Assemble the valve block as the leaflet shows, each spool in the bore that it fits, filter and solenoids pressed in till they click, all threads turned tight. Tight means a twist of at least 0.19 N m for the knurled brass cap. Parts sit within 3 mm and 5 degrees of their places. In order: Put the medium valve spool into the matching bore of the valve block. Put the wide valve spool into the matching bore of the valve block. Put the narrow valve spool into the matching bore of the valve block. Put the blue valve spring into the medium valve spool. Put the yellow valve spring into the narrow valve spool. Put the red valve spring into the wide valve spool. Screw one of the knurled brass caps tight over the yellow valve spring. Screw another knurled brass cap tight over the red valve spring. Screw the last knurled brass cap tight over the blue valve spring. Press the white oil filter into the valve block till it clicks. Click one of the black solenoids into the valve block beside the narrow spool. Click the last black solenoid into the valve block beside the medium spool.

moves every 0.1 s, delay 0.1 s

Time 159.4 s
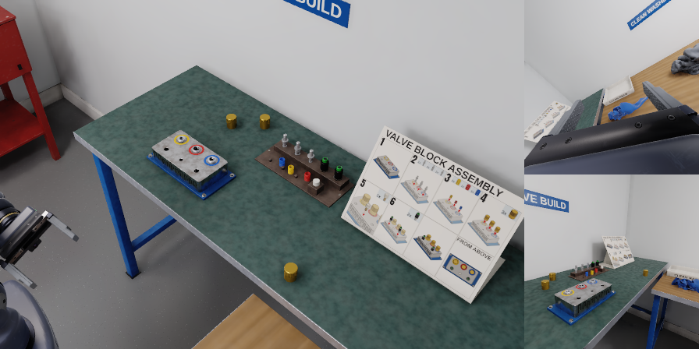C545 R398725414580508440441530425110e344670382

hold
B503501500
B509505500
R501500501 B519509500
B528514500
B536518500
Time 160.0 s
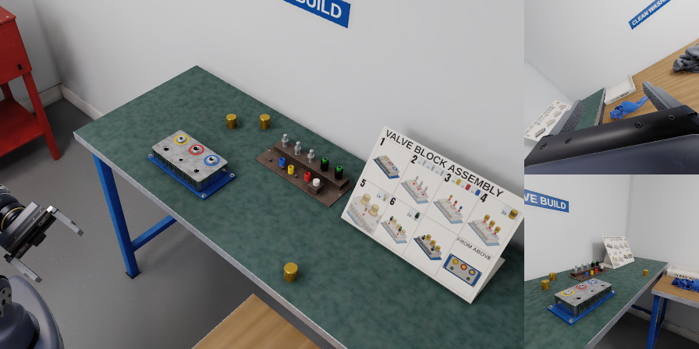C545 R401725419580508440441530425110e346670386

B544522500
B551525500
B555527500
B558528500
B560529500
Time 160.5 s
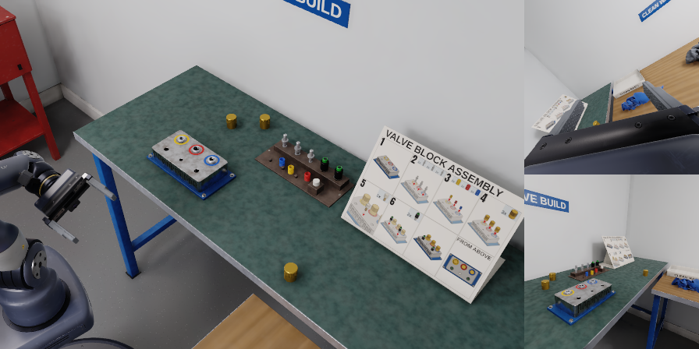C545 R416725449580508440441530425110e361670417

B560530500
B559529500
B557528500
B554526500
B548524500
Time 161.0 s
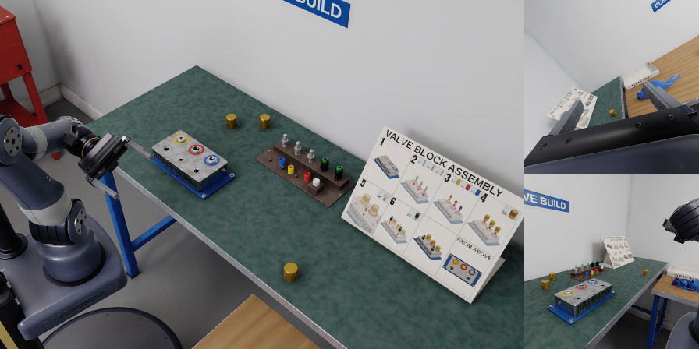C545 R432725481580508440441530425110e377670449

B540520500
B533516500
B524512500
B515508500
B506503500
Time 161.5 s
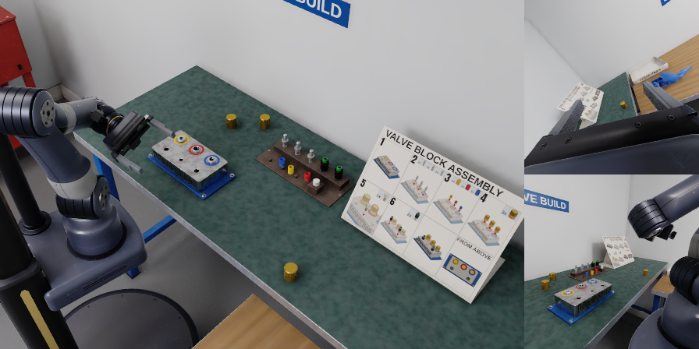C545 R440725497580508440441530425110e385670465

hold
hold
hold
hold
R501511498511506501488
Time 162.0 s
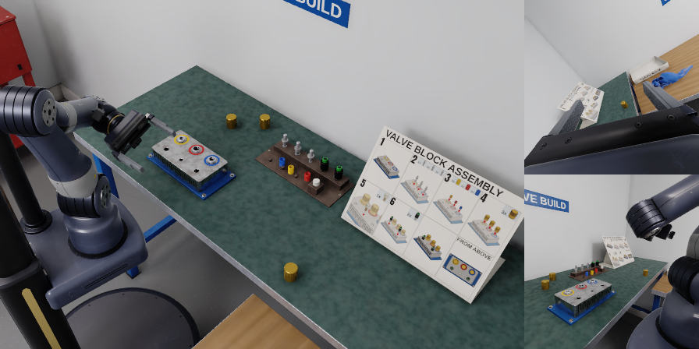C545 R440725497580508440441530425110e385670465

R501524496524513502470
R500534499534520501500
R498540504541525500466
R497540511543529497500
R497538517542532495467
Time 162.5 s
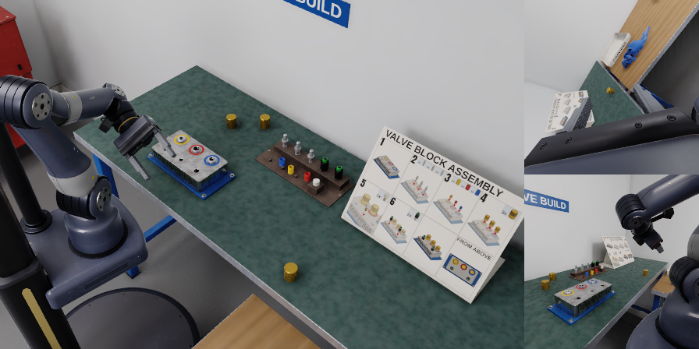C545 R439743498554550432423561483069e381668472

R499535524540534494500
R501530529538535494469
R505526534536537493500
R508523538534539493500
R513519541533541493500
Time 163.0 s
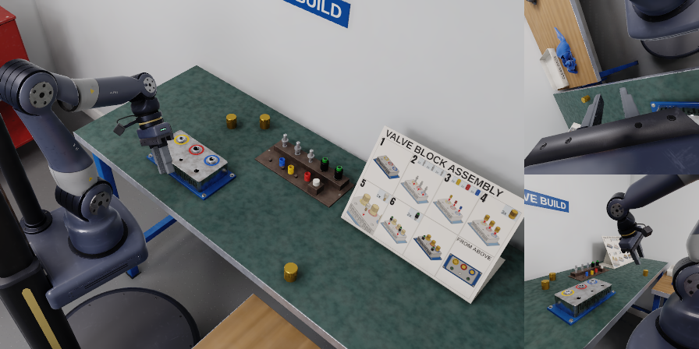C545 R441759515522587456451549572029e383666483

R517515543531542494500
R522512545530543495500
R527510545529544496500
R532507544528544498500
R536504543527545499500
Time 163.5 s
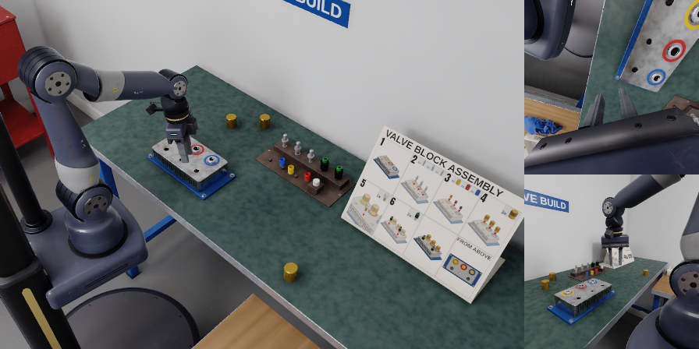C545 R454765539510600497529500596029e392666493

R540503540526545501500
R543502538526545503500
R547501535525545504500
R551501532524546506500
R552503528524545507500
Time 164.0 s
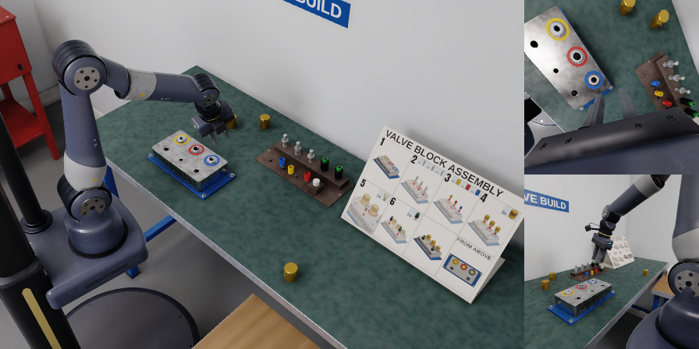C545 R479766560517593534590472532029e407669502

R553504524524545508500
R551506519523542509500
R547507514521538509500
R537507509517530508500
R526506505512521506500
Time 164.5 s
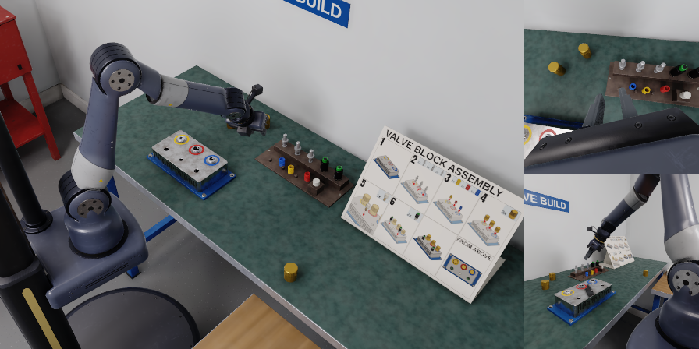C545 R505769569533580550589491455029e423675508

R515505503507513503500
R508502502504507501500
R504501501503504501500
R503501500502503501500
hold
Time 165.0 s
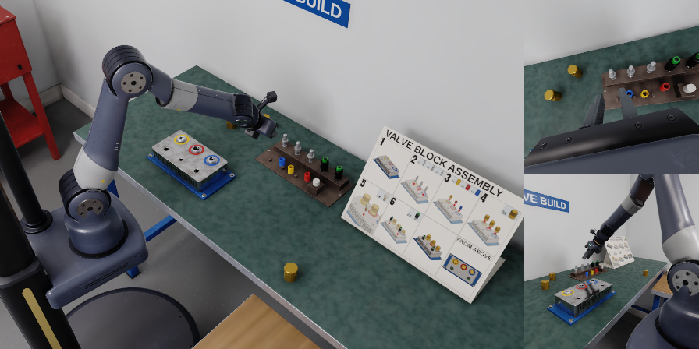C545 R511770570538577552581500441029e427677509

hold
R499499499500500500500
hold
R500501501
R505506507
R511512513
R514516518
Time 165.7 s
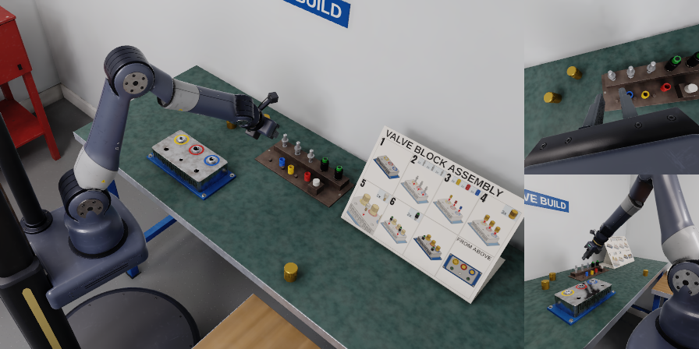C545 R513772572538577552581500441029e430679511

R515518520500500499500
R516519520
R515519519
R513519517500500499500
R511517514
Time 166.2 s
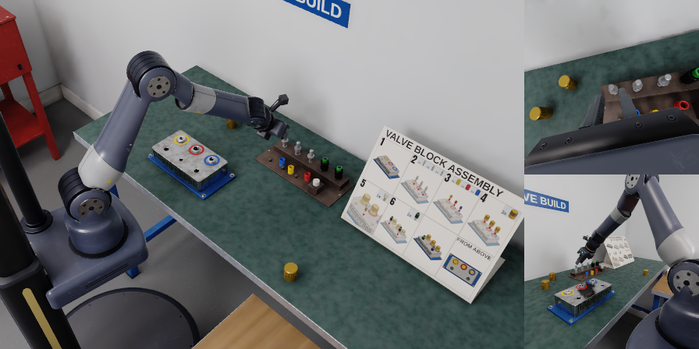C545 R521783583538577552581500441029e440688520

R507513510
R504507505
hold
R500500500
R499499499500500500471
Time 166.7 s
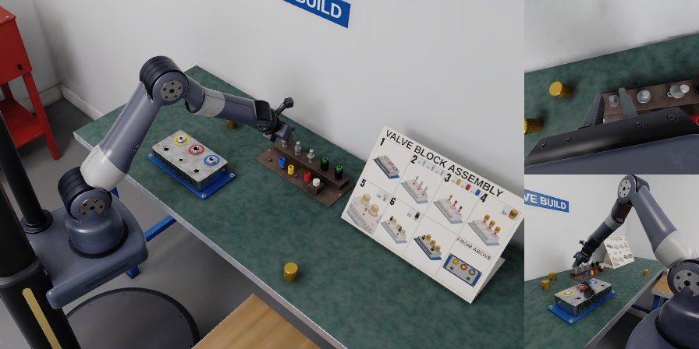C545 R524788587539576552581499441029e443692523

hold
hold
hold
hold
hold
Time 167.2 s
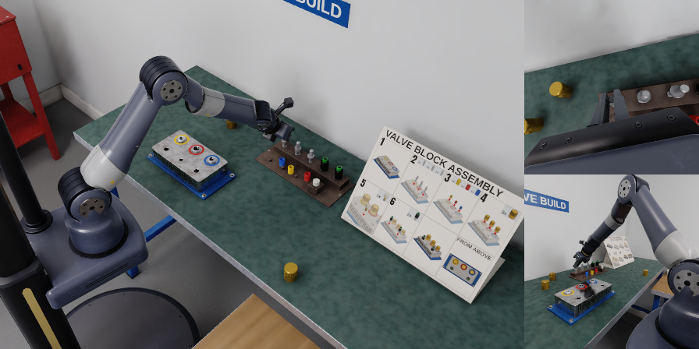C545 R524788587539576552581499441011e443692522

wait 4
R499499498
hold
hold
R499484499
R498468499
R490459495500498499500
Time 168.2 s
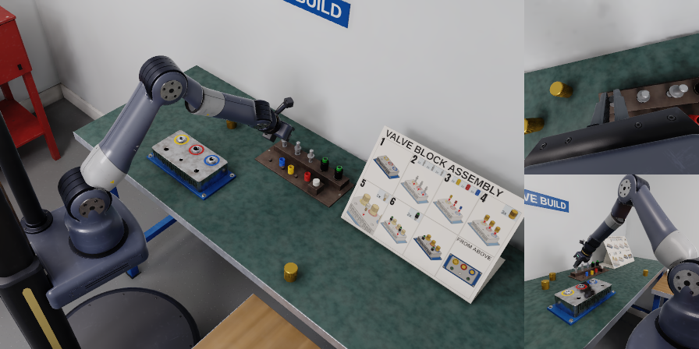C545 R524784587539576552581499441011e441689521

R480461491500497500500
R469466486500497500500
R460474483500497500500
R455481481500497500500
R452486479500497500500
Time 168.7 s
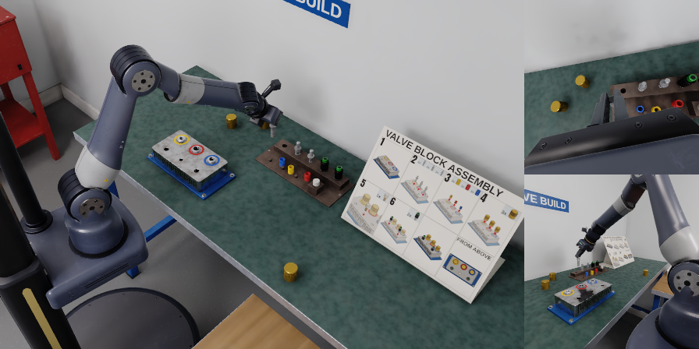C545 R509766580537576553583498445011e423676511

R451491478500496501500
R451494478500496501500
R451498478500497500500
R451501479500497500500
R454504480500497501500
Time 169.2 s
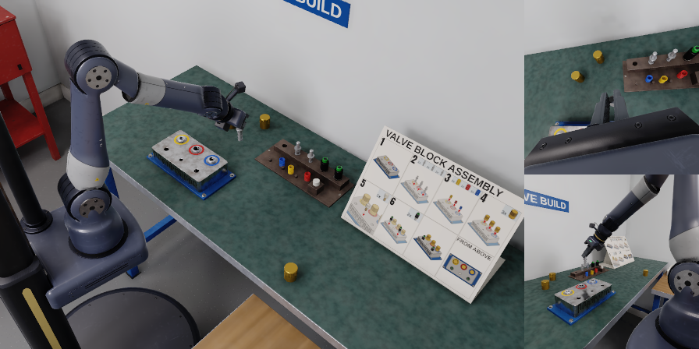C545 R485763570534576555586498450011e407669502

R459508482500497501500
R469511486499497500500
R480512491
R490510495
R497507498
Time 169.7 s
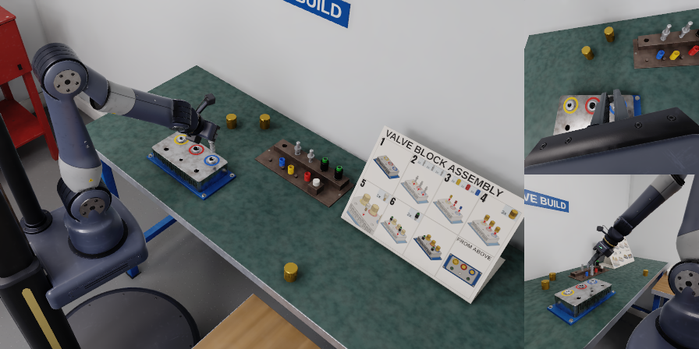C545 R466768562531577556589498454011e395666495

R500505499
R500504500
hold
R500500499
hold
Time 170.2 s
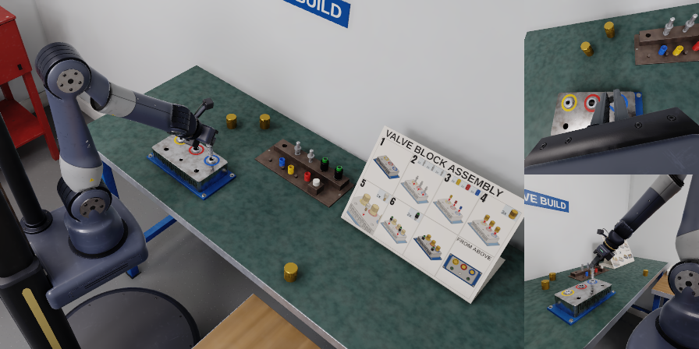C545 R466770562531577556589498454011e396666496

hold
hold
hold
R500500500
R501500500
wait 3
R500501500
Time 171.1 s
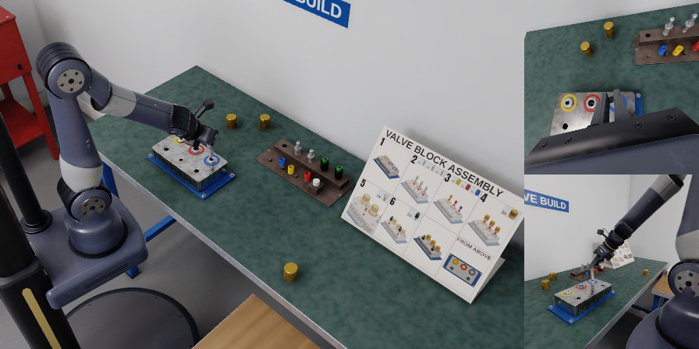C545 R466770562531577556589498454011e397667496

R500502500
R500503500
R500504499501500501500
R500504499
R501504499
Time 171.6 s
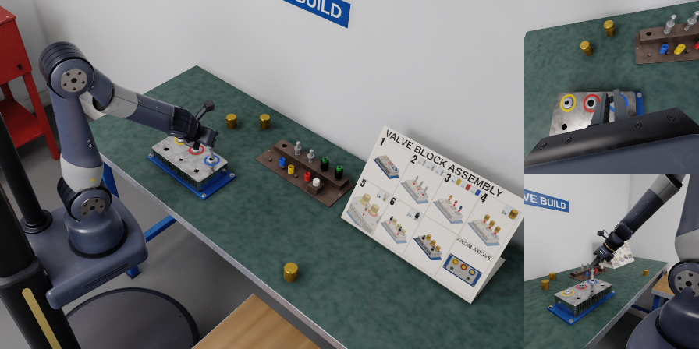C545 R466772562530576557589500454011e398667497

R500504500
R500504500
R500504500
R500505499
R500505499
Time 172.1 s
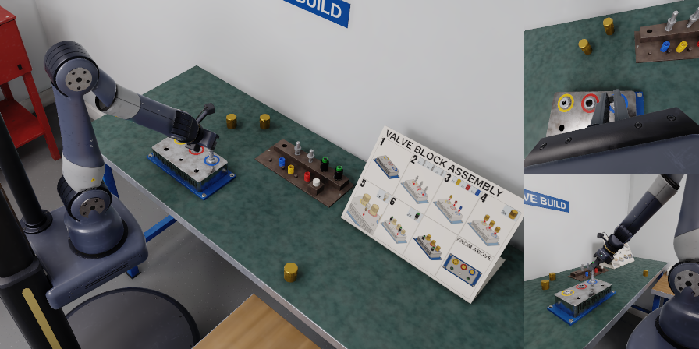C545 R466775562530576557589499454011e401667498

R500505500
R500505500
R499505500
R499505500
R500505500
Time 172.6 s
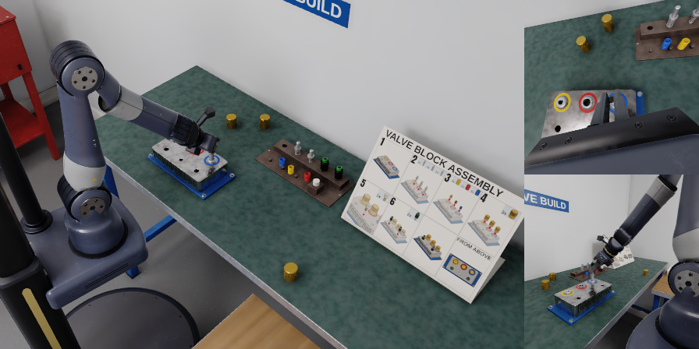C545 R466778562531576557589499454011e403668500

R500505500
R500504499
R499504499
R499505500
R500505500
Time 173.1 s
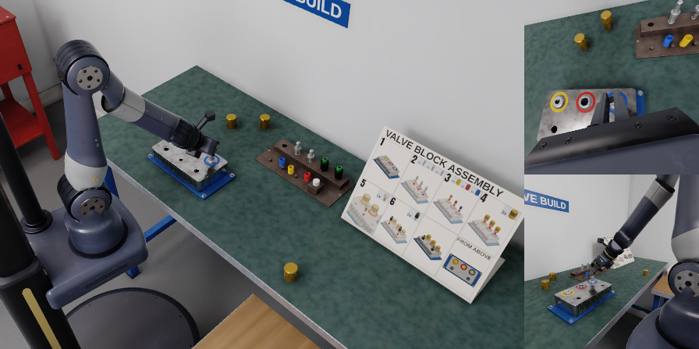C545 R466781562531576557589499454011e405668501

R500505499
R500505499
R499505500
R499505500
R499505499
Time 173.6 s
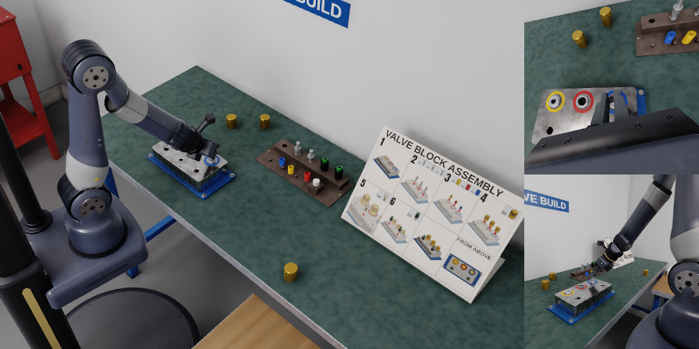C545 R466783562531576557589499454011e408669503

R499505499
R500505500
R499506499
R500500499
hold
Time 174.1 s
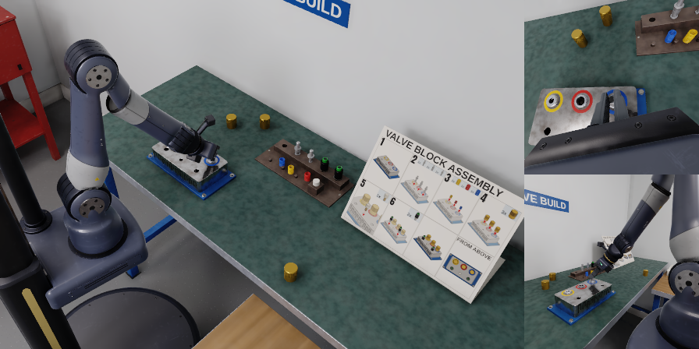C545 R466784562531576558589499454011e409669503

hold
hold
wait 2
R499500500500500500510
hold
hold
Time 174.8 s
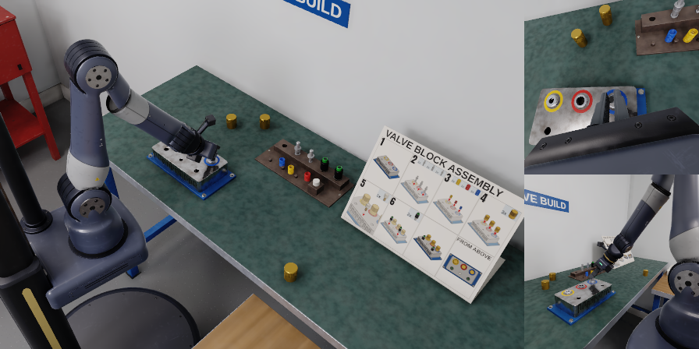C545 R466784562531576557589499454020e409669503

hold
R500495499
R501485500
R509477501500500500504
R525474502500502500500
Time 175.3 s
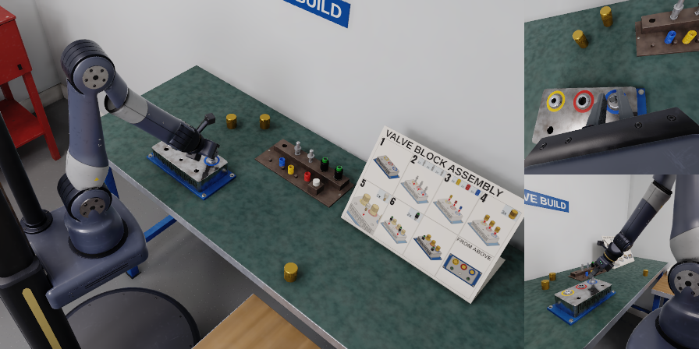C545 R466780562530576557589499454021e405668501

R540477502500505500505
R549486503501506500500
R553493504501505500500
R555496505500505500500
R554498506500505499500
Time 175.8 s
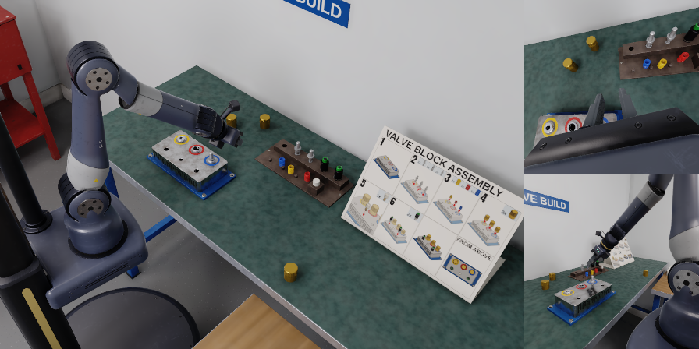C545 R490772564535576555585500447028e416671504

R554501506501506499500
R553504507501506499500
R551507508501505499500
R546510509500505499500
R537511509500504499500
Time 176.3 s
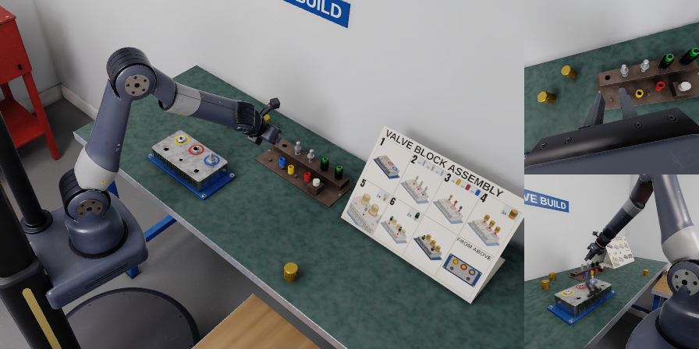C545 R516773567540575552580500440028e431679509

R525510509501503499500
R514508506
R506506504
R503504503500501500500
hold
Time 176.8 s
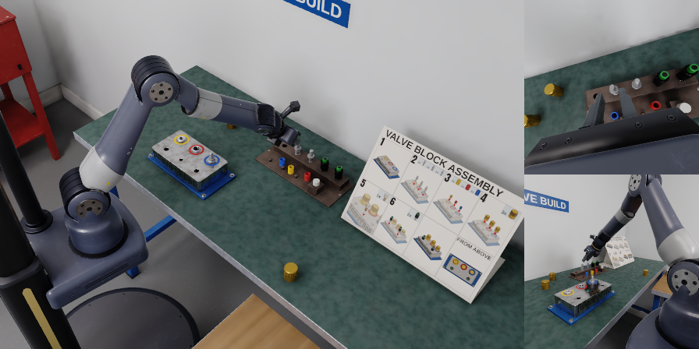C545 R529779572543575551577500436028e441687514

R500500500
hold
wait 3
R498499500
hold
hold
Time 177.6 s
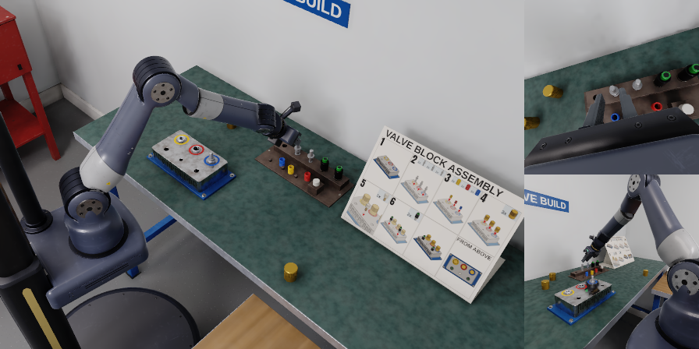C545 R529779572543575550576500435028e441687514

hold
R504506503
R508514507
R510517509
R509515509
R506510507500500499500
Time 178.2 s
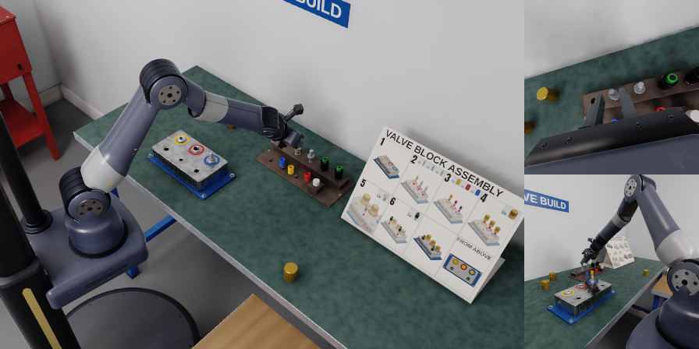C545 R533785575543575550576500435028e446692517

R503506504
hold
hold
hold
R500499499500500500472
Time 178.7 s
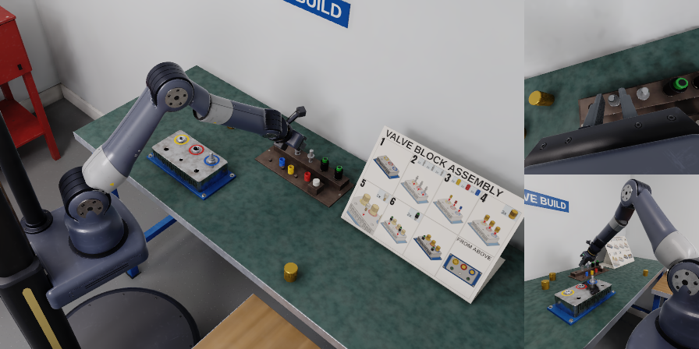C545 R534788577543575550576499435028e447694518

hold
hold
hold
hold
hold
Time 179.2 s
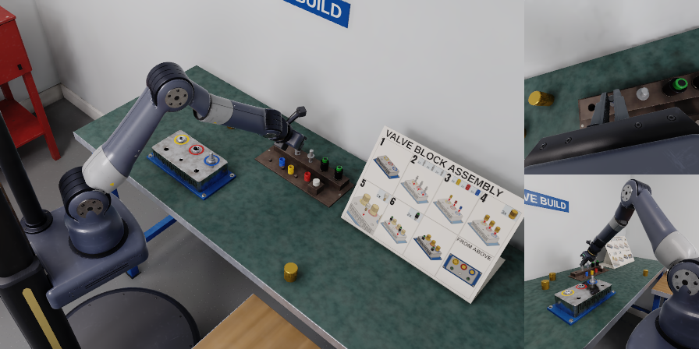C545 R534788577543575550576499435011e448694518

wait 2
R499484500
R497469500
R486461499500497500500
R473463498501494500500
R460469498501493500500
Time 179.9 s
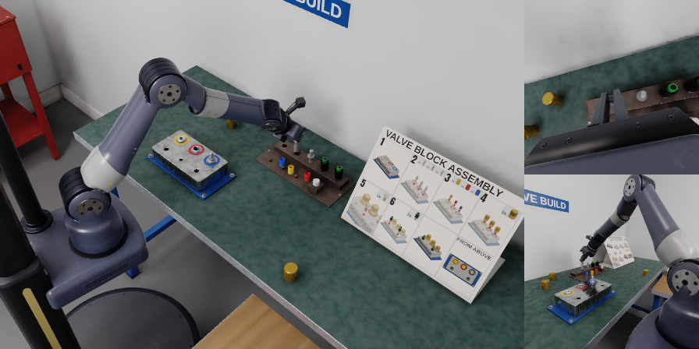C545 R530776577542575551578499438011e439685515

R451478498500493500500
R446484498500493500500
R445488497500493500500
R444492497500493501500
R443494497500493501500
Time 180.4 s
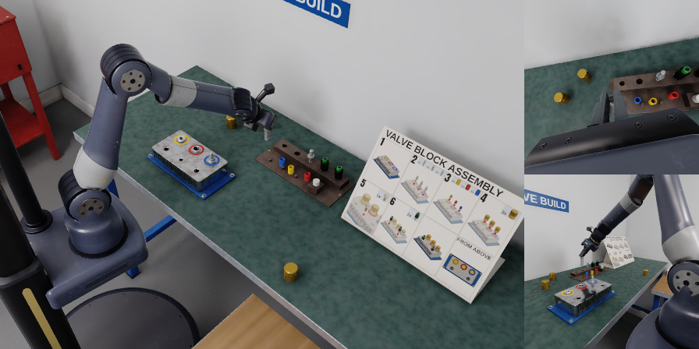C545 R503766576535575556585499448011e420673508

R444496497500493500500
R445498497500492500500
R444501497500492501500
R445503497500493501500
R448505497500493500500
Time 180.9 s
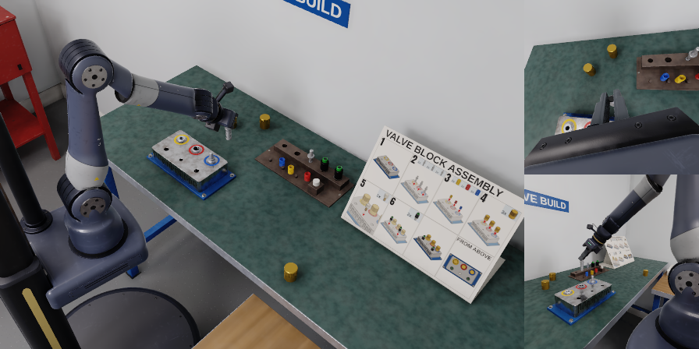C545 R473765575527575561592500460011e402668500

R453507497500493500500
R463510498500495500500
R474511498500496501500
R487509499
R495507499
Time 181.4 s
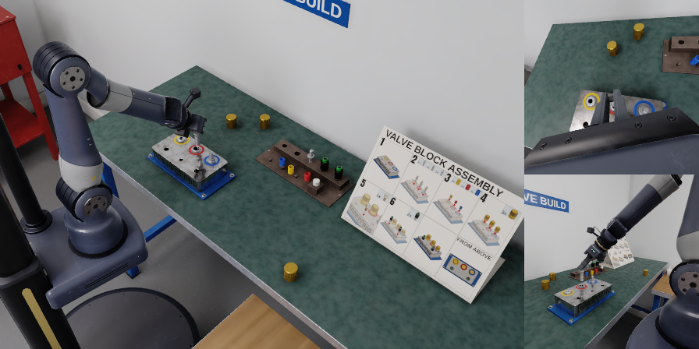C545 R453770574521575563595500469011e396667497

R499505500
R500504499
hold
hold
hold
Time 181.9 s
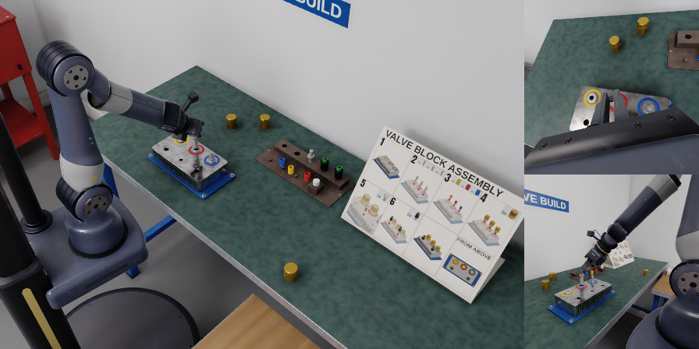C545 R452772574521575563595500469011e397667498

hold
hold
R501500500
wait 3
R501500500
R501501500
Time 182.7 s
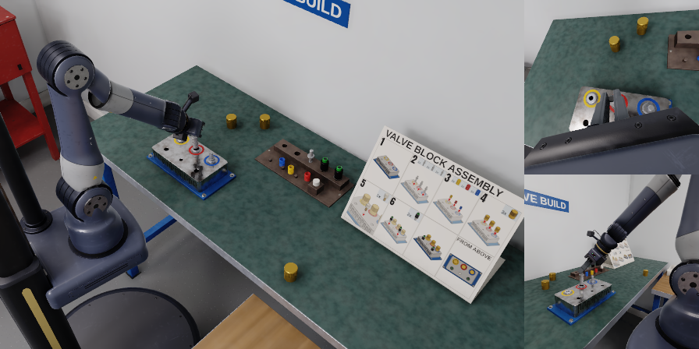C545 R452772574521575563595500469011e397667498

R501503500
R500504500
R500504499
R500505499
R500505499
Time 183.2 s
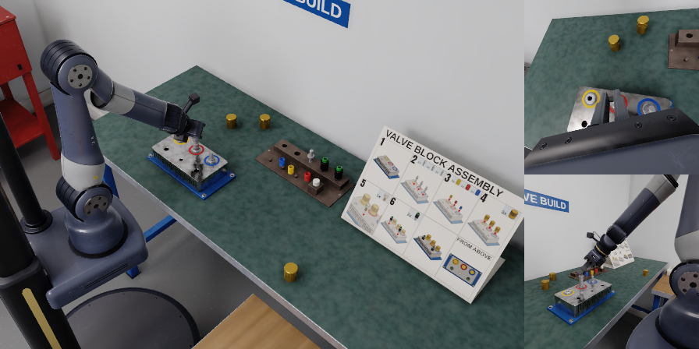C545 R453774574521575563595500469011e399667500

R500505499
R500504499
R500504499
R500505499499500500500
R500505499
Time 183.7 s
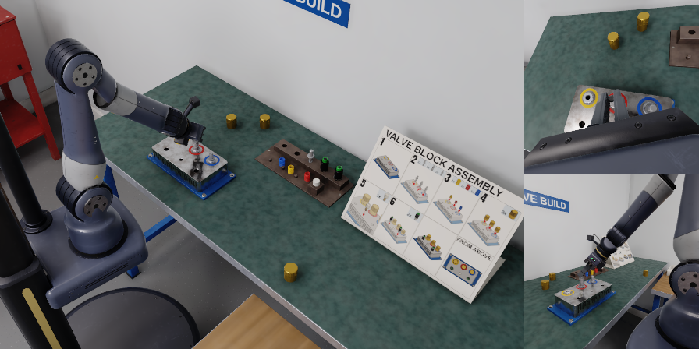C545 R453777574521575563595500469011e401668502

R500505499
R500504499
R500505499
R500505499
R500505499
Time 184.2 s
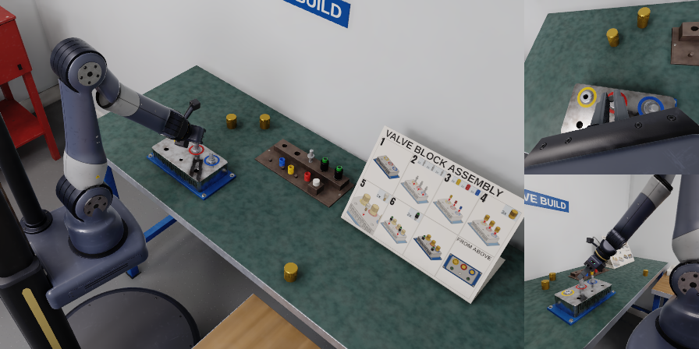C545 R453780574521575563595500469011e403668504

R500505499
R500505499
R500504499
R500504499
R500505498
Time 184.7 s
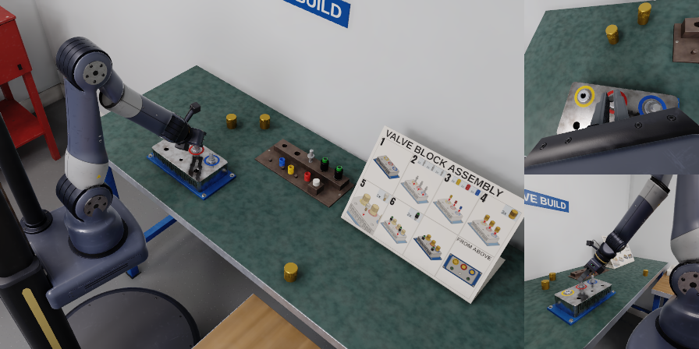C545 R453783574521575563595500469011e406669506

R500505498
R500505498
R500505499
R500499499500500500500
hold
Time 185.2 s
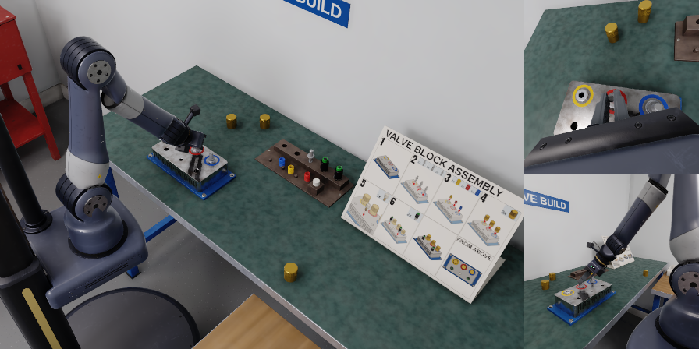C545 R453784574521575563595499469011e407669507

hold
hold
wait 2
R500500499500500500510
hold
hold
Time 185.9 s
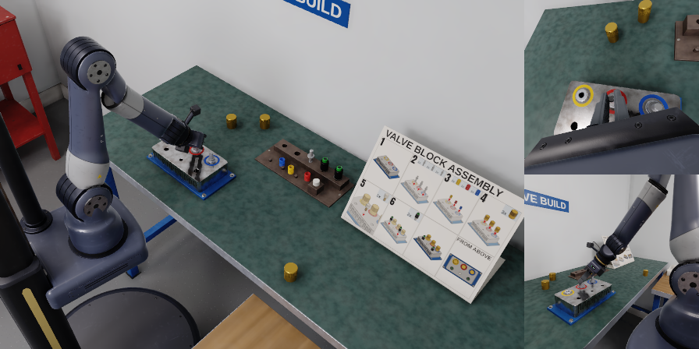C545 R453784574521575563595500469020e407669507

hold
R500498499
R500489500
R503479499500500500503
R518476496500503499500
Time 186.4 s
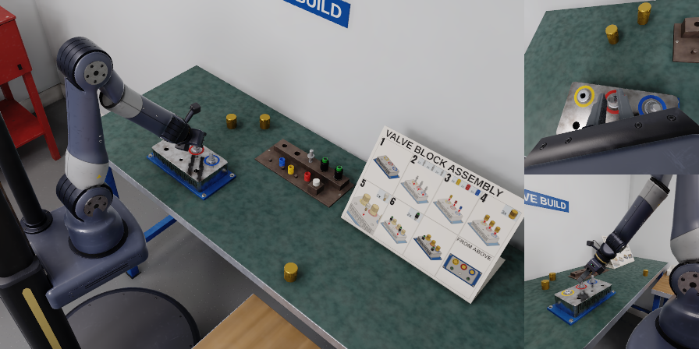C545 R453780574521575563595500469024e403668504

R536477492500506499500
R547483491500508500500
R550490490500508500505
R552494490500508500500
R553496489501509500500
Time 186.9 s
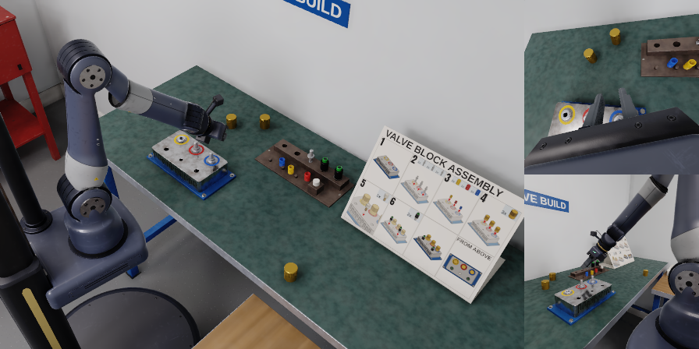C545 R477772569529575559590499457029e409669503

R553498489501508500500
R552499490500508499500
R553500491500508499500
R553501491500508499500
R553502491500509499500
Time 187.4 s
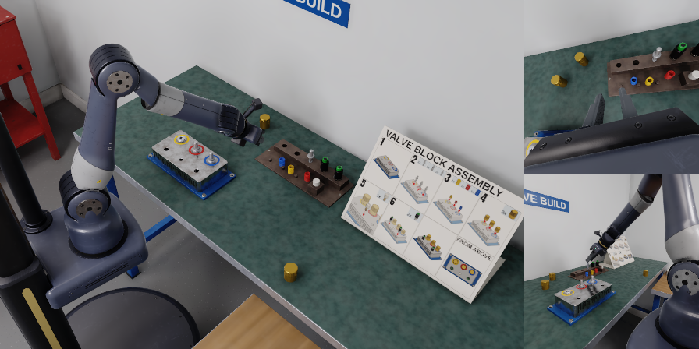C545 R504772564537575555584500445029e421673505

R552503492500509499500
R551506494500508500500
R549508496500507500500
R540509498500507499500
R530510500500506499500
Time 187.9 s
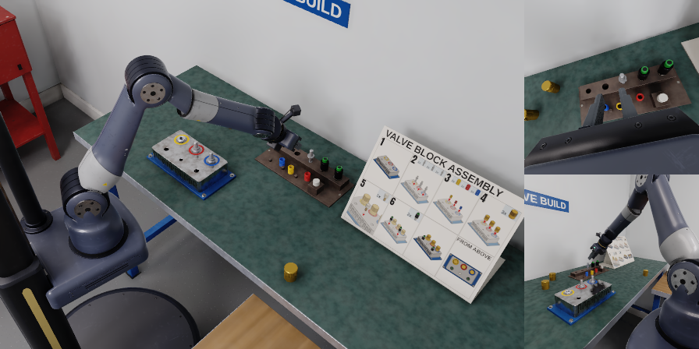C545 R533776561545575549574499432029e440685509

R518508502
R510506503500502499500
R504503502
R501502502
R500501501
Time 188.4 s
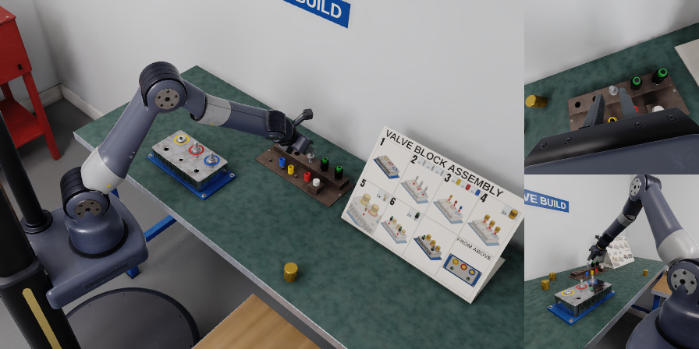C545 R539779563548575547571499430029e445689511

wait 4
R499499499
hold
R499499499
hold
R499499499
hold
R501503501
R506510505
R509516509
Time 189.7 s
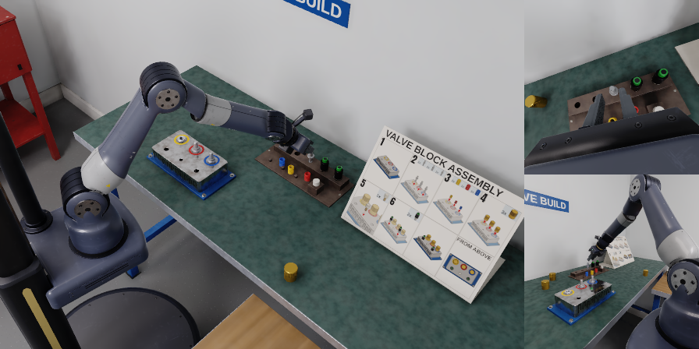C545 R540780563548575547571499430029e447690512

R510517510
R508513508
R505508505
R502504503
hold
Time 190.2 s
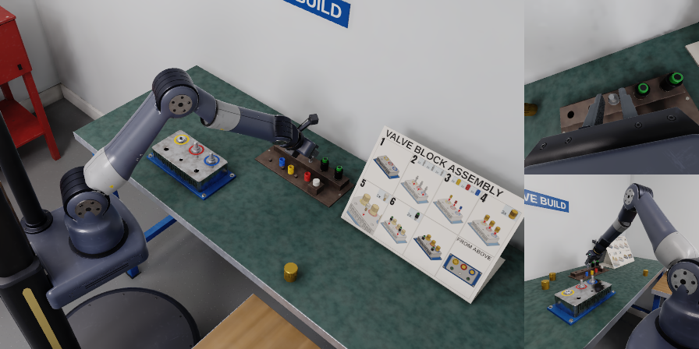C545 R544788568547575547571499430029e451696515

hold
R499498499501500500471
hold
R500499499500500500500
hold
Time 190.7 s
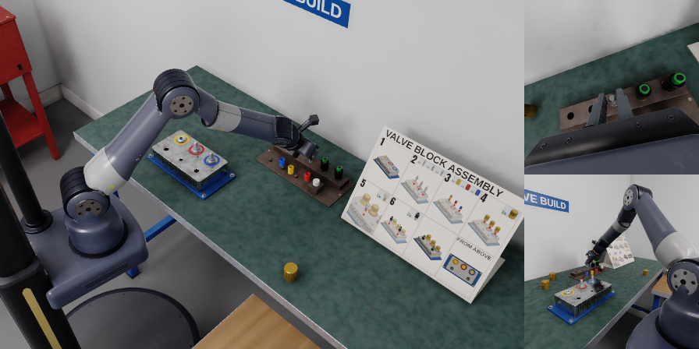C545 R544788568547574547571499430012e452696515

hold
hold
hold
hold
R499485500
R497470500
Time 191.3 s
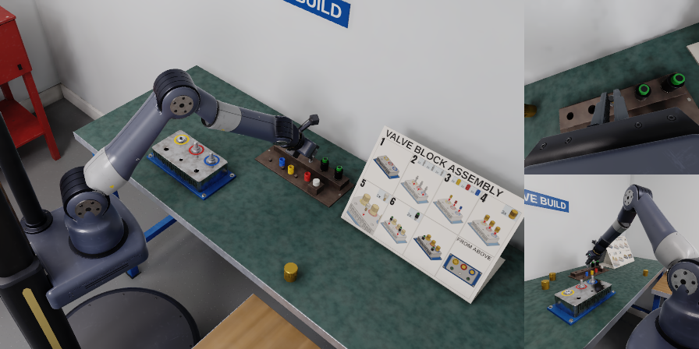C545 R544788568548574547571499430010e452696515

R485462502500496500500
R471465505500493500500
R459471507500492500500
R451479508500491500500
R447485509500490500500
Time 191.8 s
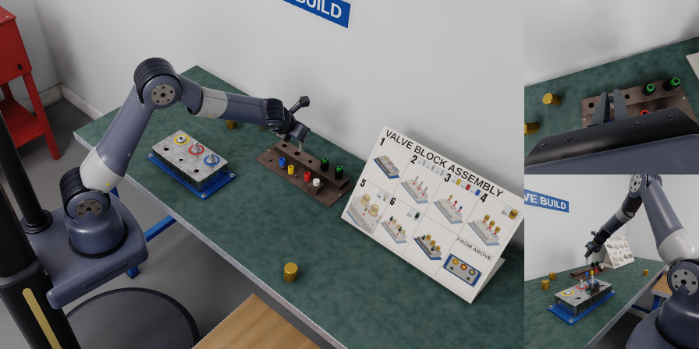C545 R530770570543574551578499437010e436682511

R446489509500490501500
R446491509500491501500
R445493509500491500500
R444494509500491500500
R445496509500491500500
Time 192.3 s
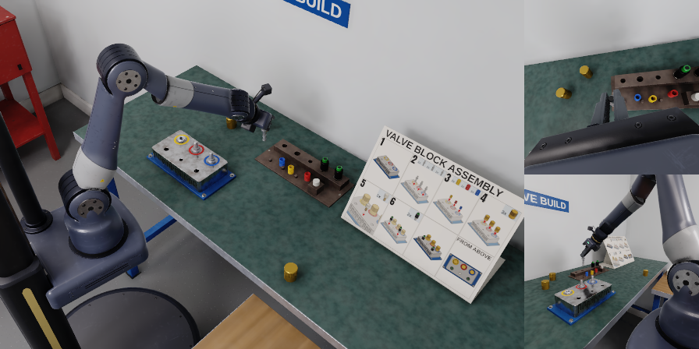C545 R501765575534574558587498451010e419673507

R445497509500490501500
R446498509500490501500
R446499509500491500500
R446500508500491500500
R446502508500491501500
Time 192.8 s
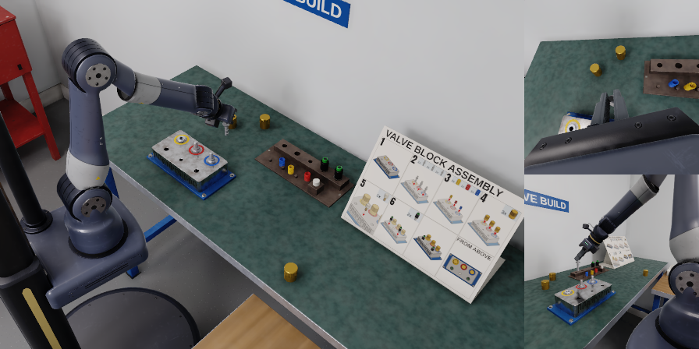C545 R471764581523575562594498467010e404668503

R446503508500491501500
R449505508500491500500
R455507507500492500500
R464509505500493500500
R475509503500495500500
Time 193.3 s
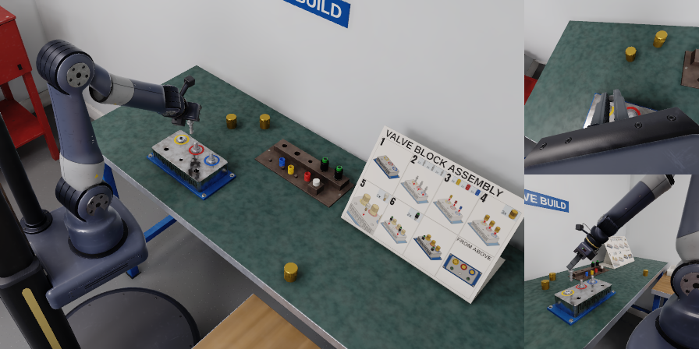C545 R446767585514575565598498481010e396667499

R487508502500497501500
R496507500
R500505499
R500503499
R500502500
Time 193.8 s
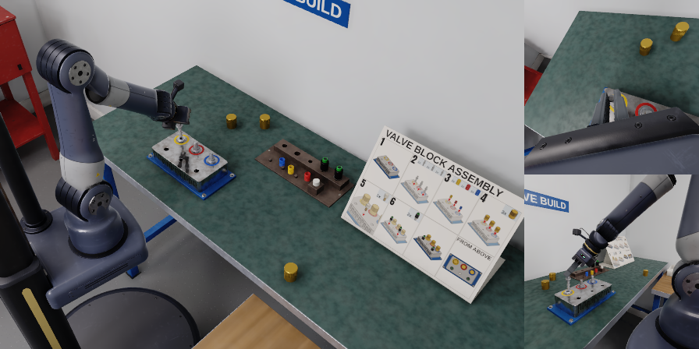C545 R439772586510575565599499486010e397667501

hold
hold
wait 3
R501500499
hold
hold
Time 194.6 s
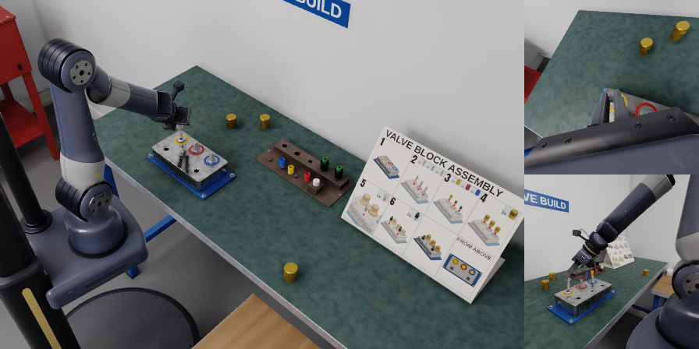C545 R439772586510575565599499486010e397667502

hold
R500500500
R500501501
R500503501
R500504500
R500505499
R500505499
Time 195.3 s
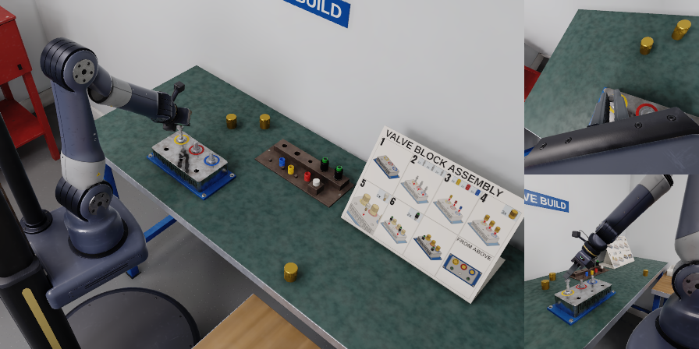C545 R439774587510575565599499486010e398667503

R500505499
R500505499
R500505499
R500505499
R500505499
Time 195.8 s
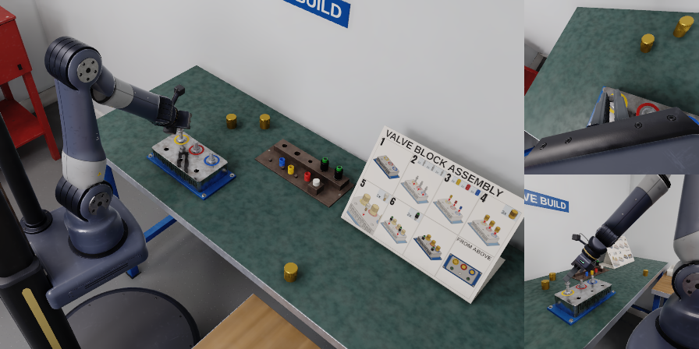C545 R439776587510575566599499486010e400668505

R500505499
R500505499
R500505499
R500505499
R500505499
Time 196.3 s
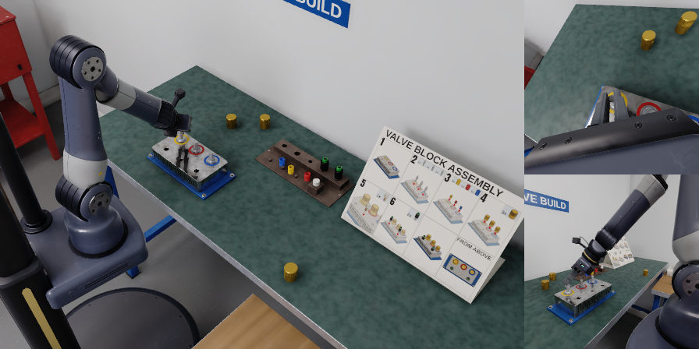C545 R439780587510575566599499486010e402669508

R500505499
R500505499
R500505499
R500505499
R500505499
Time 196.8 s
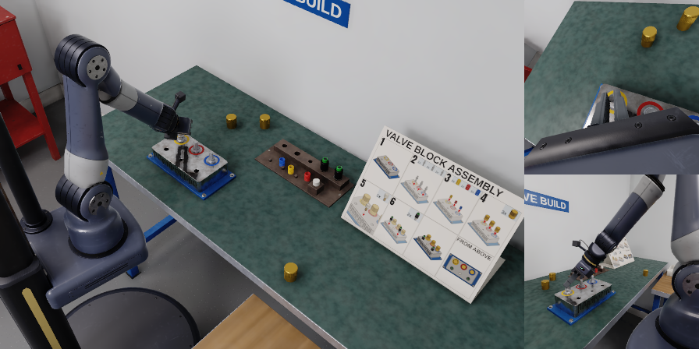C545 R439783587510575566599499486010e404669510

R500505499
R500504499
R500504498
R500506498
R500500499
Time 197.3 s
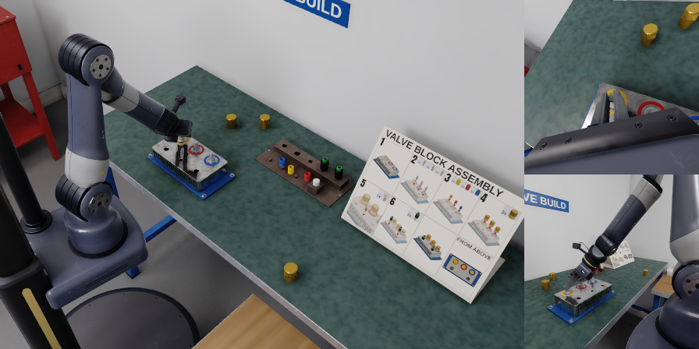C545 R439784587511574567599499486010e405670512

hold
hold
hold
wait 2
R500500499500499500511
hold
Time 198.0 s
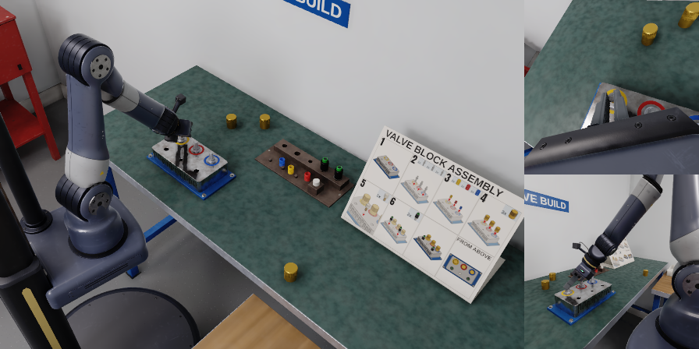C545 R439784587510575566599499486011e405670511

hold
hold
R500497499
R500489499
R503480499500501500504
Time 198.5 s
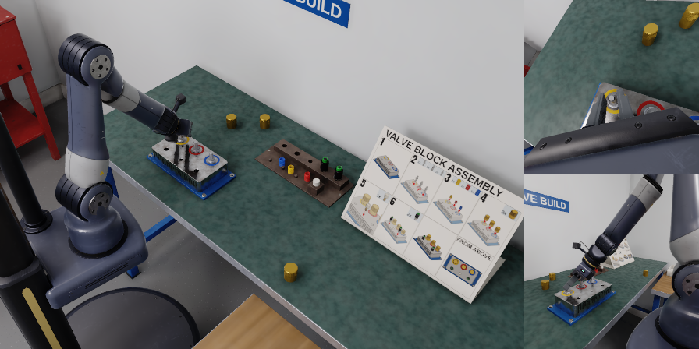C545 R439782587510575566599499487021e404669510

R517476492500505500500
R533478484500508500506
R544484479500509500500
R548491478500510500505
R551497477500511500500
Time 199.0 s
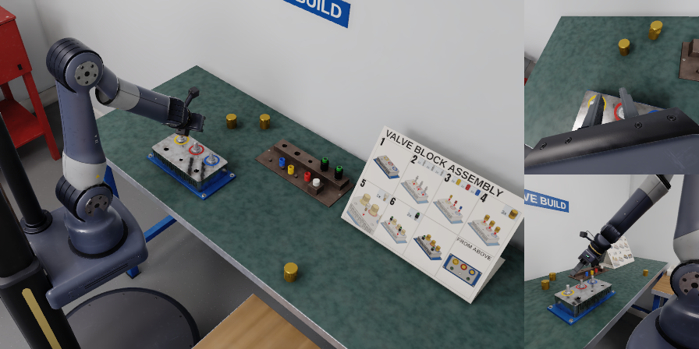C545 R457773578518575564596499473036e402668502

R550500478499511500500
R551502479499510500500
R550504480500510500500
R552506480500511500500
R551508482499511500500
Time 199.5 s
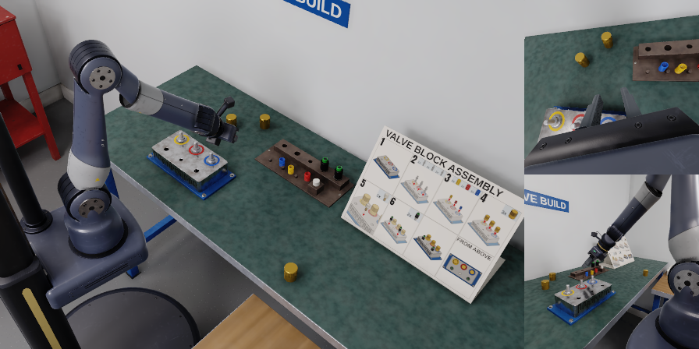C545 R485774567530575559589500455036e414671504

R552512485499510500500
R551515488499510500500
R547518492499510499500
R540520497500509499500
R529519502500507500500
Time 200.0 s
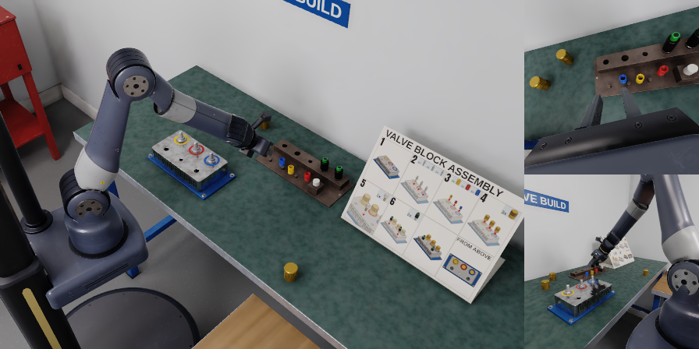C545 R509782562539576552581499441036e429677507

R518516504500505500500
R509509504500503499500
R503505503500502499500
R501502502
R501502501
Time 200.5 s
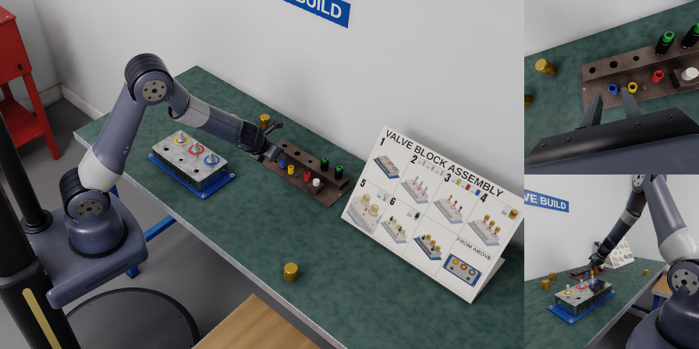C545 R517789564543576549576499435036e438683511

R501501500
hold
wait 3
R499499500
R498499500
hold
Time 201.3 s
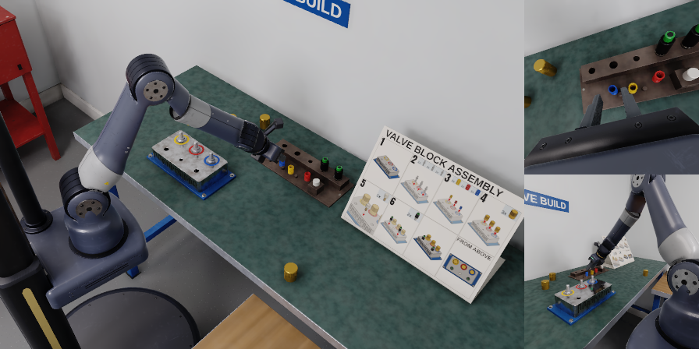C545 R517789564543576549576499435036e438684512

hold
hold
R504507503500500500494
R509515507
R510519510
R509517510
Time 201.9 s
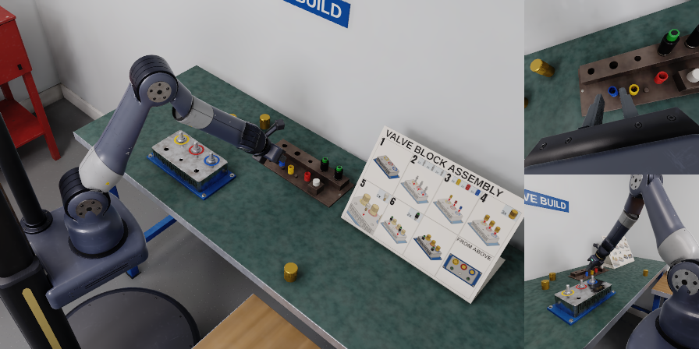C545 R519792566542576549576499435030e441686513

R506512507
R504506504
R501502501
R500500500
hold
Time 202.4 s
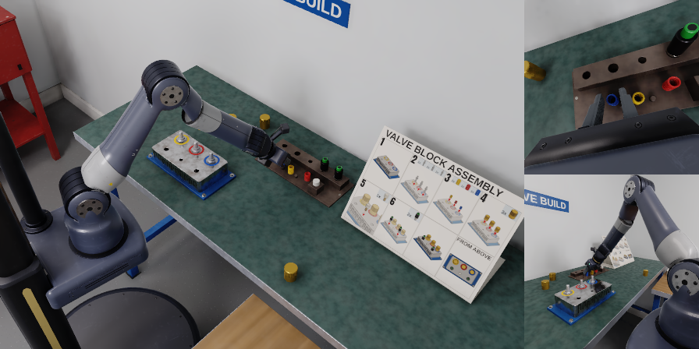C545 R522798569542576549576499435030e445691516

R499499500500500500470
R499499499
hold
hold
hold
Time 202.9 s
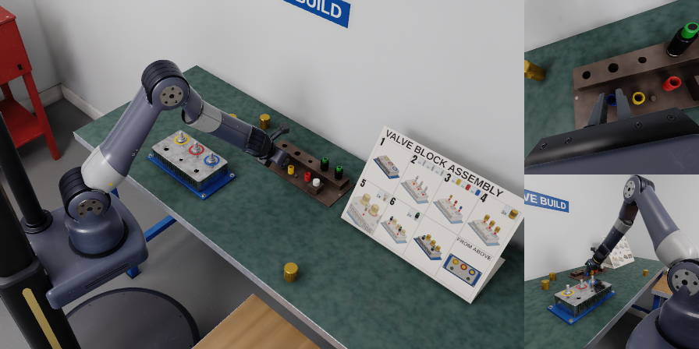C545 R522798569542576549576499435017e445691516

hold
R500491500
R499482500
R492469499500498500500
R483459498500496500500
R470459496500495500500
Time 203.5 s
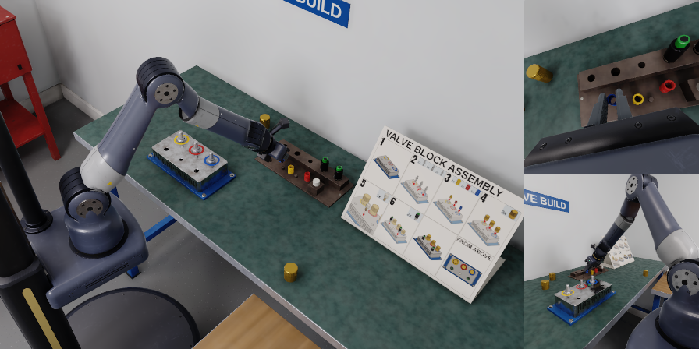C545 R520789569542576549577499437017e438684513

R459465494500494500500
R452473494500494500500
R448479493500494501500
R446485493500494501500
R445490493500495500500
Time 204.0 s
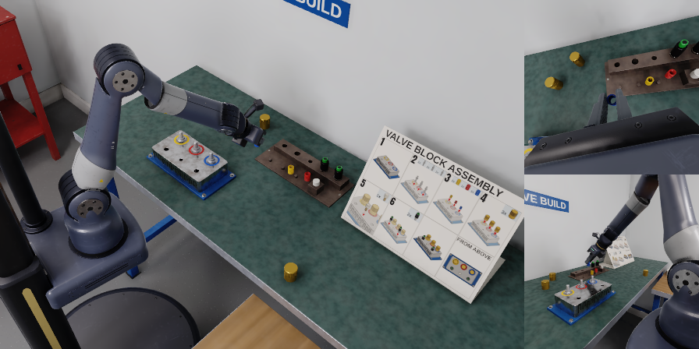C545 R496773566536576553584499445017e416671505

R446495493500495500500
R449499494500495501500
R457503494500495501500
R469506496500496500500
R482507497
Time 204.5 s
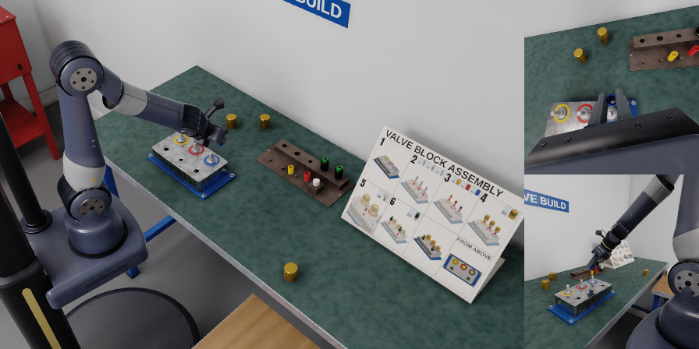C545 R470772563531576556588499453017e400667498

R492507498500499501500
R497506499
R500505500
R500502500
hold
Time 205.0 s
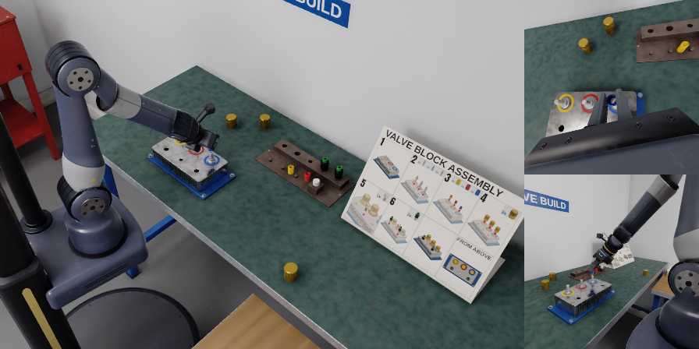C545 R466775563530577557589499454017e401667499

hold
R500500498
R500502497
R500504497
R501505498
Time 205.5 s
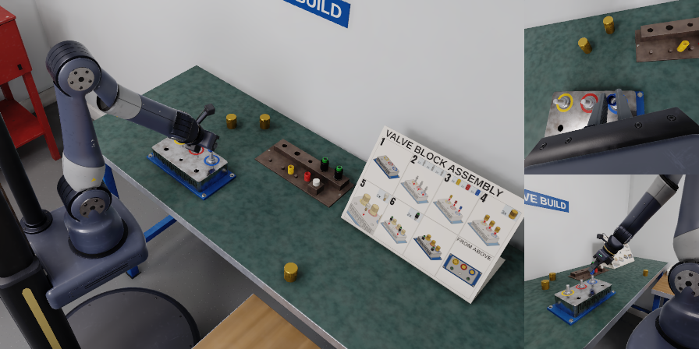C545 R466776562530576557589499454017e402667499

R500505499
R500505499
R500505500
R500505500
R499504499
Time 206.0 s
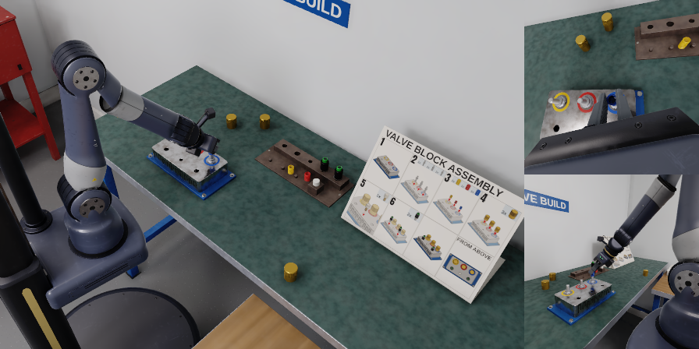C545 R466779562530576557589499454017e404668500

R499504499
R500505499
R500505500
R500505499
R500504499
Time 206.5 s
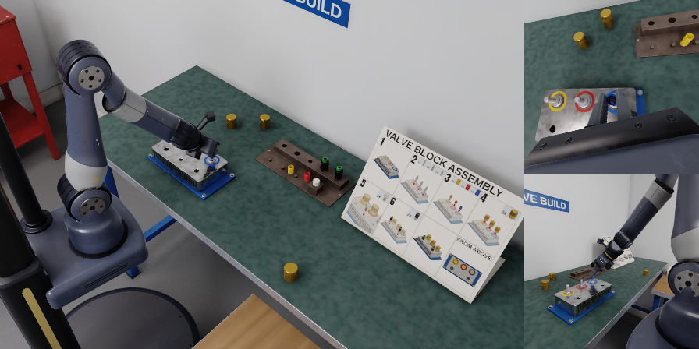C545 R466781562530576557589499454017e406669502

R500504499
R500505499
R500505499
R500500499
hold
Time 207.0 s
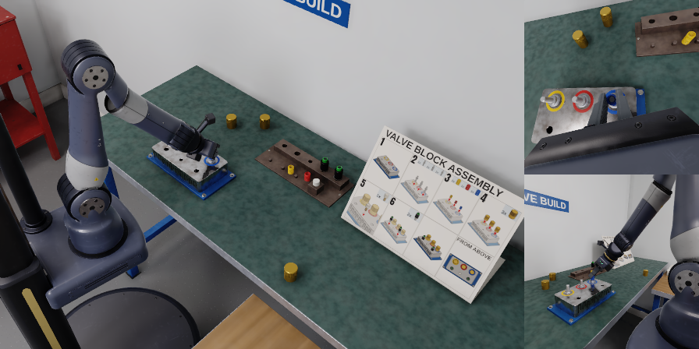C545 R466783562531576558589499454017e408669502

R500500500
hold
hold
hold
R500500499500500500511
hold
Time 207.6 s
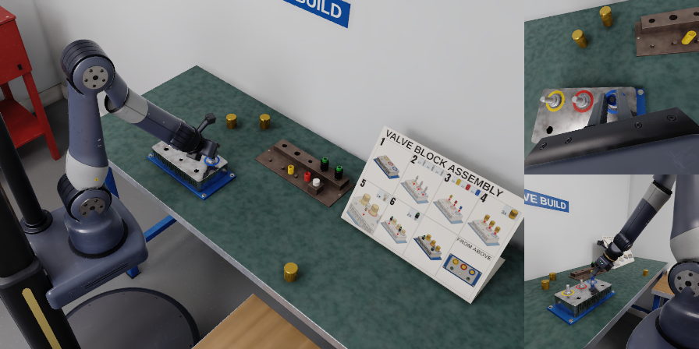C545 R466783562530576557589499454017e408669502

hold
hold
R500498500
R500491500
R502484499500500500503
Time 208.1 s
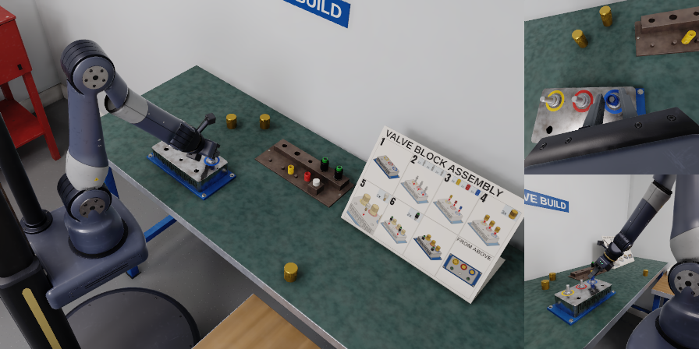C545 R466782562530576557589499454028e406668502

R517481495500502500500
R534484490500505500504
R545490487501507500500
R549497486501508500500
R552502487500508500500
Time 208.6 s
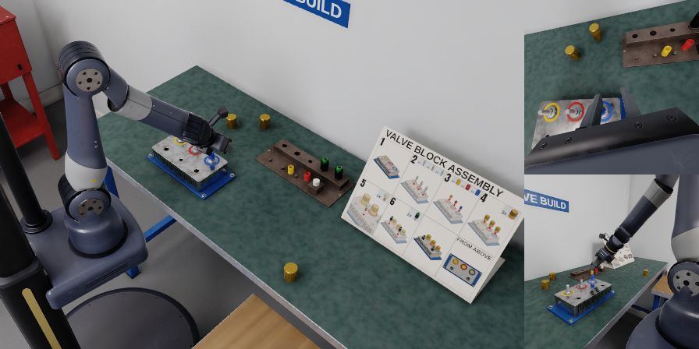C545 R481775557534576555585500447035e410669500

R551505489500507499500
R550508491500507499500
R550511492500508499500
R547515496500508500500
R541518500500507500500
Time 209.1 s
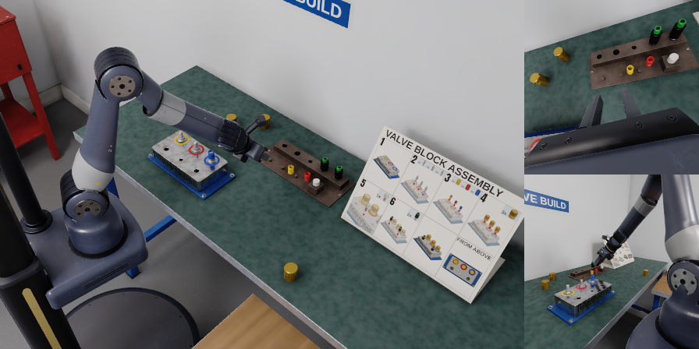C545 R509779552542576549577499436035e429677504

R531518504500505499500
R520516505500504499500
R511511505
R505505503
R502502502500501500500
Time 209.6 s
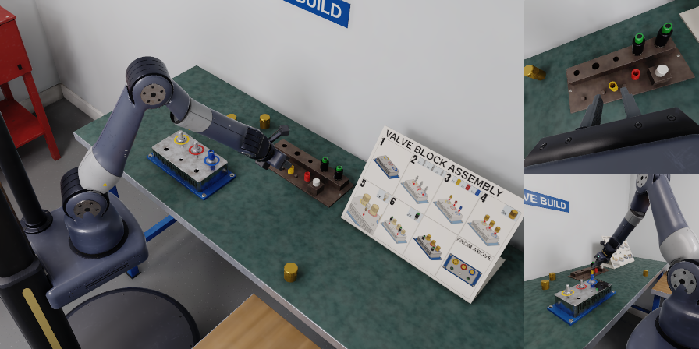C545 R522788554545576546572499431035e439683508

R501502501
R500502501
hold
hold
hold
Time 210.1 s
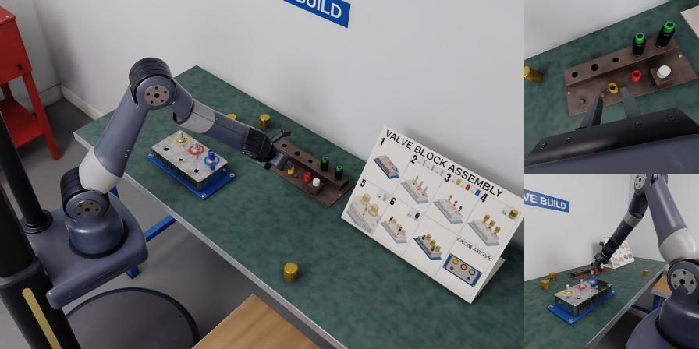C545 R523789555546576546571499430035e440684508

R505506503
R509513507
R511517510
R509515509
R506511506
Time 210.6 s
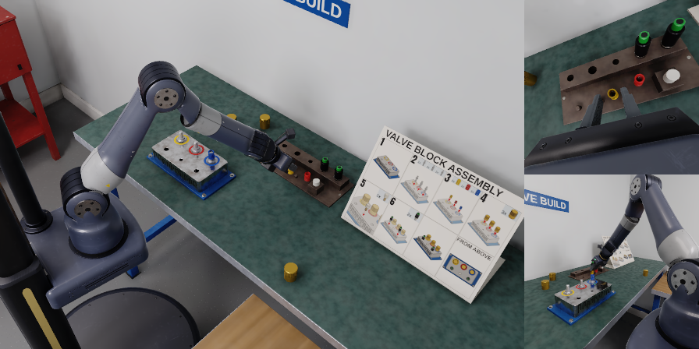C545 R527795559545576546571500430035e446689511

R504506503
R502502501
R500500500
hold
R499499500500500499465
hold
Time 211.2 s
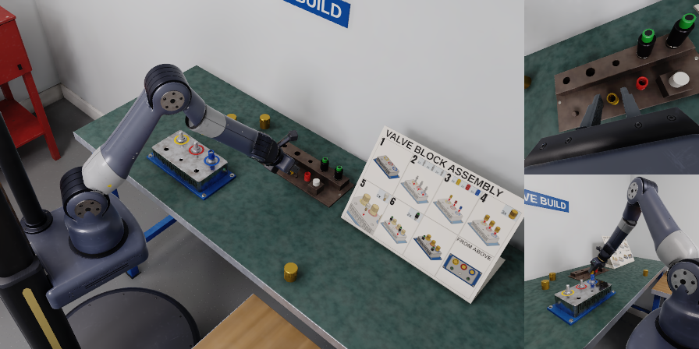C545 R528797560546576546571499430035e447691512

hold
R499499499
hold
hold
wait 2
R500491499
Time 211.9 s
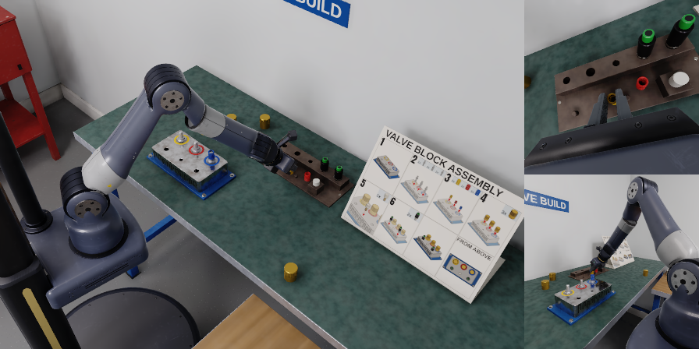C545 R528797560546576546571499430017e447691512

R498482500500499500500
R491470502500496500500
R482460505500493500500
R469460509500491500500
R459467512500490500500
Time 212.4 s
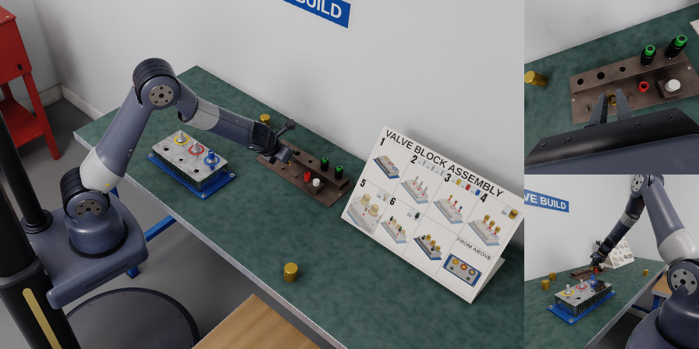C545 R523783562543576549576499435017e436682509

R452474514500490500500
R449479514500490501500
R447483515500489501500
R447487515500489500500
R447489515501490500500
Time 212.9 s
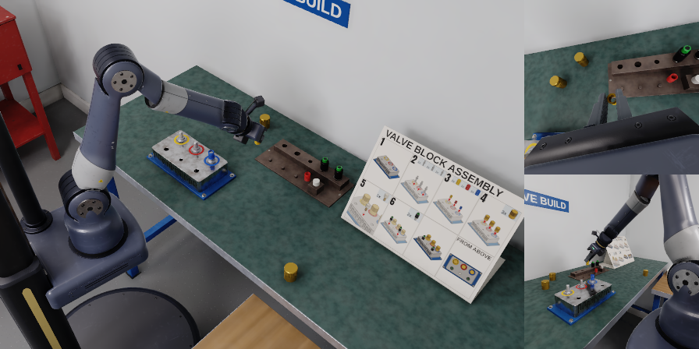C545 R496771569533576556587498451017e417672506

R445491515501490501500
R445494515500489501500
R445496515500489500500
R446498515500490500500
R446500515500490500500
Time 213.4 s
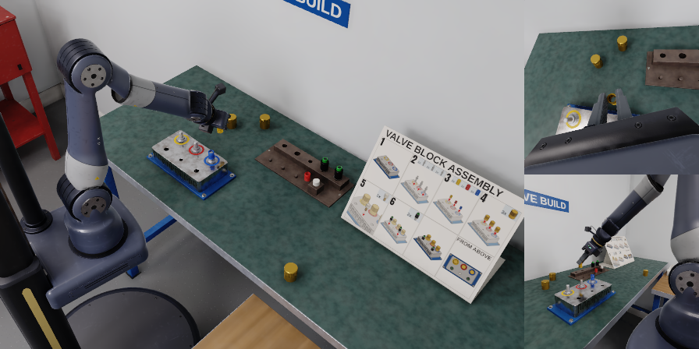C545 R466767578522576561595498468017e402668502

R448504515500490500500
R453506513500491501500
R463508509500493501500
R473510506500494500500
R486509503
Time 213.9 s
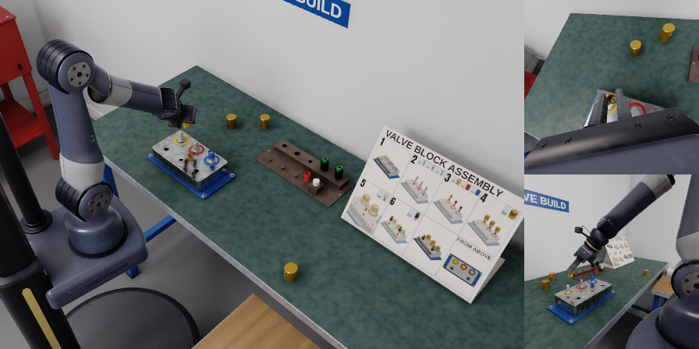C545 R441771585512576564599498483017e396667501

R495507501500498501500
R499505500
R500504500
R500502499
hold
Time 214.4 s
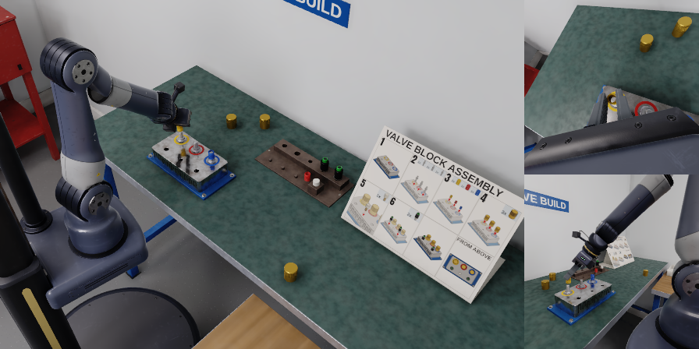C545 R439774586510576564599499486017e398667503

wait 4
R501500500
hold
hold
hold
R500500500
R499502501
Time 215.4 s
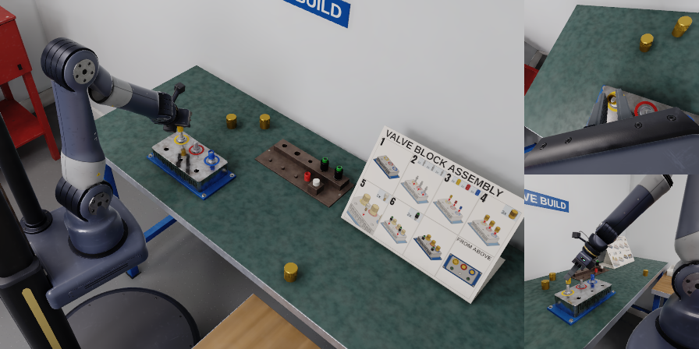C545 R439774586510576564599499486017e398667503

R499503502
R500504500
R500505499
R500505499
R500505499
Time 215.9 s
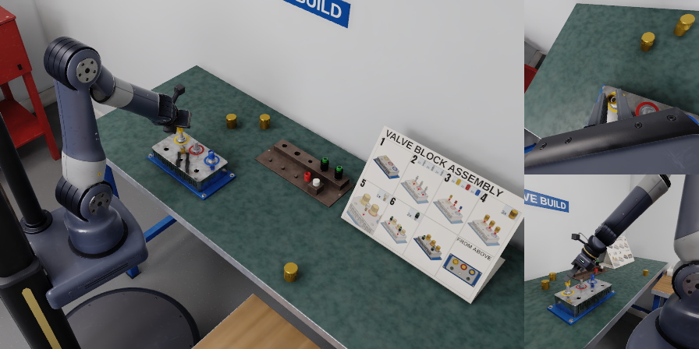C545 R439777586510576564599499486017e400668505

R500504499
R500504499
R500505499
R500505499
R500505499
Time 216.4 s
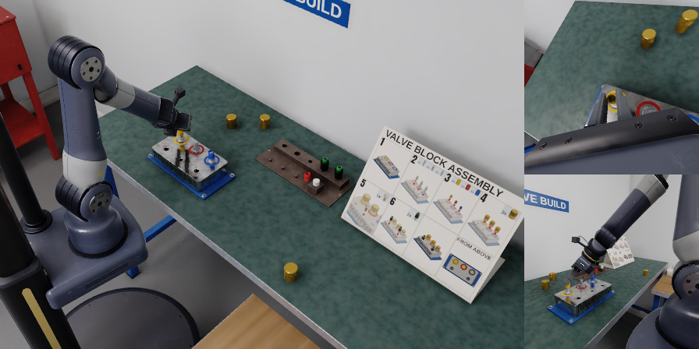C545 R439779586510576564599499486017e401668507

R500505499
R500505499
R500504499
R500504499
R500505499
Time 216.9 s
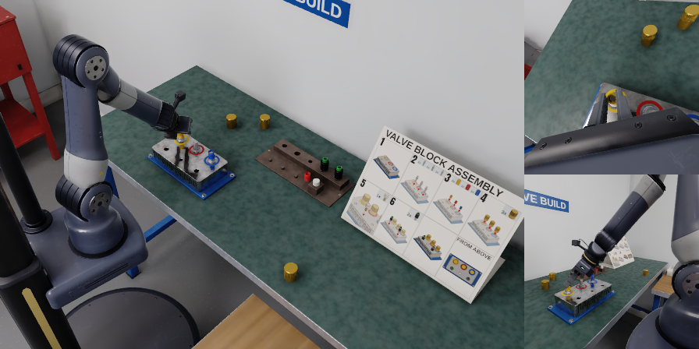C545 R439782586510576564599499486017e403669509

R500500500
hold
hold
hold
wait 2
R500500499500500500511
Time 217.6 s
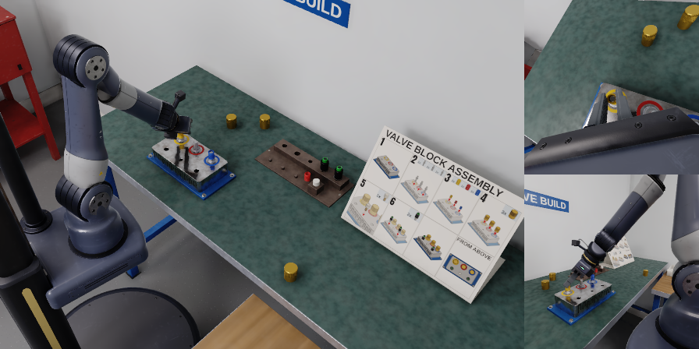C545 R439782586510576564599499486017e403669509

hold
hold
hold
R501498499
R503489498501501500500
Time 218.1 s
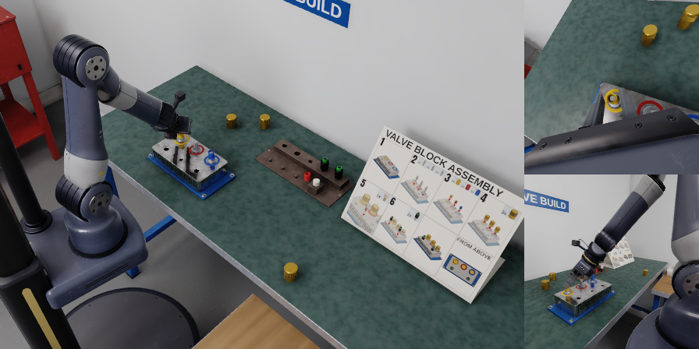C545 R439782586510576564599499486028e403669509

R507480496501502500500
R521480488500505500500
R536484479500507500500
R544489474500509500500
R546494474500509500500
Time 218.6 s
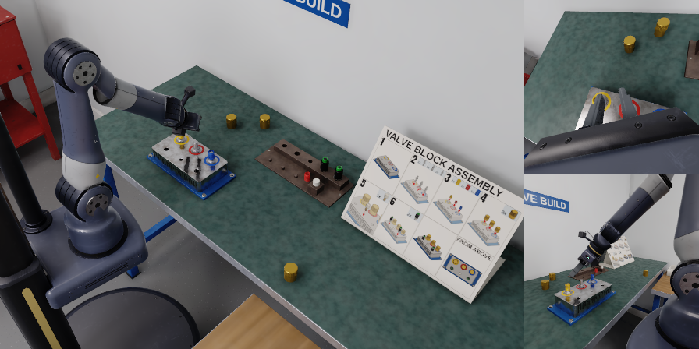C545 R453773578516576563597499476028e400667501

R546498475500509500500
R547499475500509499500
R548500475500509499500
R547501475500509500500
R547502476500509500500
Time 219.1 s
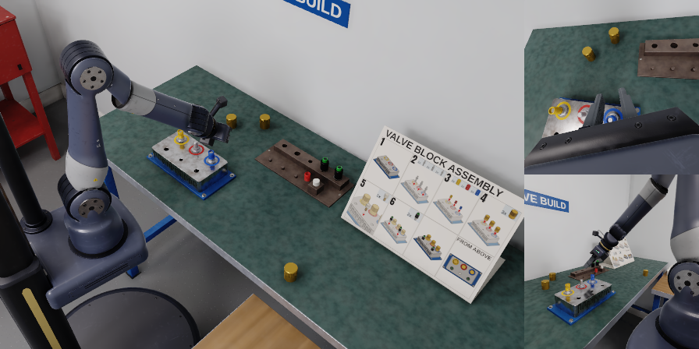C545 R479772565526576560592499461028e409669501

R548503476500510500500
R549505477500510499500
R548506478500509499500
R548508479500509500500
R549510480500509500500
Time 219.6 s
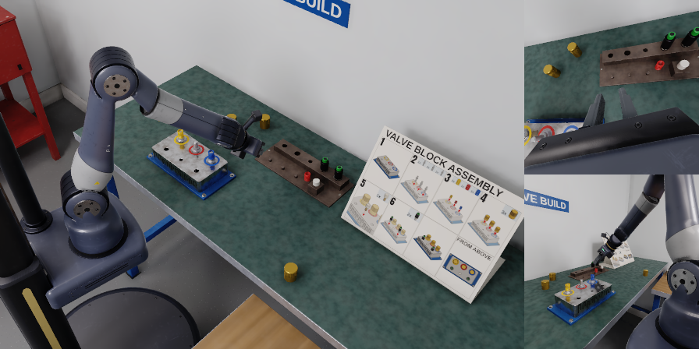C545 R503775554535576555585499447028e421673502

R549512482500509499500
R548514485500509499500
R543517490500509499500
R539519495500508499500
R528517500500506500500
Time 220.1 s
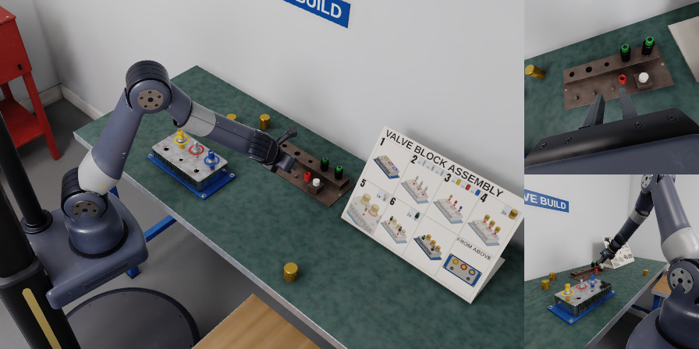C545 R528783546544575549575499434028e439682502

R517513503500504500500
R508508504500503499500
R503504503
R501502502
R501503501
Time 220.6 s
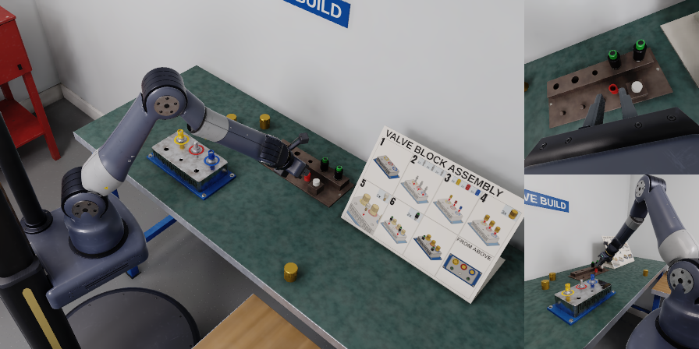C545 R536789548547575546571499430028e447689505

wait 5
R499499500
hold
hold
hold
R499497499494492494500
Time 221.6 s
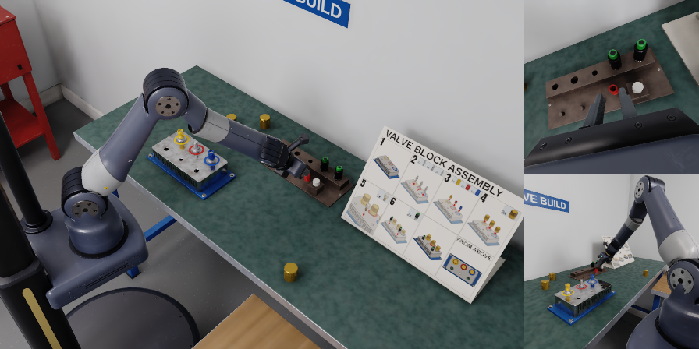C545 R536789548547575546571499430028e447689505

R499495499486483487500
R499495500478474481500
R500496501472468477500
R500496501469465476500
R499496502468464477500
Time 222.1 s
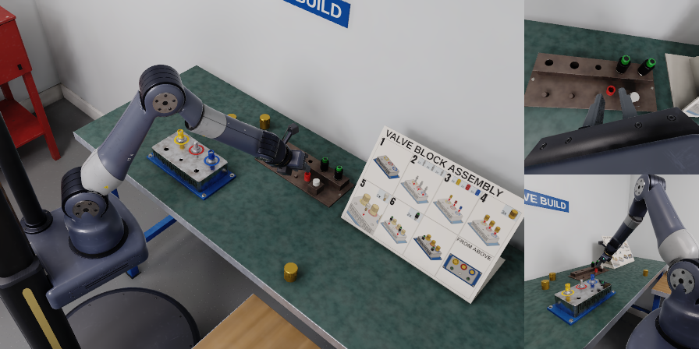C545 R536788548552575541585461465028e445687506

R498497502467464478500
R498498502466465480500
R499498502465464481500
R499498502465464483500
R498498502464464484500
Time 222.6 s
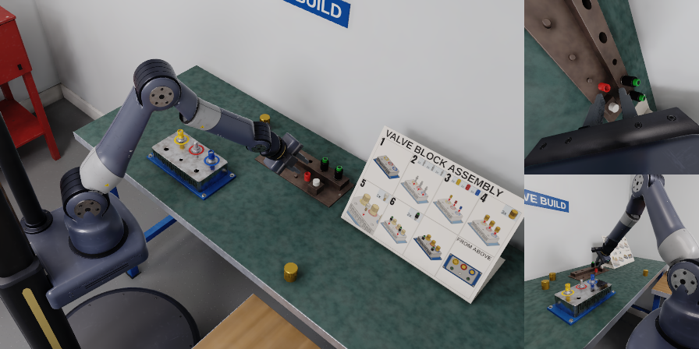C545 R535787550560575528550438560028e441686511

R498498502463464486500
R498499502462464487500
R498499502462464488500
R498499501462465491500
R498499501461465492500
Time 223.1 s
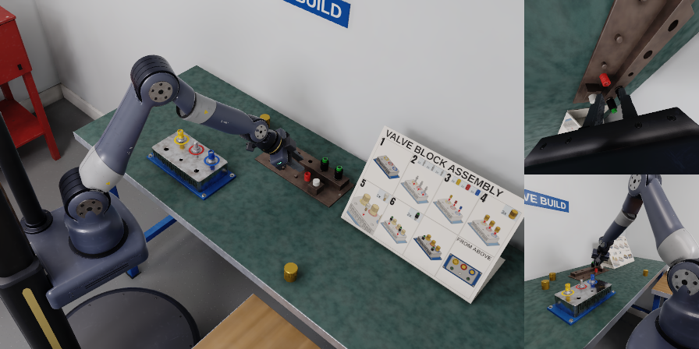C545 R534786551564575516481495598028e440686515

R499499502461464493500
R499499502461464495500
R498500501461465497500
R498501502461465498500
R498500502460464500500
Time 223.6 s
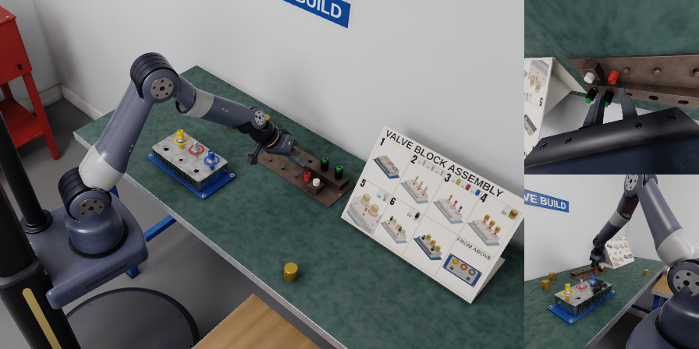C545 R534786552565576503432557545028e439687519

R498500502460464502500
R498500502461464503500
R499501501461464505500
R499502501460463507500
R500502501462464508500
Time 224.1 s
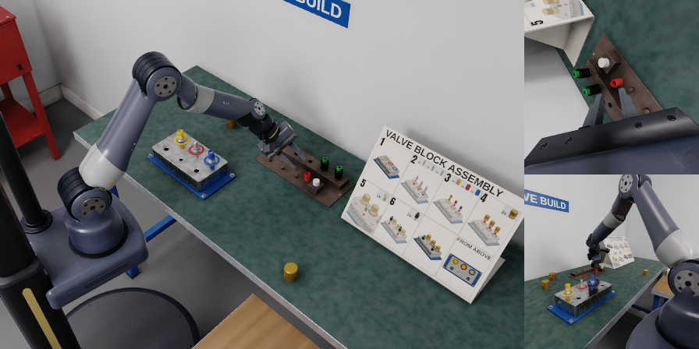C545 R533787553564576489430551450028e440690524

R500502500465467508500
R500502499470471508500
R501501499480481506500
R500500498490490504500
R500501498496496502500
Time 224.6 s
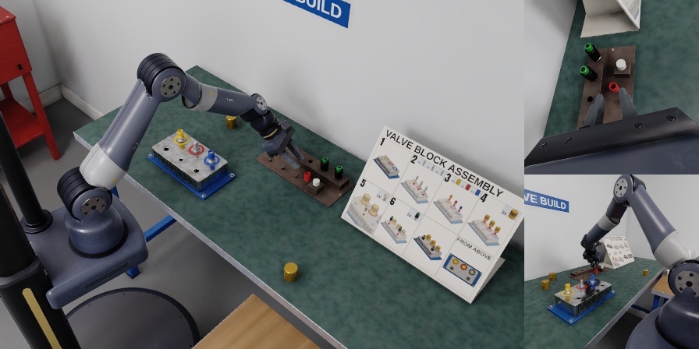C545 R534788554562576479464504407028e442693527

R501501498498498500500
hold
R500499499500500500500
hold
hold
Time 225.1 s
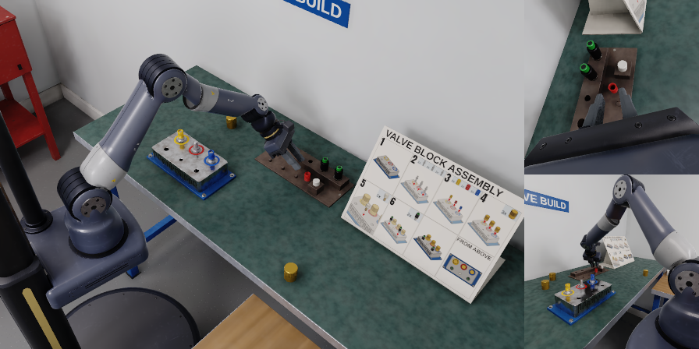C545 R534789554562576479466501406028e442693527

R505507496
R510515494
R513519493
R513517494
R510512495
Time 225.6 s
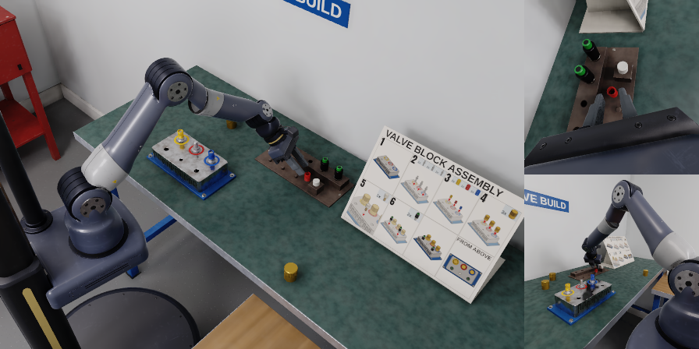C545 R539795551562576479466501406028e448699528

R506506497
R502502499
R499500499
hold
R499499499500500500472
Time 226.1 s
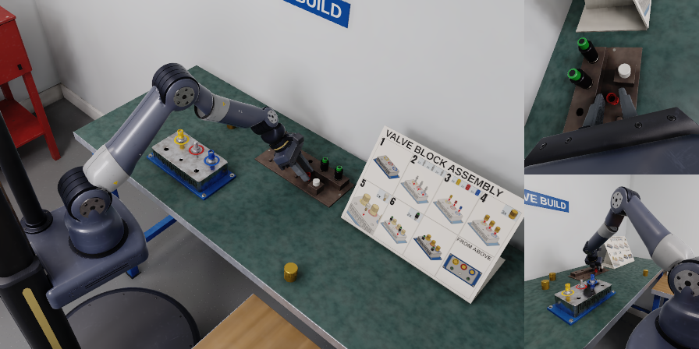C545 R541798550562576479466501406028e449700528

hold
hold
hold
hold
hold
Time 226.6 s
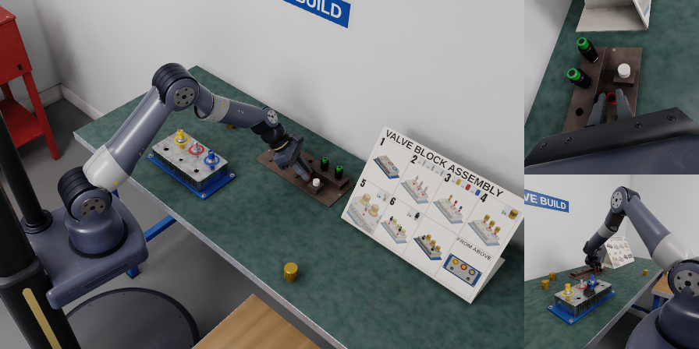C545 R541798550562576479466501406018e449700528

R499491500
R498482500500499500500
R492469502500494500500
R483461504500490500500
R470460508500487500500
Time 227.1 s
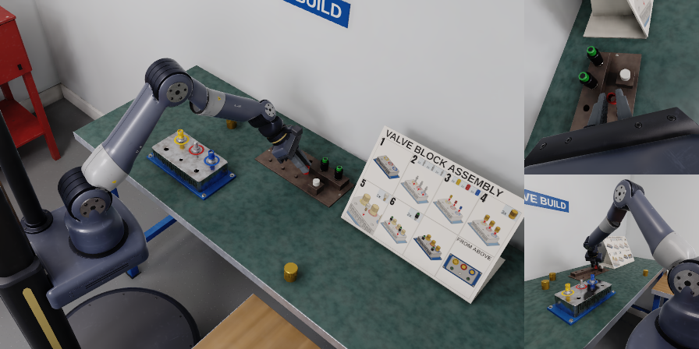C545 R537786552563576484474501403018e442692524

R460466510500486500500
R454474512500486500500
R450480513500486500500
R447483513500485500500
R447486512501485500500
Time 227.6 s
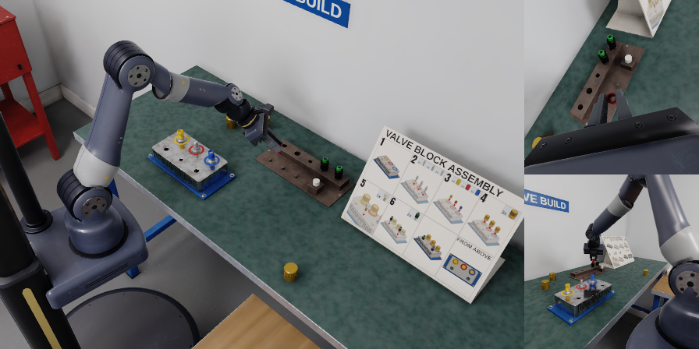C545 R512772558566575501501501400018e421676516

R447490513500486501500
R445493514500486501500
R445495514500485500500
R445496513500485500500
R446498513500486501500
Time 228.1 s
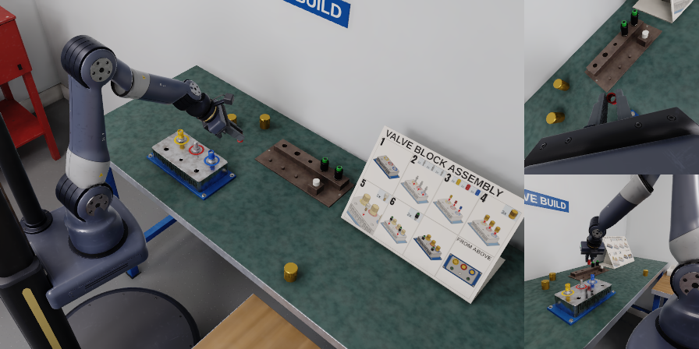C545 R483768566564575519528500404018e403669507

R446501514500486501500
R447505513500486501500
R452507512500486501500
R462509510501489501500
R473511507501492501500
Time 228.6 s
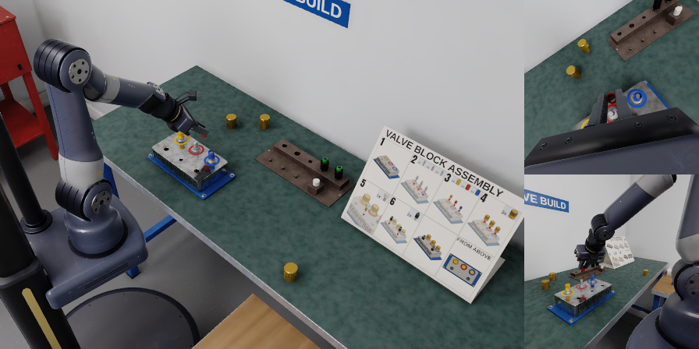C545 R456771572557575534550501414018e394667501

R486510504500495500500
R495507501
R499506500
R500505499
hold
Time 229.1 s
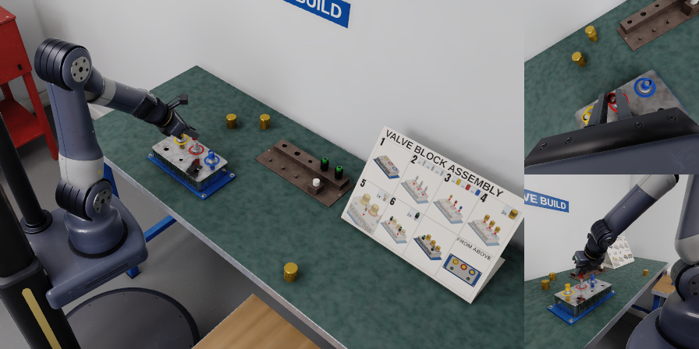C545 R452775574555575536554500416018e395667503

hold
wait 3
R502500500
hold
hold
R500499499
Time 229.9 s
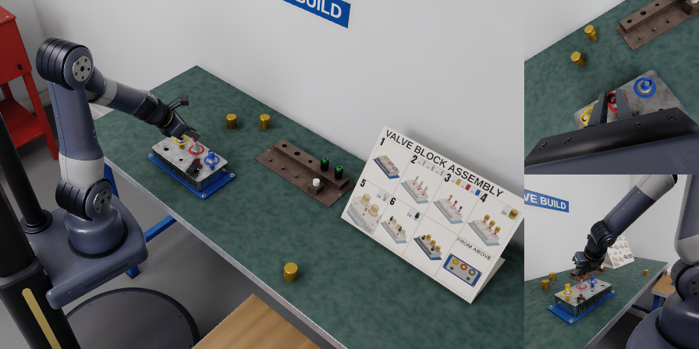C545 R453775574555575536554500416018e395667504

hold
hold
R500501498
R500503497
R500504497
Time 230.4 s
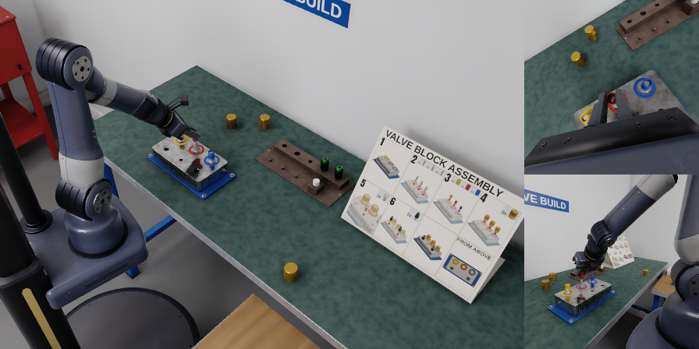C545 R453776573555575536554501416018e395667504

R500504499
R501505499499499500500
R500505499
R500505499500500500500
R500505499
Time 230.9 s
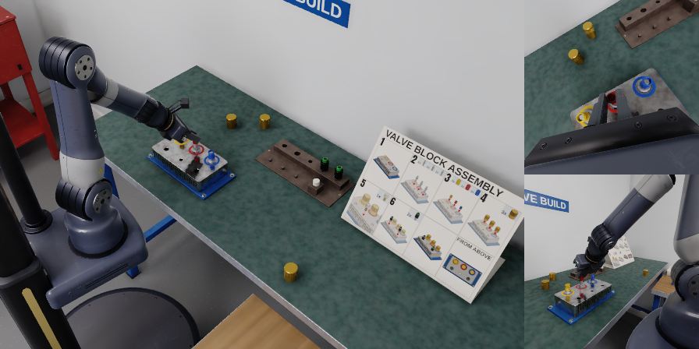C545 R453778573555575536555500416018e397668506

R500505499
R500505499
R500505499
R500505499
R500504499
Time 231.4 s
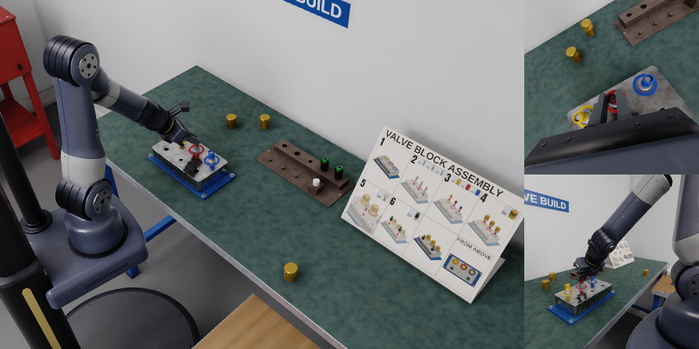C545 R453781573555575536555500416018e398668509

R500504499
R500505499
R500505499
R500500499
hold
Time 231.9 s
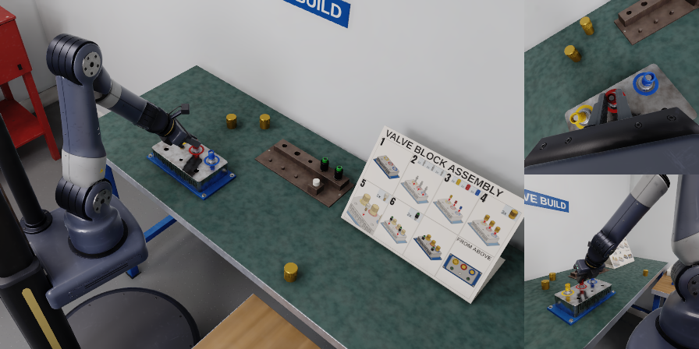C545 R453783573556575536555500416018e399669510

hold
hold
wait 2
R500500499500500500511
hold
hold
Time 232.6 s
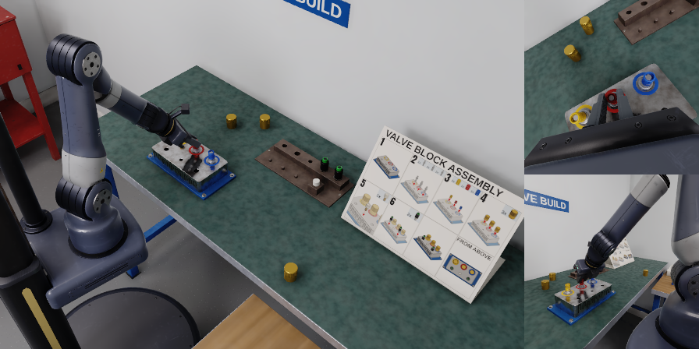C545 R453783573555575536555500416028e399669510

hold
R500498500
R500491500
R501484500500500501506
R504484505499499503500
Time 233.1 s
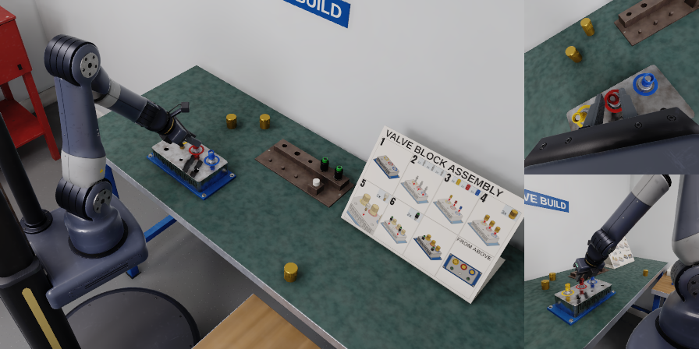C545 R453779573555576536555500416032e397668507

R507487512498499505511
R511491519497498507500
R514495525496497510513
R518498532494497512500
R521500538493496514506
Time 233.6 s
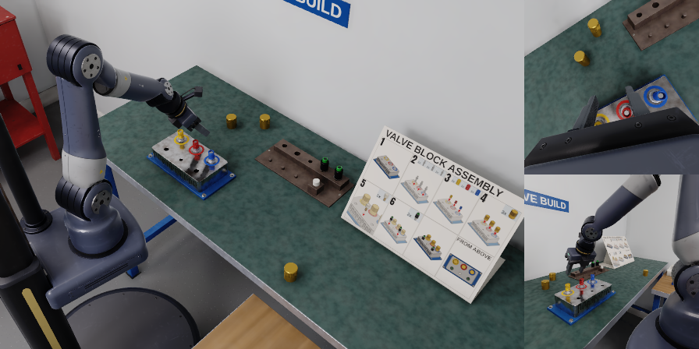C545 R459775585541585532557503418056e402670512

R521502541492495514500
R521503540491495514500
R521504538490496513500
R521506537490497512500
R520508535491497510500
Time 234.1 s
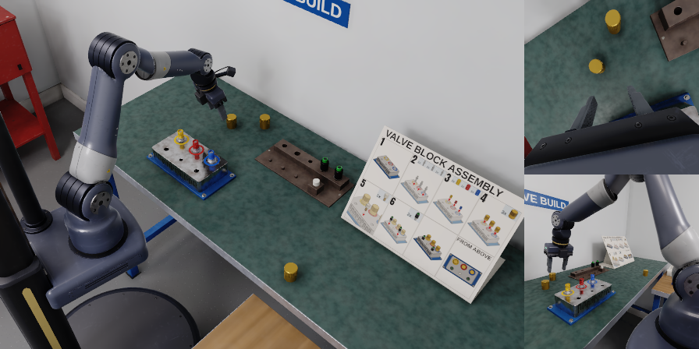C545 R471778606515597517563504422058e419683534

R518509531491497509500
R515511525492498508500
R512514520493498506500
R507512511495499504500
R503509504497499502500
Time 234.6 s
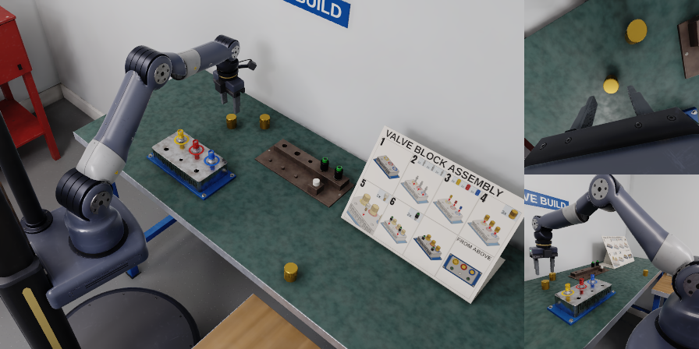C545 R478785619501600502566501425058e430703550

R501505500
R500503499500500500500
R500501499
hold
hold
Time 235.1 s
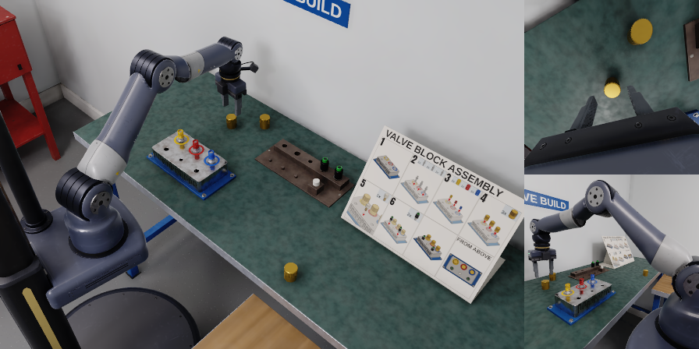C545 R478787619501600501566501425058e431705551

hold
hold
R499499499
R499499498
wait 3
R498509498
R497518497
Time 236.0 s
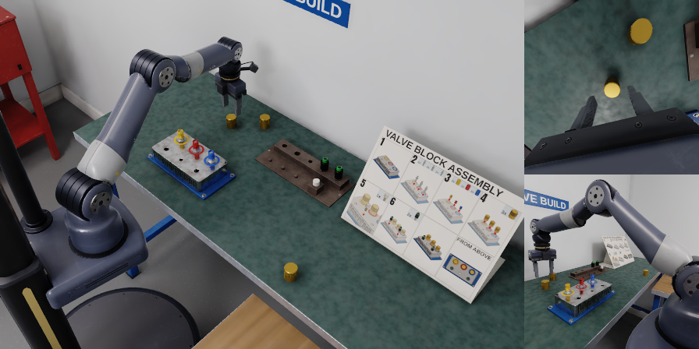C545 R478787619501600501566501425058e431705551

R498523497
R499521498
R500516498
R500508499
R500503499
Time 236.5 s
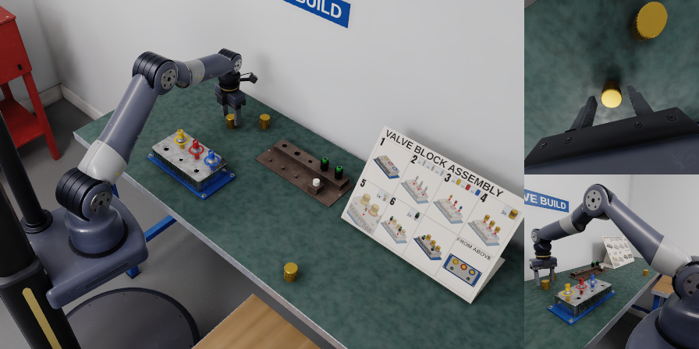C545 R477798619501600501566501425058e432708553

hold
hold
R499499499500500500460
R499499499500500500460
R500499499500500500460
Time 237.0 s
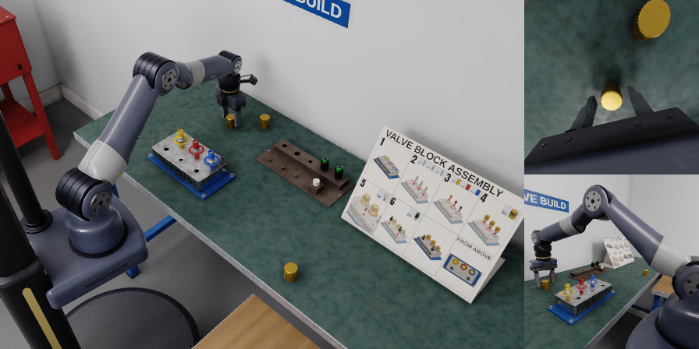C545 R477799619501600501566501425051e432708553

R500499499500500500460
R500499499500500500463
hold
hold
hold
R499487498500499500500
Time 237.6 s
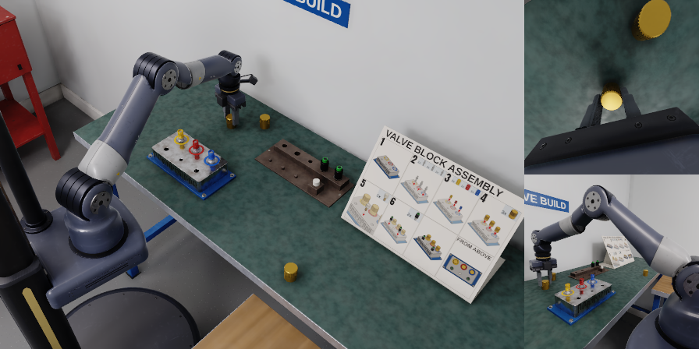C545 R477799619501600501566500425035e432708553

R497474496500498500500
R492461492501497500500
R485456485500497500500
R477459478500496500500
R471466474500496500500
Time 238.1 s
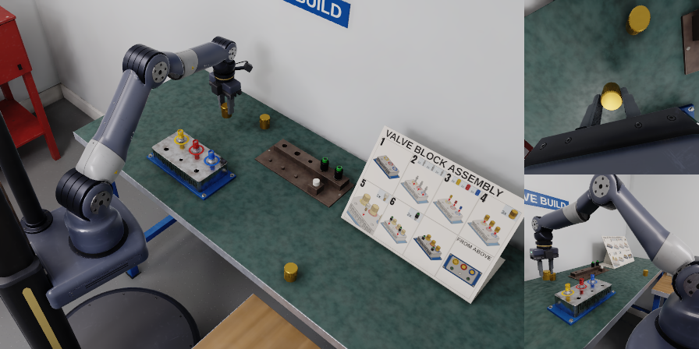C545 R471780613501600501570500429035e426695545

R466472470500496501500
R464478467500496501500
R462484465500496500500
R462488465499496500500
R463493466499496500500
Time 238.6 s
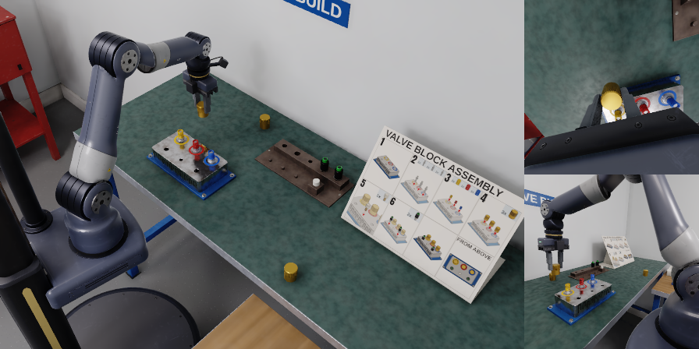C545 R452770596501600502575500434035e411677528

R466497469500497501500
R473502475500498501500
R481505482500498500500
R490506491
R496505496500499500500
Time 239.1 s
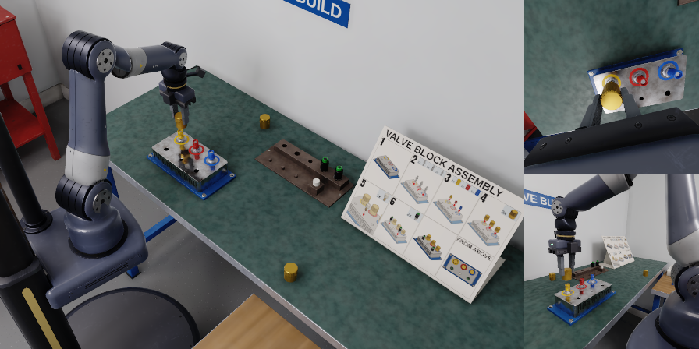C545 R439771585501600502578501437035e404672519

R499504498
R500503499
hold
R500500499
hold
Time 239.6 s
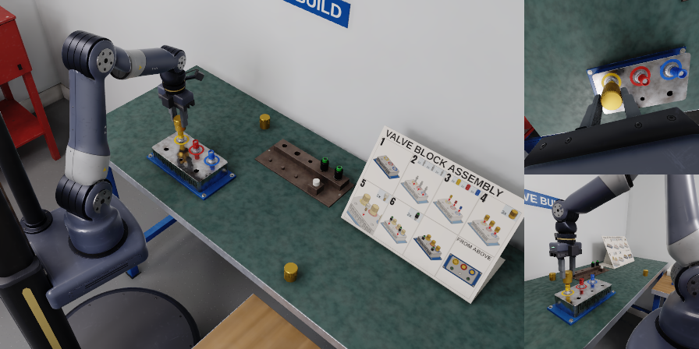C545 R438773585500600501578501438035e404672519

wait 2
R500500499
R500501500
R500502500499500500500
R500502499
R499503499
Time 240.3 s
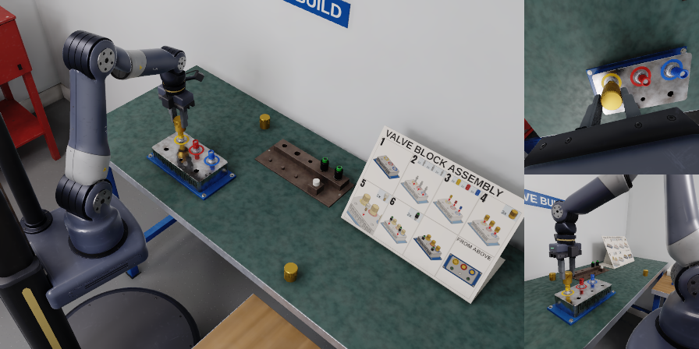C545 R438774585500600501578500438035e404672520

R499504499
R500504499
R500504499
R500504499
R500504499
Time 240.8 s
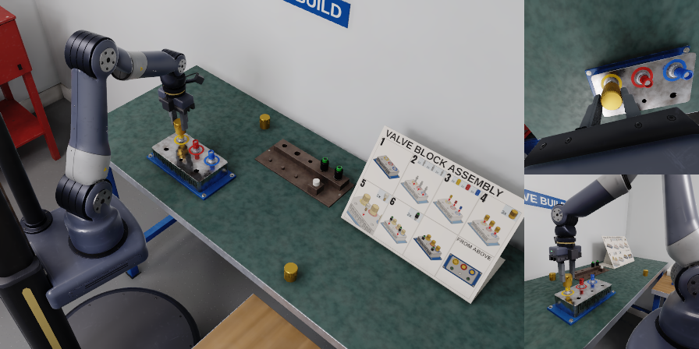C545 R438777585500600500578500438035e405673521

R500504499
R500504499
R500504499
R500504499
R500504499
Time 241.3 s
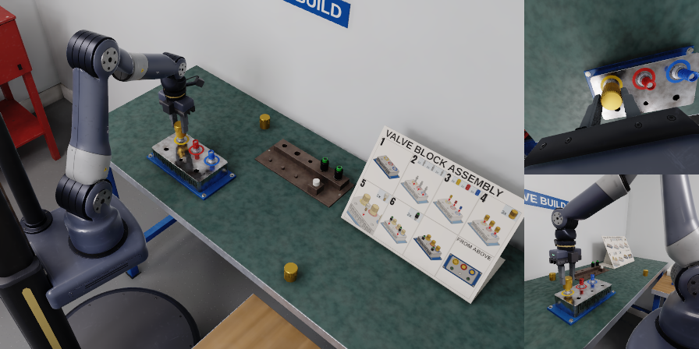C545 R438780585500600501578500438035e405674523

R500504499
R500504499
R500504499
R500504499
R500504499
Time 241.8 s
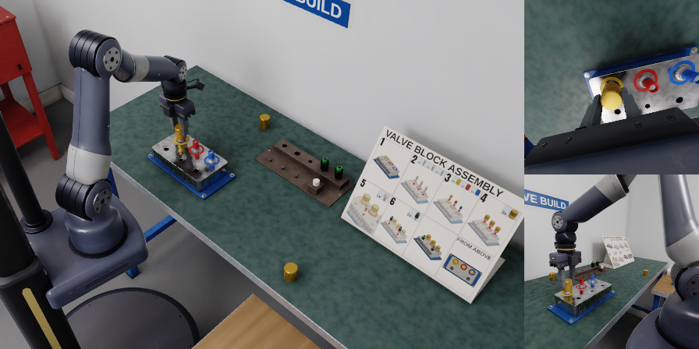C545 R438783585500600500578500438035e406674524

R500504499
R500504499
R500499499
hold
hold
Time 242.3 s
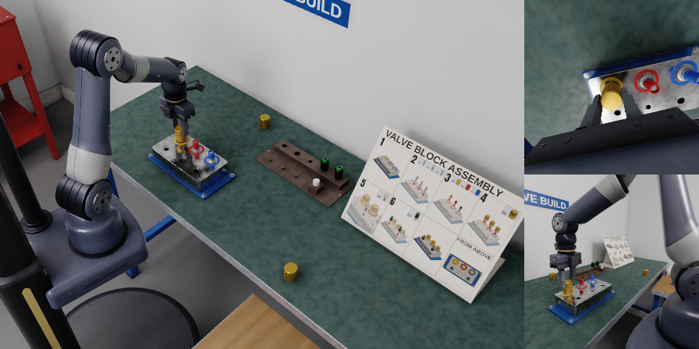C545 R438783585500600501578500438035e406674524

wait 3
R500499499500525500500
R500500499500550500500
R500500499500559500500
R500500499500559500500
R500500499500559500500
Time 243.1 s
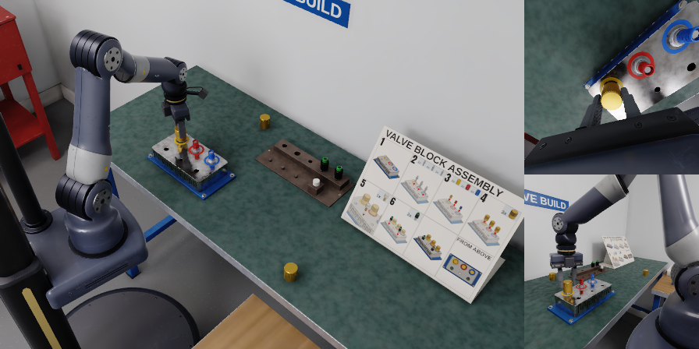C545 R438783585500600501530501405035e406674524

R500500499500561500500
R500500499500560500500
R500500499500560500500
R500500499499560500500
R500500499499561500500
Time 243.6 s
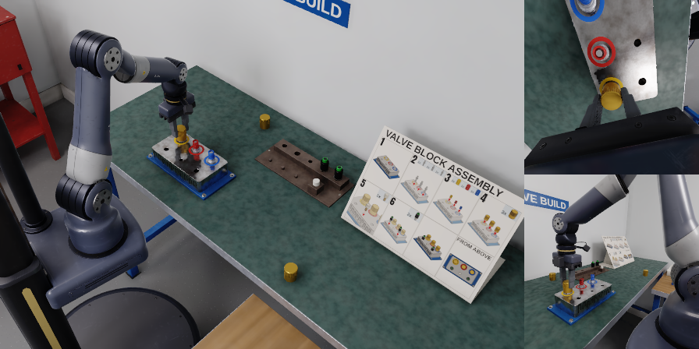C545 R438783585500600501421501439035e406674524

R500500499499561500500
R500500499499560500500
R500500499499559500500
R500500499499560500500
R500500499499561500500
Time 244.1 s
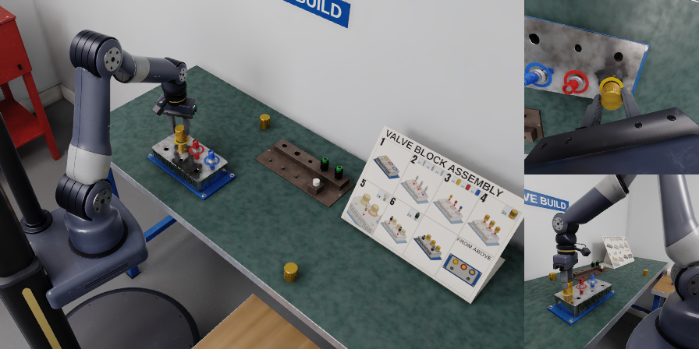C545 R438783585500600501411500546035e406674524

R500500499499560500500
R500500499499560500500
R500500499499559500500
R500500499499560500500
R500500499500560500500
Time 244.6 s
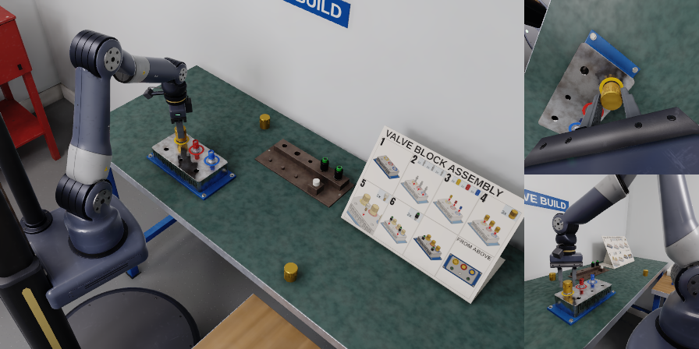C545 R438783585501600501502499600035e406674524

R500500499500560500500
R500500499500560500500
R500500499500560500500
R500500499500561500500
R500500499500561500500
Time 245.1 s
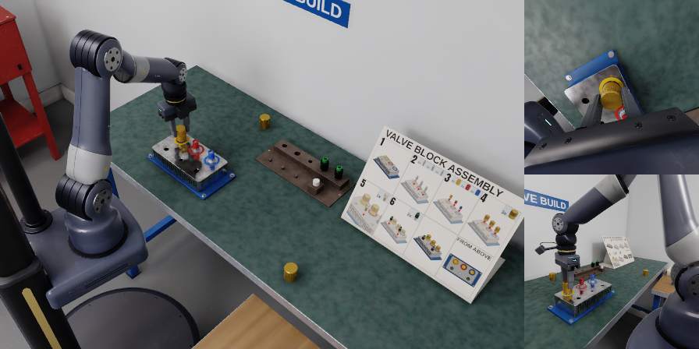C545 R438783585501600501586499551035e406674524

R500500499500556500500
R500500499500535500500
R500500499500513500500
hold
hold
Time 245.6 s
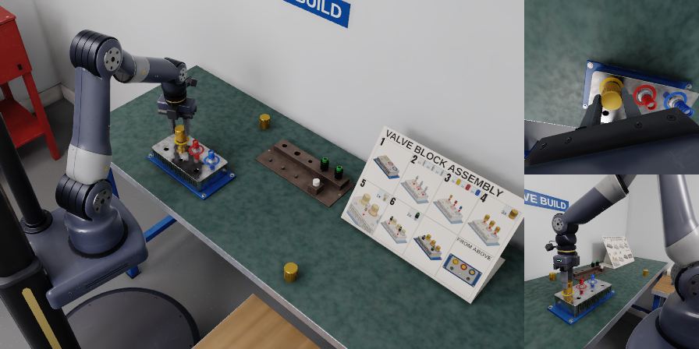C545 R438784585501600501597500477035e406674524

R500500499500500500510
R500500499500500500508
hold
hold
R500499499500496500500
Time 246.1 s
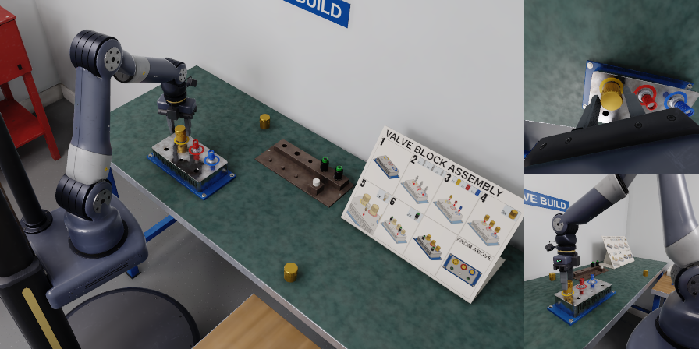C545 R438784585501600501597500477043e406674524

R500499500500475501500
R500500500500453501500
R501500499501443500500
R500499499501441500500
R500499499500440500500
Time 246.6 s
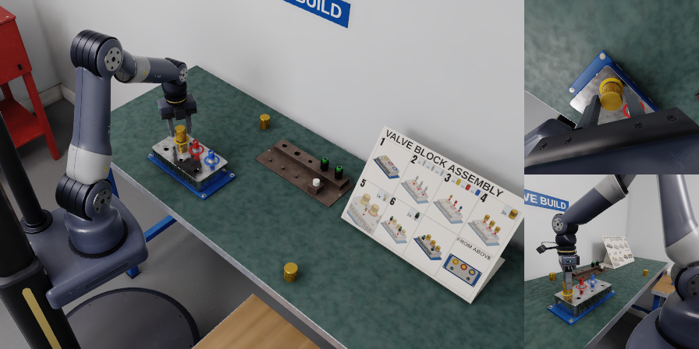C545 R438784585500600501584499554043e407674524

R500500499500440500500
R500500499500441500500
R500499499500440500500
R500499499500441501500
R500499499500441501500
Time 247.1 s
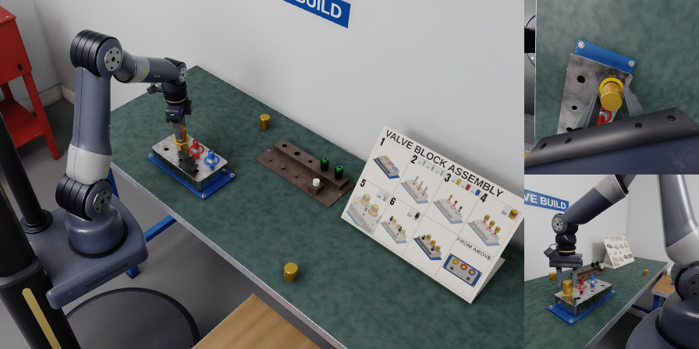C545 R438784585500600501488500599043e407675524

R500500499500441500500
R500500499501441500500
R500499499501441500500
R500499499500441500500
R500499499500440500500
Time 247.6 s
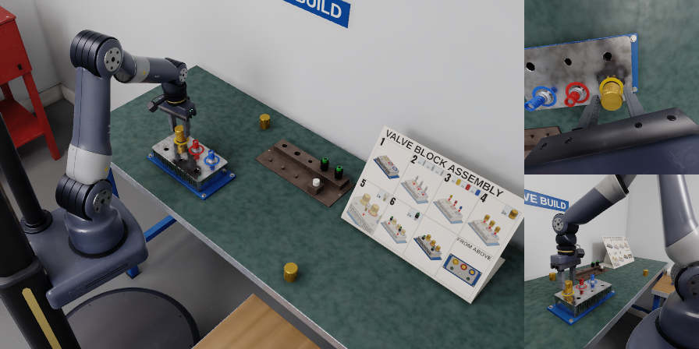C545 R438784585500600501406500533043e406674524

R500500499500441500500
R500500499500441500500
R500500499500440500500
R500499499500441500500
R500499499500441500500
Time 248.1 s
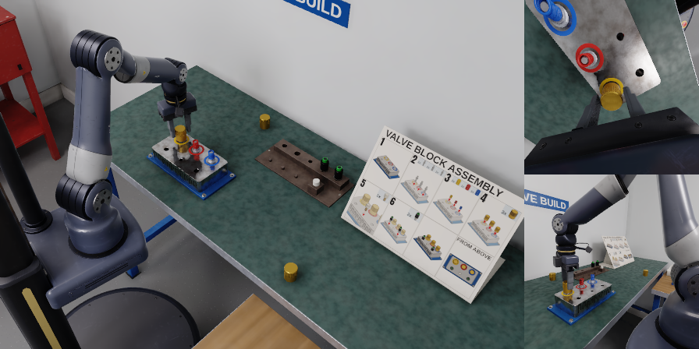C545 R438784585500600501428501430043e407675524

R500499499500440500500
R500500499500440500500
R500500499500441500500
R500499499500440501500
R500499499500441501500
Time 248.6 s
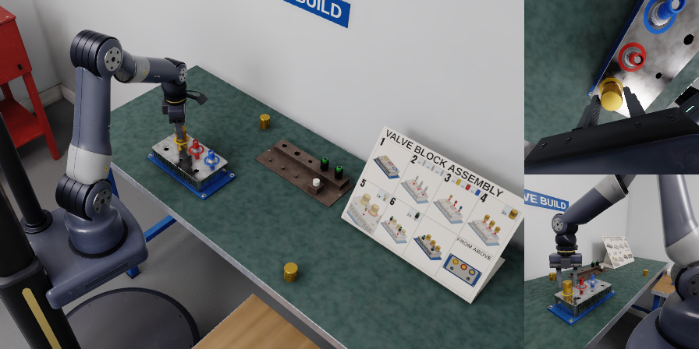C545 R438784585500600500531500405043e407675525

R501500499501444500460
R500500499501466500460
R500499499500487500461
hold
R500499499500504500500
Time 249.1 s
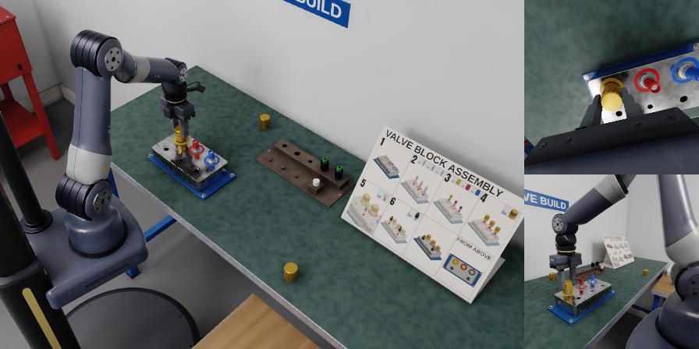C545 R438784585500600501575500434035e407675524

R500499499500526500500
R500499499500548500500
R500499499500558500500
R500499499500560500500
R500499499500561500500
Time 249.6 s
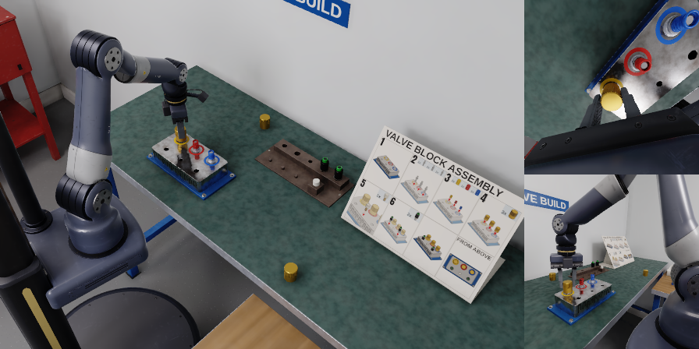C545 R438784585500600501504501400035e407675524

R500499499500560500500
R500499499500560500500
R500499499499560500500
R500499499499560500500
R500499499500560500500
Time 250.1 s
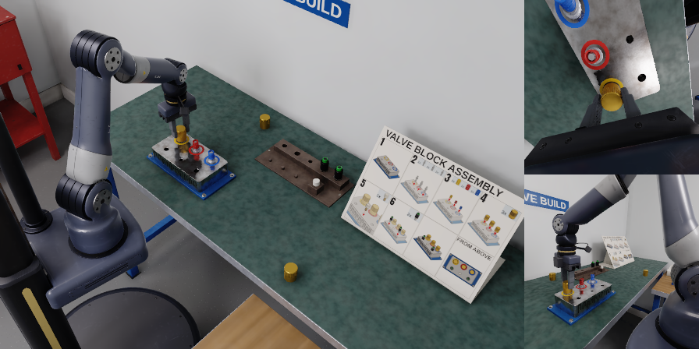C545 R438784585500600501411501454035e407674524

R500499499499559500500
R500499500499560500500
R500499500500560500500
R500499500500561500500
R500499500500560500500
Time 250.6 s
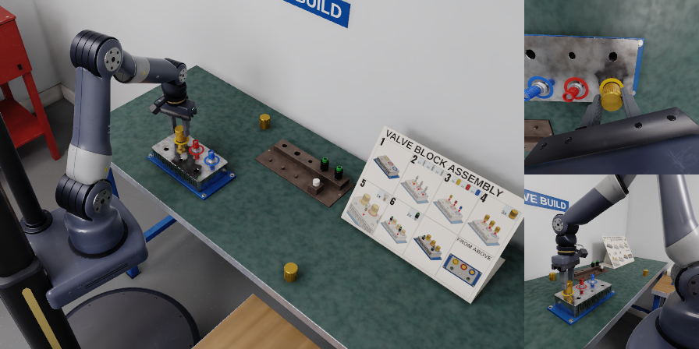C545 R438784585500600501420500560035e407675524

R501499499500559500500
R501499499500560500500
R501499499500560500500
R501499499500561500500
R501499499500560500500
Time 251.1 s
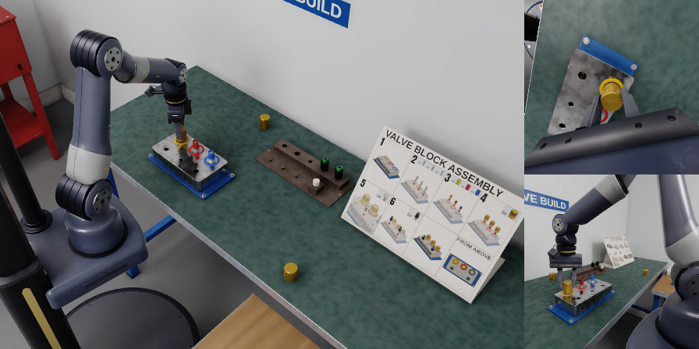C545 R438784585500600501519499598035e407675524

R501499499500559500500
R501499499500559500500
R501499499500560500500
R501499499500561500500
R500499499500561500500
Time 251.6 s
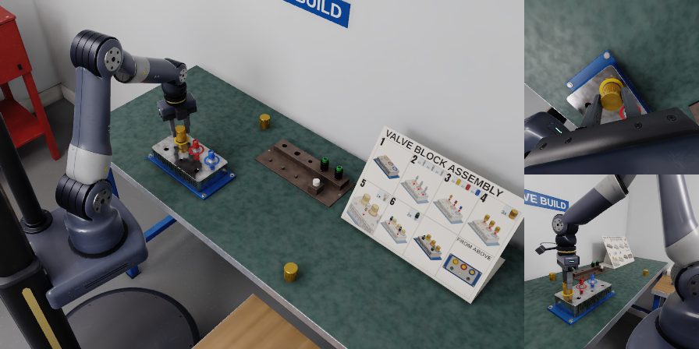C545 R438784585500600501597499525035e407675525

R500499499500556500500
R500499499500535500500
R500499498500513500500
hold
hold
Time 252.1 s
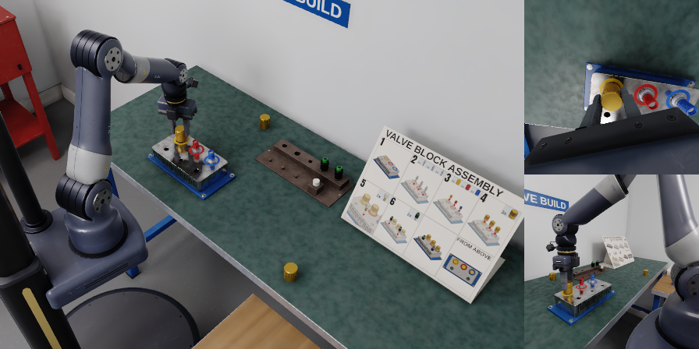C545 R438784585500600501596500472035e407675525

R500499499500500500510
R500499499500500500508
hold
hold
R500499499500496500500
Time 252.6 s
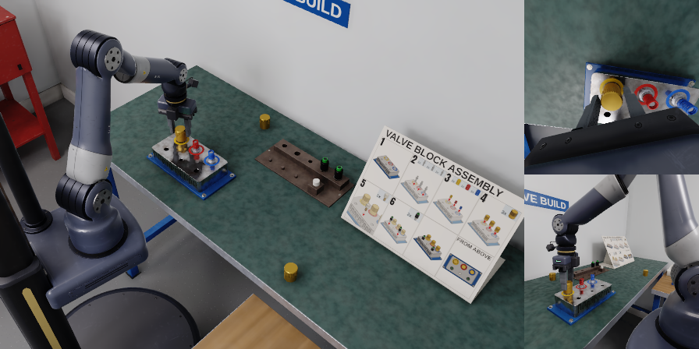C545 R438784585500600501596500472043e407675525

R500499499500475500500
R500499499500452500500
R500500499500442500500
R500500499500440501500
R500500499500440501500
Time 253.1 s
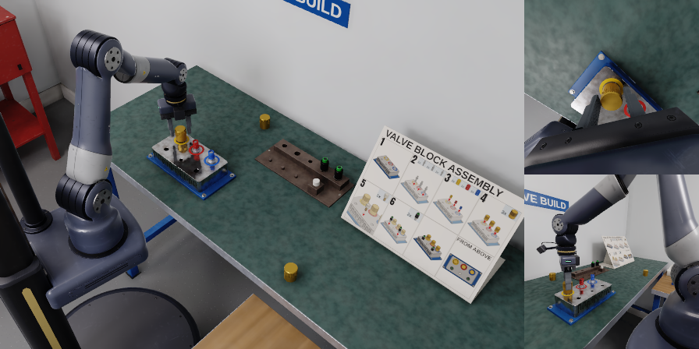C545 R438784585500600501586500550043e407675525

R500499499500440500500
R500499499500440500500
R500499499500439500500
R500500499501440500500
R500500499501441501500
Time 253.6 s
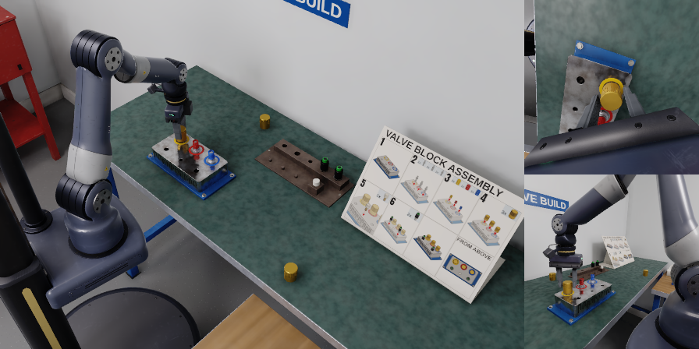C545 R438784585501600501491499600043e407675525

R500499499500441501500
R500499499500441500500
R500499499500440500500
R500500499500440500500
R500500499500441500500
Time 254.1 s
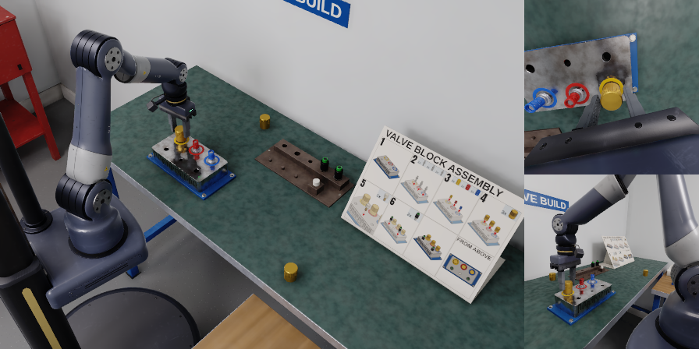C545 R438784585500600501407500536043e407675525

R500499499500440500500
R500499499501440500500
R500499499501441500500
R500500499500439500500
R500500499500440500500
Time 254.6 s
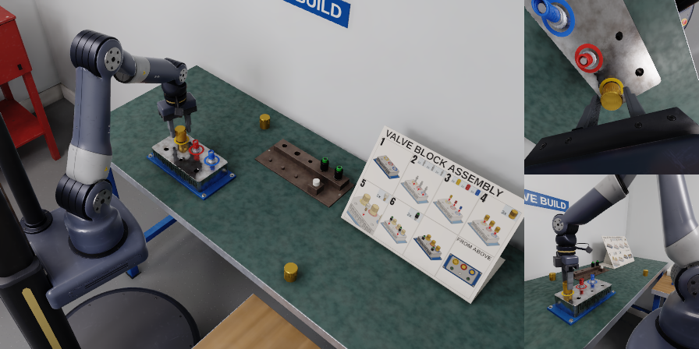C545 R438784585500600501427501432043e407675525

R500500499500440500500
R500499499500441500500
R500499499500440500500
R500499499500440500500
R500499499500440500500
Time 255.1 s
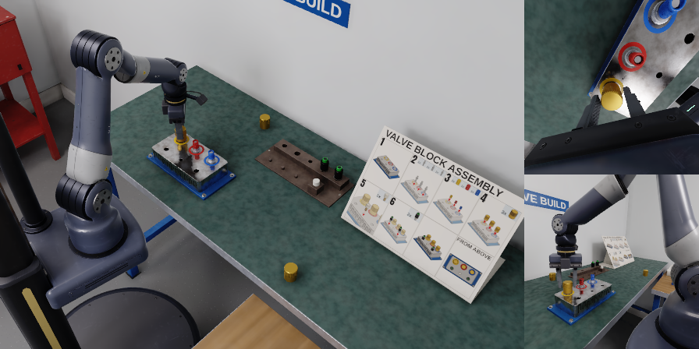C545 R438784585500600500531500405043e407675525

R500499499500444501460
R500500499500464501460
R501500499501487500460
R500500499501498500490
R500500499500505500490
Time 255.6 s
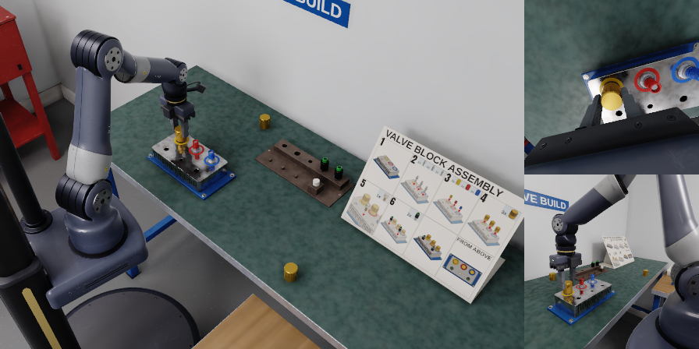C545 R438784585500600500575500434035e407675525

R500500499500526500490
R500500499500548500500
R500500499500557500500
R500500499500559499500
R500500499500560499500
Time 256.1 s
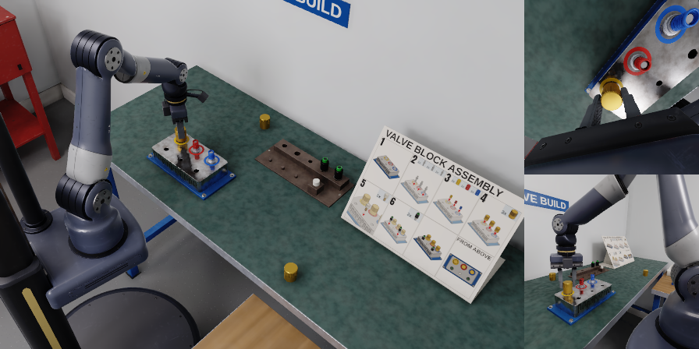C545 R438784585500600501504501400035e407675525

R500500499500560500500
R500500499500560500500
R500500499499560500500
R500500499499560500500
R500500499499560500500
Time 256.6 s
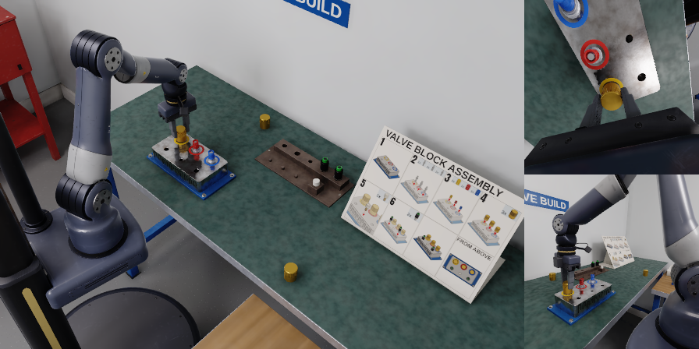C545 R438784585500600501412501453035e407675524

R500500499499560500500
R500500499499560500500
R500500499499560500500
R500500499499560500500
R500500499499560500500
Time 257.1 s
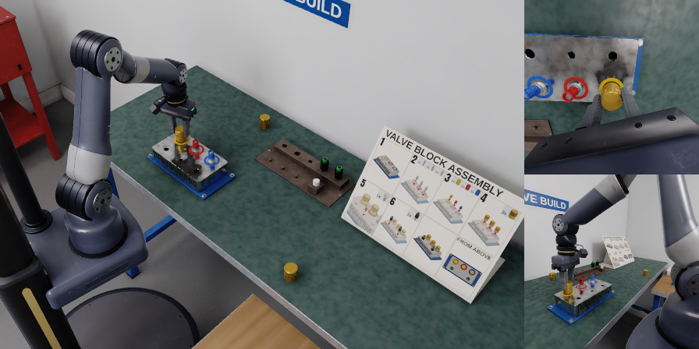C545 R438784585500600501419500559035e407675524

R500500499499560500500
R500500499499561500500
R500500499499560500500
R500500499500560501500
R500500499500560501500
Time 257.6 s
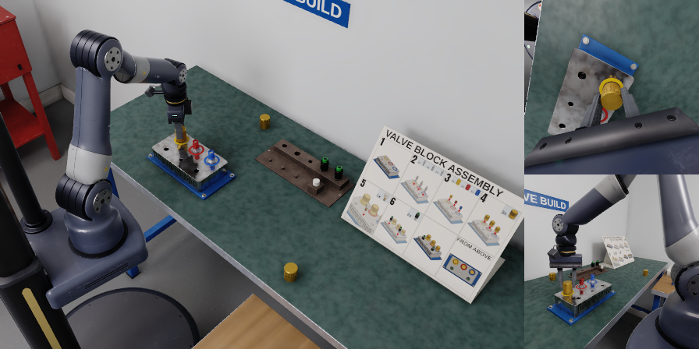C545 R438784585501600501519499598035e407675524

R500500499500560501500
R500500499500560500500
R500500499500560500500
R500500499500560501500
R500500499500560500500
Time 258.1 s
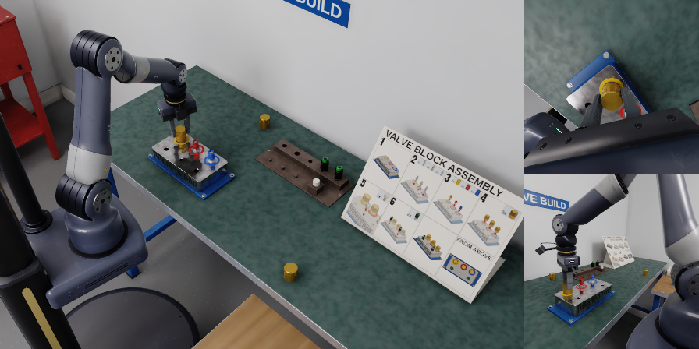C545 R438784585501600501597499526035e407675525

R500500499500557500500
R500500499500535500500
hold
R500500499500502500500
hold
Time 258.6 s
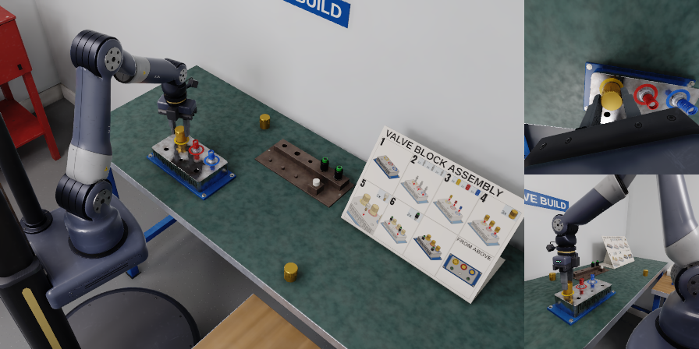C545 R438784585501600501596500472035e407675525

hold
R500500499500500500510
R500500499500500500508
hold
hold
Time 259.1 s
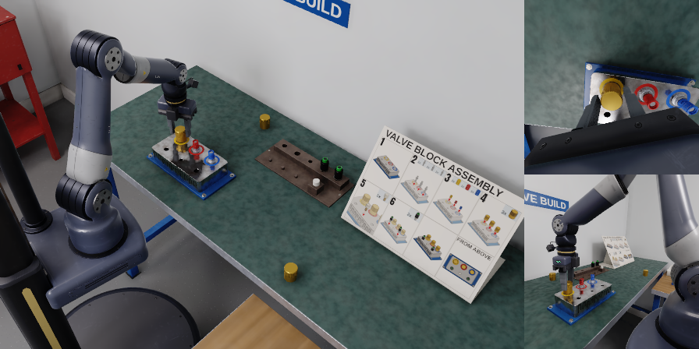C545 R438784585500600501596500472043e407675525

R500499499500495500500
R500499499500475500500
R500499499500453501500
R500499499500442501500
R501500499501441500500
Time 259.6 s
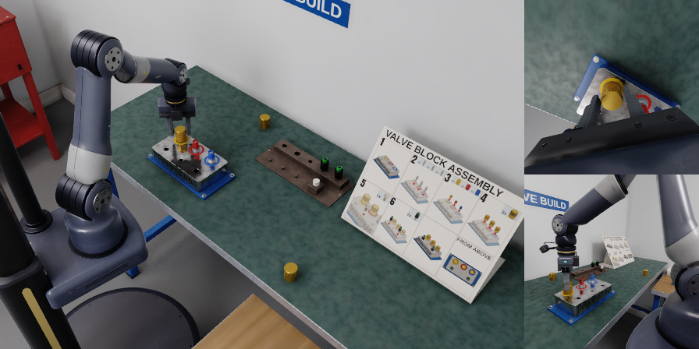C545 R438784585500600500595500530043e407675525

R500500499501441500500
R500499499500440500500
R500499499500440500500
R500499499500440500500
R500500499500440500500
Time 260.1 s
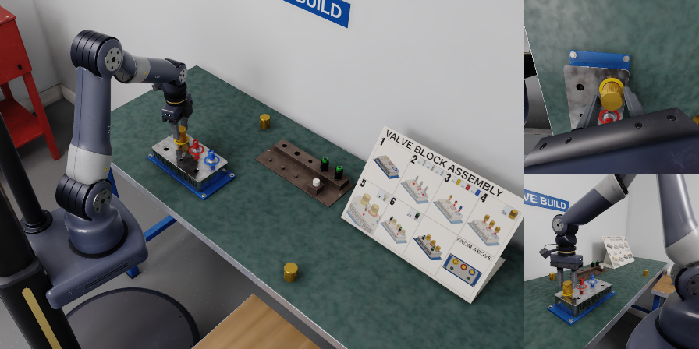C545 R438784585500600501515499599043e407675525

R500500499500439501500
R500500499500440501500
R500499499500441500500
R500499499500440500500
R500499499500440500500
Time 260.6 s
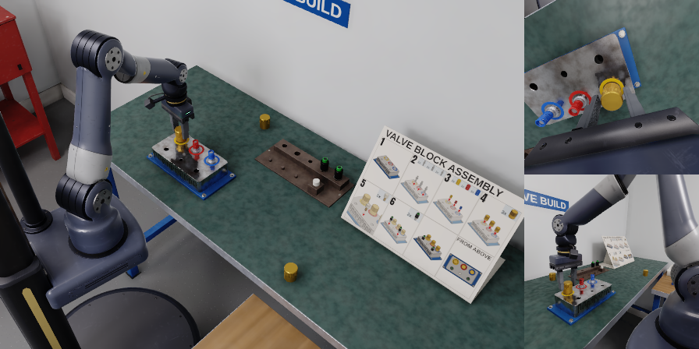C545 R438784585500600500417500556043e407675525

R500500499501440500500
R500500499501440500500
R500499499500439500500
R500499500500441500500
R500499500500440500500
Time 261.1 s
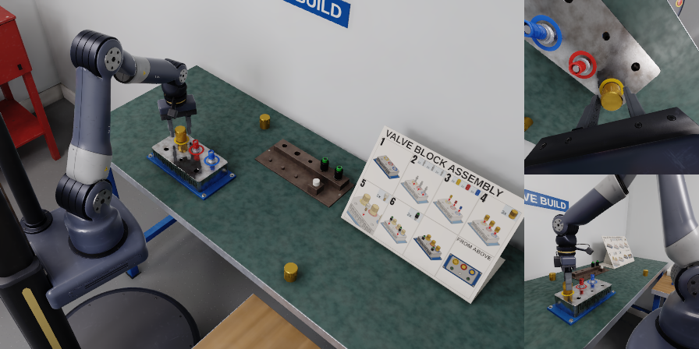C545 R438784585500600501414501449043e407675525

R500500499500440500500
R500500499500440500500
R500500499500440500500
R500499499500440500500
R500499499500440500500
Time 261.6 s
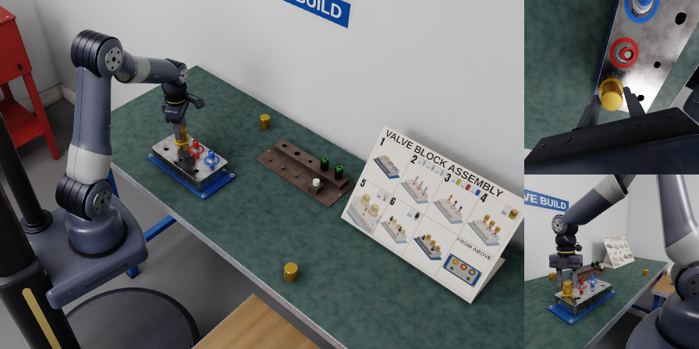C545 R438784585500600501509501400043e407675525

R500499499500441500500
R500499499500444500460
R500499499500464501460
R500500499500488501460
R500500499501498500490
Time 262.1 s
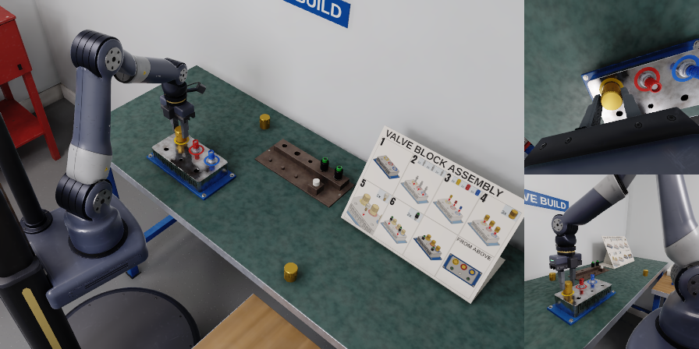C545 R438784585500600500575500434036e407675525

R500500499501504500490
R500500499500525500490
R500500499500548500500
R500500499500558500500
R500500499500560500500
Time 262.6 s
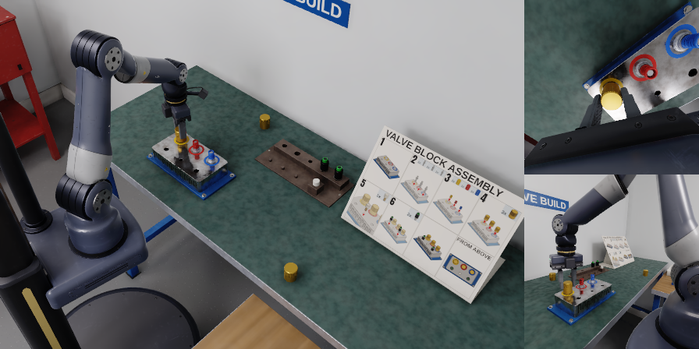C545 R438784585500600501526501403035e407675525

R500500499500560500500
R500500499500560500500
R500500499500560500500
R500500499500561500500
R500500499499560500500
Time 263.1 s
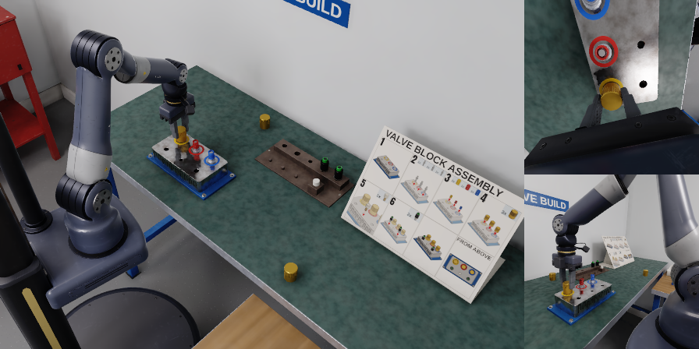C545 R438784585500600501432501427035e407675525

R500500499499560500500
R500500499499561500500
R500500499499561500500
R500500499499560500500
R500500499499559500500
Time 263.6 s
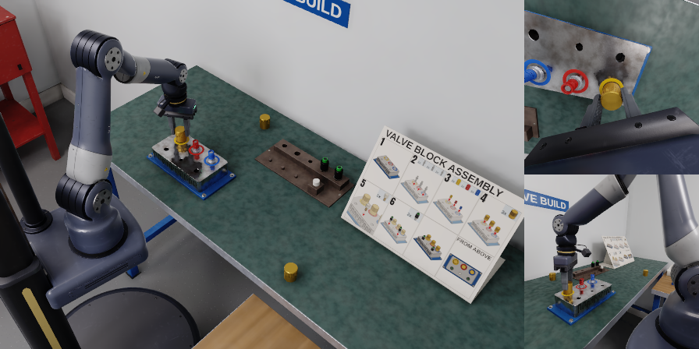C545 R438784585500600501408500540035e407675525

R500500499499560500500
R500500499499560500500
R500500499499560500500
R500500499499561500500
R500500499499561500500
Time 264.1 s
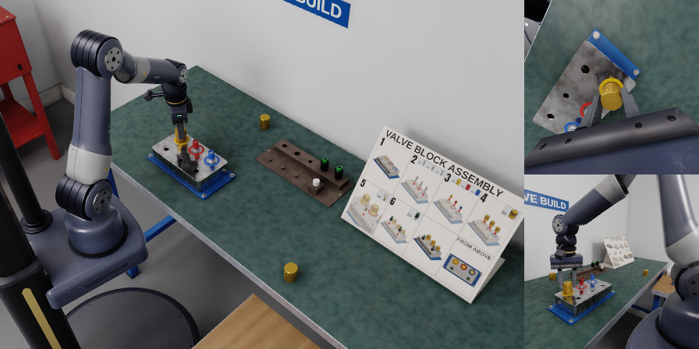C545 R438784585500600501497499600035e407675525

R500500499499559500500
R500500499500559500500
R500500499500560500500
R500500499500560500500
R500500499500559500500
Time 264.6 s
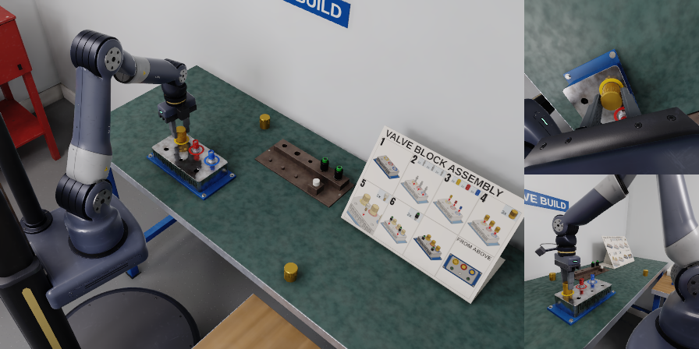C545 R438785585501600501589499546035e407675525

R500500499500560500500
R500500499500556500500
R500500499500536501500
hold
R500500499500502500500
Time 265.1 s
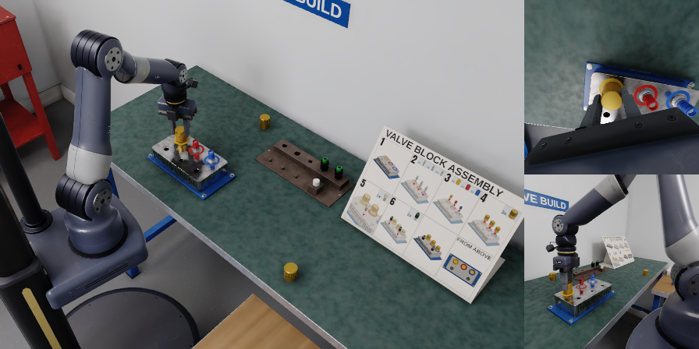C545 R438785585501600501596500472035e407675525

hold
hold
R500500499500500501510
R500500499500500501508
hold
R500499499500500500500
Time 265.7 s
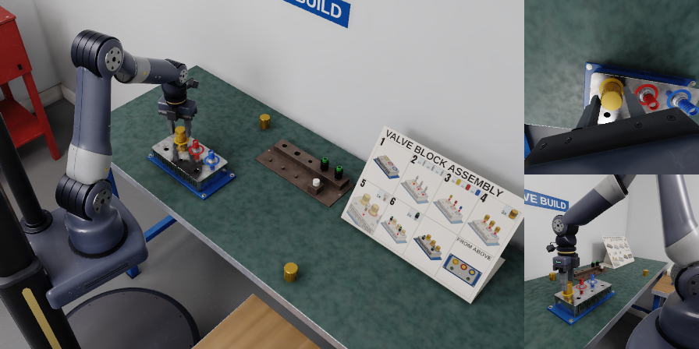C545 R438785585500600501596500472043e407675525

R500499499500496500500
R500499499500477500500
R500499499500457500500
R500499499500447500500
R500500499500445500500
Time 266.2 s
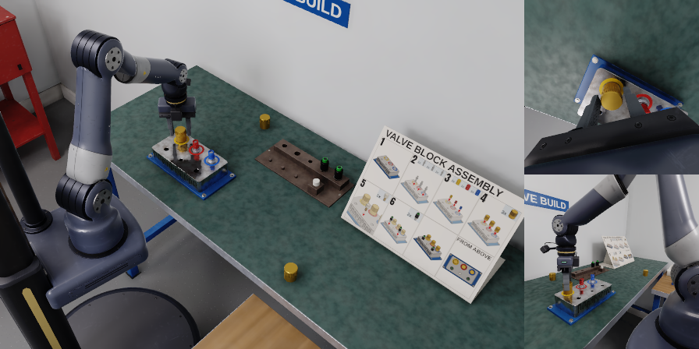C545 R438785585500600500597500526043e407675525

R500500499501446500500
R500500499500445501500
R500499499500446501500
R500499500500445500500
R500499499501446500500
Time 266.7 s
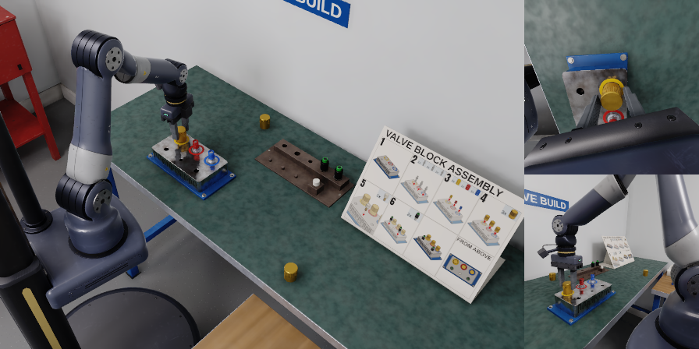C545 R438785585500600501528499596043e407675525

R500500499500446500500
R501500499500446500500
R500499499500449500460
R500499499500468500460
R500499499500488500461
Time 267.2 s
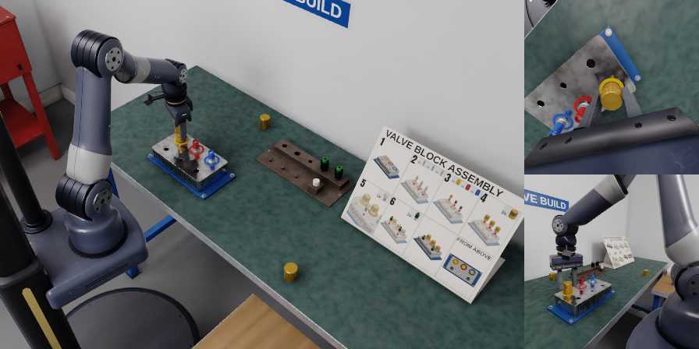C545 R438785585501600501445500583036e407675525

R500500499
R500500499500504500500
R500500499500524500500
R500500499500545500500
R500500499500555500500
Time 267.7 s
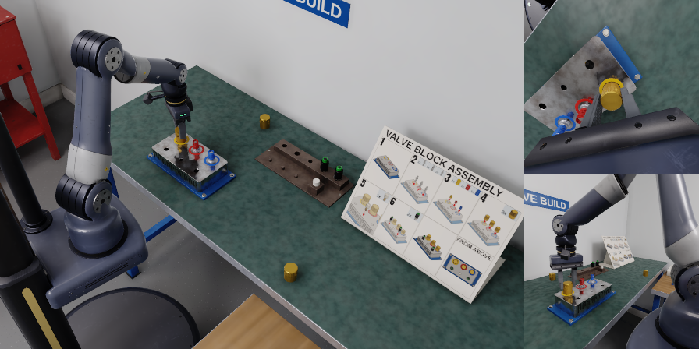C545 R438785585500600501474499597035e407675525

R500500499500558500500
R500500499500558500500
R500500499500556500500
R500500499500547500500
R500500499500537500500
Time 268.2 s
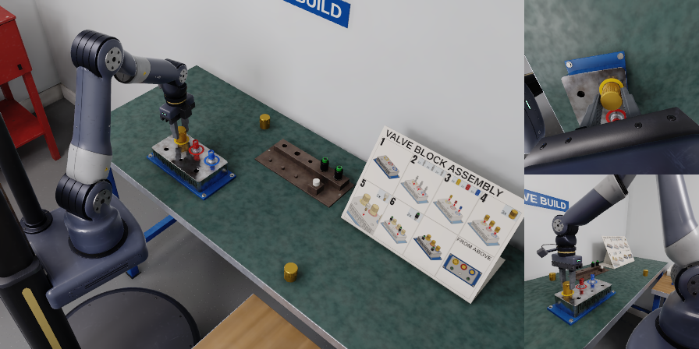C545 R438785585500600501563499577035e407675525

R500500499500533500500
R500500499500532500500
R500500499500533500500
R500500499500531500500
R500500499500520500500
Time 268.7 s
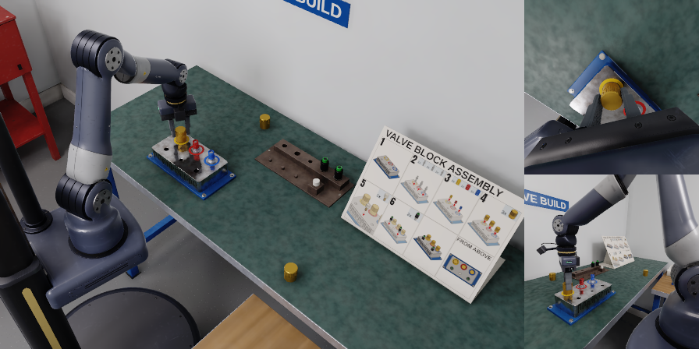C545 R438785585500600501598500522036e407675525

hold
hold
R500500499500502500500
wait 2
R500500499500502500510
hold
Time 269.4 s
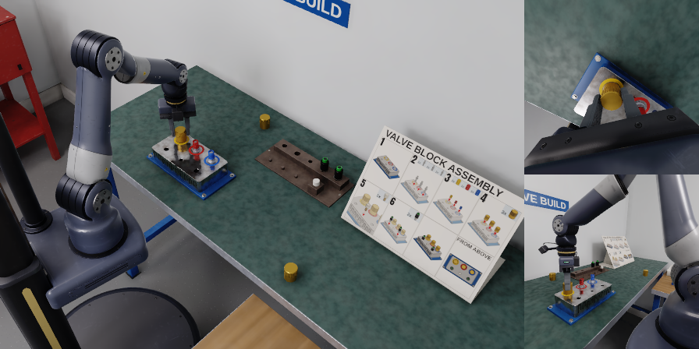C545 R438785585500600501599500516040e407675525

hold
hold
R500497499
R500487499
R503477501500497500505
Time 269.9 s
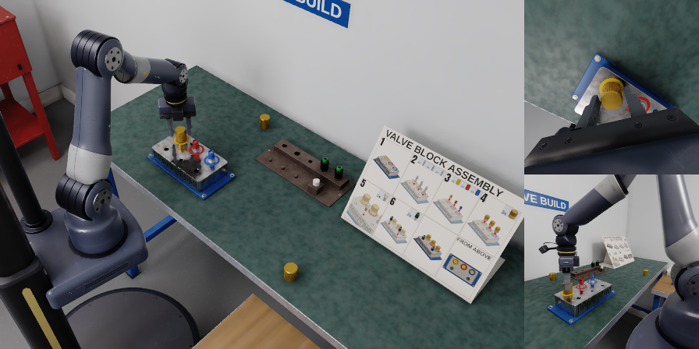C545 R438783585500600501599500515045e406674524

R518474508501481500500
R535477516501465499507
R546484521501457498500
R549491523501455498503
R550497523501456498500
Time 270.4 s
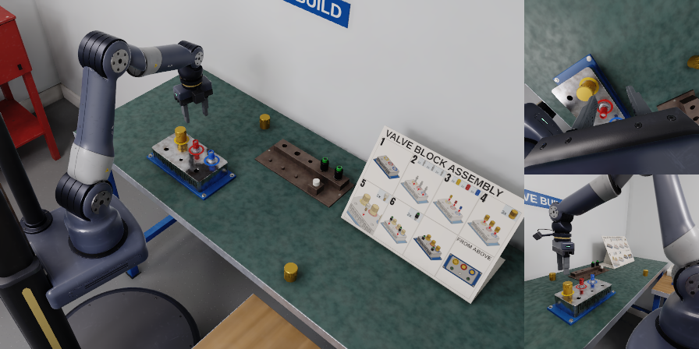C545 R456772594502600503573497568058e413678528

R551499524501455498500
R550502523501455497500
R550504523501455496500
R550506523501455496500
R550509523500455496500
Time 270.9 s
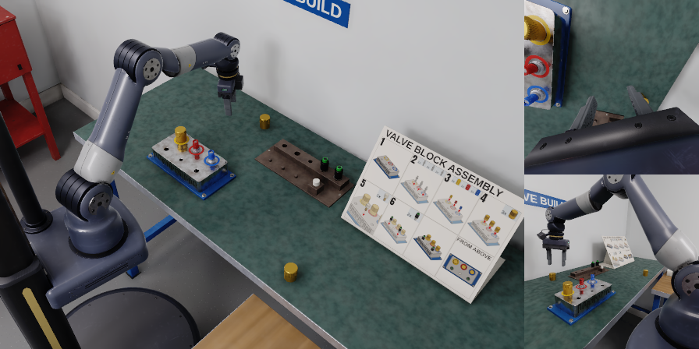C545 R481773605504600505506495600058e426689538

R547513522500457496500
R544517522500458496500
R534519517500464496500
R523519511500472496500
R513514506500481497500
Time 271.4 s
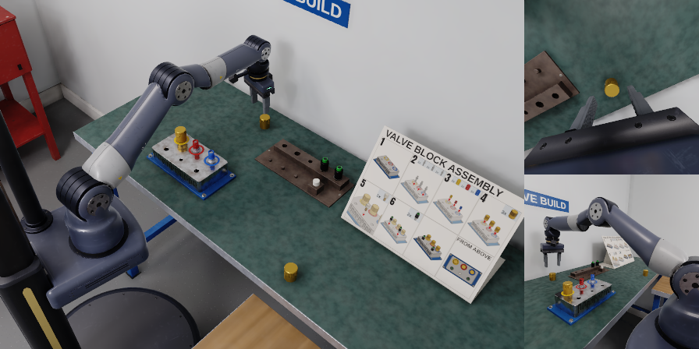C545 R504783617506600507433498574058e444716550

R506509503500489498500
R502505501
R500503500501498499500
R500502499
R500500499500500500500
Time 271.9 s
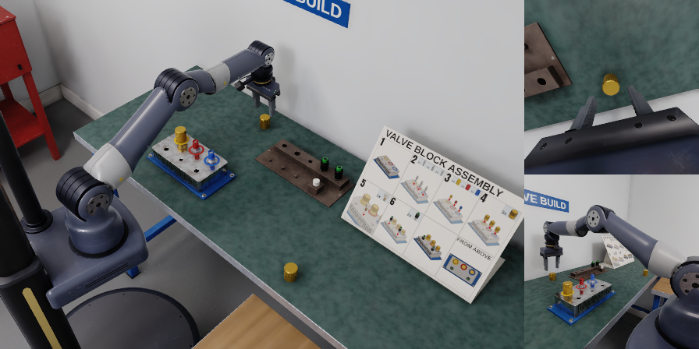C545 R506787618507599508425500567058e445719551

R500499499
hold
R499500498
R498508498
R498517498
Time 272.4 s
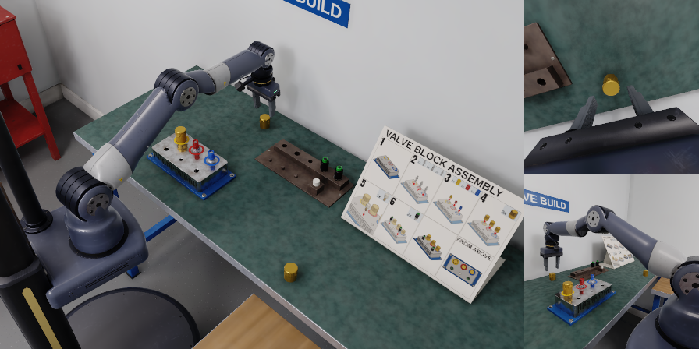C545 R506789618507599508426500567058e445719551

R499521499
R500520499
R500514499
R500508499
R500503499
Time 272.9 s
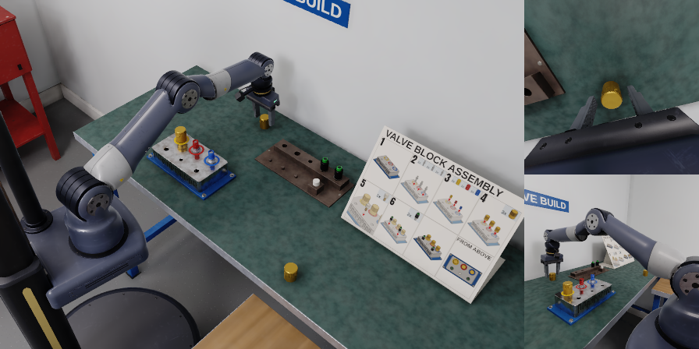C545 R506798618507599508426500567058e446722552

hold
R500499499500500500460
R500499499500500500460
R500499499500500500460
R500499499500500500460
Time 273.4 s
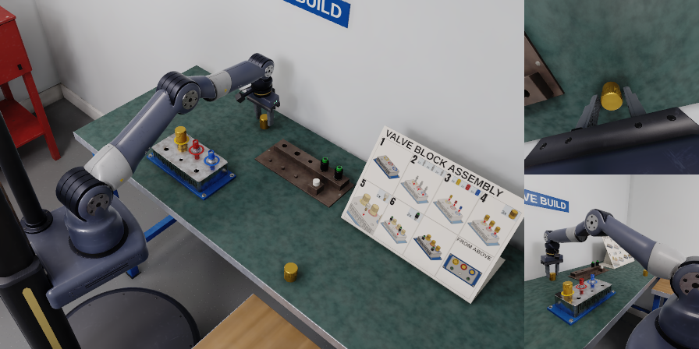C545 R506798618507599508426500567036e446722552

R499499499500500500464
hold
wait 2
R499487498499491500500
R497474497498480499500
R491462492497466499500
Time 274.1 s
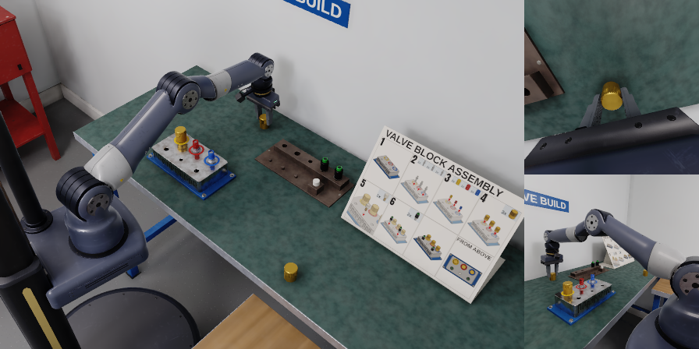C545 R506795618507600507420501560035e445720552

R483458485496455500500
R476460479495450500500
R470466474495449500500
R466473471496449501500
R464477470497449502500
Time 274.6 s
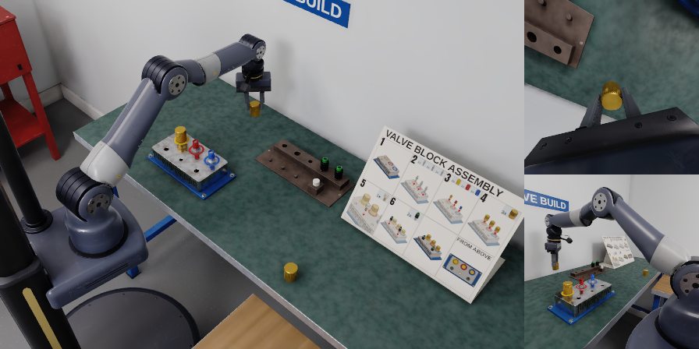C545 R496777610504600504401504487035e438704545

R463482469497449503500
R461485467497448503500
R461489467498448503500
R461491466499448504500
R461495466499449504500
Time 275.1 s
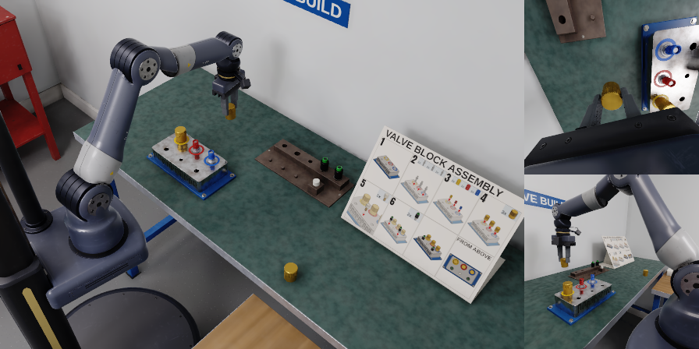C545 R474768591498600499463498407035e421681529

R461498467500450504500
R463501469500452505500
R466505471500456505500
R475508478501465504500
R483510486501474504500
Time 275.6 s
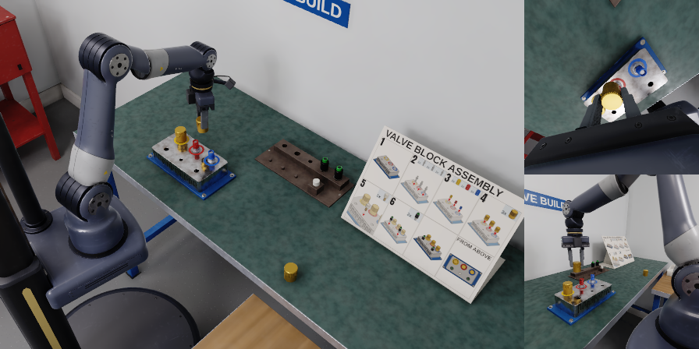C545 R454769575494600495548499412035e410673518

R491508493500484502500
R497506497500493501500
R500504499
R500503499
R500501499500500500500
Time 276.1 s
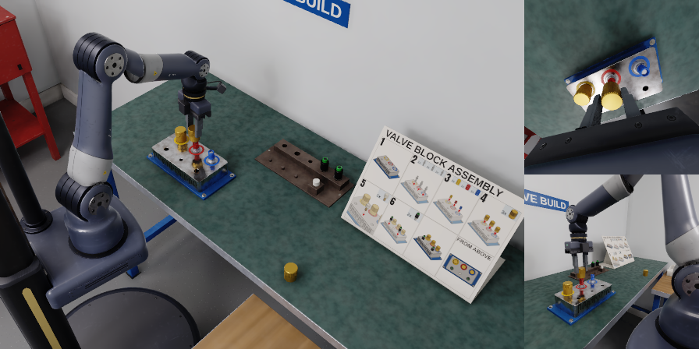C545 R451773572492599494565500424035e410673518

hold
hold
hold
R500501499
R501502499
R501503498
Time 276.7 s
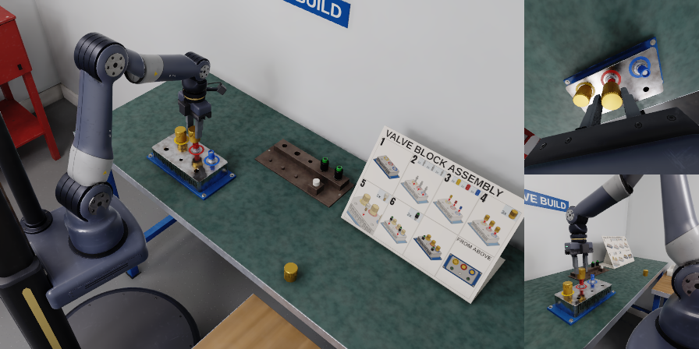C545 R451774572492599494565500424035e411673519

R500504499
R499504499
R499504499
R500504499
R500504499
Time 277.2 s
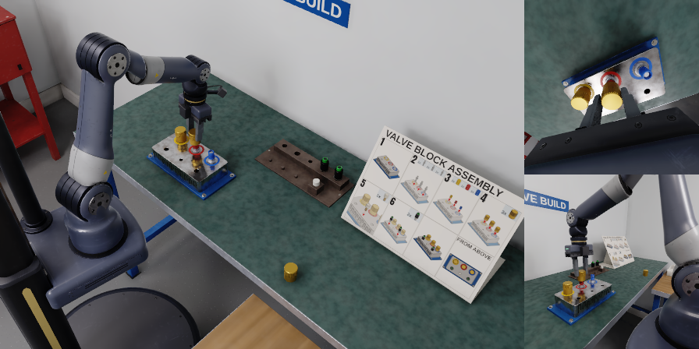C545 R451777572492599494565500424035e412674520

R500504499
R500504499
R500504499
R500504499
R500505499
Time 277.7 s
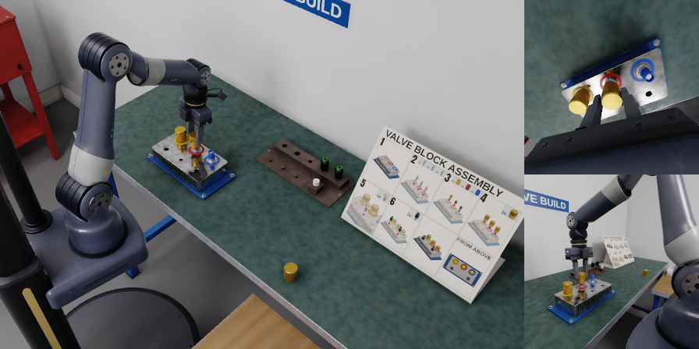C545 R452780572492599494565500424035e412675521

R500505499
R500504499
R500504499
R500504499
R500504499
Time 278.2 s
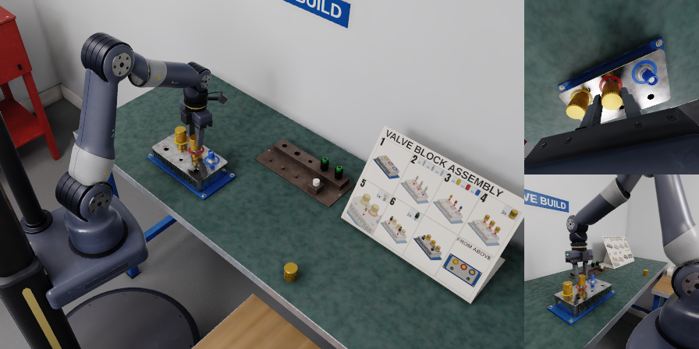C545 R452783572492599494565500424035e414675522

R499504499
R500505499
R500499499
hold
hold
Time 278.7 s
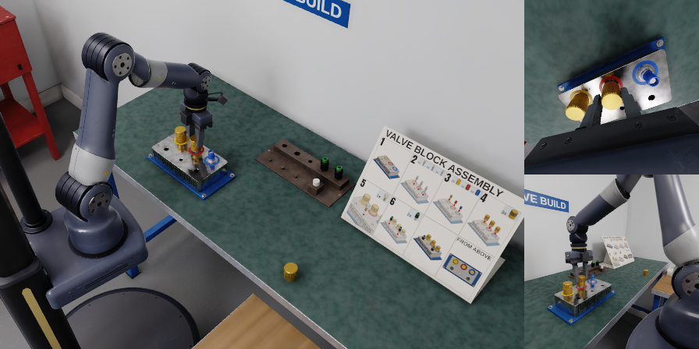C545 R452783572492599494565500424035e414675522

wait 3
R500499499500500500510
R500499499500500500508
hold
hold
R500500499502500497500
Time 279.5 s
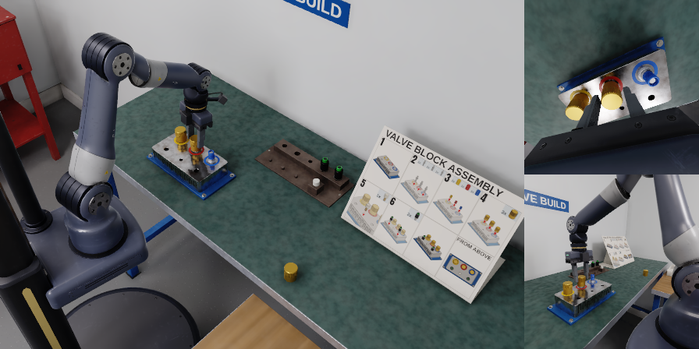C545 R452783572492599494565500424043e414675522

R500500500506500493500
R500500500506500493500
R500500499503500496500
hold
R500499499
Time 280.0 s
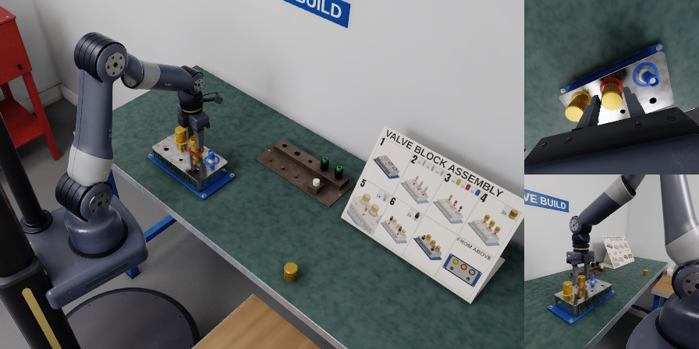C545 R452783573500600500565500424043e410673519

R500499499500500501460
R500499499500500500460
R500500499500500500460
hold
hold
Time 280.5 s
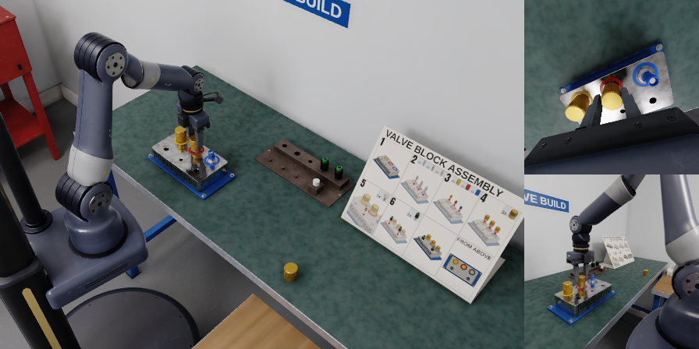C545 R452783572500600500565500424035e411673519

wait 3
R500501499
hold
hold
R500502499500525500500
R500502499500550500500
R500502499500559500500
R500502499500561500500
R500502499500560500500
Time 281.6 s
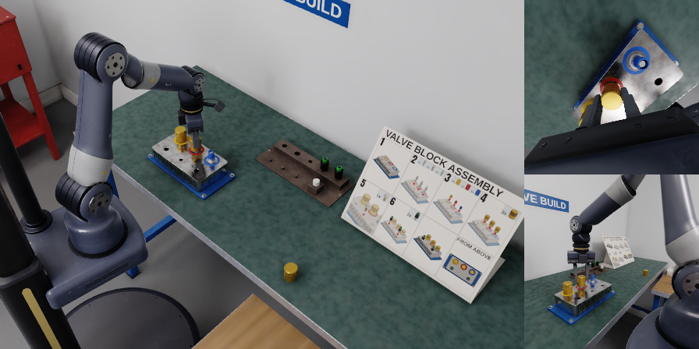C545 R452783572500600501512501401035e411673519

R500502499499560500500
R500502499499560500500
R500502499499561500500
R500502499499561500500
R500502499499560500500
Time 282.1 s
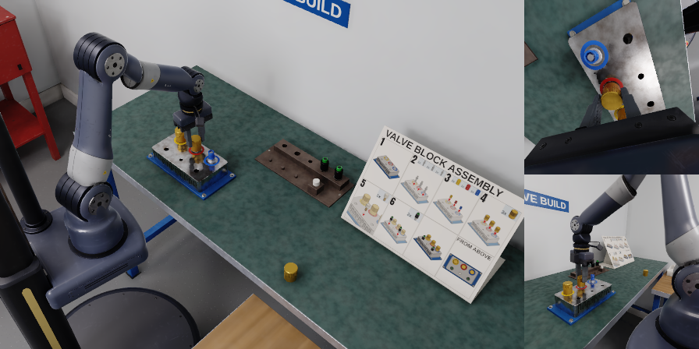C545 R452783572500600502411501455035e410673518

R500502499499561500500
R500502499499560501500
R500502499499561501500
R500502499499561501500
R500502499499561501500
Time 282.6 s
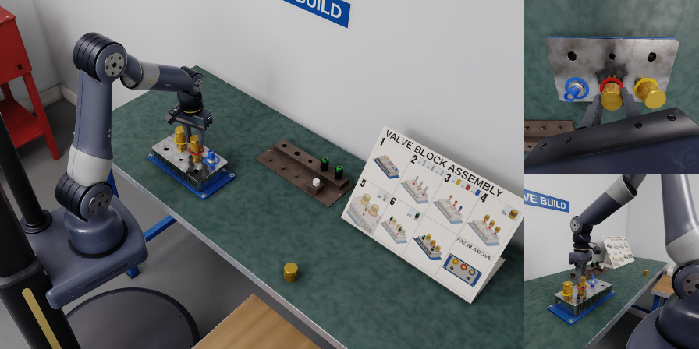C545 R452783572501600501421500561035e410673518

R500502499499561501500
R500502499499561501500
R500502499500560500500
R500502499499561500500
R500502499499560500500
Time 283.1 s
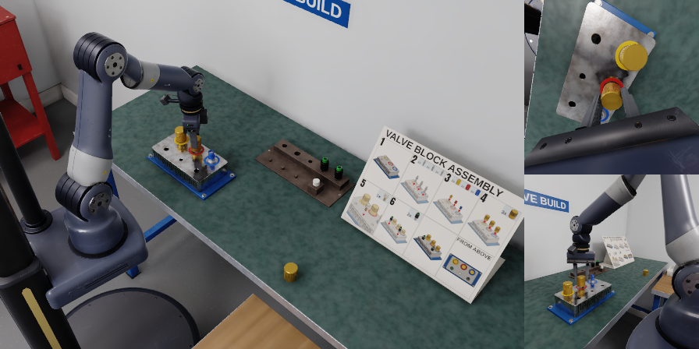C545 R452783572500600501521499598035e410673519

R500502499499561500500
R500502499499562500500
R500502499499560500500
R500502499499561500500
R500502499499560500500
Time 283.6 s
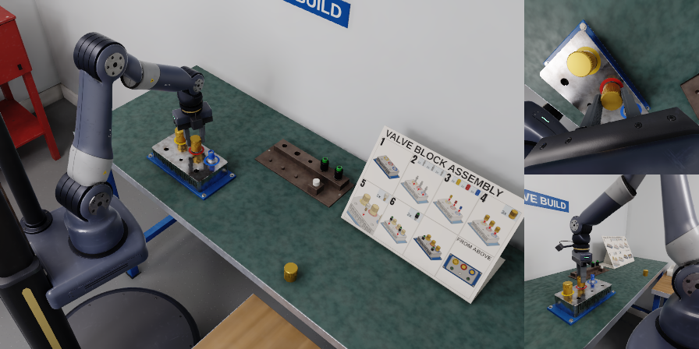C545 R452783573501600501597499523035e410673519

R500502499499556501500
R500502499499535501500
R500502499500513501500
hold
hold
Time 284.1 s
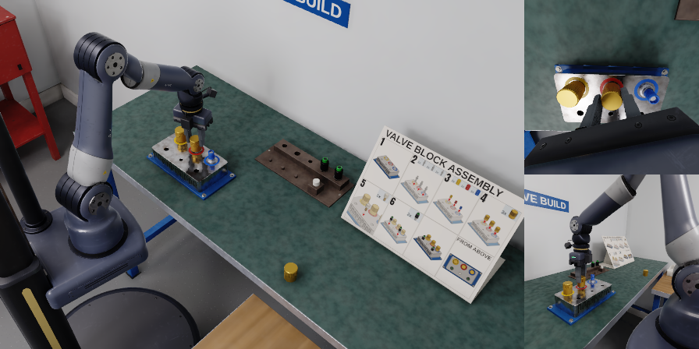C545 R452783573501600501591500459035e410673519

R500500499500500500500
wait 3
R500500499500500500510
R500500499500500500508
hold
hold
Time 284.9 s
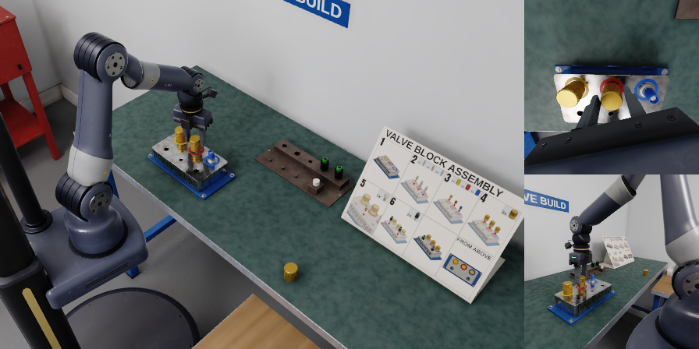C545 R452783572501600501591500459043e410673519

R500500499500491500500
R500501499500468501500
R499501499500449501500
R499500499500442500500
R500500499501441500500
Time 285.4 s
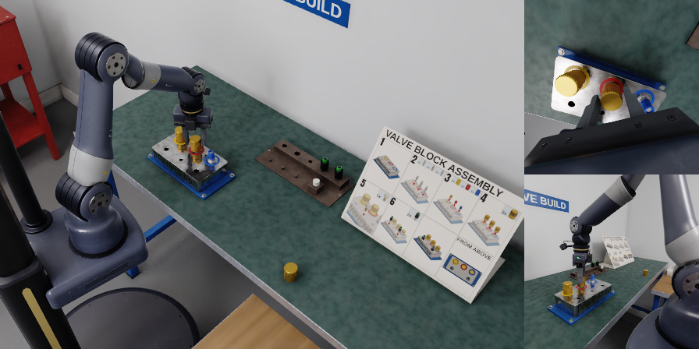C545 R452784572500600500599500511043e411674519

R500500499501440500500
R500500499500440500500
R500499499500440500500
R500499499500440501500
R500499499501440501500
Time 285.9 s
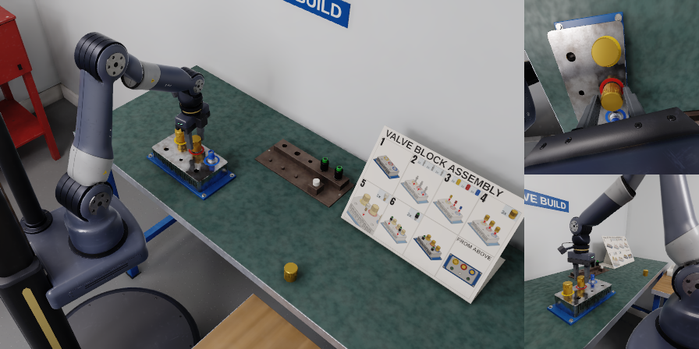C545 R452784572500600500534500594043e411674519

R500500499501440500500
R500500499500440500500
R500499500500440500500
R500499500501441500500
R500500499501441500500
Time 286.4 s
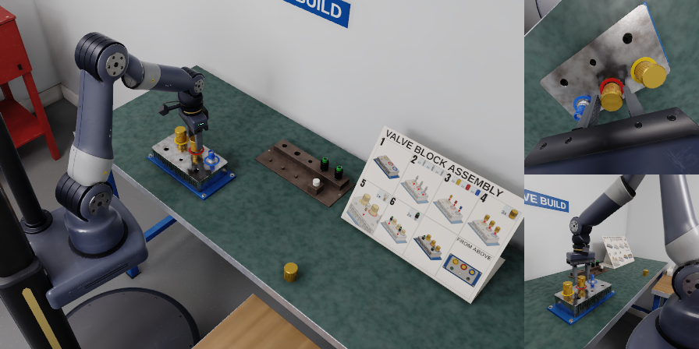C545 R452784572500600500438500578043e411674519

R500500499500441500500
R500500499500441500500
R500499499500440500500
R500499499500441500500
R500499499500440500500
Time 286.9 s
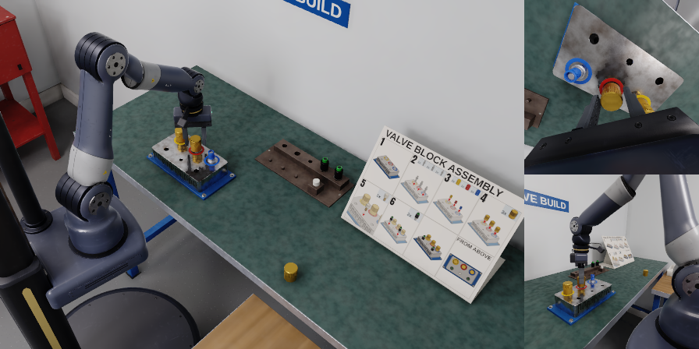C545 R452784572500600500405500469043e411674519

R500500499501440500500
R500500499501440500500
R500500499500441500500
R500499499500441500500
R500499499500440500500
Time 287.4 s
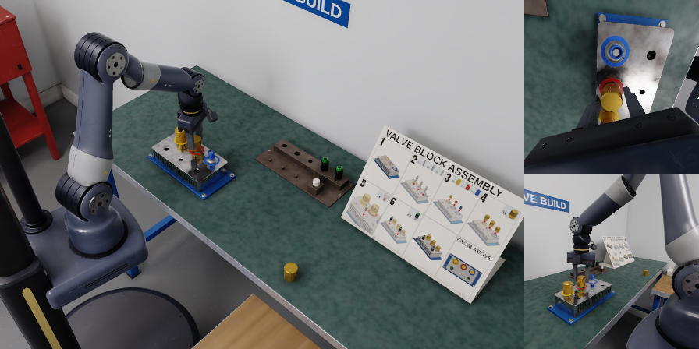C545 R452784572500600501475501403043e411674519

R500499499500441500500
R499500500500450501460
R500500499501473501460
R500500499501492500462
hold
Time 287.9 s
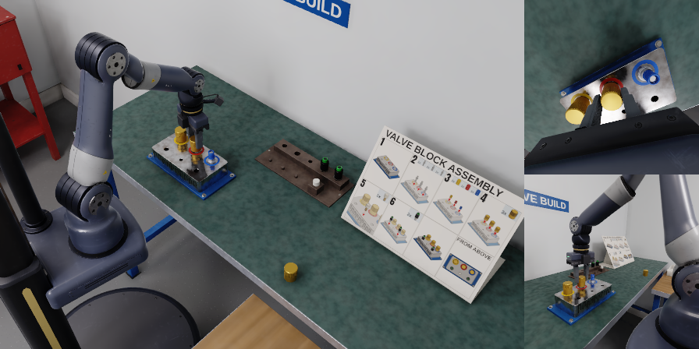C545 R452784572500600500562500421035e411674519

R500499499500510500500
R500500499500533500500
R500500499500551500500
R500500499500559500500
R500500499499559500500
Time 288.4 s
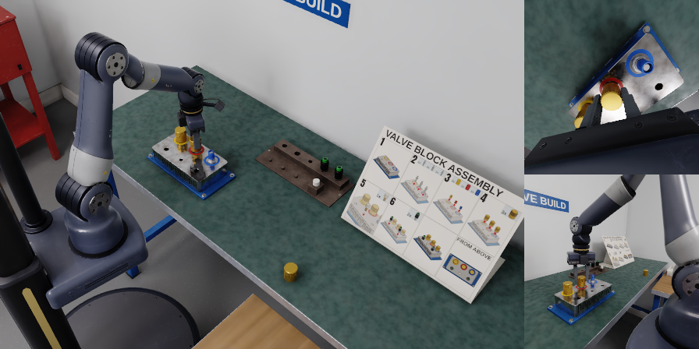C545 R452784572500600501513501401035e411674519

R500500499499560500500
R500500499499561500500
R500500499499559500500
R500500499499560500500
R500500499499561500500
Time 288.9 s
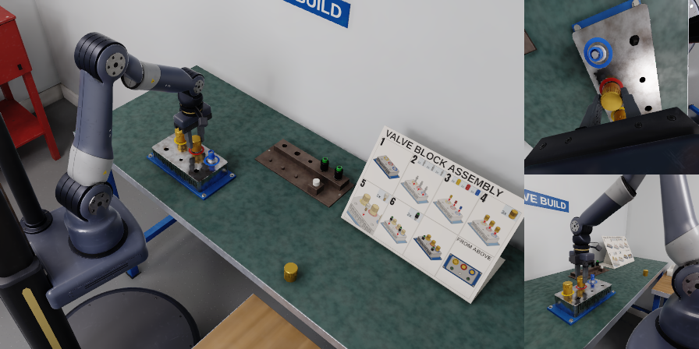C545 R452784573500600502416501445035e411673519

R500500499499560500500
R500500499499559501500
R500500499499560501500
R500500499499560501500
R500500499499560501500
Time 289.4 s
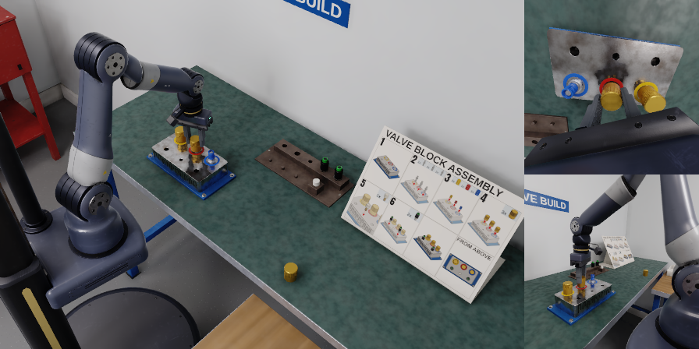C545 R452784573501600502409500542035e411673519

R499500499499559501500
R499500499499560501500
R499500499500561501500
R499500499500560501500
R500500499500560501500
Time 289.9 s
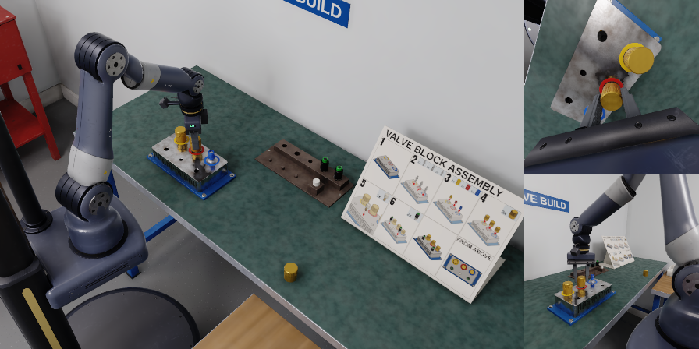C545 R452784572501600501511499599035e411674519

R500500499500559501500
R500499499500560501500
R499499499500561500500
R499499499500561500500
R500499499500560501500
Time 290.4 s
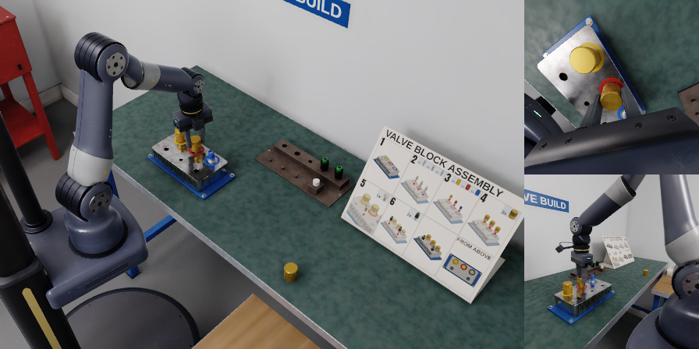C545 R452784572501600501594499533035e411674519

R500499499500559500500
R500499499500551500500
R500499499500528500500
hold
hold
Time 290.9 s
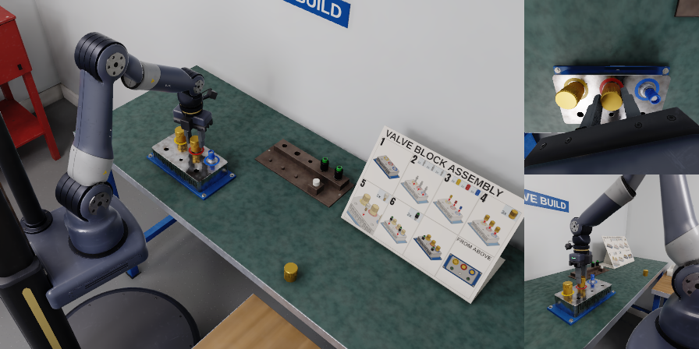C545 R452784572500600501590500455035e411674519

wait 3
R500498499
hold
hold
R500498499500500500510
R500498499500500500508
hold
hold
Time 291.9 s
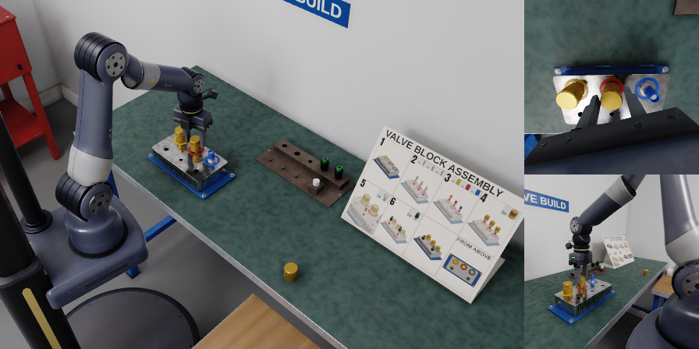C545 R452784572501600501590500455043e411673519

R500500499500491501500
R500500499500468501500
R500500500500449500500
R500499500500441500500
R500499499501441500500
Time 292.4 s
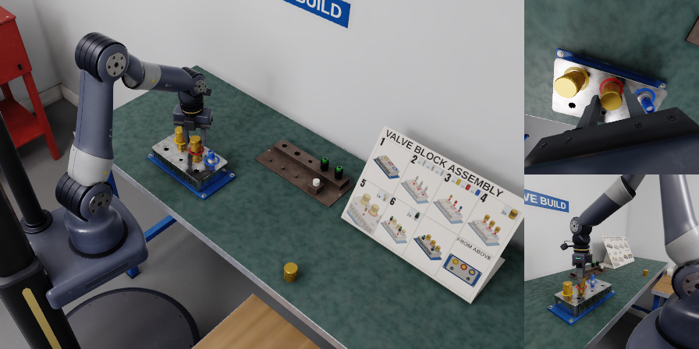C545 R452784572500600500600500497043e411674519

R500500499501440500500
R500500499500441500500
R500500499500440500500
R500499499500440501500
R500499499500440501500
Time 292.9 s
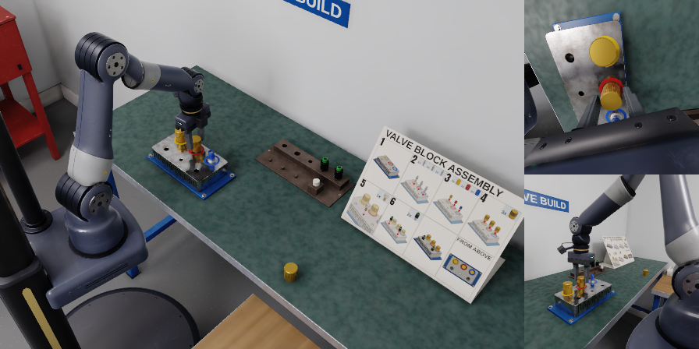C545 R452784572500600500537499593043e411674519

R500499499501440500500
R500499499501440500500
R500500499500440500500
R500500499500439500500
R499500499500439500500
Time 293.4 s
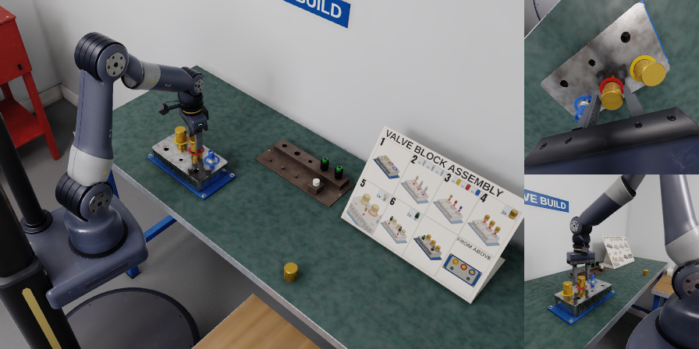C545 R452784572500600500431500573043e411674519

R500499499500441500500
R500499500500440501500
R500500499500440501500
R500500499501440500500
R500499499501440500500
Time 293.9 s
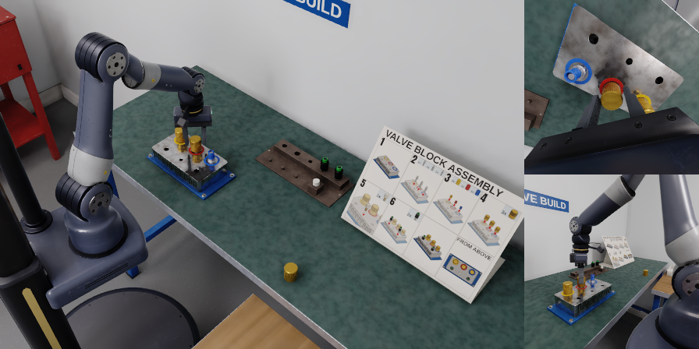C545 R452784572500600500405500470043e411674519

R500499499500440500500
R500500499500440500500
R500500499501440500500
R500499499501441500500
R500499499500441500500
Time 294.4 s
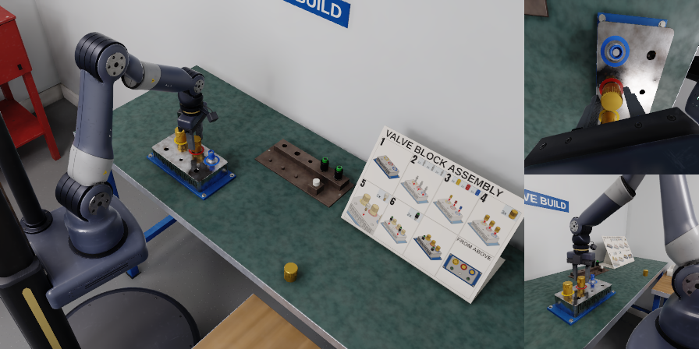C545 R452784572500600501486501401043e411673519

R500500500500440500500
R500500500500449500460
R500499499500472500460
R500499499500492500460
R500499499500499500490
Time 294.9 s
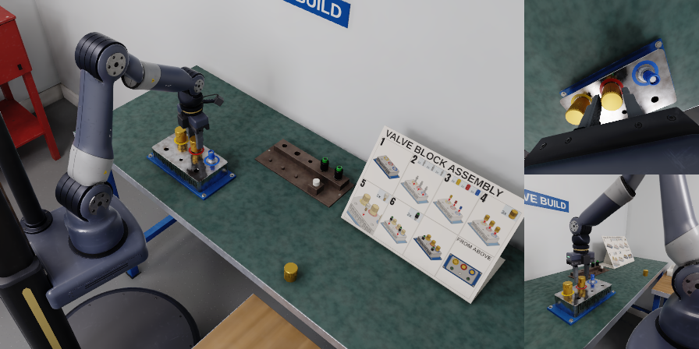C545 R452784572500600500562500421036e411674519

R500499499500509500490
R500499499500533500490
R500499499500552500500
R500499499500559500500
R500499499500560500500
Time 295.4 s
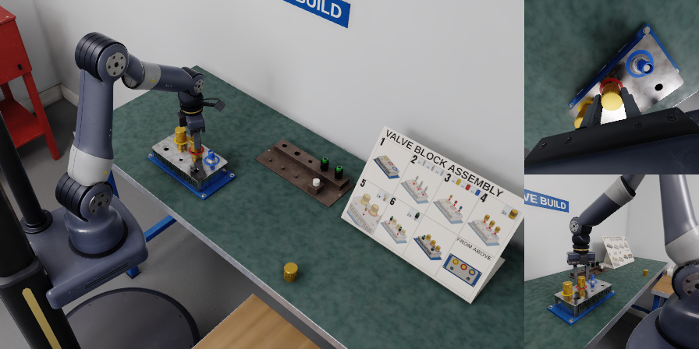C545 R452784572500600500512500401035e411674519

R500499499500560500500
R500499499500560500500
R500499499499560500500
R500499499499560500500
R500499499499560500500
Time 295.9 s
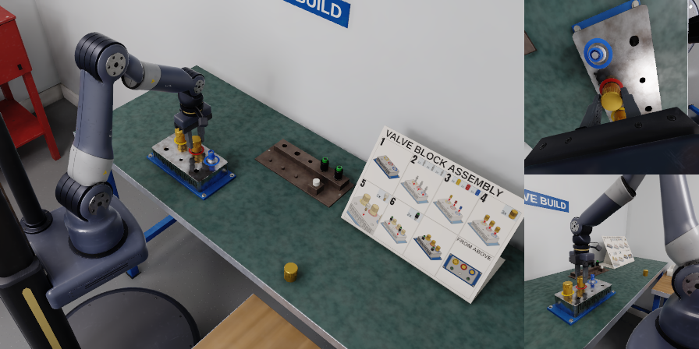C545 R452784572500600501416501446035e411674519

R500499500499559500500
R500499500499560500500
R500499500499560500500
R500499500499561500500
R500499499499560500500
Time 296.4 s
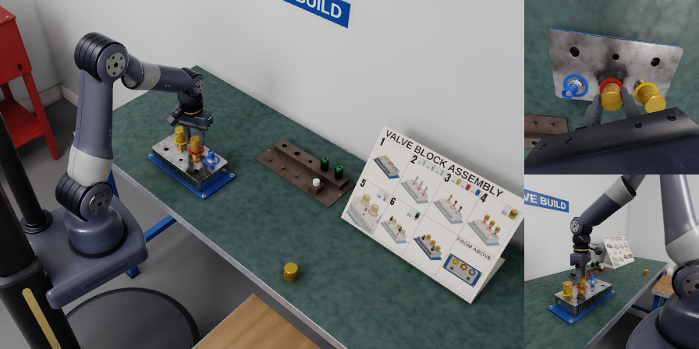C545 R452784572500600501415500552035e411674519

R500499499499560500500
R501499499499559500500
R501499499499560500500
R501499499499561500500
R501499499499560500500
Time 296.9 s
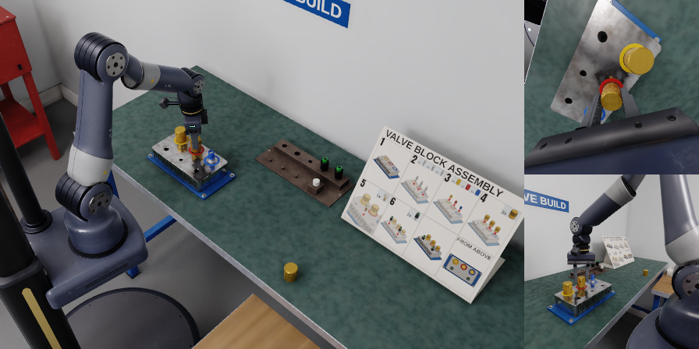C545 R452784572500600501510499599035e411673519

R500499499499559500500
R500499499499560501500
R500499499499560501500
R500499499499560501500
R500499499499560501500
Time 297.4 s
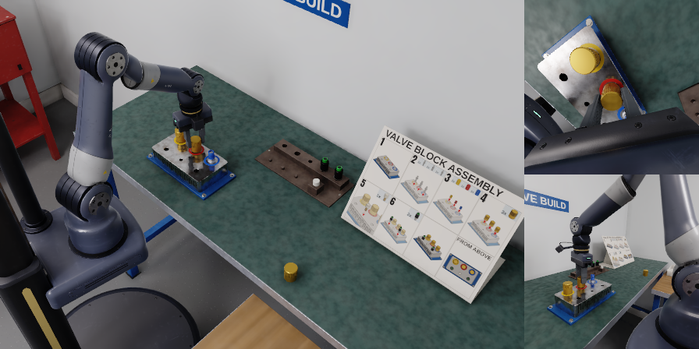C545 R452784573501600501590499544035e411674519

R500499499499559501500
R500499499499550501500
R500499499500528501500
hold
hold
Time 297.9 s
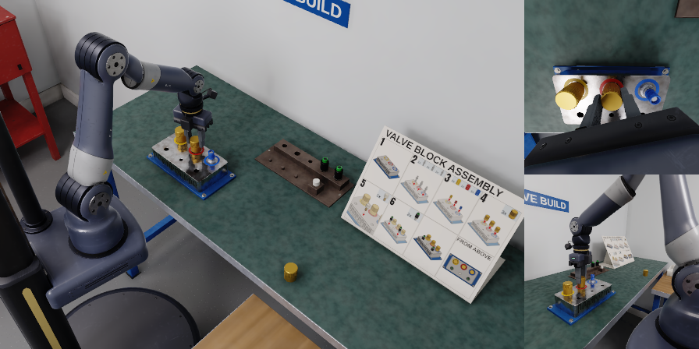C545 R452784573501600501589500455035e411674519

R500499499500500501510
R500499499500500501508
hold
hold
R500500499500498500500
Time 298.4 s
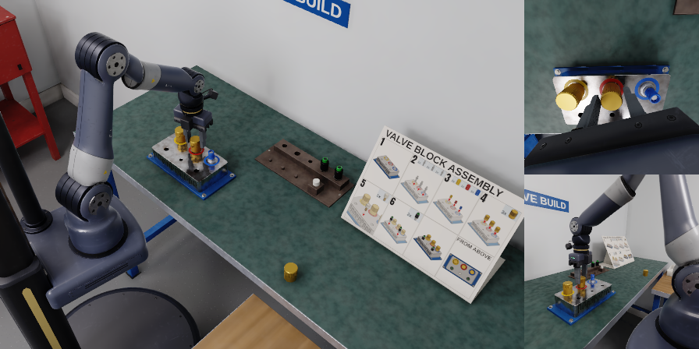C545 R452784572500600501589500455043e411674519

R500500499500480500500
R499500499500456500500
R499499499501443500500
R500499499501440500500
R500499499500440500500
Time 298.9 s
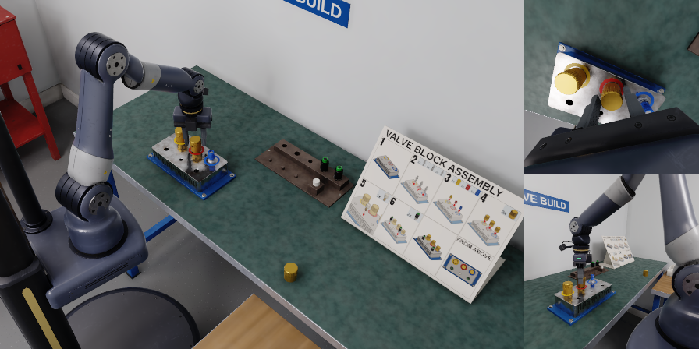C545 R452784572500600501598500519043e411674519

R500500499500441500500
R500500499500441501500
R500500499500440501500
R500499499501439500500
R500499499501440500500
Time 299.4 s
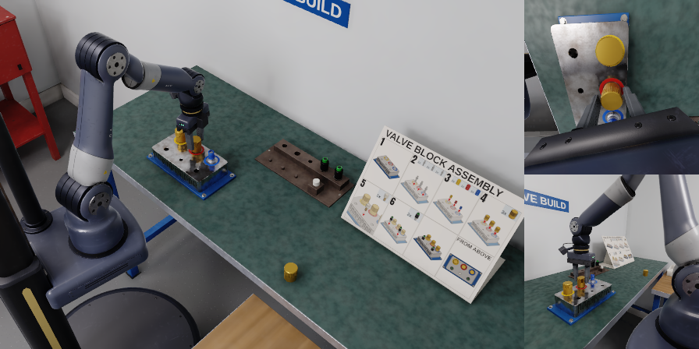C545 R452784572500600500525500597043e411674519

R500499499500440500500
R500500500500441500500
R500500500500441500500
R500499499500440500500
R500499499500439501500
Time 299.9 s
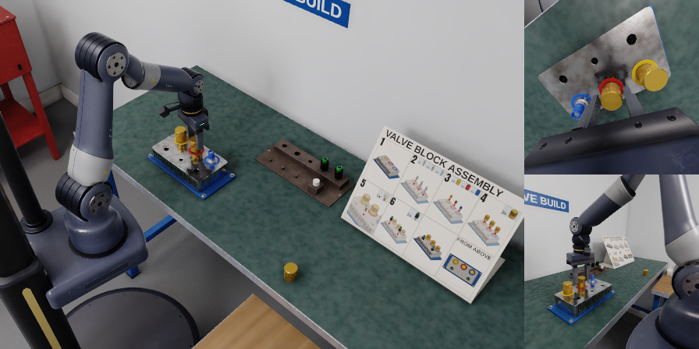C545 R452784573500600500424500565043e411674519

R500499499500440501500
R500500499501441500500
R500500499501440500500
R500499499500440500500
R500499499500440500500
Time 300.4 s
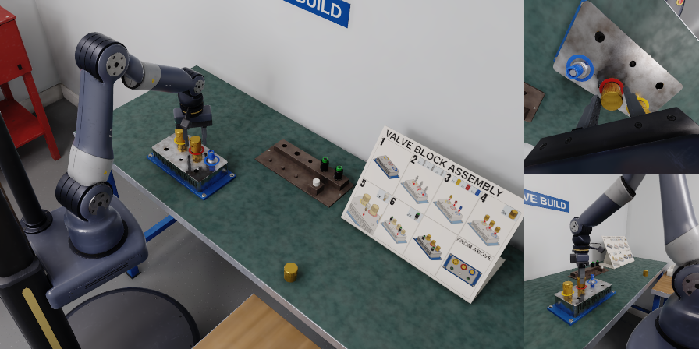C545 R452784572500600501409500459043e411674519

R500499499501440500500
R500500499501440500500
R500500499500441500500
R499500499500440500500
R500499499500439500500
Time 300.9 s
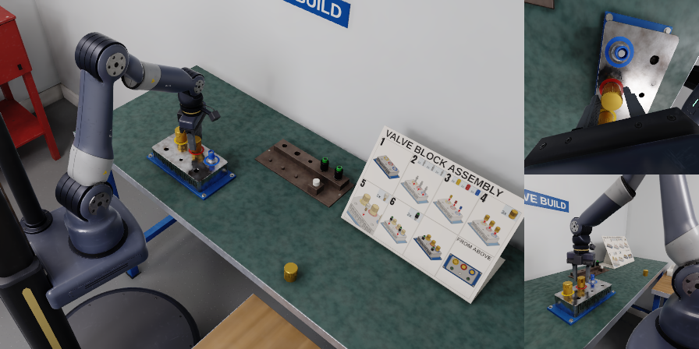C545 R452784572500600500496500400043e411674519

R500499499501441500460
R500500500501461500460
R500500499500484500460
R500500499500497500490
R500500499500502500490
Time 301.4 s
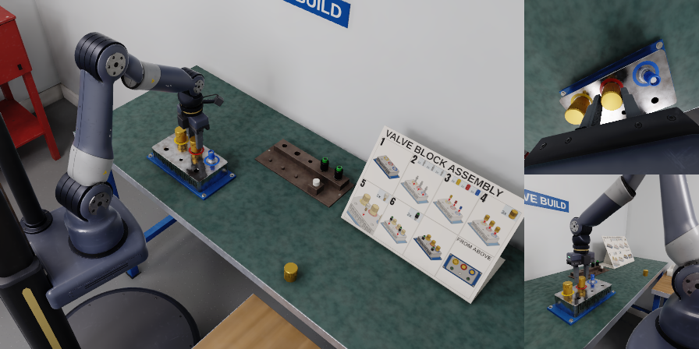C545 R452784572500600501562501422035e411674519

R500500499499520500490
R500500499500544500500
R500500499499556500500
R500500499499559500500
R500500499499560500500
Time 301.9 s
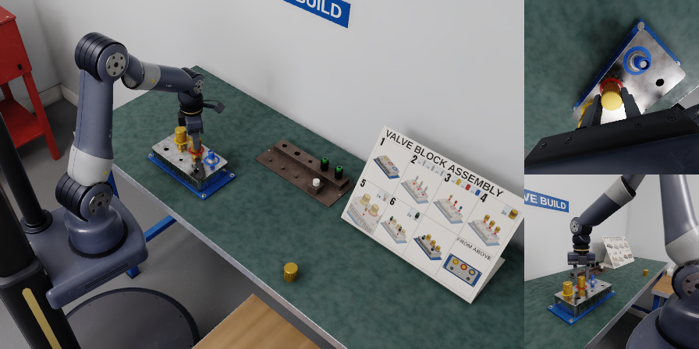C545 R452784572500600501502501400035e411674519

R500500499499560500500
R500500499499560500500
R500500499499560500500
R500500499499561501500
R500500499499560501500
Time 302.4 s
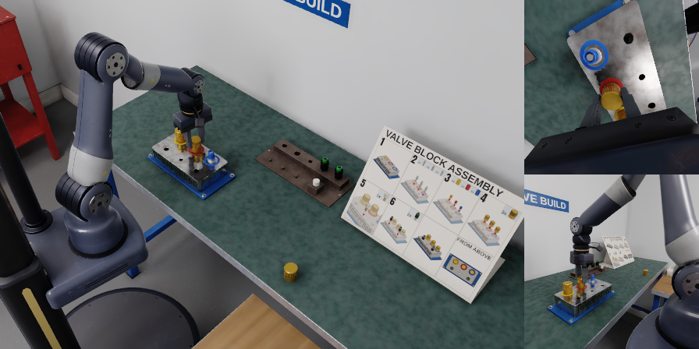C545 R452784572501600501416501446035e411674519

R500500499499560501500
R500500499499560501500
R500500499499561501500
R500500499500561501500
R500500499500560500500
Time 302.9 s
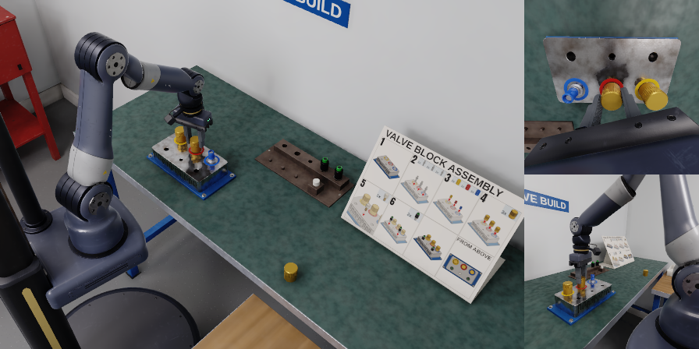C545 R452784572500600501421500562035e411674519

R500500499500560500500
R500500499500559500500
R500500499500559500500
R500500499500560500500
R500500499500561500500
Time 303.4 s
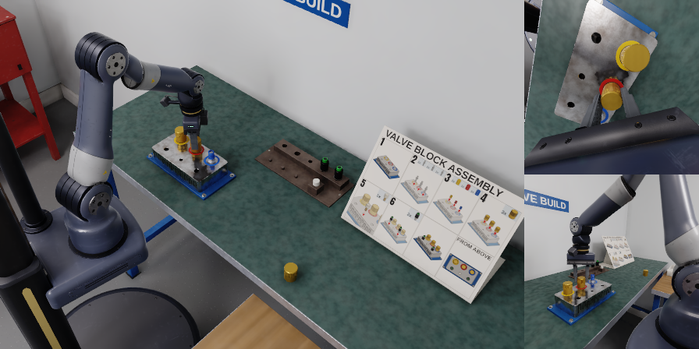C545 R452784572500600501509499600035e411674519

R500500499500559500500
R500500499499560500500
R500500499499560500500
R500500499499559500500
R500500499499560500500
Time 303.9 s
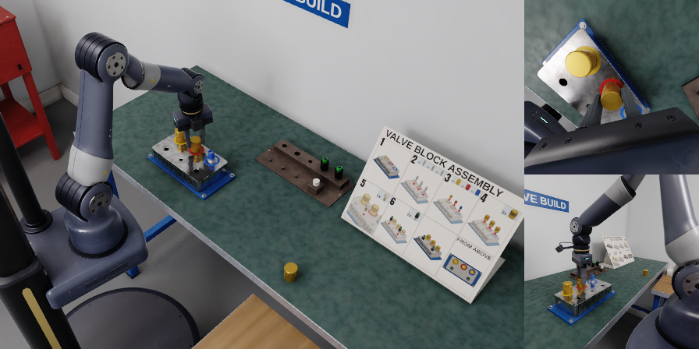C545 R452785573500600501597499524035e411674519

R500500499499559500500
R500500499499540500500
R500500499500516500500
hold
hold
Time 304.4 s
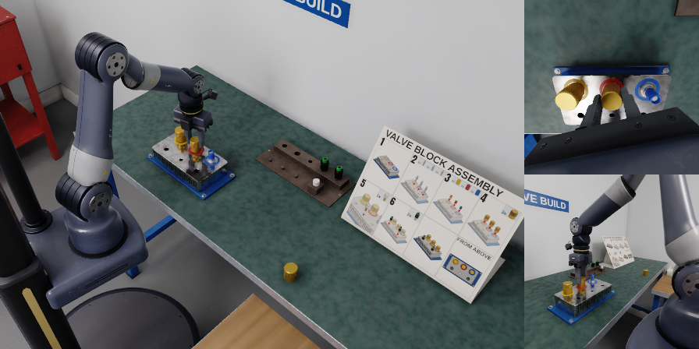C545 R452785573500600501590500456035e411674519

R500500499500500500510
R500500499500500500508
hold
R500499499
R500499499500491500500
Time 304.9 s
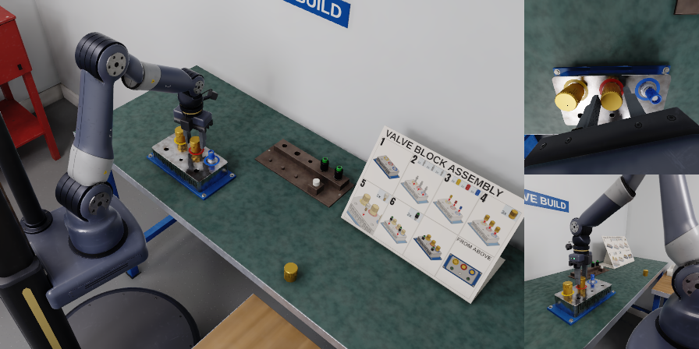C545 R452785572500600501590500455043e411674519

R500499499500470500500
R500499499500453501500
R500499499500447501500
R500500499501445500500
R500500500501445500500
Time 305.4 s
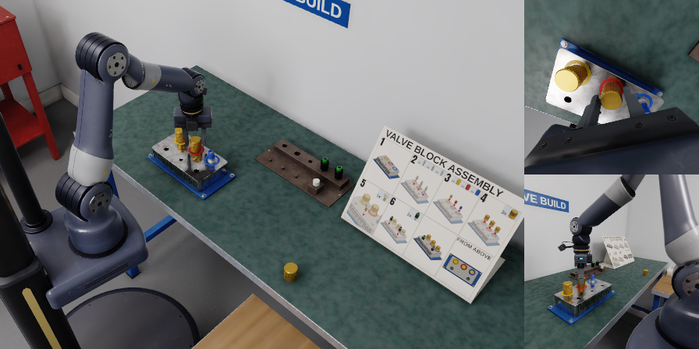C545 R452785572500600500597500523043e411674519

R500499500500445500500
R500499499500445500500
R500500499501445500500
R500500499501446500500
R500499499500445500500
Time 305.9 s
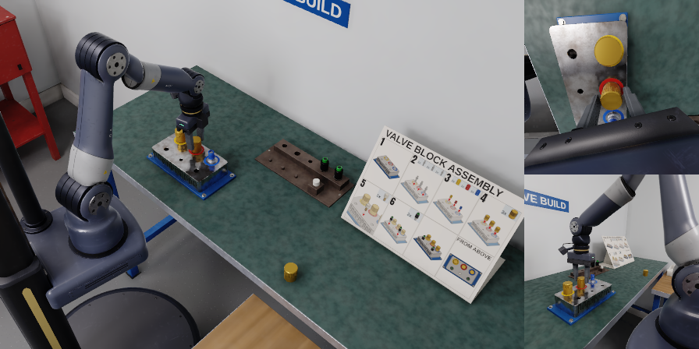C545 R452785572500600501530499595043e411674519

R500499499500445500500
R500500499500454500460
R500500499500475500460
R499500499500493500460
R500499499500499500490
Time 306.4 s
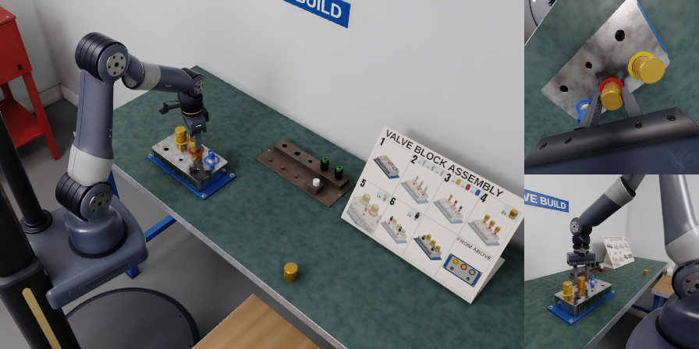C545 R452785572500600501458500591036e411674519

R500499499500509500490
R500499499500532500490
R500499499500550500500
R500499499500557500500
R500499499500558500500
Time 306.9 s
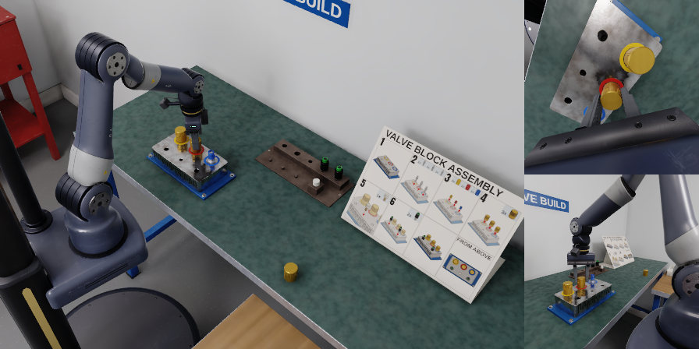C545 R452785572500600501498499600035e411674519

R500499499500559500500
R500499499500554500500
R500499499500545500500
R500499500499535500500
R500500500499533500500
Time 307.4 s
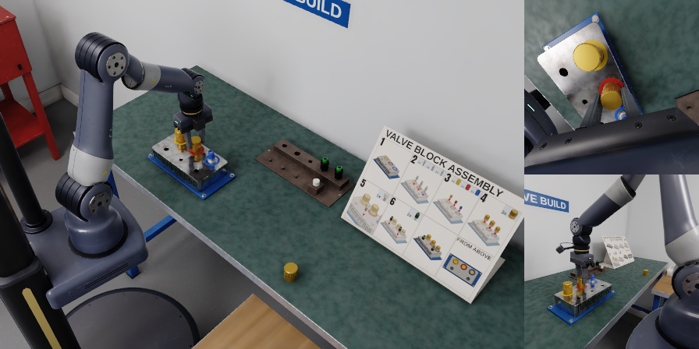C545 R452785572500600501586499551035e411674519

R500500500500533500500
R500500500500533500500
R500500500500528500500
R500500500500516500500
hold
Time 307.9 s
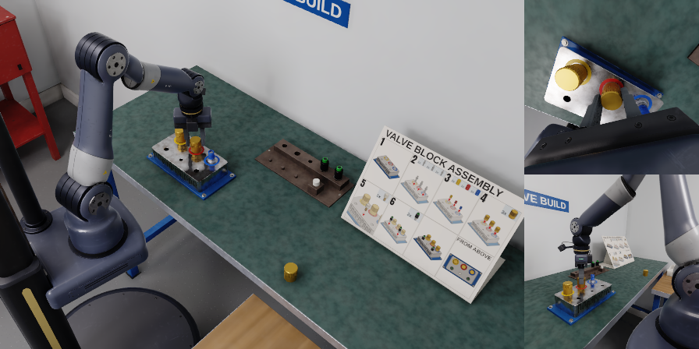C545 R452785573501600501600499501036e411674519

hold
hold
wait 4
R500500499500502501510
hold
hold
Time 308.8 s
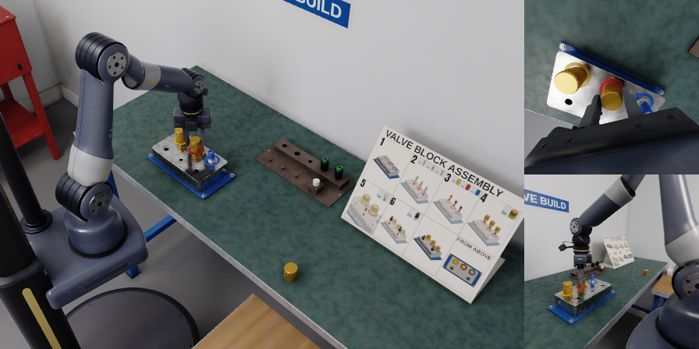C545 R452785572500600501600500499045e411674520

R500500499
R500495499
R500484499
R504476493500497500500
R514476477500490500503
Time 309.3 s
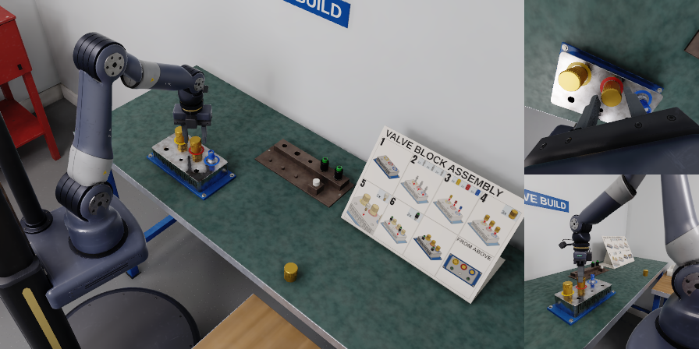C545 R452779571500600501600500499045e409672517

R523481463500484500505
R526488456500482500500
R527493455500482500503
R528496454500482500500
R528497455500482500503
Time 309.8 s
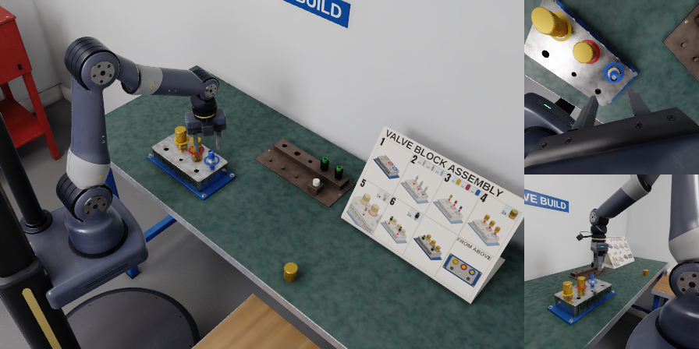C545 R465773552500600501596500528053e409670507

R528497454500481500500
R528498455500481499500
R529500454500481499500
R529501454499481500500
R529501454499482500500
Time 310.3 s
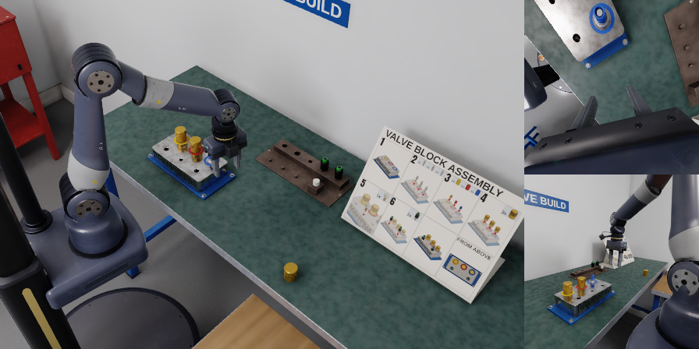C545 R481772527500600501581499559056e413670500

R529501455500482499500
R528502454500481500500
R528503455500481500500
R528504456500482499500
R529504455499482499500
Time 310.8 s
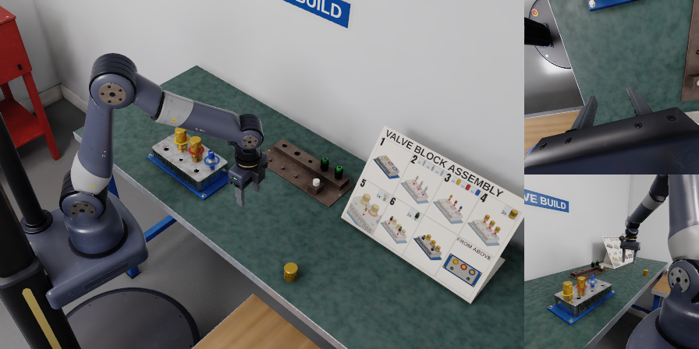C545 R498774499500600501553499585056e425674493

R528505455499482499500
R529507455500481500500
R528508456500481500500
R528510456500482499500
R525512458500483499500
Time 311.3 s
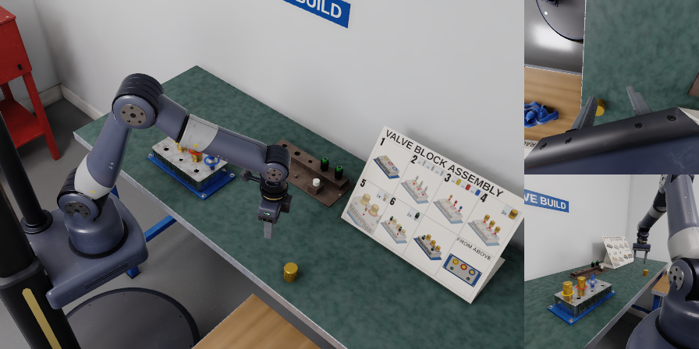C545 R514778475500600501521499598056e439682484

R523514463500484500500
R518516471499486500500
R512515481499490499500
R506511490500494499500
R501507496500497500500
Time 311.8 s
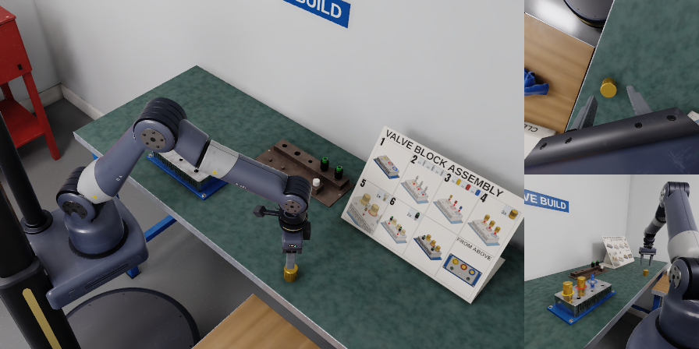C545 R523786461500600501499499600056e448690477

R500505499
R500504501
hold
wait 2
R499499500
hold
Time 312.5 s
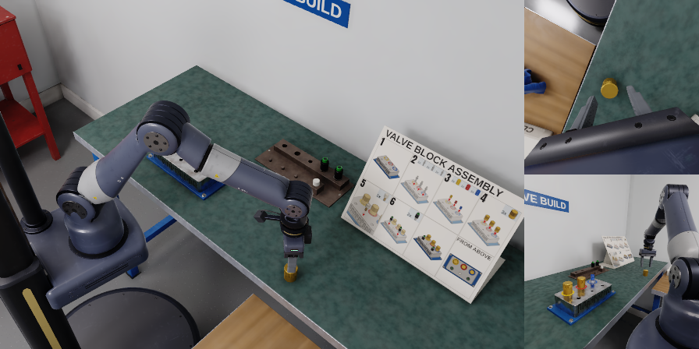C545 R523788461500600500498500600056e449691477

R498499500
R498498501
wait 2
R499500500
hold
R500507498
R501516496
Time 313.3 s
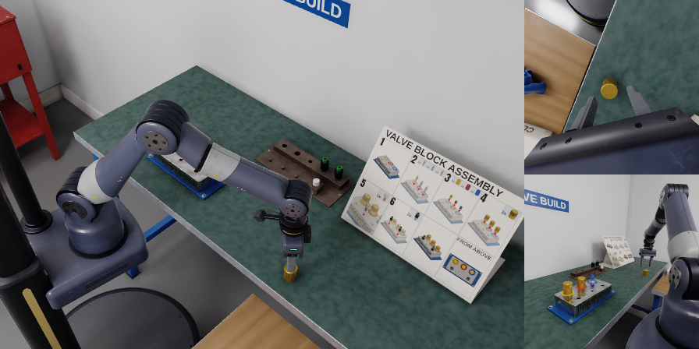C545 R523788461500600500498500600056e450691476

R501522496
R500522498
R499516500
R499509500
R499504500
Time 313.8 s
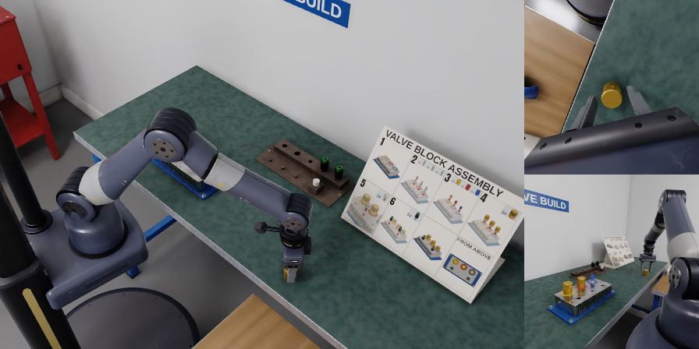C545 R523798459500600500498500600056e453695475

hold
hold
R500499500500500499460
R500499500500500499460
R499499500500500500460
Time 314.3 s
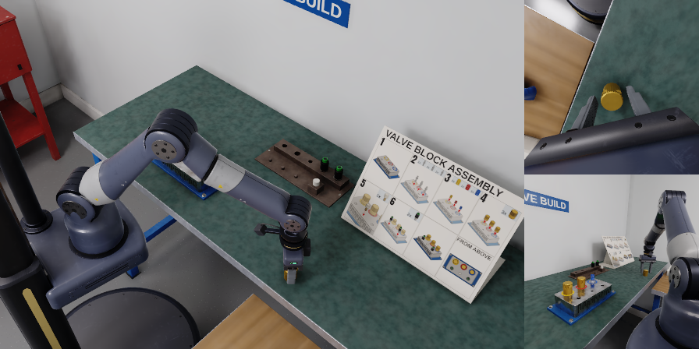C545 R523799459500600500498500600046e453695475

R499500501500499500460
R499500501500499500463
R499500501500500500500
hold
hold
R499487502500492500500
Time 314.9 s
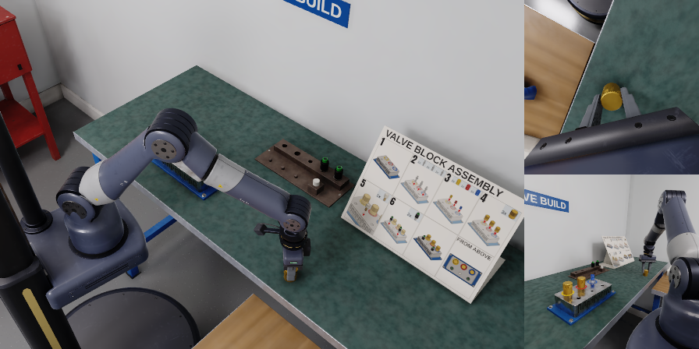C545 R523799459500600500497500600035e453695475

R497474505500482500500
R491464515500470500500
R484461526501460500500
R479465535501456500500
R476471540500455500500
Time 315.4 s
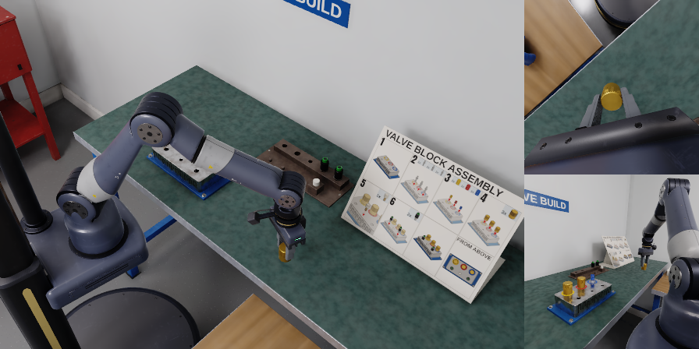C545 R517782470500600500442500581035e443684481

R474477543500455500500
R474480544501455500500
R473484545501455500500
R473487545500456500500
R473488546500455500500
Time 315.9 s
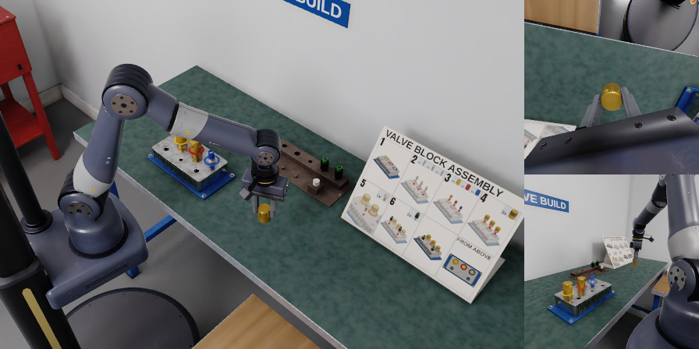C545 R503772494501600500401501511035e427675492

R473490546501455500500
R474492545501455501500
R474493546501455501500
R473494547501455500500
R472495546501456500500
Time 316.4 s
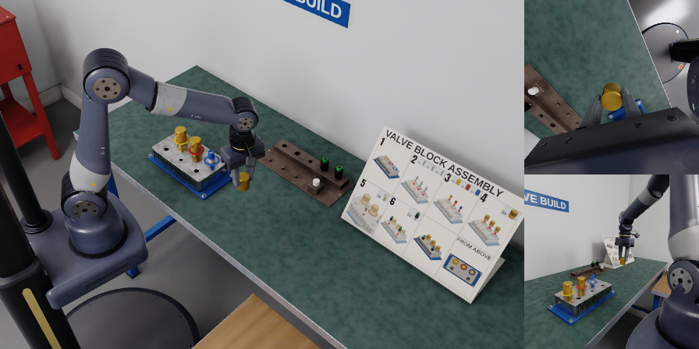C545 R488768519500600500426500432035e416671498

R473496547501455500500
R473498547501455500500
R474500546501455500500
R474502545500456500500
R475504543500458501500
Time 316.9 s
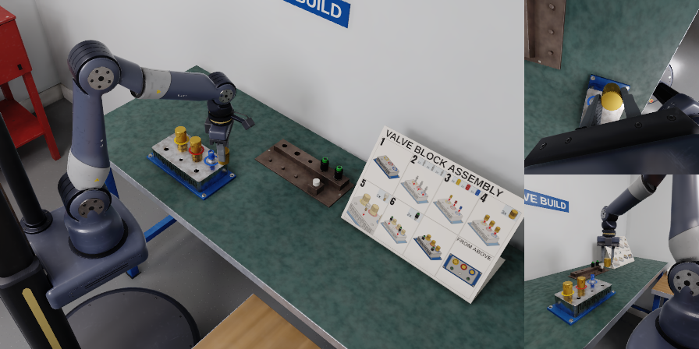C545 R473768545501600500502500400035e410670504

R477506540501461501500
R482507531501469500500
R488508521501478500500
R494508510501487501500
R498506503500493500500
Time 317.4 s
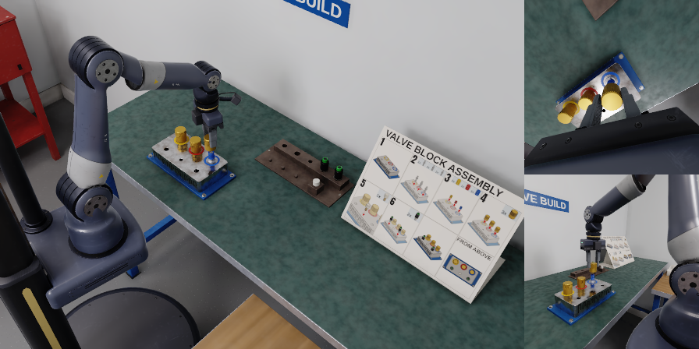C545 R465772560500600500551500414035e411671510

R500504500
R500503500
R500502499
hold
hold
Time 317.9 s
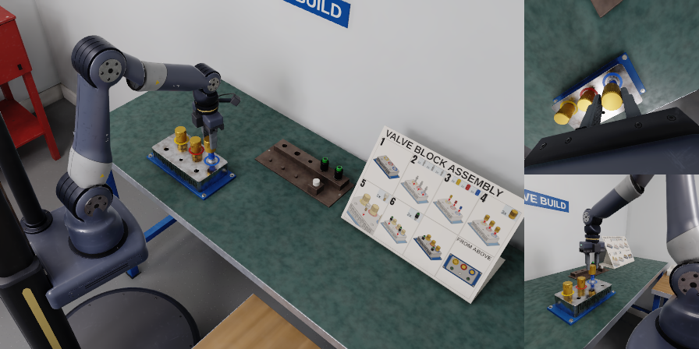C545 R465774560500600500553500415035e411671511

hold
hold
hold
R501499499
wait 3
R500500498
R500501498
R501503498
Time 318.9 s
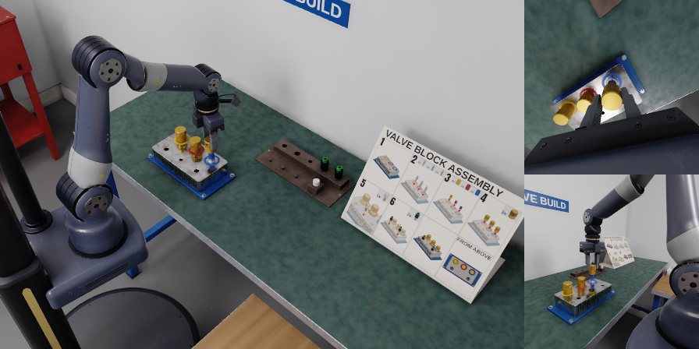C545 R465774560500600500553500415035e411671511

R501504499
R500505499
R499504499
R500504499
R500505500
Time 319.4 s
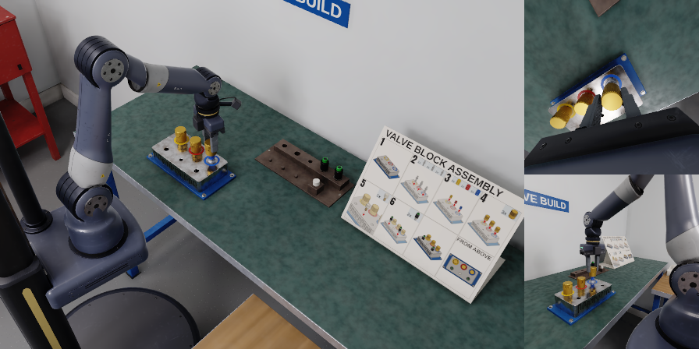C545 R465777560500600500553500415035e413672512

R500505500
R499505499
R499505499
R500504499
R500504499
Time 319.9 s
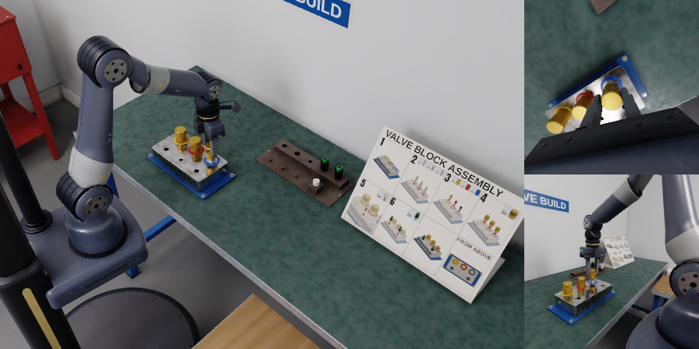C545 R465780560500600500553500415035e414673513

R500505499
R500505499
R500504499
R500504499
R499505499
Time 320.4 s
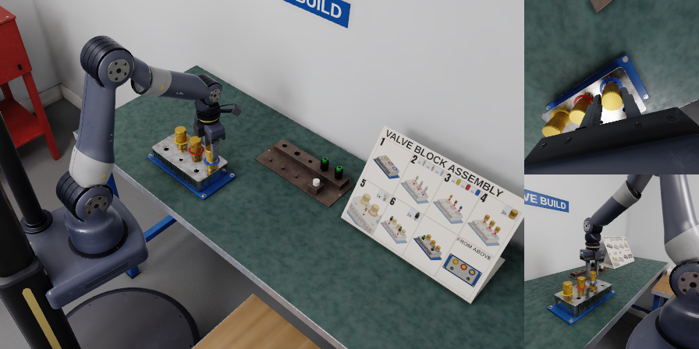C545 R465783560500600500553500415035e415673514

R500505499
R500499499
hold
hold
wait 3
R500500499500525500500
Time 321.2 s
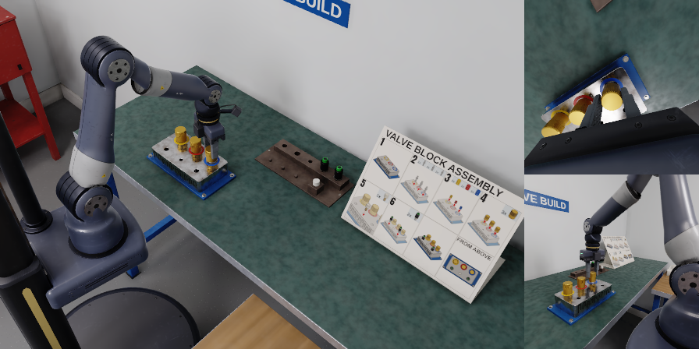C545 R465783560500600500553500415035e415673514

R500500498500550500500
R500500498500560500500
R500500498500560500500
R500500498500559500500
R500500498499560500500
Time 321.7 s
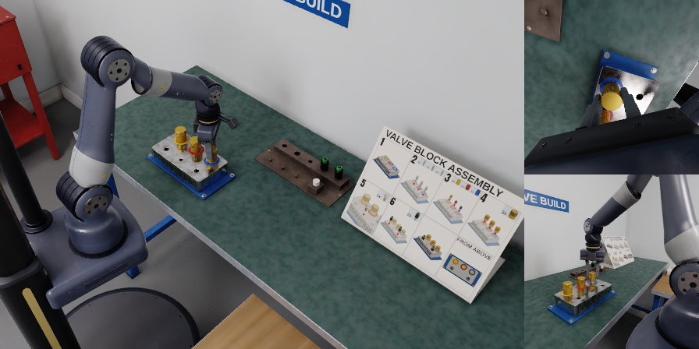C545 R465783560500600501475501403035e415673514

R499500498499560500500
R499500498499559500500
R499500498499560500500
R499500498499560500500
R499500498499560500500
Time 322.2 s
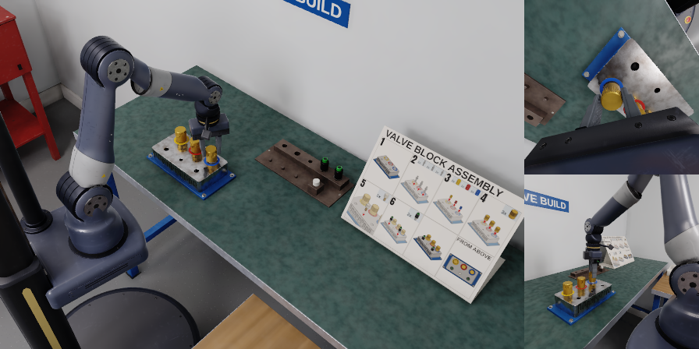C545 R465783560500600501400500491035e415673514

R499500498499560500500
R498500498498561501500
R498500498498560501500
R498500499499560501500
R499500499499560500500
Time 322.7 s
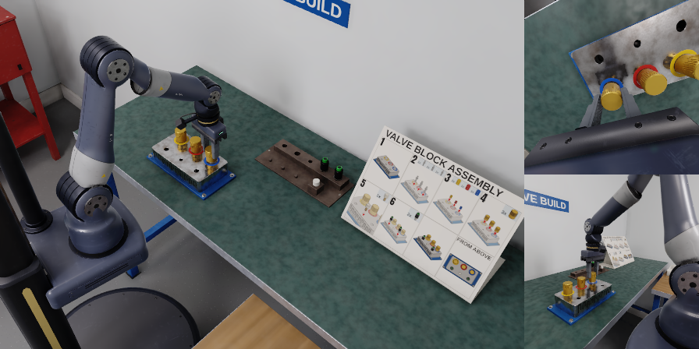C545 R465783560500600501450499586035e415673514

R499500499499559500500
R499500499499560501500
R499500499499560501500
R499500499499560501500
R499500499499560501500
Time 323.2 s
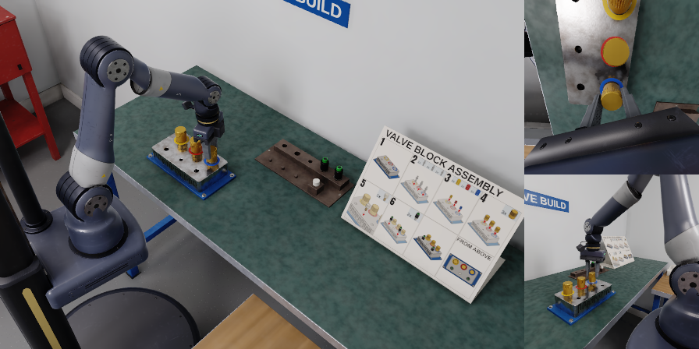C545 R465783560501600501556499583035e415673514

R500500499499559501500
R500500499499560501500
R500500499499560501500
R500500499499561501500
R500500499499556501500
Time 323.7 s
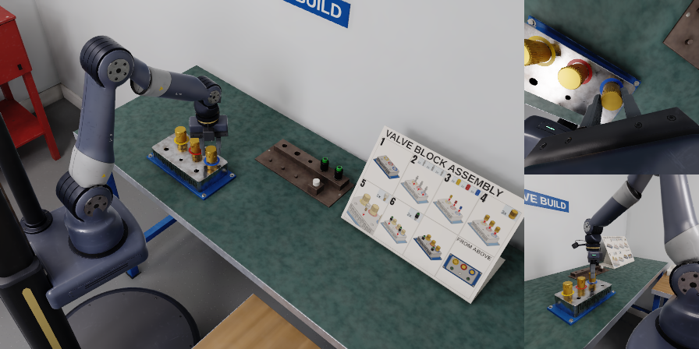C545 R465783560501600501599499485035e415673514

R500500499500534501500
R500500499500512501500
hold
hold
R500500499500500501510
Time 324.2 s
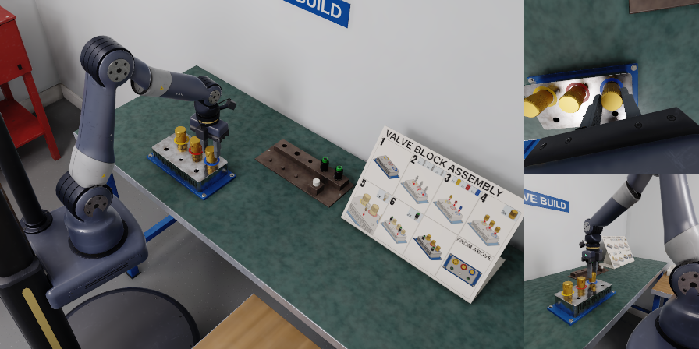C545 R465783560501600501584500446035e415673514

R500500499500500501508
hold
hold
R499500499500496500500
R499500499500476500500
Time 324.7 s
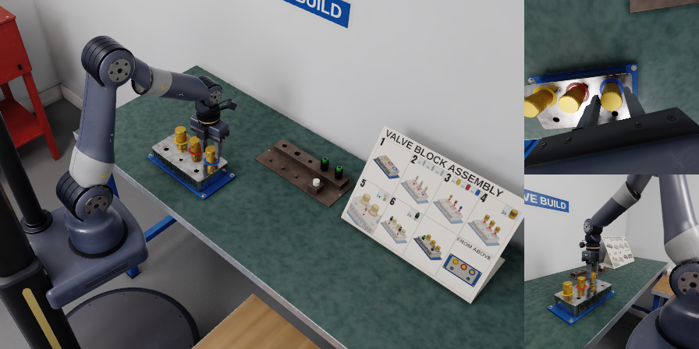C545 R465784560500600500586500448043e415673515

R499499499500453500500
R499499499501442500500
R499499499501440501500
R500500499500441501500
R500500499500441500500
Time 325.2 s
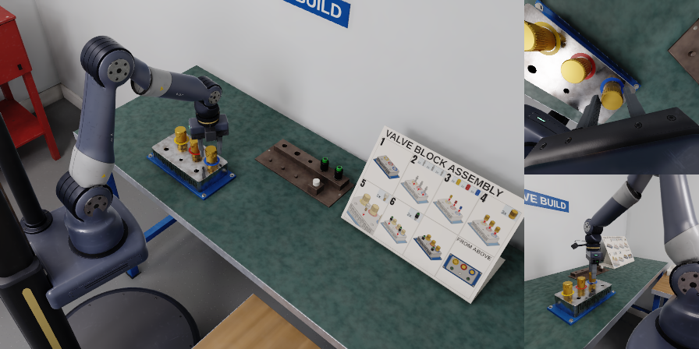C545 R465784560500600500590500544043e415673515

R500499499501440500500
R500499499501440500500
R500500499500441500500
R500500499500441500500
R500500499500440501500
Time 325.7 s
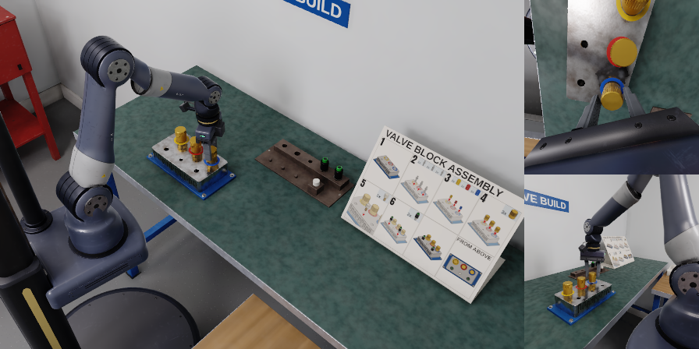C545 R465784560500600500501500600043e415673514

R500499499501440501500
R500499500501441500500
R499499499500441500500
R499500499500440500500
R500500499501441500500
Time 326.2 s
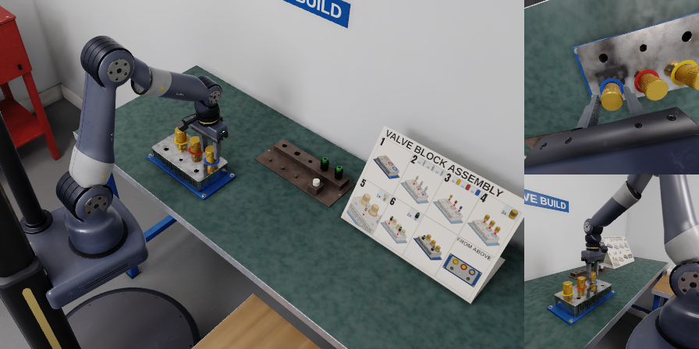C545 R465783560500600500411500545043e415673514

R500500499501440500500
R500499500500440500500
R500499500500441500500
R500500499500441500500
R500500499500441500500
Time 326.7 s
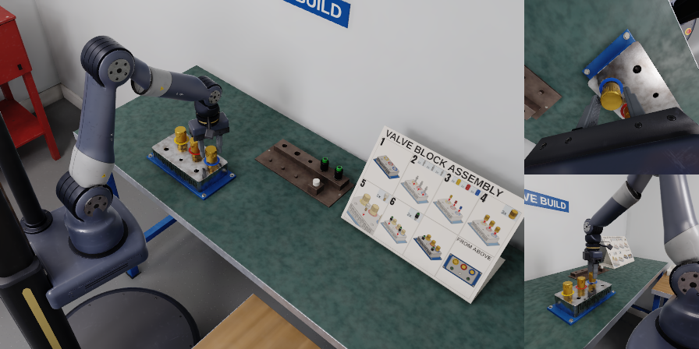C545 R465784560500600500420500440043e415673514

R500500499501440500500
R500499499501441501500
R500499499500441500500
R500500500500440500500
R499500500501445500460
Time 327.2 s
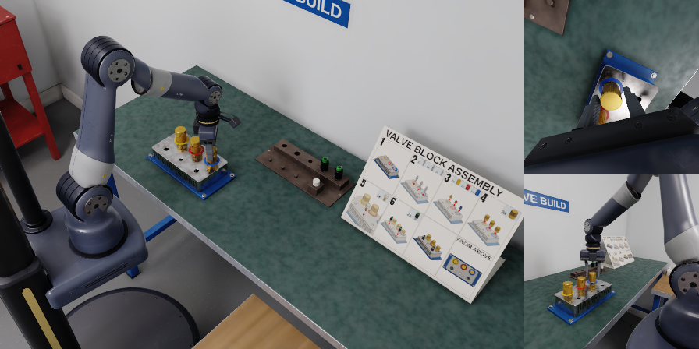C545 R465784560500600500519500402043e415673515

R499499499501465500460
R500499499500488500460
R500499499
R500499499500505500500
R500499499500526500500
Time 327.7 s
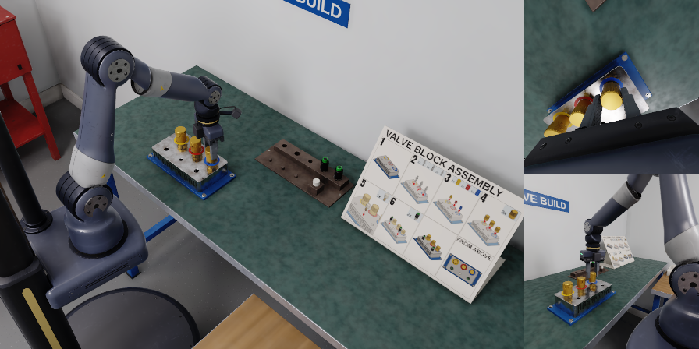C545 R465784560500600501546500411035e415673514

R500499499500547500500
R500499499499557500500
R500499499499560500500
R500499499499560500500
R500499498499560500500
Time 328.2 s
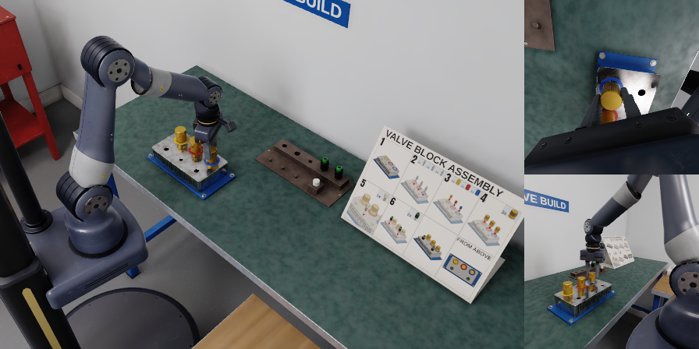C545 R465784560500600501449501414035e415673514

R500499498499560500500
R500499498499561500500
R500499498499559500500
R499499498499560501500
R499499498499561501500
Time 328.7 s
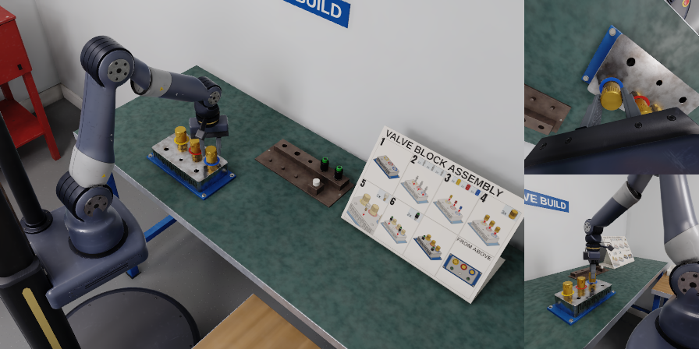C545 R465784560501600501400501508035e415673514

R499499498499561501500
R499499498499560501500
R499499498499560501500
R499499498499559501500
R499499498499560501500
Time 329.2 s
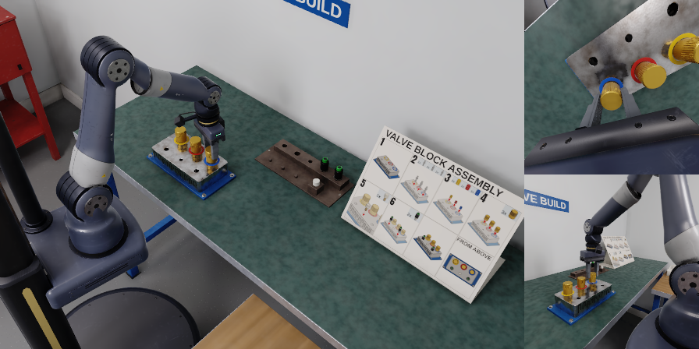C545 R465784560501600501465500594035e415673514

R499499498499560501500
R499499499500560501500
R499499499500560501500
R499499499500560501500
R499499499500559501500
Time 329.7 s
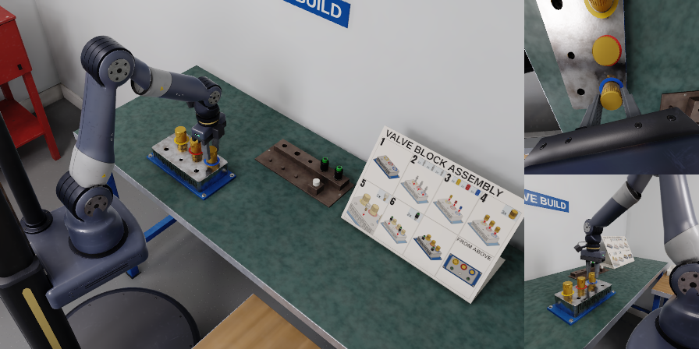C545 R465784560501600500569499573035e415673514

R499499499500561501500
R499499499500561501500
R499499499500560501500
R499499499500560500500
R499499499500556500500
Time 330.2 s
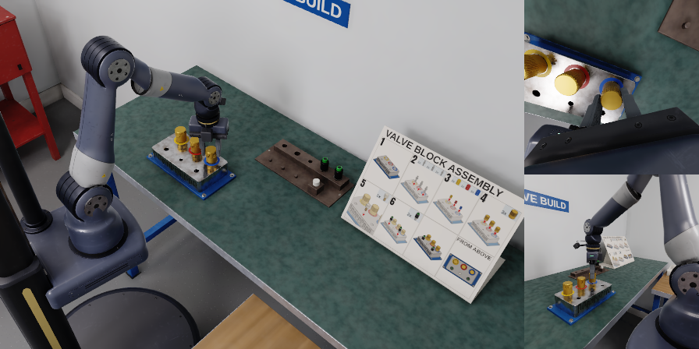C545 R465784560501600500595500469035e415673514

R499499499500535501500
R500499499500513500500
hold
hold
R500499499500500500510
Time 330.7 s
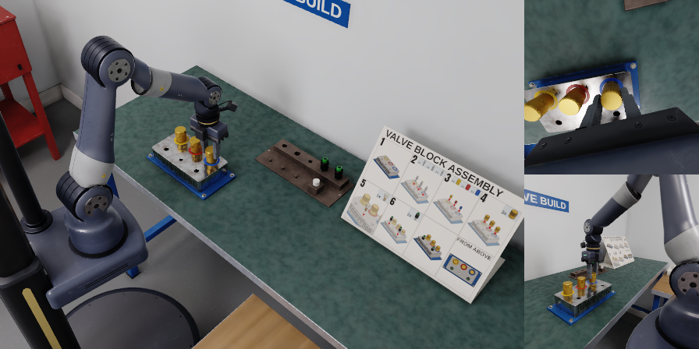C545 R465784560500600501581500441035e415673515

R500499499500500500508
hold
hold
R499500500500495500500
R499500500500475501500
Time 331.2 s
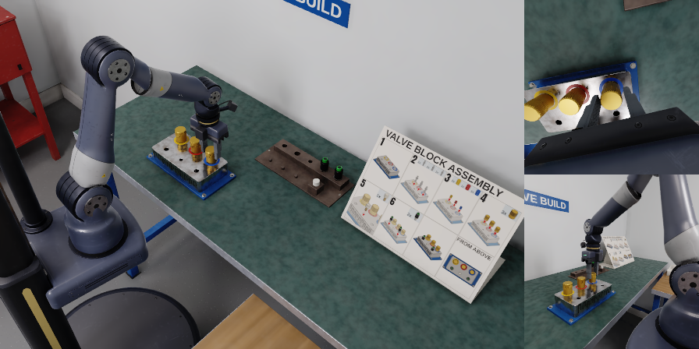C545 R465784560500600500582500443043e415673515

R500500499500453501500
R500499499501442500500
R500499499501441500500
R500499499500440500500
R500500499500440500500
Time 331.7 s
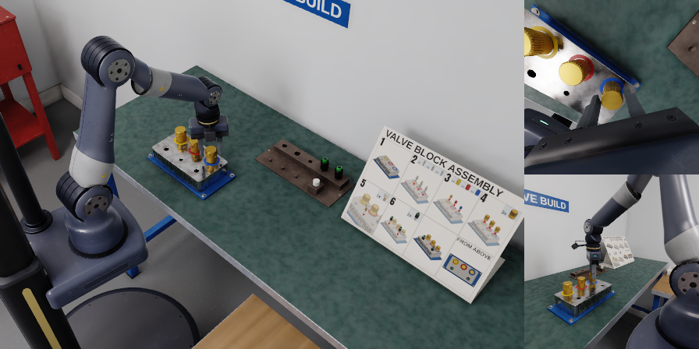C545 R465784560500600500592500539043e415673515

R500500499501440500500
R500499499501440501500
R500499499500439501500
R500500500500441500500
R499500500501441500500
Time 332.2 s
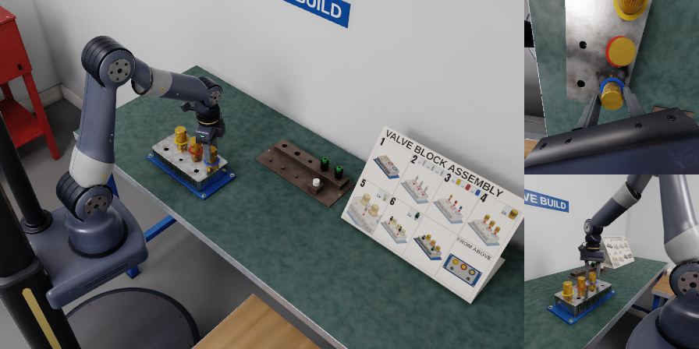C545 R465784560500600500505500600043e415674515

R499499499501440500500
R500499499500440500500
R500500499500440500500
R500500499500440501500
R500500499500440500500
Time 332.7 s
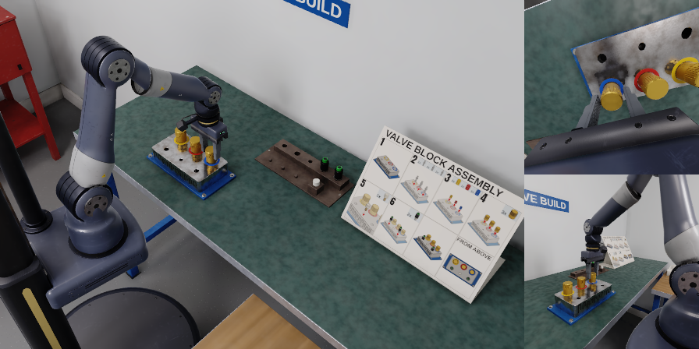C545 R465784560500600500412500547043e415674515

R500499500501440500500
R499499499501440500500
R500500499500441500500
R500500499500440500500
R500499500500441501500
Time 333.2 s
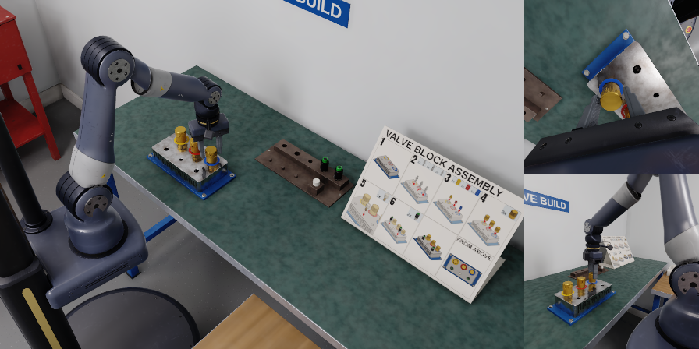C545 R465784560500600500413500450043e415673515

R500499499501440501500
R500500499501440500500
R500500499501440500500
R499499499500441500500
R500499499500445500460
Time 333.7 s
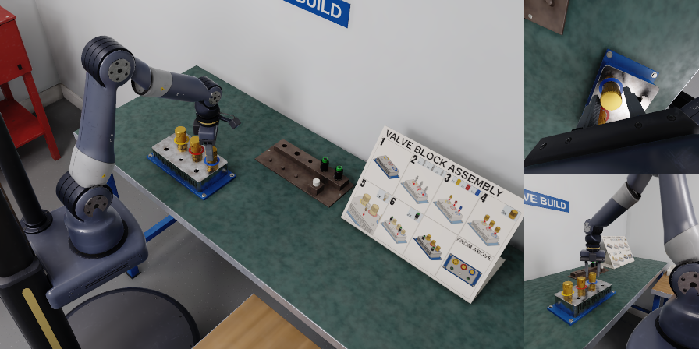C545 R465784560500600500518500402043e415674515

R500499499501464500460
R500500500501487500460
R500500499500498500464
R500500499500505500500
R500500499500526500500
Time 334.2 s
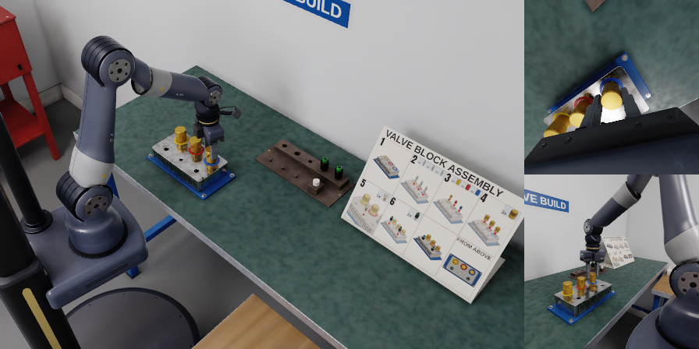C545 R465784560500600500546500411035e415673515

R500500499500547500500
R500500499500557500500
R500500499499560500500
R500500499499561500500
R500500499499560500500
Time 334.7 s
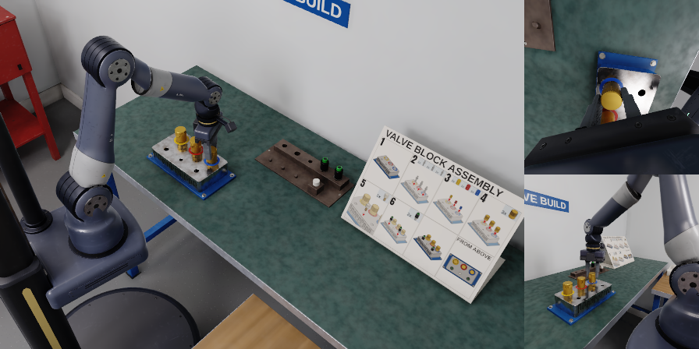C545 R465784560500600501448501414035e415673514

R500500498499559500500
R500500498499561500500
R499500498499560500500
R499500498499560501500
R499500498499560501500
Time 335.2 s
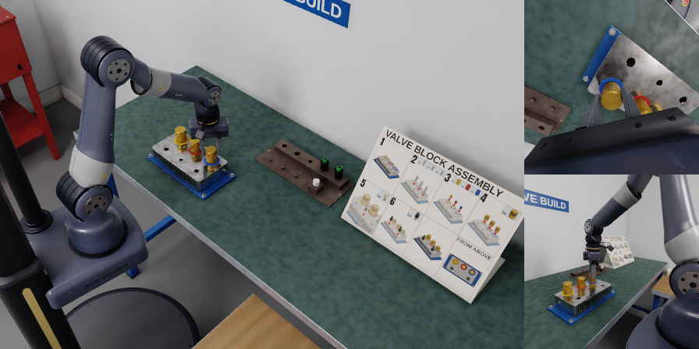C545 R465784560501600502400501509035e415673514

R499500498498559501500
R499500498499560501500
R499500498499560501500
R499500498499560501500
R499500498499560501500
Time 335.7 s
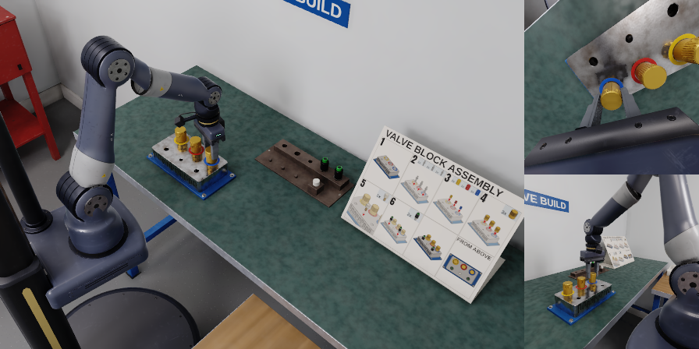C545 R465784560501600501465499594035e415673514

R499500499499560501500
R499500499499561501500
R499500499499560501500
R499500499499560501500
R499500499499560501500
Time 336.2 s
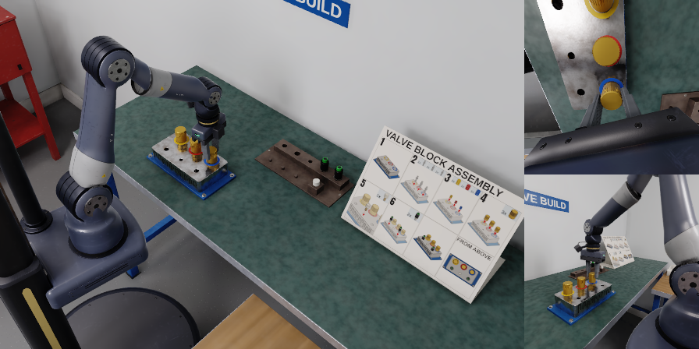C545 R465784560501600501569499572035e415673515

R499500499499560501500
R499500499499560501500
R499500499499560501500
R499500499499560501500
R499500499499556501500
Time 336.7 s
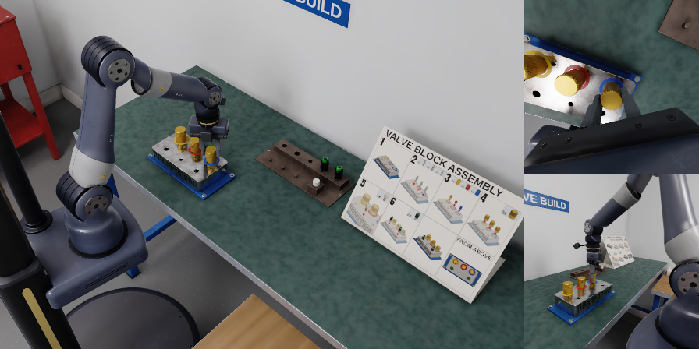C545 R465784560501600501595500469035e415673515

R499500499500535501500
R499500499500513501500
hold
hold
R499500499500500501510
R499500499500500501508
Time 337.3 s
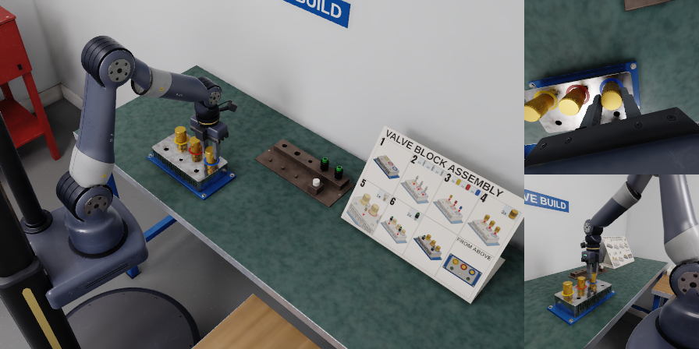C545 R465784560501600501581500441035e415673515

hold
hold
R501499499500496500500
R500499499500475500500
R500499499500452500500
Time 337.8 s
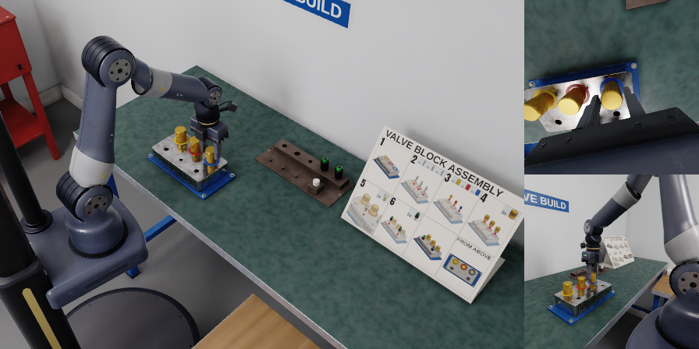C545 R465784560500600501582500443043e415674515

R500500500501442500500
R500500500501440500500
R500499499500441500500
R500499499500439500500
R500500499501440501500
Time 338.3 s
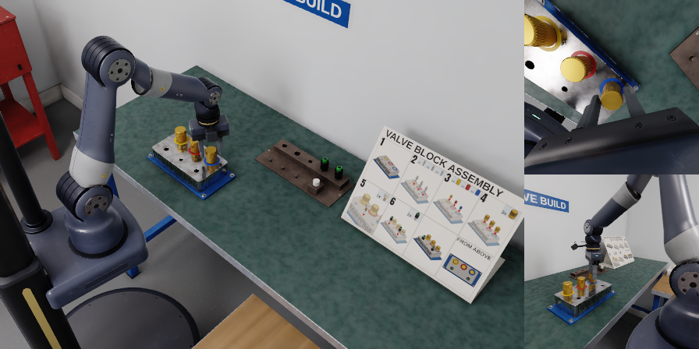C545 R465784560500600500587500550043e415674515

R500500499501441501500
R500499499500440500500
R499499500500440500500
R499500500501441500500
R500500499501440500500
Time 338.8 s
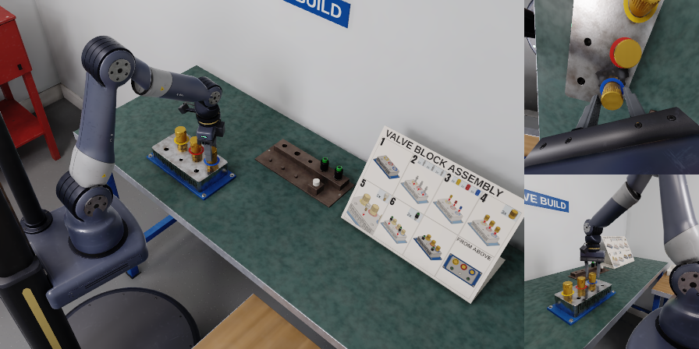C545 R465784560500600500493500600043e415674515

R500499499500440500500
R500499499500440500500
R500500499500440501500
R500500499500440501500
R500500500501440500500
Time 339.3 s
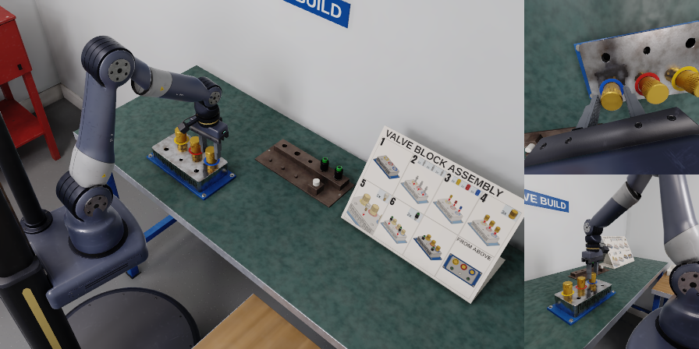C545 R465784560500600500407500537043e416674515

R500499499501440500500
R500499499500440500500
R500499499500440500500
R499500499501440500500
R499500499501440500500
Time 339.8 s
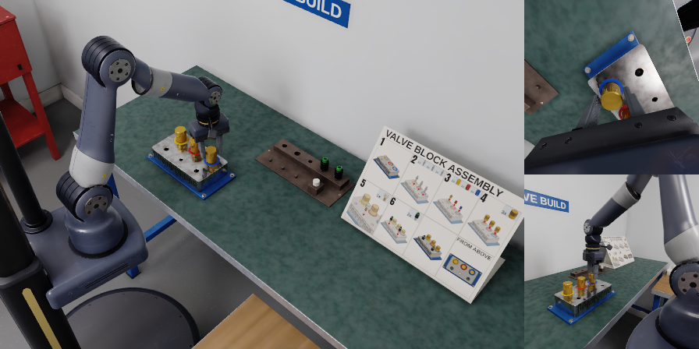C545 R465784560500600500426500433043e415674515

R500500499500440500500
R500499500500440500500
R500499500501440501500
R500499499501444501460
R500500499500465500460
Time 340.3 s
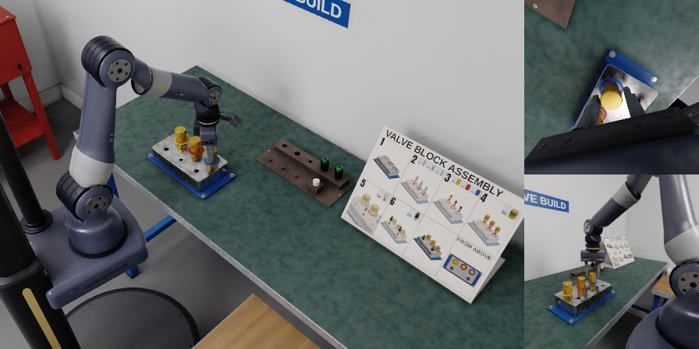C545 R465784560500600501529501404043e416674515

R500500499500488499460
R500500499500498500464
R500500499500504500500
R500500499500525500500
R500500499500547500500
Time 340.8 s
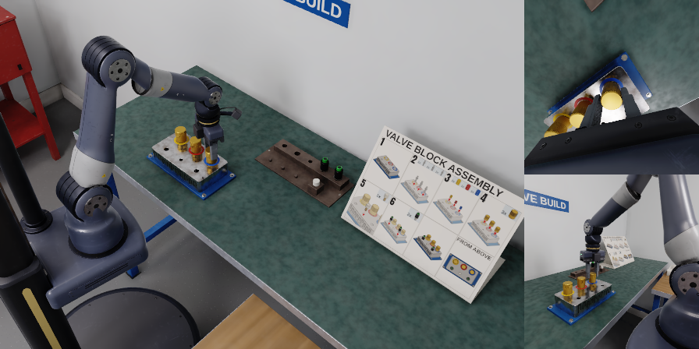C545 R465784560500600500542500409035e416674515

R500500499499558500500
R500500499499561500500
R500500499499561500500
R500500498499559500500
R500500498499560500500
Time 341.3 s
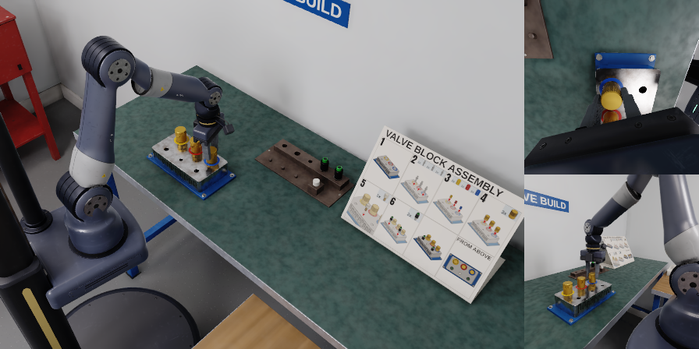C545 R465784560500600501440501420035e415673514

R500500498498560500500
R499500498498560500500
R499500498499560501500
R499500498499560501500
R499500498499559501500
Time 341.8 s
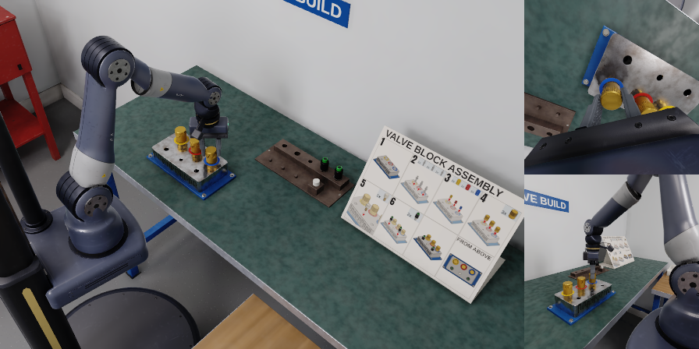C545 R465784560501600501400501509035e415673514

R499500498499559501500
R499500498499560501500
R499500498499560501500
R499500498499561501500
R499500499499560501500
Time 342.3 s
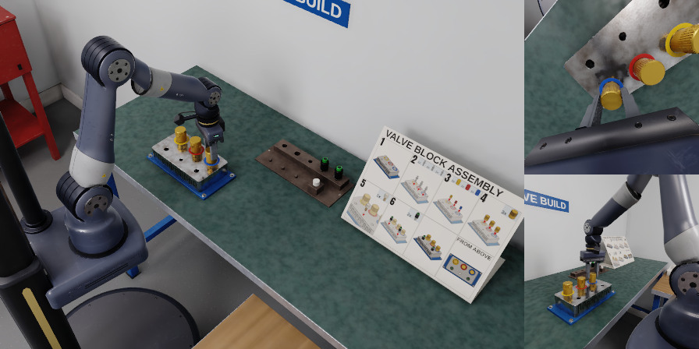C545 R465784560501600501476499597035e415674515

R499500499499559501500
R499500499499561501500
R499500499499560500500
R499500499499560500500
R499500499499559501500
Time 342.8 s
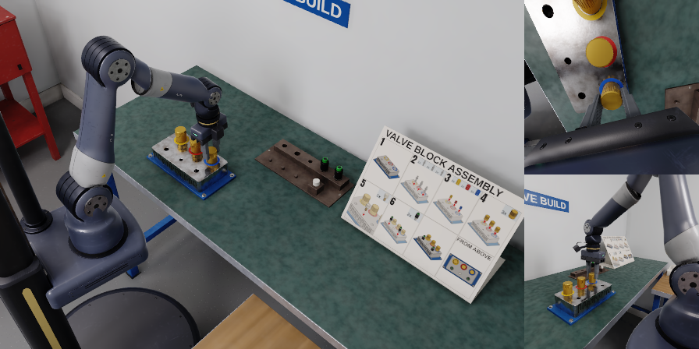C545 R465784560501600501577499564035e415674515

R499500499499560501500
R499500499499560501500
R499500499499560501500
R499500499499556501500
R499500499500535501500
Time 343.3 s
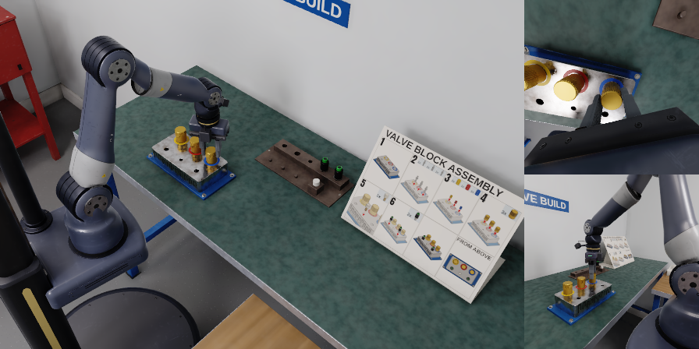C545 R465784560501600501591500458035e415674515

hold
R499500499500502501500
hold
hold
R499500499500500501510
R499500499500500501508
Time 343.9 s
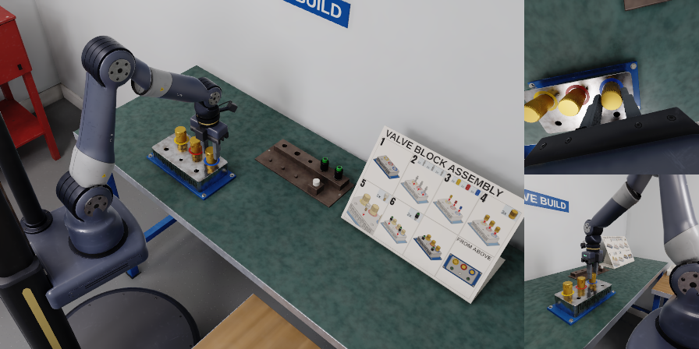C545 R465784560501600501581500441035e415674515

hold
R500499499500500500500
R501499499500496500500
R500499500500477500500
R500500500500457500500
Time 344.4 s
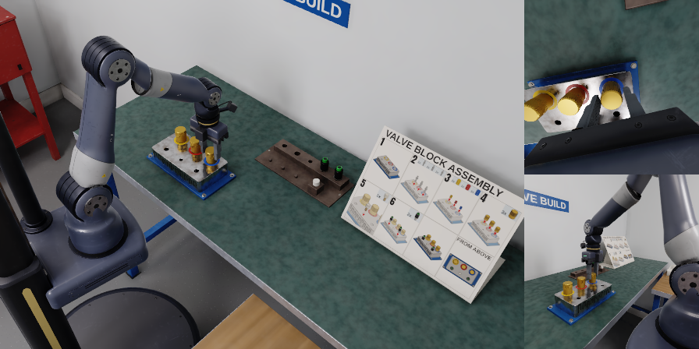C545 R465785560500600500584500446043e416674515

R500500499501447500500
R500499499501446500500
R500499499500445500500
R500500499500445500500
R500500500500446501500
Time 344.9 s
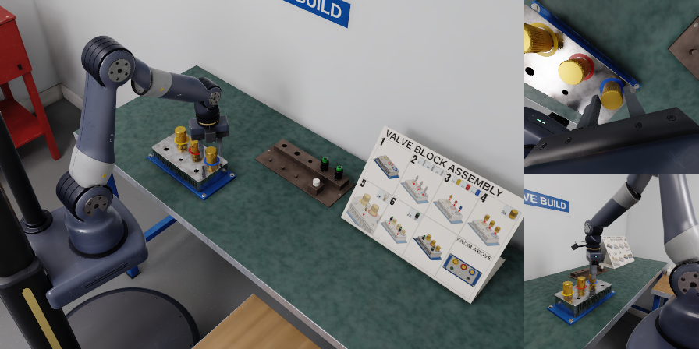C545 R465784560500600500595499531043e415674515

R500499499501445501500
R500499499501445500500
R499499499501445500500
R499500500500445500500
R500500499500449500460
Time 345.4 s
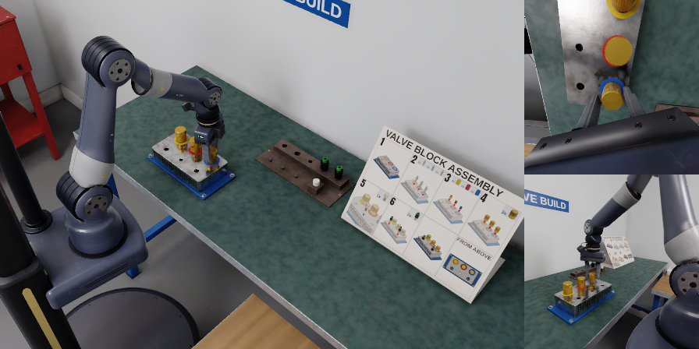C545 R465784560500600501512499599043e415674515

R500500499500468500460
R500499499500489500460
hold
R500499499500504500500
R500499499500524500500
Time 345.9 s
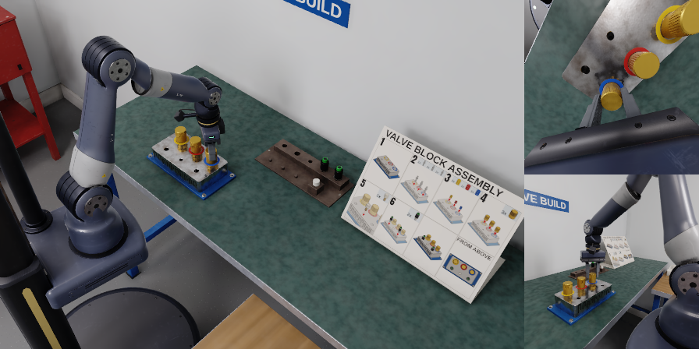C545 R465785560500600501474500597035e416674515

R500500499500546500500
R500500499500556500500
R500500499499557500500
R500500499499558500500
R500500498499556500500
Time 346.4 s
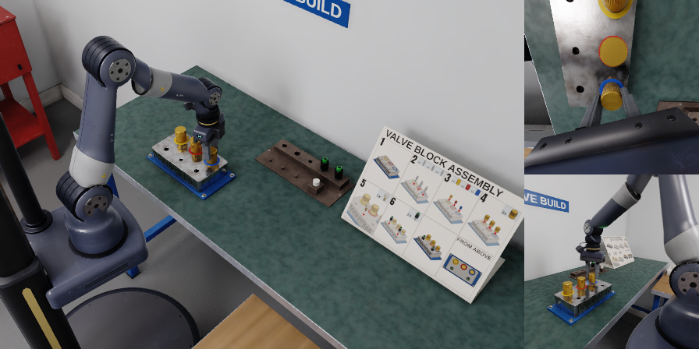C545 R465785560500600501549499587035e416674515

R500500498499547500500
R499500498499538500500
R499500498499533500500
R499500498499533500500
R499500498499533501500
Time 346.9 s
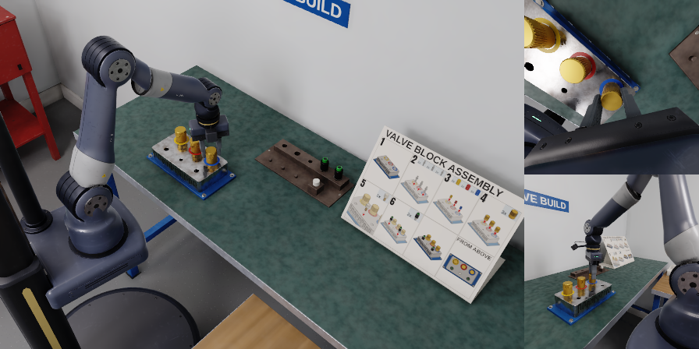C545 R465785560501600501599499516035e415674515

R499500498499531501500
R499500498499520501500
hold
R499500499500503501500
hold
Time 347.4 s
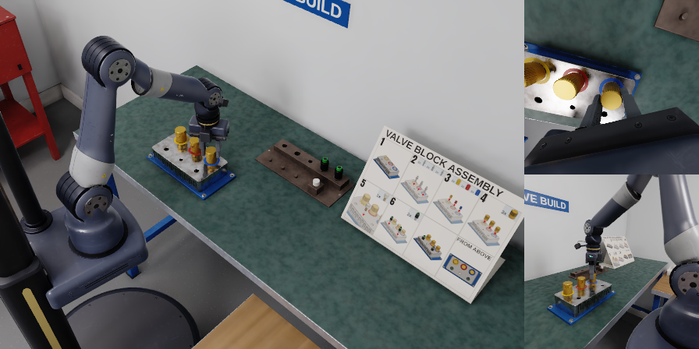C545 R465785560501600501598500482035e416674515

hold
R499500500500502500510
hold
R500499499
hold
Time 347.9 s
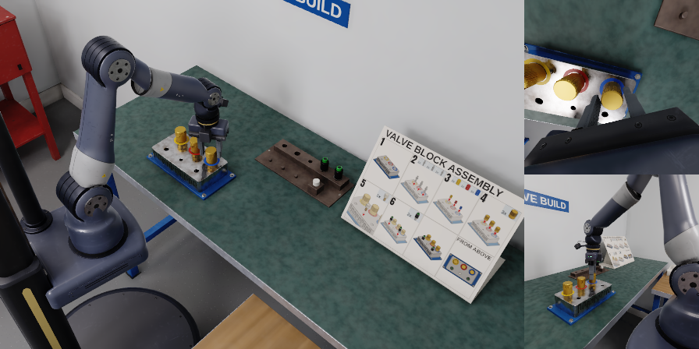C545 R465785560501600501598500480045e415674515

R500497499
R500488500
R502478500500496500500
R508476497501478498497
R516480495503460495500
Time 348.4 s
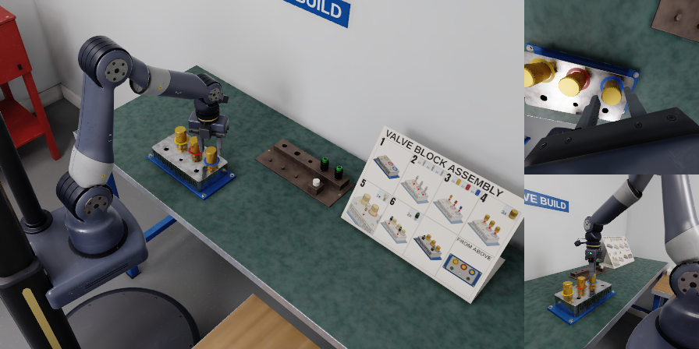C545 R465780560500600501598500482045e414672513

R522486493503451493500
R526491493501450492500
R528494492499449491500
R528496492498449490496
R527497491497449489500
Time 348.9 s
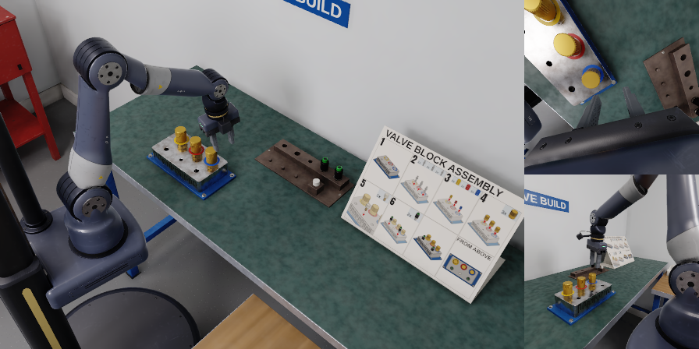C545 R479772556512599508571486569039e413671508

R528498491495449488500
R528499492493450488500
R528500492491451487500
R528500491489451486500
R528501491487451486500
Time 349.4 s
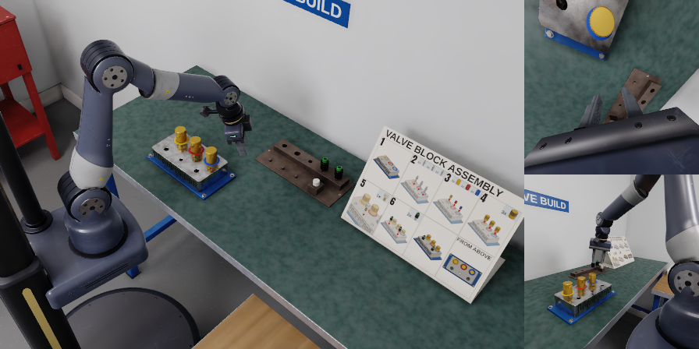C545 R494772552525596512483492598038e417672507

R528501492485451486500
R528502492484453487500
R528503492482453487500
R528504492480453486500
R527504491479454486500
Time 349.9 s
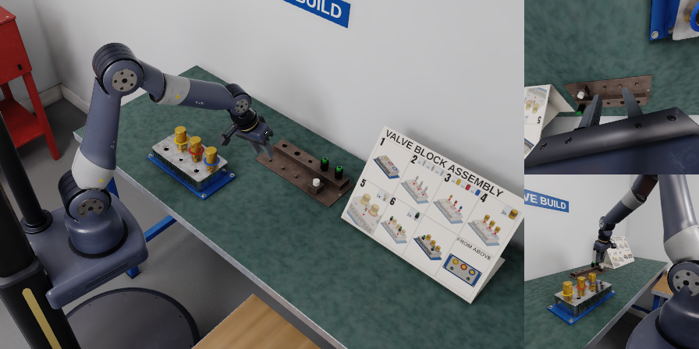C545 R510773548538592512416529545038e424675508

R527504491477455487500
R527505492475457487500
R526507493473457488500
R526508493472458489500
R526509493471459489500
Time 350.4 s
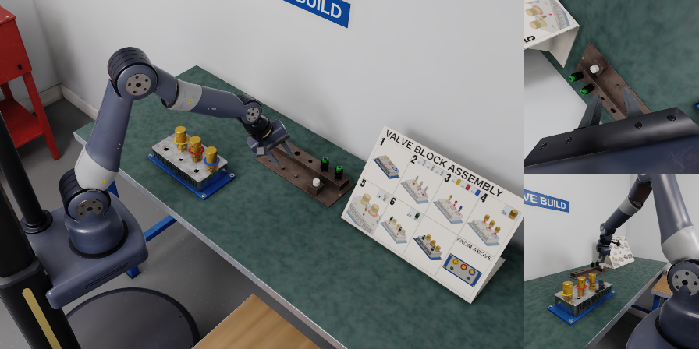C545 R525777544552585507426549453038e432680510

R524510493469460490500
R523512494468461491500
R520512496471466492500
R516510497475472494500
R509506498483482496500
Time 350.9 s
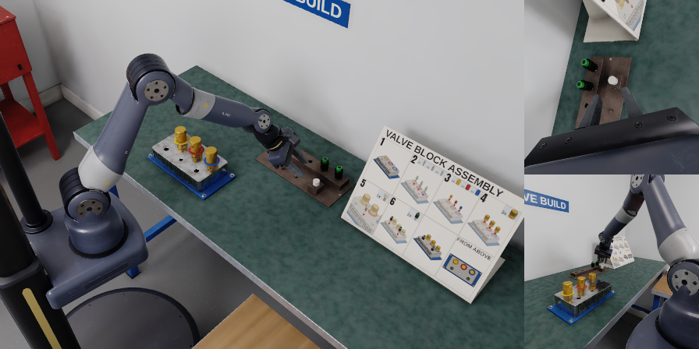C545 R537783541563578501485513402038e440686513

R504504498491491498500
R502502499496496499500
R502502499
R501501499499500500500
hold
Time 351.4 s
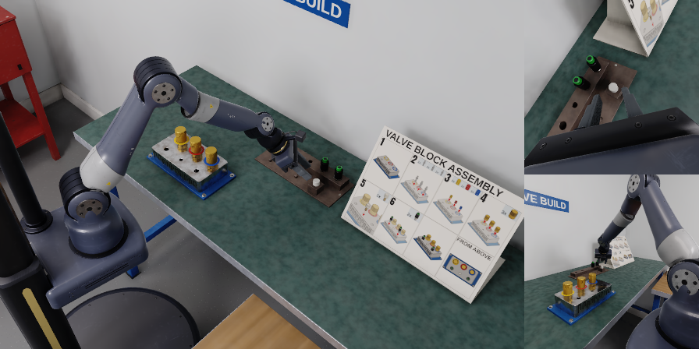C545 R540785540565576499499500400038e442687514

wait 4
R499499500
hold
hold
hold
R506506498
R513513497
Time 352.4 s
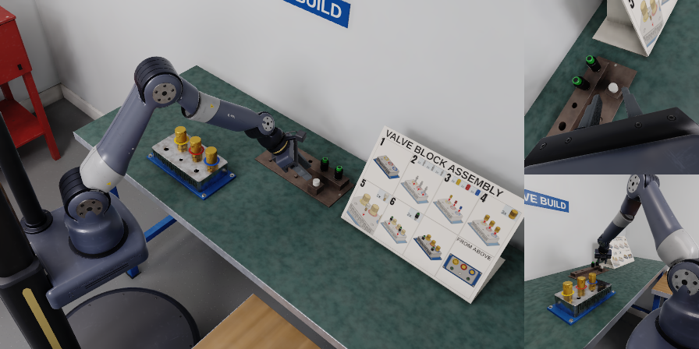C545 R540785541565576498498499400038e443688515

R516517497
R515516498
R510512499
R505507499
R502502499
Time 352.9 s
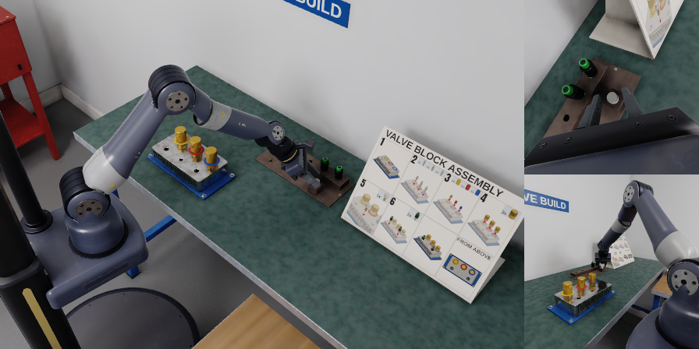C545 R547794540565576498498499400038e450695516

hold
hold
R499499500501500500462
hold
hold
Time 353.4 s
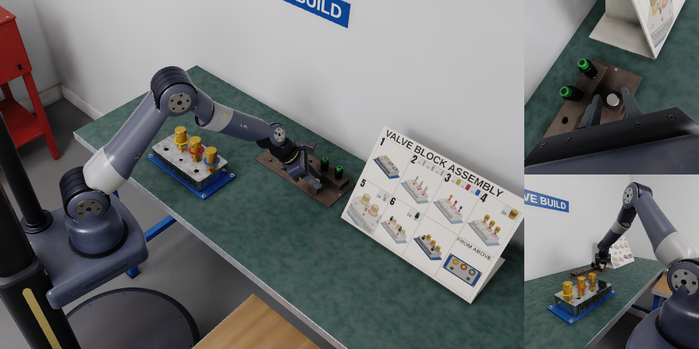C545 R548794540565576499498500400028e450695516

hold
hold
hold
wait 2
R499484499
R498469500
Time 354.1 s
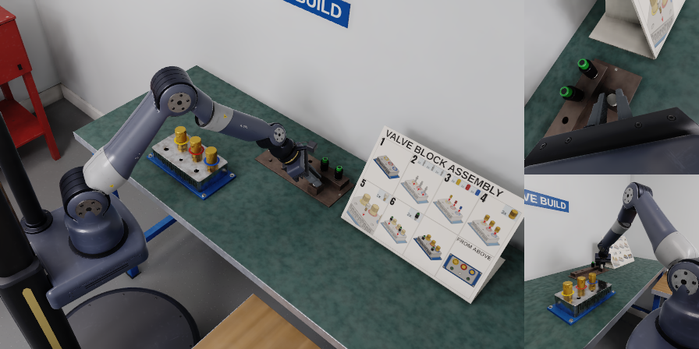C545 R548794540565576499498500400018e450695516

R489460502500497500500
R478461504500494500500
R465465507500492500500
R456474509500492500500
R451480510500492500500
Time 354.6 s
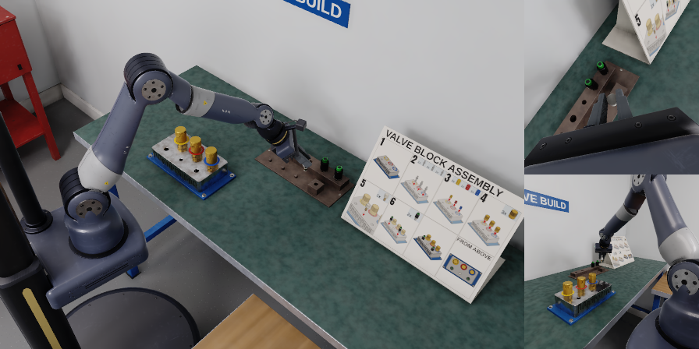C545 R534773543565576506509500400018e433680511

R449484510500492500500
R448488510500492500500
R447491510500492500500
R446494511500492501500
R447496510500492501500
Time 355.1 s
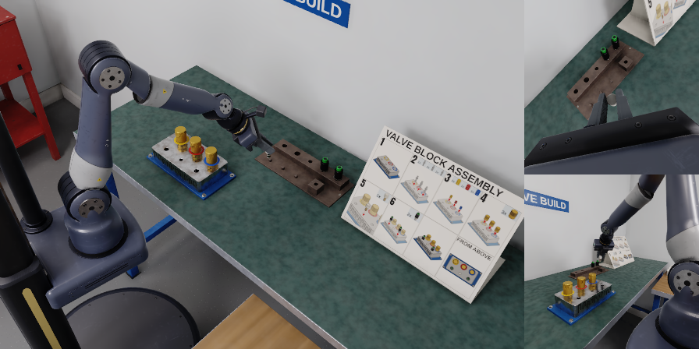C545 R505767549564576515524499403018e412670505

R447497510500492500500
R446499511500492500500
R446501511500492501500
R446503511500492501500
R446505511500492501500
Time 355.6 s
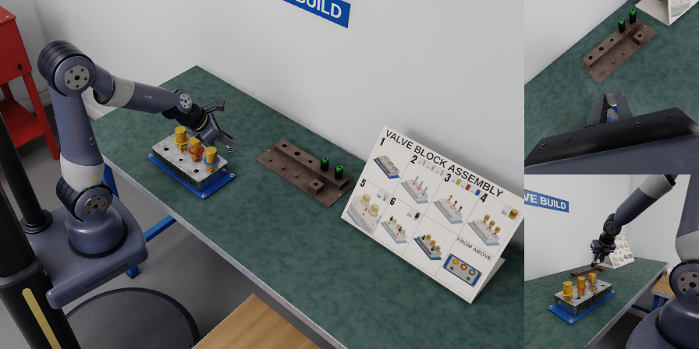C545 R476766554561576524538499407018e395666496

R447507511500492501500
R448510510500492501500
R449513510500492500500
R456516509501492500500
R465519507501493501500
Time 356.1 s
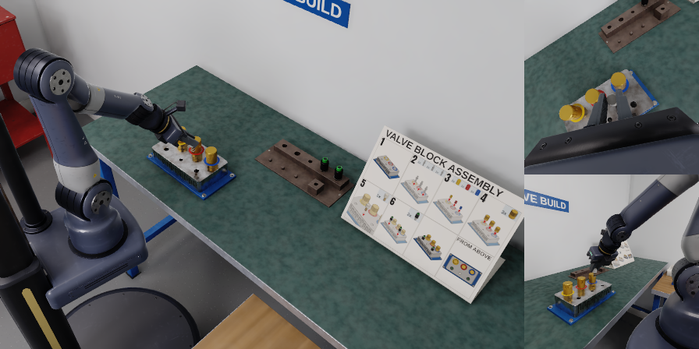C545 R449772560557575533551499414018e388666490

R477519505500495501500
R488515503500497501500
R495510501
R499507499
R500505499
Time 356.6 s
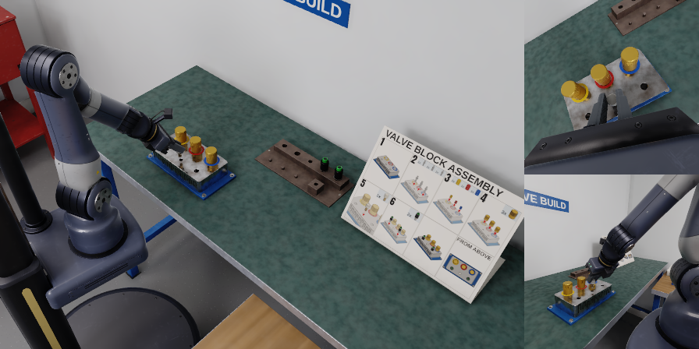C545 R442779562554576536555500417018e390666494

R500504499
hold
R501500500
hold
hold
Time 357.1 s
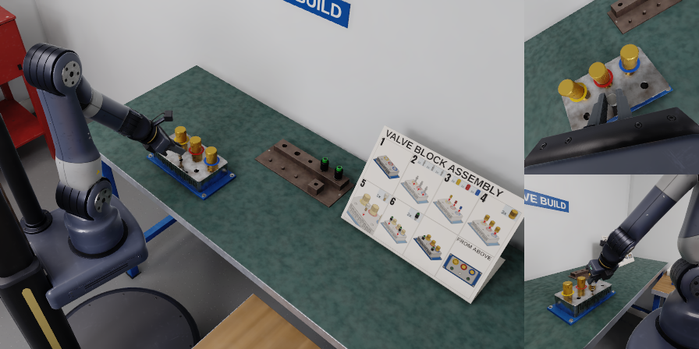C545 R442780562554576536555500417018e391666497

hold
hold
hold
R501500500
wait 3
R501501500
R501502501
R501503501
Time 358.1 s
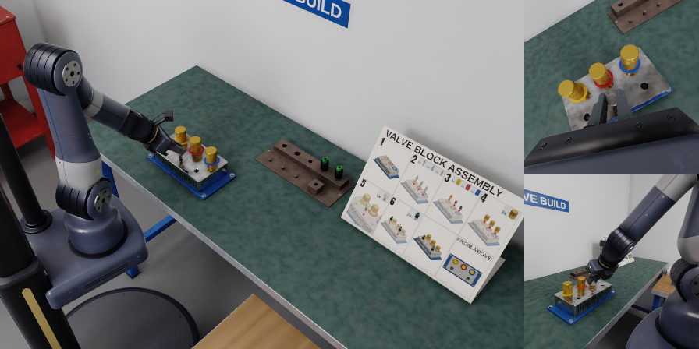C545 R443781562554576536555500417018e392666498

R500504500
R500506499
R500506499
R500505499
R500505499
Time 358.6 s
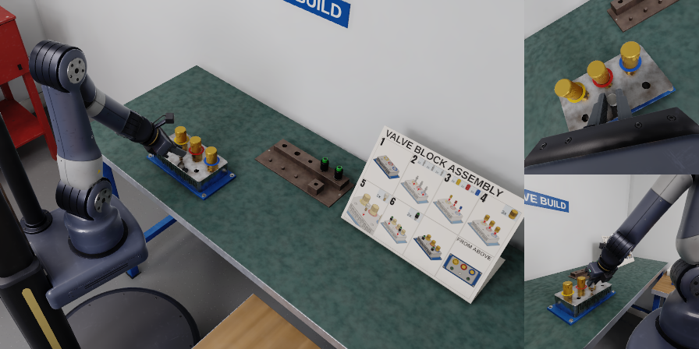C545 R443783562554576536555500417018e393667501

R500505499
R501505499
R501506499499500500500
R500506499
R500505499
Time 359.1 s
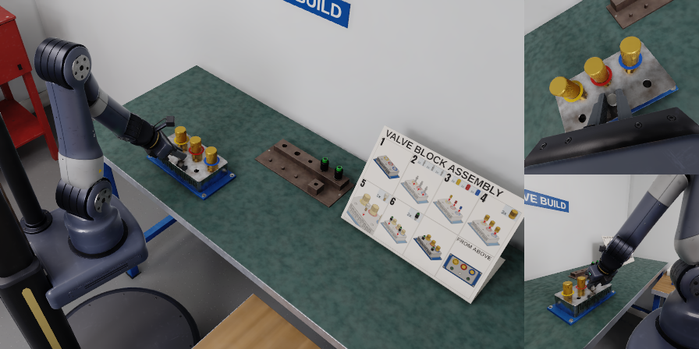C545 R443786562554576536555500417018e395667504

R500505499
R500506499
R500507499
R500509498
R500511498
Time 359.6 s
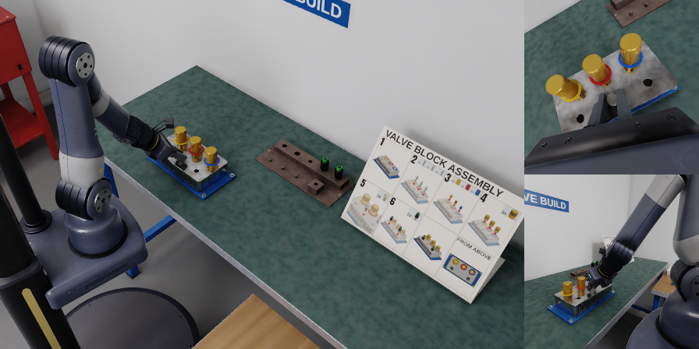C545 R443788562555575536555499417018e396668507

R500513498
R500515498
R501500500500500501500
R501498499499500502500
R501498499499500501500
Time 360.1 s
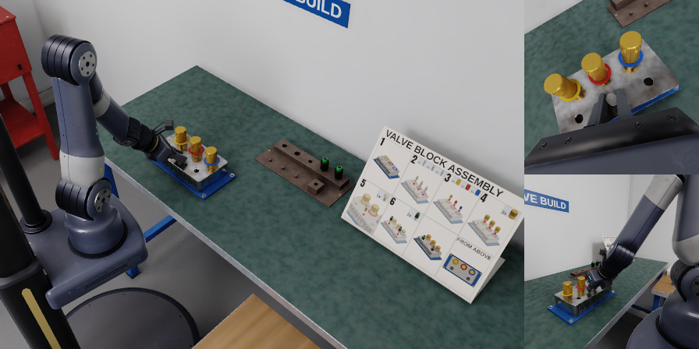C545 R443789562556575537555500417018e396668508

hold
hold
hold
R500498499499500501500
hold
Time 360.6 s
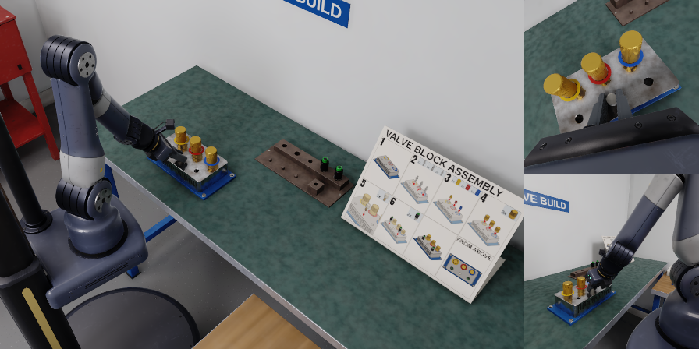C545 R443789562555576536555499417018e396668508

hold
hold
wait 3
R500500499
hold
hold
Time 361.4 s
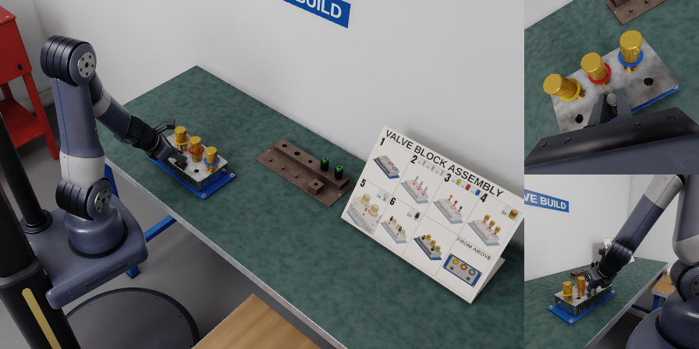C545 R443789562554576536555499417018e396668508

hold
R500500499500500500511
hold
hold
hold
R500496499
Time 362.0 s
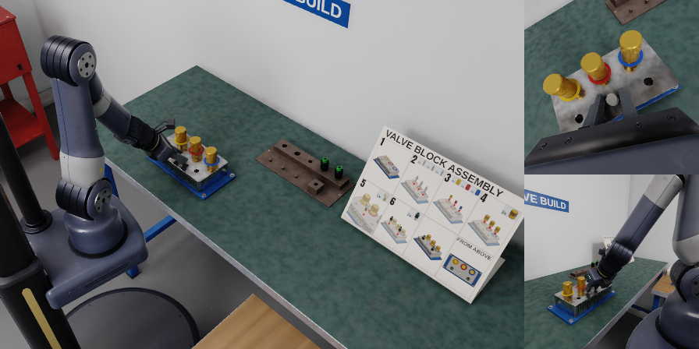C545 R443789562554576536555499417029e396668508

R501486499
R506476499501501500503
R516470499501503500500
R530469499500506499506
R542475498500507499500
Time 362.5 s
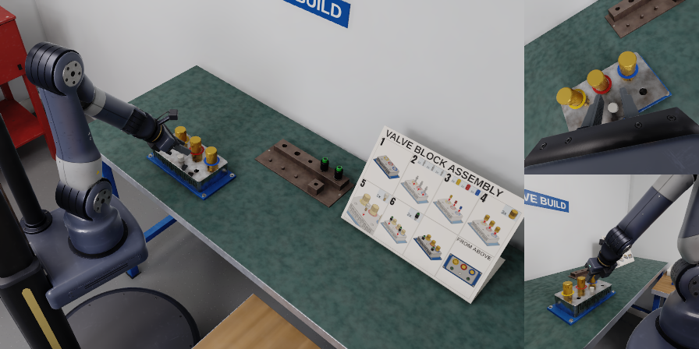C545 R450776562556576533551500414036e391666496

R550482497500507500504
R554487497500507500500
R555491497500508499503
R555494496500508499500
R555496496500507499500
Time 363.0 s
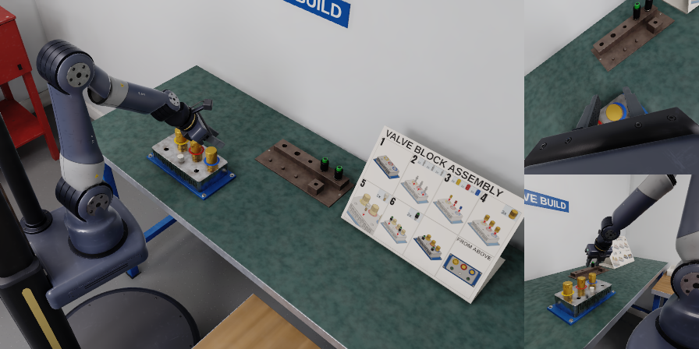C545 R478770560560576525539500408043e400667502

R555499496500507499500
R556501497499508499500
R556502497499508499500
R556504497500508499500
R555507497500508499500
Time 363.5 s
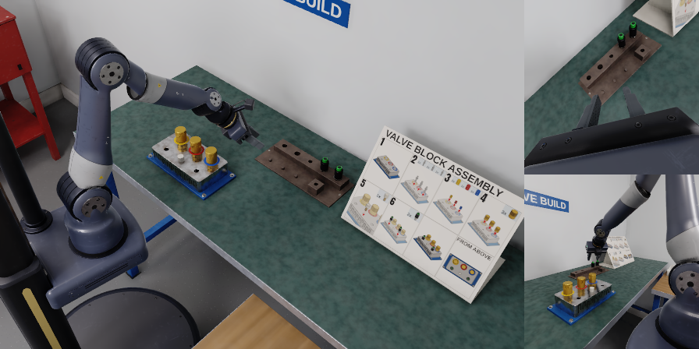C545 R509770558564575516525499403043e417673511

R555509497500507499500
R553511497500507499500
R551514497500508499500
R547517498500507499500
R539518499500506500500
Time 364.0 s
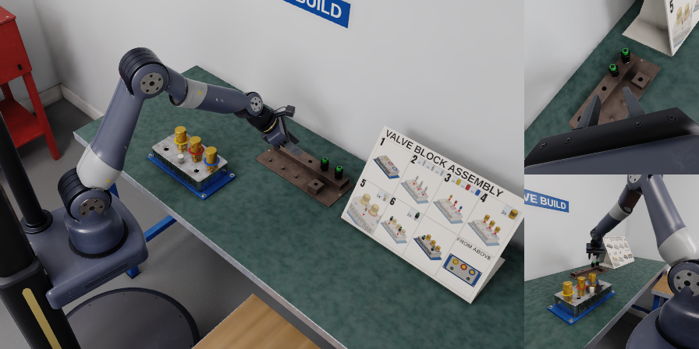C545 R537777557566575507512499401043e438686518

R528517500500505500500
R518513499500503499500
R509507499
R504503500500501499500
R502502500
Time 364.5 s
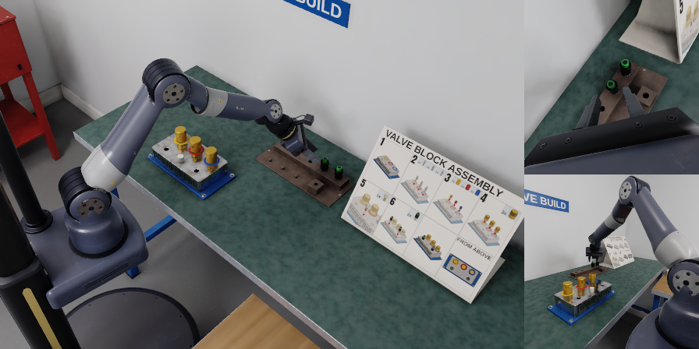C545 R547783557567575504506499400043e445693521

R502502500500500500500
hold
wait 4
R498499499
hold
hold
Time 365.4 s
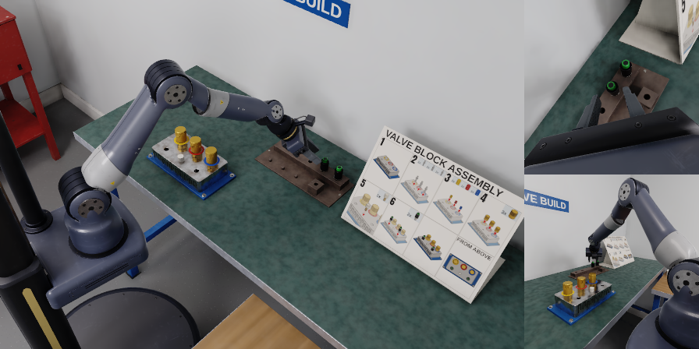C545 R547784557567575504506499400043e446693521

R499499500
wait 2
R505504498
R512511498
R515516498
R515515499
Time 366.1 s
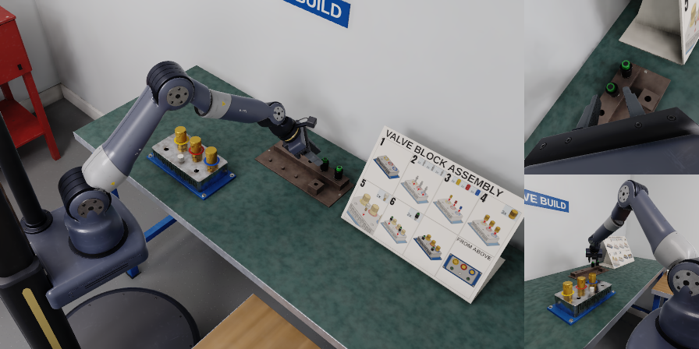C545 R550786557566575504506499400043e448696522

R511511499
R506507500
R502502500
hold
hold
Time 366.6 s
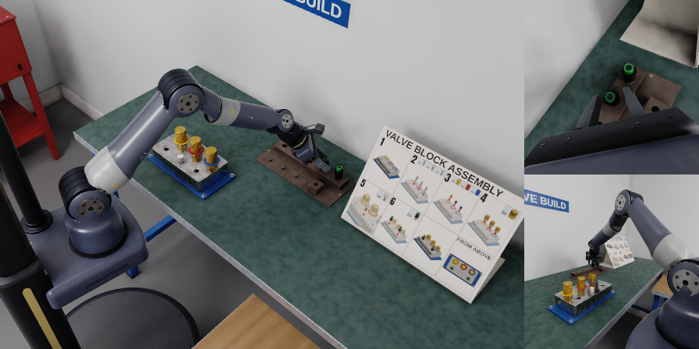C545 R555792557566575504506499400043e453701523

R499499499500500500460
R499499499500500500460
R499499499500500500460
hold
hold
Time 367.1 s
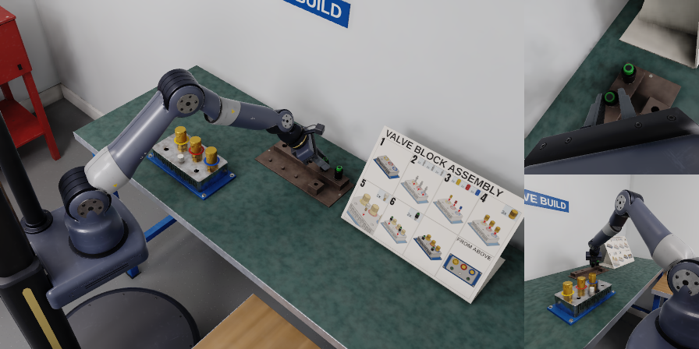C545 R555792557566575504506499400025e453701523

hold
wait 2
R500485500
R499470500
R491458501500497500500
R481456503500494500500
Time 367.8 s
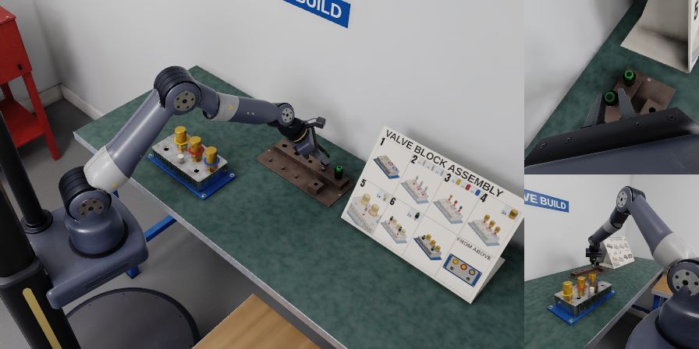C545 R554784557566575504507499400025e451699522

R468460504500492499500
R458468505500492500500
R452474506500492500500
R449480507500492500500
R447484507500492500500
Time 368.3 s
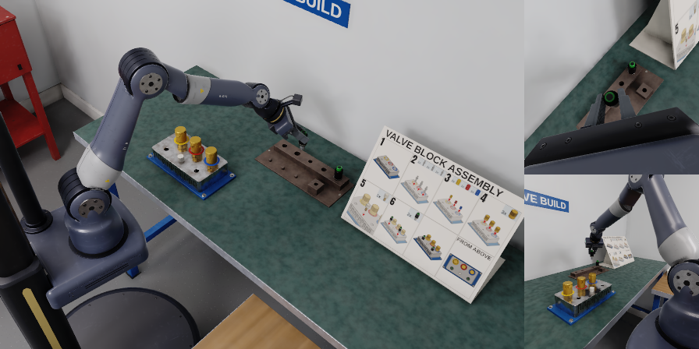C545 R534766560566574513521499402025e434682516

R446486507500492501500
R445489507500492501500
R445492507501492500500
R445494508501491500500
R445496508500491500500
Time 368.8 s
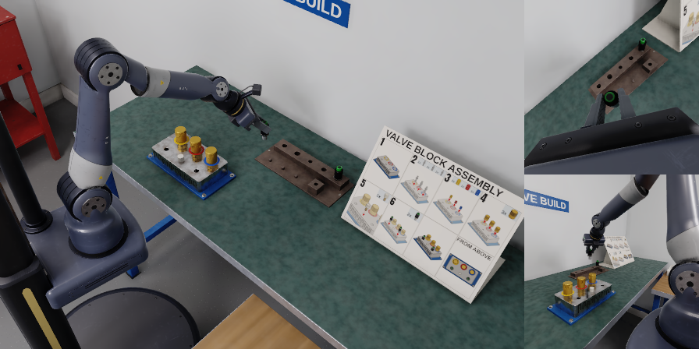C545 R502760565562574525537499407025e409670507

R445497507500492501500
R445499507500492501500
R444501507500492500500
R444502507500492500500
R445504507500492501500
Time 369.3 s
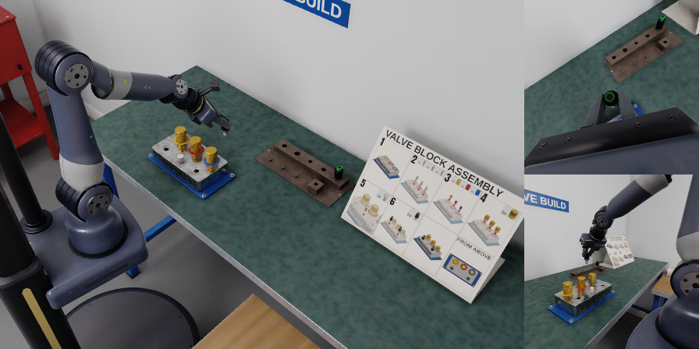C545 R472759568558574533551499414025e393666496

R445506508500491501500
R446509508500491500500
R447512507500492500500
R449515507500492501500
R451519506500492501500
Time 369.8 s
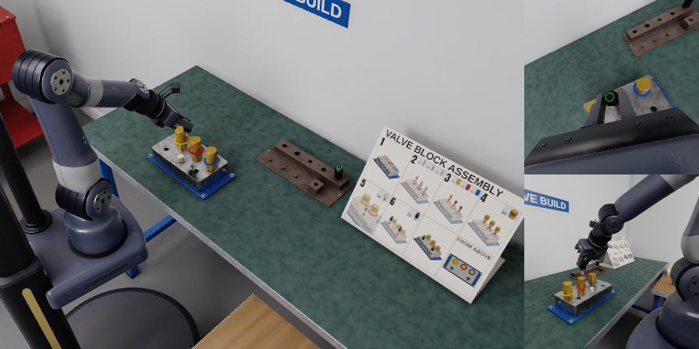C545 R442765573552574542563499423025e388666489

R461523505500493501500
R472524504500494501500
R484520502500496500500
R492513501500497500500
R498508500
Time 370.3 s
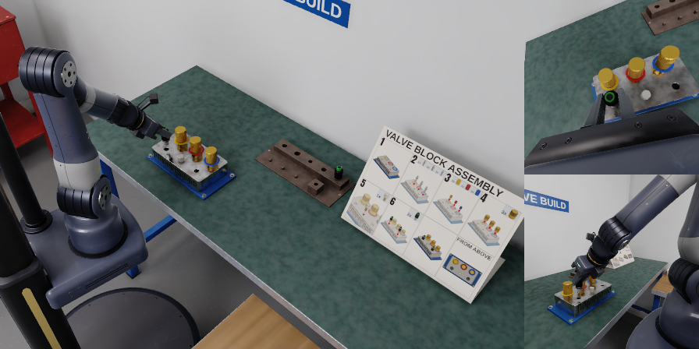C545 R429775575548574546570499429025e389666495

R500505499
R500504499
R500503499
R500502499
hold
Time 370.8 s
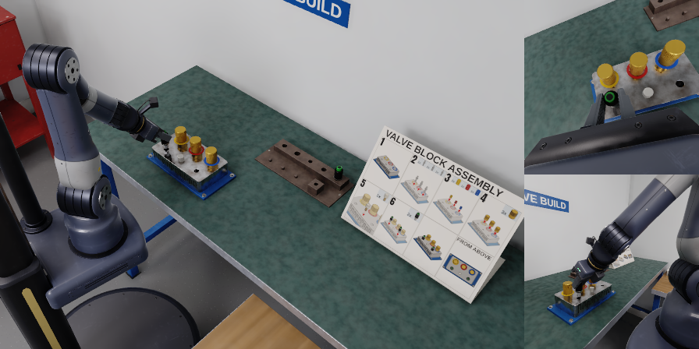C545 R429778575548575547571499429025e390666498

hold
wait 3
R502500500
hold
hold
hold
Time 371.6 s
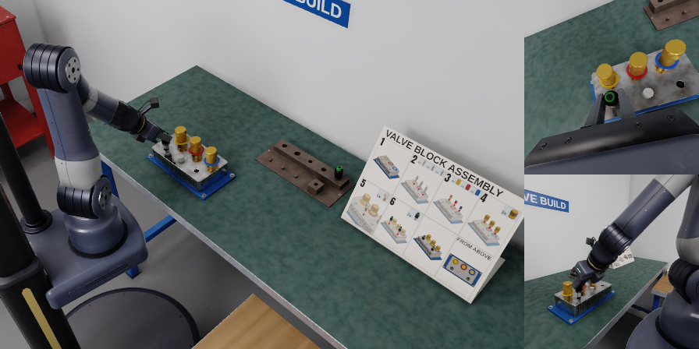C545 R429778575548575547571499429025e390666498

hold
R499501499
R499502500
R499504500
R500505500
R500505499
R500504499
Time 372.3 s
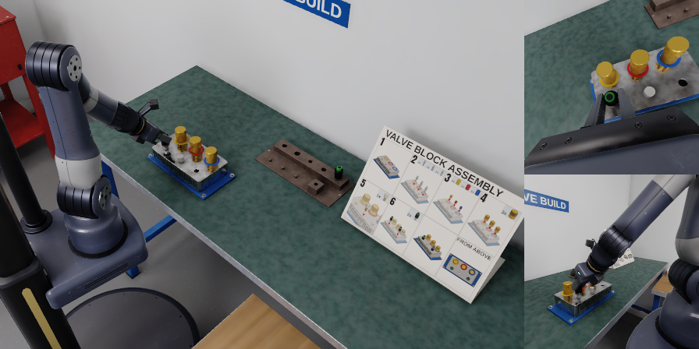C545 R429780575548574547571499429025e391667501

R501505499
R501505499
R500504499
R500504499
R500505499
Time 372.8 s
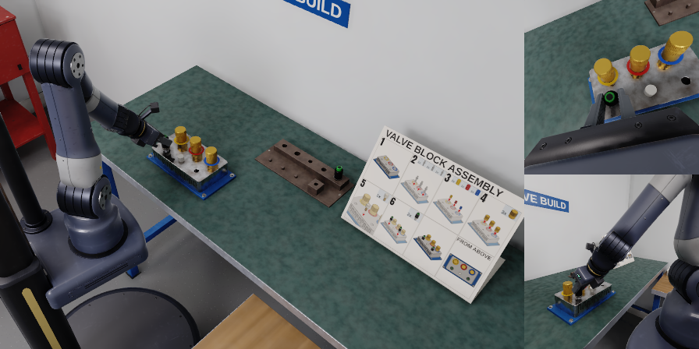C545 R429783575548574547571499429025e391667505

R500505499
R501505499
R501505499
R500507499
R500509499
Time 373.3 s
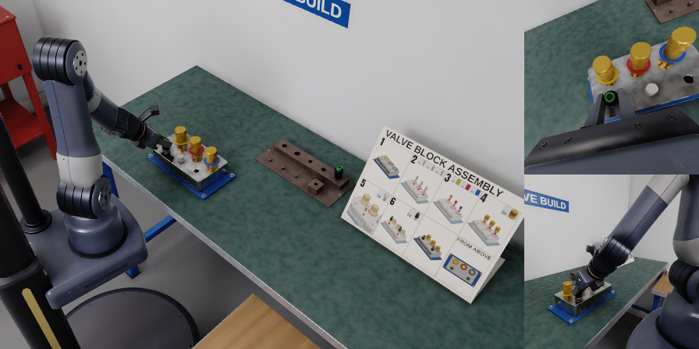C545 R429784575548574548571499429025e392667507

R501512499
R501513499
R501515499
R501500500498500501500
R501499500498500502500
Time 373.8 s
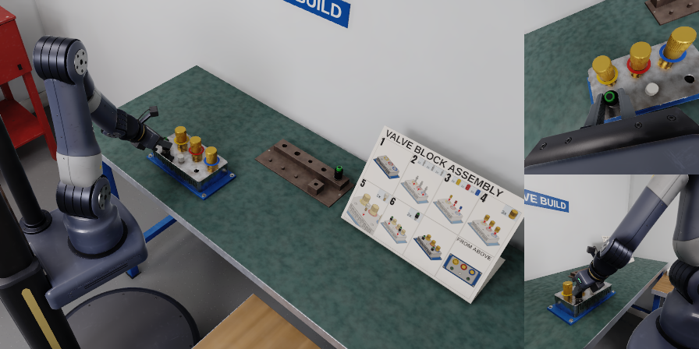C545 R429785575549572548571499429025e392668508

hold
hold
hold
hold
R500498499499500501500
hold
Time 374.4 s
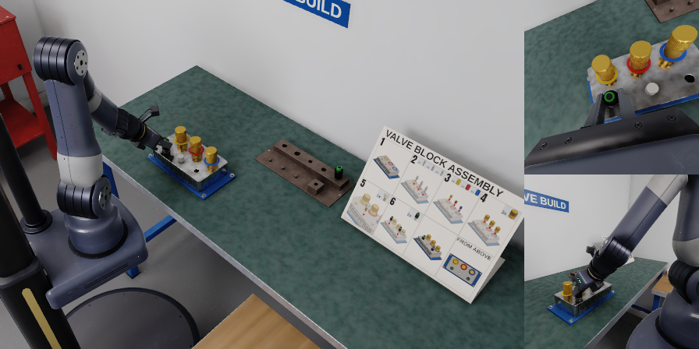C545 R429785575548574547571499429025e392668507

hold
hold
hold
hold
hold
R500499499
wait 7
R500500499500500500510
hold
R500500499
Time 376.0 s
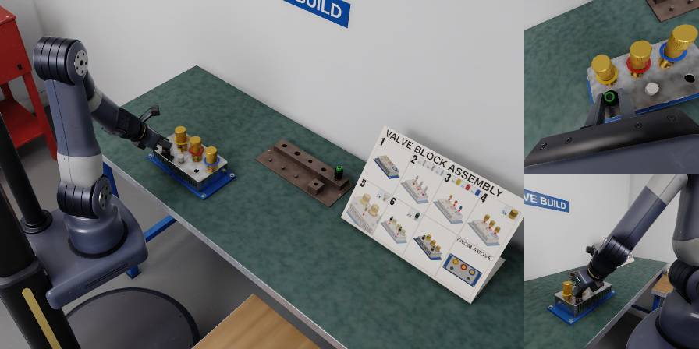C545 R429785575548574547571499429032e392668507

hold
R501496499
R501481499
R505467499
R521469495500504500503
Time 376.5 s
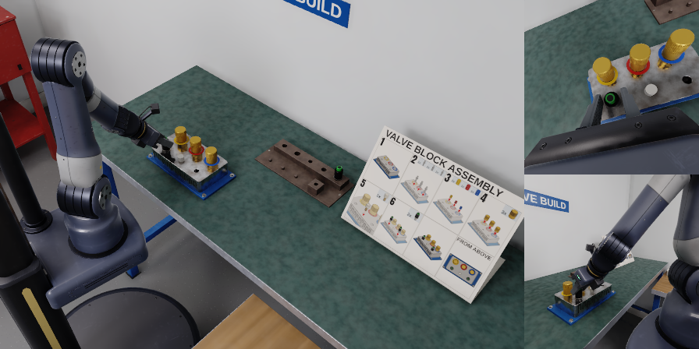C545 R429779575548575547570499429035e390666498

R539478491500507500500
R549487489500509500500
R552491488500509499500
R553495488500509499500
R554496488500510500504
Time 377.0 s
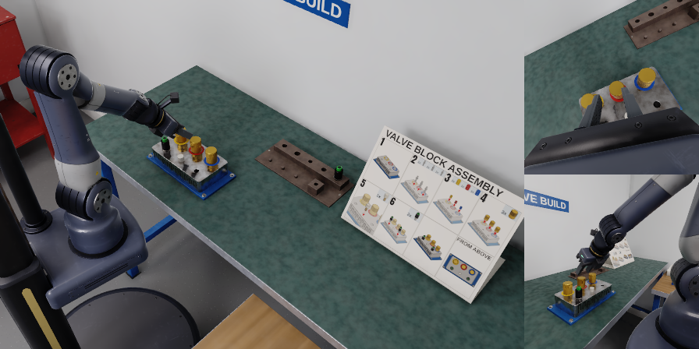C545 R452770570554574540560499420038e392666496

R554498487500510500500
R553499487500509499500
R553500488500509499500
R553501488499510499500
R554502488499510500500
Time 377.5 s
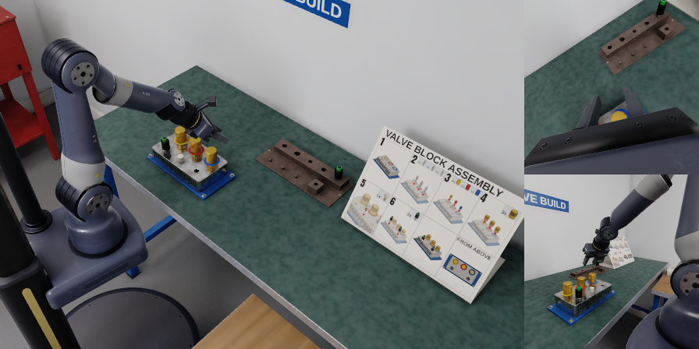C545 R481770563560574530545500411042e403668504

R552502488500509500500
R553503487500509499500
R552503488500509499500
R553504488500509499500
R552506488500510499500
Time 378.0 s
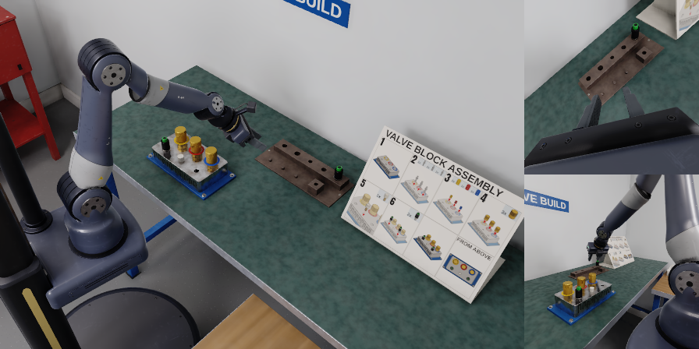C545 R510771557564574519529499404042e420674510

R552507488500510500500
R552508489500509500500
R552510489500509499500
R551512490500509499500
R546514491500509499500
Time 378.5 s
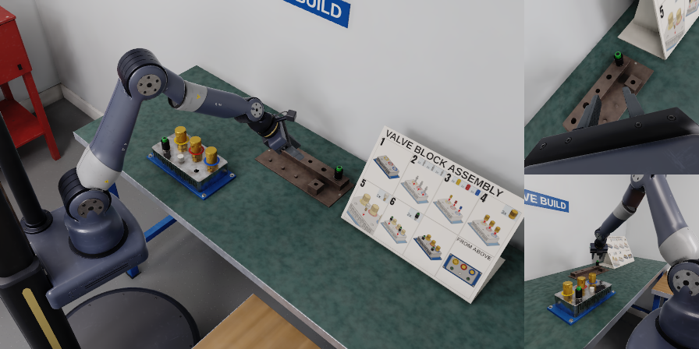C545 R539776551567574508512500401042e439686515

R540515493500508499500
R530513495499506499500
R520511497499504500500
R511507498500503500500
R505504499
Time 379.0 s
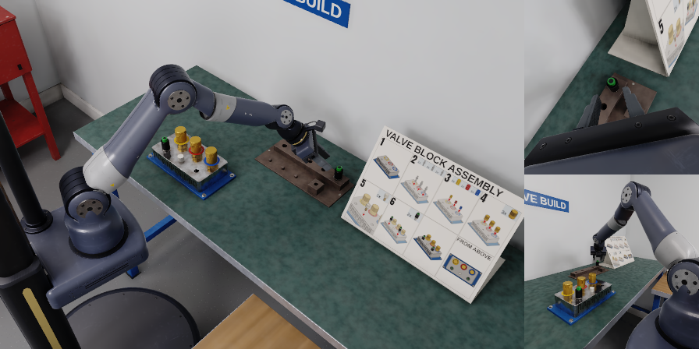C545 R556783548567574499500499400042e451697518

R502502500
R501502500
R501501499
hold
hold
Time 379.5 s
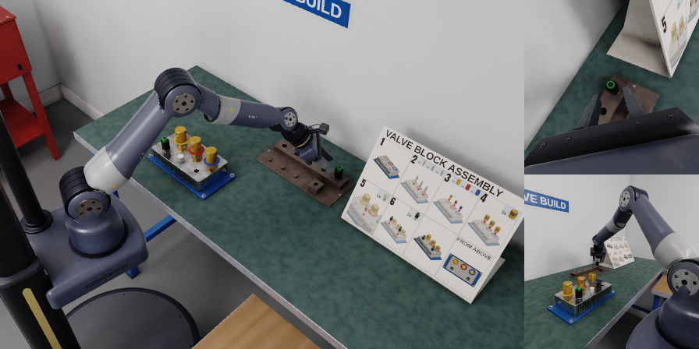C545 R557785548567574499499499400042e452698518

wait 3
R498498500
R497498500
hold
hold
R501500499
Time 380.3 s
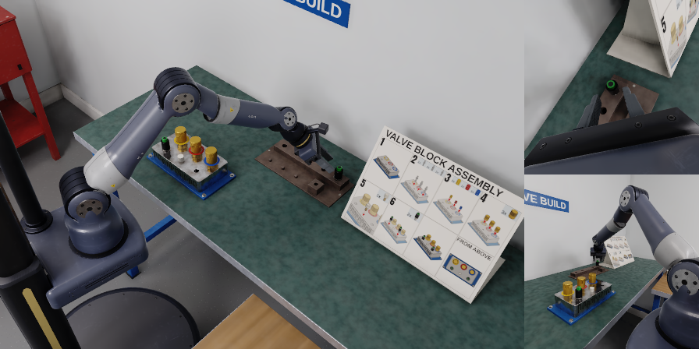C545 R557784548567574499499499400042e451697519

R507505498
R513511497
R516514497
R514514498
R510510499
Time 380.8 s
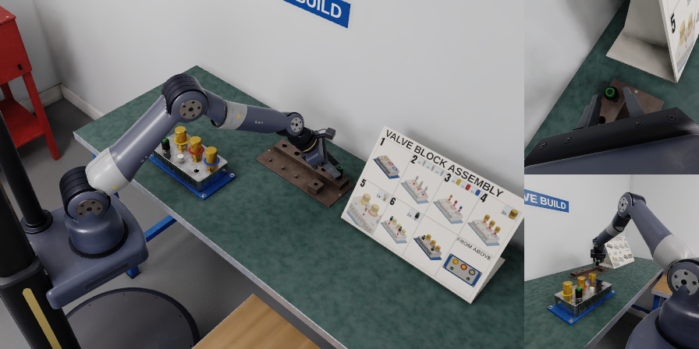C545 R563790547567574499499499400042e457704519

R505506500
hold
R500500499
hold
R499499499500500499460
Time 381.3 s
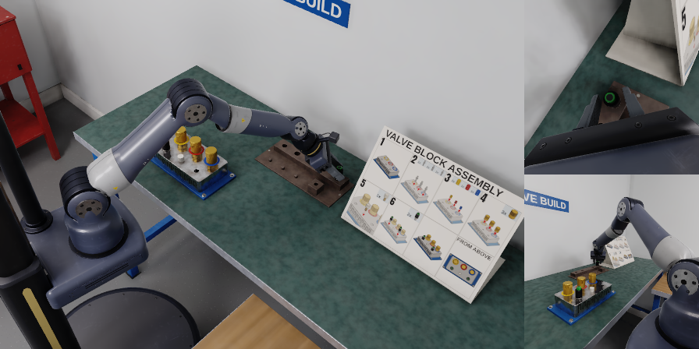C545 R565792547567574499499499400042e458706519

R499499500500500499460
R499499500500500500460
hold
hold
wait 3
R499485499
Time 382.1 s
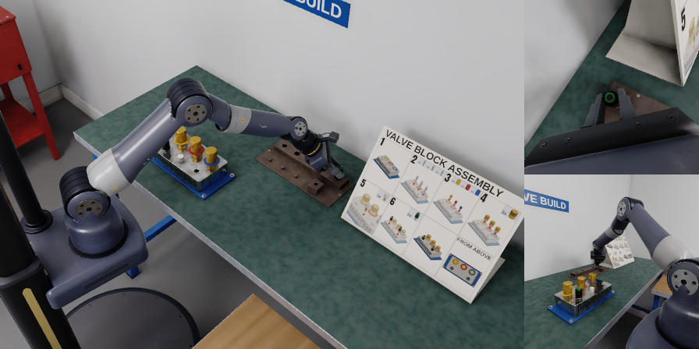C545 R565792547568574499499499400025e458706519

R497471500
R486464500500498500500
R472468501500496500500
R460473501501495500500
R453481501500495500500
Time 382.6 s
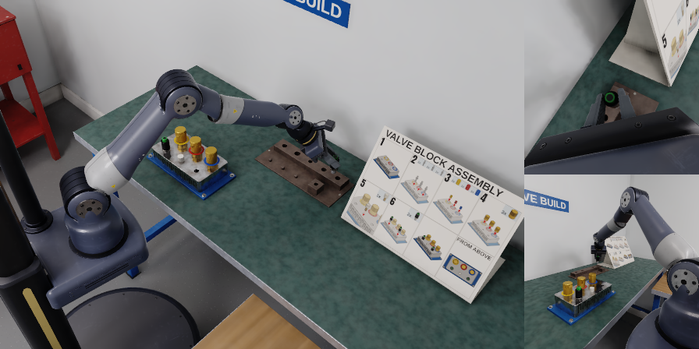C545 R557778548567574502503499400025e447692516

R449487500500495500500
R448490501500495500500
R448491500500495500500
R447493500500495500500
R447495501500495501500
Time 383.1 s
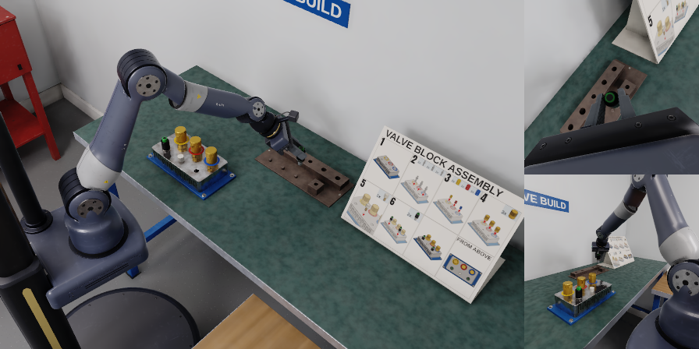C545 R530772548567573508513499401025e428677511

R448496501500495501500
R448497501500495500500
R447498501500495500500
R447499500500495500500
R448499500500494500500
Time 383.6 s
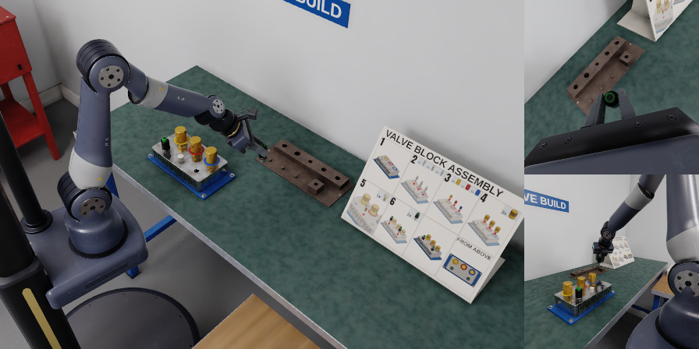C545 R501770549566573514522499402025e409669504

R449501501500494501500
R448502501500495501500
R447503501500495500500
R449505500500495500500
R454507500500495501500
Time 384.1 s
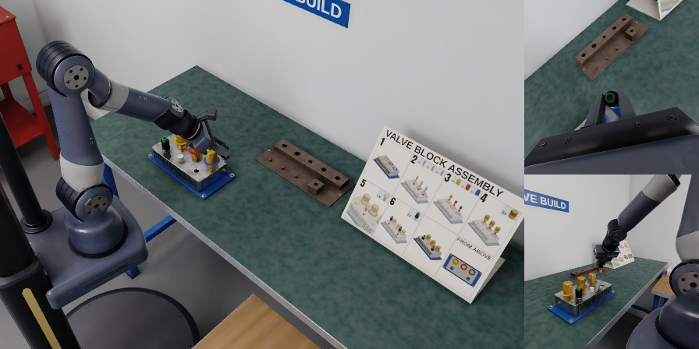C545 R473771549565573521532499405025e393666495

R459508500500496501500
R470509501500497500500
R480510501500497500500
R490509500
R496506500
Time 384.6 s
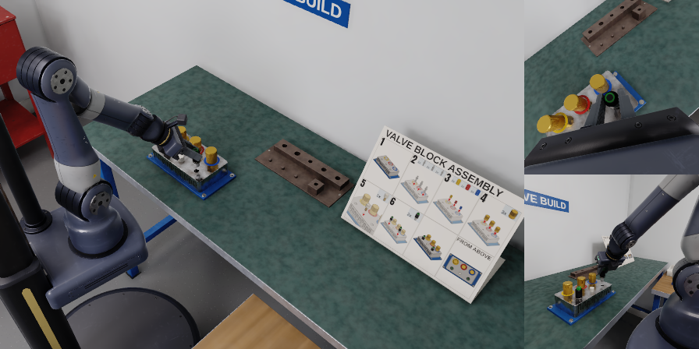C545 R456776550563574525538499407025e390666492

R499504500
R500503499
R501502499
hold
hold
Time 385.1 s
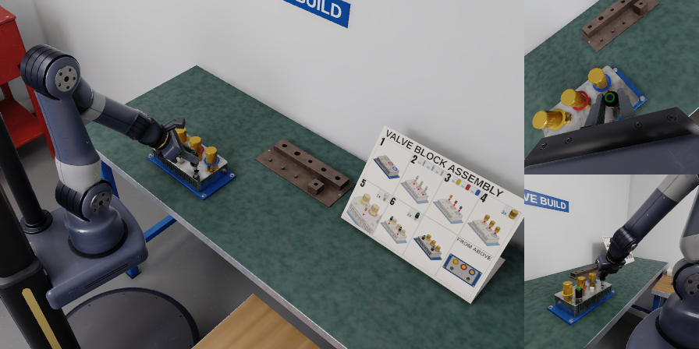C545 R455778550563574525538499408025e391666494

R500499500
hold
R501501499
R503503499
R503504499
R501504499
R500505499
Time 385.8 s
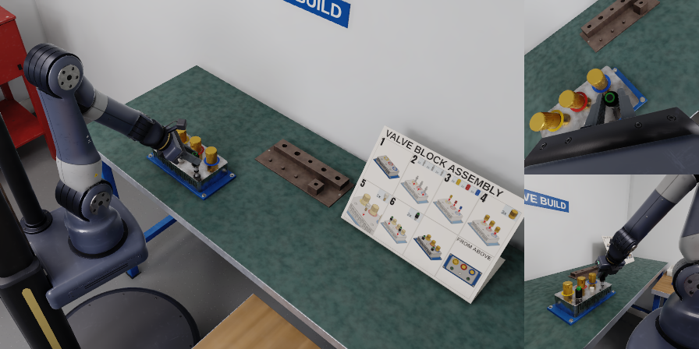C545 R456779550563574525538499407025e392666496

R500505499
R499505500
R500505500
R500505500
R500505500
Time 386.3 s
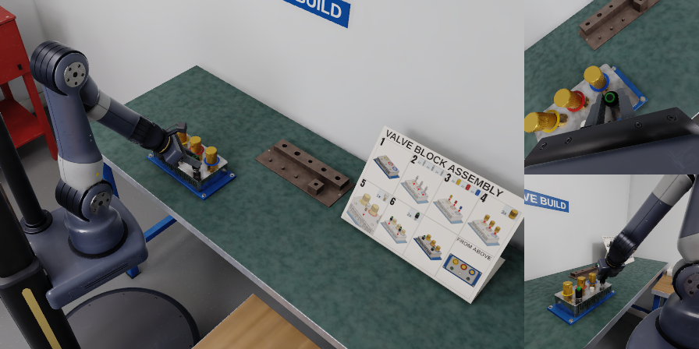C545 R456782549563573525538499407025e395667499

R500505500
R500505500
R500505499
R500505499
R500507499
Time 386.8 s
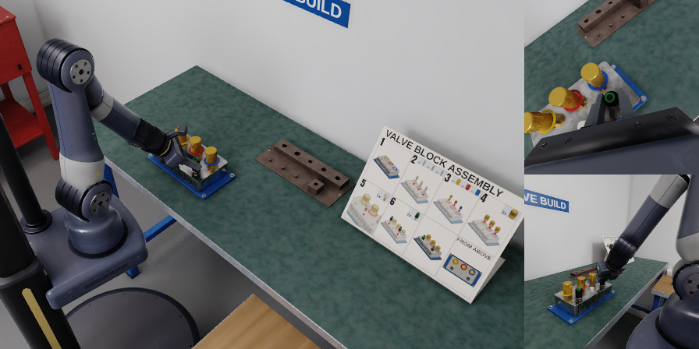C545 R456784549564573525538499408025e396667502

R500509500
R500511500
R500513500
R500515500
R501500500500500501500
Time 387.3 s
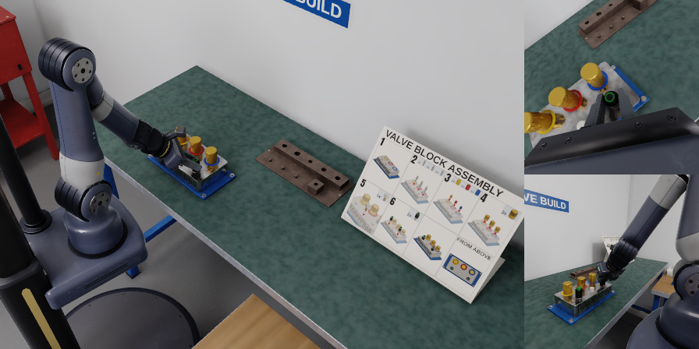C545 R456785549565571526538499407025e398667504

R500499500499500502500
hold
hold
hold
hold
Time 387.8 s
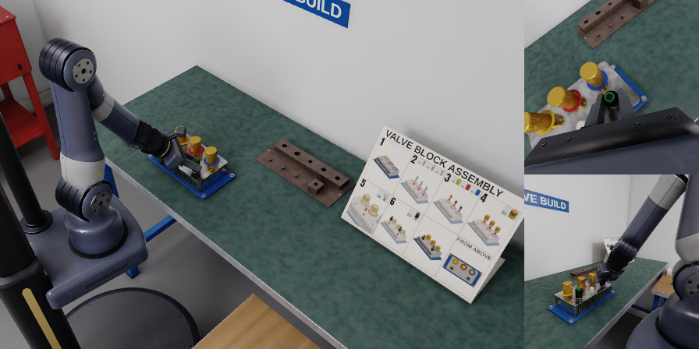C545 R456785549564572525537499407025e397667503

R500498500499499502500
hold
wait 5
R500499499500500500500
hold
hold
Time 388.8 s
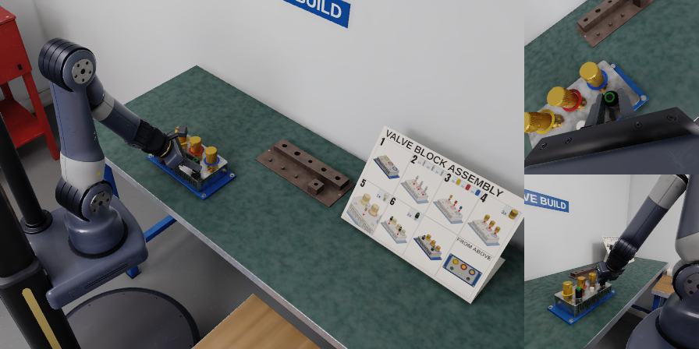C545 R456785549563573525538499407025e397667503

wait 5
R500500499500500500510
hold
hold
hold
R500497500500500500508
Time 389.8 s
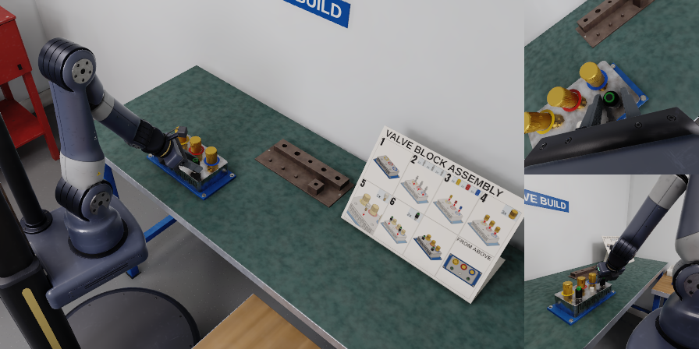C545 R456785549563573525538499407035e397667503

R500488500
R500478500500500500515
R500469500
R499463499500500500508
R496460496
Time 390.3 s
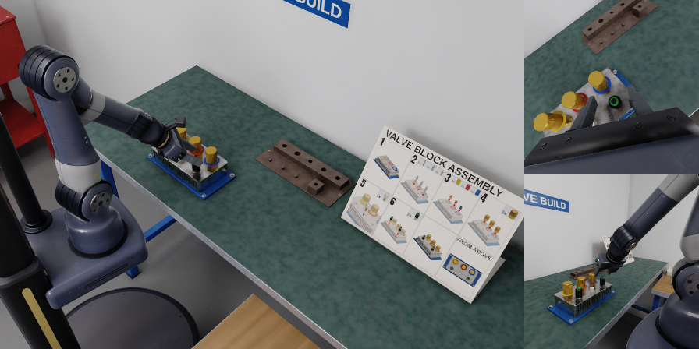C545 R456772549563573525538499407060e387666488

R492461492
R489465490
R488471489
R490479490
R493487493
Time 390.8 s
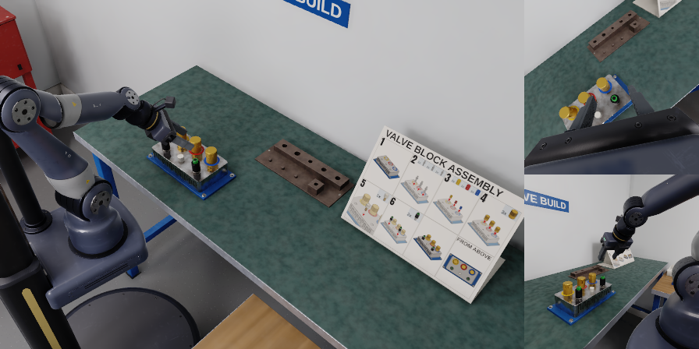C545 R450754544563574525538499407060e373670467

R497493496
R499496498
R500498499
hold
hold
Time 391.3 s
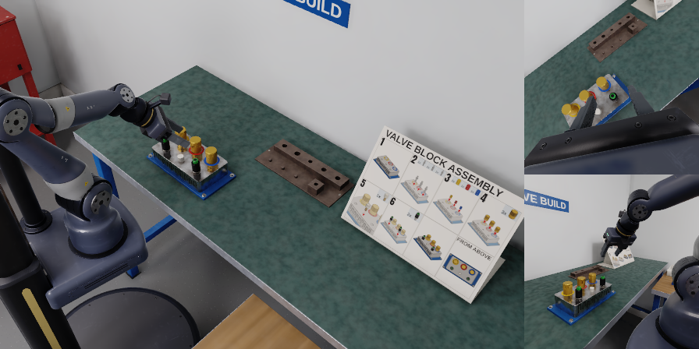C545 R449752543563574525538499407060e372671464

hold
hold
R501501500
R502501500
hold
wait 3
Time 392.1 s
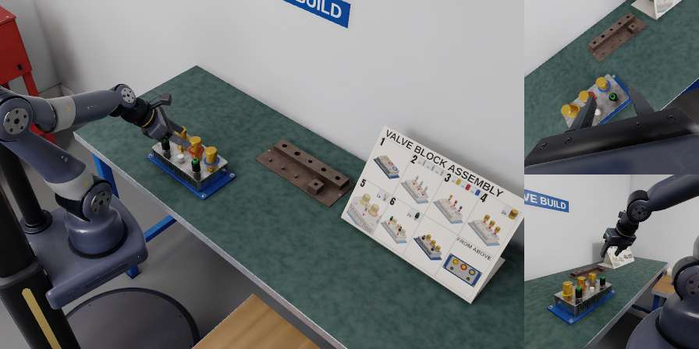C545 R449753543563574525538499407060e372671465

hold
hold
hold
hold
hold
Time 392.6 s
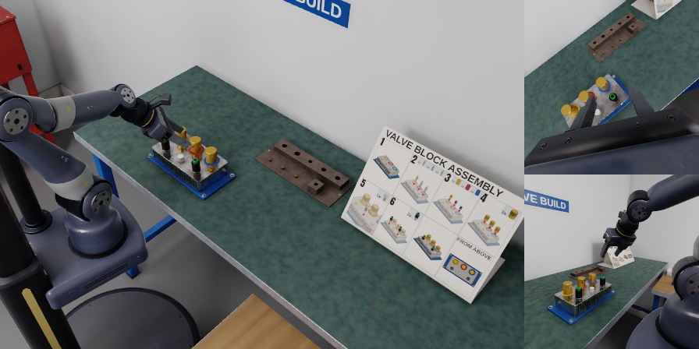C545 R449753543563574525538499407060e372671465

done
